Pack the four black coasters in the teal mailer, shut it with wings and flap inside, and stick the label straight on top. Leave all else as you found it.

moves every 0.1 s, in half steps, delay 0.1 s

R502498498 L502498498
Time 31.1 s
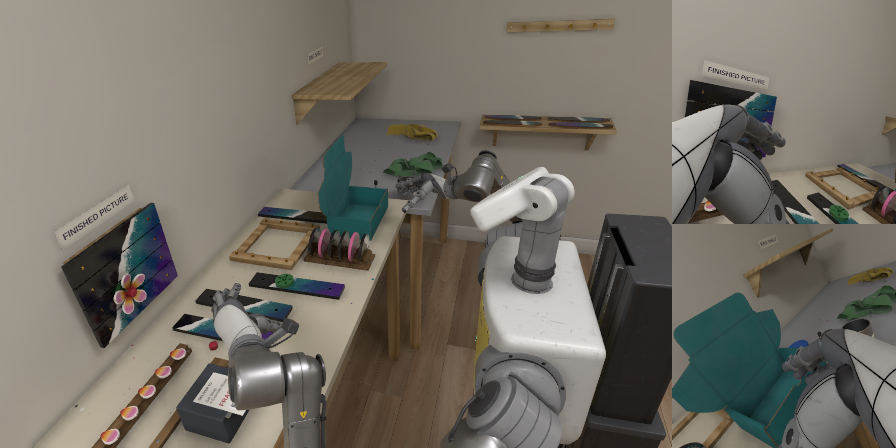C531 R537663553412548504504498600104t509490633i525612635m507613635r489613631e640702535 L447649422520553583579541455104t509510633i525388635m507387635r489387631e477711329

R502494498 L502496498
R502486498e498488502 L502488498e500490500
R500476498e498478500 L500478496e502480500
R500466496e500468498 L500466496e502468500
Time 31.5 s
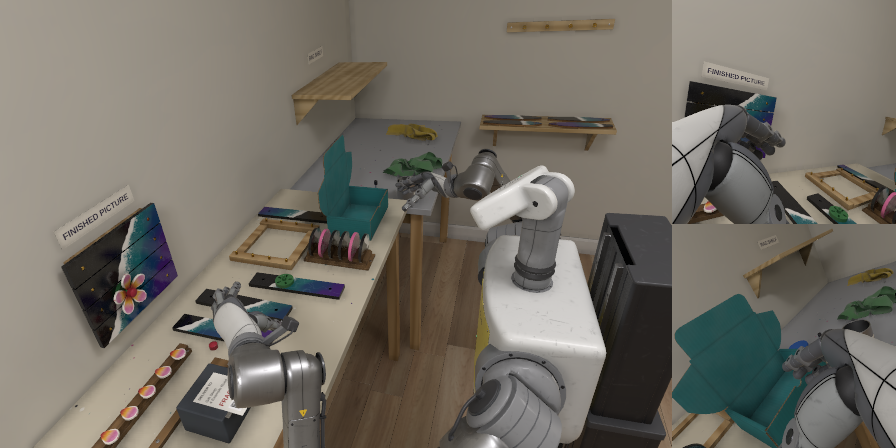C531 R537661553412548504504498600104t509490633i525612635m507613635r489613631e640701535 L447648422520553583579541455104t509510633i525388635m507387635r489387631e477710329

R502458496e500460500 L502458498e500460500
R502448498e498450506 L502450498e496452500
R502444498e498446510 L502444498e494448500
R502446498e498448508 L500446496e494450502
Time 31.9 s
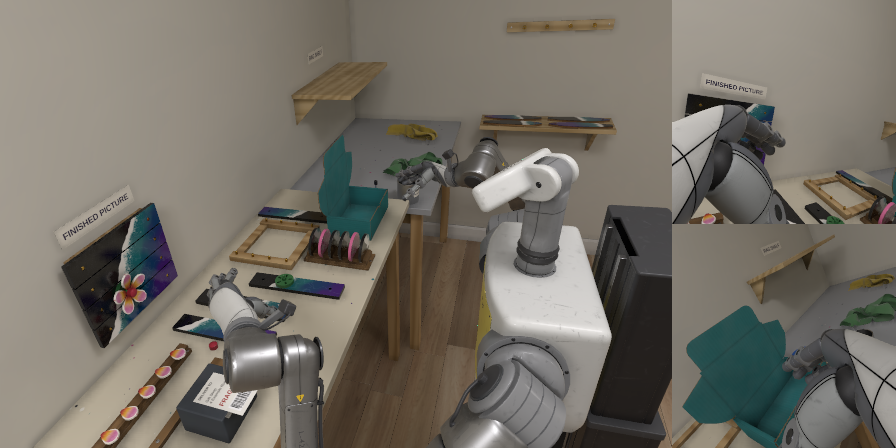C531 R537652553412548504504498600104t509490633i525612635m507613635r489613631e640692535 L447638422520553582579541455104t509510633i525388635m507387635r489387631e477702329

R502452498e498454504 L502452496e498456502
R500458498e500460500 L502460498e502462500
R500458496e500460500 L502458498e502460500
R502456496e500458500 L500456498e500458500
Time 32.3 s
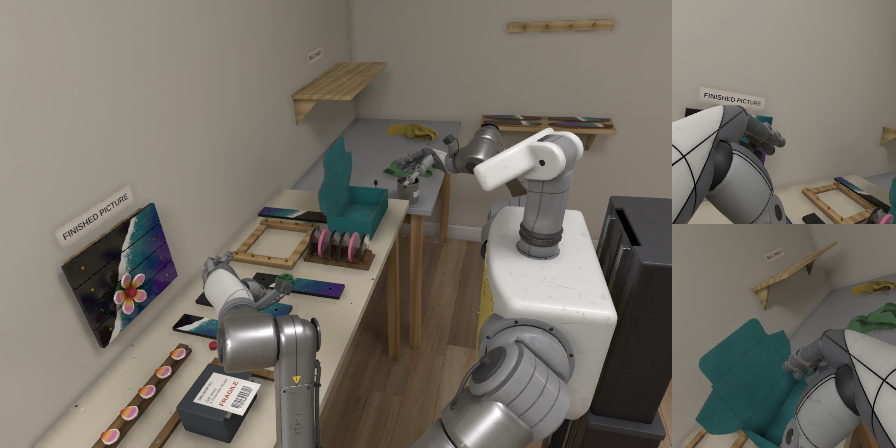C531 R537642553412548504504498600104t509490633i525612635m507613635r489613631e639682536 L447629422520553582579541455104t509510633i525388635m507387635r489387631e476692329

R502456498e500458500 L502456496e502458500
R502456498e500458500 L502458496e502458500
R502454498e498456502 L502456498e500458500
R502456496e498458500 L500456498e500458500
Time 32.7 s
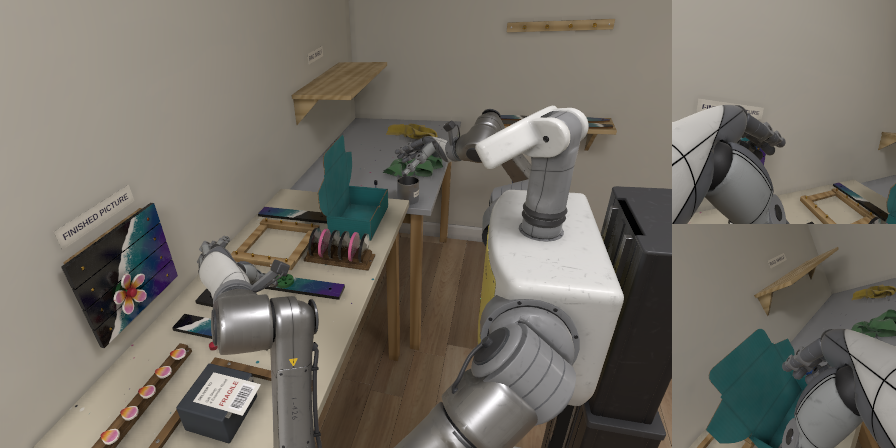C531 R537633553412548504504498600104t509490633i525612635m507613635r489613631e640673536 L447620422520553582579541455104t509510633i525388635m507387635r489387631e476683329

R500454496e498456502 L500454498e500456500
R500454498e500456500 L502454496e500458500
R502452498e500454502 L502454496e500456502
R502456498e500458500 L502458496e502460500
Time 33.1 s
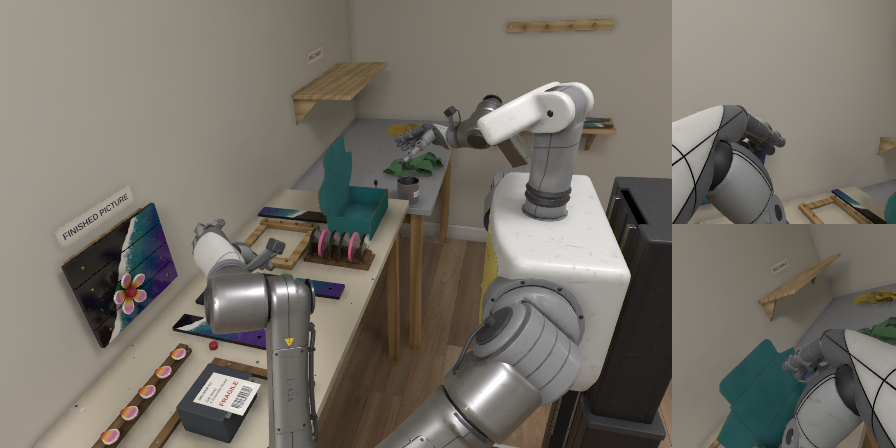C531 R537624553412548504504498600104t509490633i525612635m507613635r489613631e639664536 L447610422520553582579541455104t509510633i525388635m507387635r489387631e476673329

R502456496e498458500 L502456498e500458500
R502456496e500458500 L502456498e500458500
R502454496e500456502 L502454498e500458500
R502458498e500460498 L502460496e502462500
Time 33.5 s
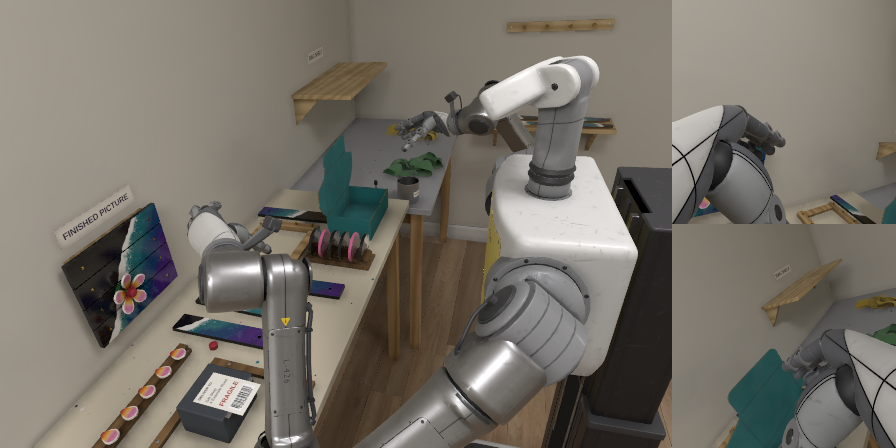C531 R537615553412548504504498600104t509490633i525612635m507613635r489613631e639655536 L447601422520553582579541455104t509510633i525388635m507387635r489387631e476664329

R502466498e500468492 L502468496e508468500
R502478498e502480492 L502480496e508478500
L502488498
L500496498
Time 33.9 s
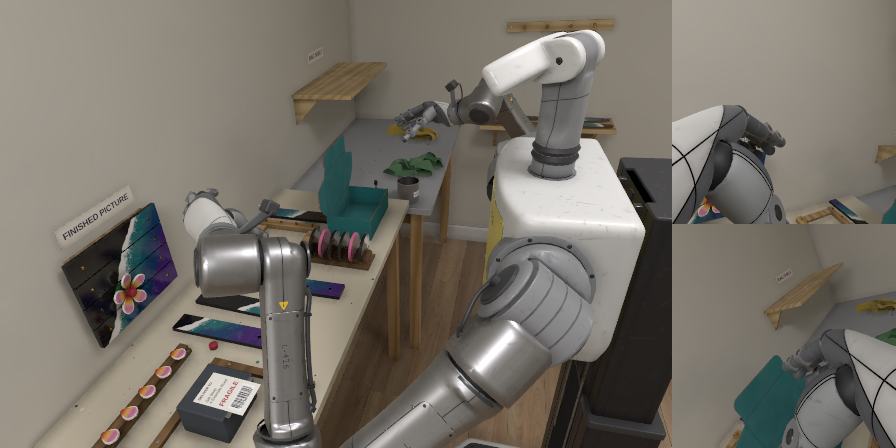C531 R537609553412548504504498600104t509490633i525612635m507613635r489613631e640648535 L447596422520553582579541455104t509510633i525388635m507387635r489387631e477657329

L500498498
hold
R502496496
hold
B499497500
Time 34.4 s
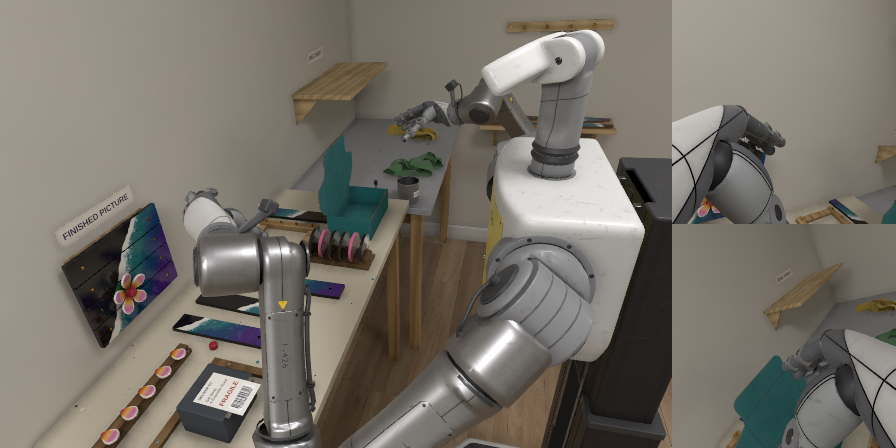C531 R537609553412548504504498600104t509490633i525612635m507613635r489613631e640648535 L447596422520553582579541455104t509510633i525388635m507387635r489387631e477657329

B498491499
B496483499
B494476499
B492469498
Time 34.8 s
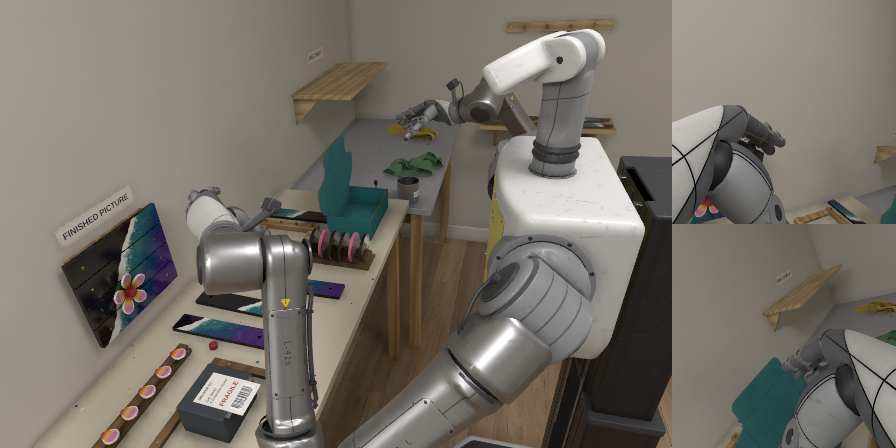C531 R539609555413548505504498600104t509490633i525612635m507613635r489613631e642648538 L448596424520553583579541455104t509510633i525388635m507387635r489387631e479657333

B491462497
B490456497
B488451497
B487446497
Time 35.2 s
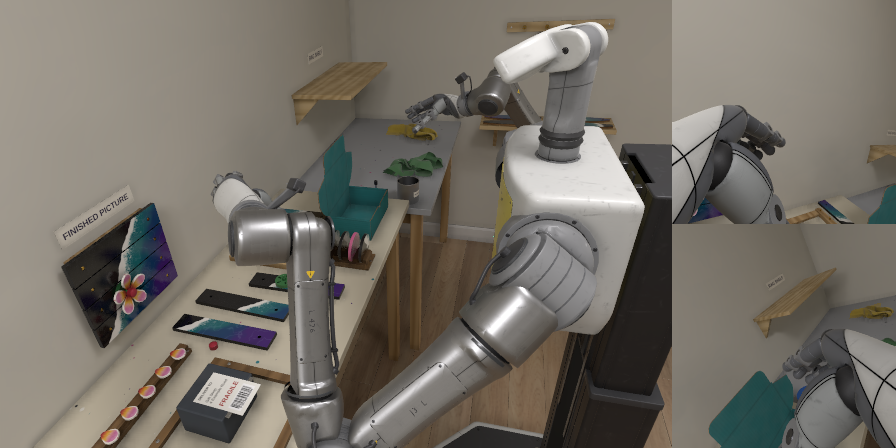C531 R548609570413548505505498600104t509490633i525612635m507613635r489613631e651648551 L457595440521553582579541454104t509510633i525388635m507387635r489387631e486657347

B486441496
B485436496
B483433496
B483431496
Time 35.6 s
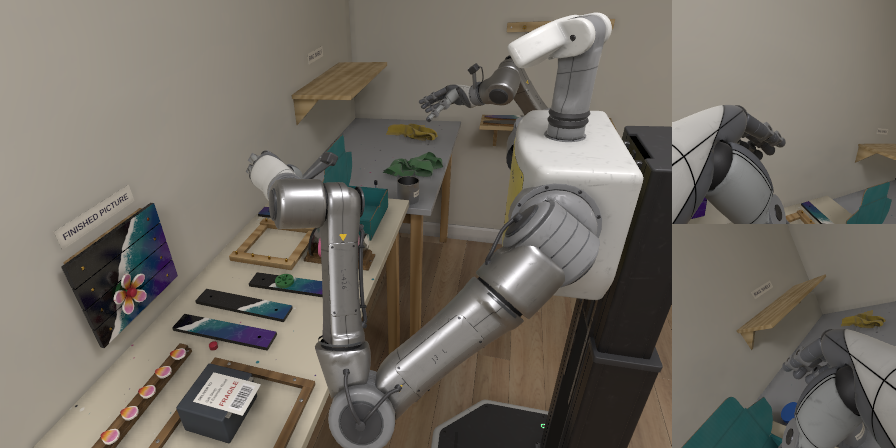C531 R563609592413548506506498600104t509490633i525612635m507613635r489613631e665648572 L470595463521553582578541453104t509510633i525388635m507387635r489387631e498657370

B483429495
B483428495
B482428495
B482428496
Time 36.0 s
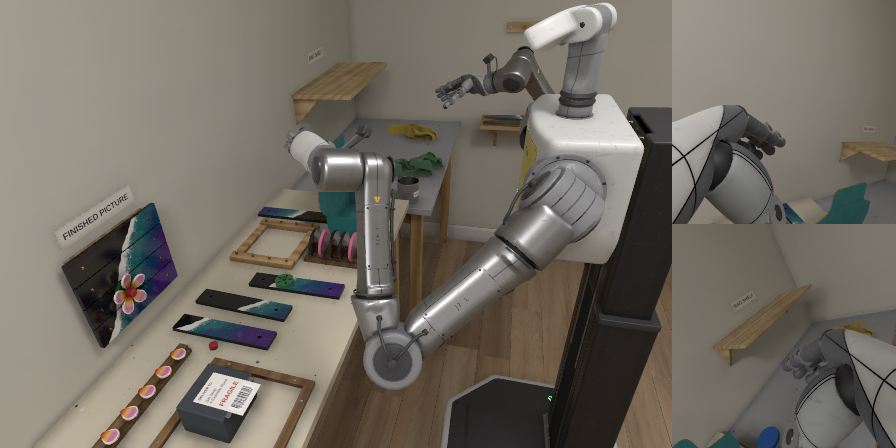C531 R581609619413548507507498600104t509490633i525612635m507613635r489613631e683648598 L486595491522553582578541452104t509510633i525388635m507387635r489387631e513657398

B483430496
B484432496
B484434495
B484437496
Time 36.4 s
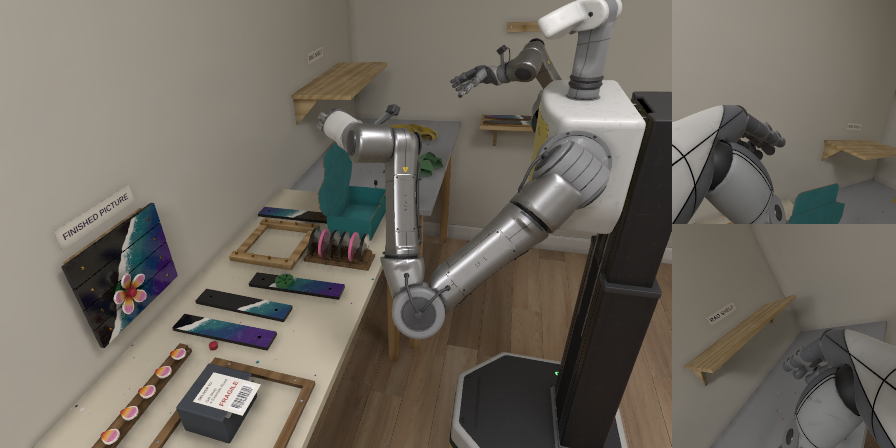C531 R599609646413548508508498600104t509490633i525612635m507613635r489613631e701648623 L503595519523553581577541451104t509510633i525388635m507387635r489387631e529657425

B486442496
B487447497
B488452497
B490458497
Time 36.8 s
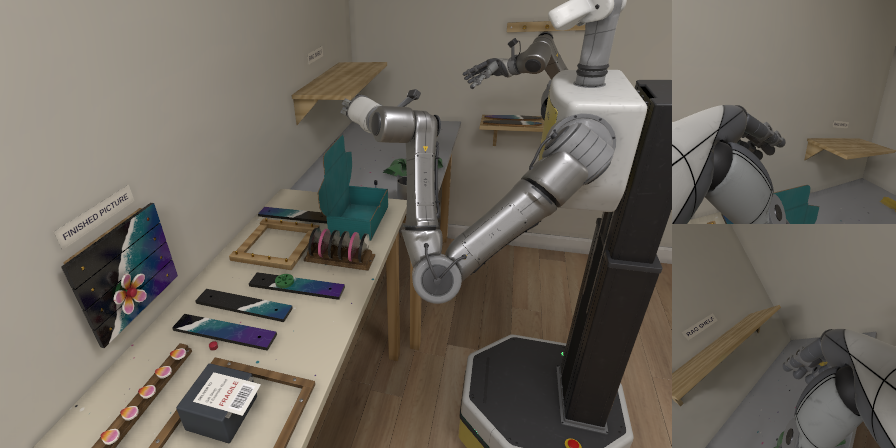C531 R615609668413548509510498600104t509490633i525612635m507613635r489613631e716648644 L518595543524553581576541450104t509510633i525388635m507387635r489387631e542657448

B492464498
B493471498
B494477499
B496485499
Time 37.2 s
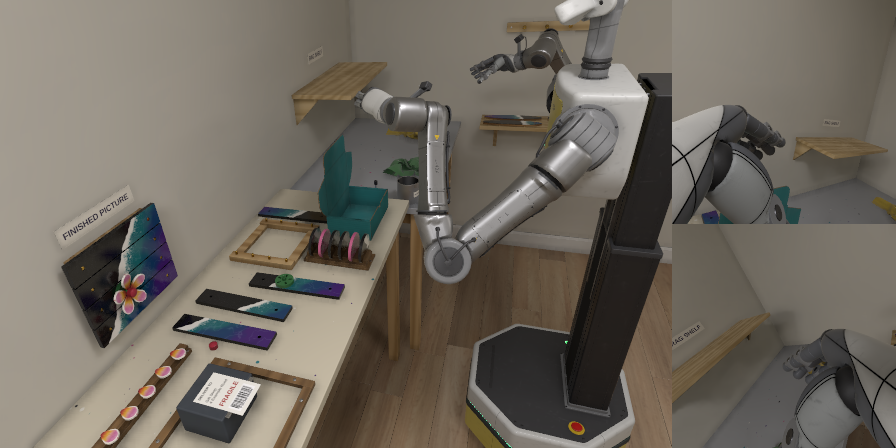C531 R625609682413548510510498599104t509490633i525612635m507613635r489613631e726648657 L527595557525553581576541450104t509510633i525388635m507387635r489387631e550657462

B498492500
hold
hold
hold
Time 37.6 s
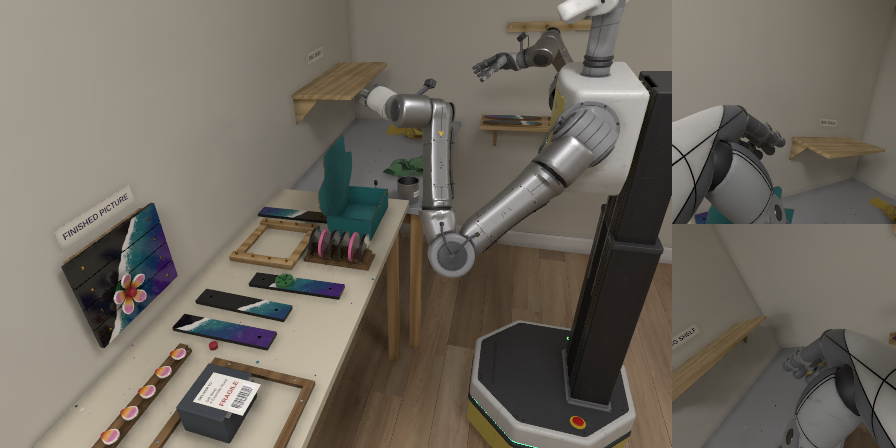C531 R628609685413548510510498599104t509490633i525612635m507613635r489613631e729648661 L529595561525553581576541450104t509510633i525388635m507387635r489387631e553657466

hold
hold
hold
hold
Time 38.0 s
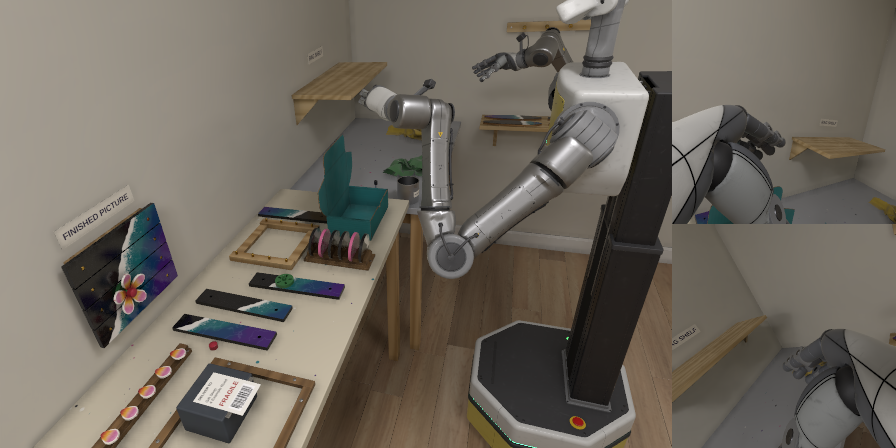C531 R627609685413548510510498599104t509490633i525612635m507613635r489613631e729648660 L529595561525553581576541450104t509510633i525388635m507387635r489387631e553657466

hold
L495504484496498498500
L486510469492496498500
L473520449486492495500
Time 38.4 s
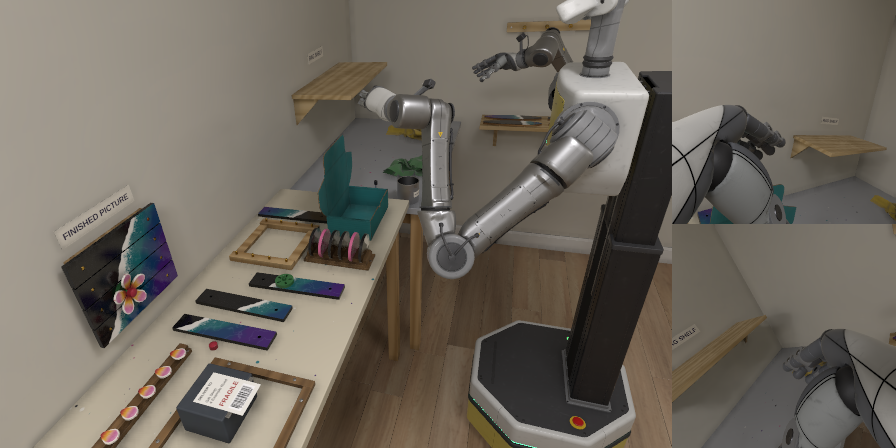C531 R627609685413548510510498599104t509490633i525612635m507613635r489613631e729648661 L528596559525554580577539450104t509510633i525388635m507387635r489387631e553657465

L461528430482488491500
L456534418479486489500
L452536413477486489500e513476437
L450538411475484489500e513474441
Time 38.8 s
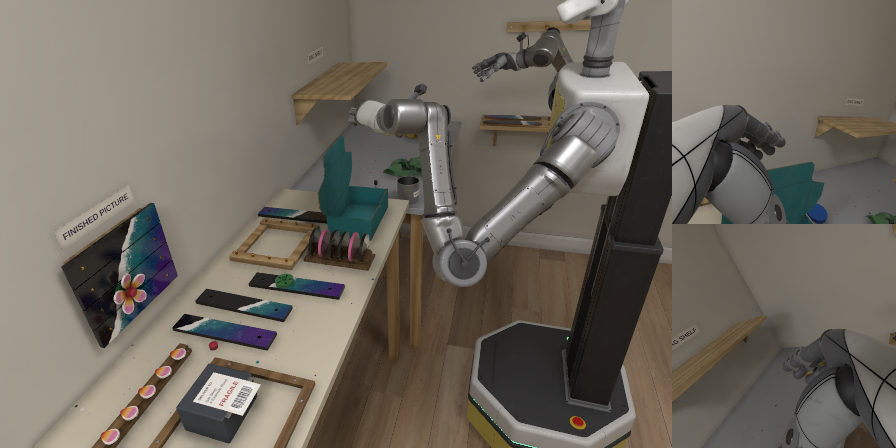C531 R627609685413548510510498599104t509490633i525612635m507613635r489613631e729648660 L520603544522563574583527452104t509510633i525388635m507387635r489387631e555653453

L450538413474484491500e513472443
L450538413474486491500e513470445
L450536415475486489500e511468450
L454534418477486489500e510470456
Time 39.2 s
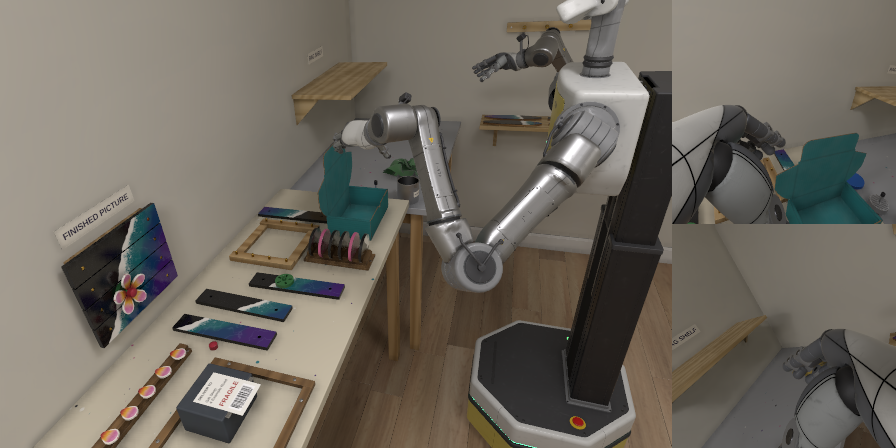C531 R627609685413548510510498599104t509490633i525612635m507613635r489613631e729648660 L509612526520574564590512458104t509510633i525388635m507387635r489387631e558648441

L458532426478486491500
L469524444482490495500
L480516463486494497500
L491508482
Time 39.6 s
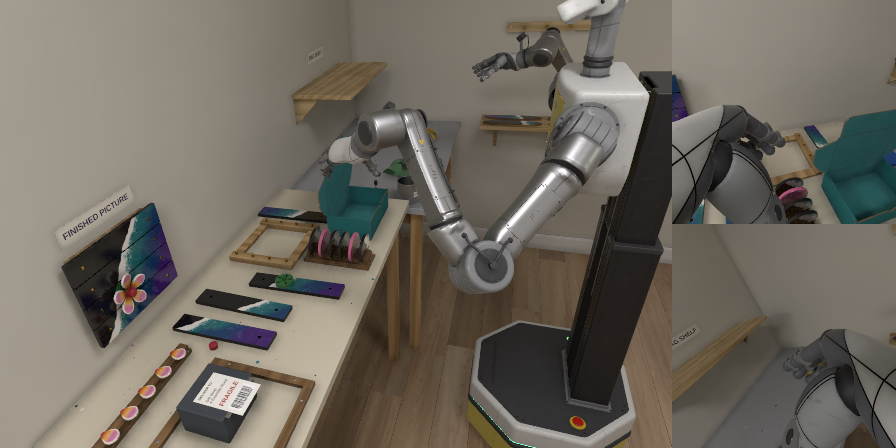C531 R627609685413548510510498599104t509490633i525612635m507613635r489613631e729648661 L500619512520581555593501464104t509510633i525388635m507387635r489387631e560642433

L498502494498498500500
L502498498
hold
hold
hold
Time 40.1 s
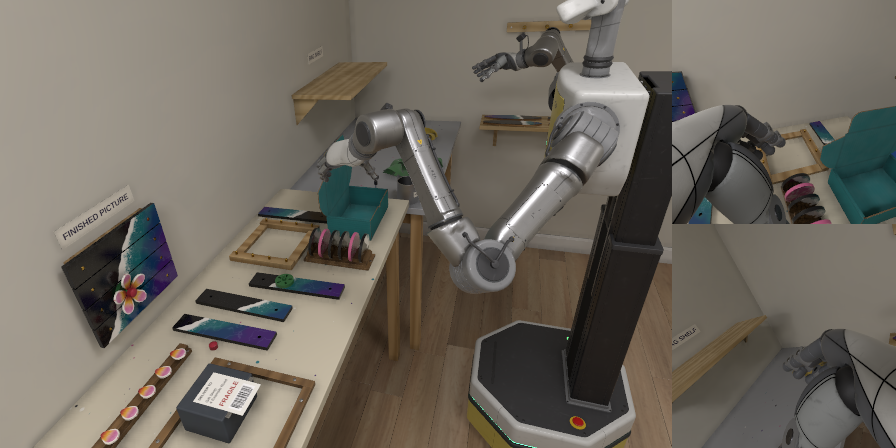C531 R627609685413548510510498599104t509490633i525612635m507613635r489613631e729648661 L499619510520582554594500465104t509510633i525388635m507387635r489387631e560641432

hold
L504496498
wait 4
R496502494498496502500
R485506485492492506500
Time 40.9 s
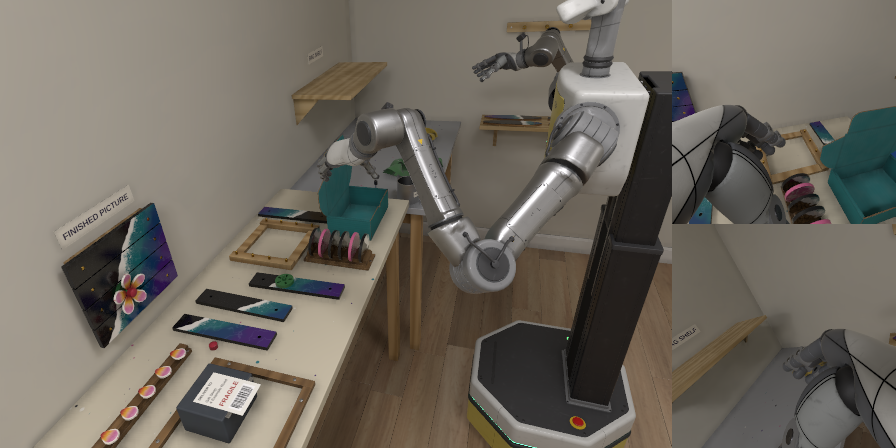C531 R627609685413548510510498599104t509490633i525612635m507613635r489613631e729648661 L500619510520582554594500465104t509510633i525388635m507387635r489387631e560641431

R473510477486488507500
R464512468479482511500
R454514458473476515500e476516505
R445514445465470516500e472520507
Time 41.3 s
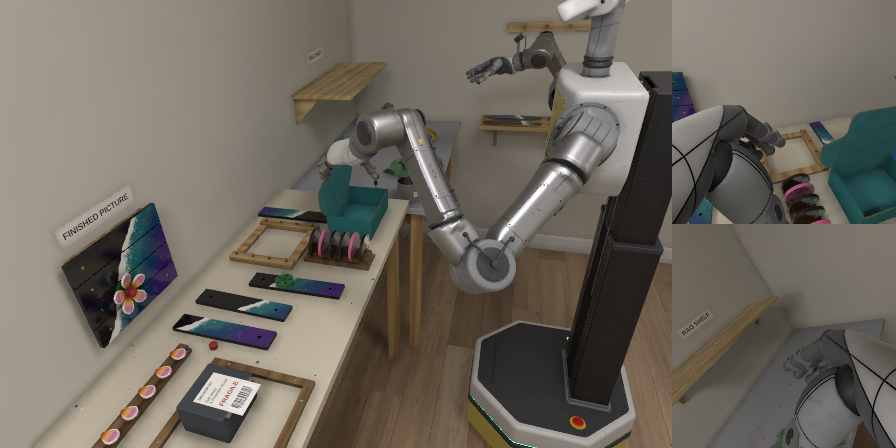C531 R620611679410542495499510599104t509490633i525612635m507613635r489613631e725651661 L500619510520582554594500465104t509510633i525388635m507387635r489387631e560641431

R439512431459466520500e462524508
R436506421451462522500e453530510
R434498413443458523500e445532509
R435488405435456523500e439534509
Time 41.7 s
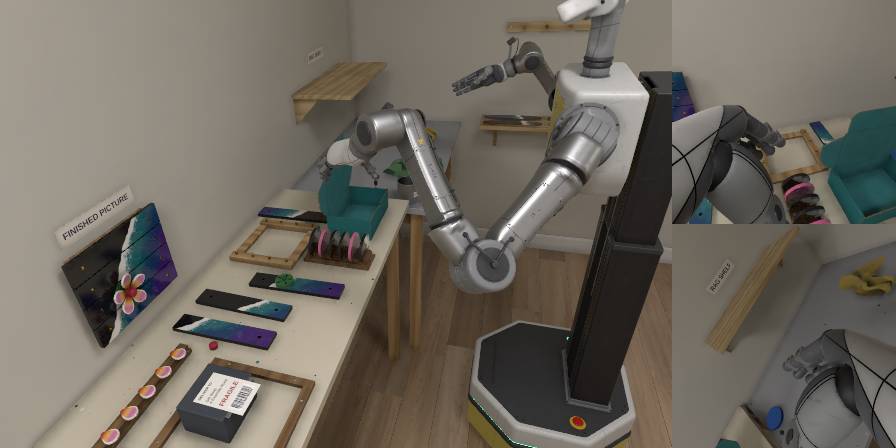C531 R607613663411522461472539588104t509490633i525612635m507613635r489613631e718656663 L500619510520582554594500465104t509510633i525388635m507387635r489387631e560641431

R437480401429454522500e432534507 L502500498
R441468399421450520500e426534506
R447456403413448516500e418534506
R450448411408448507500e412532506
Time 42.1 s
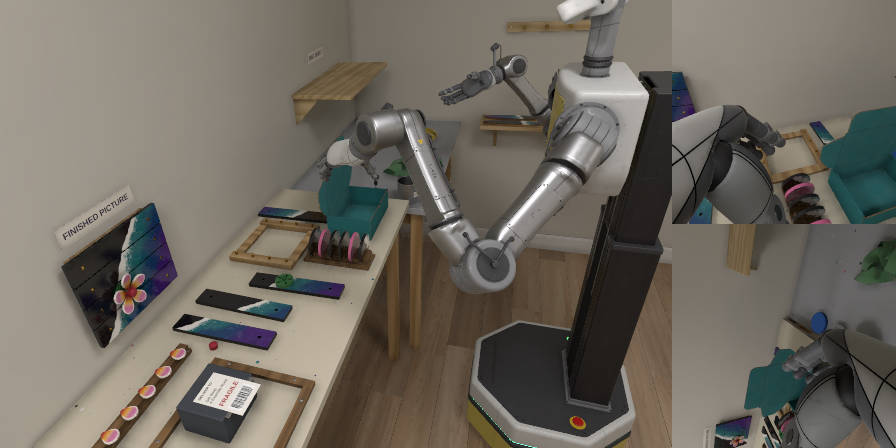C531 R594606641429480432441569542104t509490633i525612635m507613635r489613631e704663665 L500619510520582554594500465104t509510633i525388635m507387635r489387631e560641431

R450446421402446501500e406530503
R443446433398444493500e402526499
R435450443397444481500e396522497
R423458448399444469500e394516495
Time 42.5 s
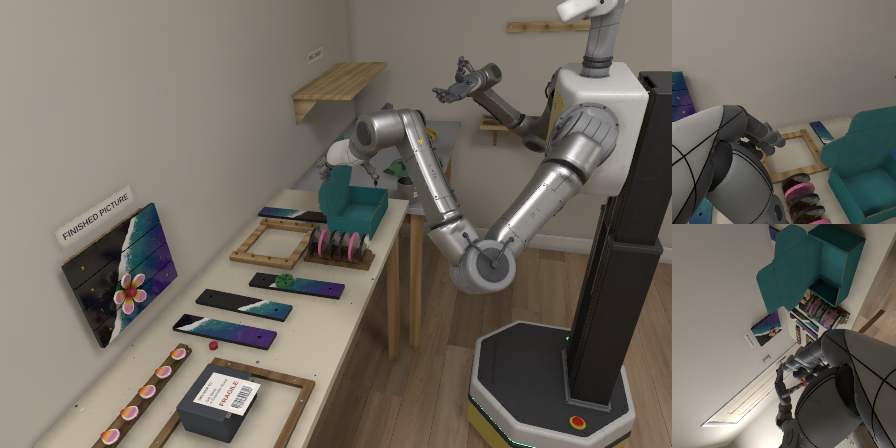C531 R583593625454433442441572464104t509490633i525612635m507613635r489613631e685669666 L500619510520582554594500465104t509510633i525388635m507387635r489387631e560641431

R408474449402444459500e392510493
R393492445407442447500e392504491
R377512432413444438500e391498486
R368534409425448430500e389492482
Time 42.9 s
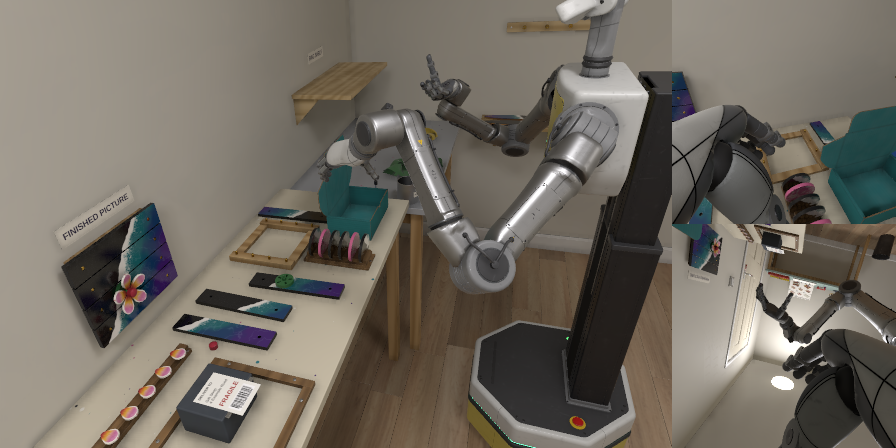C531 R562588615446420476488536407104t509490633i525612635m507613635r489613631e662671664 L500619510520582554594500465104t509510633i525388635m507387635r489387631e560641431

R366554379441458429500e387490476
R371564349459468432500e380484466
R374566339466476428500e376476458
R378560372462486420500e386470458
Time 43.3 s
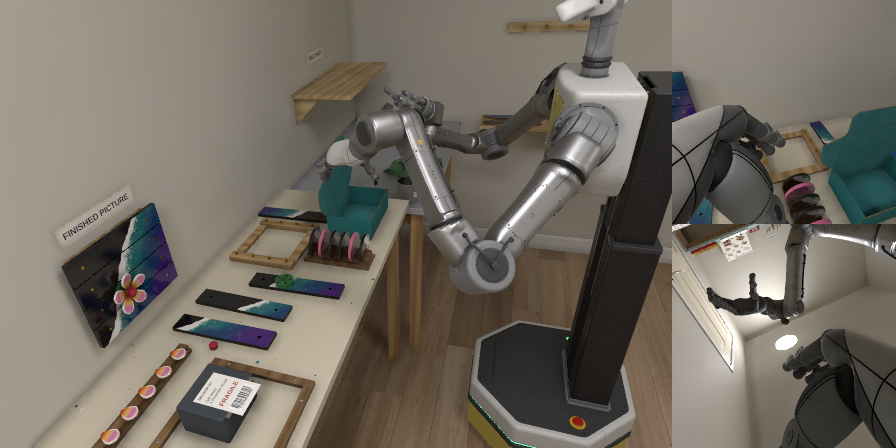C531 R532600589417446484523493403104t509490633i525612635m507613635r489613631e638670658 L499619510520582554594500465104t509510633i525388635m507387635r489387631e560641431

R388560418458496412500e408470465
R408566449462500410500e427470472
R432576453470498412500e439472475
R457584444478496415500e445472475
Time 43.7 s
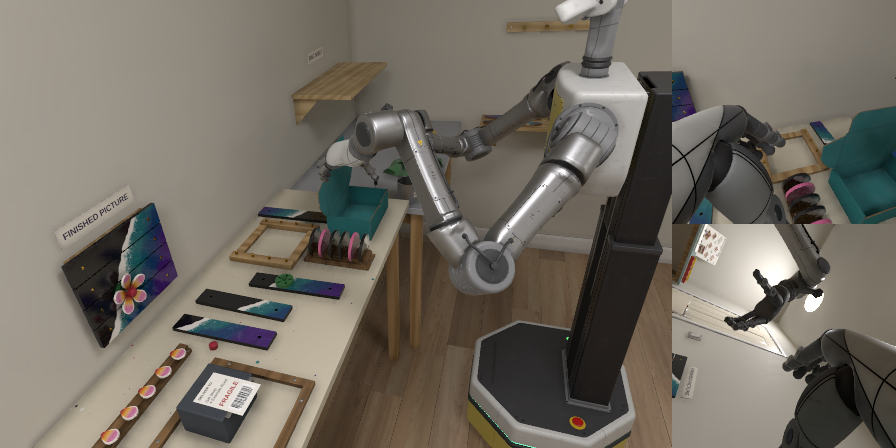C531 R508616572401500489510455411104t509490633i525612635m507613635r489613631e619665649 L499619510520582554594500465104t509510633i525388635m507387635r489387631e560641431

R479590433484494417500e449474473
R502590428492492421500e453474474
R520586429498490428500e457476476
R533574436501488436500e461476478
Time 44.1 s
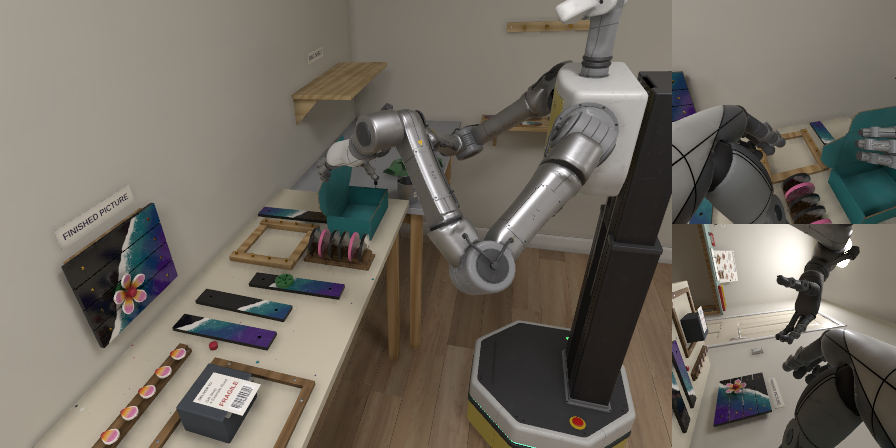C531 R505638557417553482485448416104t509490633i525612635m507613635r489613631e608661643 L499619510520582554594500465104t509510633i525388635m507387635r489387631e560641431

R543564442505486444500e465476480
R549556450508486452500e471478483
R548544458508488458500e473480483
R544534466508490466500e477484485
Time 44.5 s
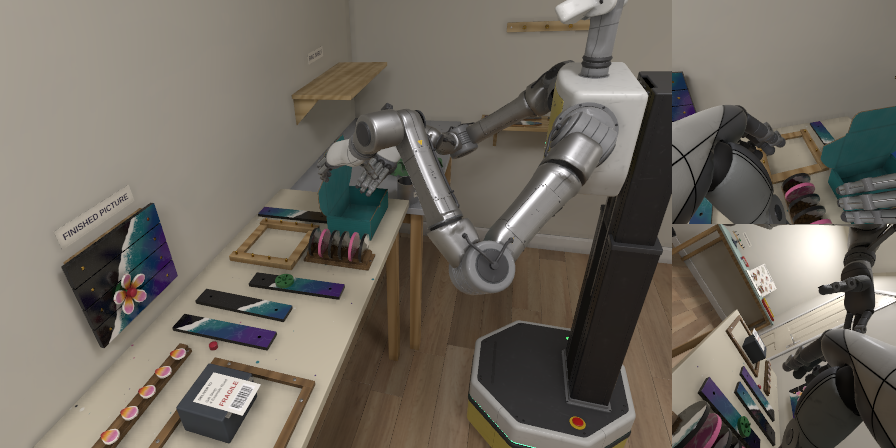C531 R515653545445581479475459412104t509490633i525612635m507613635r489613631e602657638 L499619510520582554594500465104t509510633i525388635m507387635r489387631e560641431

R535526476505492474500e483486489
R527516485505494482500e488490491
R516506493503496488500
R510502497
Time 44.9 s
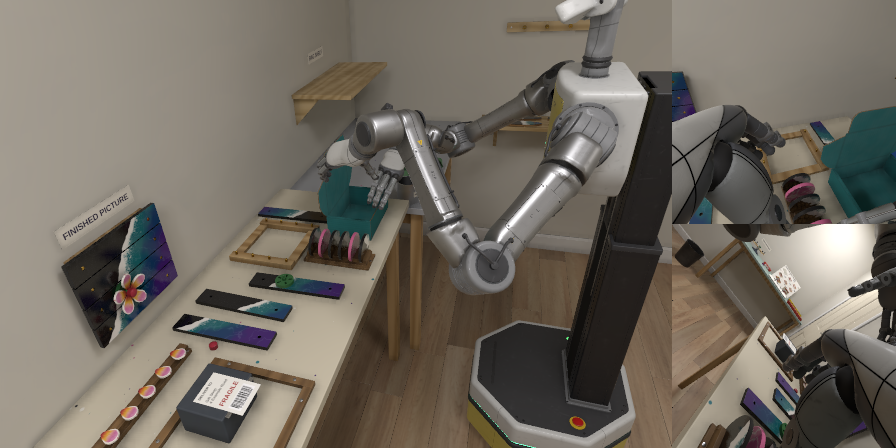C531 R522659540461590480473468409104t509490633i525612635m507613635r489613631e599655636 L499619510520582554594500465104t509510633i525388635m507387635r489387631e560641431

R504498500
hold
hold
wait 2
R504498502
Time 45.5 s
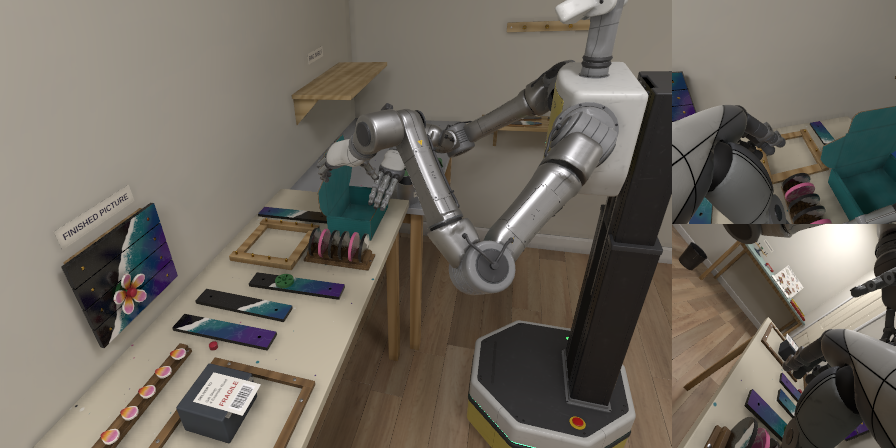C531 R522659540462590480473468409104t509490633i525612635m507613635r489613631e598654635 L499619510520582554594500465104t509510633i525388635m507387635r489387631e560641431

R506496502
hold
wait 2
Ri501507497r500503499
Ri500506498
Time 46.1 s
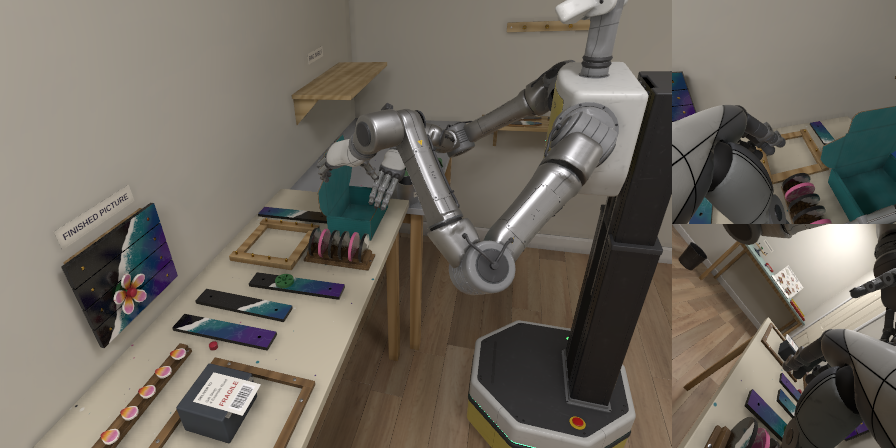C531 R522659540462590480473468409104t509490633i525613635m507613635r489613631e598654636 L499619510520582554594500465104t509510633i525388635m507387635r489387631e560641431

Ri500505498
Ri501507497
Ri501506497
Ri501505497
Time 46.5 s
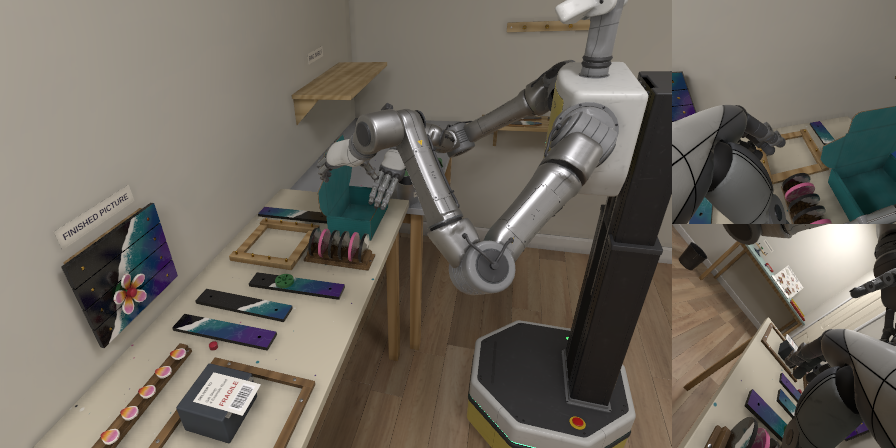C531 R522659540462590480473468409104t509490633i526622631m507613635r489616630e598654636 L499619510520582554594500465104t509510633i525388635m507387635r489387631e560641431

Ri500505497
Ri501509495
Ri501510494
Ri501509494
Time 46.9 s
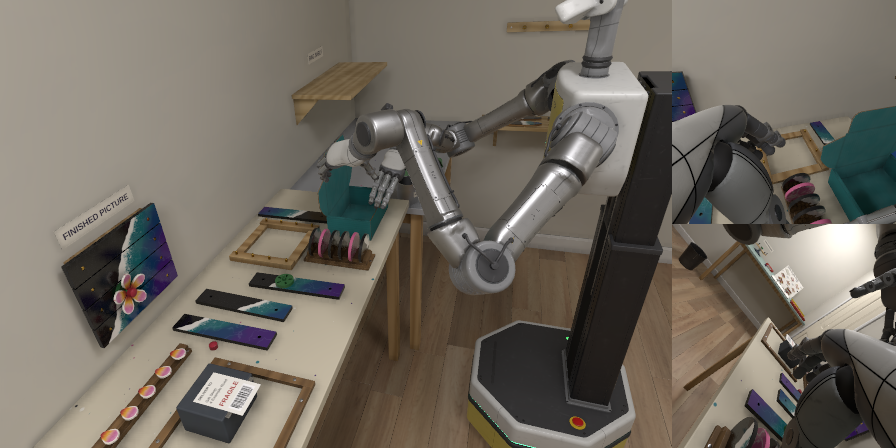C531 R522659540462590480473468409104t509490633i527630626m507613635r489616630e598654636 L499619510520582554594500465104t509510633i525388635m507387635r489387631e560641431

Ri500508494
Ri501509493
R502500500i501508494
R498510498
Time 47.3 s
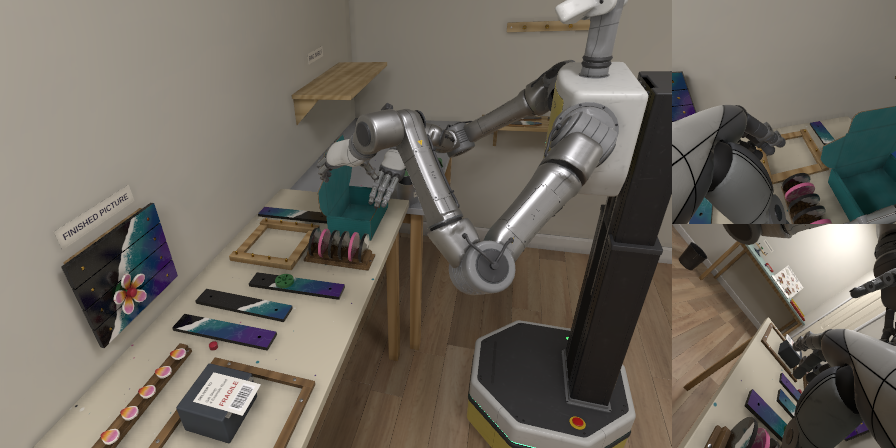C531 R522659540462590480473468409104t509490633i528642618m507613635r489616630e598654636 L499619510520582554594500465104t509510633i525388635m507387635r489387631e560641431

R490522494
R481542489
R473560483i500501499
R467574478
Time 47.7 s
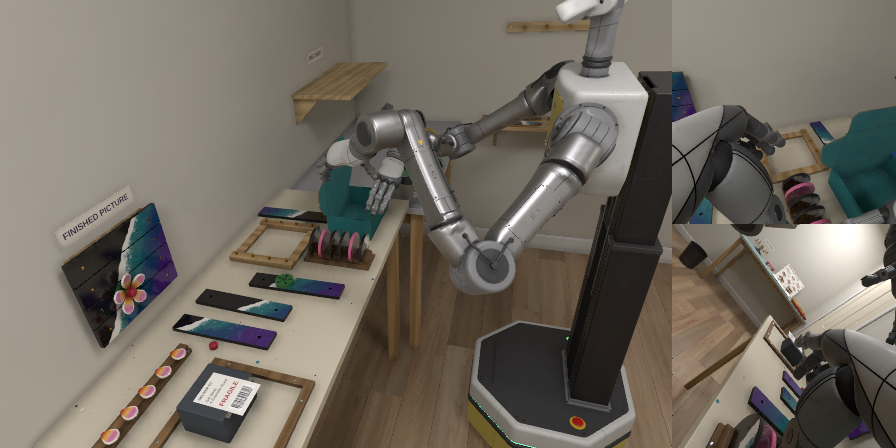C531 R519666538462590480473468409104t509490633i528645615m507613635r489616630e598656634 L500619510520582554594500465104t509510633i525388635m507387635r489387631e560641431

R463580476
R465582478i500499500
R469574480500502502500
R475562485
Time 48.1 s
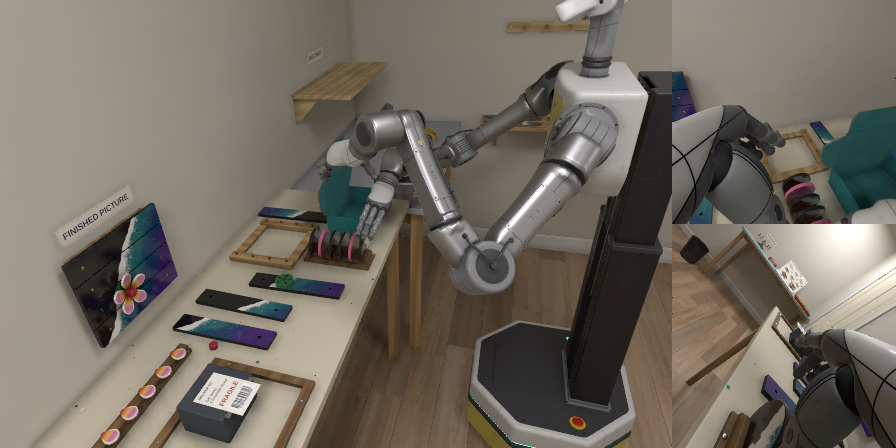C531 R511683533463591480473468409104t509490633i528645615m507613635r489616630e598659626 L499619510520582554594500465104t509510633i525388635m507387635r489387631e560641431

R480548491
R488530497
R496516500i500500501
R500504500
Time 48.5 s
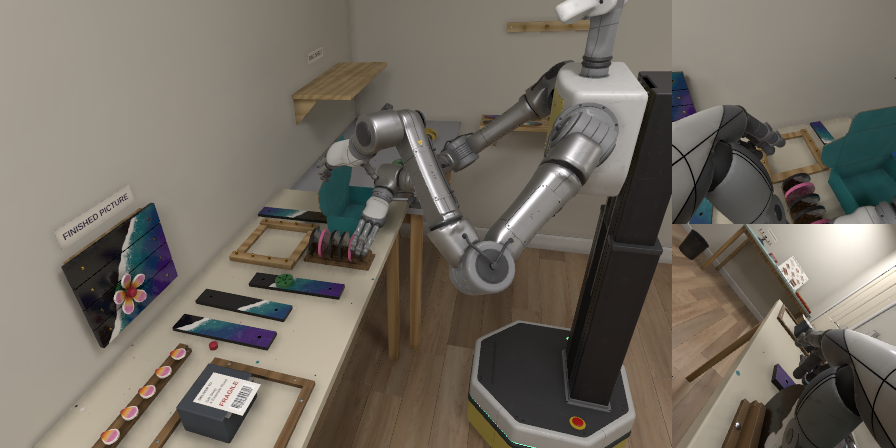C531 R507692531462590480473468409104t509490633i528645615m507613635r489616630e598661621 L499619510520582554594500465104t509510633i525388635m507387635r489387631e560641431

R502500500
Ri500500499
Ri500501498
Rt500499500i500501499m500493500
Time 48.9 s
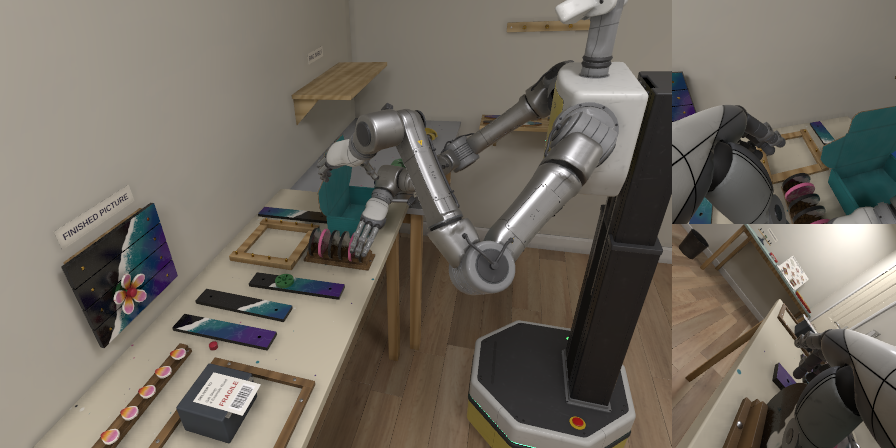C531 R507693531462590480472468409104t509490633i528645615m507613635r489616630e598662621 L499619510520582554594500465104t509510633i525388635m507387635r489387631e560641431

Rt501504500m500487501
Rt502512502m500487501
Rm500487500
Rt501504501m500487499
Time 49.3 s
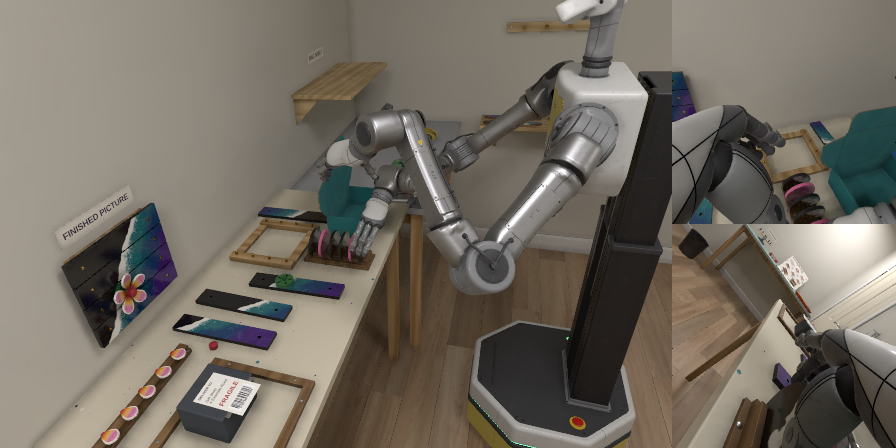C531 R507693531462590480472468409104t510496634i528646615m506600636r489616630e598662621 L499619510520582554594500465104t509510633i525388635m507387635r489387631e560641431

Rt500499500m500487499
Rm500487498
Rm500487498
Rm501487498
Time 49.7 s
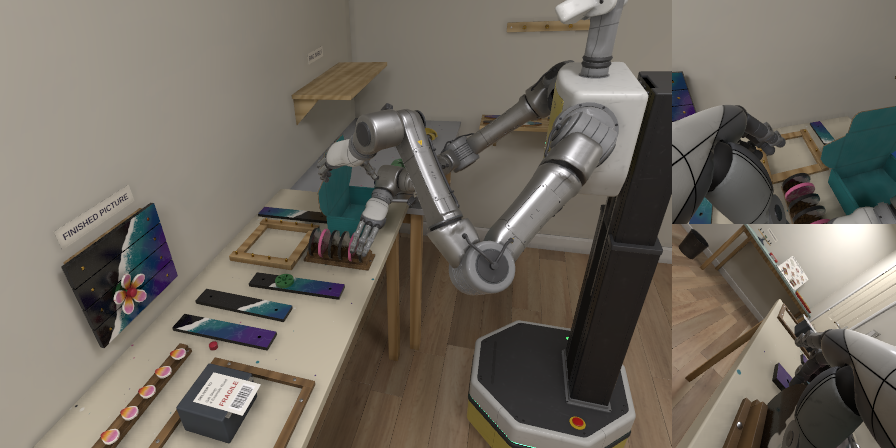C531 R507693531462590480473468409104t509491633i528646615m507593635r489616630e598662621 L499619510520582554594500465104t509510633i525388635m507387635r489387631e560641431

hold
Rm500487497
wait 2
R504490504
R506478502
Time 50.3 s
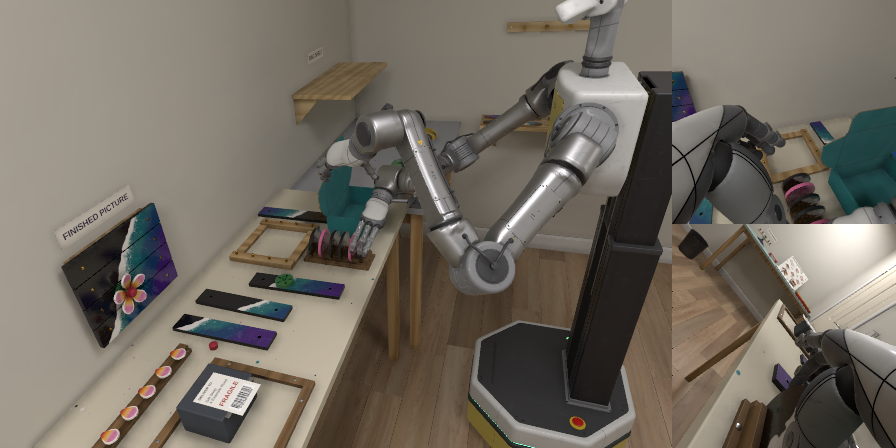C531 R507692531462590480472468409104t509490632i528646615m507590635r489616630e598662621 L499619510520582554594500465104t509510633i525388635m507387635r489387631e560641431

R506452500
R508430498
R508416504502500500500
R505414518504500502500
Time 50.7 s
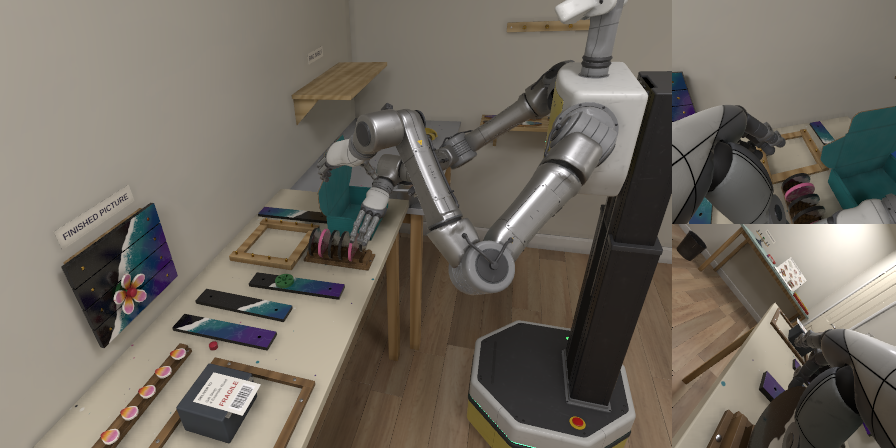C531 R508682531462590480472468409104t508487632i528646615m507588634r489616630e596659622 L499619510520582554594500465104t509510633i525388635m507387635r489387631e560641431

R498432544510502502500
R491458568514502503500
R483478589516502505500
R481490603520504507500
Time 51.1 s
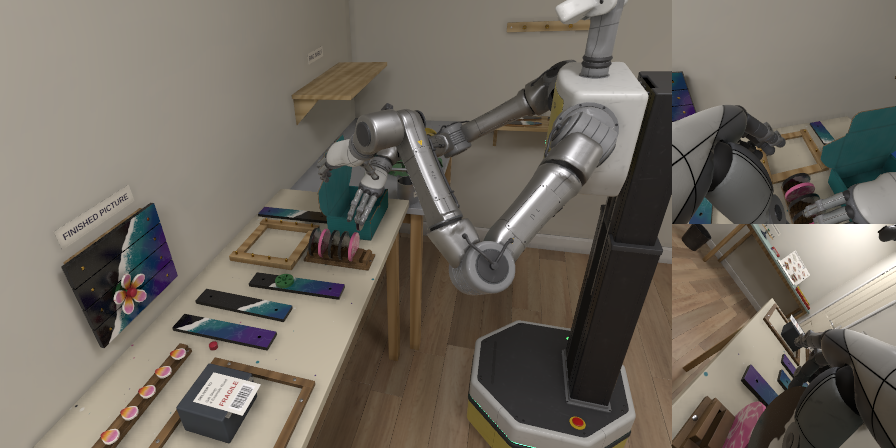C531 R506670542460591488472475407104t508487632i528646615m507588634r489616630e593651629 L499619510520582554594500465104t509510633i525388635m507387635r489387631e560641431

R481498607522504507500
R481498607522504505500
R481498605520504505500
R483498607520504505500
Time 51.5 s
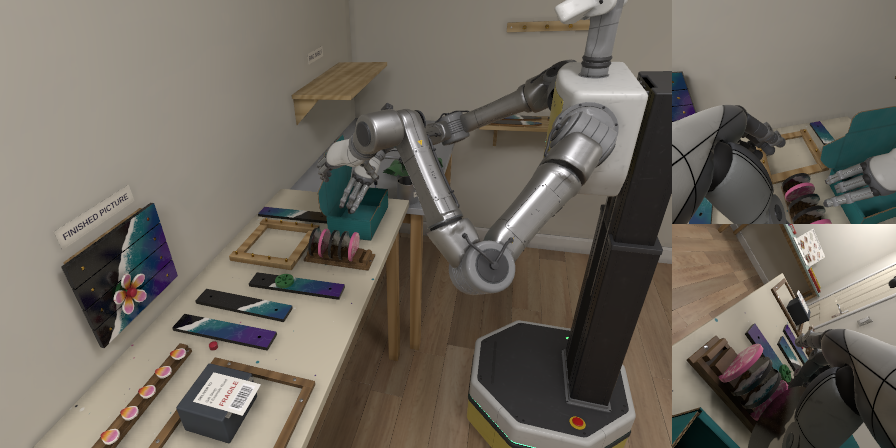C531 R501669565455589502470488405104t508487632i528646615m507588634r489616630e595645641 L499619510520582554594500465104t509510633i525388635m507387635r489387631e560641431

R489502608518504505500
R497504606516504505500
R511510603
R521514593504500502500
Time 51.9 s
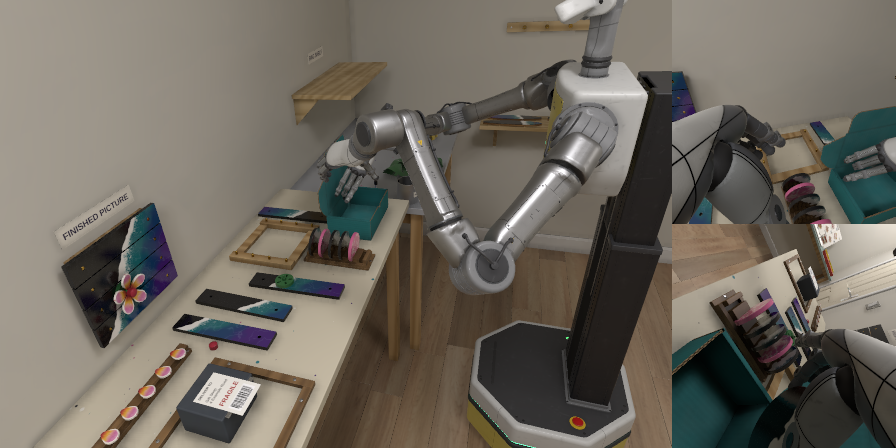C531 R498670588452587514468498405104t508487632i528646615m507588634r489616630e599640652 L499619510520582554594500465104t509510633i525388635m507387635r489387631e561641431

R520512571
R516508547
R509504522
hold
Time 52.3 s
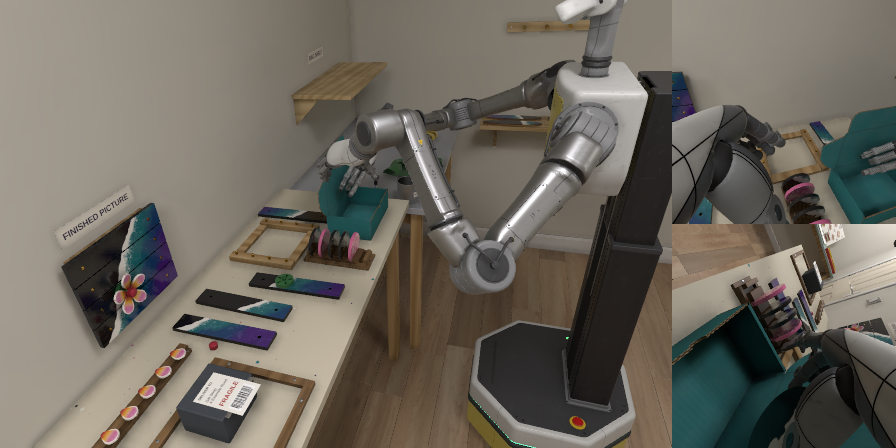C531 R502673601452586514468498405104t508487632i528646615m507588634r489616630e607640661 L500619510520582554594500465104t509510633i525388635m507387635r489387631e561641431

R502496500
hold
R502500502
R500516502
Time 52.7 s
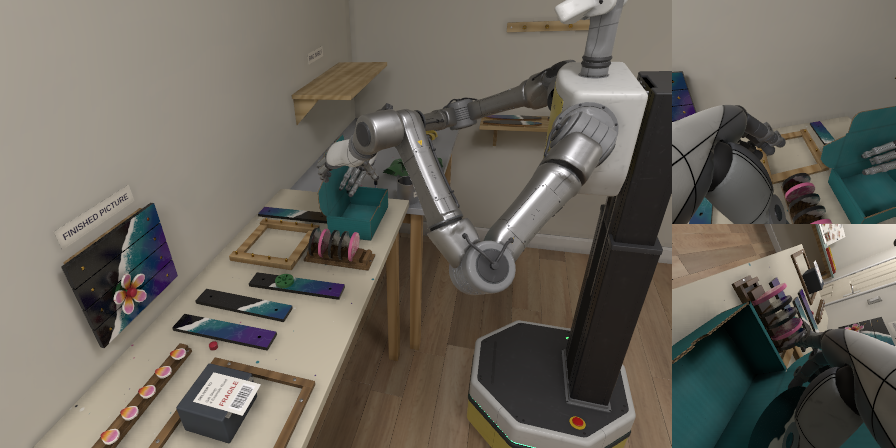C531 R502673602452586515468498405104t508487632i528646615m507588634r489616630e608639661 L499619510520582554594500465104t509510633i525388635m507387635r489387631e561641431

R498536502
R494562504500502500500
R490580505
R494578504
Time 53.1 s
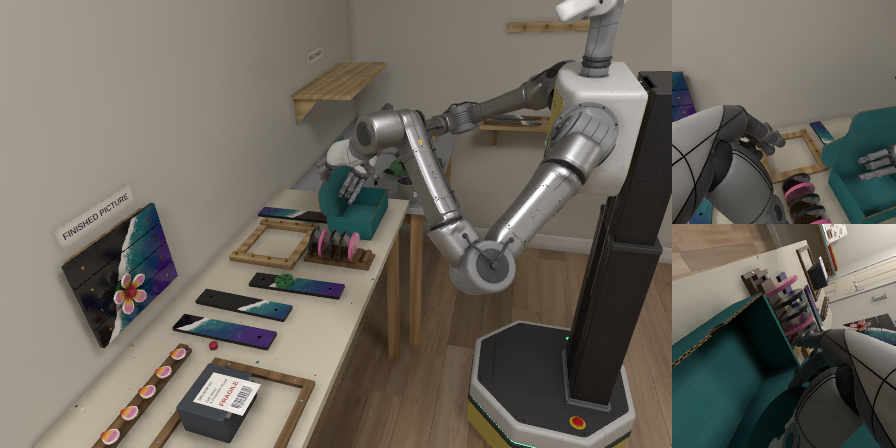C531 R500683602452587515468498405104t508487632i528646615m507588634r489616630e608643659 L499619510520582554594500465104t509510633i525388635m507387635r489387631e561641431

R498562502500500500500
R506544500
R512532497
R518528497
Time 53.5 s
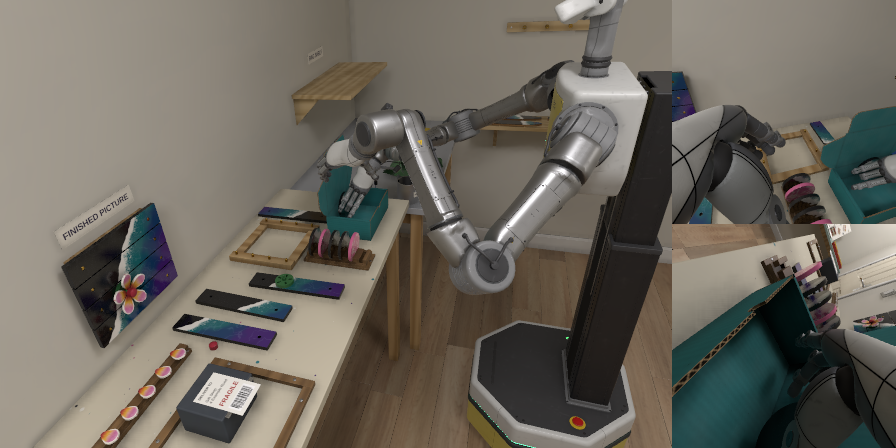C531 R500696602452587515468498405103t509494633i528646615m507580633r489616630e609649656 L499619510520582554594500465104t509510633i525388635m507387635r489387631e561641431

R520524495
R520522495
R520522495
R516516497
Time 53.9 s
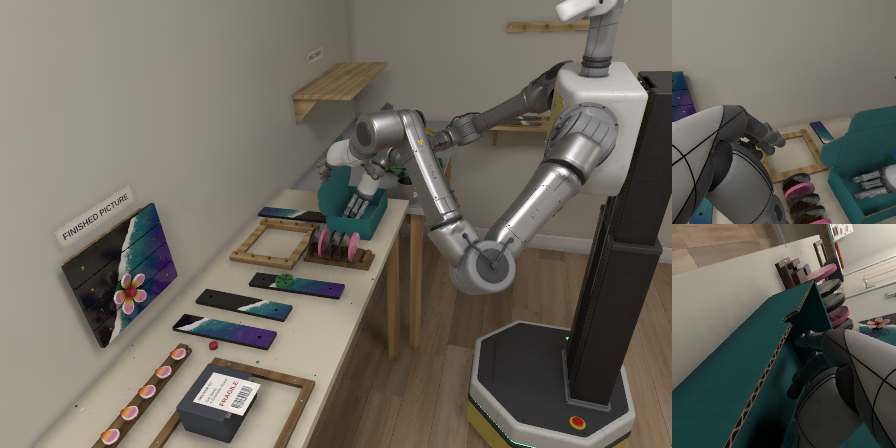C531 R503701601452587515468498405100t510496634i528646615m507579632r489616630e612653655 L499619510520582554594500465104t509510633i525388635m507387635r489387631e561641431

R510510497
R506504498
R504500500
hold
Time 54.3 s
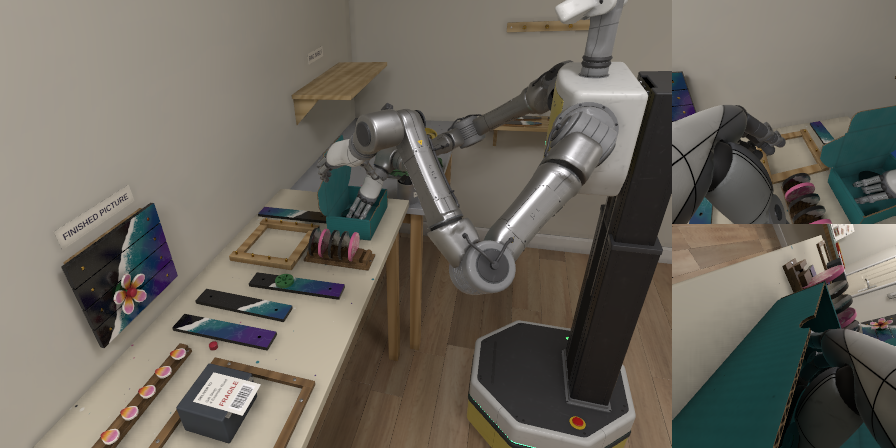C531 R505704600452587515468498405100t510496634i528646615m507579632r489616630e613655655 L499619510520582554594500465104t509510633i525388635m507387635r489387631e561641431

hold
hold
Rt499494499m499513502
hold
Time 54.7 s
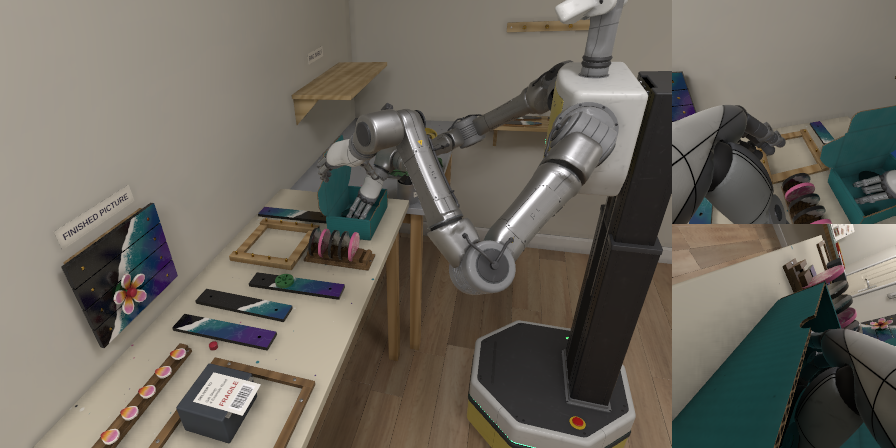C531 R505704600452587515468498405101t510495634i528646615m507579633r489616630e614655655 L499619510520582554594500465104t509510633i525388635m507387635r489387631e561641431

Rm499513502
Rm500513501
Rm500513500
Rm500513499
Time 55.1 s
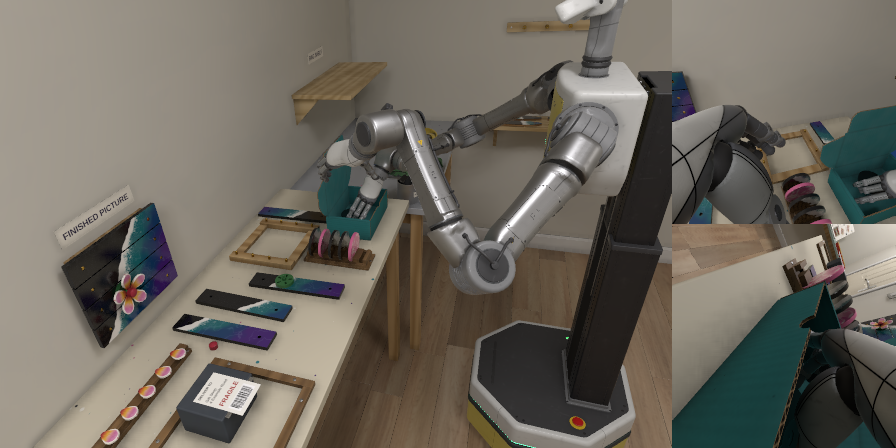C531 R505704600452587515468499405104t509489633i528646615m506599635r489616630e614655655 L499619510520582554594500465104t509510633i525388635m507387635r489387631e561641431

Rm500511500
hold
Rm500504500
hold
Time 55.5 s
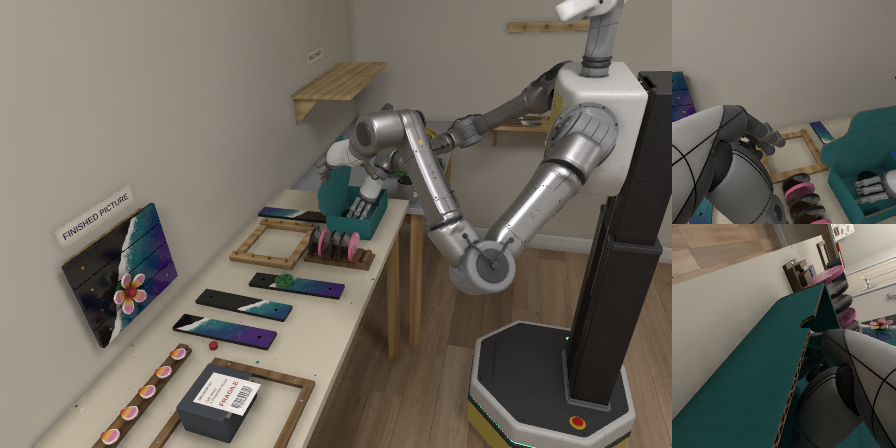C531 R505703600452587515468498405104t509489633i528646615m506612635r489616630e614655655 L499619510520582554594500465104t509510633i525388635m507387635r489387631e561641431

Rm500501500
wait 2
R504490502
R504478502
R504456502
R504436500e492480510
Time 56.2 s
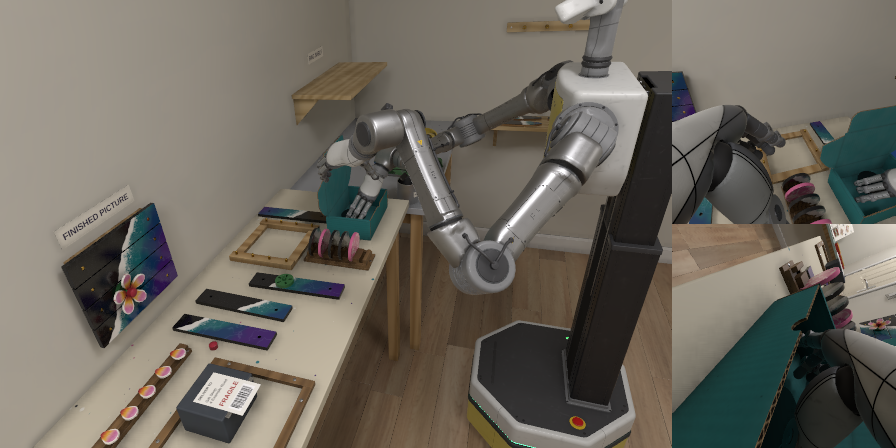C531 R505701601452587515468499405104t509489633i528646615m506613635r489616630e614654656 L499619510520582554594500465104t509510633i525388635m507387635r489387631e561641431

R506416496
R506406492
R503412480496500498500
R502430462492498498500
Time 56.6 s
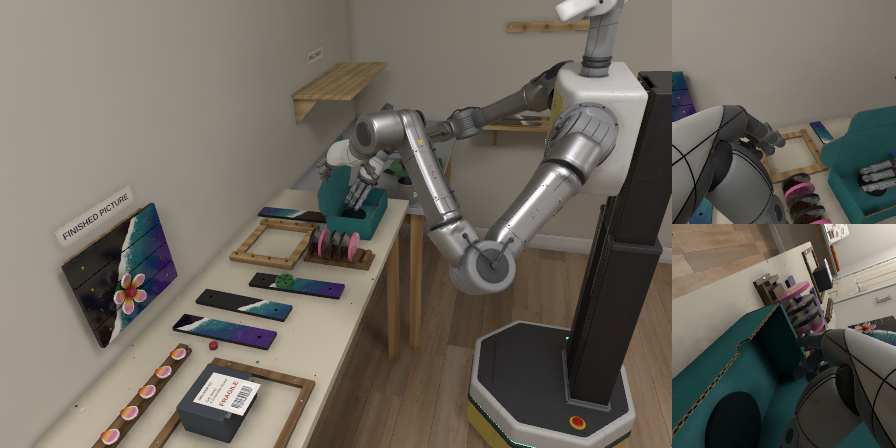C531 R506683599452587515468498405104t509489633i528646615m506613635r489616630e612648659 L500619510520582554594500465104t509510633i525388635m507387635r489387631e561641431

R499456436486496495500
R496478416480496495500
R495492406478496493500
R493494402478496493500
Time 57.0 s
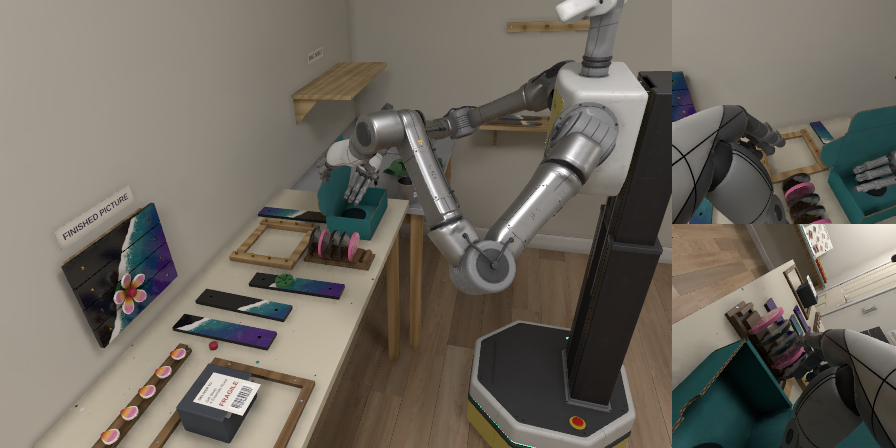C531 R505676584455589504469489405104t509490633i528646615m506613635r489616630e606646655 L499619510520582554594500465104t509510633i525388635m507387635r489387631e561641431

R493494402476496495500
R495496402476496495500
R493500402480496495500
R487504401482496497500
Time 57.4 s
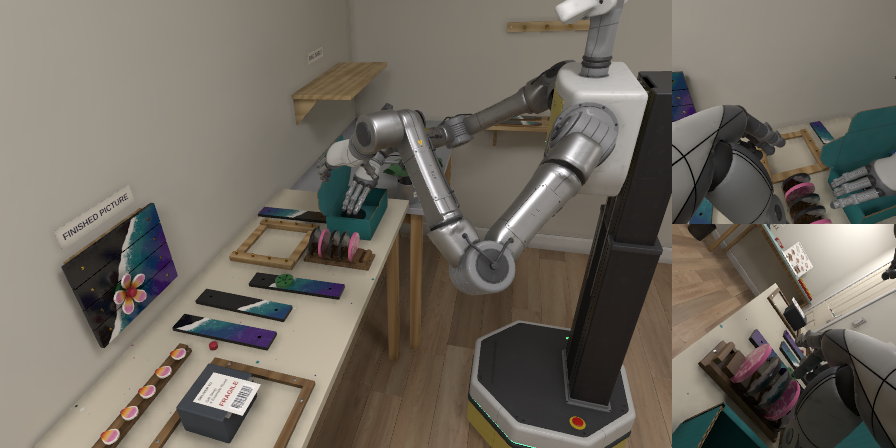C531 R503675562460591488471475407104t509490633i528646615m506613635r489616630e600649644 L499619510520582554594500465104t509510633i525388635m507387635r489387631e560641431

R481514407488496499500
R474526413492498500500
R469540430
R471550448
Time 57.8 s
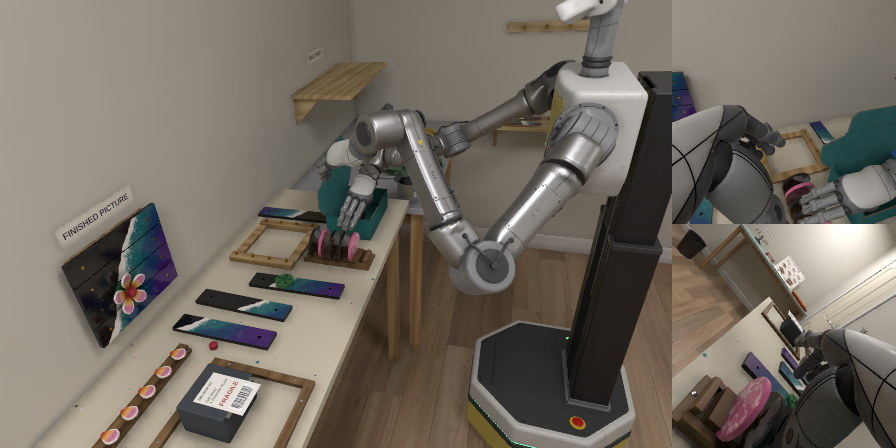C531 R498680542463591480473469409104t509490633i528646615m506613635r489616630e593651629 L499619510520582554594500465104t509510633i525388635m507387635r489387631e560641431

R475554473
R481550489
R488536499
R496520502
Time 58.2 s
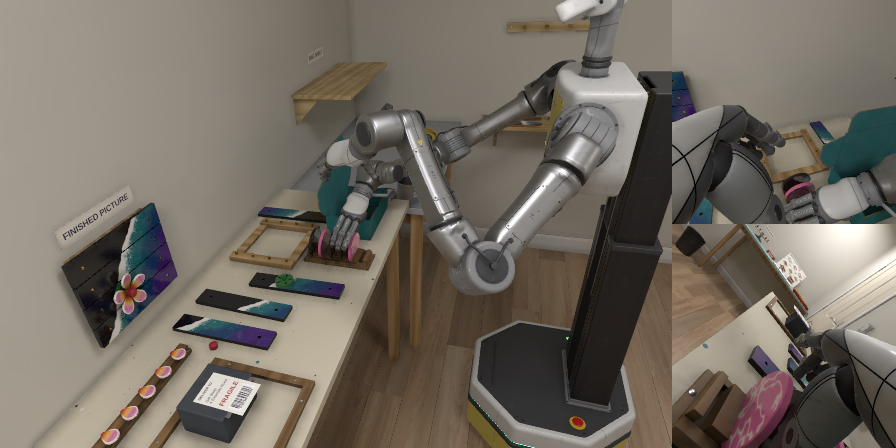C531 R492691536462590480473468409104t509490633i528646615m506613635r489616630e590652618 L499619510520582554594500465104t509510633i525388635m507387635r489387631e560641431

R500506502
R502500502
hold
hold
Rt501504501m500487501
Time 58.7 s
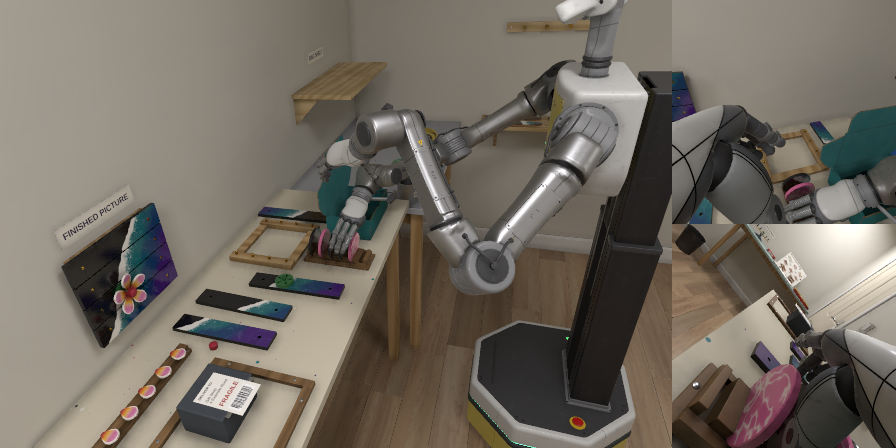C531 R492692536462590480473468409104t509490633i528646615m506613635r489616630e590653617 L499619510520582554594500465104t509510633i525388635m507387635r489387631e560641431

Rt501507501m501487501
Rt502511501m501487500
Rt501507501m500487499
Rt500499500m500488500
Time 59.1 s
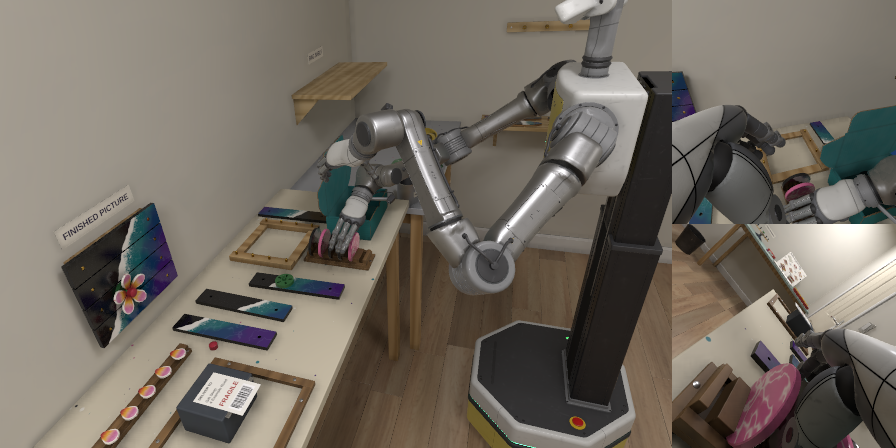C531 R492692537462590480473468409104t510497634i528646615m507599636r489616630e590653617 L499619510520582554594500465104t509510633i525388635m507387635r489387631e560641431

Rm499487499
Rm500487498
Rm500487498
Rm500487498
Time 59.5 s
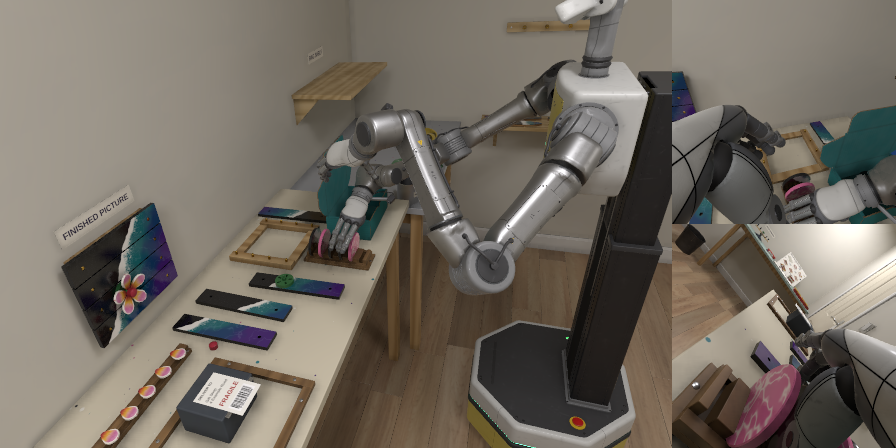C531 R492692536462590480473468409104t509490632i528646615m507591635r489616630e590653617 L499619510520582554594500465104t509510633i525388635m507387635r489387631e560641431

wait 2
R504490502
R504480502
R506458500
R508436498
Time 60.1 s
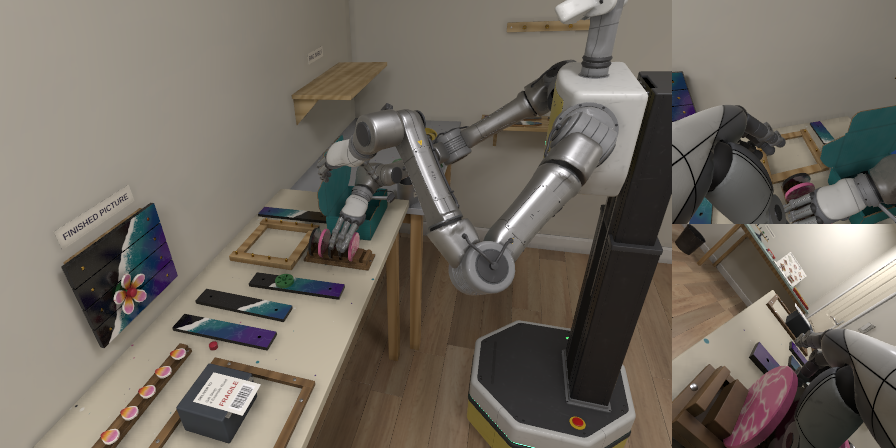C531 R492691537462590480473468409104t508487632i528646615m507588635r489616630e590652617 L499619510520582554594500465104t509510633i525388635m507387635r489387631e560641431

R510420502502500500500
R510414508
R510428531506502502500
R509448555512502505500
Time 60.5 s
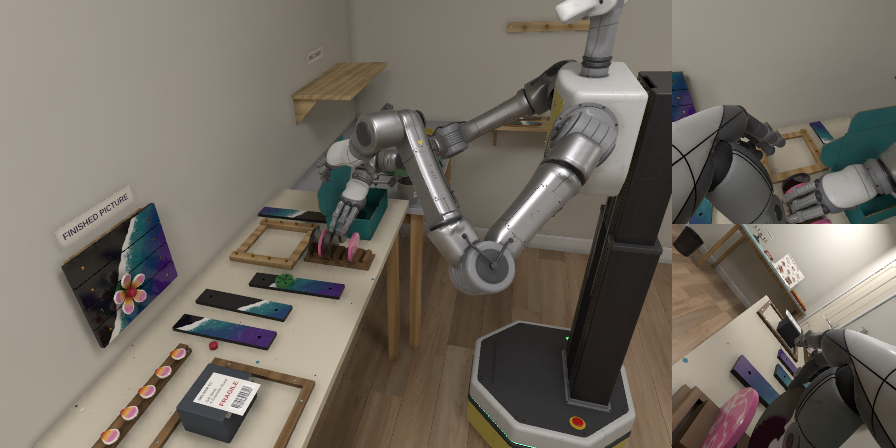C531 R493676537462590481472469409104t508487631i528646615m507588635r489616630e588648621 L499619510520582554594500465104t509510633i525388635m507387635r489387631e560641431

R510474579518502505500
R511488595520502505500
R511496601522502507500
R511496603522504507500
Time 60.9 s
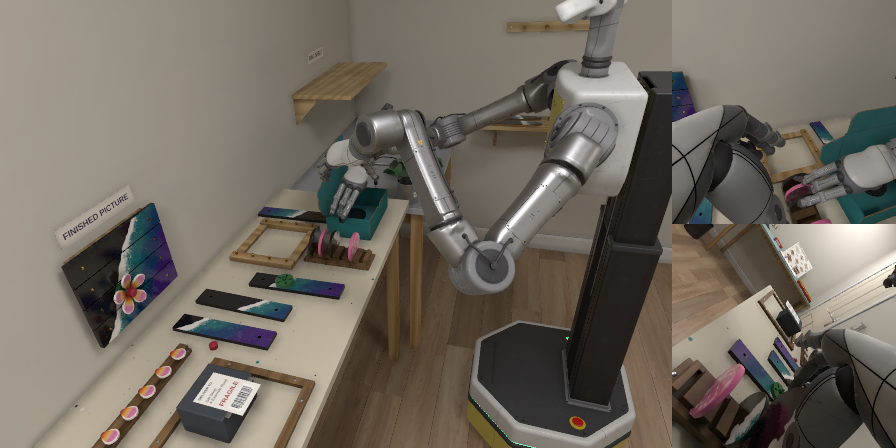C531 R495669553458591492472479406104t508487631i528646615m507588635r489616630e590644632 L499619510520582554594500465104t509510633i525388635m507387635r489387631e560641431

R511498603522504505500
R513500601522502505500
R515502601520502505500
R519506601514502505500
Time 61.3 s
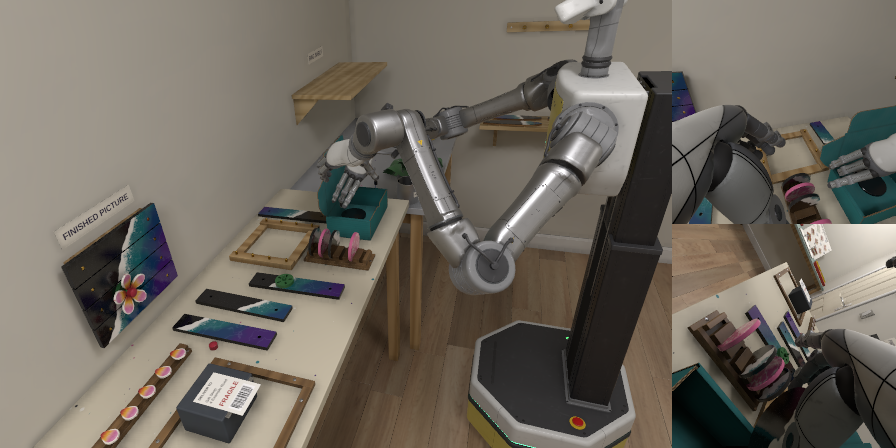C531 R496669575454588507471492405104t508487631i528646615m507588635r489616630e595641645 L499619510520582554594500465104t509510633i525388635m507387635r489387631e561641431

R523510595508502502500
R524514585
R521510563502500500500
R514506543
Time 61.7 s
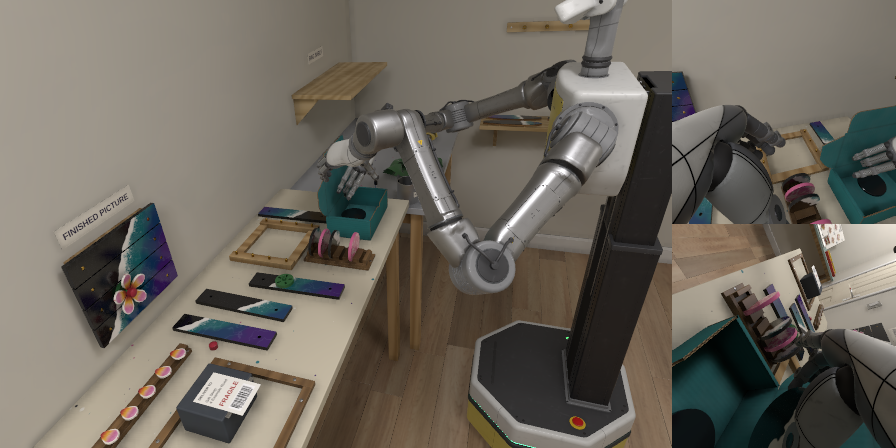C531 R500671595452587514469498405104t508487631i528646615m507588635r489616630e604640657 L500619510520582554594500465104t509510633i525388635m507387635r489387631e561641431

R509502520
hold
hold
R502498500
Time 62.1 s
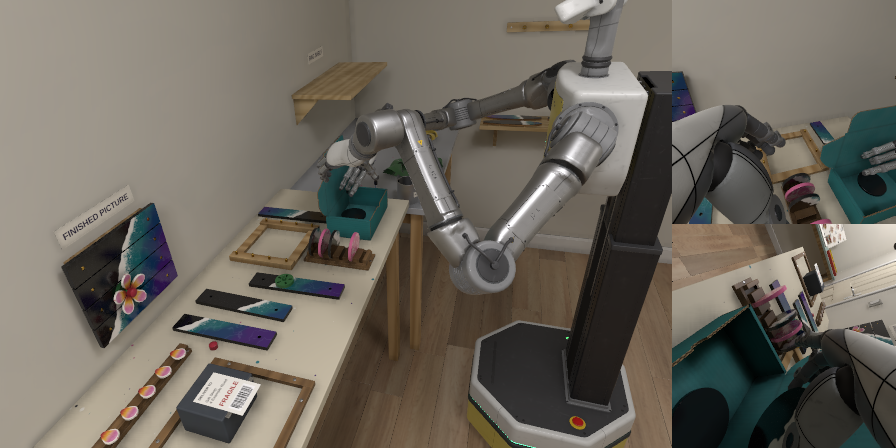C531 R502672601452586514470498405104t508487631i528646615m507588635r489616630e607639661 L499619510520582554594500465104t509510633i525388635m507387635r489387631e561641431

R502502500
R498516502
R494536502500502500500
R488562503498502500500
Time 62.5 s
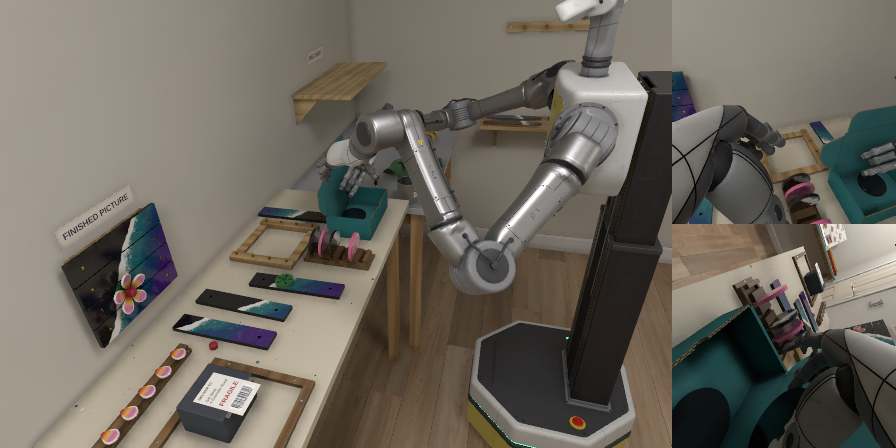C531 R501674601452586514470499405104t508487631i528646615m507588635r489616630e607640660 L500619510520582554594500465104t509510633i525388635m507387635r489387631e561641431

R484576503498502500500
R490570503
R498552502
R510536499
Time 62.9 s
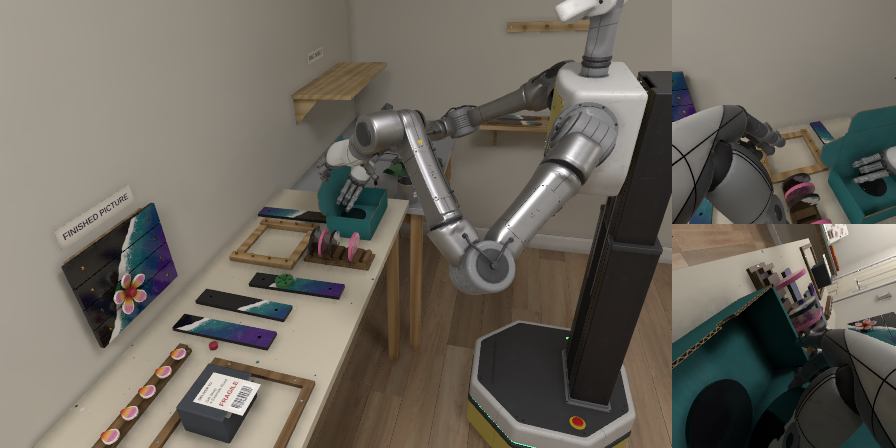C531 R498688601453587514468498405104t508487631i528646615m507588635r489616630e607646656 L499619510520582554594500465104t509510633i525388635m507387635r489387631e561641431

R520524495
R522518493
R522524495
R518528497
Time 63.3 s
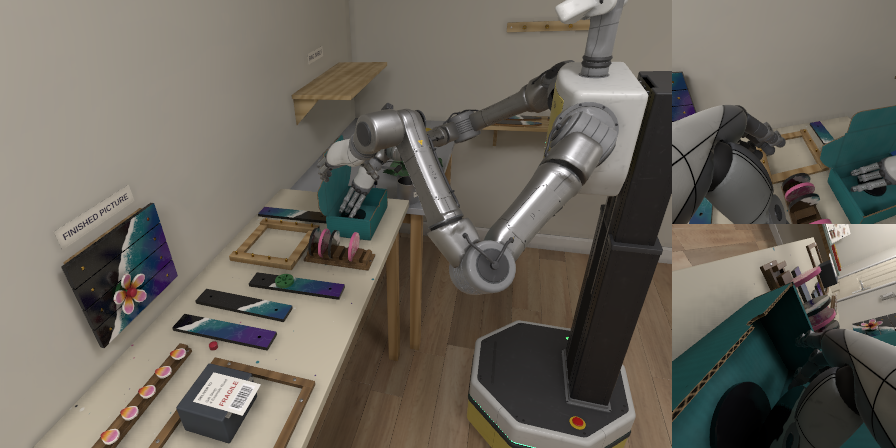C531 R501694600452587514468498405104t508486631i528646615m507587635r489616630e609650655 L500619510520582554594500465104t509510633i525388635m507387635r489387631e561641431

R514526497
R510522497
R508514498
hold
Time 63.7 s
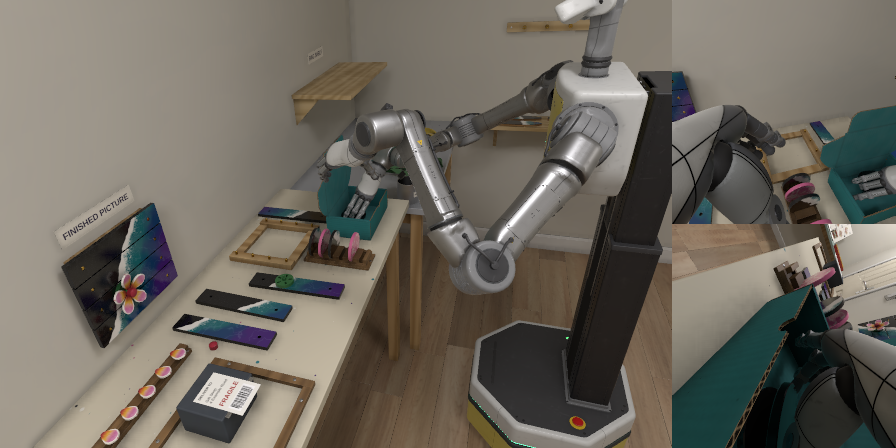C531 R503700599452587514468498405104t508487631i528646615m507587635r489616630e612653655 L499619510520582554594500465104t509510633i525388635m507387635r489387631e561641431

R504500500
hold
hold
Rt501508503m500512501
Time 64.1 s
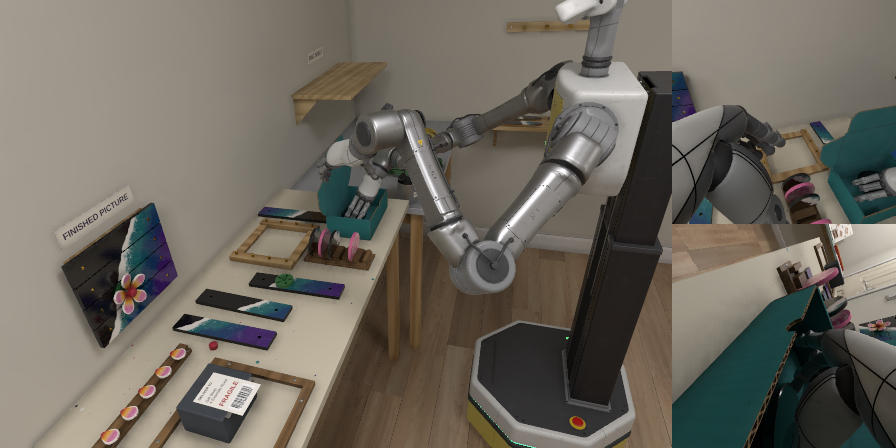C531 R504701599452587514468498405104t508487631i528646615m507587635r489616630e612654654 L499619510520582554594500465104t509510633i525388635m507387635r489387631e561641431

Rt501509503m500513501
Rm499513500
Rm499513499
Rm500513499
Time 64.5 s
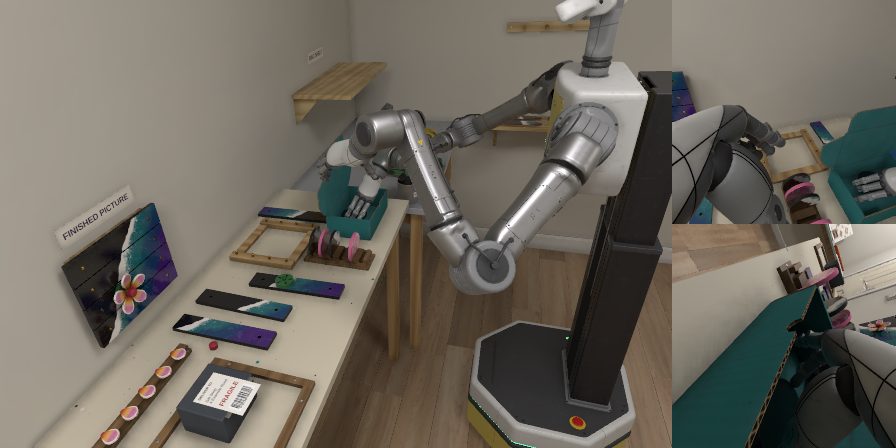C531 R504701599452587514468498405104t509494634i528646615m506600636r489616630e612654654 L499619510520582554594500465104t509510633i525388635m507387635r489387631e561641431

Rm501510499
hold
Rm500501500
hold
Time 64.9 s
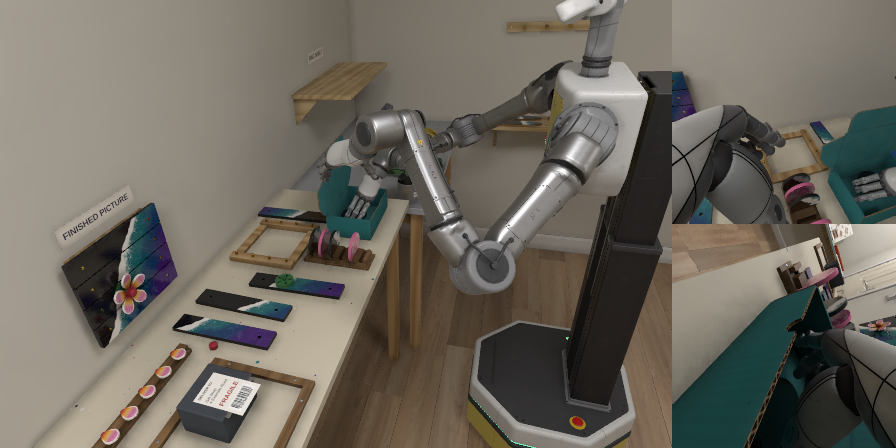C531 R504701599452587514468498405104t509495634i528646615m507613635r489616630e612654654 L499619510520582554594500465104t509510633i525388635m507387635r489387631e561641431

hold
R502490502
R504476502
R506452502
R506430500
R504412494498500500500
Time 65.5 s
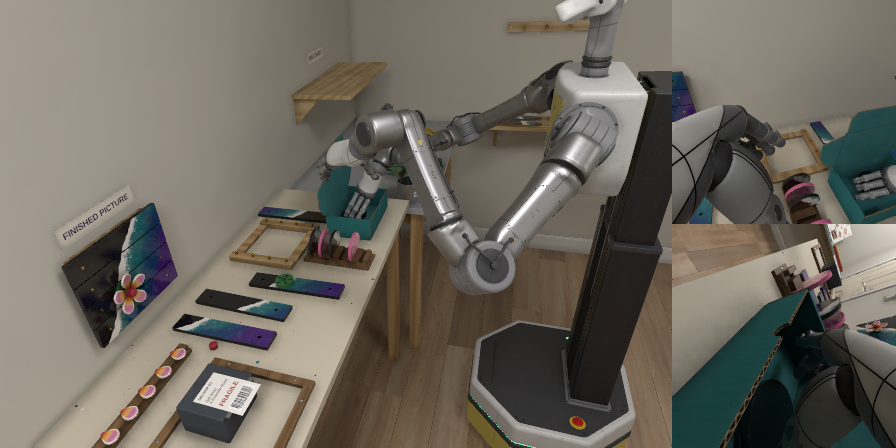C531 R504697599452587514468498405104t510495634i528646615m506613635r489616630e612652656 L499619510520582554594500465104t509510633i525388635m507387635r489387631e561641431

R505408486496500500500
R498422468492498498500
R491444443486498495500
R484468419480496495500
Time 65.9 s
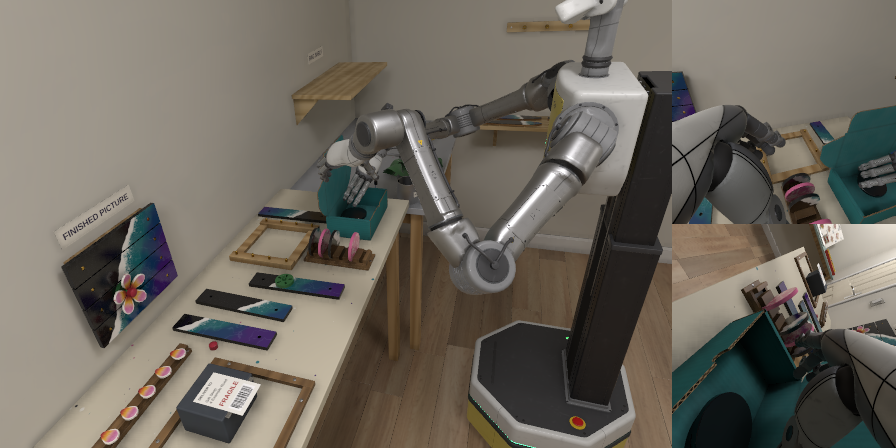C531 R504679596453587511469495405104t510495634i528646615m506613635r489616630e608645658 L500619510520582554594500465104t509510633i525388635m507387635r489387631e561641431

R479486405478496495500
R477494399476496493500
R479496399474494493500
R477496399476494495500
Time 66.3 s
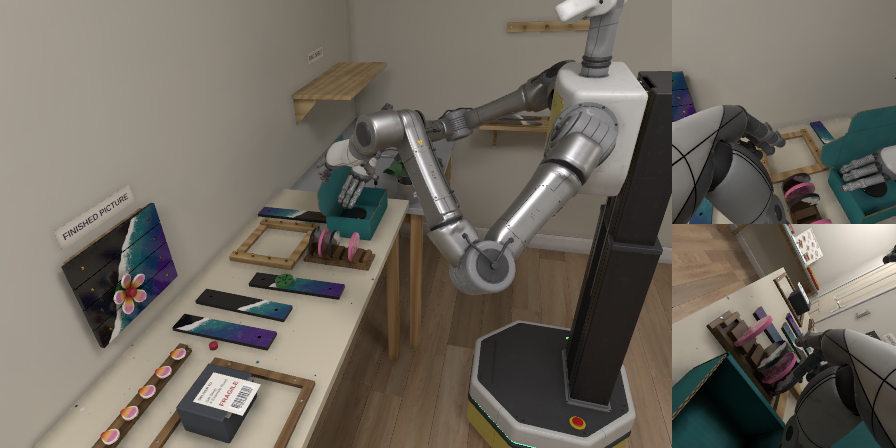C531 R500675576457590497471483406104t510495634i528646615m506613635r489616630e600645648 L499619510520582554594500465104t509510633i525388635m507387635r489387631e561641431

R475502401478496495500
R473510401484498497500
R469520406490498499500
R468536422
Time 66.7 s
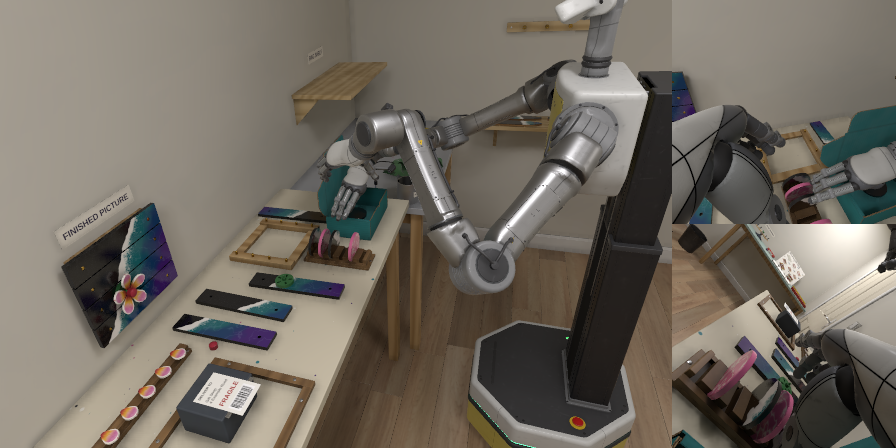C531 R494676554462590482473470409104t510495634i528646615m506613635r489616630e592647633 L499619510520582554594500465104t509510633i525388635m507387635r489387631e560641431

R469550440
R472556465
R479554485
R488538497
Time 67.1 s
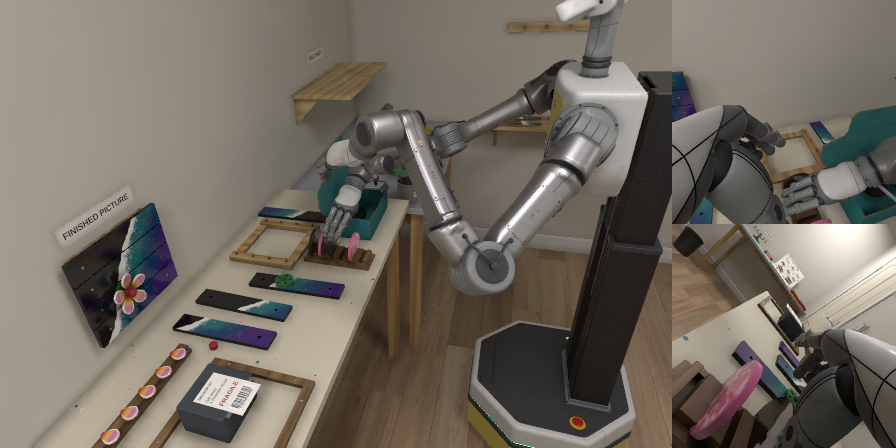C531 R487686540462590480473468409104t510495634i528646615m506613635r489616630e587647617 L499619510520582554594500465104t509510633i525388635m507387635r489387631e560641431

R494522502t500504501
R498508502t501505501
Rt501506502
Rt501506502
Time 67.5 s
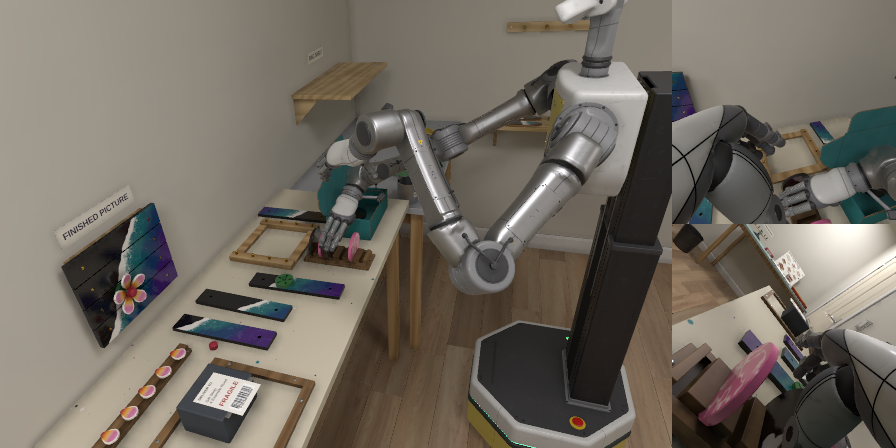C531 R484692540462590480473468409104t509494634i528646615m506613635r489616630e586648613 L500619510520582554594500465104t509510633i525388635m507387635r489387631e560641431

R504498500500500500500t501507502
hold
hold
Rt499491497m500493500
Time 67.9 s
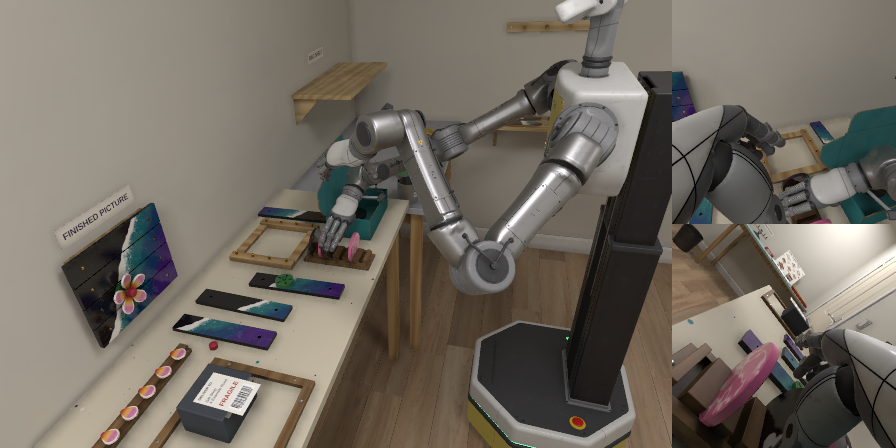C531 R484692539462590480473468409104t510496635i528646615m506613635r489616630e586648613 L499619510520582554594500465104t509510633i525388635m507387635r489387631e560641431

Rt498489496m500487501
Rt499495498m500487500
Rt501503500m500487500
Rt502512503m500488500
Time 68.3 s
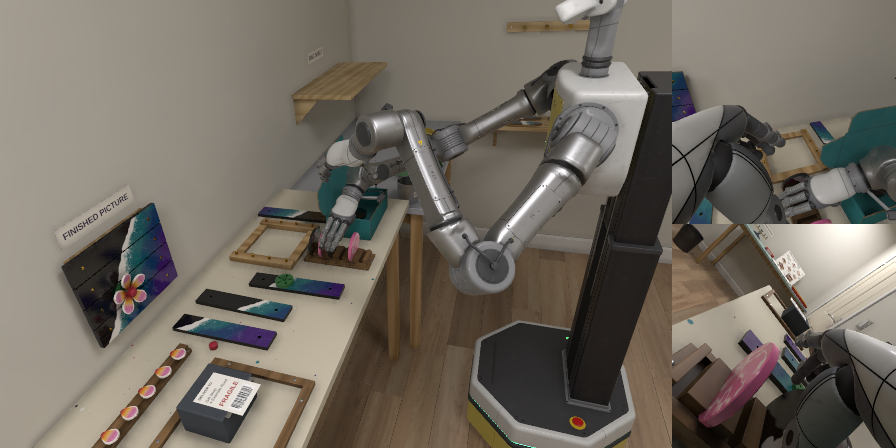C531 R484692539462590480473468409104t508487632i528646615m506601636r489616630e586648613 L499619510520582554594500465104t509510633i525388635m507387635r489387631e560641431

Rm500489500
Rm500489500
Rt501505501m500489499
hold
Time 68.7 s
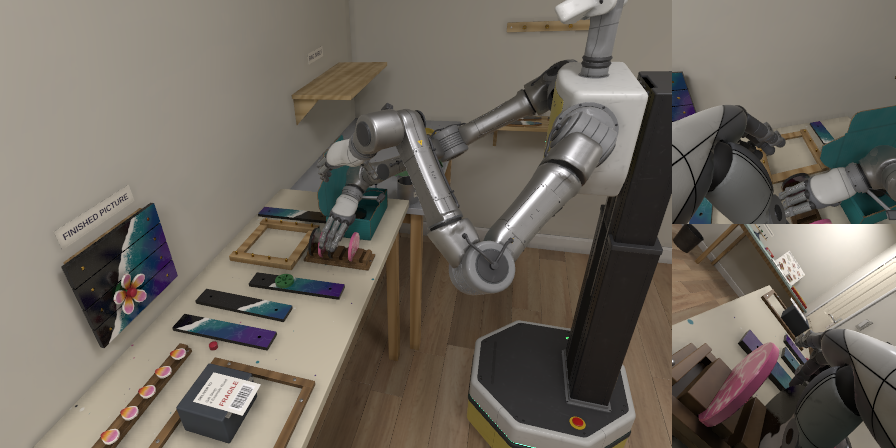C531 R484692539462590480473468409104t509492633i528646615m506593636r489616630e586648613 L500619510520582554594500465104t509510633i525388635m507387635r489387631e560641431

Rt501507502
hold
Rm500492499
hold
R504492500
R504480500
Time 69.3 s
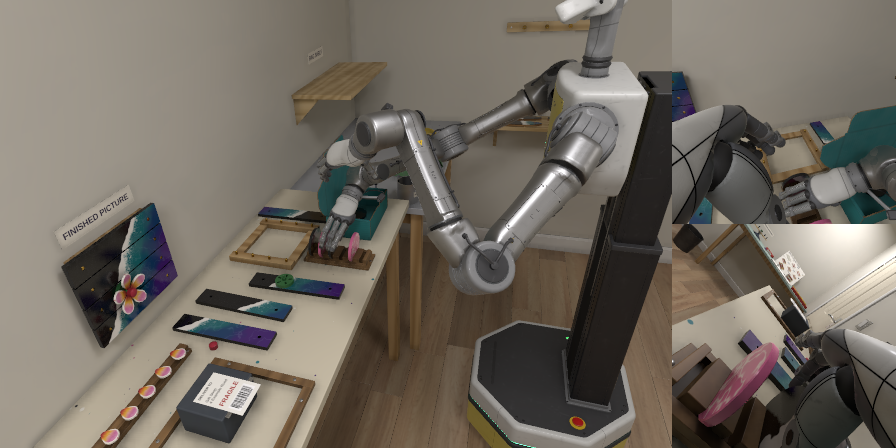C531 R484692539462590480473468409104t509491633i528646615m507592636r489616630e586648613 L500619510520582554594500465104t509510633i525388635m507387635r489387631e560641431

R506458500
R508438500
R510420502
R512414509502500500500
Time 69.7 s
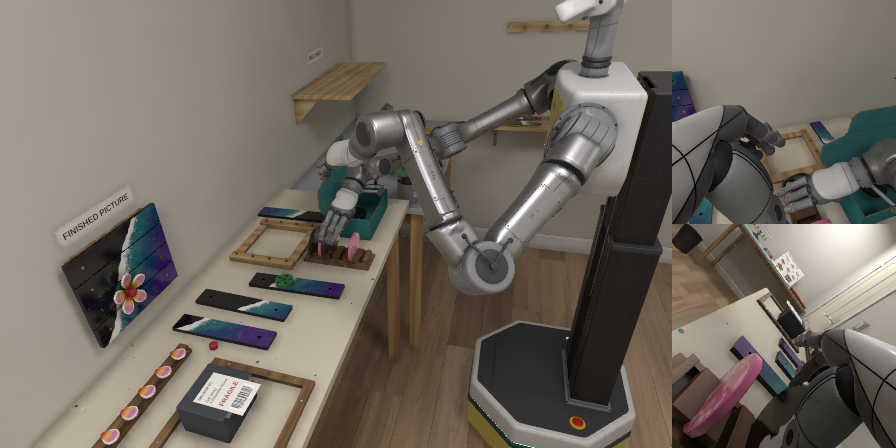C531 R485685539462590480473468409104t509491633i528646615m507592636r489616630e586646616 L499619510520582554594500465104t509510633i525388635m507387635r489387631e560641431

R517428529506502502500
R522448549512502505500
R524472575518502505500
R526488589520502505500
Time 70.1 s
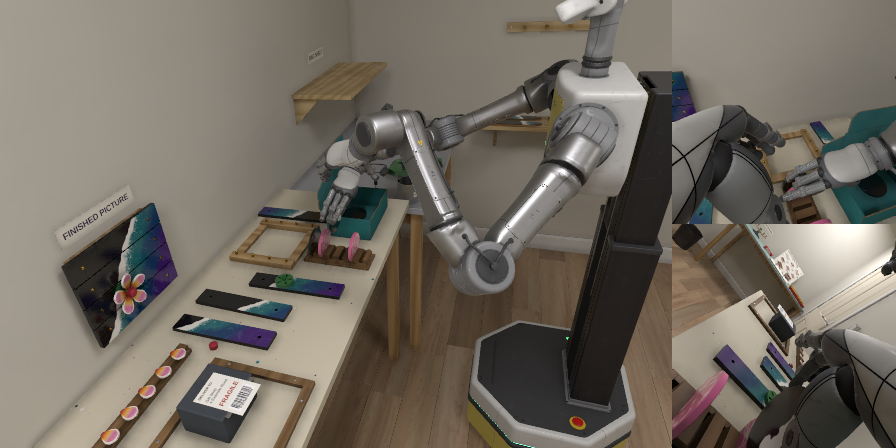C531 R487670545460590485472472408104t509491633i528646615m507592636r489616630e586642624 L499619510520582554594500465104t509510633i525388635m507387635r489387631e560641431

R529498598522502505500
R529500600522504507500
R529500600524504507500
R529500598522502505500
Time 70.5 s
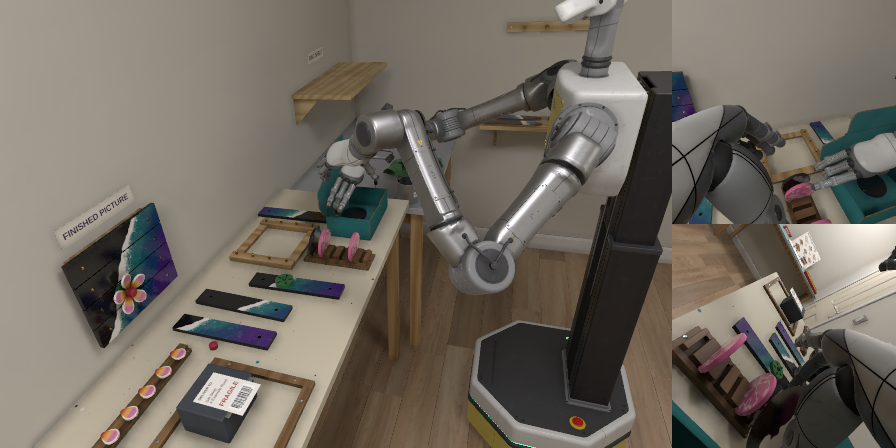C531 R492669565455589499471485405104t509491633i528646615m507592636r489616630e591641639 L499619510520582554594500465104t509510633i525388635m507387635r489387631e560641431

R529504598518502503500
R529510598514502503500
R527512593508502502500
R528514586504500500500
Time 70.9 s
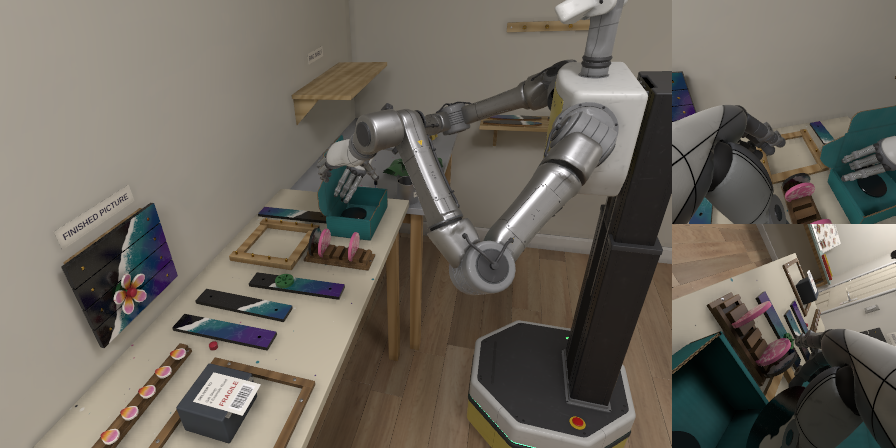C531 R498670586452587512470497405104t509491633i528646615m507592636r489616630e600640652 L499619510520582554594500465104t509510633i525388635m507387635r489387631e561641431

R523512563
R514506541
R507502520
hold
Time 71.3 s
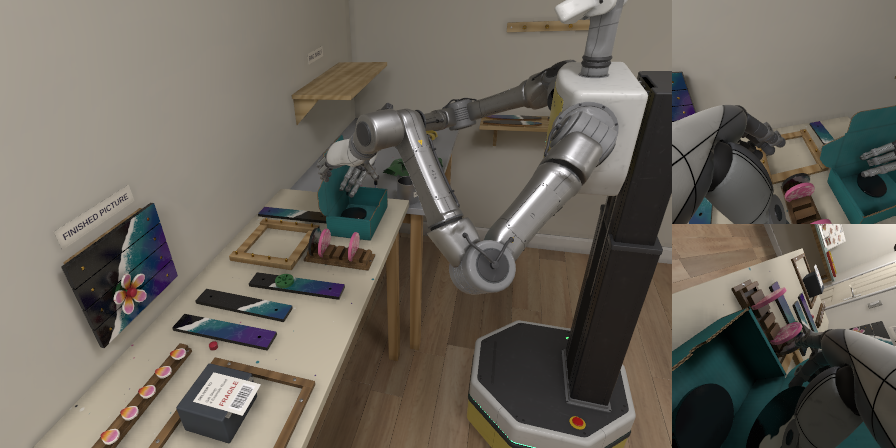C531 R502673600452587513470498405104t509491633i528646615m507592636r489616630e607639661 L500619510520582554594500465104t509510633i525388635m507387635r489387631e561641431

hold
hold
R498514502
R492534504
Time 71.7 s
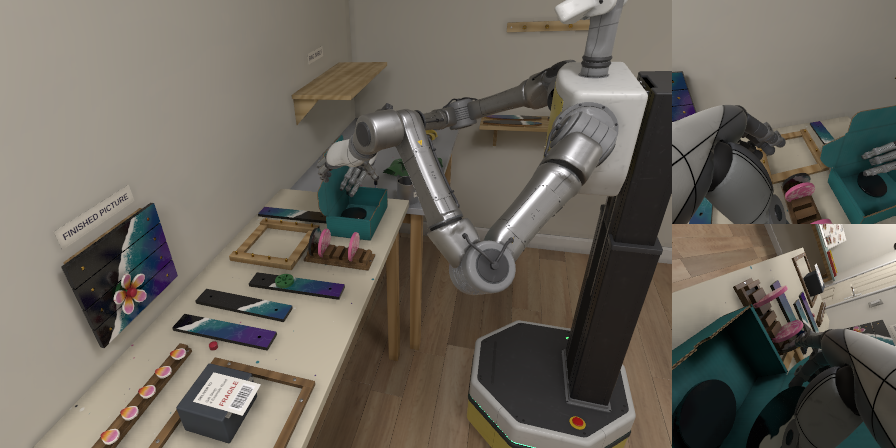C531 R502673601452587514470498405104t509491633i528646615m507592636r489616630e607639661 L499619510520582554594500465104t509510633i525388635m507387635r489387631e561641431

R488558505
R484568507
R492560506
R502544500502500502500
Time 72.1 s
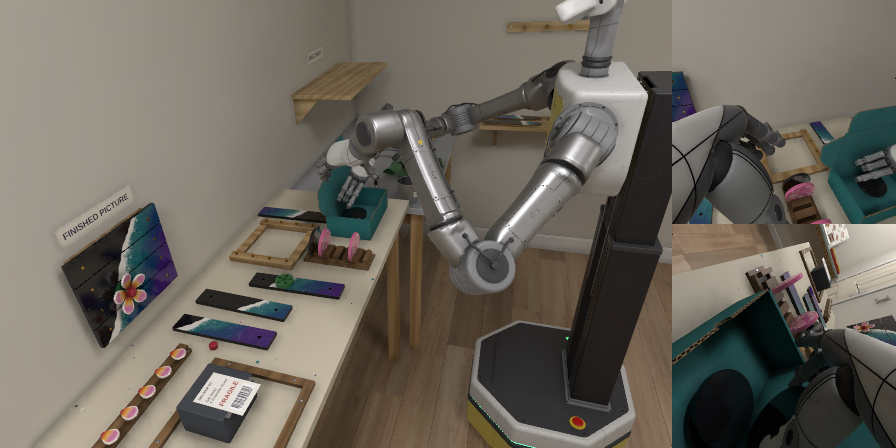C531 R499686602452587513470498405104t509491633i528646615m507592636r489616630e607643658 L499619510520582554594500465104t509510633i525388635m507387635r489387631e561641431

R514528497
R522520495
R522518495
R520524495
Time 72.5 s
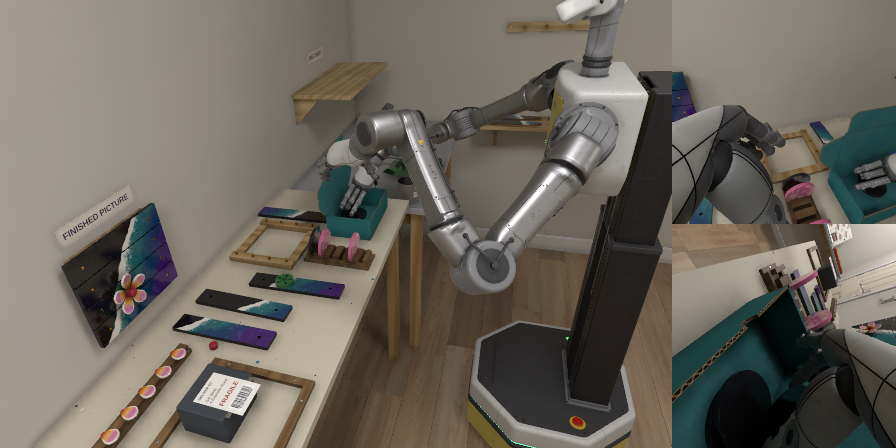C531 R501691601451586514470499405104t509491633i528646615m507592636r489616630e609647657 L500619510520582554594500465104t509510633i525388635m507387635r489387631e561641431

R516528495
R514526495
R512520497
R510512499
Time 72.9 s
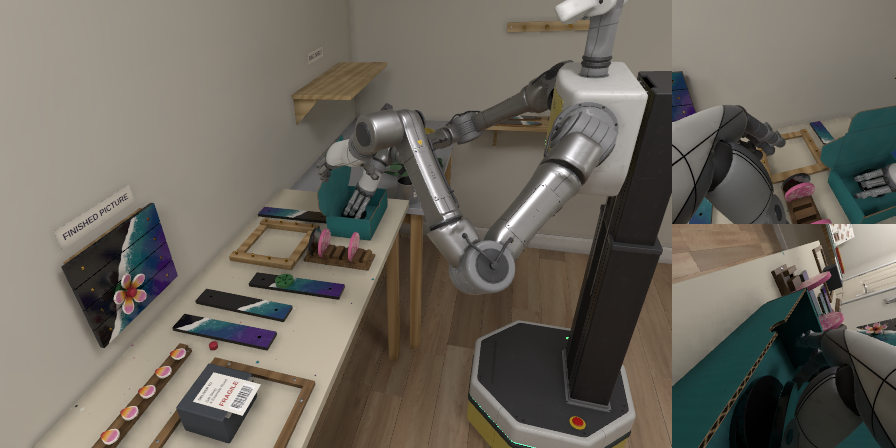C531 R504697600452586514470499405104t509492633i528646615m507591636r489616630e612651657 L499619510520582554594500465104t509510633i525388635m507387635r489387631e561641431

R504504500
hold
hold
hold
Rt500501500m500513500
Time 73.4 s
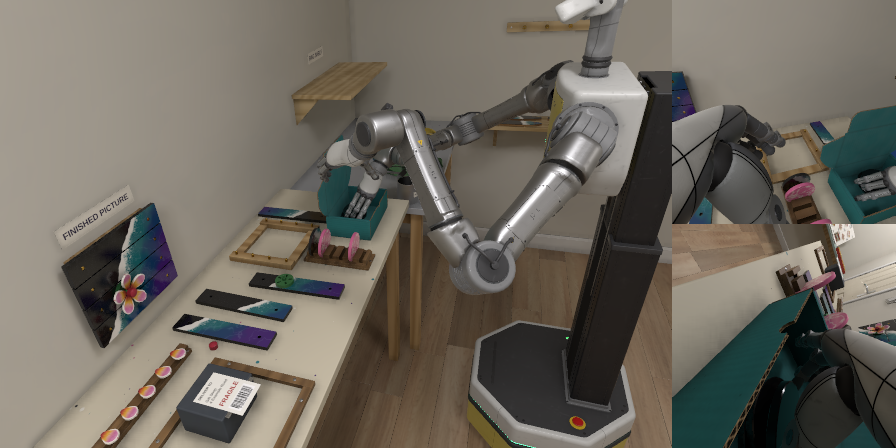C531 R504699600452586514470499405104t509492633i528646615m507591636r489616630e612652656 L499619510520582554594500465104t509510633i525388635m507387635r489387631e561641431

hold
Rm499513500
Rt500499500m500513499
hold
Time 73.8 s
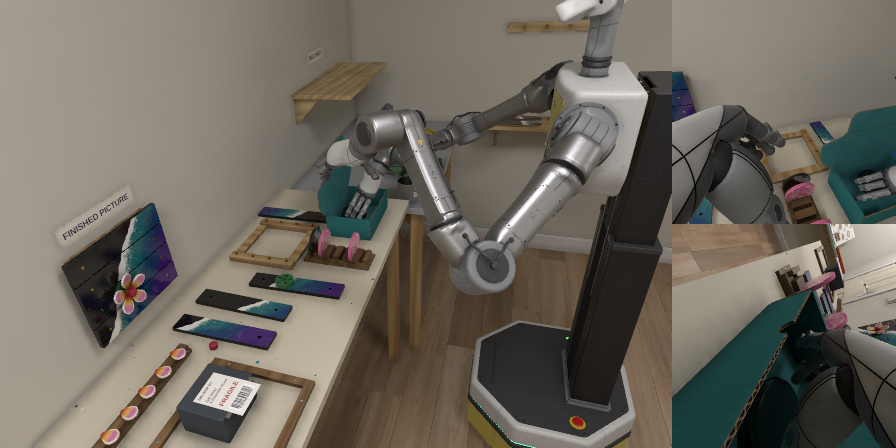C531 R504699600452586514470499405104t509493633i528646615m506605636r489616630e612652656 L499619510520582554594500465104t509510633i525388635m507387635r489387631e561641431

hold
Rm500501500
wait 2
R504490502
R504476502
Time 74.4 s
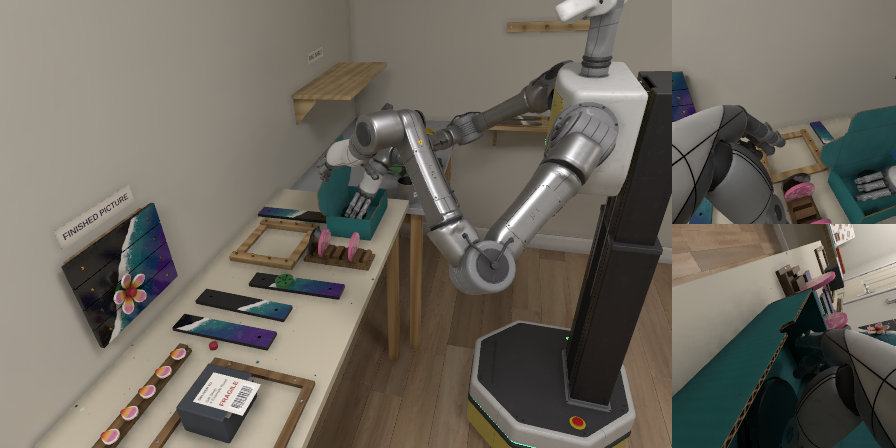C531 R504699600452586514470499405104t509492633i528646615m507613635r489616630e612652656 L499619510520582554594500465104t509510633i525388635m507387635r489387631e561641431

R506452502
R506432500
R502418492498500500500
R497416482496500500500
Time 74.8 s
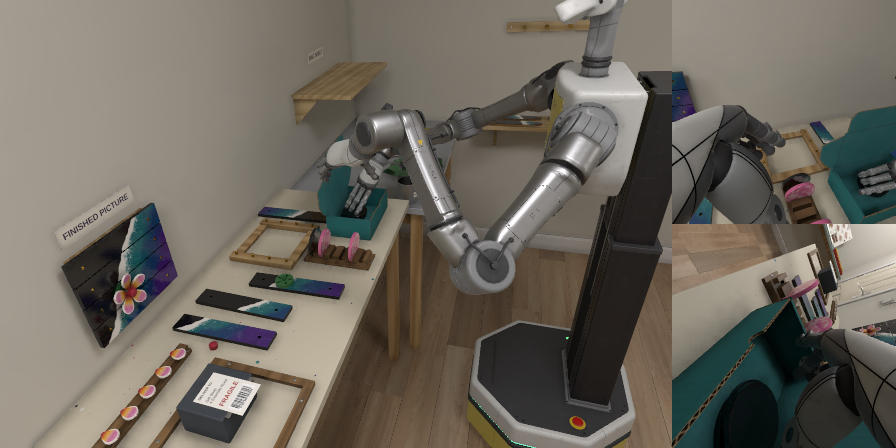C531 R505688600451586514470499405104t509492633i528646615m507613635r489616630e612649659 L499619510520582554594500465104t509510633i525388635m507387635r489387631e561641431

R484434461490500501500
R471458440486498501500
R458482424482498503500
R450492413480498505500
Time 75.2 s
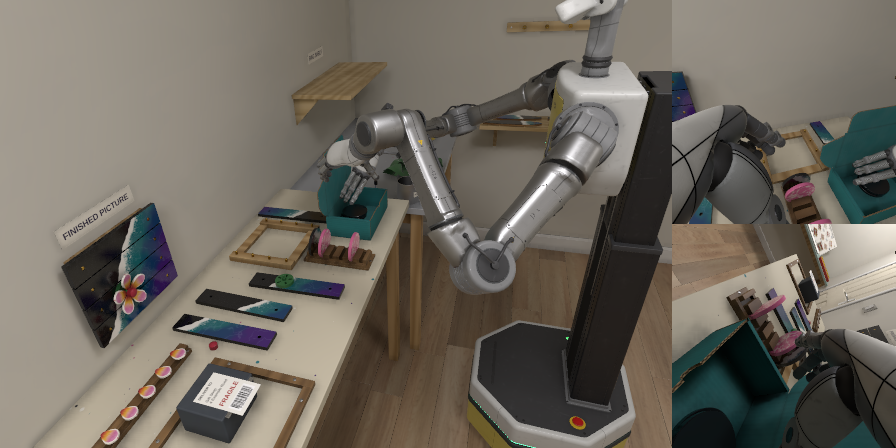C531 R500676590451587507471491405104t509492633i528646615m506613635r489616630e606644656 L500619510520582554594500465104t509510633i525388635m507387635r489387631e561641431

R448498409480498505500
R448498409480498505500
R450502409480500505500
R453506408482500505500
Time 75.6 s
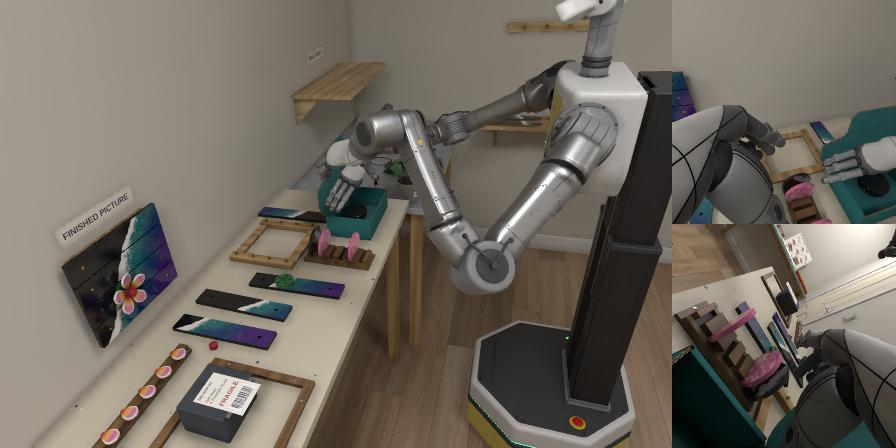C531 R488676570449586494472476407104t509492633i528646615m506613635r489616630e596646642 L499619510520582554594500465104t509510633i525388635m507387635r489387631e561641431

R455512408488500503500
R458522410494500504500
R460536426
R461548446498500502500
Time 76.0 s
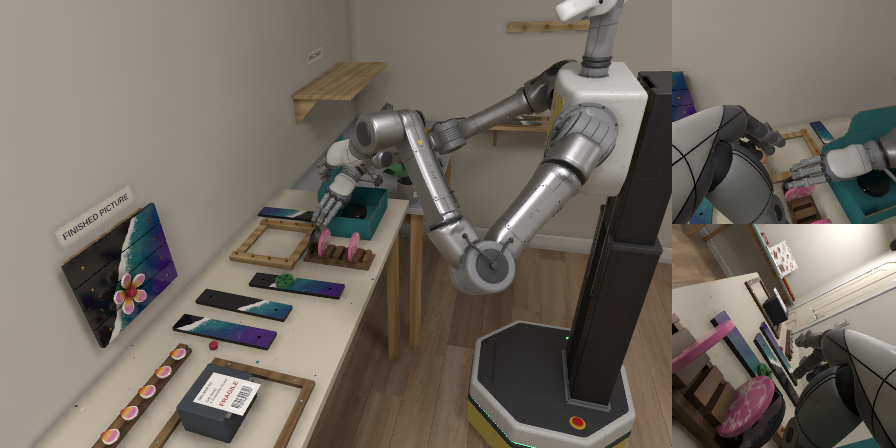C531 R478680551448584487473469409104t509492633i528646615m506613635r489616630e588646624 L499619510520582554594500465104t509510633i525388635m507387635r489387631e560641431

R465552470
R473550489
R482536499
R492520502
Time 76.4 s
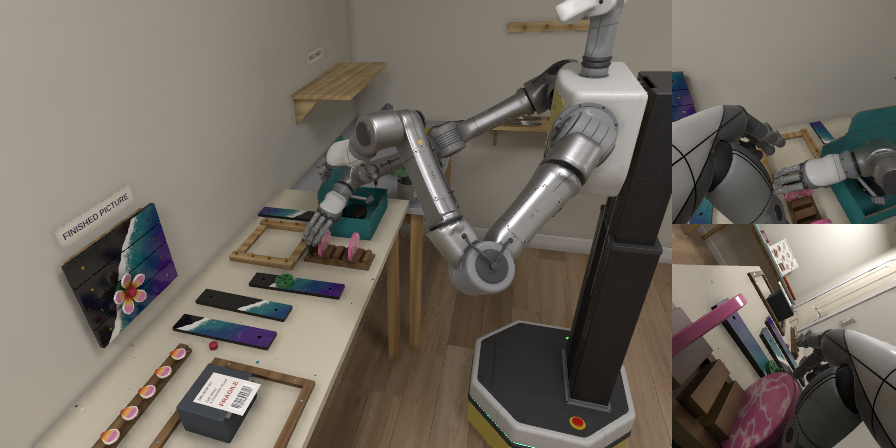C531 R471690545448584486473468409104t509492633i528646615m506613635r489616630e583643609 L499619510520582554594500465104t509510633i525388635m507387635r489387631e560641431

R500506502
hold
hold
hold
hold
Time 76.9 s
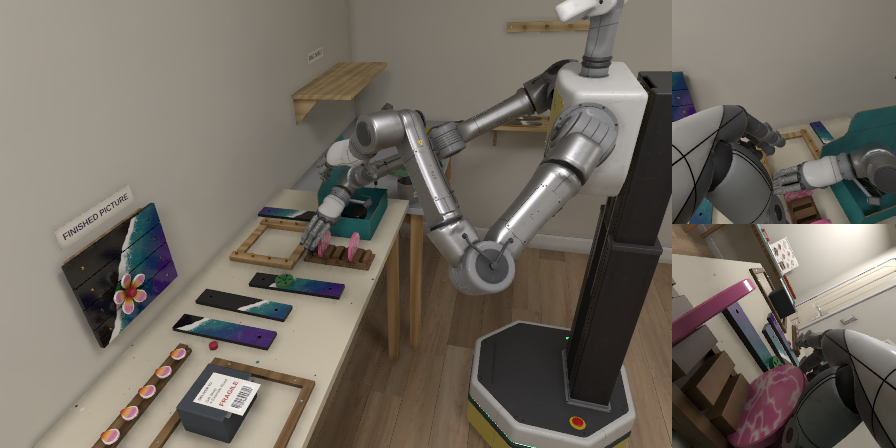C531 R469692545447584486473468409104t509492633i528646615m506613635r489616630e582642605 L499619510520582554594500465104t509510633i525388635m507387635r489387631e560641431

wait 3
Rt500499500m500487501
Rt500501499
Rt501509501m500487500
Rt502510501m500487499
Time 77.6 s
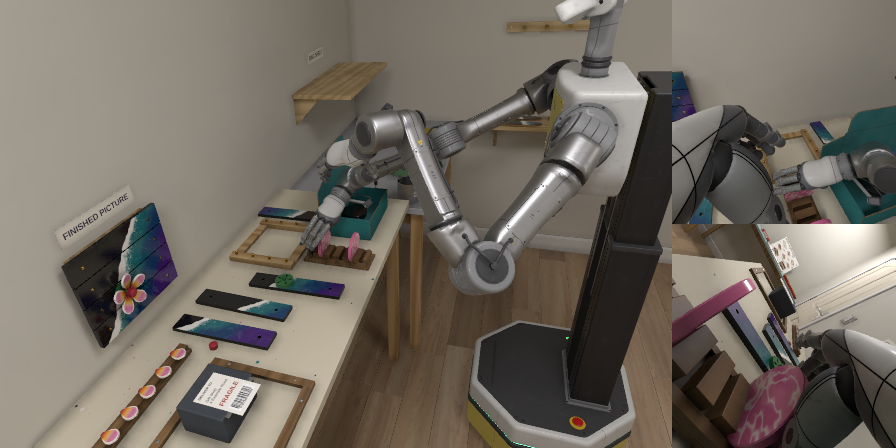C531 R469692545447584486473468409104t509492633i528646615m506601636r489616630e582642605 L499619510520582554594500465104t509510633i525388635m507387635r489387631e560641431

Rt501507501m500487499
Rm500488499
Rm500487498
Rt501506502
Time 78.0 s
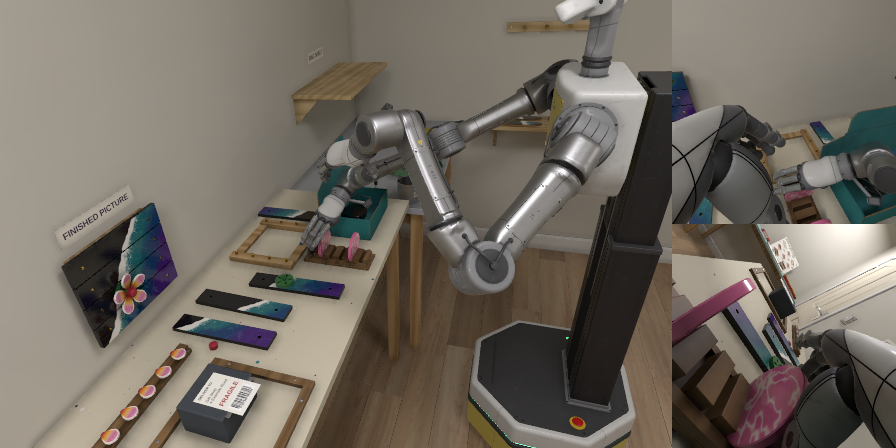C531 R469692545447584486473468409104t509494633i528646615m506594636r489616630e582642605 L499619510520582554594500465104t509510633i525388635m507387635r489387631e560641431

Rt501508502
Rm500491499
hold
hold
R506486500
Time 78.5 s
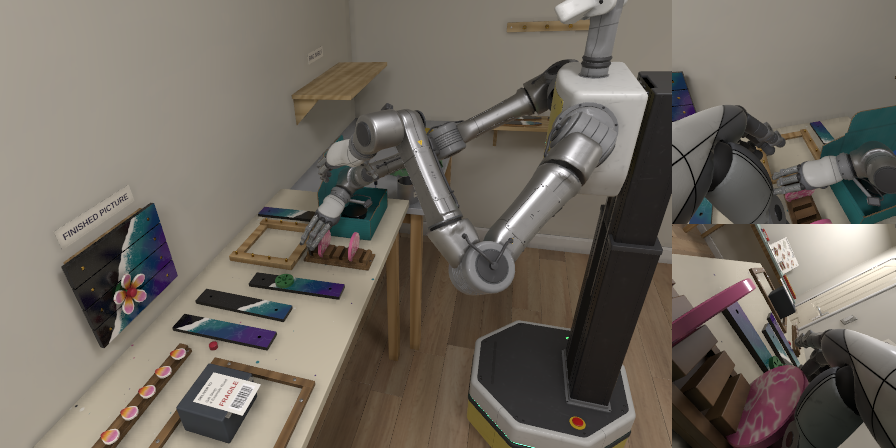C531 R469692545447584486473468409104t509493633i528646615m506593636r489616630e582642605 L499619510520582554594500465104t509510633i525388635m507387635r489387631e560641431

R508474500
R510450501
R512430501
R518412499
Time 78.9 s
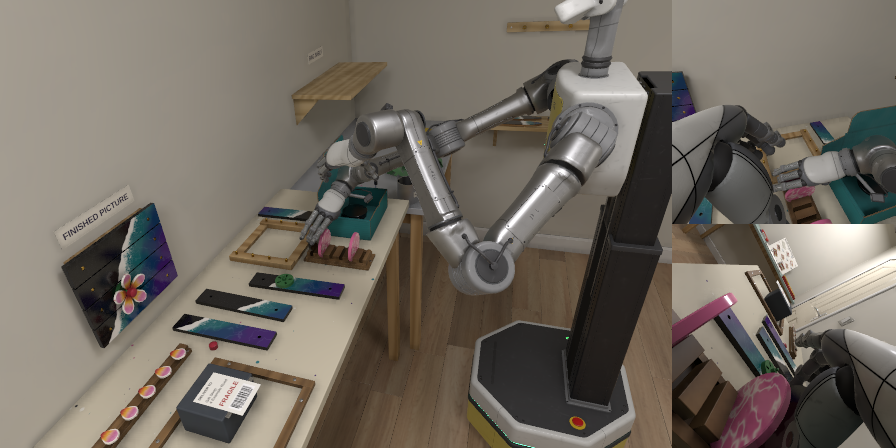C531 R470686545447584487473468409104t509493633i528646615m507593636r489616630e582642608 L499619510520582554594500465104t509510633i525388635m507387635r489387631e560641431

R528406497
R546420504502500502500
R559442517506500502500
R564470543512502503500
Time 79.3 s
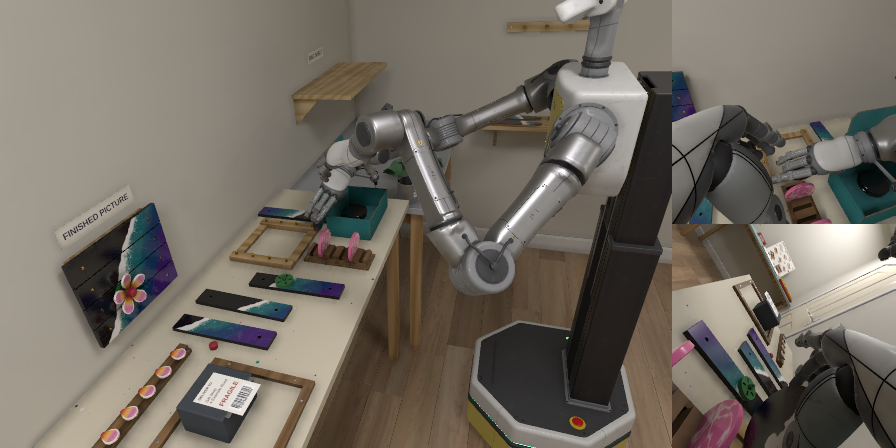C531 R477669545447584488473469409104t509493633i528646615m507593636r489616630e583640618 L499619510520582554594500465104t509510633i525388635m507387635r489387631e560641431

R559488567520502505500
R552502587524502505500
R545510596526504505500
R545512602528504505500
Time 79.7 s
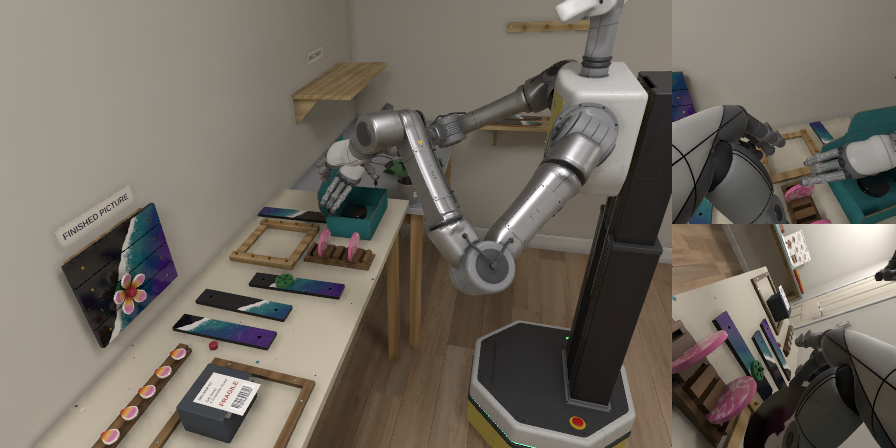C531 R488666560443582501472482406104t509493633i528646615m507593636r489616630e590644633 L499619510520582554594500465104t509510633i525388635m507387635r489387631e560641431

R543512602528504505500
R543514604526502505500
R541516602520502505500
R537518602514502503500
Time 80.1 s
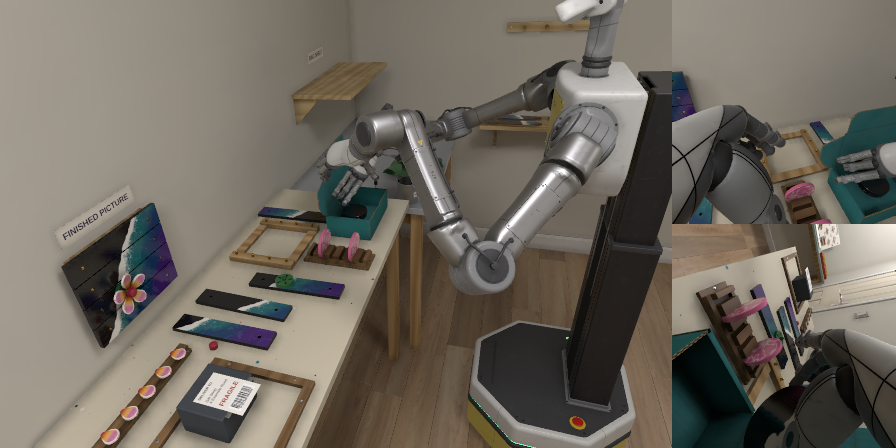C531 R496669582439578517470498405104t509493633i528646615m507593636r489616630e599644648 L499619510520582554594500465104t509510633i525388635m507387635r489387631e561641431

R531520596
R524516573
R516508547
R509504524
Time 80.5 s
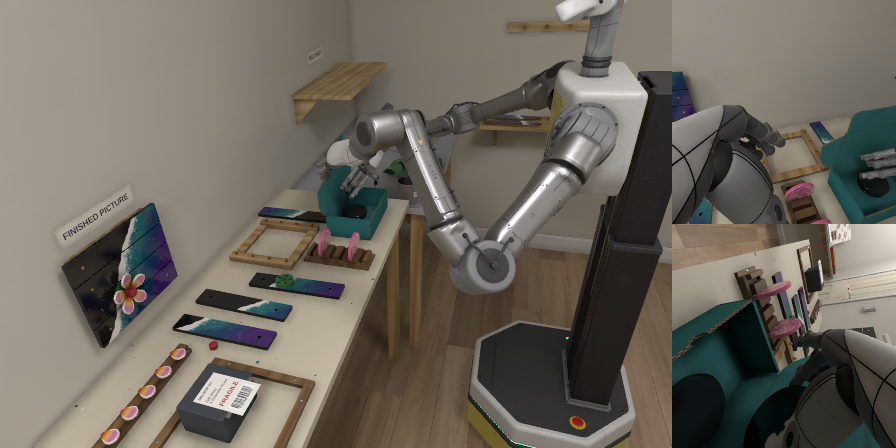C531 R502672599439576521469501405104t509493633i528646615m507593636r489616630e610643661 L500619510520582554594500465104t509510633i525388635m507387635r489387631e561641431

hold
hold
hold
hold
hold
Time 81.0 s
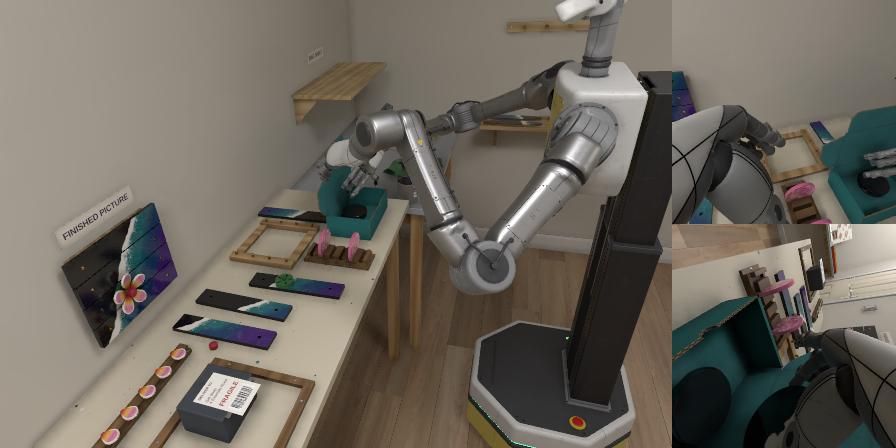C531 R502673601439577521469502405104t509493633i528646615m507593636r489616630e611643662 L499619510520582554594500465104t509510633i525388635m507387635r489387631e561641431

R502498500
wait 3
R496516504
R490534505
R486554507
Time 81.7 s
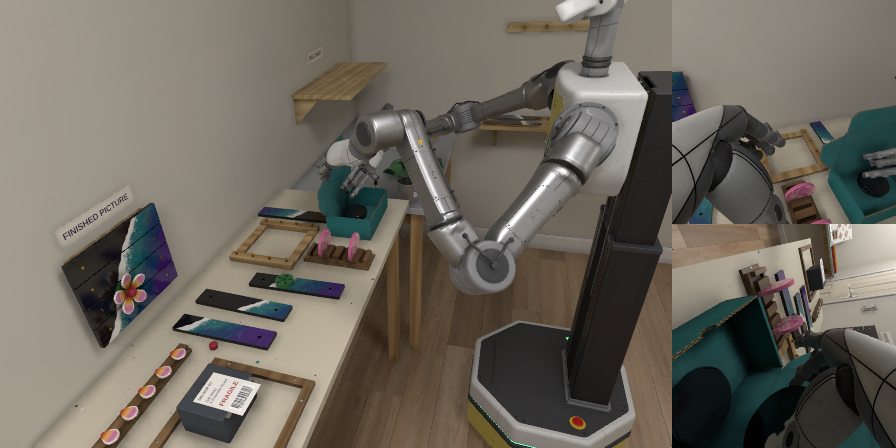C531 R502674601439577521469502405104t509493633i528646615m507593636r489616630e611643662 L500619510520582554594500465104t509510633i525388635m507387635r489387631e561641431

R484562507
R492554506
R504538502
R516524497
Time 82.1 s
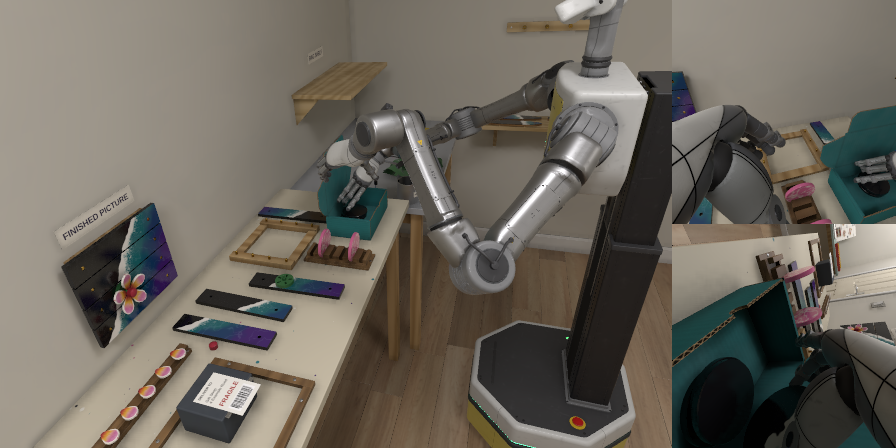C531 R498686603439577521469502405104t509493633i528646615m507593636r489616630e611648659 L499619510520582554594500465104t509510633i525388635m507387635r489387631e561641431

R522518493
R524520493
R522524493
R518524495
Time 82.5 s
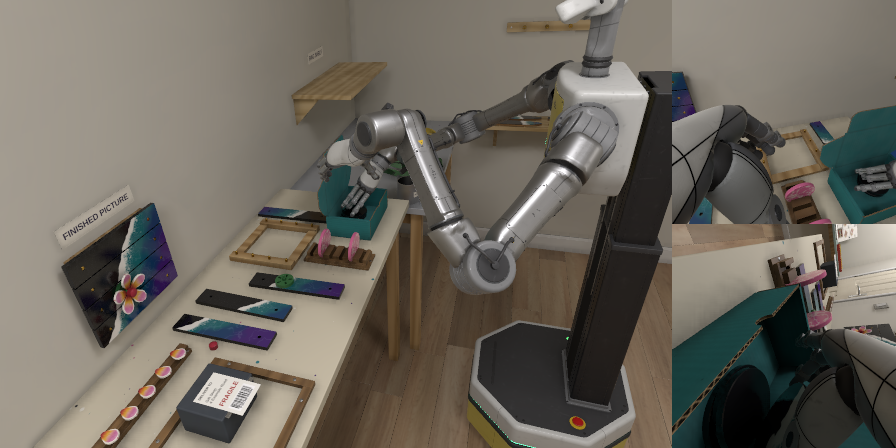C531 R502691601439576521469502405104t509493633i528646615m506593636r489616630e614652658 L500619510520582554594500465104t509510633i525388635m507387635r489387631e561641431

R516526497
R512520499
R508512498
R504504500
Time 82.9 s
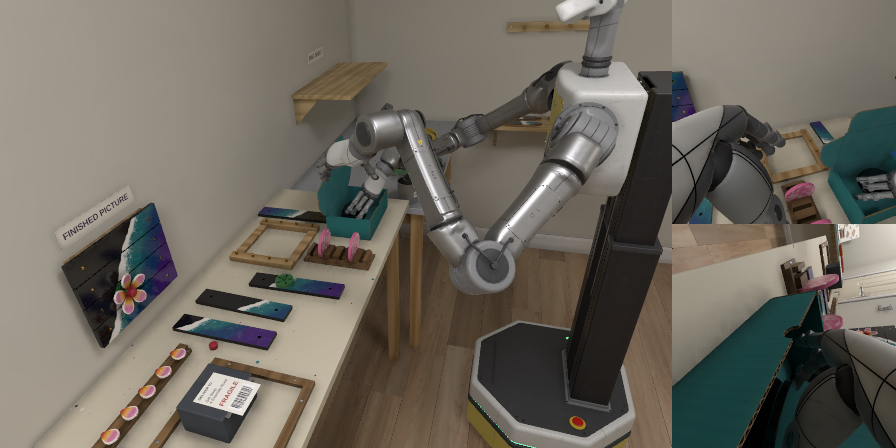C531 R505696600439577521469502405104t509493633i528646615m507593636r489616630e617656657 L499619510520582554594500465104t509510633i525388635m507387635r489387631e561641431

hold
hold
hold
Rt499494499m500513500
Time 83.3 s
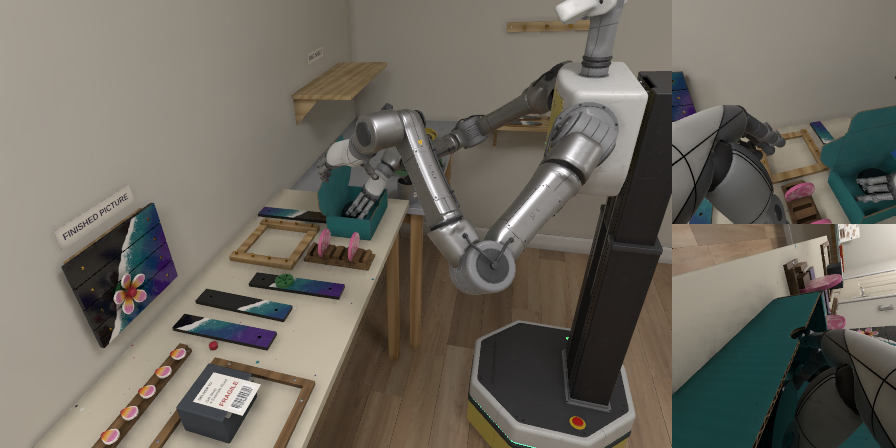C531 R505697600439577521469502405104t509493633i528646615m507593636r489616630e617656657 L499619510520582554594500465104t509510633i525388635m507387635r489387631e561641431

Rt500497499
Rt500499500m499513500
Rt500499500m500513499
Rt500499500m500508499
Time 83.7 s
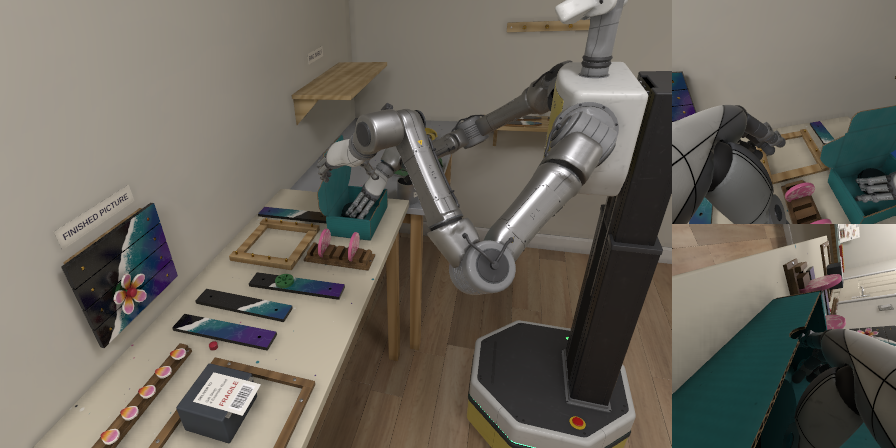C531 R505697600439577521469502405104t509490633i528646615m506607636r489616630e617656657 L499619510520582554594500465104t509510633i525388635m507387635r489387631e561641431

hold
Rt500501500
Rm500499500
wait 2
R504490500t501506501i497459521m500496501r500494501 L502498508t500497501i500503501m500503500r500504500
R504476502t501510501i497456520m500492500r500490501 L499498516498500502500t501493501i500507501m500507500r500507500
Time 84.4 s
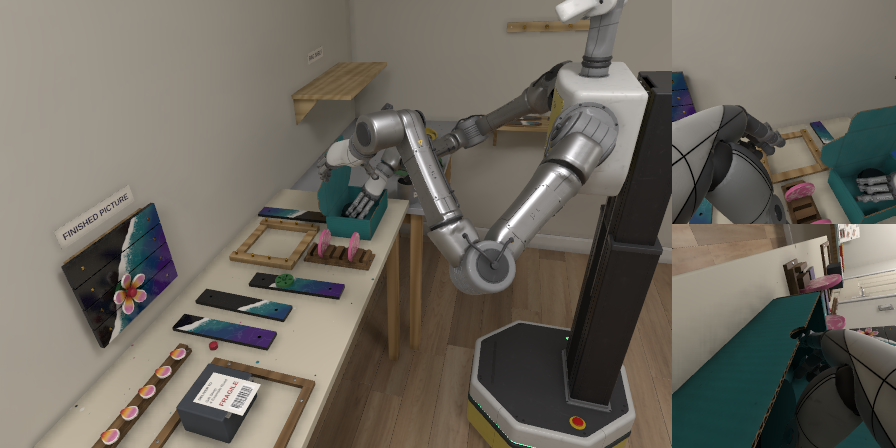C531 R505697600439577521469502405104t509490633i528646615m506613635r489616630e617656657 L499619510520582554594500465104t509510633i525388635m507387635r489387631e561641431

R504452502t502512501i498462513m500490500r500488501 L496496530496498504500t502490500i500510500m500510500r500510500
R506430502500502500500t502511500i499482502m500489500r500489500 L494496540494498504500t502490500i500510499m500511500r500510500
R510416501498504500500t501509500i500488501m500490500r500490500 L494498546494500506500t501491499i500509499m500511500r500510500
R512416503494506498500t501507500i500489500m500489500r500490500 L494498548494500506500t501491500i500509500m500510500r500510500
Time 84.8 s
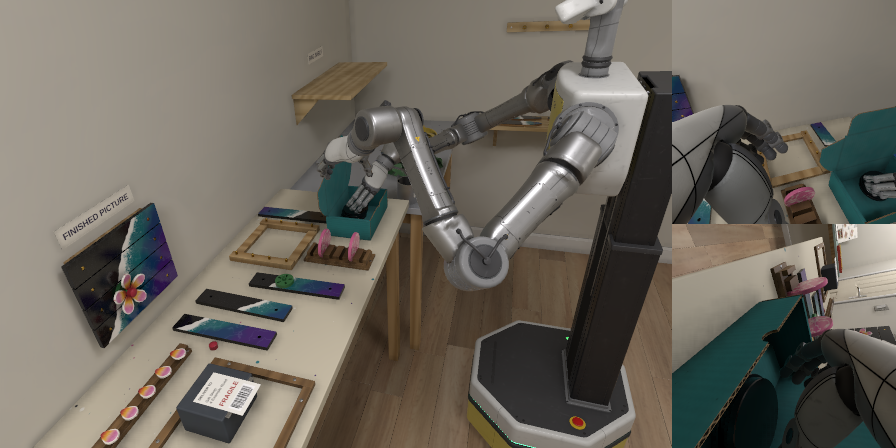C531 R505688601439576521469502405081t511503634i525599635m506602635r489603631e616652660 L498619515518583552594501466085t510499634i525399635m506398635r489398631e557640434

R514432509486512493500t501507500i500489500m500489500r500489500 L494498548494498506500t502490500i500510500m500510500r500510500
R513450517480518491500t501508500i500489500m500489500r500489500 L492498548494498506500t502490500i500510500m500510500r500511500
R515464523479524489500t501509500i500489500m500489500r500489500 L491498550494498506500t502489500i500510500m500511500r500511500
R517472525477526489500t502510500i500489500m500490500r500490500 L491498550494498506500t502490500i500511500m500511500r500511500
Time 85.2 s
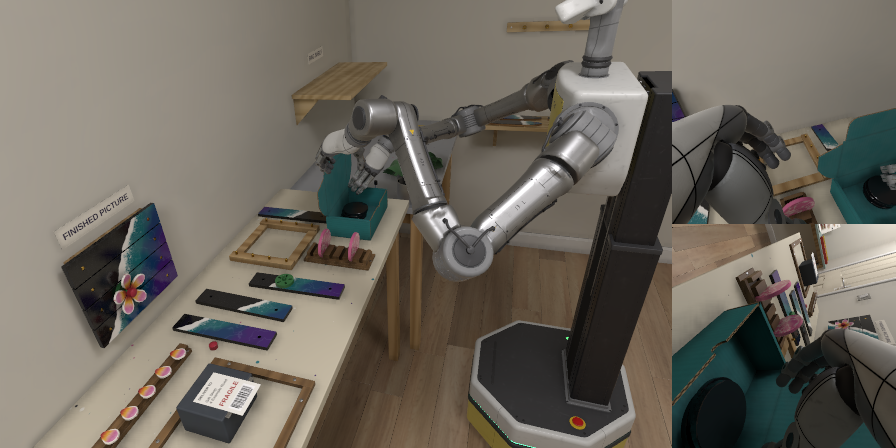C531 R508674602444581520461495408057t512513634i525584635m506587635r489589631e616647663 L496620525515587548594503467060t512487634i525411635m506411635r489411631e552638440

R517474525475526489500t502510500i500495500m500490500r500489500 L492498548492498506500t501491500i500511500m500511500r500511500
R517476527475526489500t501509500i500497500m500495500r500495500 L492498548492500506500t501492500i500505500m500505500r500505500
R517474525475526489500t500503500m500496500r500496500 L492498548494500506500t500498500i500504500m500504500r500504500
R517474525475526489500t500503500r500498500 L492498548496498506500t500498500
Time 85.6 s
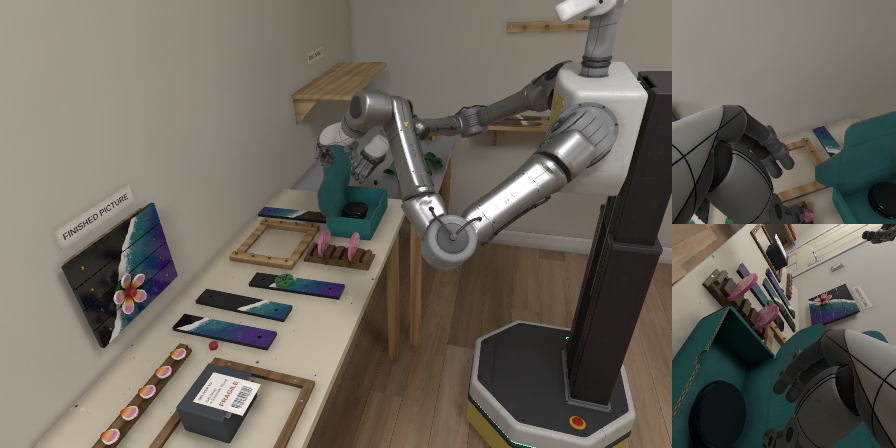C531 R511669607455588514443483419034t514525634i525575635m506575635r489576631e620649665 L493620535511590543594504467035t514476634i525424635m506424635r489424631e547635448

R517476527475526489500t500503499i500497499 L492498548494498508500i500501500m500501500
R517476527477526489500t500501500i500499500 L492498548494498508500t501490498i500505499m500503499
R517476525477526489500t500502500m500499500 L492498548494498506500t500499500i500501500m500501500
R519476525477526489500t500506499i499497500m500498499 L492498548494498506500t500497500i500502500m500502500
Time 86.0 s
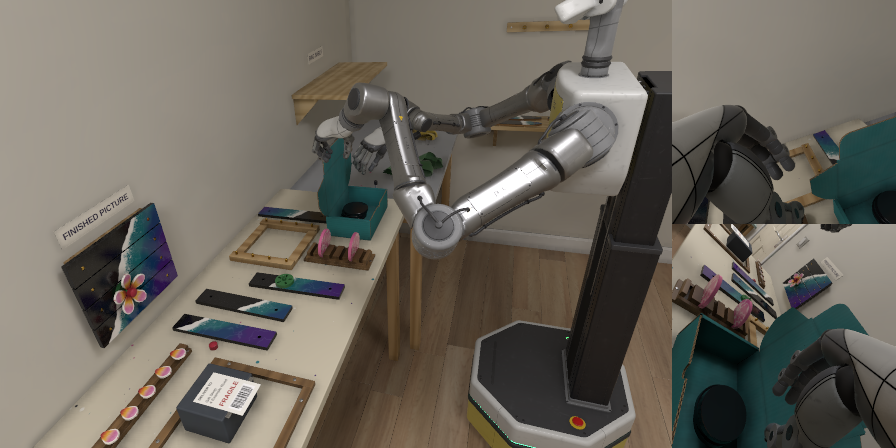C531 R515664612464593505427475436029t515528634i525573635m506574635r489574631e623651666 L490620545507592539594507468030t515472634i525426635m506426635r489426631e542633456

R517474525475526489500t500501500i499500500m501500500 L492498548494500506500t499503501i500498500m500499500
R517476527475526489500t500498500i500501500m500501500 L492498546494500506500i500499500m500499500
R514476531475526487500t499496501 L492498546494498506500
R510476535477526487500 L492498548494498506500
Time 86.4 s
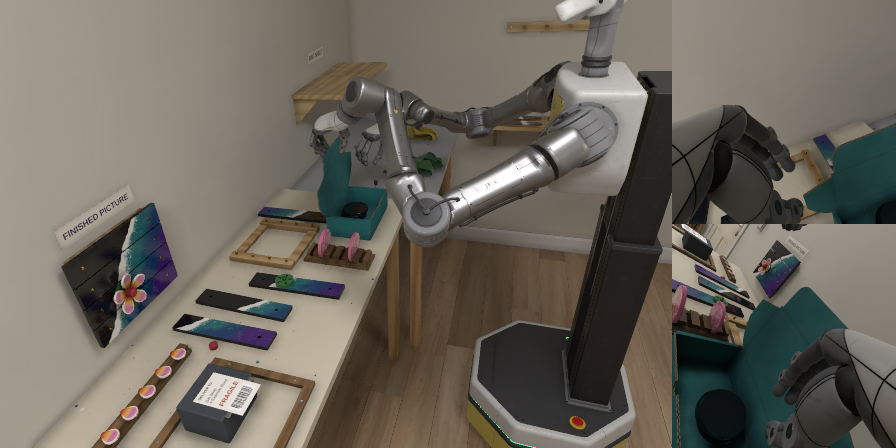C531 R518659617472596493415472456027t515530634i524572635m507573635r489574631e627652667 L488620555504594534594508468029t515471634i525427635m506427635r489426631e539631465

R504476540477526489500 L492498548494500506500
R500476546475526489500 L490500546494500506500
R497476550475528489500 L490500546494498506500
R498476548477526489500 L492498548494498506500
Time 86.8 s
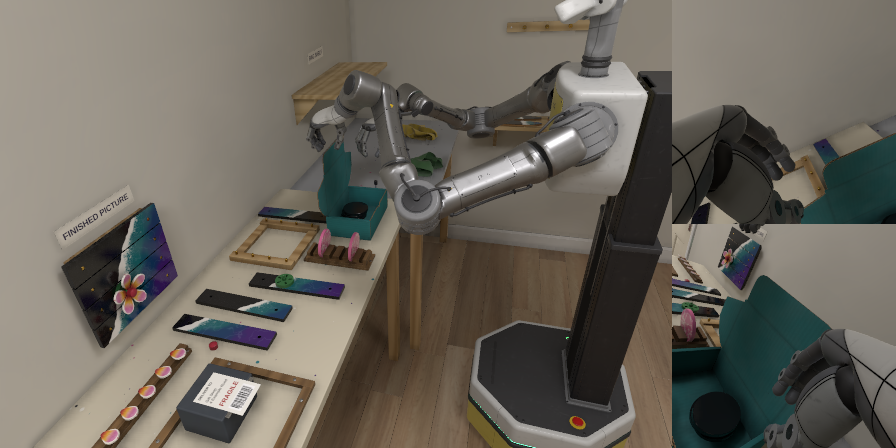C531 R519655626479596480406474479030t515527634i525573635m506574635r489574631e628652669 L485620564500596529594510468029t515472634i525427635m506426635r489426631e536628475

R498476548477526489500 L492498546494498508500
R498474548477526489500 L492498546494498506500
R496476548475526489500 L492500544494498506500
R490480546475526489500 L494504544494500506500
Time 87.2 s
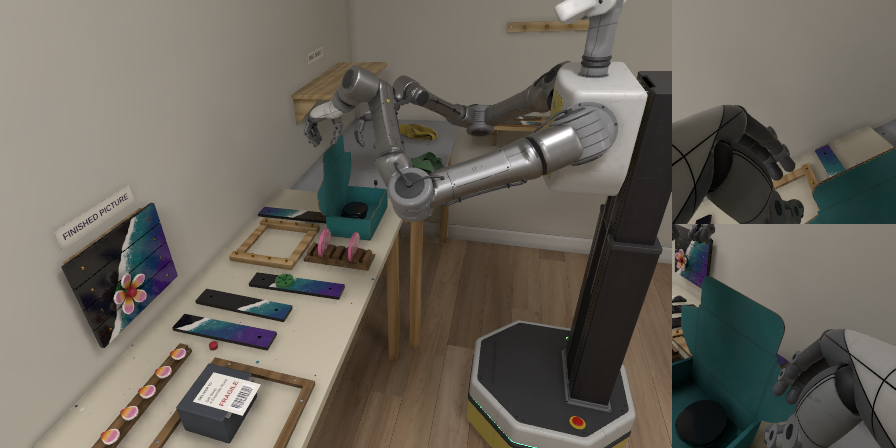C531 R518650636482592467402481501030t515527634i525573635m506574635r489574631e629650670 L482621574496597524594512469029t515472634i525427635m506426635r489426631e534625484

R476490537477526489500 L498510542
R461500528477526489500 L500516538498500504500
R447510515479524489500 L504522532
R443516509482522491500 L507524526
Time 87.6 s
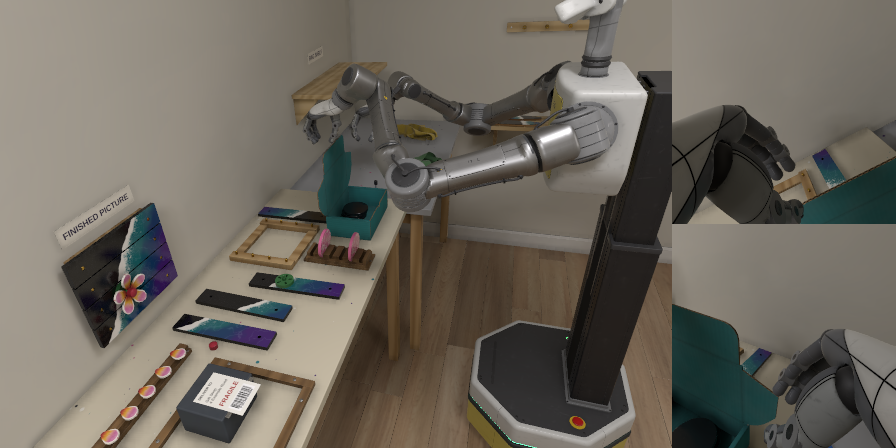C531 R513648644482586453403492523030t515527634i525573635m506574635r489574631e625648669 L481623584493598521594513468029t515472634i525427635m506426635r489426631e534623493

R454518502488516495500 L509520520
R470514496494508498500 L505512512
R486506495498504500500 L506504504
hold
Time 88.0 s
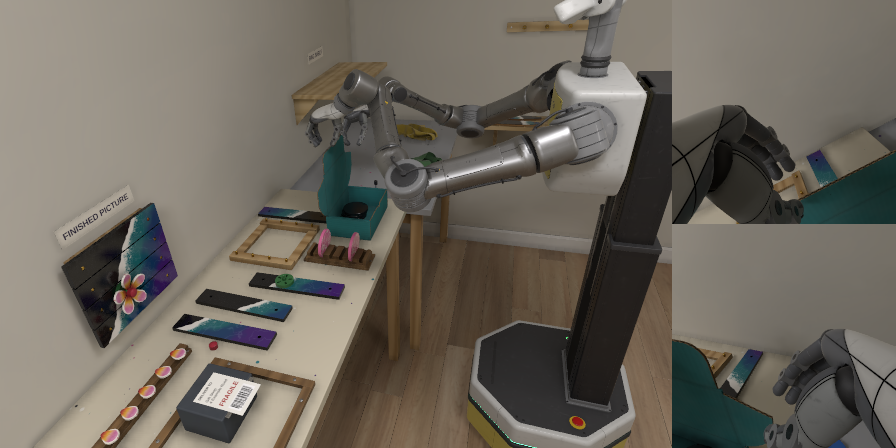C531 R503651645481582446406500534030t515527634i525573635m506574635r489574631e618648664 L482627589493598520594514468029t515472634i525427635m506426635r489426631e535625496

hold
hold
hold
hold
R500498496
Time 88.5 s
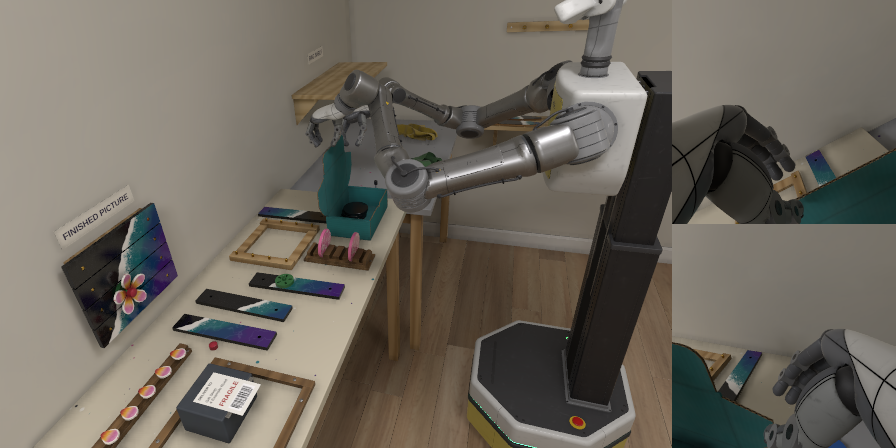C531 R502652645480582446406500535030t515527634i525573635m506574635r489574631e618648664 L482628589493598521594514468029t515472634i525427635m506426635r489426631e535626496

R500498494 L502498498
hold
hold
hold
L502506498t500497500i500502500m500503500r500503500
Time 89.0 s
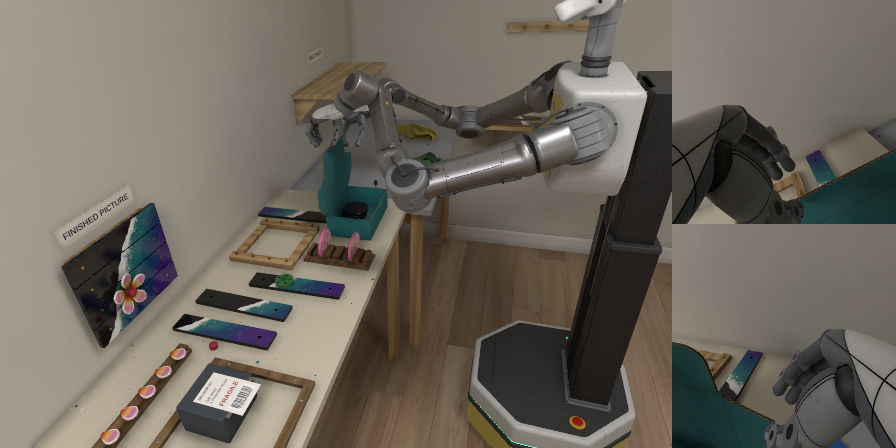C531 R502652644480582446406500535030t515527634i525573635m506574635r489574631e618648664 L482628589493598521594514468029t515472634i525427635m506426635r489426631e535626496

L502516500t501496500i500504500m500505500r500505500
L504530502t501496500r500505500
L504538504502498500500t501496500i500504500m500505500r500505500
L504542504i500504500m500505500r500505500
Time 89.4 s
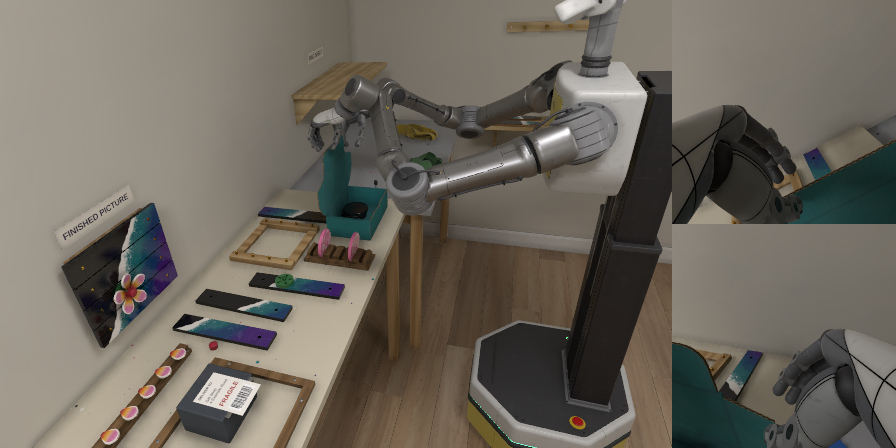C531 R502652644480582446406500535030t515527634i525573635m506574635r489574631e618648664 L482632590493598521594514468021t516468634i525430635m506431635r489431631e536628496

L506542504t500497500i500504500m500505500r500505500
L506536504t500497500i500504500m500505500r500505500
L504530502t501497500i500504500m500505500r500505500
L502516500t501496500i500504500m500505500r500505500
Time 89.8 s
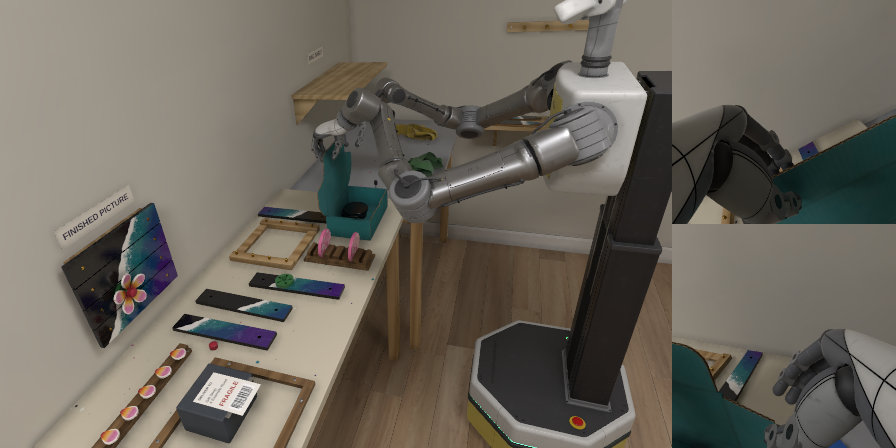C531 R502652644480582446406500535030t515527634i525573635m506574635r489574631e618648664 L483641591493597521594514469012t516464634i525435635m506438635r489437631e538634496

L502506500i500504500m500505500r500505500
Lt501496500i500504500m500505500r500505500
Lt501497500i500505500
L504498496502500502500t500501500i500505500m500501500
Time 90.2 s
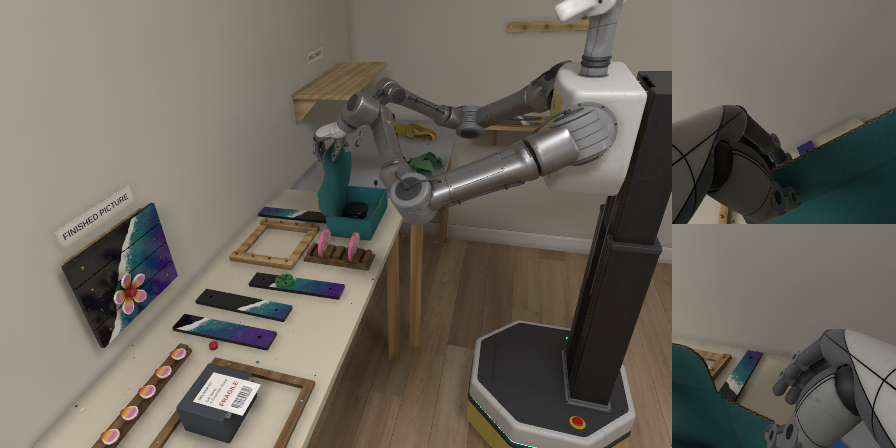C531 R502652644480582446406500535030t515527634i525573635m506574635r489574631e618648664 L483643592492597521594514469003t517461634i525440635m506443636r489443632e538635496

L506498496504500506500t500499500i500501500
L508500494505500516500t501491497i499502498m500503498r500502499
L512502495509498526500t502483495i498506497m500505498r500503499
L514502493512498533500t502480493i498508496m500506497r500504498e515538471
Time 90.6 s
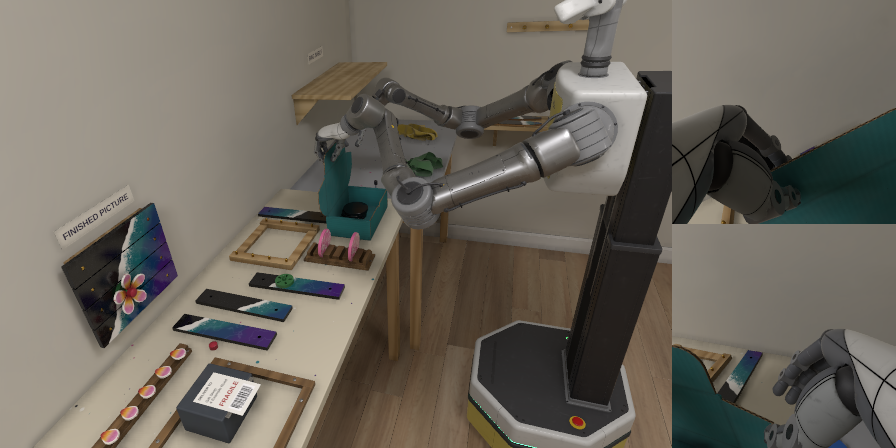C531 R502652644480582446406500535030t515527634i525573635m506574635r489574631e618648664 L483643591484596524593523470000t517460634i524443634m506444635r489443632e539637494

L514502493514498535500t501482494m499507497
L514504493514498535500t501482493i499509496m499508496r500505498
L514504493512498535500t501482493
L514506493512498535500t501483493
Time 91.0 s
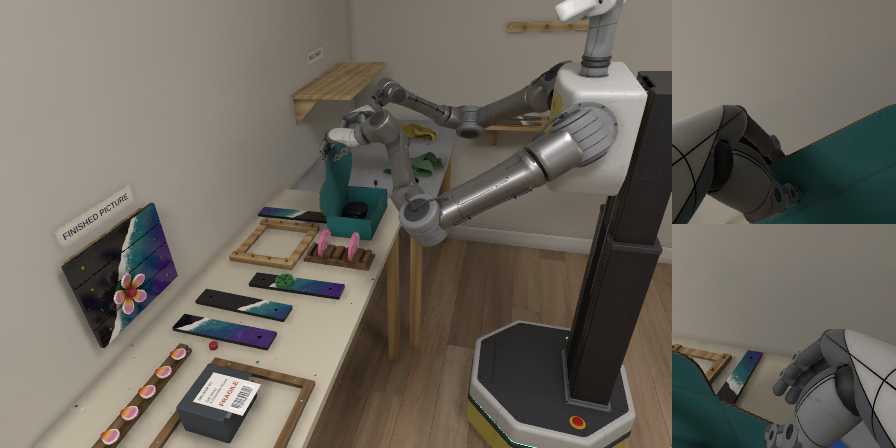C531 R502652644480582446406500535030t515527634i525573635m506574635r489574631e618648664 L485643591461586532584547474000t517458634i524443634m506444636r489443632e543646488

L514508495514500535500t501483493
L514510495514500535500t501483493e531546480
L514512495514500537500t501482493e533544482
L514516493512500537500t501482494e535546482
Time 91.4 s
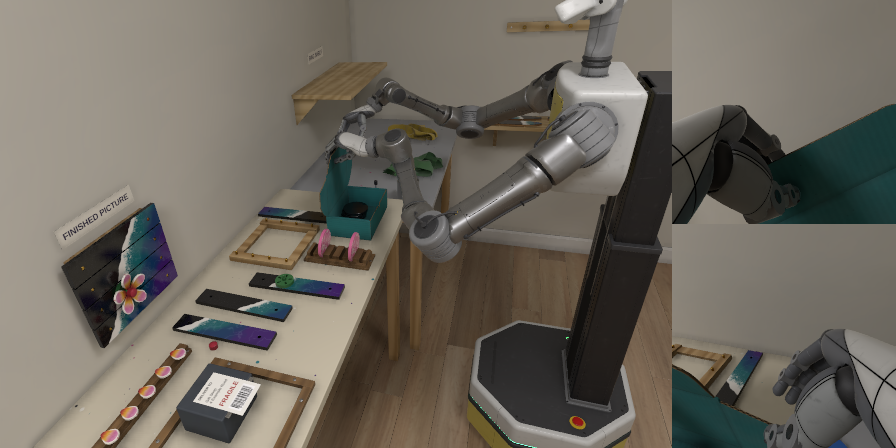C531 R502651644480582446406500535030t515527634i525573635m506574635r489574631e617648664 L488643590441571539570569480000t517459633i525443635m506444636r489443632e549655484

L514520493512500537500t501482494e537544484
L512524495510502537500t501483494r500506497
L512530495508504536500t501483494
L510538495502504536500t500484494i498511496
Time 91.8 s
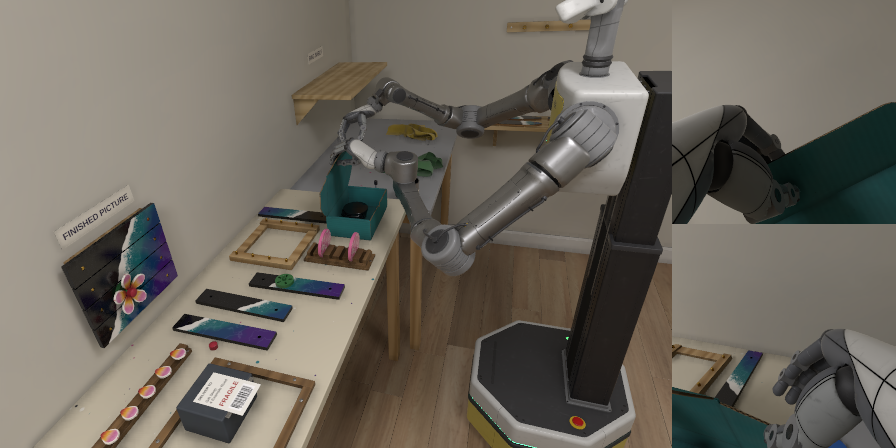C531 R503651644480582446406500535030t515527634i525573635m506574635r489574631e617648664 L490645589426550545549586485000t517457633i525442635m506444636r488443632e556664480

L508546496498504534500t500485495
L502546498497504526500t501484494i498511496m500508497r500504498
L498538500497502518500t501484493m500508496
L496524502498500510500t502482493i498509497r500502499
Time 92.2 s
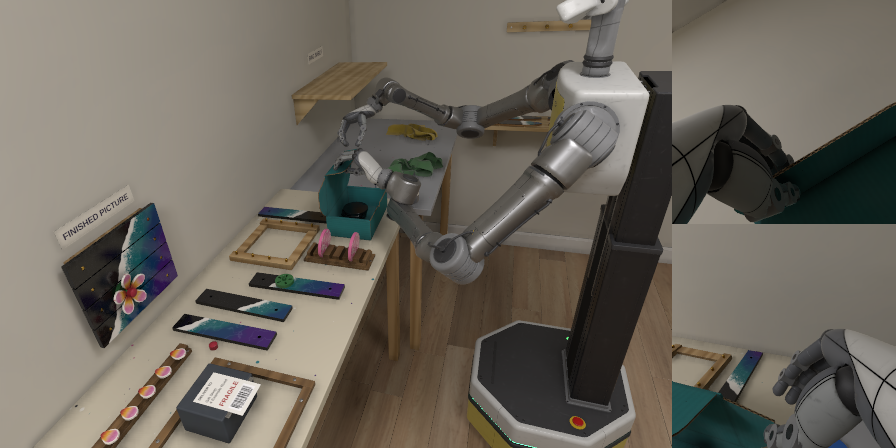C531 R502652644480582446406500535030t515527634i525573635m506574635r489574631e617648663 L492651588418533547528595483000t517457634i525443635m507443636r488444631e560668476

Lt502482492
L500508500t502482492
Lt502482492i498509496
L498508500498500496500t501486495i498507497m499507497r500501500
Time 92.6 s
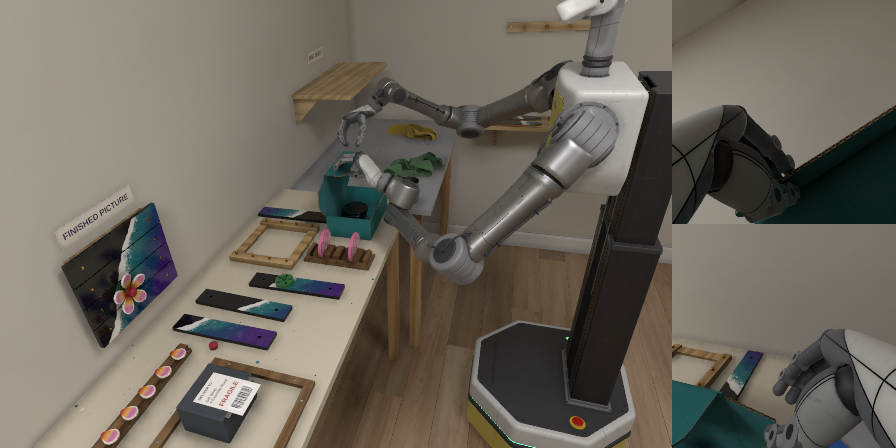C531 R502651644480582446406500535030t515527634i525573635m506574635r489574631e617648663 L492652588416530546524595483000t517457634i525442635m507442636r488444631e560668476

L498504500497500490500t500495498i499502499m500502499
L498498498497500484500t500501500i500500501m500499500r500499500
L500488498495500476500i501500500
L502478496494500468500t500501500i500500499r500499499e490492505
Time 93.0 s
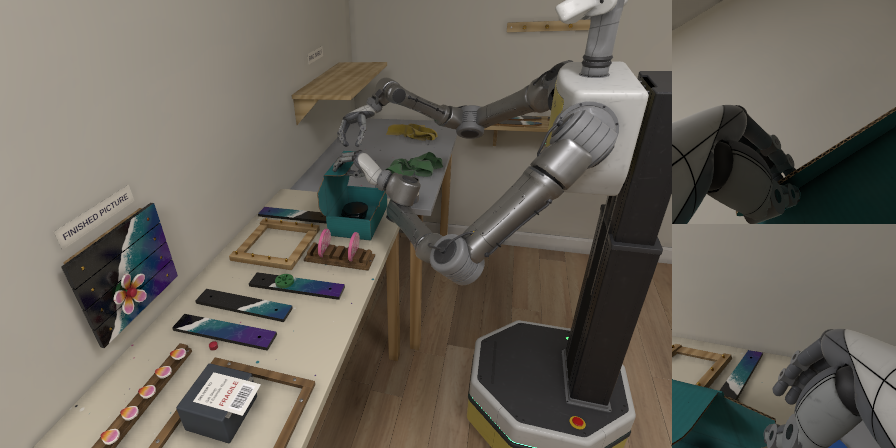C531 R502652644480582446406500535030t515527634i525573635m506574635r489574631e617648663 L492651588419537546532593482002t517459634i525440636m507440636r488442632e560668476

L508466490492498464500t500501500i500499499m500500499e478480503
L517456485492498464500t500503500i500497500m500497500r500497500
L527446475496498468500t499507500i500492500m500492499r500492500
L530440465497498472500t498510501i499491500m500490500r500489500
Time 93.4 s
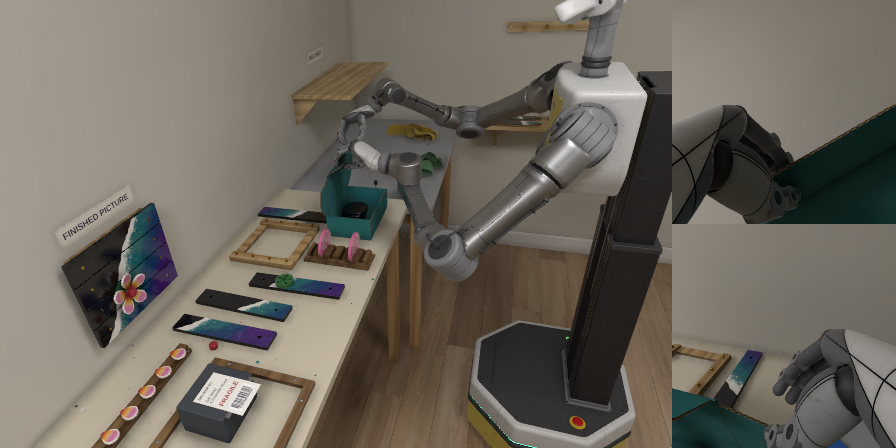C531 R502652644480582446406500535030t515527634i525573635m506574635r489574631e617649664 L494645586431558543554581477007t517461634i526438635m507438636r488440631e557665476

L512448451501500474500t498511501i499490500m499489500r500488500e475464473
L489466441503502472500t499507500e478460455
L469480434504504468500
L459488432502506464500
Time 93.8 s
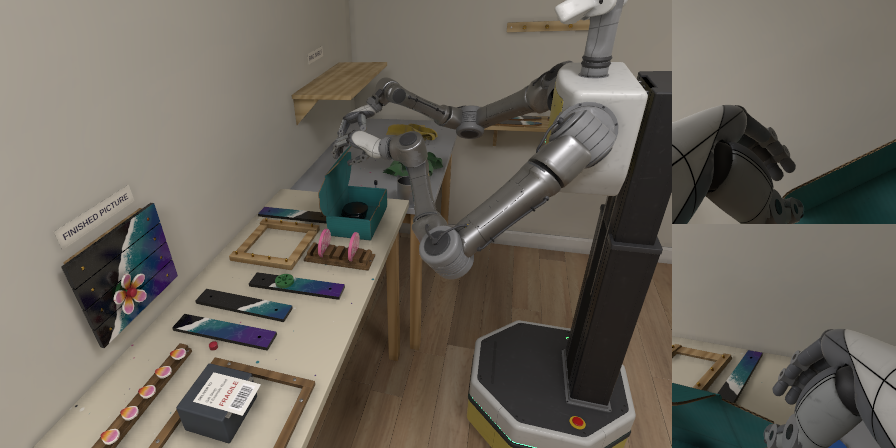C531 R502651644480582446406500535030t515527634i525573635m506574635r489574631e617649664 L496637576445570545569569478029t515472634i525427635m506426636r488427631e553658470

L455492432504508462500
L455492436504508462500e485440435
L457500446504508462500e485440447
L456508458504506464500e486446463
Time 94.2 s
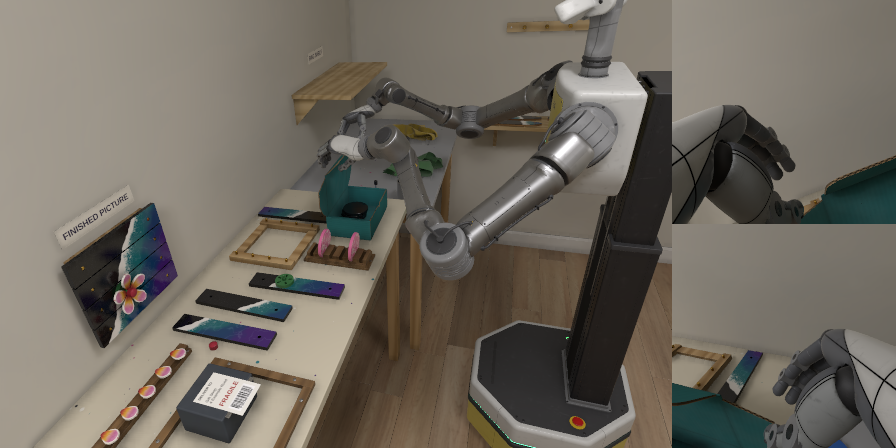C531 R502651644480582446406500535030t515527634i525573635m506574635r489574631e617648664 L487636563468581549584548474030t515472634i525427635m506426636r488426631e550647456

L455518474504506462500r501500500e485456483
L457526488504506462500
L458532494504508462500
L460534496502508464500
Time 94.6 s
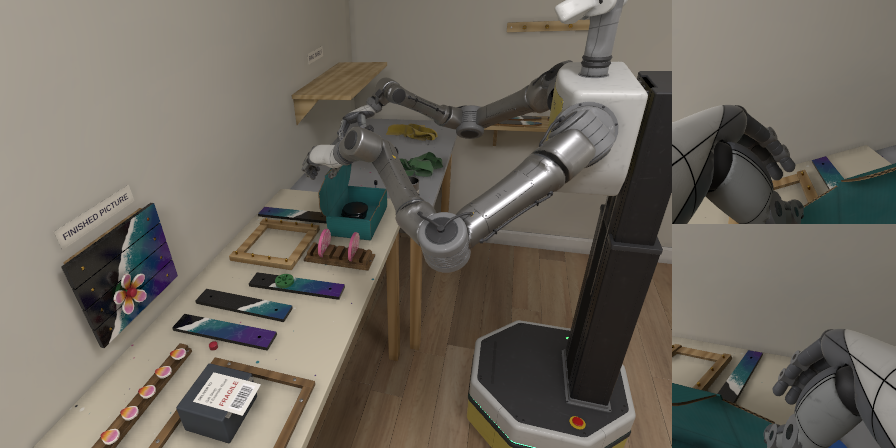C531 R502652644480582446406500535030t515527634i525573635m506574635r489574631e618648664 L478641558495585553593524471030t515472634i525427635m506426636r489426631e547638451

L464534498502506466500
L470536502504504470500
L484534509503502480500
L495526512500502492500
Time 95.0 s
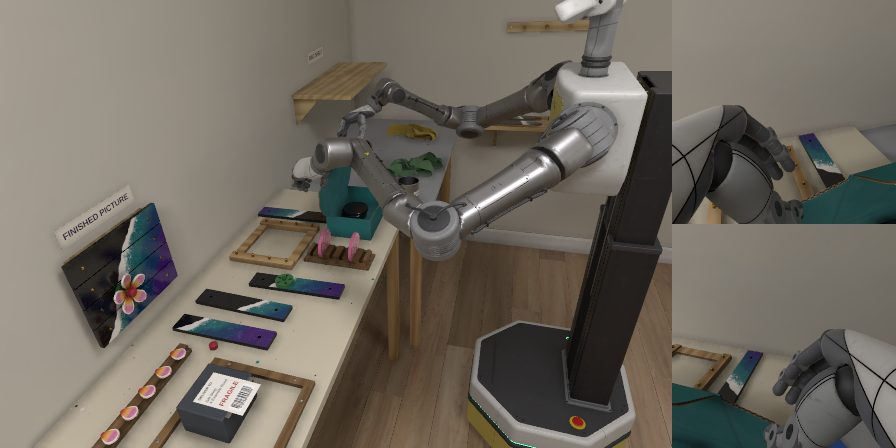C531 R502652644480582446406500535030t515527634i525573635m506574635r489574631e618648664 L471649558517582555594502467030t515472634i525427635m506426636r489426631e543633455

L502514508
L502504502500500500500
hold
hold
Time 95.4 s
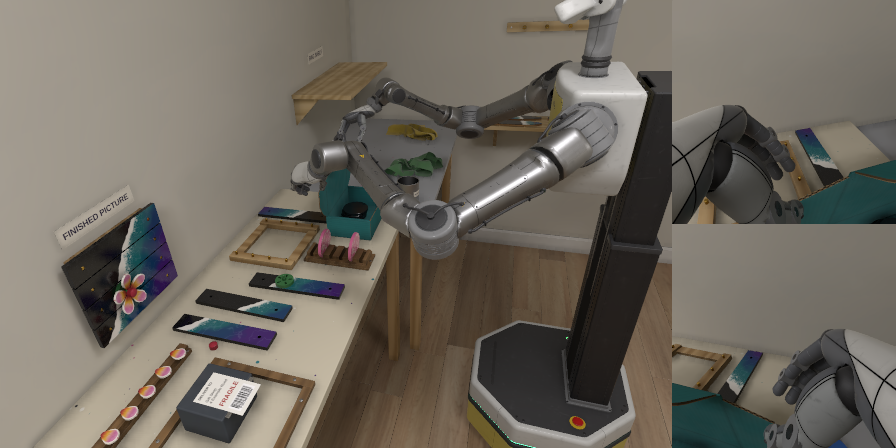C531 R502652644480582446406500535030t515527634i525573635m506574635r489574631e618648664 L471652560520581555594500466030t515472634i525427635m506426636r489426631e542633457

R500506496502498502500t500503500i500499500m500499500r500498500 L508504500500498502500t500499501i500502500m500502500r500502500
R500514492t501506500i500496500m500496500r500495500 L512512507500498504500t501496501i500505500m500506500r500505500
R499524488502496504500t501506500m500496500r500495500 L513520513500500504500t501495500
R497528484t501505500i500496500m500496500r500495500 L513526517502500504500t501494500i500505500m500506500r500505500
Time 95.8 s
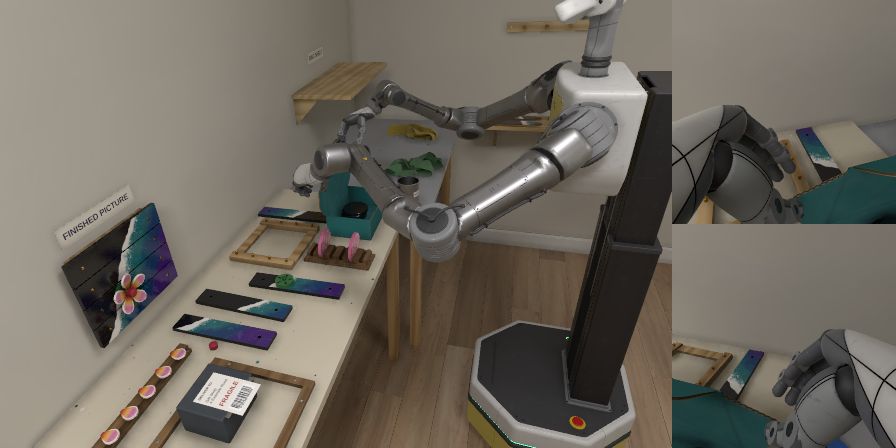C531 R502654643480582447406498533023t515531634i525571635m506571635r489571631e618649663 L472654561518582555594502467024t515470635i525430635m506430636r489429631e543635457

R495530482t501504500i500496500m500496500r500495500 L513530521t501494500i500505500m500506500r500505500
R495528480t501504500i500496500m500496500r500495500 L511530521500500502500i500505500m500506500r500505500
R497520484t501504500i500496500m500495500r500495500 L507518514t501495500i500505500m500506500r500505500
R498510492t501504500i500496500m500495500r500495500 L506510506t501495500i500505500m500506500r500505500
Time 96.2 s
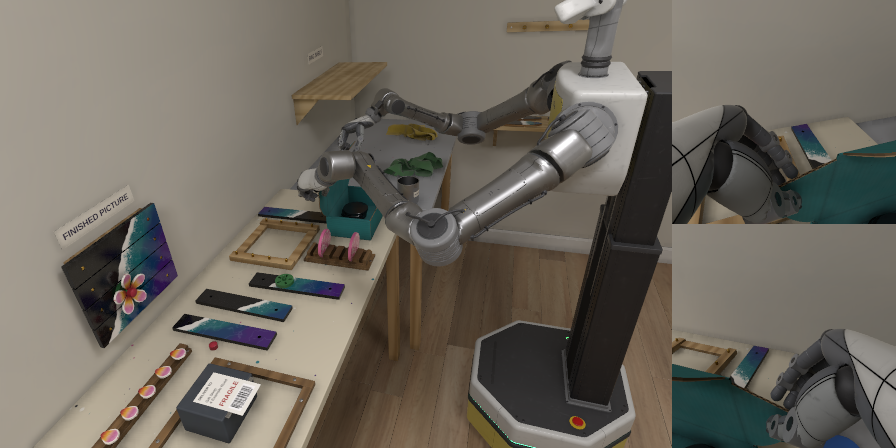C531 R500660639480582447405497532013t516537634i525566635m506566635r489565631e618653660 L474660565516582555594503467011t516464635i525436636m506437636r489435631e544640459

R502502496t501504500i500496500m500495500r500495500 L504502502t501495500i500506500m500506500r500505500
Rt501504500i500495500m500495500r500495500 Lt501495500i500506500m500505500r500505500
Rt501504500i500495500m500495500r500495500 Lt501495500i500505500m500502499r500505500
Rt501504500i500495500m500495500r500496500 Lt500496499i500502499m500502499r500507500
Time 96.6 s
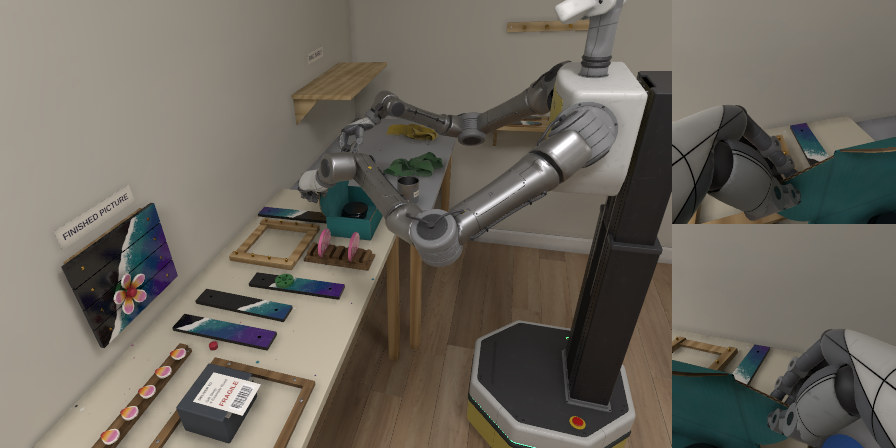C531 R500661639479582447405497532003t517541634i525561635m506560635r489558632e618654660 L474661565516582555594504467001t517459635i525442636m506443636r489442631e544641460

R504498498498504500500t500499500i500495500m501500500 L504500500500496498500t501492497i499503498m500503498
R506498496498510500500t500504498i500498499m500499499r500498500 L508500500500490496500t501488495i499505497m500505498
R510500493496520498500t501510496i499497498m500498498 L514498499502480494500t501489495
R515500487494528494500t501513495i499496497 L520498499502472492500t501488496i499506498m500506498r500503499
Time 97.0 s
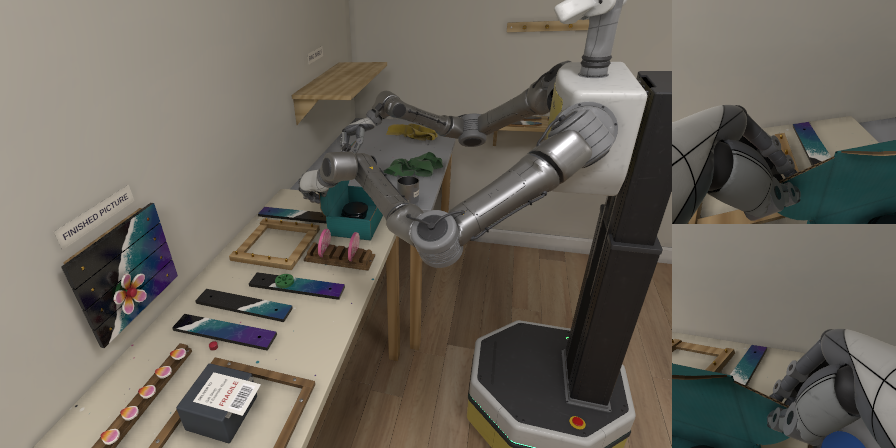C531 R501661638477582447407498537000t517542634i525558636m506558635r489555632e619655659 L475661565515582556596502471000t517458634i525443635m507443636r489447632e545641460

R519500485492534494500t501511497m500497499 L524498501502466490500t501488496
R519500483490536494500t501510497r500497499 L526500503502464490500t501488496
R517500481490536494500t501510497 L526500505502464490500t501487496m499504498
R515500479490534494500t501510496m500496498 L526500507504466490500t501487496e507524524
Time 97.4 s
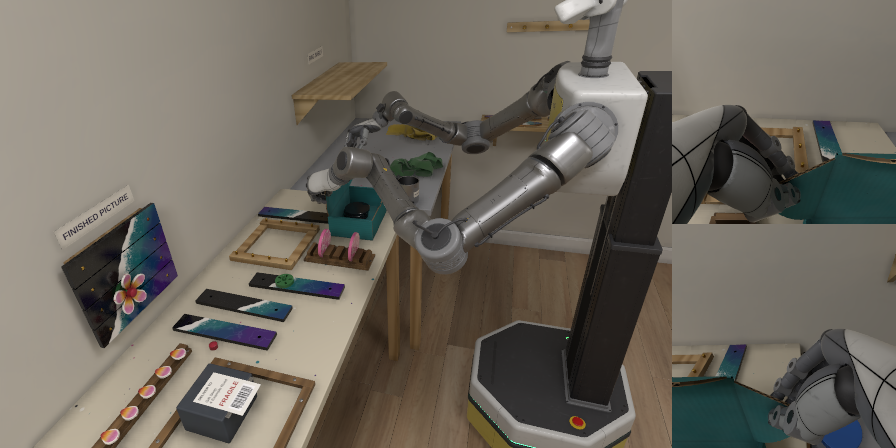C531 R504661637468580449419505559000t517543634i525558635m507559635r489555632e620661655 L479661565506580560600496496000t517458634i525444635m507444636r489448632e548647461

R515500479490536496500t501510496 L526500507505466488500t501487496e505522526
R515500481490536496500t500510497 L524500507505464488500t501487496e504522532
R515502481490536494500t501510497r500499499 L524502507502464490500t501488496
R515502481490536494500t501510496m499498499 L524502507502464490500t501487496
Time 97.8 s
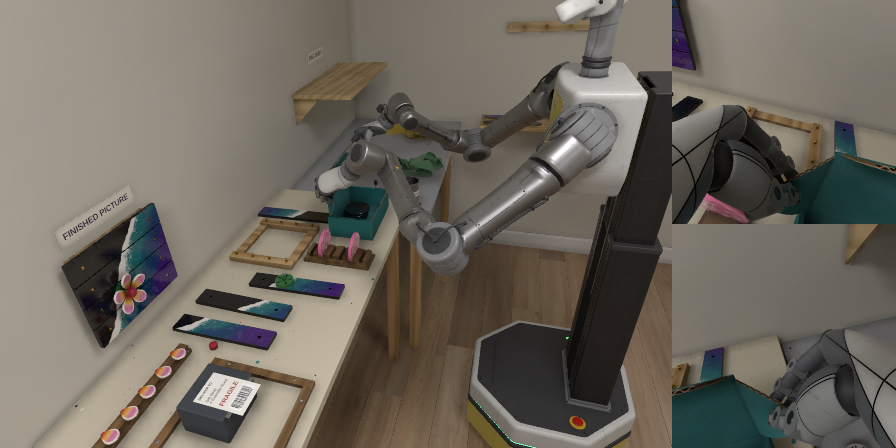C531 R507661634458578454438512577000t517543634i525558635m507558635r489554631e620666649 L482661565496578562597488521000t517459635i525443635m506444636r489448632e549652465

R515502479490536496500t501510496 L524502507504464490500t501487496
R511502479490536498500t501510496 L523502511506464492500t501487495i499505498
R509502478492536500500t501510497 L523502513508464494500t501487495i499504498
R509502476492536502500t501511497 L523504513508462496500t501487495
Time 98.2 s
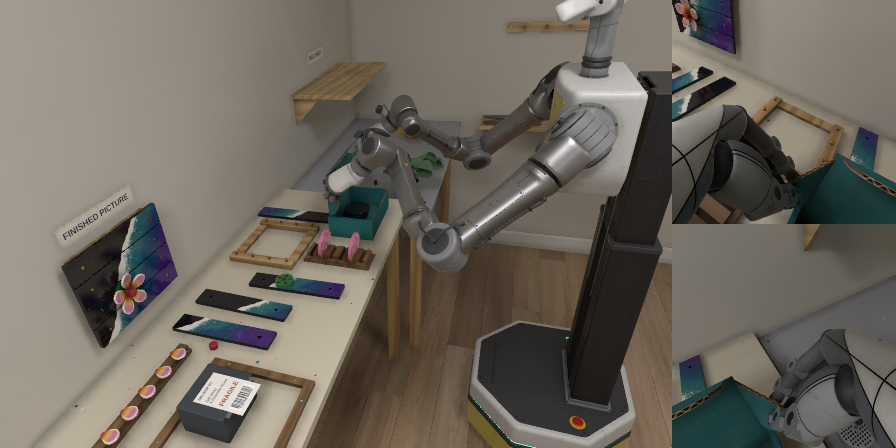C531 R509662630449576461460519590000t517542634i525558635m506558635r489555631e617670640 L486661566484576562588482545000t517459635i525444635m506444636r489448632e551657473

R509504474492538504500t501511497 L523504513510462499500t501487496e512520547
R509506476492536506500t500511497 L523504513510464499500t501486496i499504499m500503499
R511508477489534511500t500511496e501514472 L523508513514466501500t501486496
R513512475489532515500t500511496e513514489 L527512513518468505500t501486496
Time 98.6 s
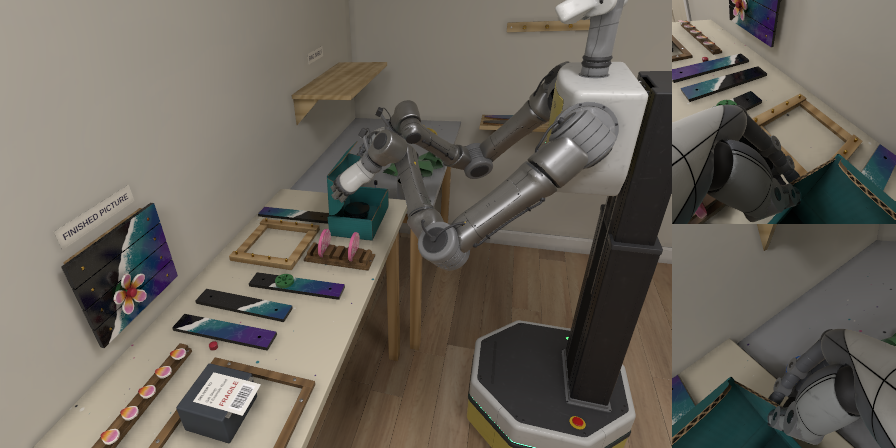C531 R510662626437572472484523596000t517542634i525558635m506558635r489555631e615673630 L490662569468572562573477565000t517460635i524444635m506444636r489447632e554662482

R515514475489530519500t500511496e518514495 L529514513522470509500t501486495
R513516475489528521500t501512496i499496499e522518495 L527516511523472511500t501485495r500504498
R515520477491522526500t501512496r500498499e535528490 L528520509523478515500t501485495
R519526479493514530500t501513496m501498500e549538482 L528526505525486519500t502484495i500503499r500504498e558552501
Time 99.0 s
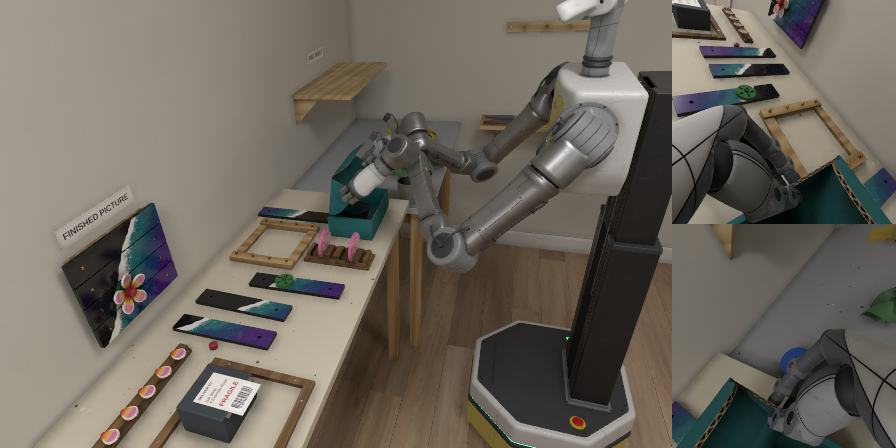C531 R513664622422561482501529596001t517541635i525558635m506558634r489555631e619677629 L495664570450560563560471575001t517461635i524444635m506443636r489447632e561669488

R521530481496508536500t501513496e567542485 L528530501525492525500t502484495r500504498e575562492
R523532483500502538500t501513496e579542490 L528532499523498529500t502484495e585562482
R523536487506498536500t501514496e583542484 L526536497518502533500t502484495e587556476
R522536491512498535500t501514496 L524536495514502535500t502484495e583550474
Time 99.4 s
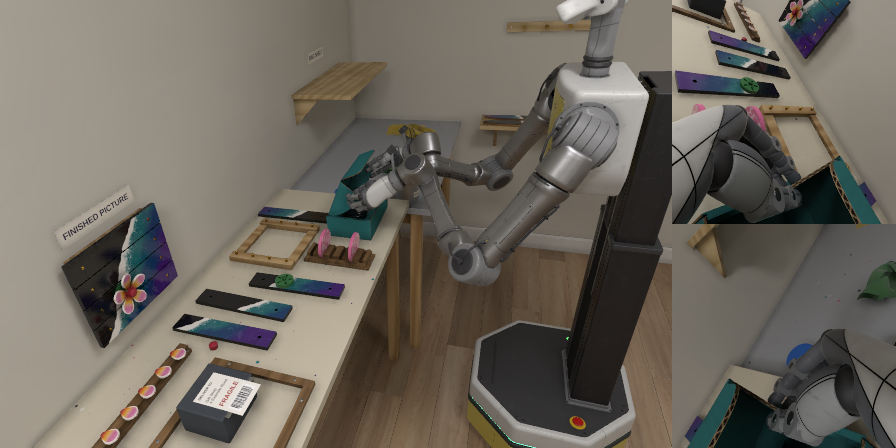C531 R517669619409540487499529596003t517540635i525558635m507560635r489557632e631685626 L499669570437540567561472574003t516462635i525443635m507442636r489445632e574681486

R520534493518496531500t501514495i499497499m499497499 L522534493506504534500t502484495e573540476
R518532497525496525500t501514495e560520497 L518532491498504534500e563530477
R514526499523496519500t501513496i499496499e547516486 L512526491495504528500e547520480
R510520499517496513500t501512496m500497499e533512488 L510520493495504520500e531512486
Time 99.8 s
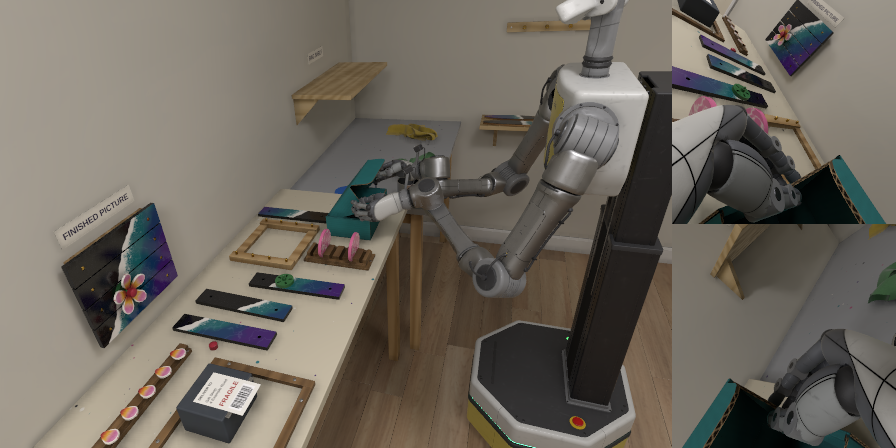C531 R521675619403523491494513599001t517542634i525558635m506559635r488557632e646691624 L503675568430523568567487573001t517460635i525443635m507442636r489446632e590689481

Rt500512496i499495498e516506495 L506510498497504512500e516506491
R502504498t500511496m500496499 L504504500
Rt500511496
Rt500512496
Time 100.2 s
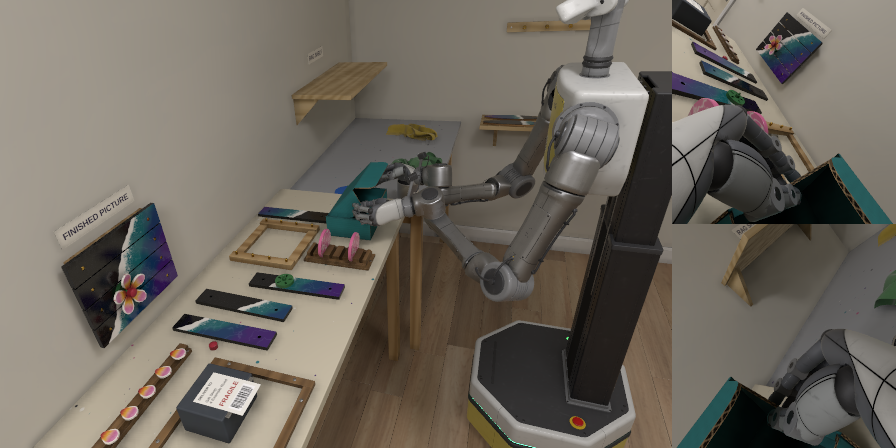C531 R522677619402520491493508599001t517542634i525559635m507559636r488556632e650692622 L503677567429520568568493573001t517460635i525443636m507443636r489446632e594691479

Rt500509497i499497499m500497499
Rt500503499i500499499m500499499r500499500
R502500500t500499500i500501500m500501500r500501500
hold
Ri500501500m500501500r500502500
Rt500499500i500501500m500501500r500502500
Rt500497500i500503500m500503500r500504500
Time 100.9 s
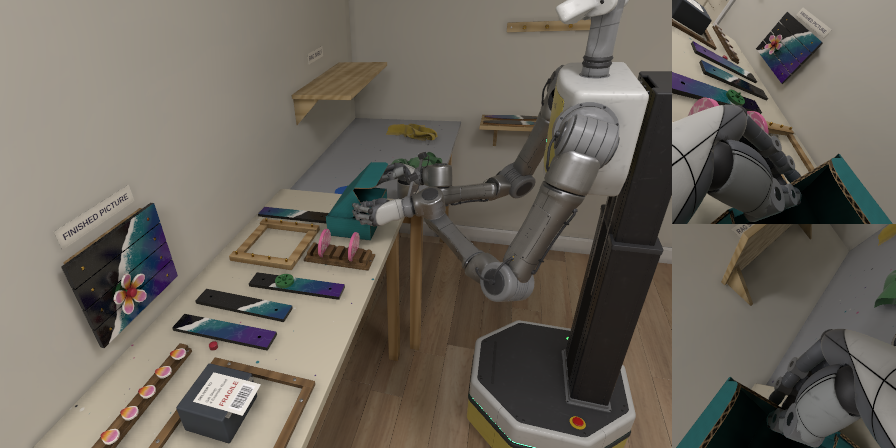C531 R522677619402520491492508599004t517540634i525560635m507561636r488558632e651692623 L503677567430519568568493573001t517460635i525443636m507443636r489446632e594691479

Rt499494500i500507500m500508500r500508500
Rt499491500i500511500m500511500r500511500
Rt498490500i500511500m500511500r500512500
Rt498489500i500511501m500509500r500513500
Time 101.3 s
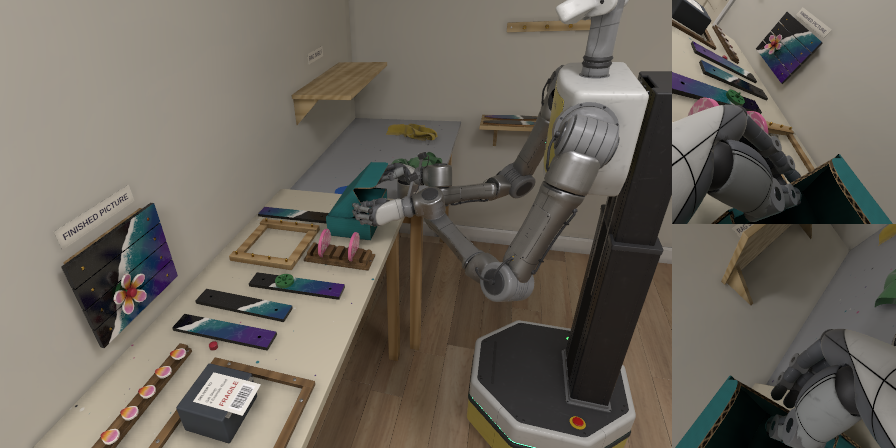C531 R522677619402520490492508599021t516533634i525570635m507571636r488568632e651692623 L503677567430520568568493573001t517460635i525443636m507443636r489446632e594691479

Rt498489500i500510501m500509500r500510500
Rt498489500i500511500m500510500r500511500 Lt502485495r500506497
Rt498489500i500511500m500511500r500511500
Rr500509500
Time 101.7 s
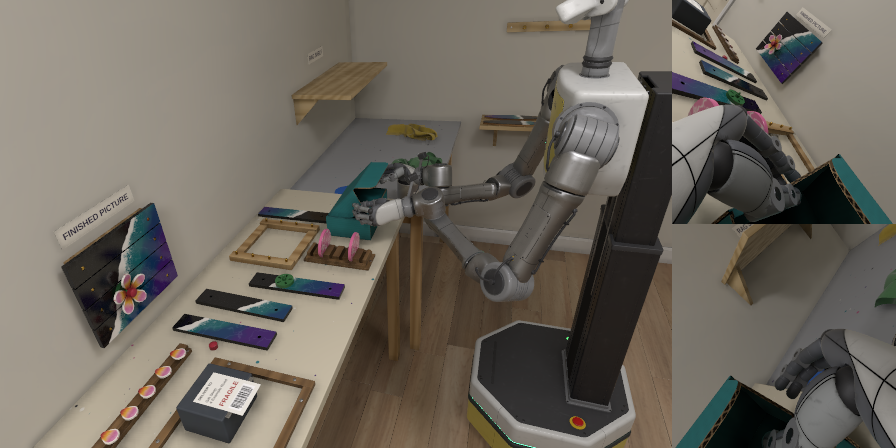C531 R522677619402520490492508599048t513519635i525583636m507583636r488582632e651692623 L503677567430520568568493573001t517460635i525443636m507443636r489446632e594691479

hold
hold
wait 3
R506498500
R516494499
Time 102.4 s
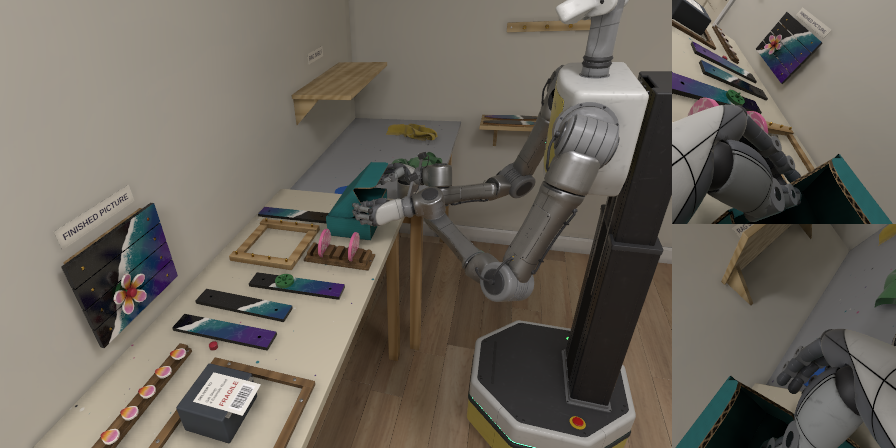C531 R522677619402520490492508599059t512514635i525589636m507589636r488589632e651692623 L503677567430519568568493573001t517460635i525443636m507443636r489446632e594691479

R528490495502500500500
R542484500506496496500
R552476511510494493500e536496534
R551466525517490487500e533486558
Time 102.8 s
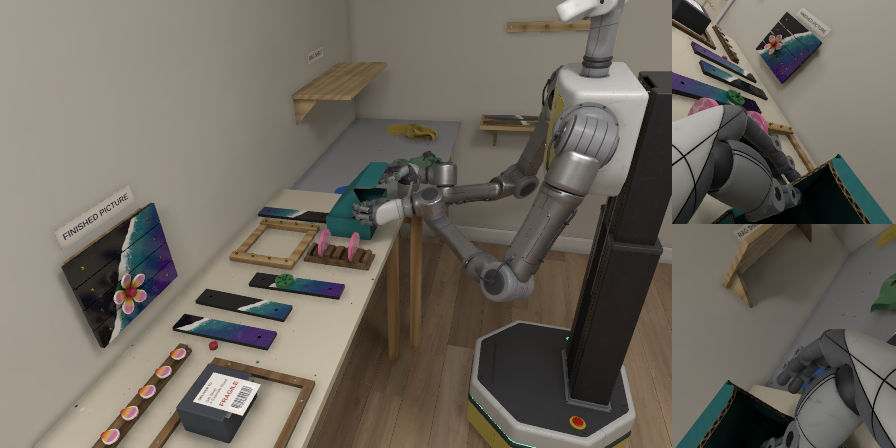C531 R527675618403521490491506599059t512514635i525589636m507589636r488589632e655693623 L503677567430519568569493573001t517460635i525443636m507443636r489446632e594691479

R542460534523484483500e524476575
R526454531525482479500e506468580
R511450521527482479500e484462577
R499448512527482479500e468456573
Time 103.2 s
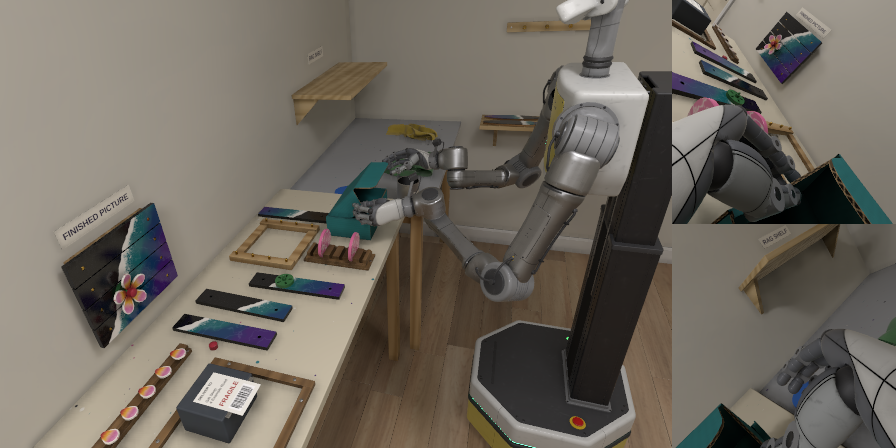C531 R536668624407534484481493598059t512514635i525589636m507589636r488589632e660689638 L504677567430519568569493573001t517460635i525443636m507443636r489446632e594691479

R496446510527482479500e461452568
R494446508527482479500e457448566
R494446506527482479500e455444564
R492450504527482477500e451440558
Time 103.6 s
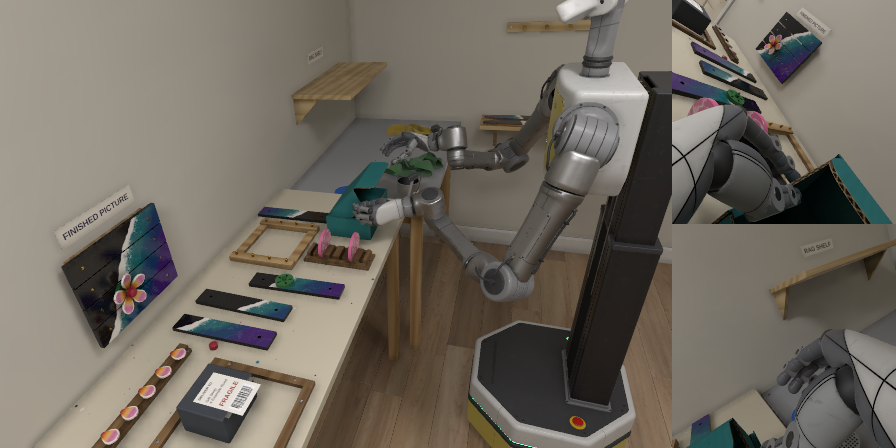C531 R535658627416551481466478591059t512514635i525589636m507589636r488589632e653679652 L504677567430519568569493573001t517460635i525443636m507443636r489446632e594691479

R488454497527482477500e447438551
R481462483529482479500e438442537
R472470469529482479500e429446522
R466476458527482479500e423450510
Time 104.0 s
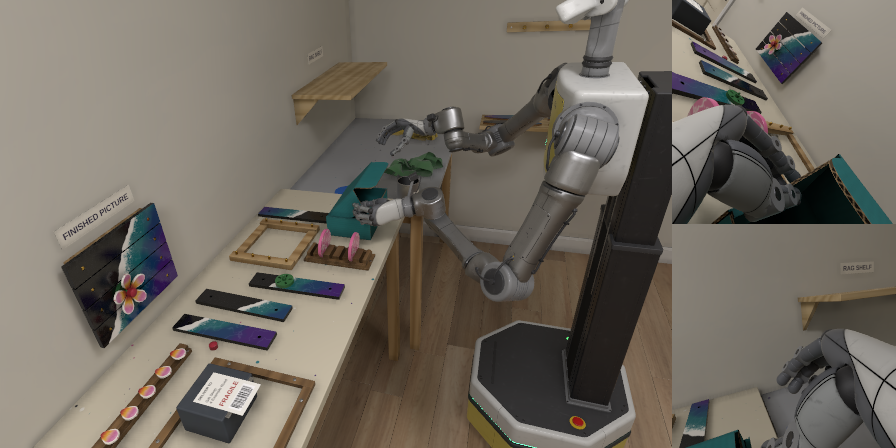C531 R533650626428567483450467580059t512514635i525589636m507589636r488589632e642667663 L504677568430519568568493573001t517460635i525443636m507443636r489446632e594691479

R464480454525482479500e422450502
R464482452527482477500
R462482452527482477500
R463488446527482479500
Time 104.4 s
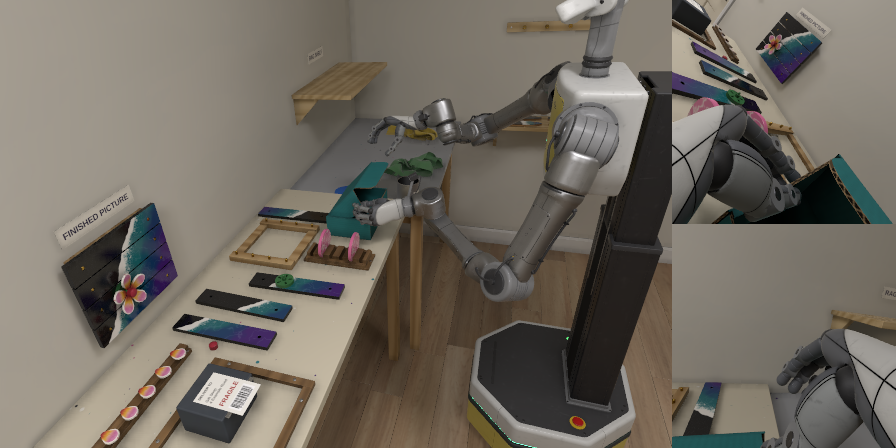C531 R526647617442581490435461565059t512514635i525589636m507589636r488589632e626656664 L504677567430520568568493573001t517460635i525443636m507443636r489446632e594691479

R465494438527482479500
R467504430527482479500e426458466
R468512424525482479500e428458460
R472516424525482479500
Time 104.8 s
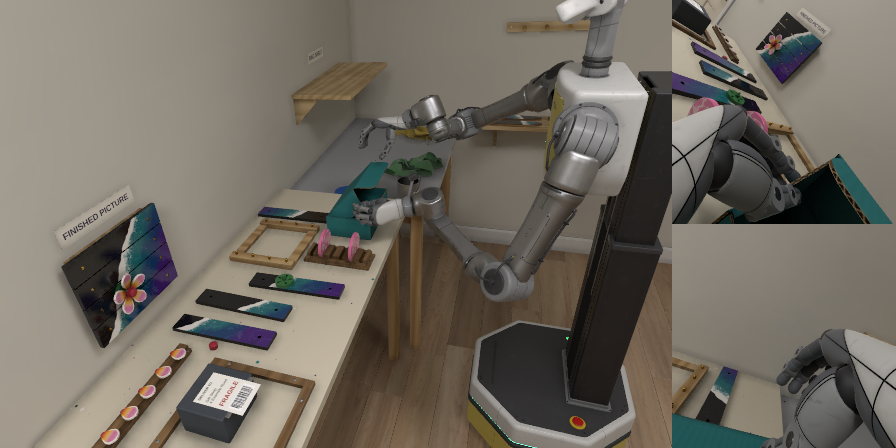C531 R518646605456590500421461548059t512514635i525589636m507589636r488589632e609647658 L504677567430520568568493573001t517460635i525443636m507443636r489446632e594691479

R475520431523484481500
R482530453515488487500
R489538475504494490500
R494544492499498488500
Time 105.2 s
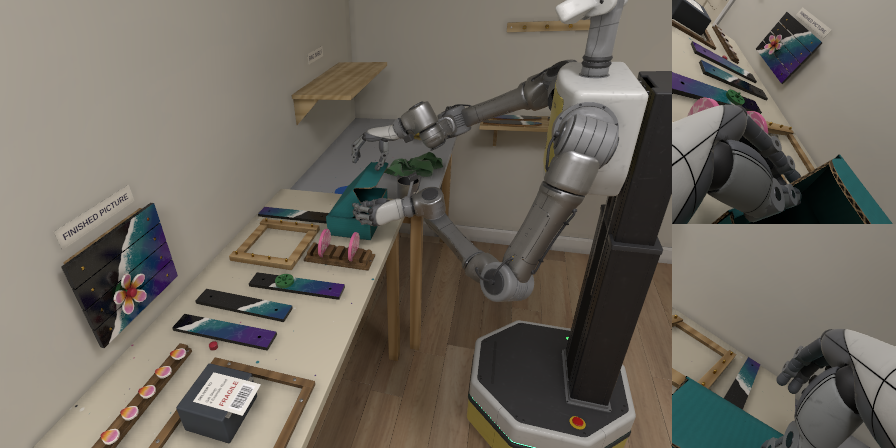C531 R513651592468594511412466533059t512514635i525589636m507589636r488589632e598642649 L503677567430519568569493573001t517460635i525443635m507443636r489446632e594691479

R496546500493500482500e498506494
R492542504489500475500
R490534505489500471500t500498500
R492524504491500476500t500498499
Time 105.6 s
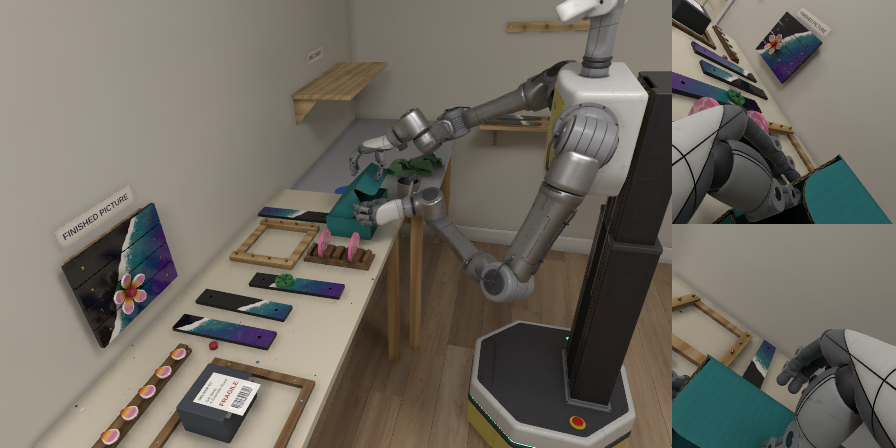C531 R512661591481598507408479533058t513514634i525589636m507589636r488589632e597643647 L504677567430520568569493573001t517460635i525443635m507443636r488446632e594691479

R496514502493500484500
R500506500496500492500
Rt500498500
R502500500t500498500
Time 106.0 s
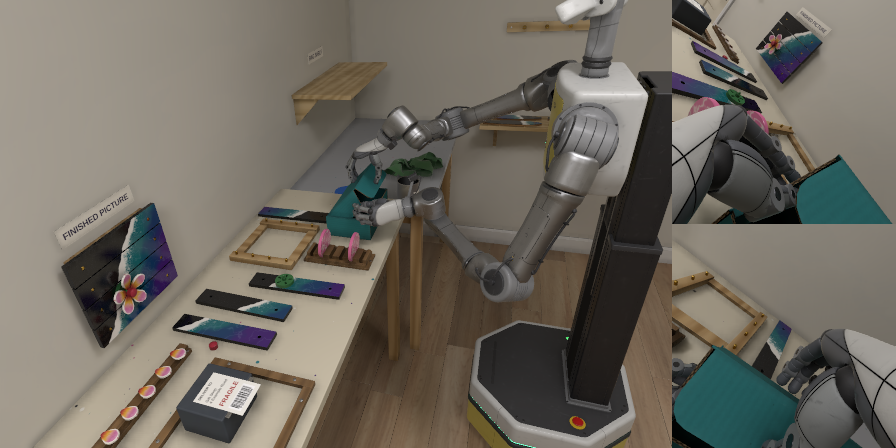C531 R511665591495600502406495534059t513514633i525589636m507589636r488589632e595642645 L504677567430519568569493573001t517460635i525443635m507443636r488446632e594691479

hold
Lt502489497i499503499m500503499r500504498
Rt500499501 Lt501496499i500501500m500501500r500501499
Lt500501500i500499500m500499500r500499500e512504509
hold
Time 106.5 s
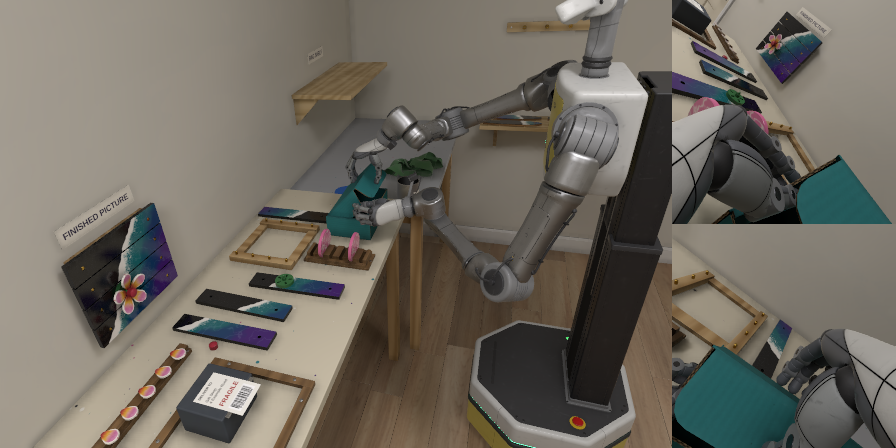C531 R511665591495600502406495534060t512512634i525589636m507589636r488589632e595642645 L503677567430519568569493572002t517461635i525443636m507443636r488446631e594691479

Li500499500m500499500r500498500
Lt500500499i500499500m500499500r500498500
Lt500503500i500496500m500497500r500496500
Lt499506500i500491500m500491500r500492500
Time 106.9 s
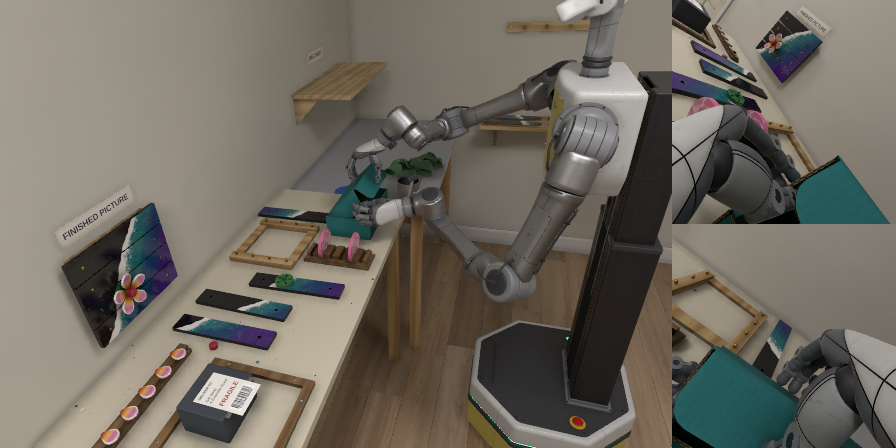C531 R511665591495600502406495534060t512512634i525589636m507589636r488589632e595642645 L504677567430519569569493572005t516462635i525442636m507441636r488444632e596692480

Lt499508500i500489500m500489500r500490500
Rt500501500 Lt499509499i500489500m500489499r500487500
Lm500493499
Lt500503500i500496500r500492500
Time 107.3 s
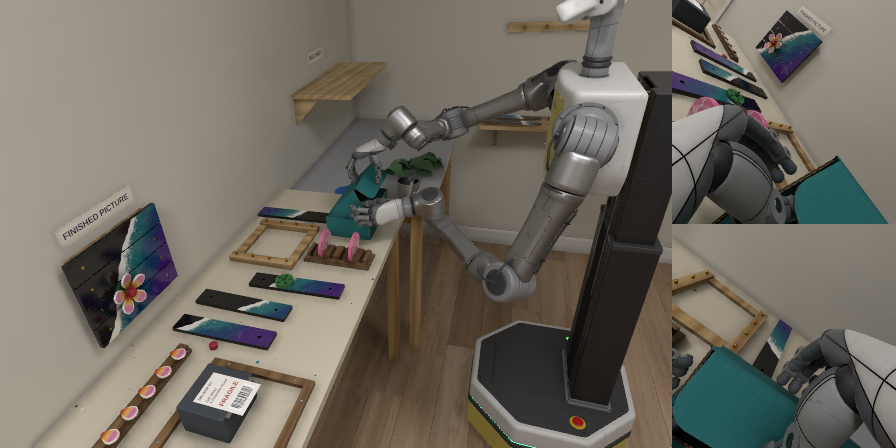C531 R511665591495600502406495534061t512512634i525589636m507589636r488589632e595642645 L504677567430519569569493572026t515471634i525429635m507429635r488431631e596692480

Rt500502500 Lr500496500
hold
hold
L502498498e506502506
Rt500502500 L504498496e514506509
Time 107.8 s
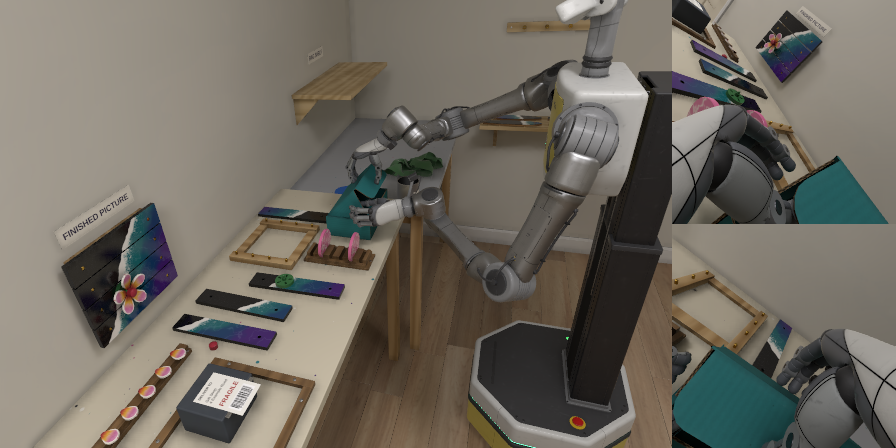C531 R511665591495600502406495534060t512512634i525589636m507589636r488589632e595642645 L504677567430519569569493572030t515473635i525426635m507426635r488426631e596692480

L512496493
Rt500503500 L523492487
L529486475496502502500
L530480465492508502500
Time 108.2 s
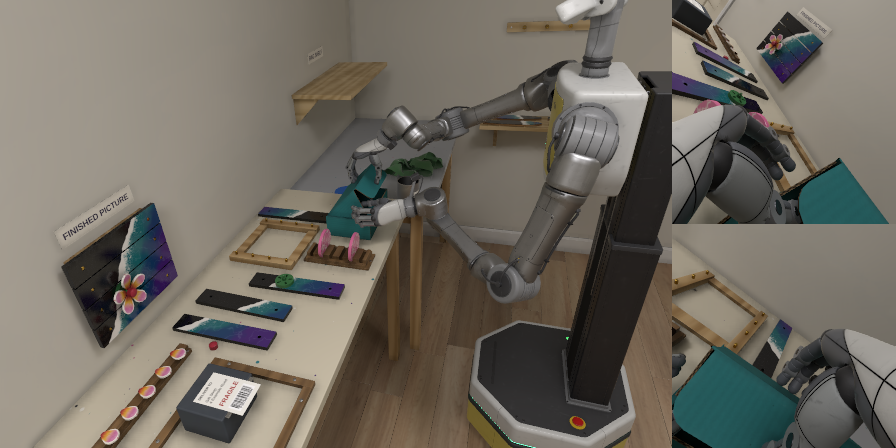C531 R511665591495600502406495534060t512512634i525589636m507589636r488589632e595642645 L506676566430520569569493572030t515473635i525426635m507426635r488426631e600693480

L518474455486516503500
L507472450480522505500e474476413
Rt501503500 L494474458476524507500e458464410
L489482471474526507500e452460421
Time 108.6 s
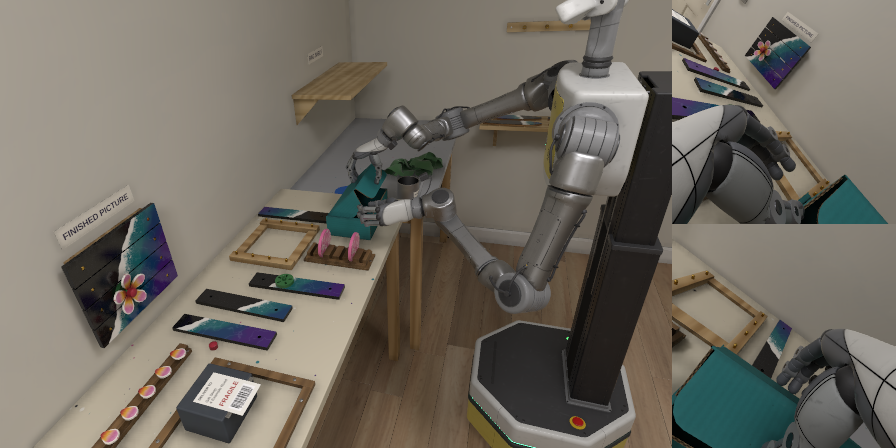C531 R511665591495600502406494534060t512512634i525589636m507589636r488589632e595642645 L510672557437525573576501565030t515473635i525426635m507426635r488426631e600691467

L485488487474526507500e447458435
Rt501504500 L482492497474526507500e445454445
L480492501474526507500e442448451
L480492501474528507500
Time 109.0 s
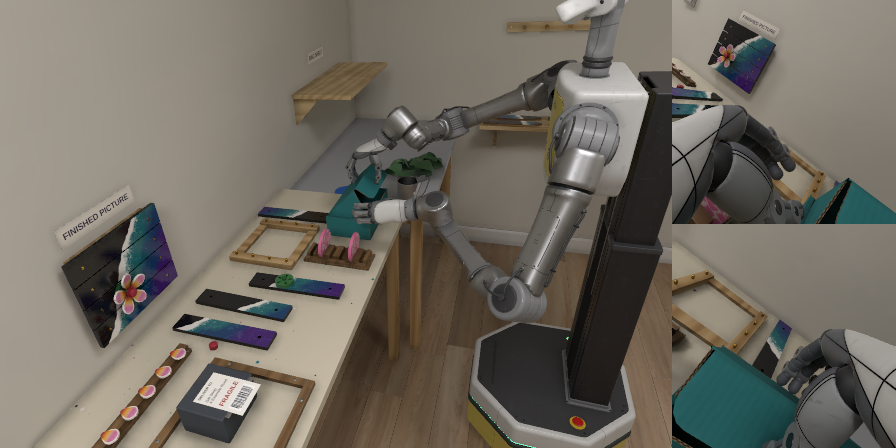C531 R511665591495600502406494534060t512512634i525589636m507589636r488589632e595642645 L507670554450537578586516548030t515473635i525426635m507426635r488426631e589683452

L482492503474528507500
L482494503474526507500
L482494503472526507500
L484498505472526507500
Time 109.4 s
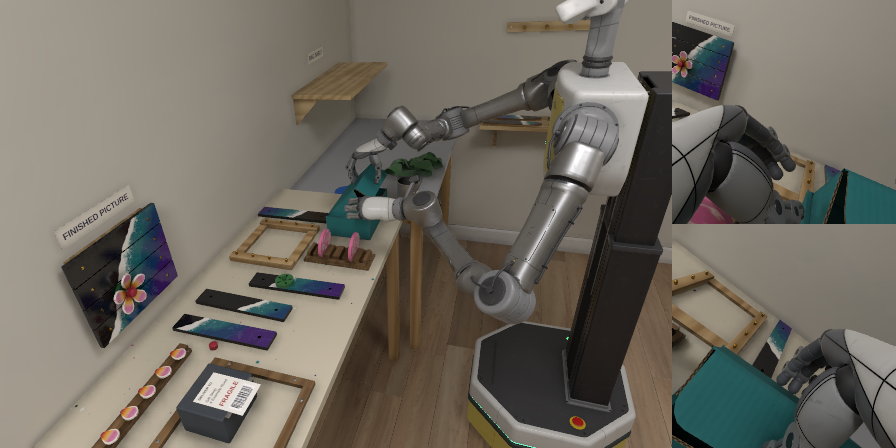C531 R511665591495600502406494534060t512513634i525589636m507589636r488589632e595642645 L503669554463550578592528526030t515473635i525426635m507426635r488425631e578671443

L484502509474526507500e443430477
L485506511474526507500
L485508511474526507500
L485508513474526507500
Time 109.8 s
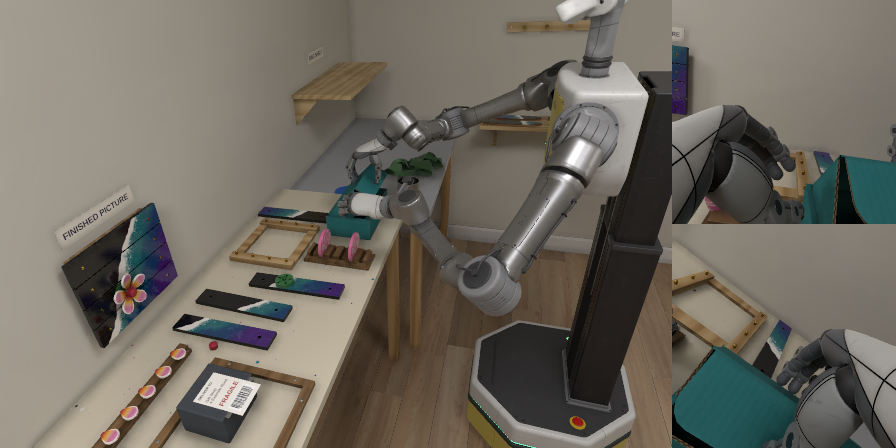C531 R511665591495600502406494534060t512513634i525589636m507589636r488589632e595642645 L500671556475564573594535502030t515473635i525426635m507426635r488425631e567657438

L485508515474528505500
Rt501504500 L485510515472528505500
L487510513472526507500
L487510513474524507500
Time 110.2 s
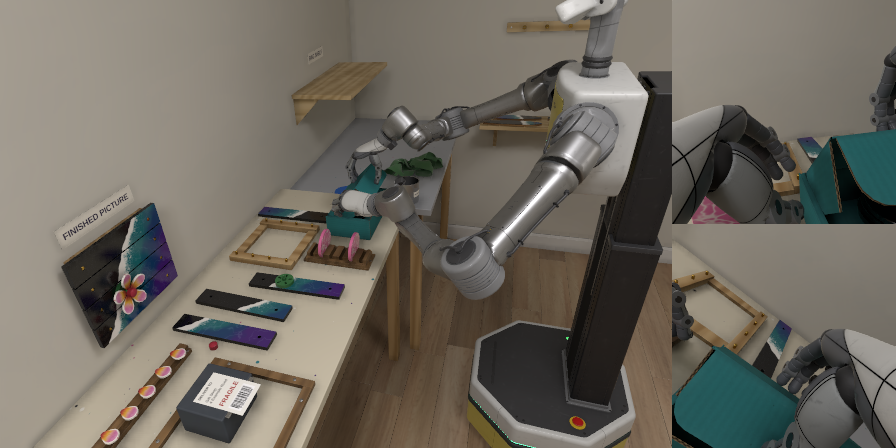C531 R511665591495600502406494534060t512513634i525589636m507589636r488589632e595642645 L497674558485576563590537476030t515473635i525426635m507426635r488425631e557643438

L491514516478522505500
L495522520482518503500
L503534522490510503500
L507540522496504502500
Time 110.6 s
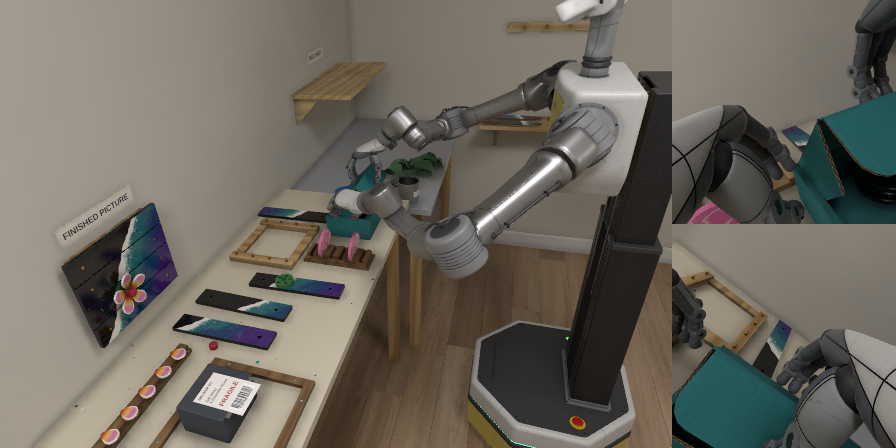C531 R511665591495600502406494534059t512513634i525589636m507589636r488589632e595642645 L494678561491585552583535456030t515473635i525426635m507426635r488425631e549633441

R502502502500500502500 L509540518e501530524
R502506502502500504500 L507532512
R502514504503500510500 L504522506
R502522504505500514500 L504512504
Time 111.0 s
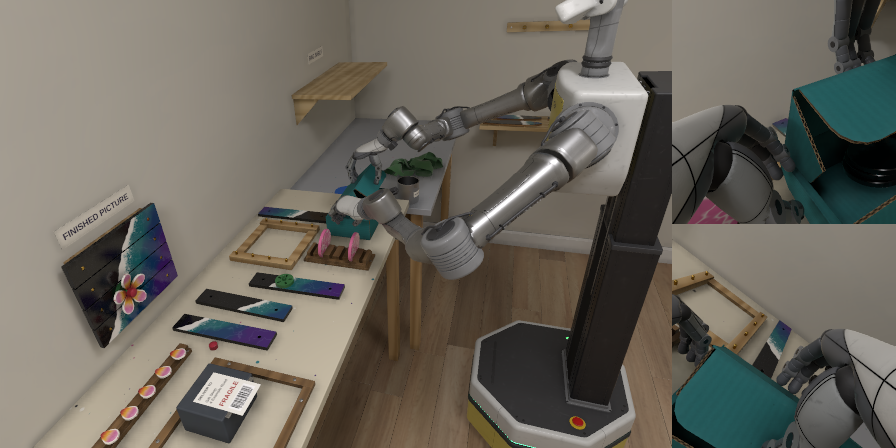C531 R511665591494600503406493534059t513514634i525589636m507589636r488589632e596642645 L495687565492586550582535454030t515473635i525426635m507426635r488425631e549638445

R504530504505500518500
R504536502507500520500 L502506504
R504538502507500520500
R504536502507500520500
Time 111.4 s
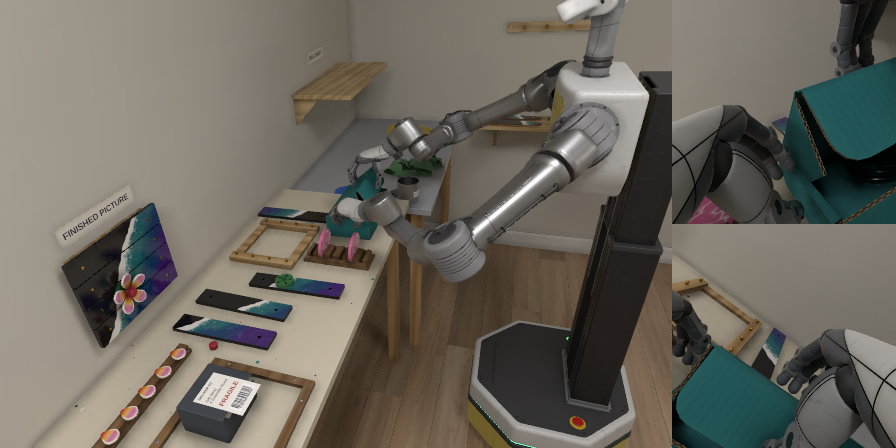C531 R511670591482598507408481533059t513514634i525589636m507589636r488589632e600647646 L496688565491586551582535455031t515473635i525426635m507426635r488425631e550640446

R504528502505500518500 Li499500500
R504520502505500512500t500502500e512512505
hold
R502506500502500504500 Li500502500
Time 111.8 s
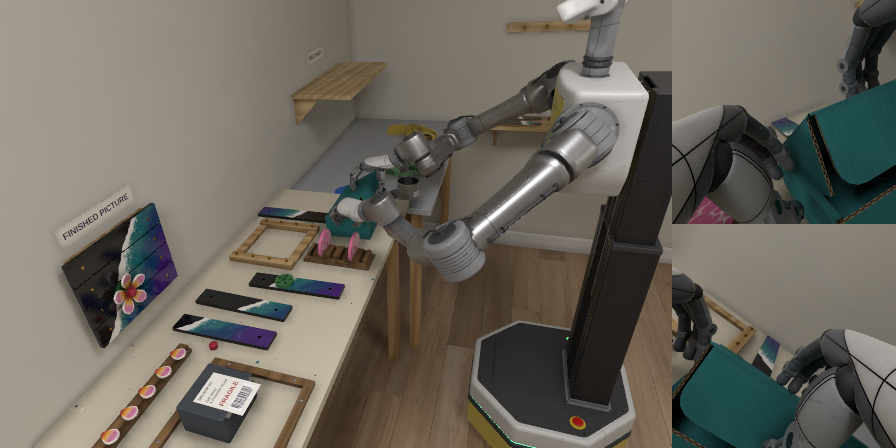C531 R511676592471595511411469532059t513514634i525589636m507589636r488589632e604652646 L496688565491586551582536455031t515473635i525425635m507426635r488425631e550640446

R500502502500500502500
hold
hold
R498502504
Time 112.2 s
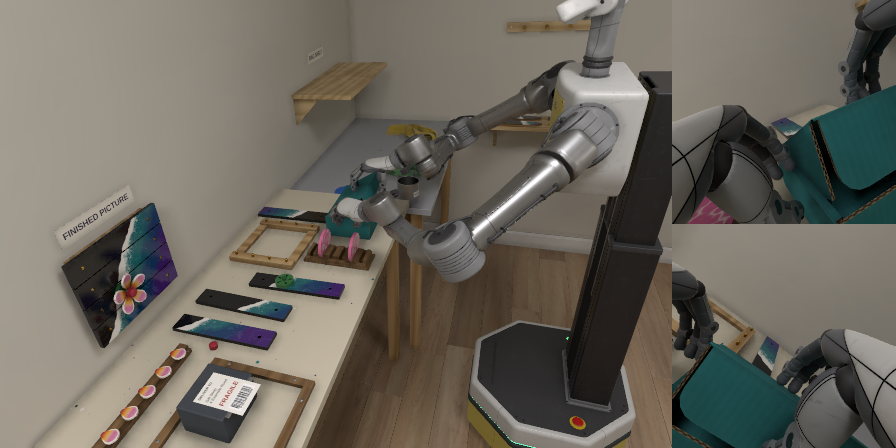C531 R511676592470595511411468532059t512513634i525589636m507589636r488589632e604652647 L495688565491586551582536455031t515473635i525425635m507426635r488425631e550640446

R494506506 Li499503500
R492510508500498502500
R492512508
R498514506502500506500
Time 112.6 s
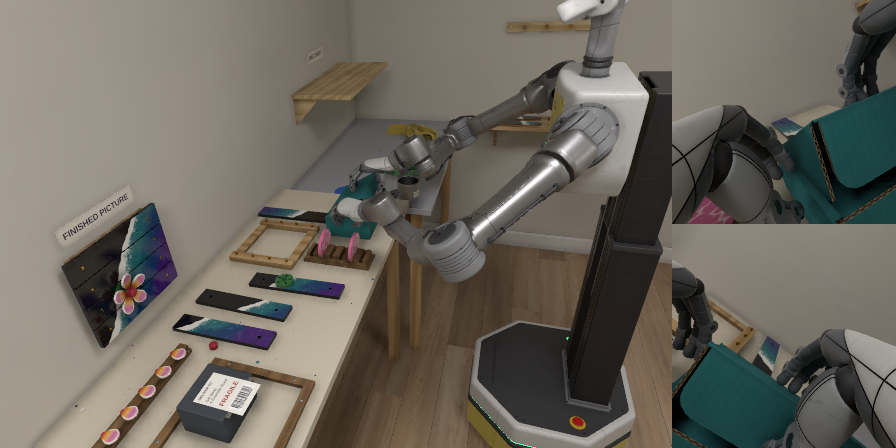C531 R510677592470595511411468532060t512513634i525589636m507589636r488589632e604652647 L495688565491586551582536455031t515473635i525426636m507426635r488425631e550640446

R502512504502500508500
R502510502
hold
hold
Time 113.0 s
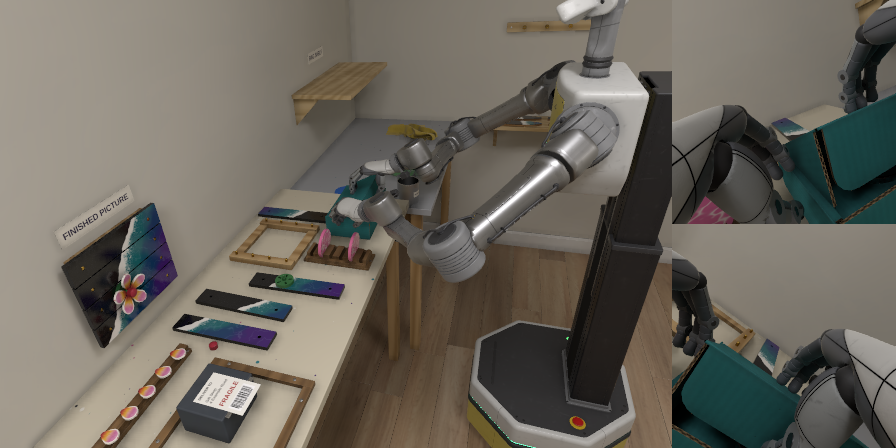C531 R510679592466593511412464531060t512513634i525589636m507589636r488589632e605654647 L495688565491586551582536455031t515473635i525426636m507426635r488425631e550640446

Ri500499500 Li500504499
Ri500499499m499500500
R500504504498500494500
R502508504497500488500
R506512502493500480500
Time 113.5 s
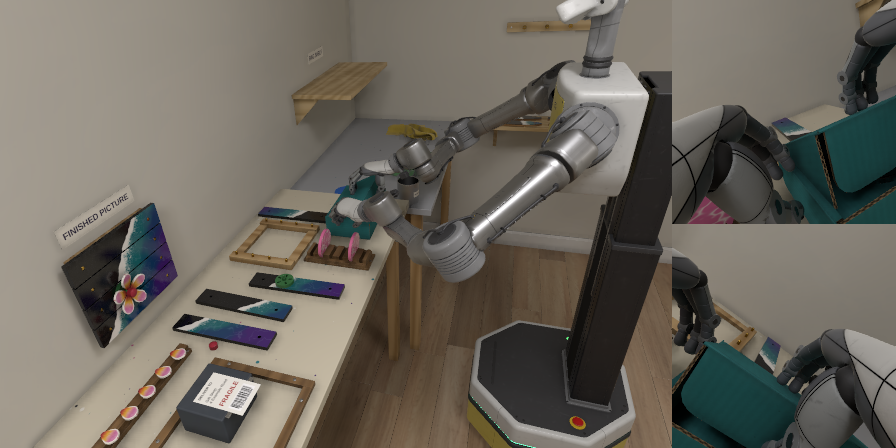C531 R510679592469594511411467531061t512512634i525589635m506590635r488589632e605654647 L495688565491586551582536455031t515473635i525426635m507426635r488425631e550640446

R510516501491500474500m500498500
R512518499491500474500t501504500i500498500m500499500r500499500e488488497 L502502500
R514520499493500478500t501508500i500496501m500497500r500496500 L502494500
R514520499495500486500t501510499i500494500m500495500 L498476500
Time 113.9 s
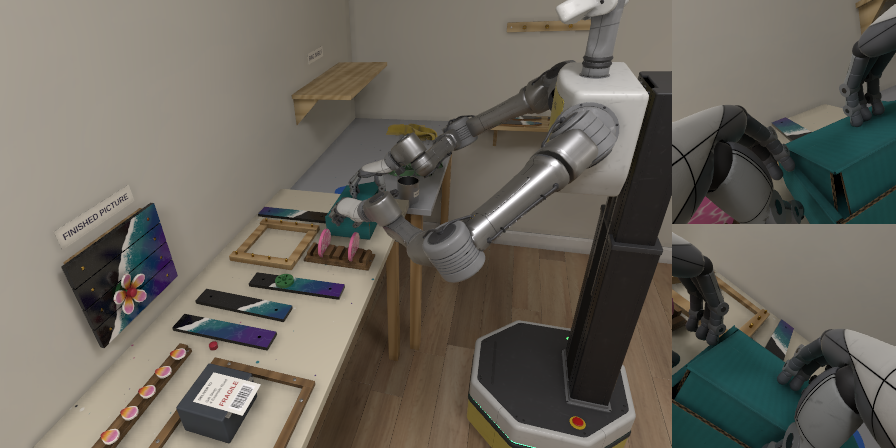C531 R512682592484599506407483532064t512511634i525590635m506594635r488589632e603652646 L495688565491586551582535455031t515473635i525426635m507426635r488425631e550640446

R514520499t501510499r500497500 L496454496498498500500
R514520499t500510499i499492500 L495430484i500498500
R510520499t500510499i499492500m500493500r500499500 L494418468498496502500i500497501
R506514498t500510499i499492499m500493499r500498500 L495422448494492506500e498428460
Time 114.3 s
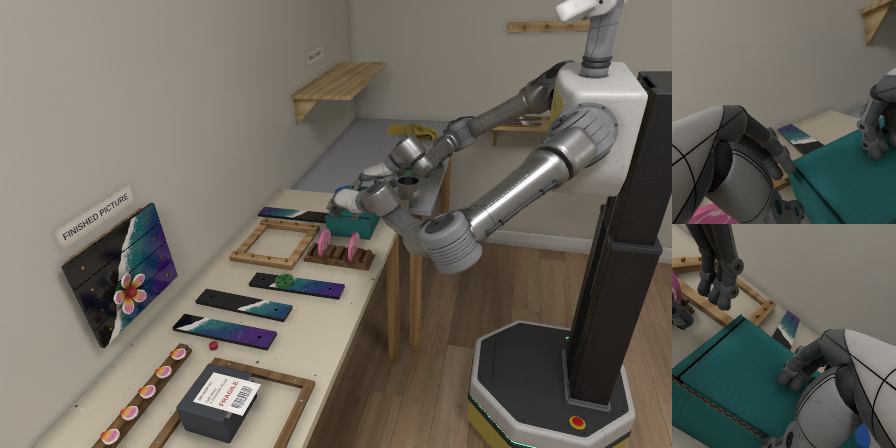C531 R514686591487599504406486533055t513518634i525587635m506592635r488585632e604653646 L494677563491586550582535455030t515473635i525428635m507426635r488425631e548633444

Rt500504500i500494500m500495500r500496500 L500436430489488511500e511438450
R504504498t500503500r500501500 L502452414487484515500e521446445
R502498498t500502500m500498500r500497500 L505462404483480517500e529458443
R502482498t499497500i500502500m500501500r500507500 L505464402483480519500e533460446
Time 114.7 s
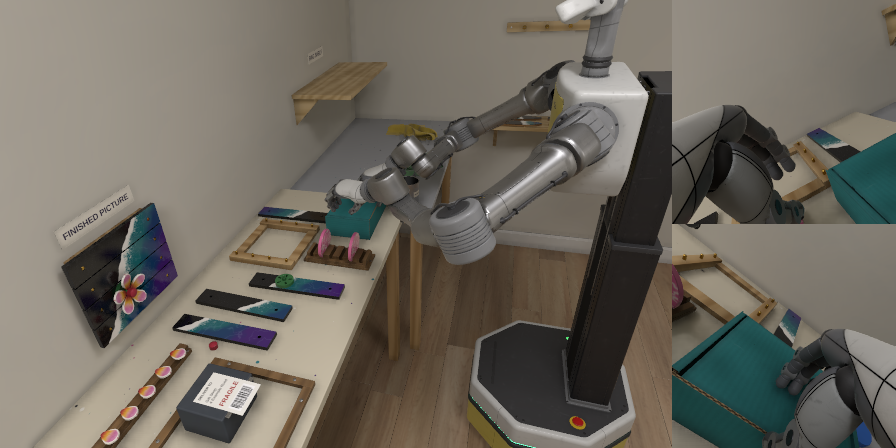C531 R514686591488599504406487533048t514520634i525584636m506586635r488583632e604653646 L493665546478588542583539461031t515473635i525426636m507426635r488425631e550620433

R502460498t499496500m500502500 L505464402483480519500e535458448
R502436500i500502500m500499500r500502500 L505464400481478519500
R504420502t499495500i500503500m500502500r500501500 L505466402481480519500
R502412502i500503500r500501500e474456505 L501472402485484517500
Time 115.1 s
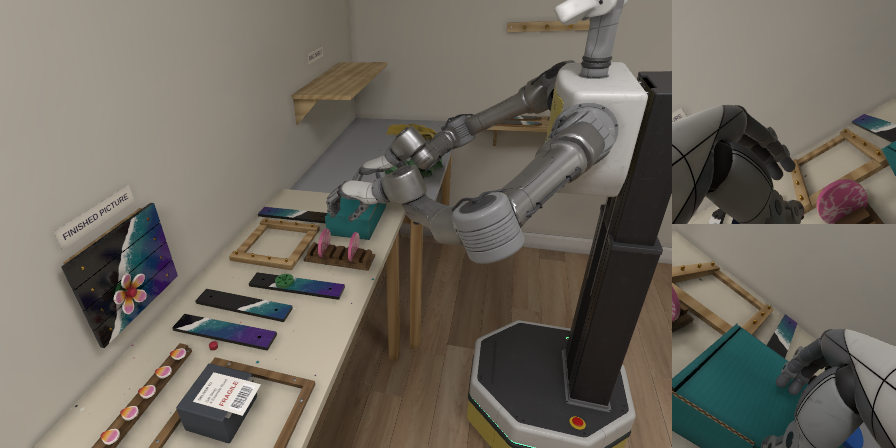C531 R514677591488599504406488533053t513517634i525586636m506586635r488587632e602650646 L493657525461588526583546468031t515473635i525426636m507426635r488425631e558611421

R502416502e472454503 L493482400489486513500
R502434500 L483492397495492512500
R502456502 L479502397500498508500
R502478500 L477506395502500506500e556458461
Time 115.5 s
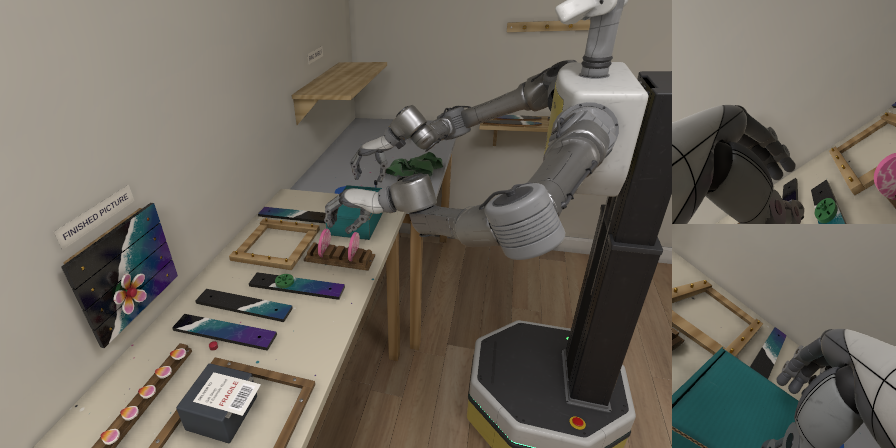C531 R514661591488599504406488533059t513514634i525588635m506589635r488589632e597642647 L490654503450585517580553472031t515473635i525426636m507426635r488425631e569602410

R502490502 L477506395502500508500
L475506397502500508500
L475506397502500506500
L475504397504500506500
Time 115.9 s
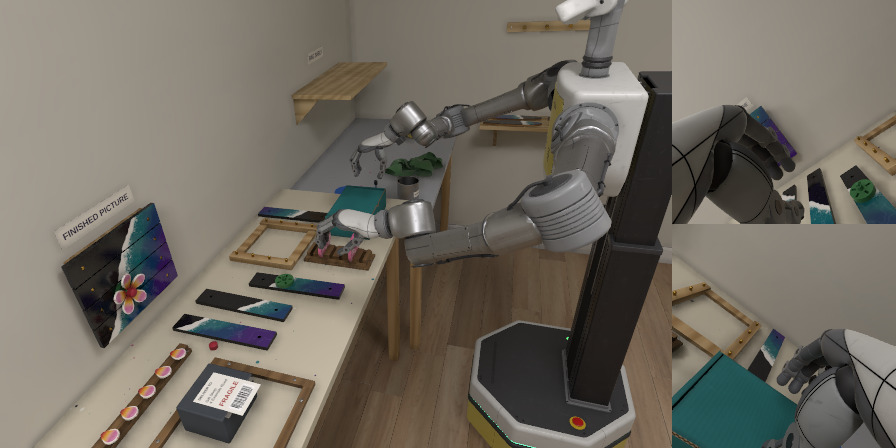C531 R514660591488599504406488533059t513514634i525589635m506589635r488589632e597641647 L484656480446582519577557473031t515473635i525426636m507426635r488425631e581594403

L477504401504500506500e525486489
L486504427502500504500
L492500460
L497500478500500502500
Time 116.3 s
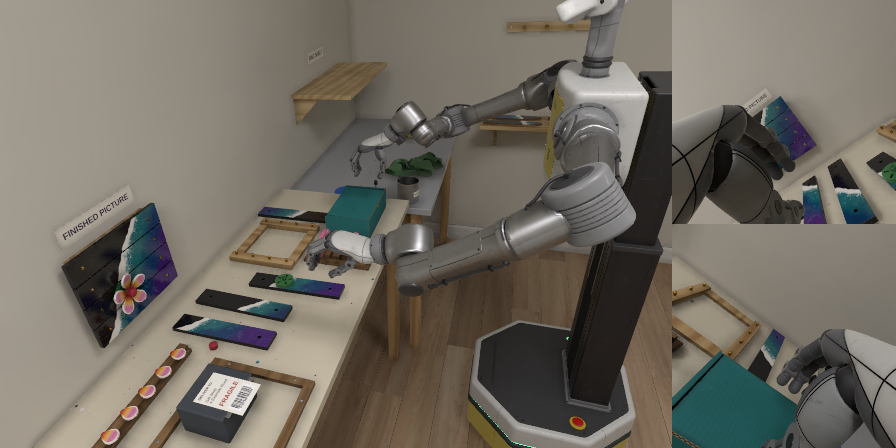C531 R514660591488599504406488533059t513514634i525589635m506589635r488589632e597641647 L480657462443580520575560473031t515473635i525426636m507426635r488425631e587590400

L497498478
L497498476500500502500
L497500478
L495502490502504502500e504534494
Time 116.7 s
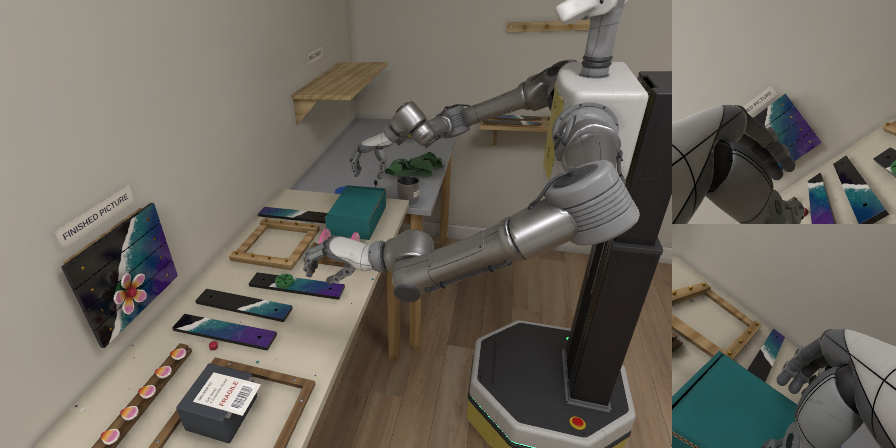C531 R514660591488599504406488533059t513514634i525589635m506589635r488589632e597641647 L478657457442579520575561473031t515473635i525426636m507426635r488425631e588589400

L495500488e523570483
Re498500498 L491502480500498502500e547634476
R504498500 L494498464e571698484
L498494452e564686501
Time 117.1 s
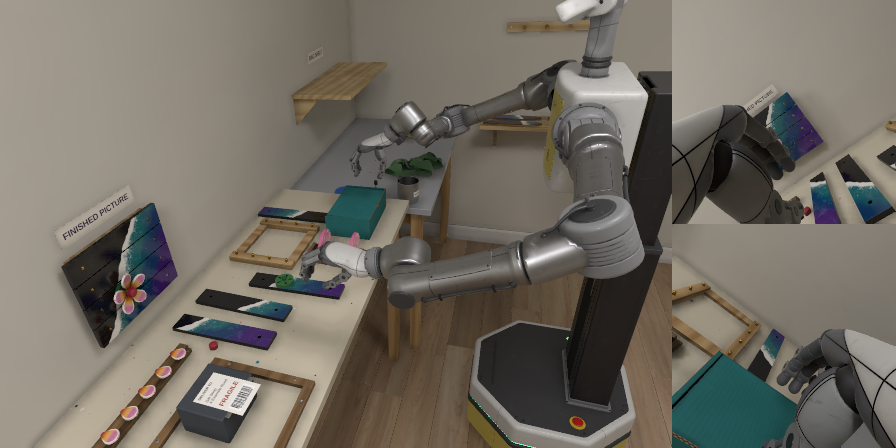C531 R514660591488599504406488533059t513514634i525589635m506589635r488589632e597641647 L476659454442579521574562473031t515473635i525426636m507426635r488425631e593603397

L498492454502498504500e541632516
L494494468502500506500e519594523
L491498472e509572522
L490498459502500504500
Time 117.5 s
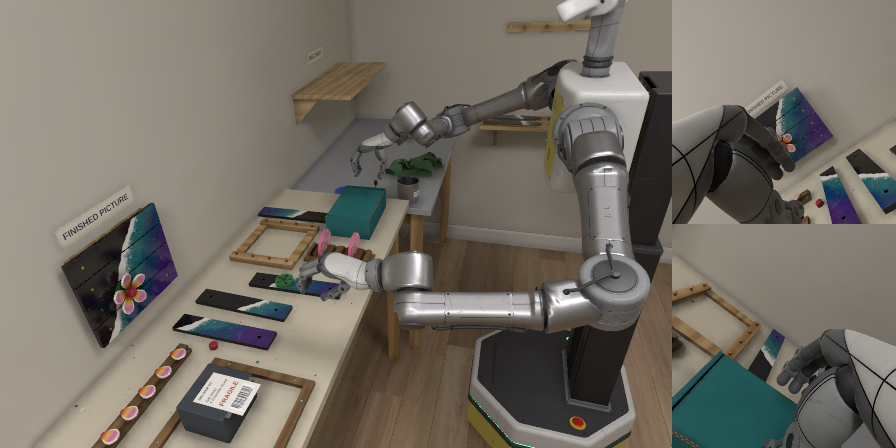C531 R514660591488599504406488533059t513514634i525589635m506589635r488589632e597641647 L475658444441578521573563474031t515473635i525426636m507426635r488425631e604632398

L483500431502500506500
L482502419502500506500
L487502433502500506500
L492500460
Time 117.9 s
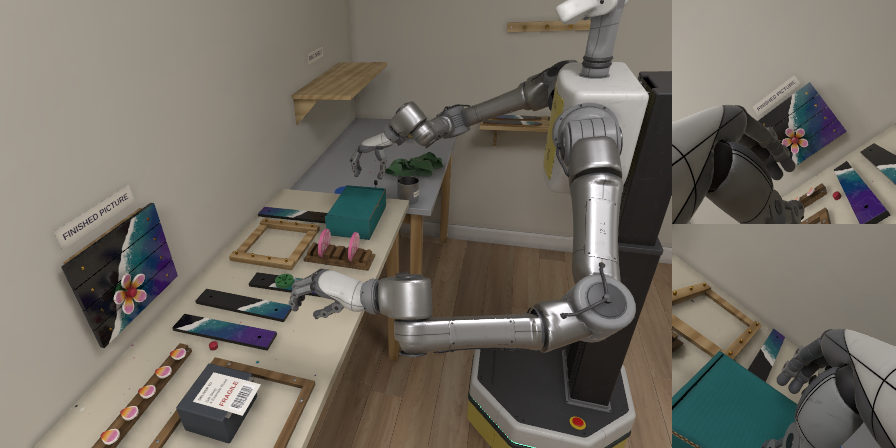C531 R514660591488599504406488533059t513514634i525589635m506589635r488589632e597641647 L471659430438575523571566474031t515473635i525426636m507426635r488425631e604648405

L497498484
L500496496
hold
hold
hold
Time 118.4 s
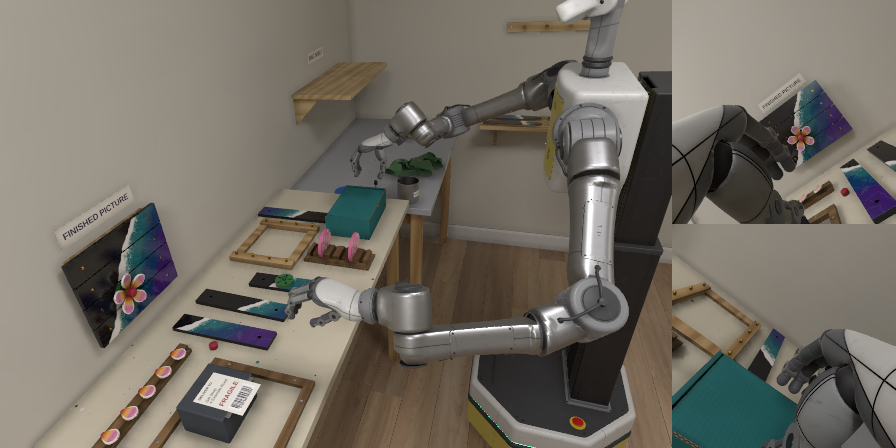C531 R514660591488599504406488533059t513514634i525589635m506589635r488589632e597641647 L470659427437575523570567474031t515473635i525426636m507426635r488425631e603651407

hold
R504498504 L504494504
hold
hold
hold
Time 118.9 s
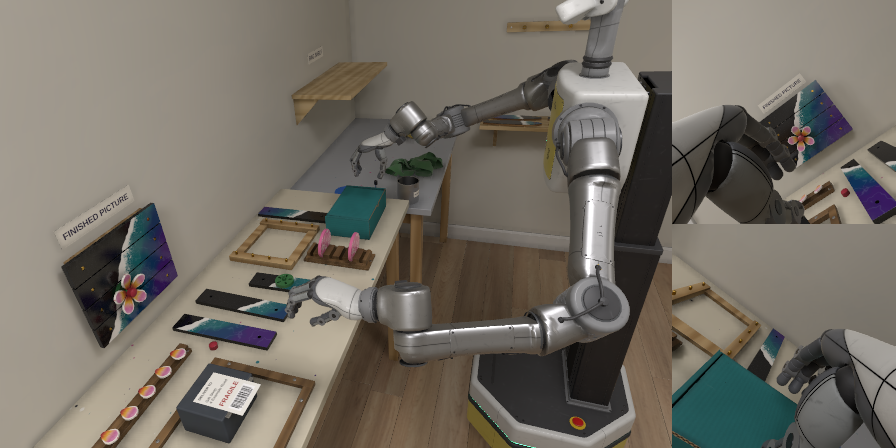C531 R514660591488599504406488533059t513514634i525589635m506589635r488589632e597641648 L470659427437575523570567474031t515473635i525426636m507426635r488425631e603650407

hold
B500506500
B500517500
B500531500
B499542500
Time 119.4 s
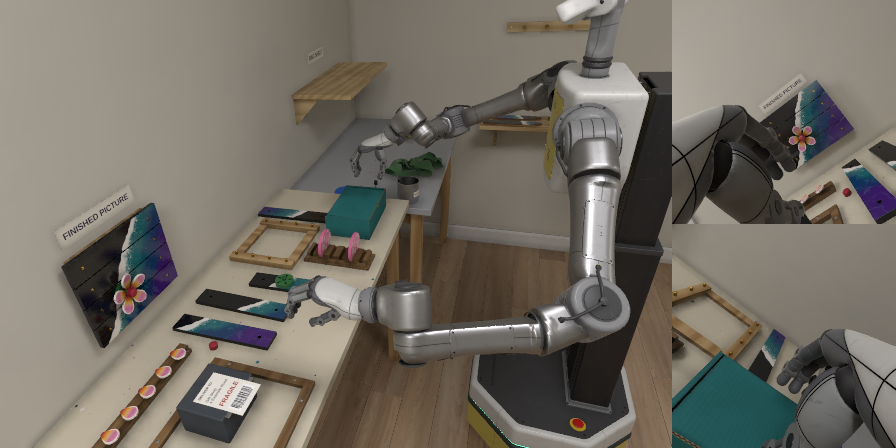C531 R514660590488599504406488533059t513514634i525589635m506589635r488589632e596641645 L470658425437575522570567474031t515473635i525426636m507426635r488425631e602651404

B499551500
B499553500
B499550500
B499543500
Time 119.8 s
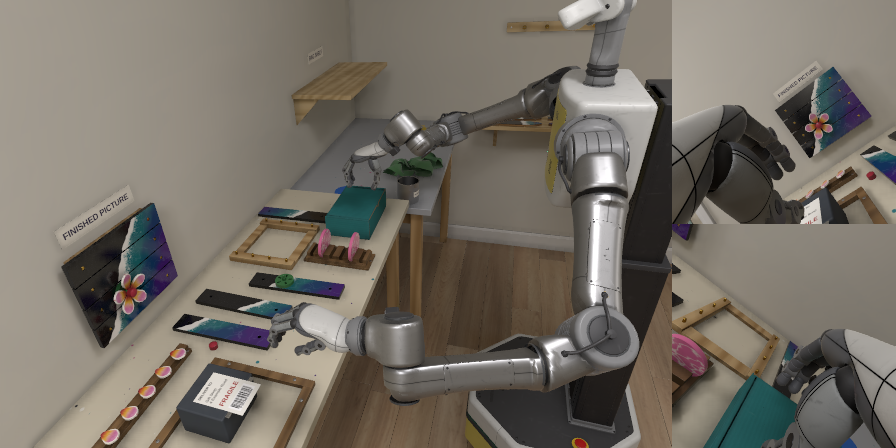C531 R507660569488599504406488533059t513514634i525589635m506589635r488589632e589641626 L463659405437575523570567474031t515473635i525426636m507426635r488425631e595651385

B500533499
B500519500
hold
hold
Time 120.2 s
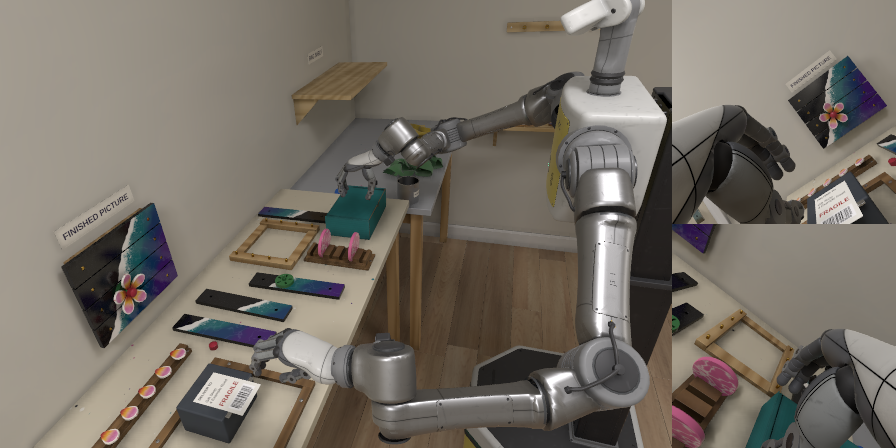C531 R502660556489599504406488533059t513514634i525589635m506589635r488589632e585641613 L458659392437575523570567474031t515473635i525426636m507426635r488425631e591650371

hold
hold
hold
hold
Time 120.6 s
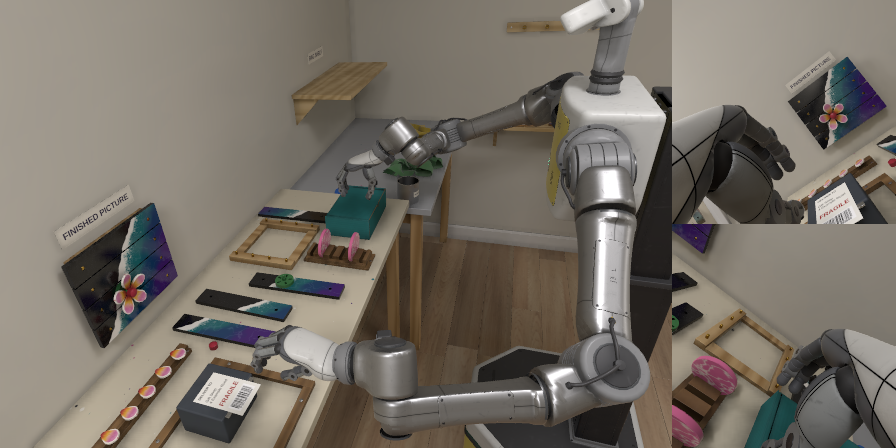C531 R502660557488599504406488533059t513514634i525589635m506589635r488589632e585641613 L458659393437575523570567474031t515473635i525426636m507426635r488425631e591650372

hold
hold
hold
R502498502
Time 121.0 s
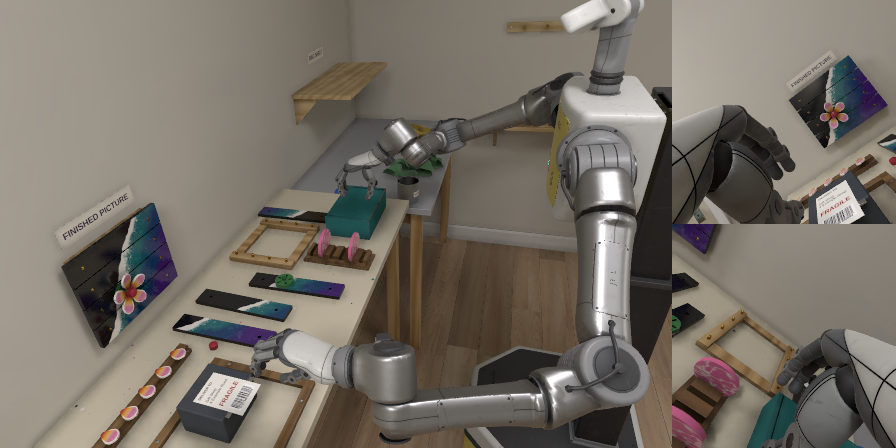C531 R502660556488599504406488533059t513514634i525589635m506589635r488589632e585641613 L458659392437575523570567474031t515473635i525426636m507426635r488425631e591650372

R502498500
L500506502502500504500
L498518502504500508500
L496540504505500516500
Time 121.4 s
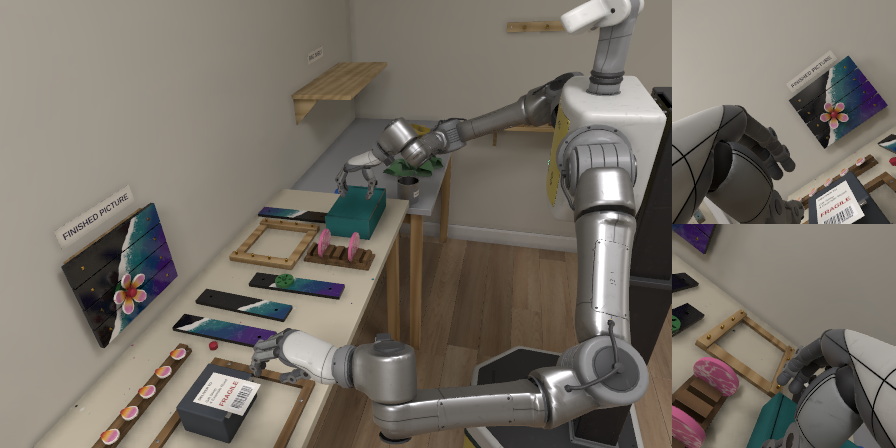C531 R502660556488599504406488533059t513514634i525589635m506589635r488589632e585641613 L458660392437574523569567475031t515473635i525426636m507426635r488425631e591652372

L492558506507500522500
L488574507511500527500
L486580509510500531500
L483578511511500527500
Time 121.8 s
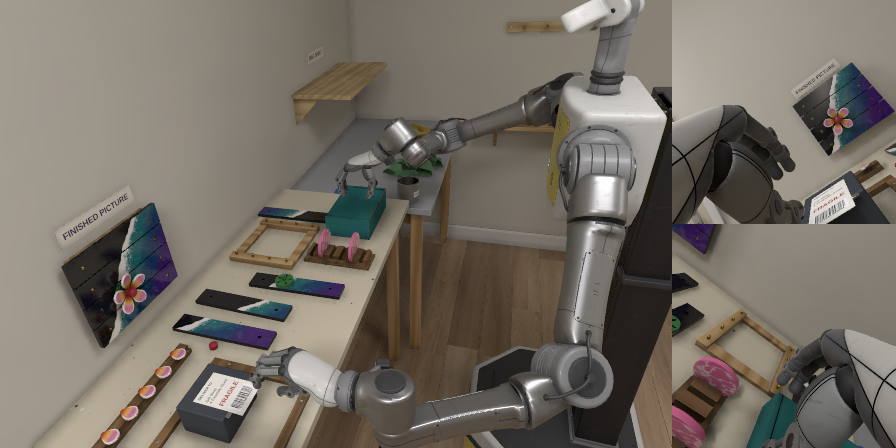C531 R502660556488599504406488533059t513514634i525589635m506589635r488589632e585641613 L455671393427563527559578478031t515473635i525426636m507426635r488425631e588670390

L479570511507498520500
L482550509505498514500
L488530507
L494512504500500502500
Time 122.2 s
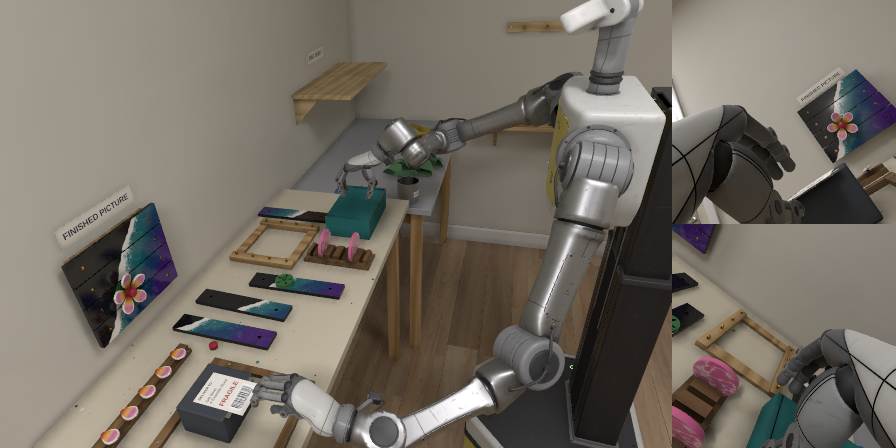C531 R502660556488599504406488533059t513514634i525589635m506589635r488589632e585641613 L450685395418548531545588484031t515473635i525426636m507426635r488425631e579679408

hold
hold
hold
hold
L496498502t500497500i500503500m500501500r500502500
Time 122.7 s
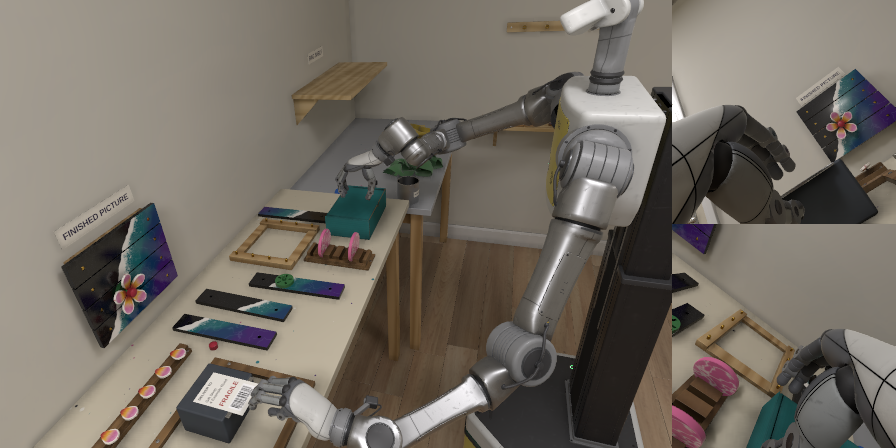C531 R502660556488599504406488533059t513514634i525589635m506589635r488589632e585641613 L449687395417547531544588484031t515473635i525426636m507426635r488425631e577679410

L488498505t501494500i500506500m500505500r500505500
L475496511t501494500i500506500r500505500
L469496514t501495500i500507500m500505500r500505500
L467496514t501495500i500506500m500505500r500505500
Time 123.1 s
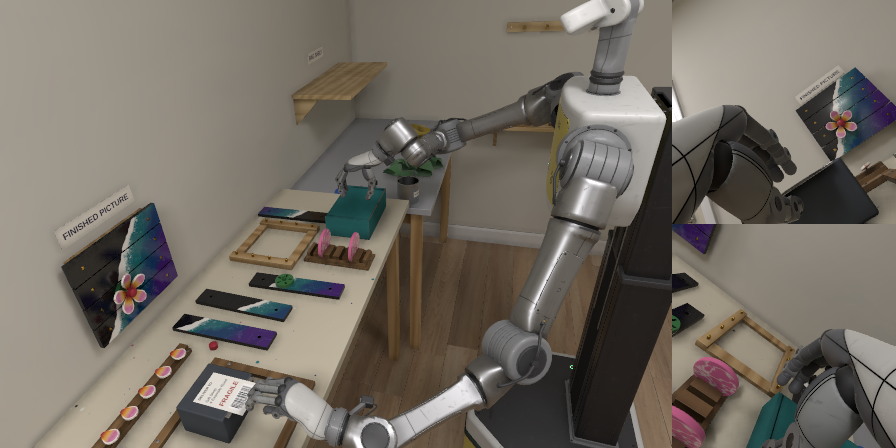C531 R502660556488599504406488533059t513514634i525589635m506589635r488589632e585641613 L446687396417547531544588484021t515468635i525432636m507430635r488430632e574678410

L469496512t501495500i500507500m500505500r500506500
L478496509t501495500i500507500m500505500r500506500
L490496507t501495500i500507499m500505500r500506500
L498496504t501495500i500506499m500505500r500506500
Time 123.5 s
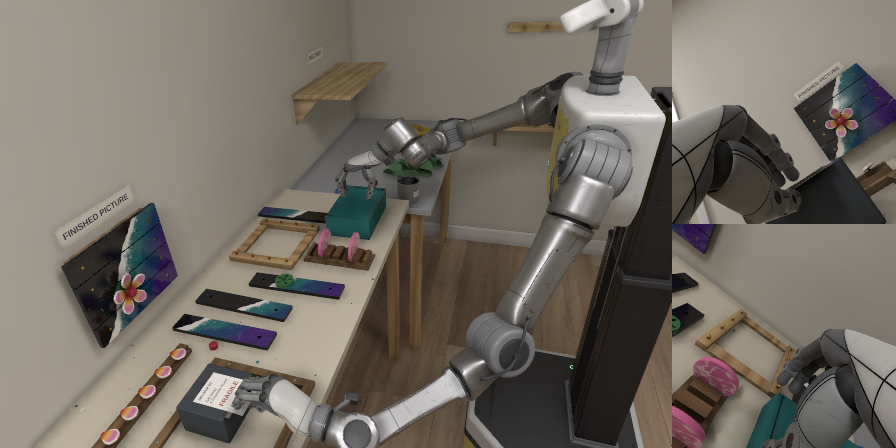C531 R502660556488599504406488533059t513514634i525589635m506589635r488589632e585641613 L439687399417547531544588484008t516462635i525440636m507436635r488437632e567674412

Lt501495500i500502500m500505500r500506500
Lt500500499m500505500
L502498502t500497499i499503499m500500499r500504500
Lt501492498i499506498m500500499r500504500
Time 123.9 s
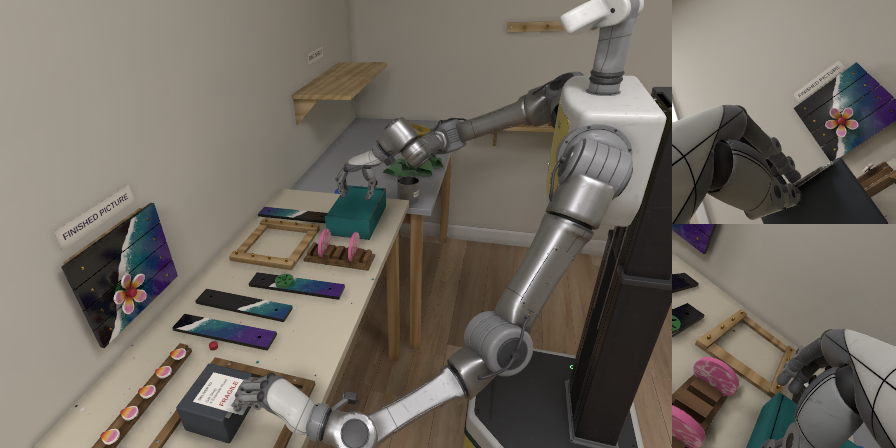C531 R502660556488599504406488533059t513514634i525589635m506589635r488589632e585641613 L439687399417547531544588484001t517460635i525442636m507442636r488444632e566674413

Lt501487496i499507497m500501499
Lt501486495i499508497r500503498
Lt501487496m499503499r501505498
Lt501489497i498509497
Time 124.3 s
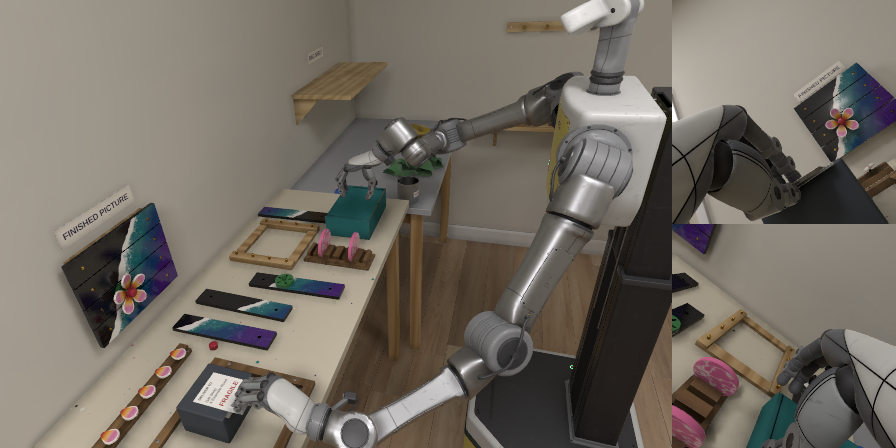C531 R502660556488599504406488533059t513514634i525589635m506589635r488589632e585641613 L439687399417547531544588484000t517458634i526443636m507442635r488445632e566674413

L502500502500498500500t501489497r500504498
Lt501489496r500505498
L502502502500500500500t501488496m500501499
Lt501488496r500504498
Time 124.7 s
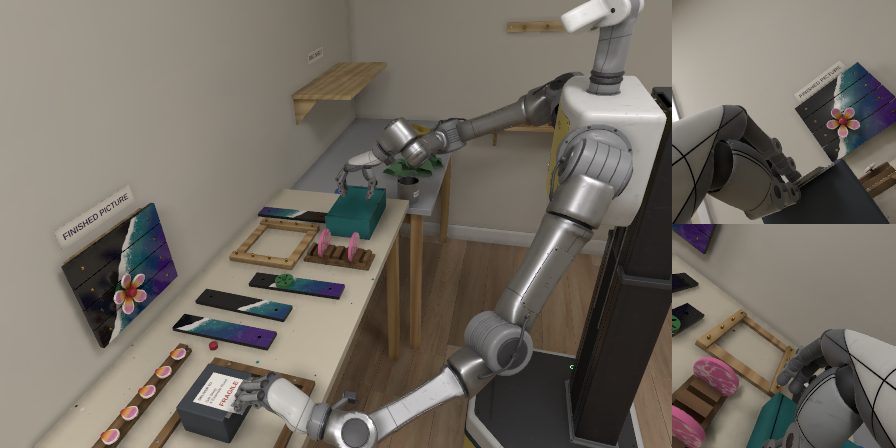C531 R502660556488599504406488533059t513514634i525589635m506589635r488589632e585641613 L439687399417547530544589484000t517458635i526444636m506443635r488445632e566674413

L502500502t501488496
R502498502t500502500i500498500m500499500r500498500 Lt501489496
R501498512500496502500t501506500i500495500m500495500r500495500 L502496502t501489497
R503498528500490502500t501509500i500492500m500492500r500491500 L502490502t501489497
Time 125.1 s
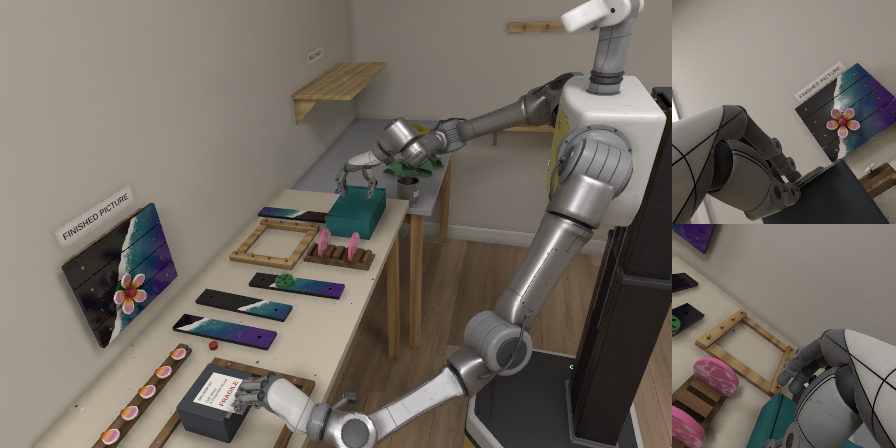C531 R502660556488599504406488533058t513514634i525588635m506588635r488589632e585641613 L439687399417546530543589484000t517458634i526444636m506443634r488445632e566674413

R503500550500480504500t501505500i500495500m500490500r500495500 L502478502500500498500t500489497
R503500568498474506500t500503500i500495500m500496500r500494500 L502462504498500496500t500489496e504498492
R502500580498468508500t500503500i500495500m500496500 L504434502496500492500t500489496
R502498586498466510500 L504414502497500490500t500490497m500502500r500501500
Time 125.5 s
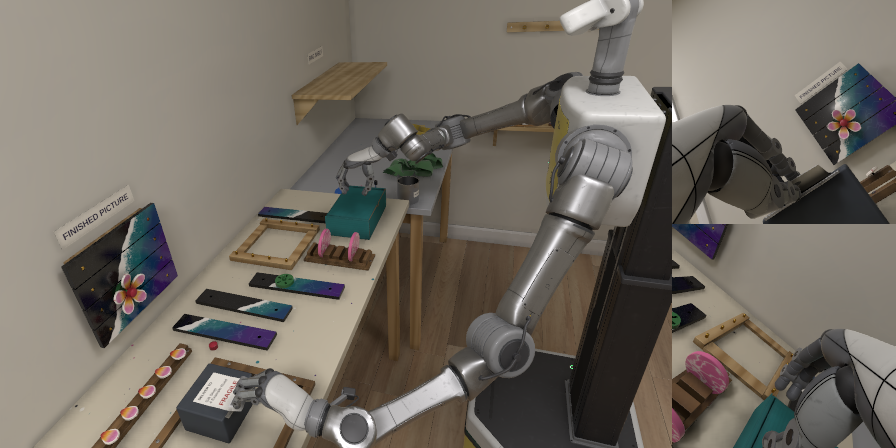C531 R502660565485599502403485520042t514521634i525581636m506579635r488581632e592641622 L439683399418548530545588483000t517456634i526445636m506443634r488448631e567674412

R502498588498464510500t500499500i500499500m500501500 L507404510495500486500t500491497m500504499
R500498588498464510500t500505499i500496499m500499500e569472566 L511408525493500482500t500491497
R500498588498466510500t500500501i500499500e563464559 L517422551491500480500t500491497
R500500588498466508500t500501500i500499500m500499500 L522440573491500478500t500491497
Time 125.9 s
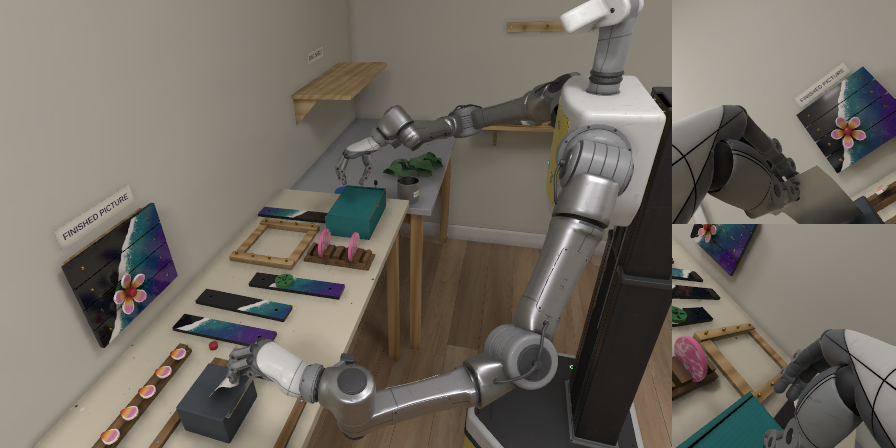C531 R501660583479598497402479495038t514523634i525576635m506578635r488578632e607637637 L440665401423558528554581480000t517456634i526445636m506442635r488449631e573669398

R500500582498468508500t500507499i500497500m500498500 L526456583493500478500t500491497
R500498574498472508500t500501500i500501500m500500501 L528466582493500478500t500491497e495354400
R501498562498478506500 L524474573495500482500t500491497m500504498e476332419
R500498544500484504500m500501500 L517480551497502488500t500491497e466342450
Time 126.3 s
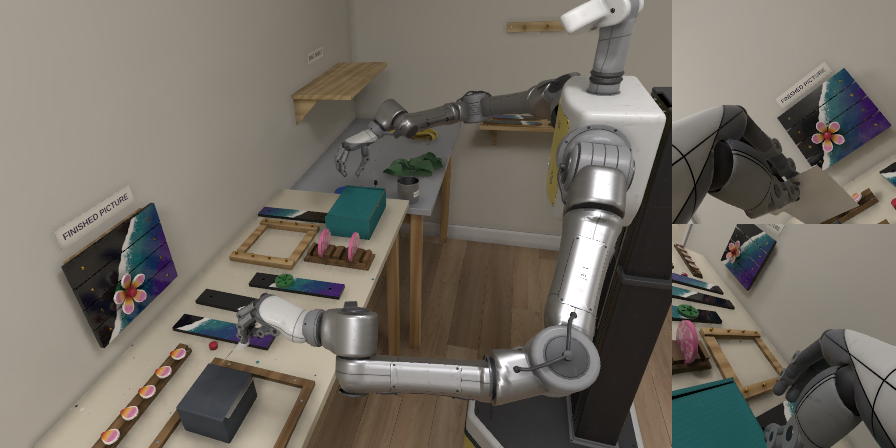C531 R500660600475596490407474473031t515528633i525574635m506576635r488578632e617628646 L444657417434571523567570476000t517456634i526445636m506442635r488449631e576646375

R501500528500490504500 L512486545499504490500t500491497e459358478
R501498522500492504500 L510488539498504492500t500491497e458364496
R503500522498492502500 L513488521496500494500t500491497e464378504
R503498524500492502500 L515486511496498492500t500491497e476412507
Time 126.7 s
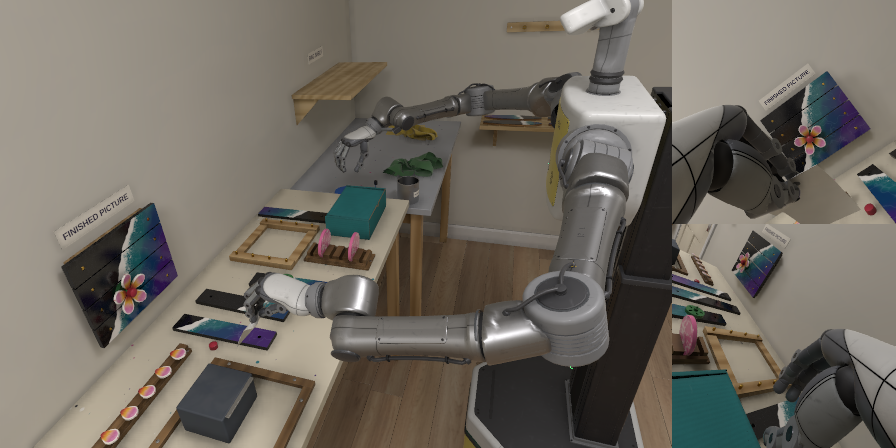C531 R500660607474596488411471465035t514525634i525576635m506577635r488578632e620623649 L447654428440576523572565474000t517456634i526445636m506442635r488449631e569613368

R503498522500492502500e498494500 L515490517496498492500t499491497e484448509
R503496522500490502500e496484502 L511490523496500492500t499491497
R502504532500486502500 L516490543496500492500t499491497
R499508556500480504500 L524482575497500488500t499491497
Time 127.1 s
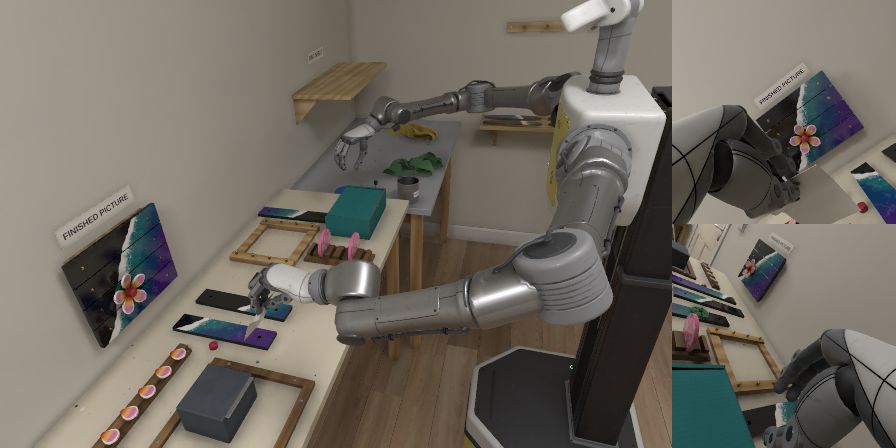C531 R500660611473595485414470459035t514525634i525577635m506577635r488578632e620621650 L450652431443580520575560473000t517456634i526445636m506442635r488449631e565598369

R499522562498476506500 L533482596495500488500t499491496
R502538548498480506500 L541492602t499491496m500504497
R503546526500488504500 L543498602498500496500t499491497i498506497
R503540510 L541500600t499491497
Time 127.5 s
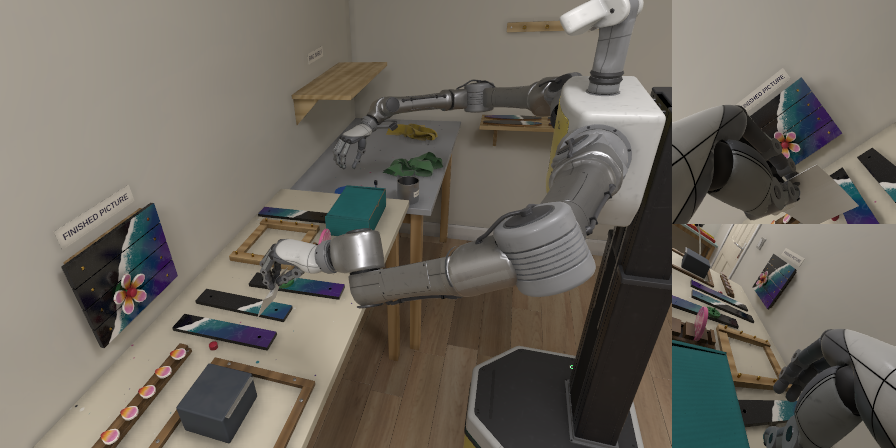C531 R499665622472594480422466447035t514525634i525577635m506577635r488578632e619622649 L456650449449584518579554472000t517457634i525445636m506443634r488449631e560590374

R502526500 L541498600t499491498m500503499
R502512498 L541498602t499491498
L541498604t499491497
L541498604t499491497m499505498e443526555
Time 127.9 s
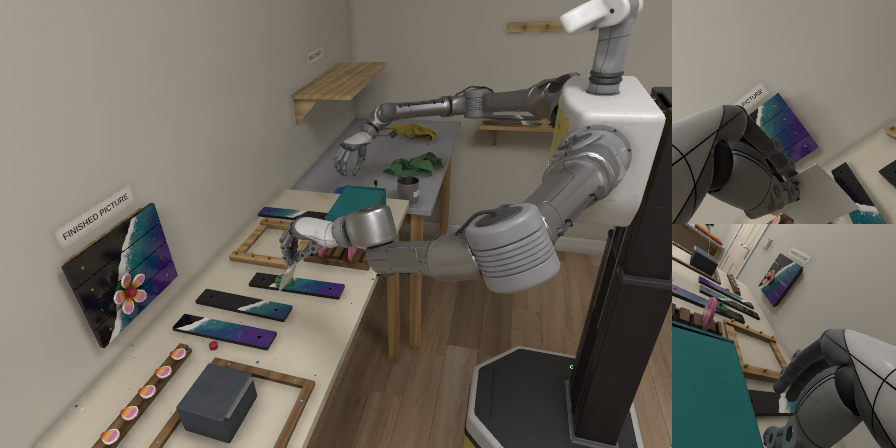C531 R499671623472594480424466445035t514525634i525577635m506577635r488578632e618626647 L464650470450585518580553472000t517456634i525445635m507442634r488449631e551594380

L539498602t499492497e443524563
L539498602t499492497e439528567
L541498602t499491497e440532577
L541496602t499491497e444530581
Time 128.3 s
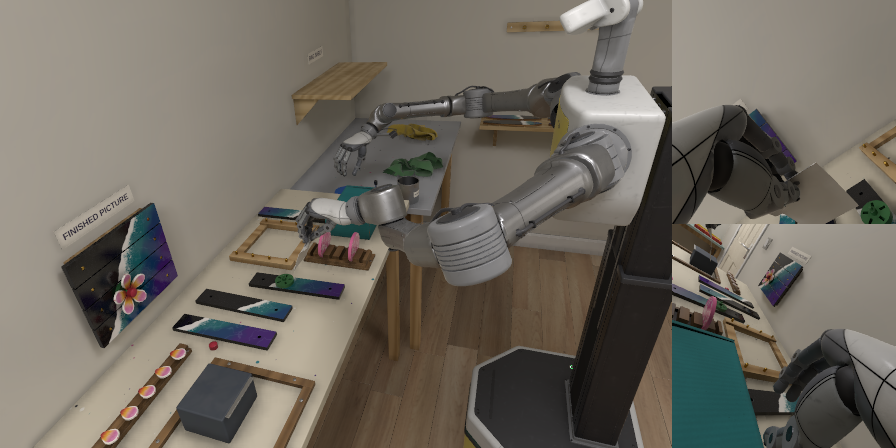C531 R499671623472594480424466445035t514525634i525577635m506577635r488578632e618626647 L472650492450585518580553472000t517457634i525445635m506443634r488449631e539599392

L541496602t499491497e445532591
L541500602t499491497e449530598
L541498602t499491497e455528600
L541498602t499491497e461530602
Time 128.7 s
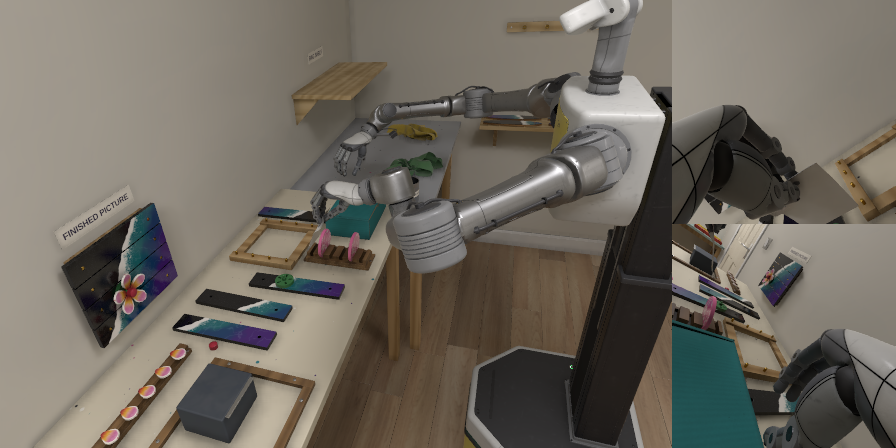C531 R499671623472594480424466445035t514525634i525577635m506577635r488578632e618626648 L480650514450585518580553472000t517457634i525445635m506443634r488449631e528605410

L541498602t499491497e467528608
L539498602500500502500t499491497e472524613
L539500600502500504500t499491497e480524611
L539508598504500508500t498491497e488530612
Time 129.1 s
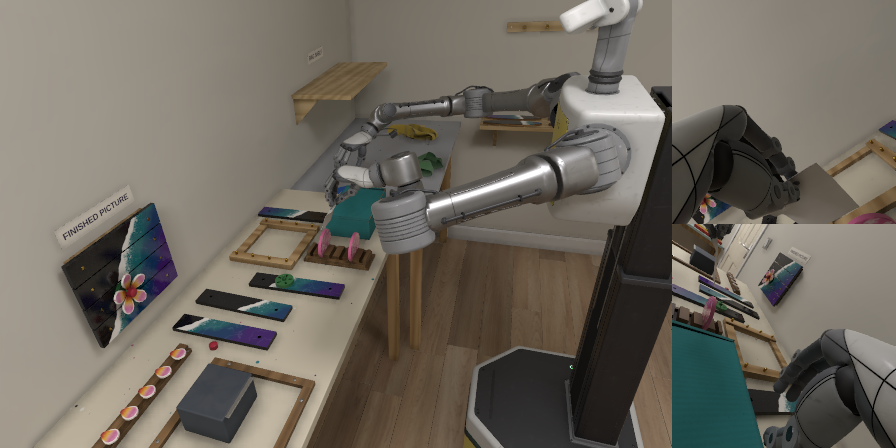C531 R499671623472594480424466445035t514525634i525577635m506577635r488578632e618625648 L488650536450585518580553472000t517457634i525445635m506443634r488449631e521610432

L541512598505500514500t498491497m500504497e496536612
L539518598507500520500t498491497e506546612
L539522598509500522500t498491497e514544613
L539524596509500524500t498491497m500504498e522542611
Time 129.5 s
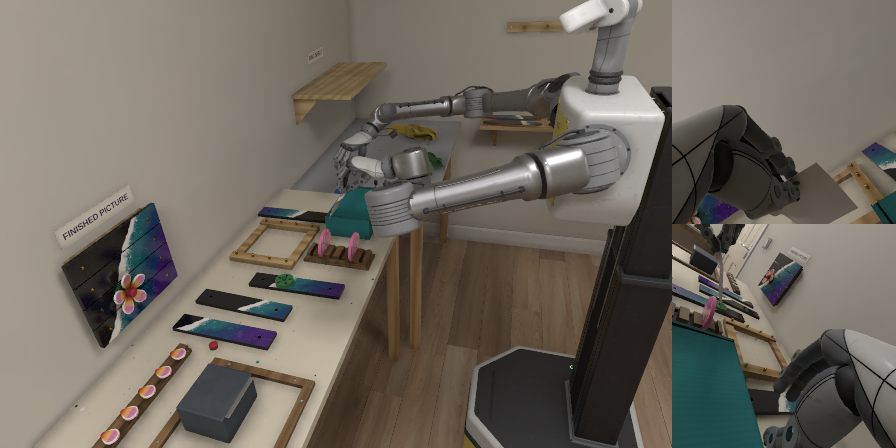C531 R499671624472594480424466445035t514525634i525577635m506577635r488578632e618626648 L496653558442579520574561474000t517457634i525445635m506443634r488449631e520618456

L539524596509500524500t498492497e531542610
L539526596511502527500t498492497i499506498e539542608
L538532590511502527500t498492497e545540602
L536538582511502527500t498491497e551544595
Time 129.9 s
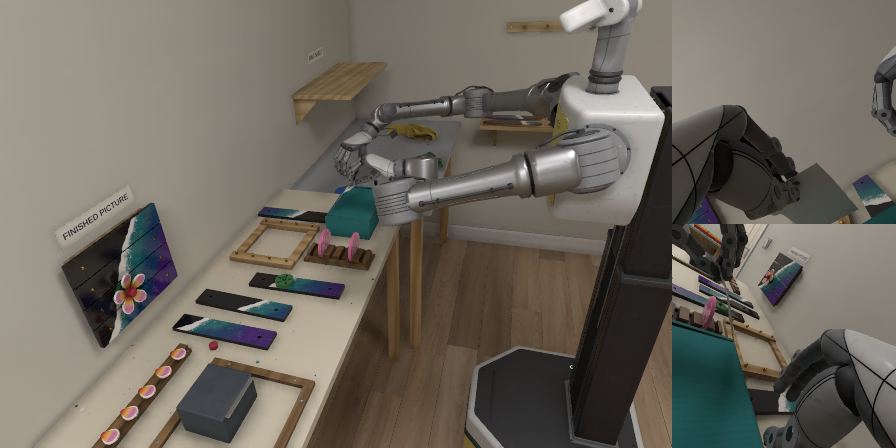C531 R499671624472594480424466445035t514525634i525577635m506577635r488578632e618626648 L503658579429566524562575478000t517457634i525445635m506443634r488449631e526626479

L529536566509502522500t498491497e548538575
R502498496 L522530545507502516500t498491497
L513518523503502510500t498491497
Lt498491497
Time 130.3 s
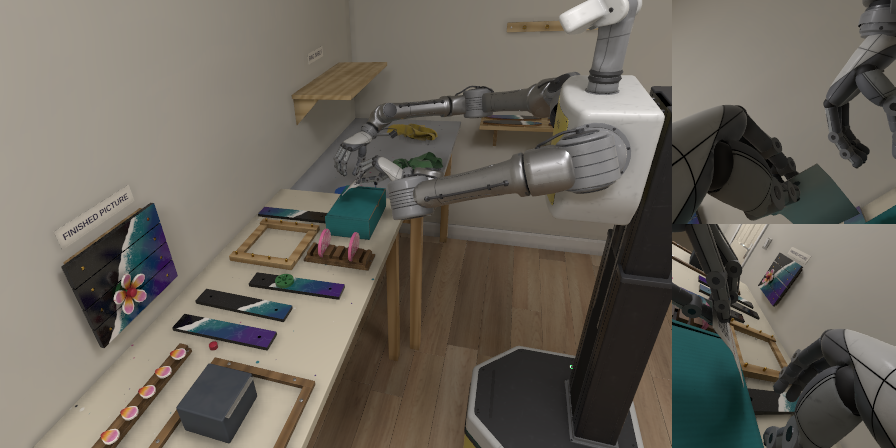C531 R499671624472594480424466445035t514525634i525577635m506577635r488578632e618625648 L508665594419552528549586483000t517457634i526445635m506443634r488449631e536634495

Lt498491497
L500498496t498491497
Lt498491497
Lt498491497
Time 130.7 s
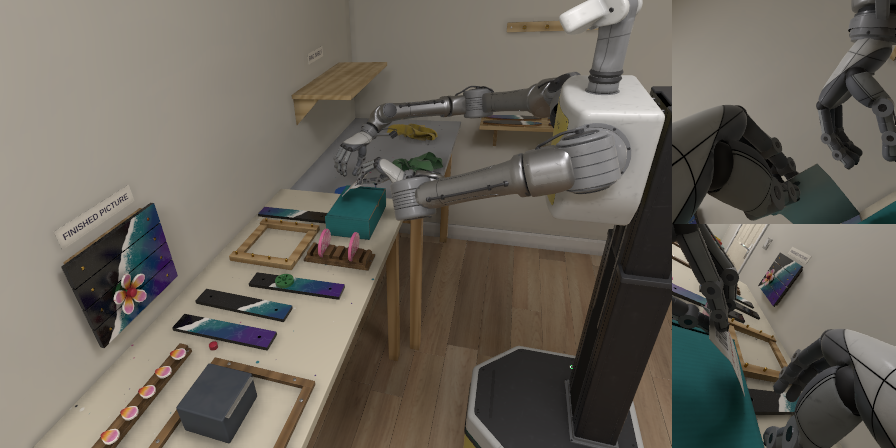C531 R499671623472594480424466445035t514525634i525577635m506577635r488578632e618626648 L509666595418550529547587483000t517457634i526445635m506443634r488449631e537635496

Lt498491497
R502496494 L500498494t498491497
L500498492t498491497
Lt498491497
Lt498491497
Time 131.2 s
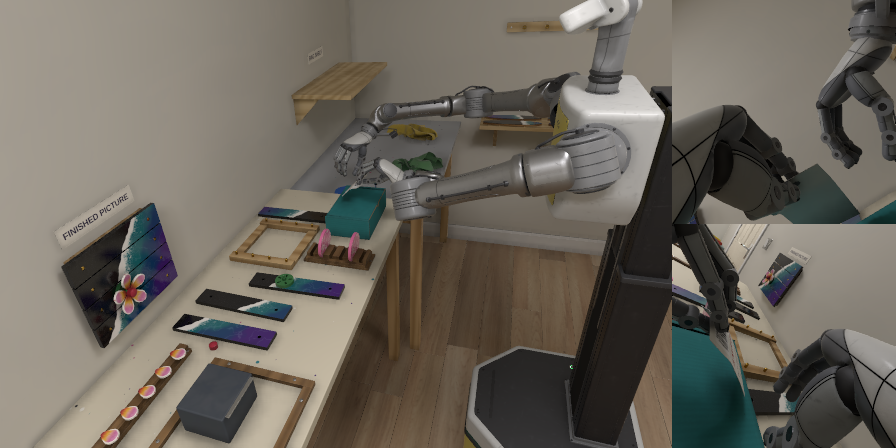C531 R499671623472594480424466445035t514525634i525577635m506577635r488578632e618626648 L509666595418550529547587483000t517457634i526445635m506443634r488449631e537635496

Lt498491497
L502500498t498491497
L502506498t498491497
L506512496t498491497
L510522495502500500500t498491497
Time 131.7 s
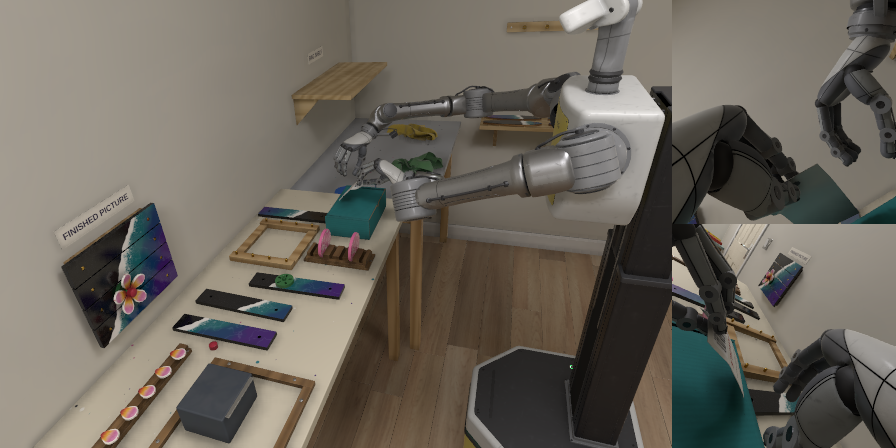C531 R499671623472594480424466445035t514525634i525577635m506577635r488578632e618625648 L509667595419550529547586483000t517457634i526445635m506443634r488449631e537636496

L512532495t498491497
L512534495t498491497e514520507
L512530495t498491497e512516507
L512526493t498491497e512516505
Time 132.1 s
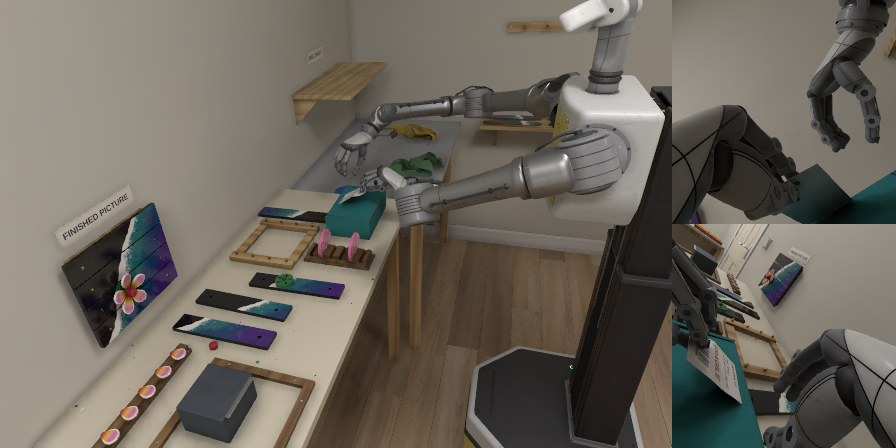C531 R499671623472594480424466445035t514525634i525577635m506577635r488578632e618626648 L511674594418550530547587483000t517457634i526445635m506443634r488449631e539640496

L512524493498500498500t498491497e510516502
L510522495498500494500t498491497e508512500
R500498496 L506522496498500492500t498491497
L502516496498500492500t498491497
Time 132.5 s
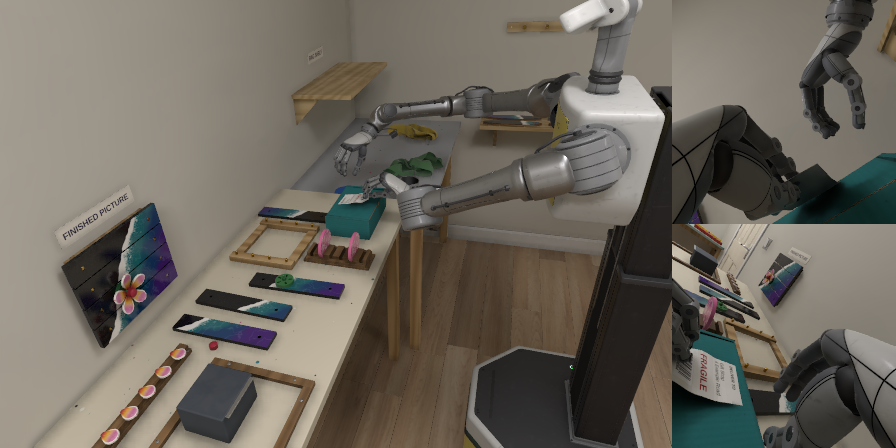C531 R499671623472594480424466445035t514525634i525577635m506577635r488578632e618626648 L514679594420552529549585483000t517457634i526445635m506443634r488449631e541643497

L502512496498500494500t498491497
L502504496498500496500t498491497
L502500498t498491497
Lt498491497
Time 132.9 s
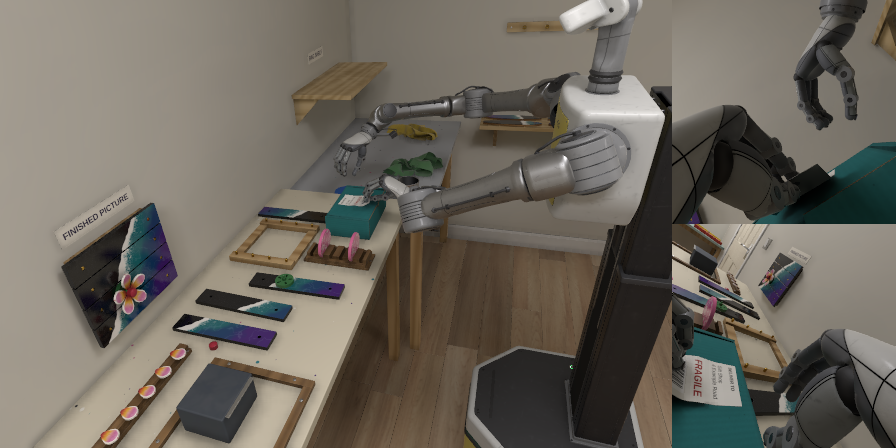C531 R499671623472594480424466445035t514525634i525577635m506577635r488578632e618626647 L514682593422556528553583481000t517457634i526445635m506443634r488449631e541644496

Lt498491497
R502498496 Lt498491497
R493502478500496500500 Lt498491497
R482508453500490500500 Lt498491497
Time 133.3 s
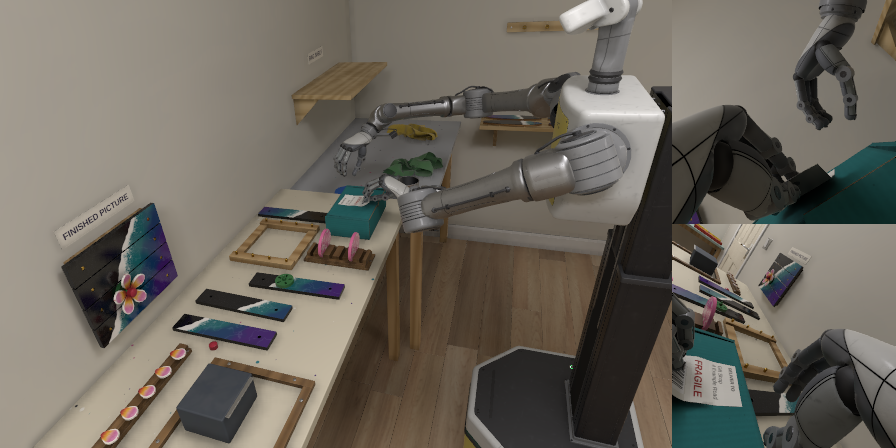C531 R499672623472594480424466445035t514525634i525577635m506577635r488578632e618626647 L514682593422556528553583481000t517457634i526445635m506443634r488449631e541644496

R470516426500484500500 Lt498491497
R464522412500482498500e436518459 Lt498491497
R464522412500482500500e436516457 Lt498491497
R470522424502486500500 Lt498491497
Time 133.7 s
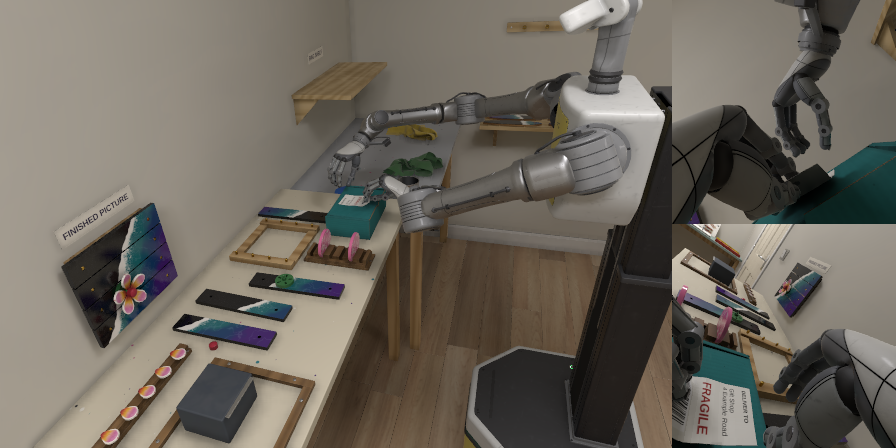C531 R492676607475594477430466437035t514525634i525577635m506577635r488578632e609629642 L514682594422556528553583481000t517457634i526445635m506443634r488449631e541644496

R483524449502492500500 Lt498491497
R493524472 Lt498491497
R501520488 Lt498491497
R502512494 Lt498491497
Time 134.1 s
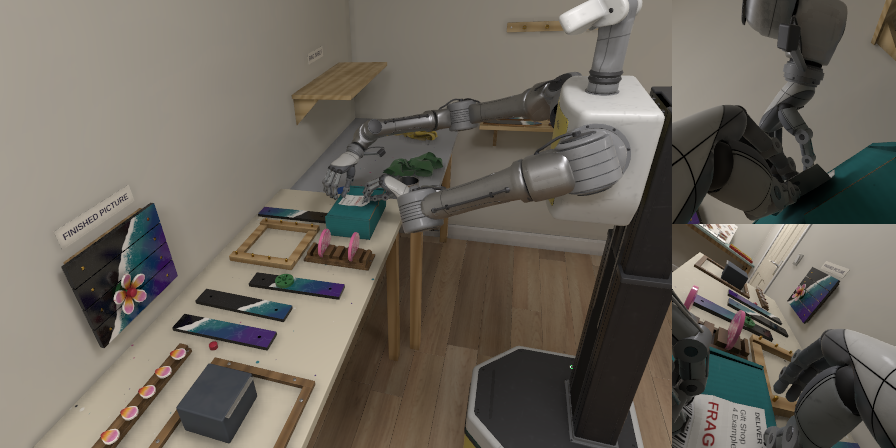C531 R489681598477594476434466433035t514525634i525577635m506577635r488578632e602632636 L514682594422556528553583481000t517457634i526445635m506443634r488449631e541644496

R504504494 Lt498491497
R506502494 Lt498491497
R514502491t500499500 Lt498491497
R525502487t500498500 Lt498491497
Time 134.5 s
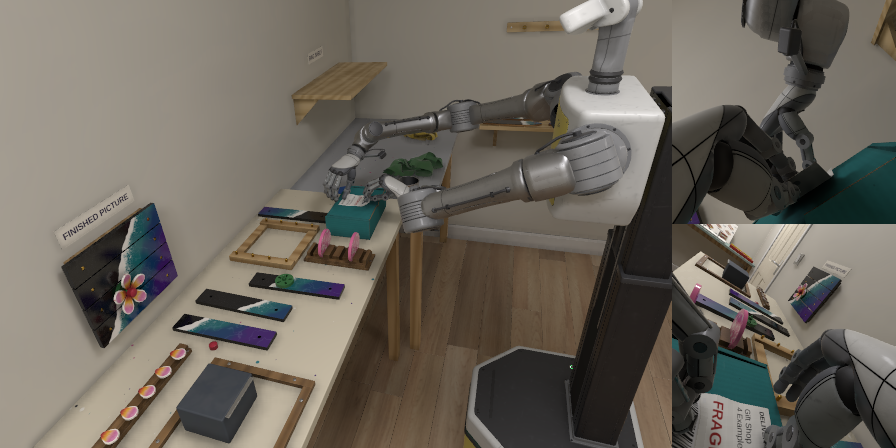C531 R489682598476594476434466433034t515526634i525577635m506577635r488578632e602633636 L514682594422556528553583481000t517457634i526445636m506444633r488449631e541644496

R531500488 Lt498491497
R533500486t499497501 Lt498491497
R531502488t499497501 Lt498491497
R529502485498498500500t499496501 Lt498491497i498506498
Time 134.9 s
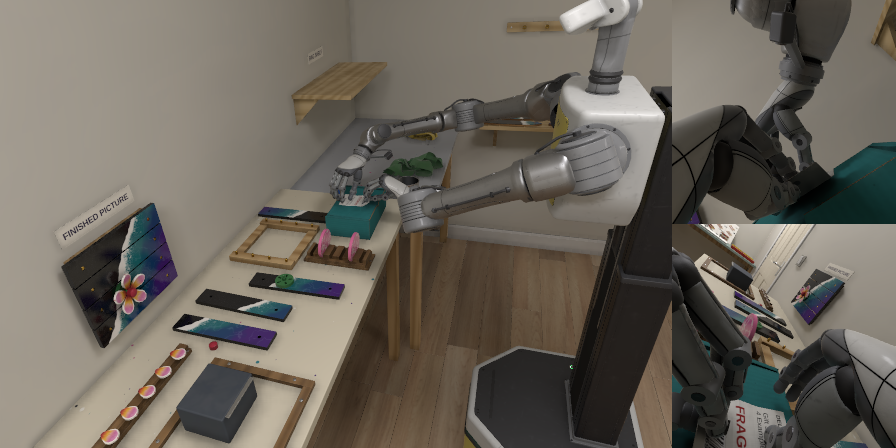C531 R495682595476594476434466433034t515526634i525577635m506577635r488578632e607633639 L514682594422556528553583481000t517457634i526445636m506444633r488449631e541644496

R521504489 Lt498491497
R510508495e502500500 Lt498491497
Rt499494501e498500498 Lt498491497r500501499
Rt499493501 Lt498491497
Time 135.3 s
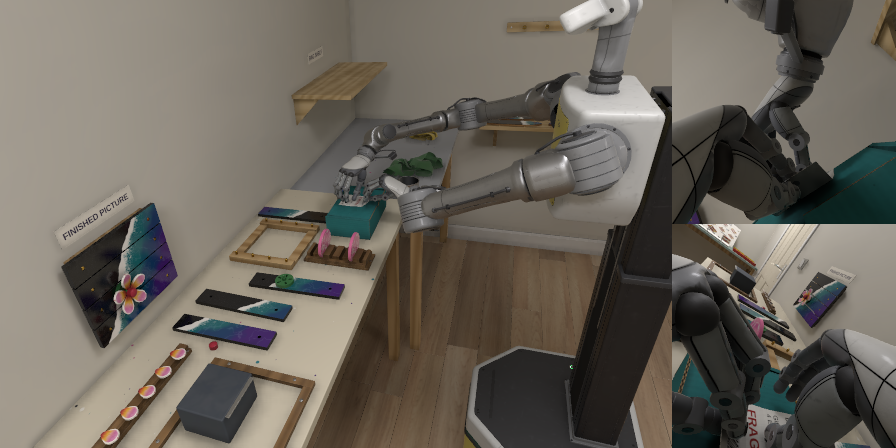C531 R498682594476594476434466433032t515528634i525577635m506577635r488578632e610633641 L514682594422556528553583481000t517457634i525445636m506444633r488448631e541644496

Rt499492501 Lt498491497
Rt498491501 Lt498491497
Lt499492497i499505498
Rt498490501 L500496498t499497499i499502499m500501499r500501500
L498494498t500501500i500499500m500499500r500499500
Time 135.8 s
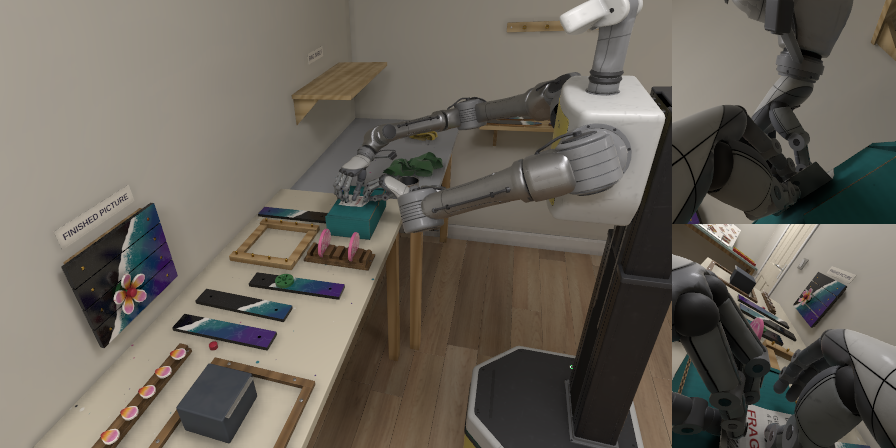C531 R498682594476594476434466433033t515528634i525577635m506577635r488578632e610633641 L514682594422556528553583481000t517457634i525445636m506444633r488448631e541644496

Rt498489501 L498492498
Rt498489501 L498490498i500499500m500499500r500499500
R506506496t498488501 L500490496t500501500i500498500m500498500r500499500
L502492496t500501499i500497500m500497500r500497500
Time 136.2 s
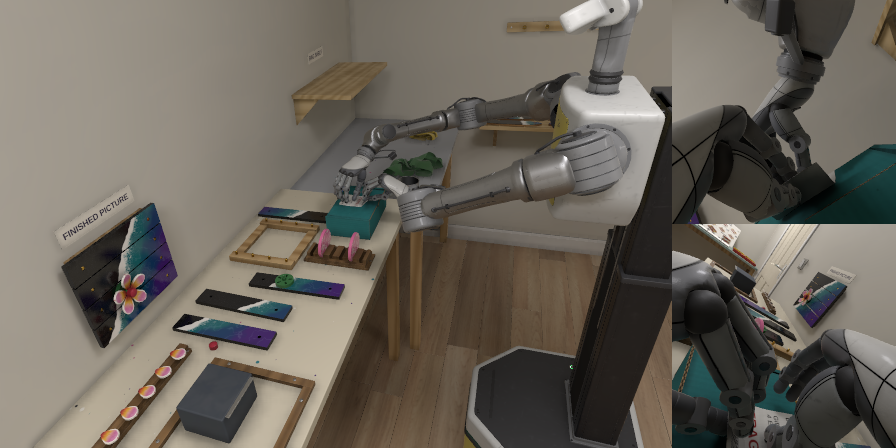C531 R498682594476594475434466433033t515527634i525577635m506577635r488578632e610633641 L513681594422556528553583481000t517460635i525444636m506443633r488447631e541643496

Rt498488501 L502492496t499505499i500493500m500493501r500492500
Rt498488501 L502492496t499508499i500488500m500490501r500490500
Rt498488501 L504492496t498511499i500488500m500488501r500487500
Rt498488501 L506494494t499509499m500493501
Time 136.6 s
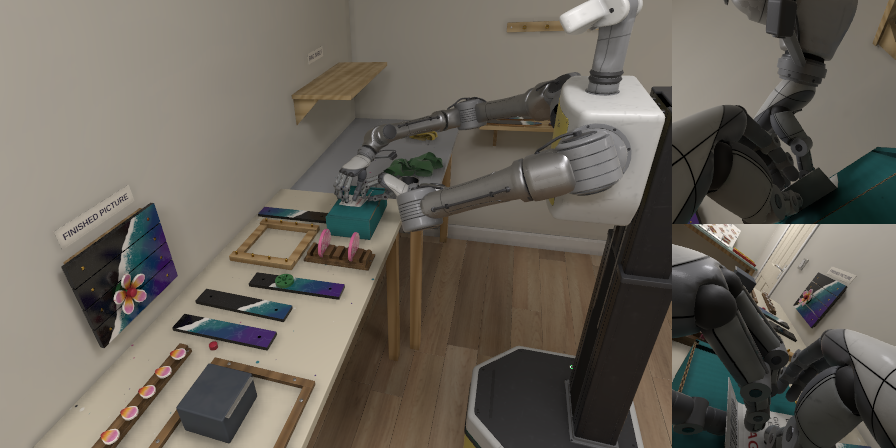C531 R498682594476594475434466433034t515526634i525577635m506577635r488578632e610633641 L513680594422556528553583481015t516467634i525437635m506436634r488439631e541643496

L508496492r500492500
Rt498488501 L508498492
R502508500 L508498494t500499499
L510496495t500498500
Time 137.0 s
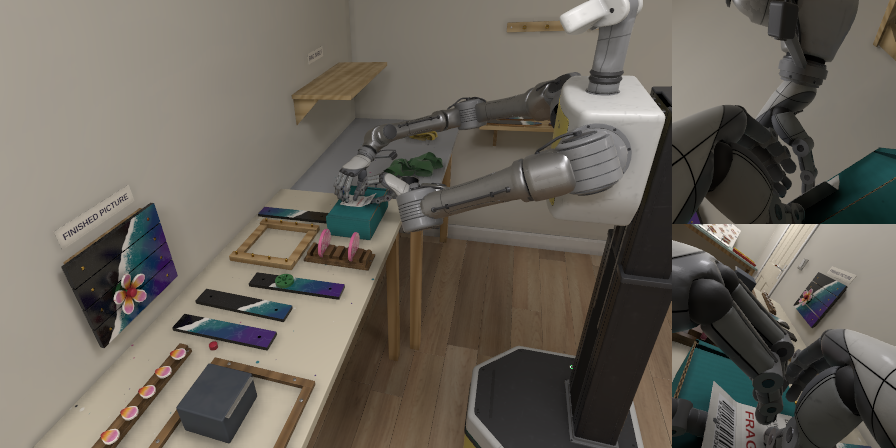C531 R498682594477594475434466433036t514525634i525577635m506577635r488578632e610633641 L514680593422556528552583481031t514476634i525429635m506428635r488428631e541643496

L512496495t500497500
L512496495t501497500
L512496495t501496500
L512496495
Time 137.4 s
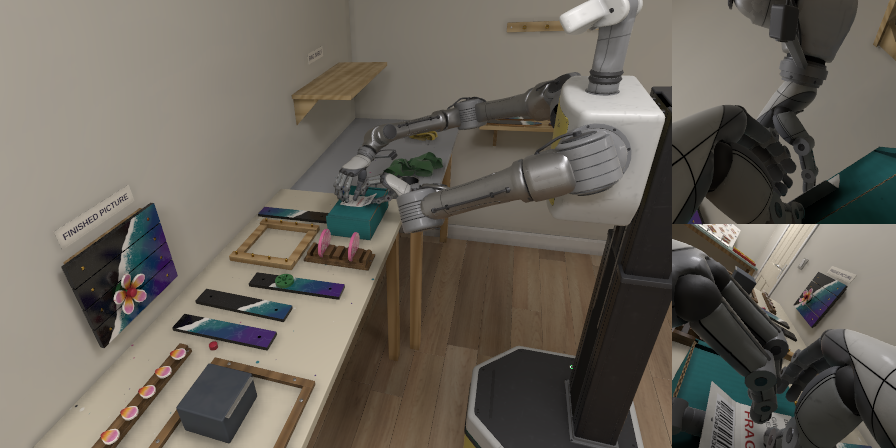C531 R498682594477594475434466433036t514524634i525577635m506577635r488578632e610633641 L515680593422555528552583482030t514474634i525429635m506428635r488427631e541643496

Rt498490502 L512496495t501496499
L512496495
hold
Lt501497499
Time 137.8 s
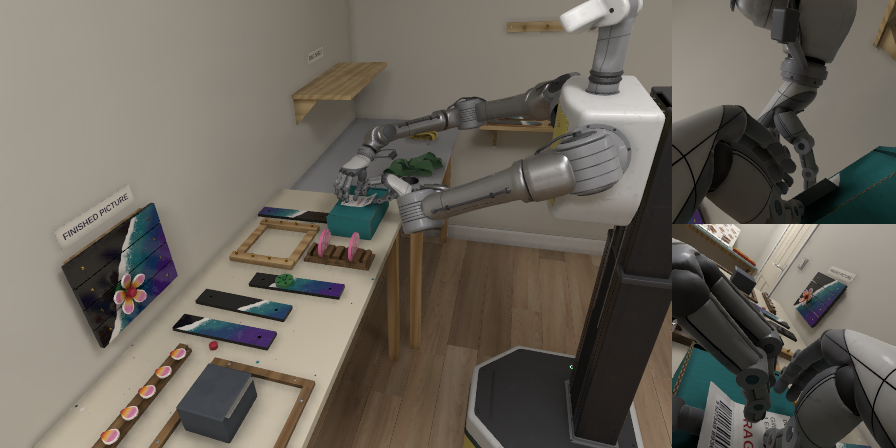C531 R498682594477594475434466433037t514524635i525577635m506577635r488578632e610633641 L516680592422556528552583482028t515472634i525429635m506428635r488427631e541644495

hold
hold
Rt498491500 L508496498
L508496498
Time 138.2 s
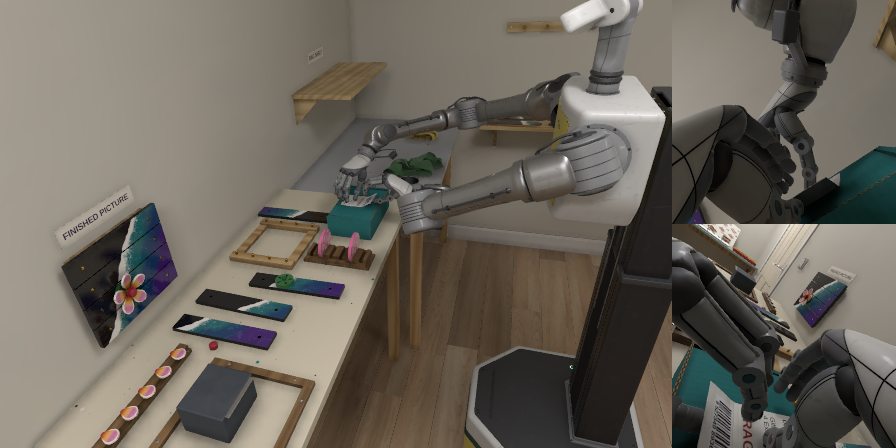C531 R498682594477594475434466433037t514524635i525577635m506577635r488578632e610633641 L516680592422556528552583481027t515471634i525429635m506428635r488427631e541644495

L510496499e500494506
L508496496t500499501
Lt500500501
L502500496t500501501
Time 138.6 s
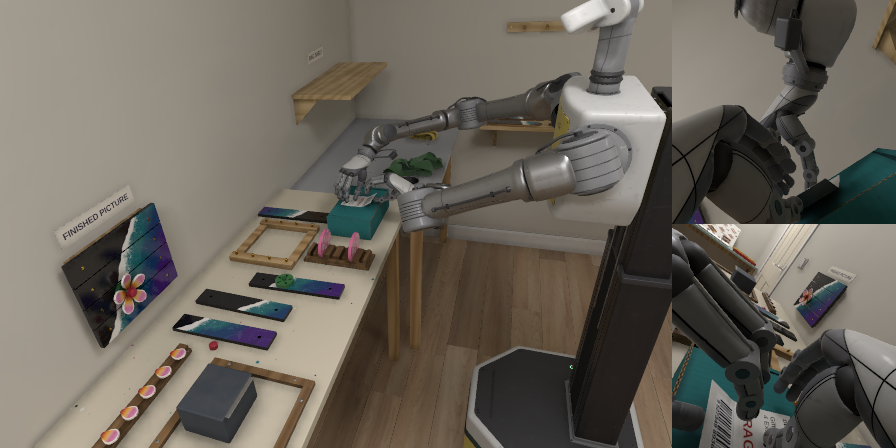C531 R498682594477594475434466433036t514524634i525577635m506577635r488578632e610633641 L518679592422556528552583481025t515469634i525429635m506428635r488427631e541643496

Rt499491501 L504500496
hold
L504498498
Rt499492501 L506498496
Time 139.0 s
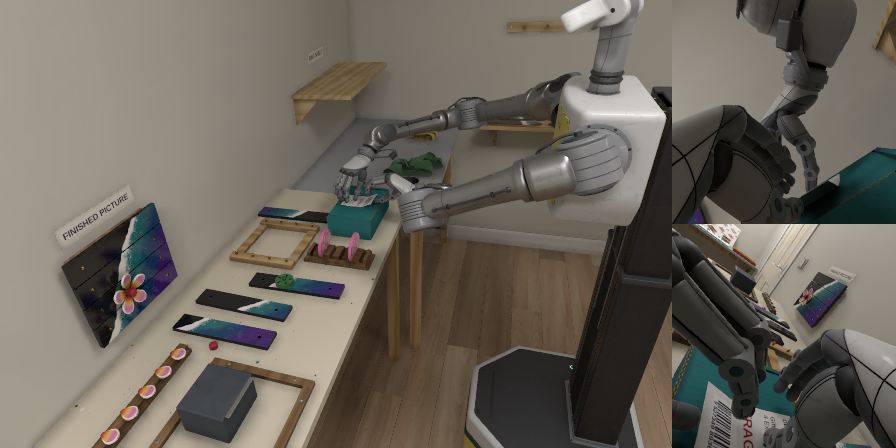C531 R498682594477594475434466433036t514524634i525577635m506577635r488578632e610633641 L518680592422556528553583481026t515470634i525429635m506428635r488427631e541643496

hold
L502500496
hold
hold
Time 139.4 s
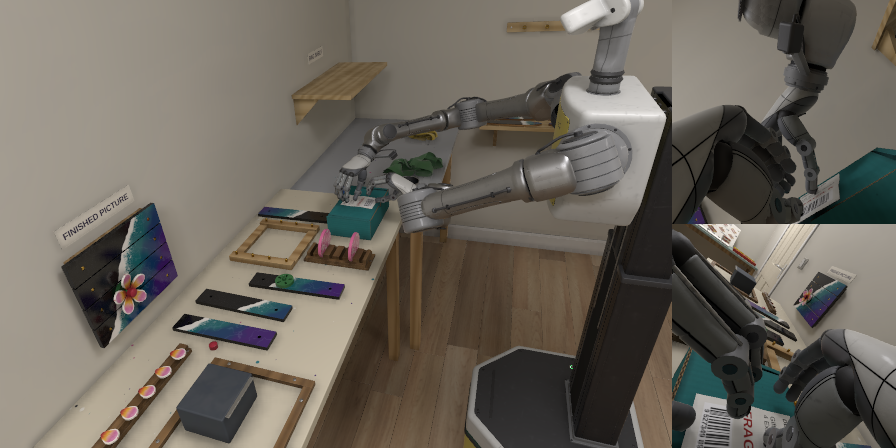C531 R498682594477594475434466433036t514524634i525577635m506577635r488578632e610633641 L519680591422556528553583481026t515470634i525429635m506428635r488427631e541644496

hold
L512496495
R502508498 L525494487
R502506498 L535490472500500498500
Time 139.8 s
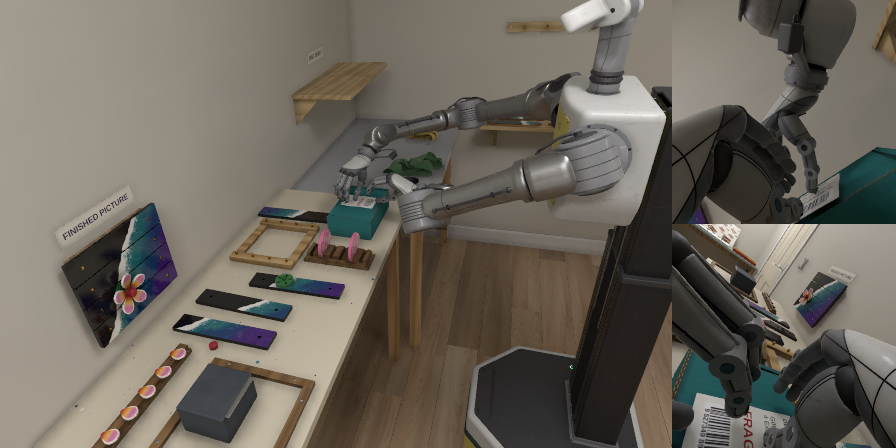C531 R498682594477594475434466433036t514524634i525577635m506577635r488578632e610633641 L520679591422556528553583481026t515470634i525429635m506428635r488427631e541644495

R504504498 L538484456498500496500
R510504495t499493500 L533476440497502490500e480510451
R520504491500502500500 L524472425495502488500e480524427
R531504488 L516468419493502486500e486536411
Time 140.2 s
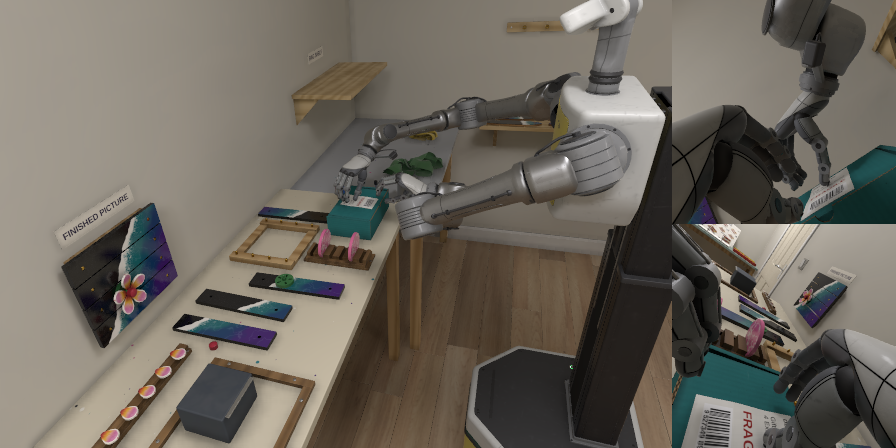C531 R498682594476594475434466433037t514524634i525577635m506577635r488578632e611633641 L527677583424559528556581480026t515470634i525429635m506428635r488427631e539646489

R535504486 L506468418493502486500e491534407
R535502484500502502500t499496501 L484468425493506486500e479506407
R535504484 L459470432491508484500e465476406
R535504484500502500500t500499501 L445470435491510482500e459456404
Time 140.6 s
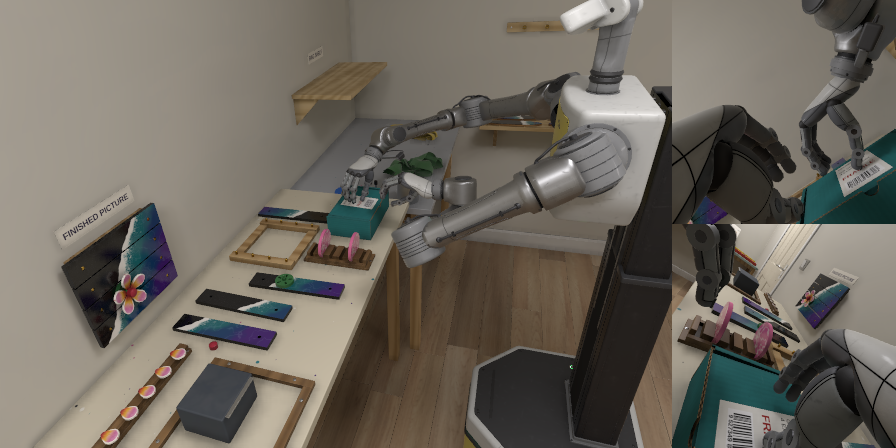C531 R505682592476594476433466434040t514521634i525577635m506577635r488578632e616632644 L528671567432569527563573474026t515470634i525429635m506428635r488427631e535650470

R535504486 L441468437491512482500e461444402
R529504487t500499500 L439466439491514484500e465436400
R520502491 L439466441491514484500e473432401
L439468441491512482500e481430403
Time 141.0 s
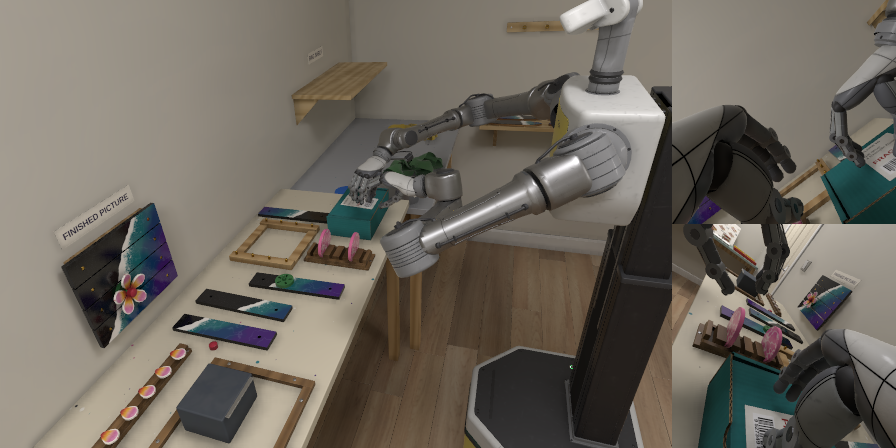C531 R511682589475594477433466434037t514523634i525577635m506577635r488578632e621632647 L516665554445579527570562463026t515470634i525429635m506429635r488427631e527639450

R500502498498502500500t500498500 L439468439491512482500e489426405
R486500503t500499500 L439468439491512482500e495422410
R473500511500500500500 L441468441491512482500e500420416
R465500514 L450474453493510486500
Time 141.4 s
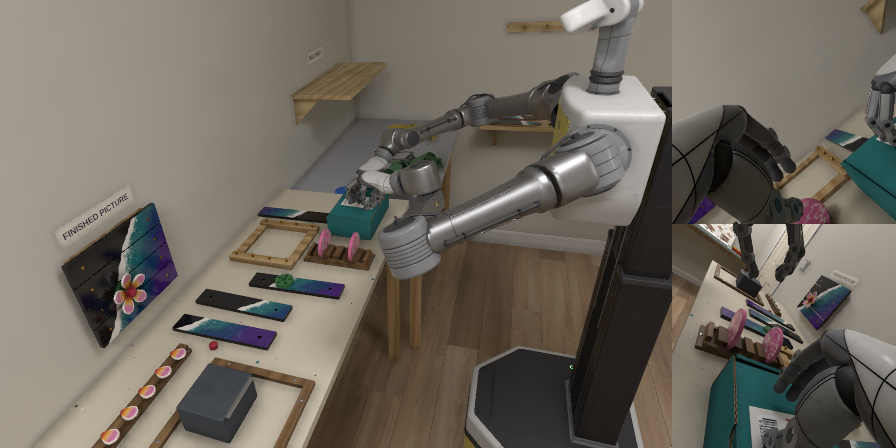C531 R511683589476594476432466435037t514523634i525577635m506577635r488578632e621632647 L504659542458587526573549452026t515470634i525429635m506429635r488427631e524624430

R463500516t500500501 L466480466495508490500
R463500514 L483488483
R463498516
R463500516
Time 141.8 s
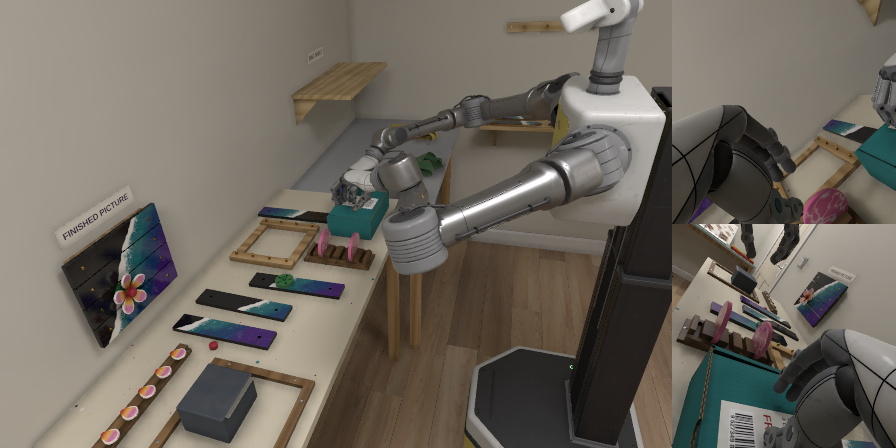C531 R503682592476594476432466435035t514525634i525577635m506577635r488578632e615632644 L496655534467591524574541446026t515470634i525429635m506429635r488427631e525613419

R463500516
R463500514
R463500514t499497500
R469500512
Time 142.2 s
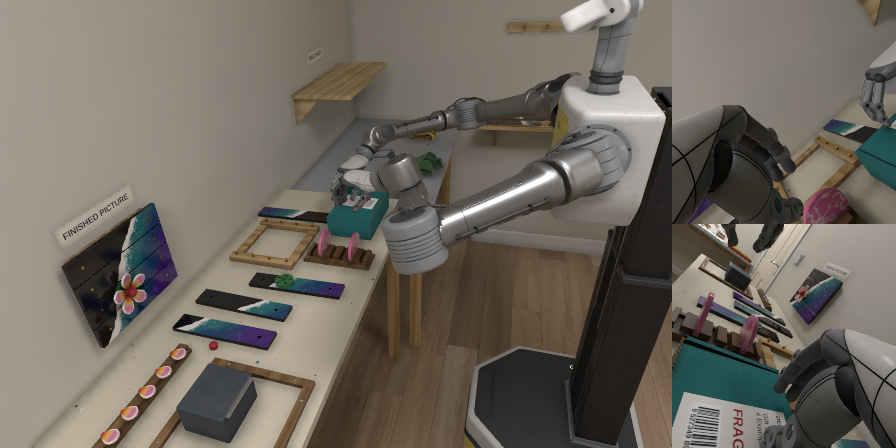C531 R495682596476594476432466435034t515526635i525577635m506577635r488578632e608633640 L496655534467591524574541446026t515470634i525429635m506429635r488427631e525614419

R480500509t499496500
R490500505
hold
R502492500
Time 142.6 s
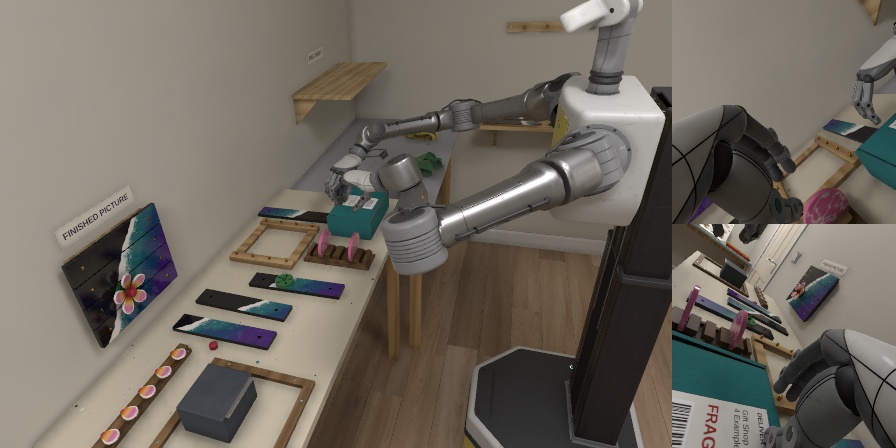C531 R490682598476594476432466435035t514525634i525577635m506577635r488578632e604633637 L496655534467591524574541446026t515470634i525429635m506429635r488427631e525614419

R504482500
R510468506500504500500t500499500
R519460515500508502500t500501500e521476523
R540460536500518502500t500502500e548472540
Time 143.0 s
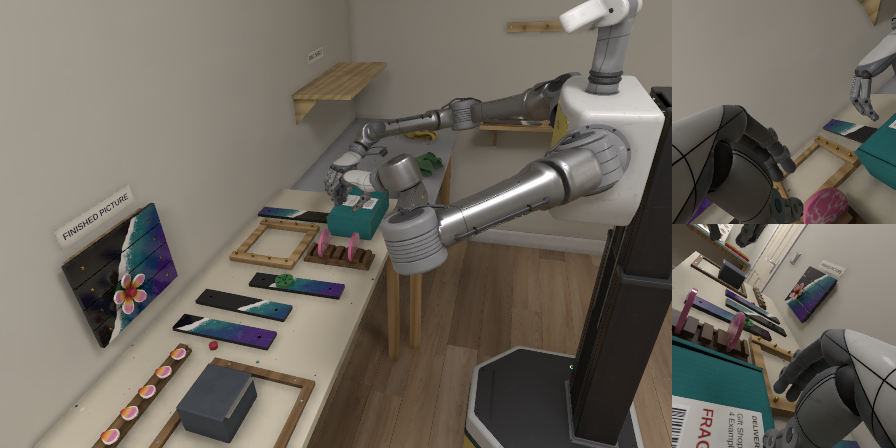C531 R490679598476594476432466435038t514523634i525577635m506577635r488578632e605631638 L496655534467591524574541446026t515470634i525429635m506429635r488427631e525614419

R559464555500528502500e577470552
R573468566498534502500
R577468568498534504500
R577470568498534504500
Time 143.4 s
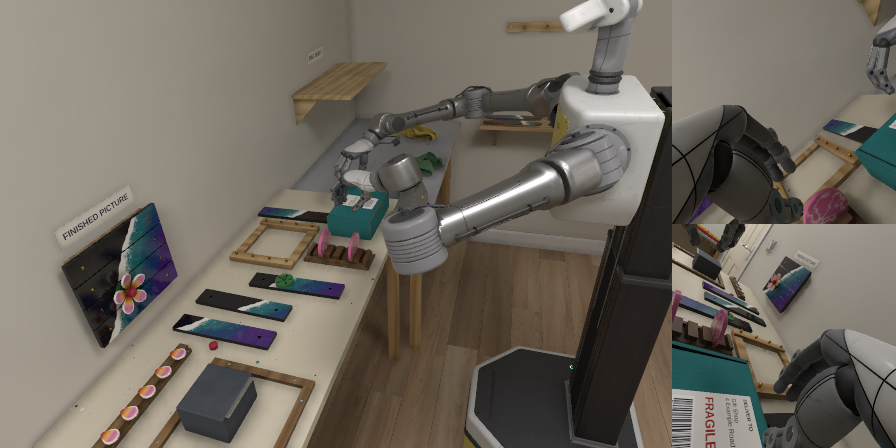C531 R501671609470594481421465449036t514524634i525577635m506577635r488578632e621624649 L496655534467591524574541446026t515470634i525429635m506429635r488427631e525614419

R575470568498536504500
R573470568500536502500
R573470568500536502500
R573470568500536502500
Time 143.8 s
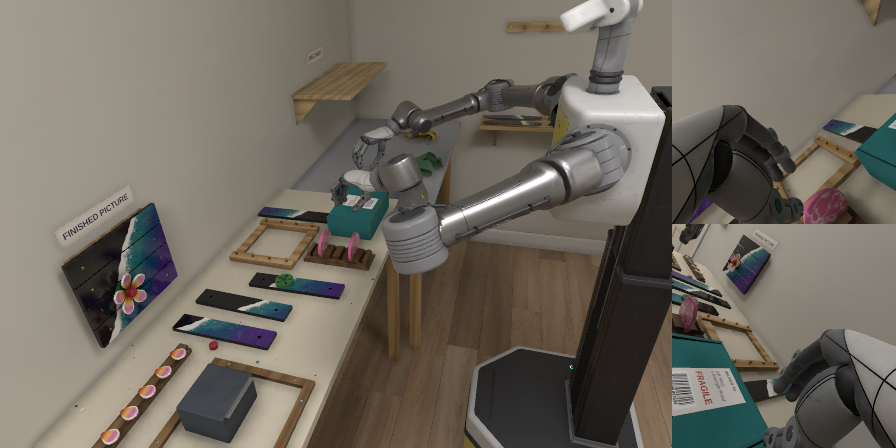C531 R516665624464593489412463471036t514525634i525577635m506577635r488578632e642623655 L496655534467591524574541446026t515470634i525429635m506429635r488427631e525614419

R573470568500536504500
R573470570500536504500
R571472568500534502500
R559476555500528500500
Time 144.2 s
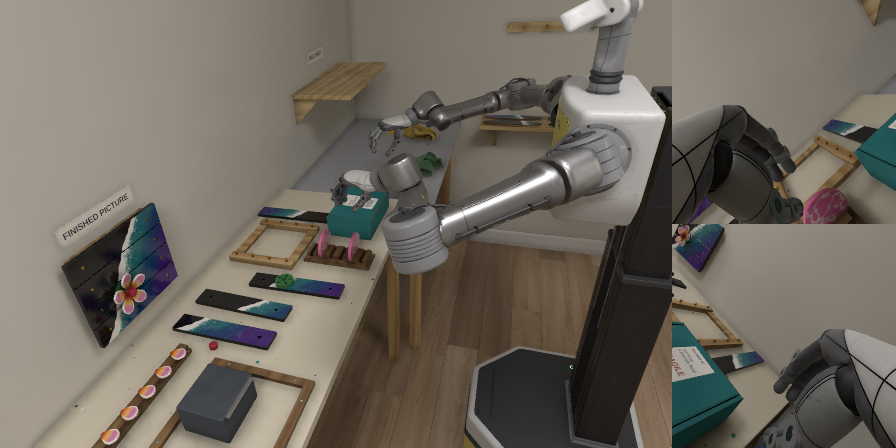C531 R531658639460592498408460495036t514525634i525577635m506577635r488578632e662624656 L496655534467591524574541446026t515470634i525429635m506429635r488427631e525614419

R542482540500522500500
R521490521500512500500
R508498506
hold
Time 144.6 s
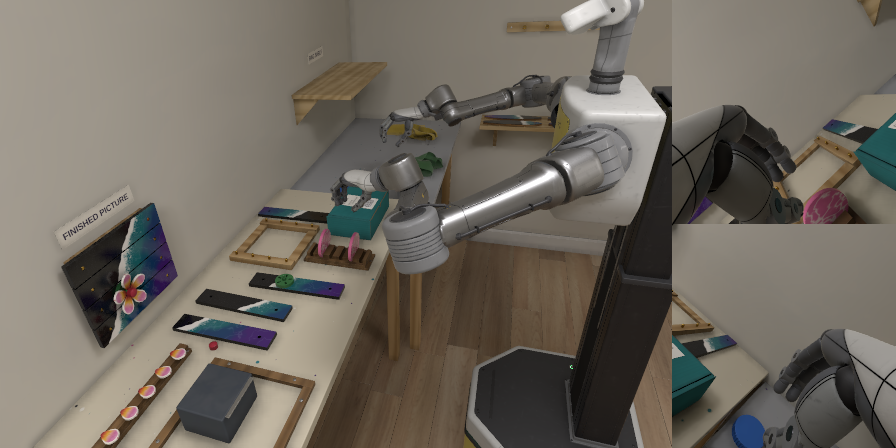C531 R540655648460591504409460509036t514525634i525577635m506577635r488578632e671622655 L496655534467591524574541446026t515470634i525429635m506429635r488427631e525614419

hold
hold
hold
hold
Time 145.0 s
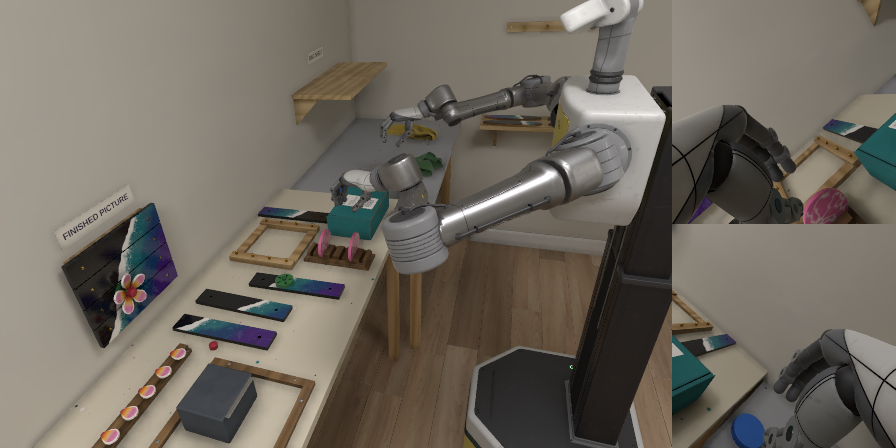C531 R540655649460592504409460509036t514525634i525577635m506577635r488578632e672622655 L496655534467591524574541446026t515470634i525429635m506429635r488427631e525614419

hold
hold
hold
hold
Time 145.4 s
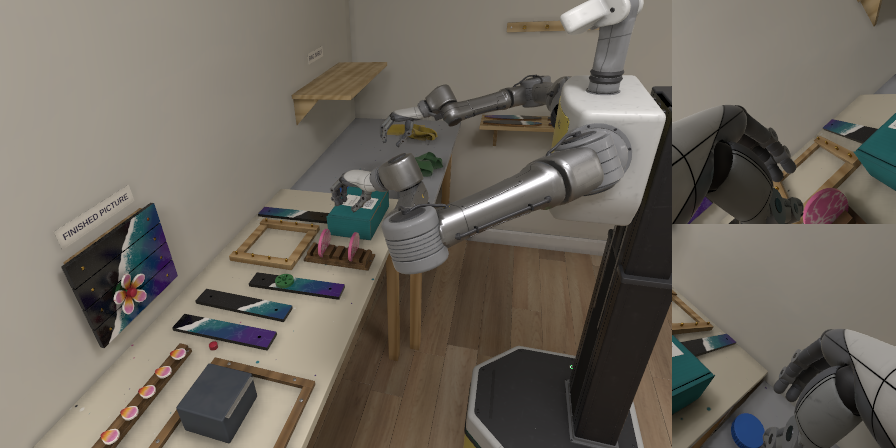C531 R540655649460592504409460509036t514525634i525577635m506577635r488578632e672622655 L496655534467591524574541446026t515470634i525429635m506429635r488427631e525614419

done
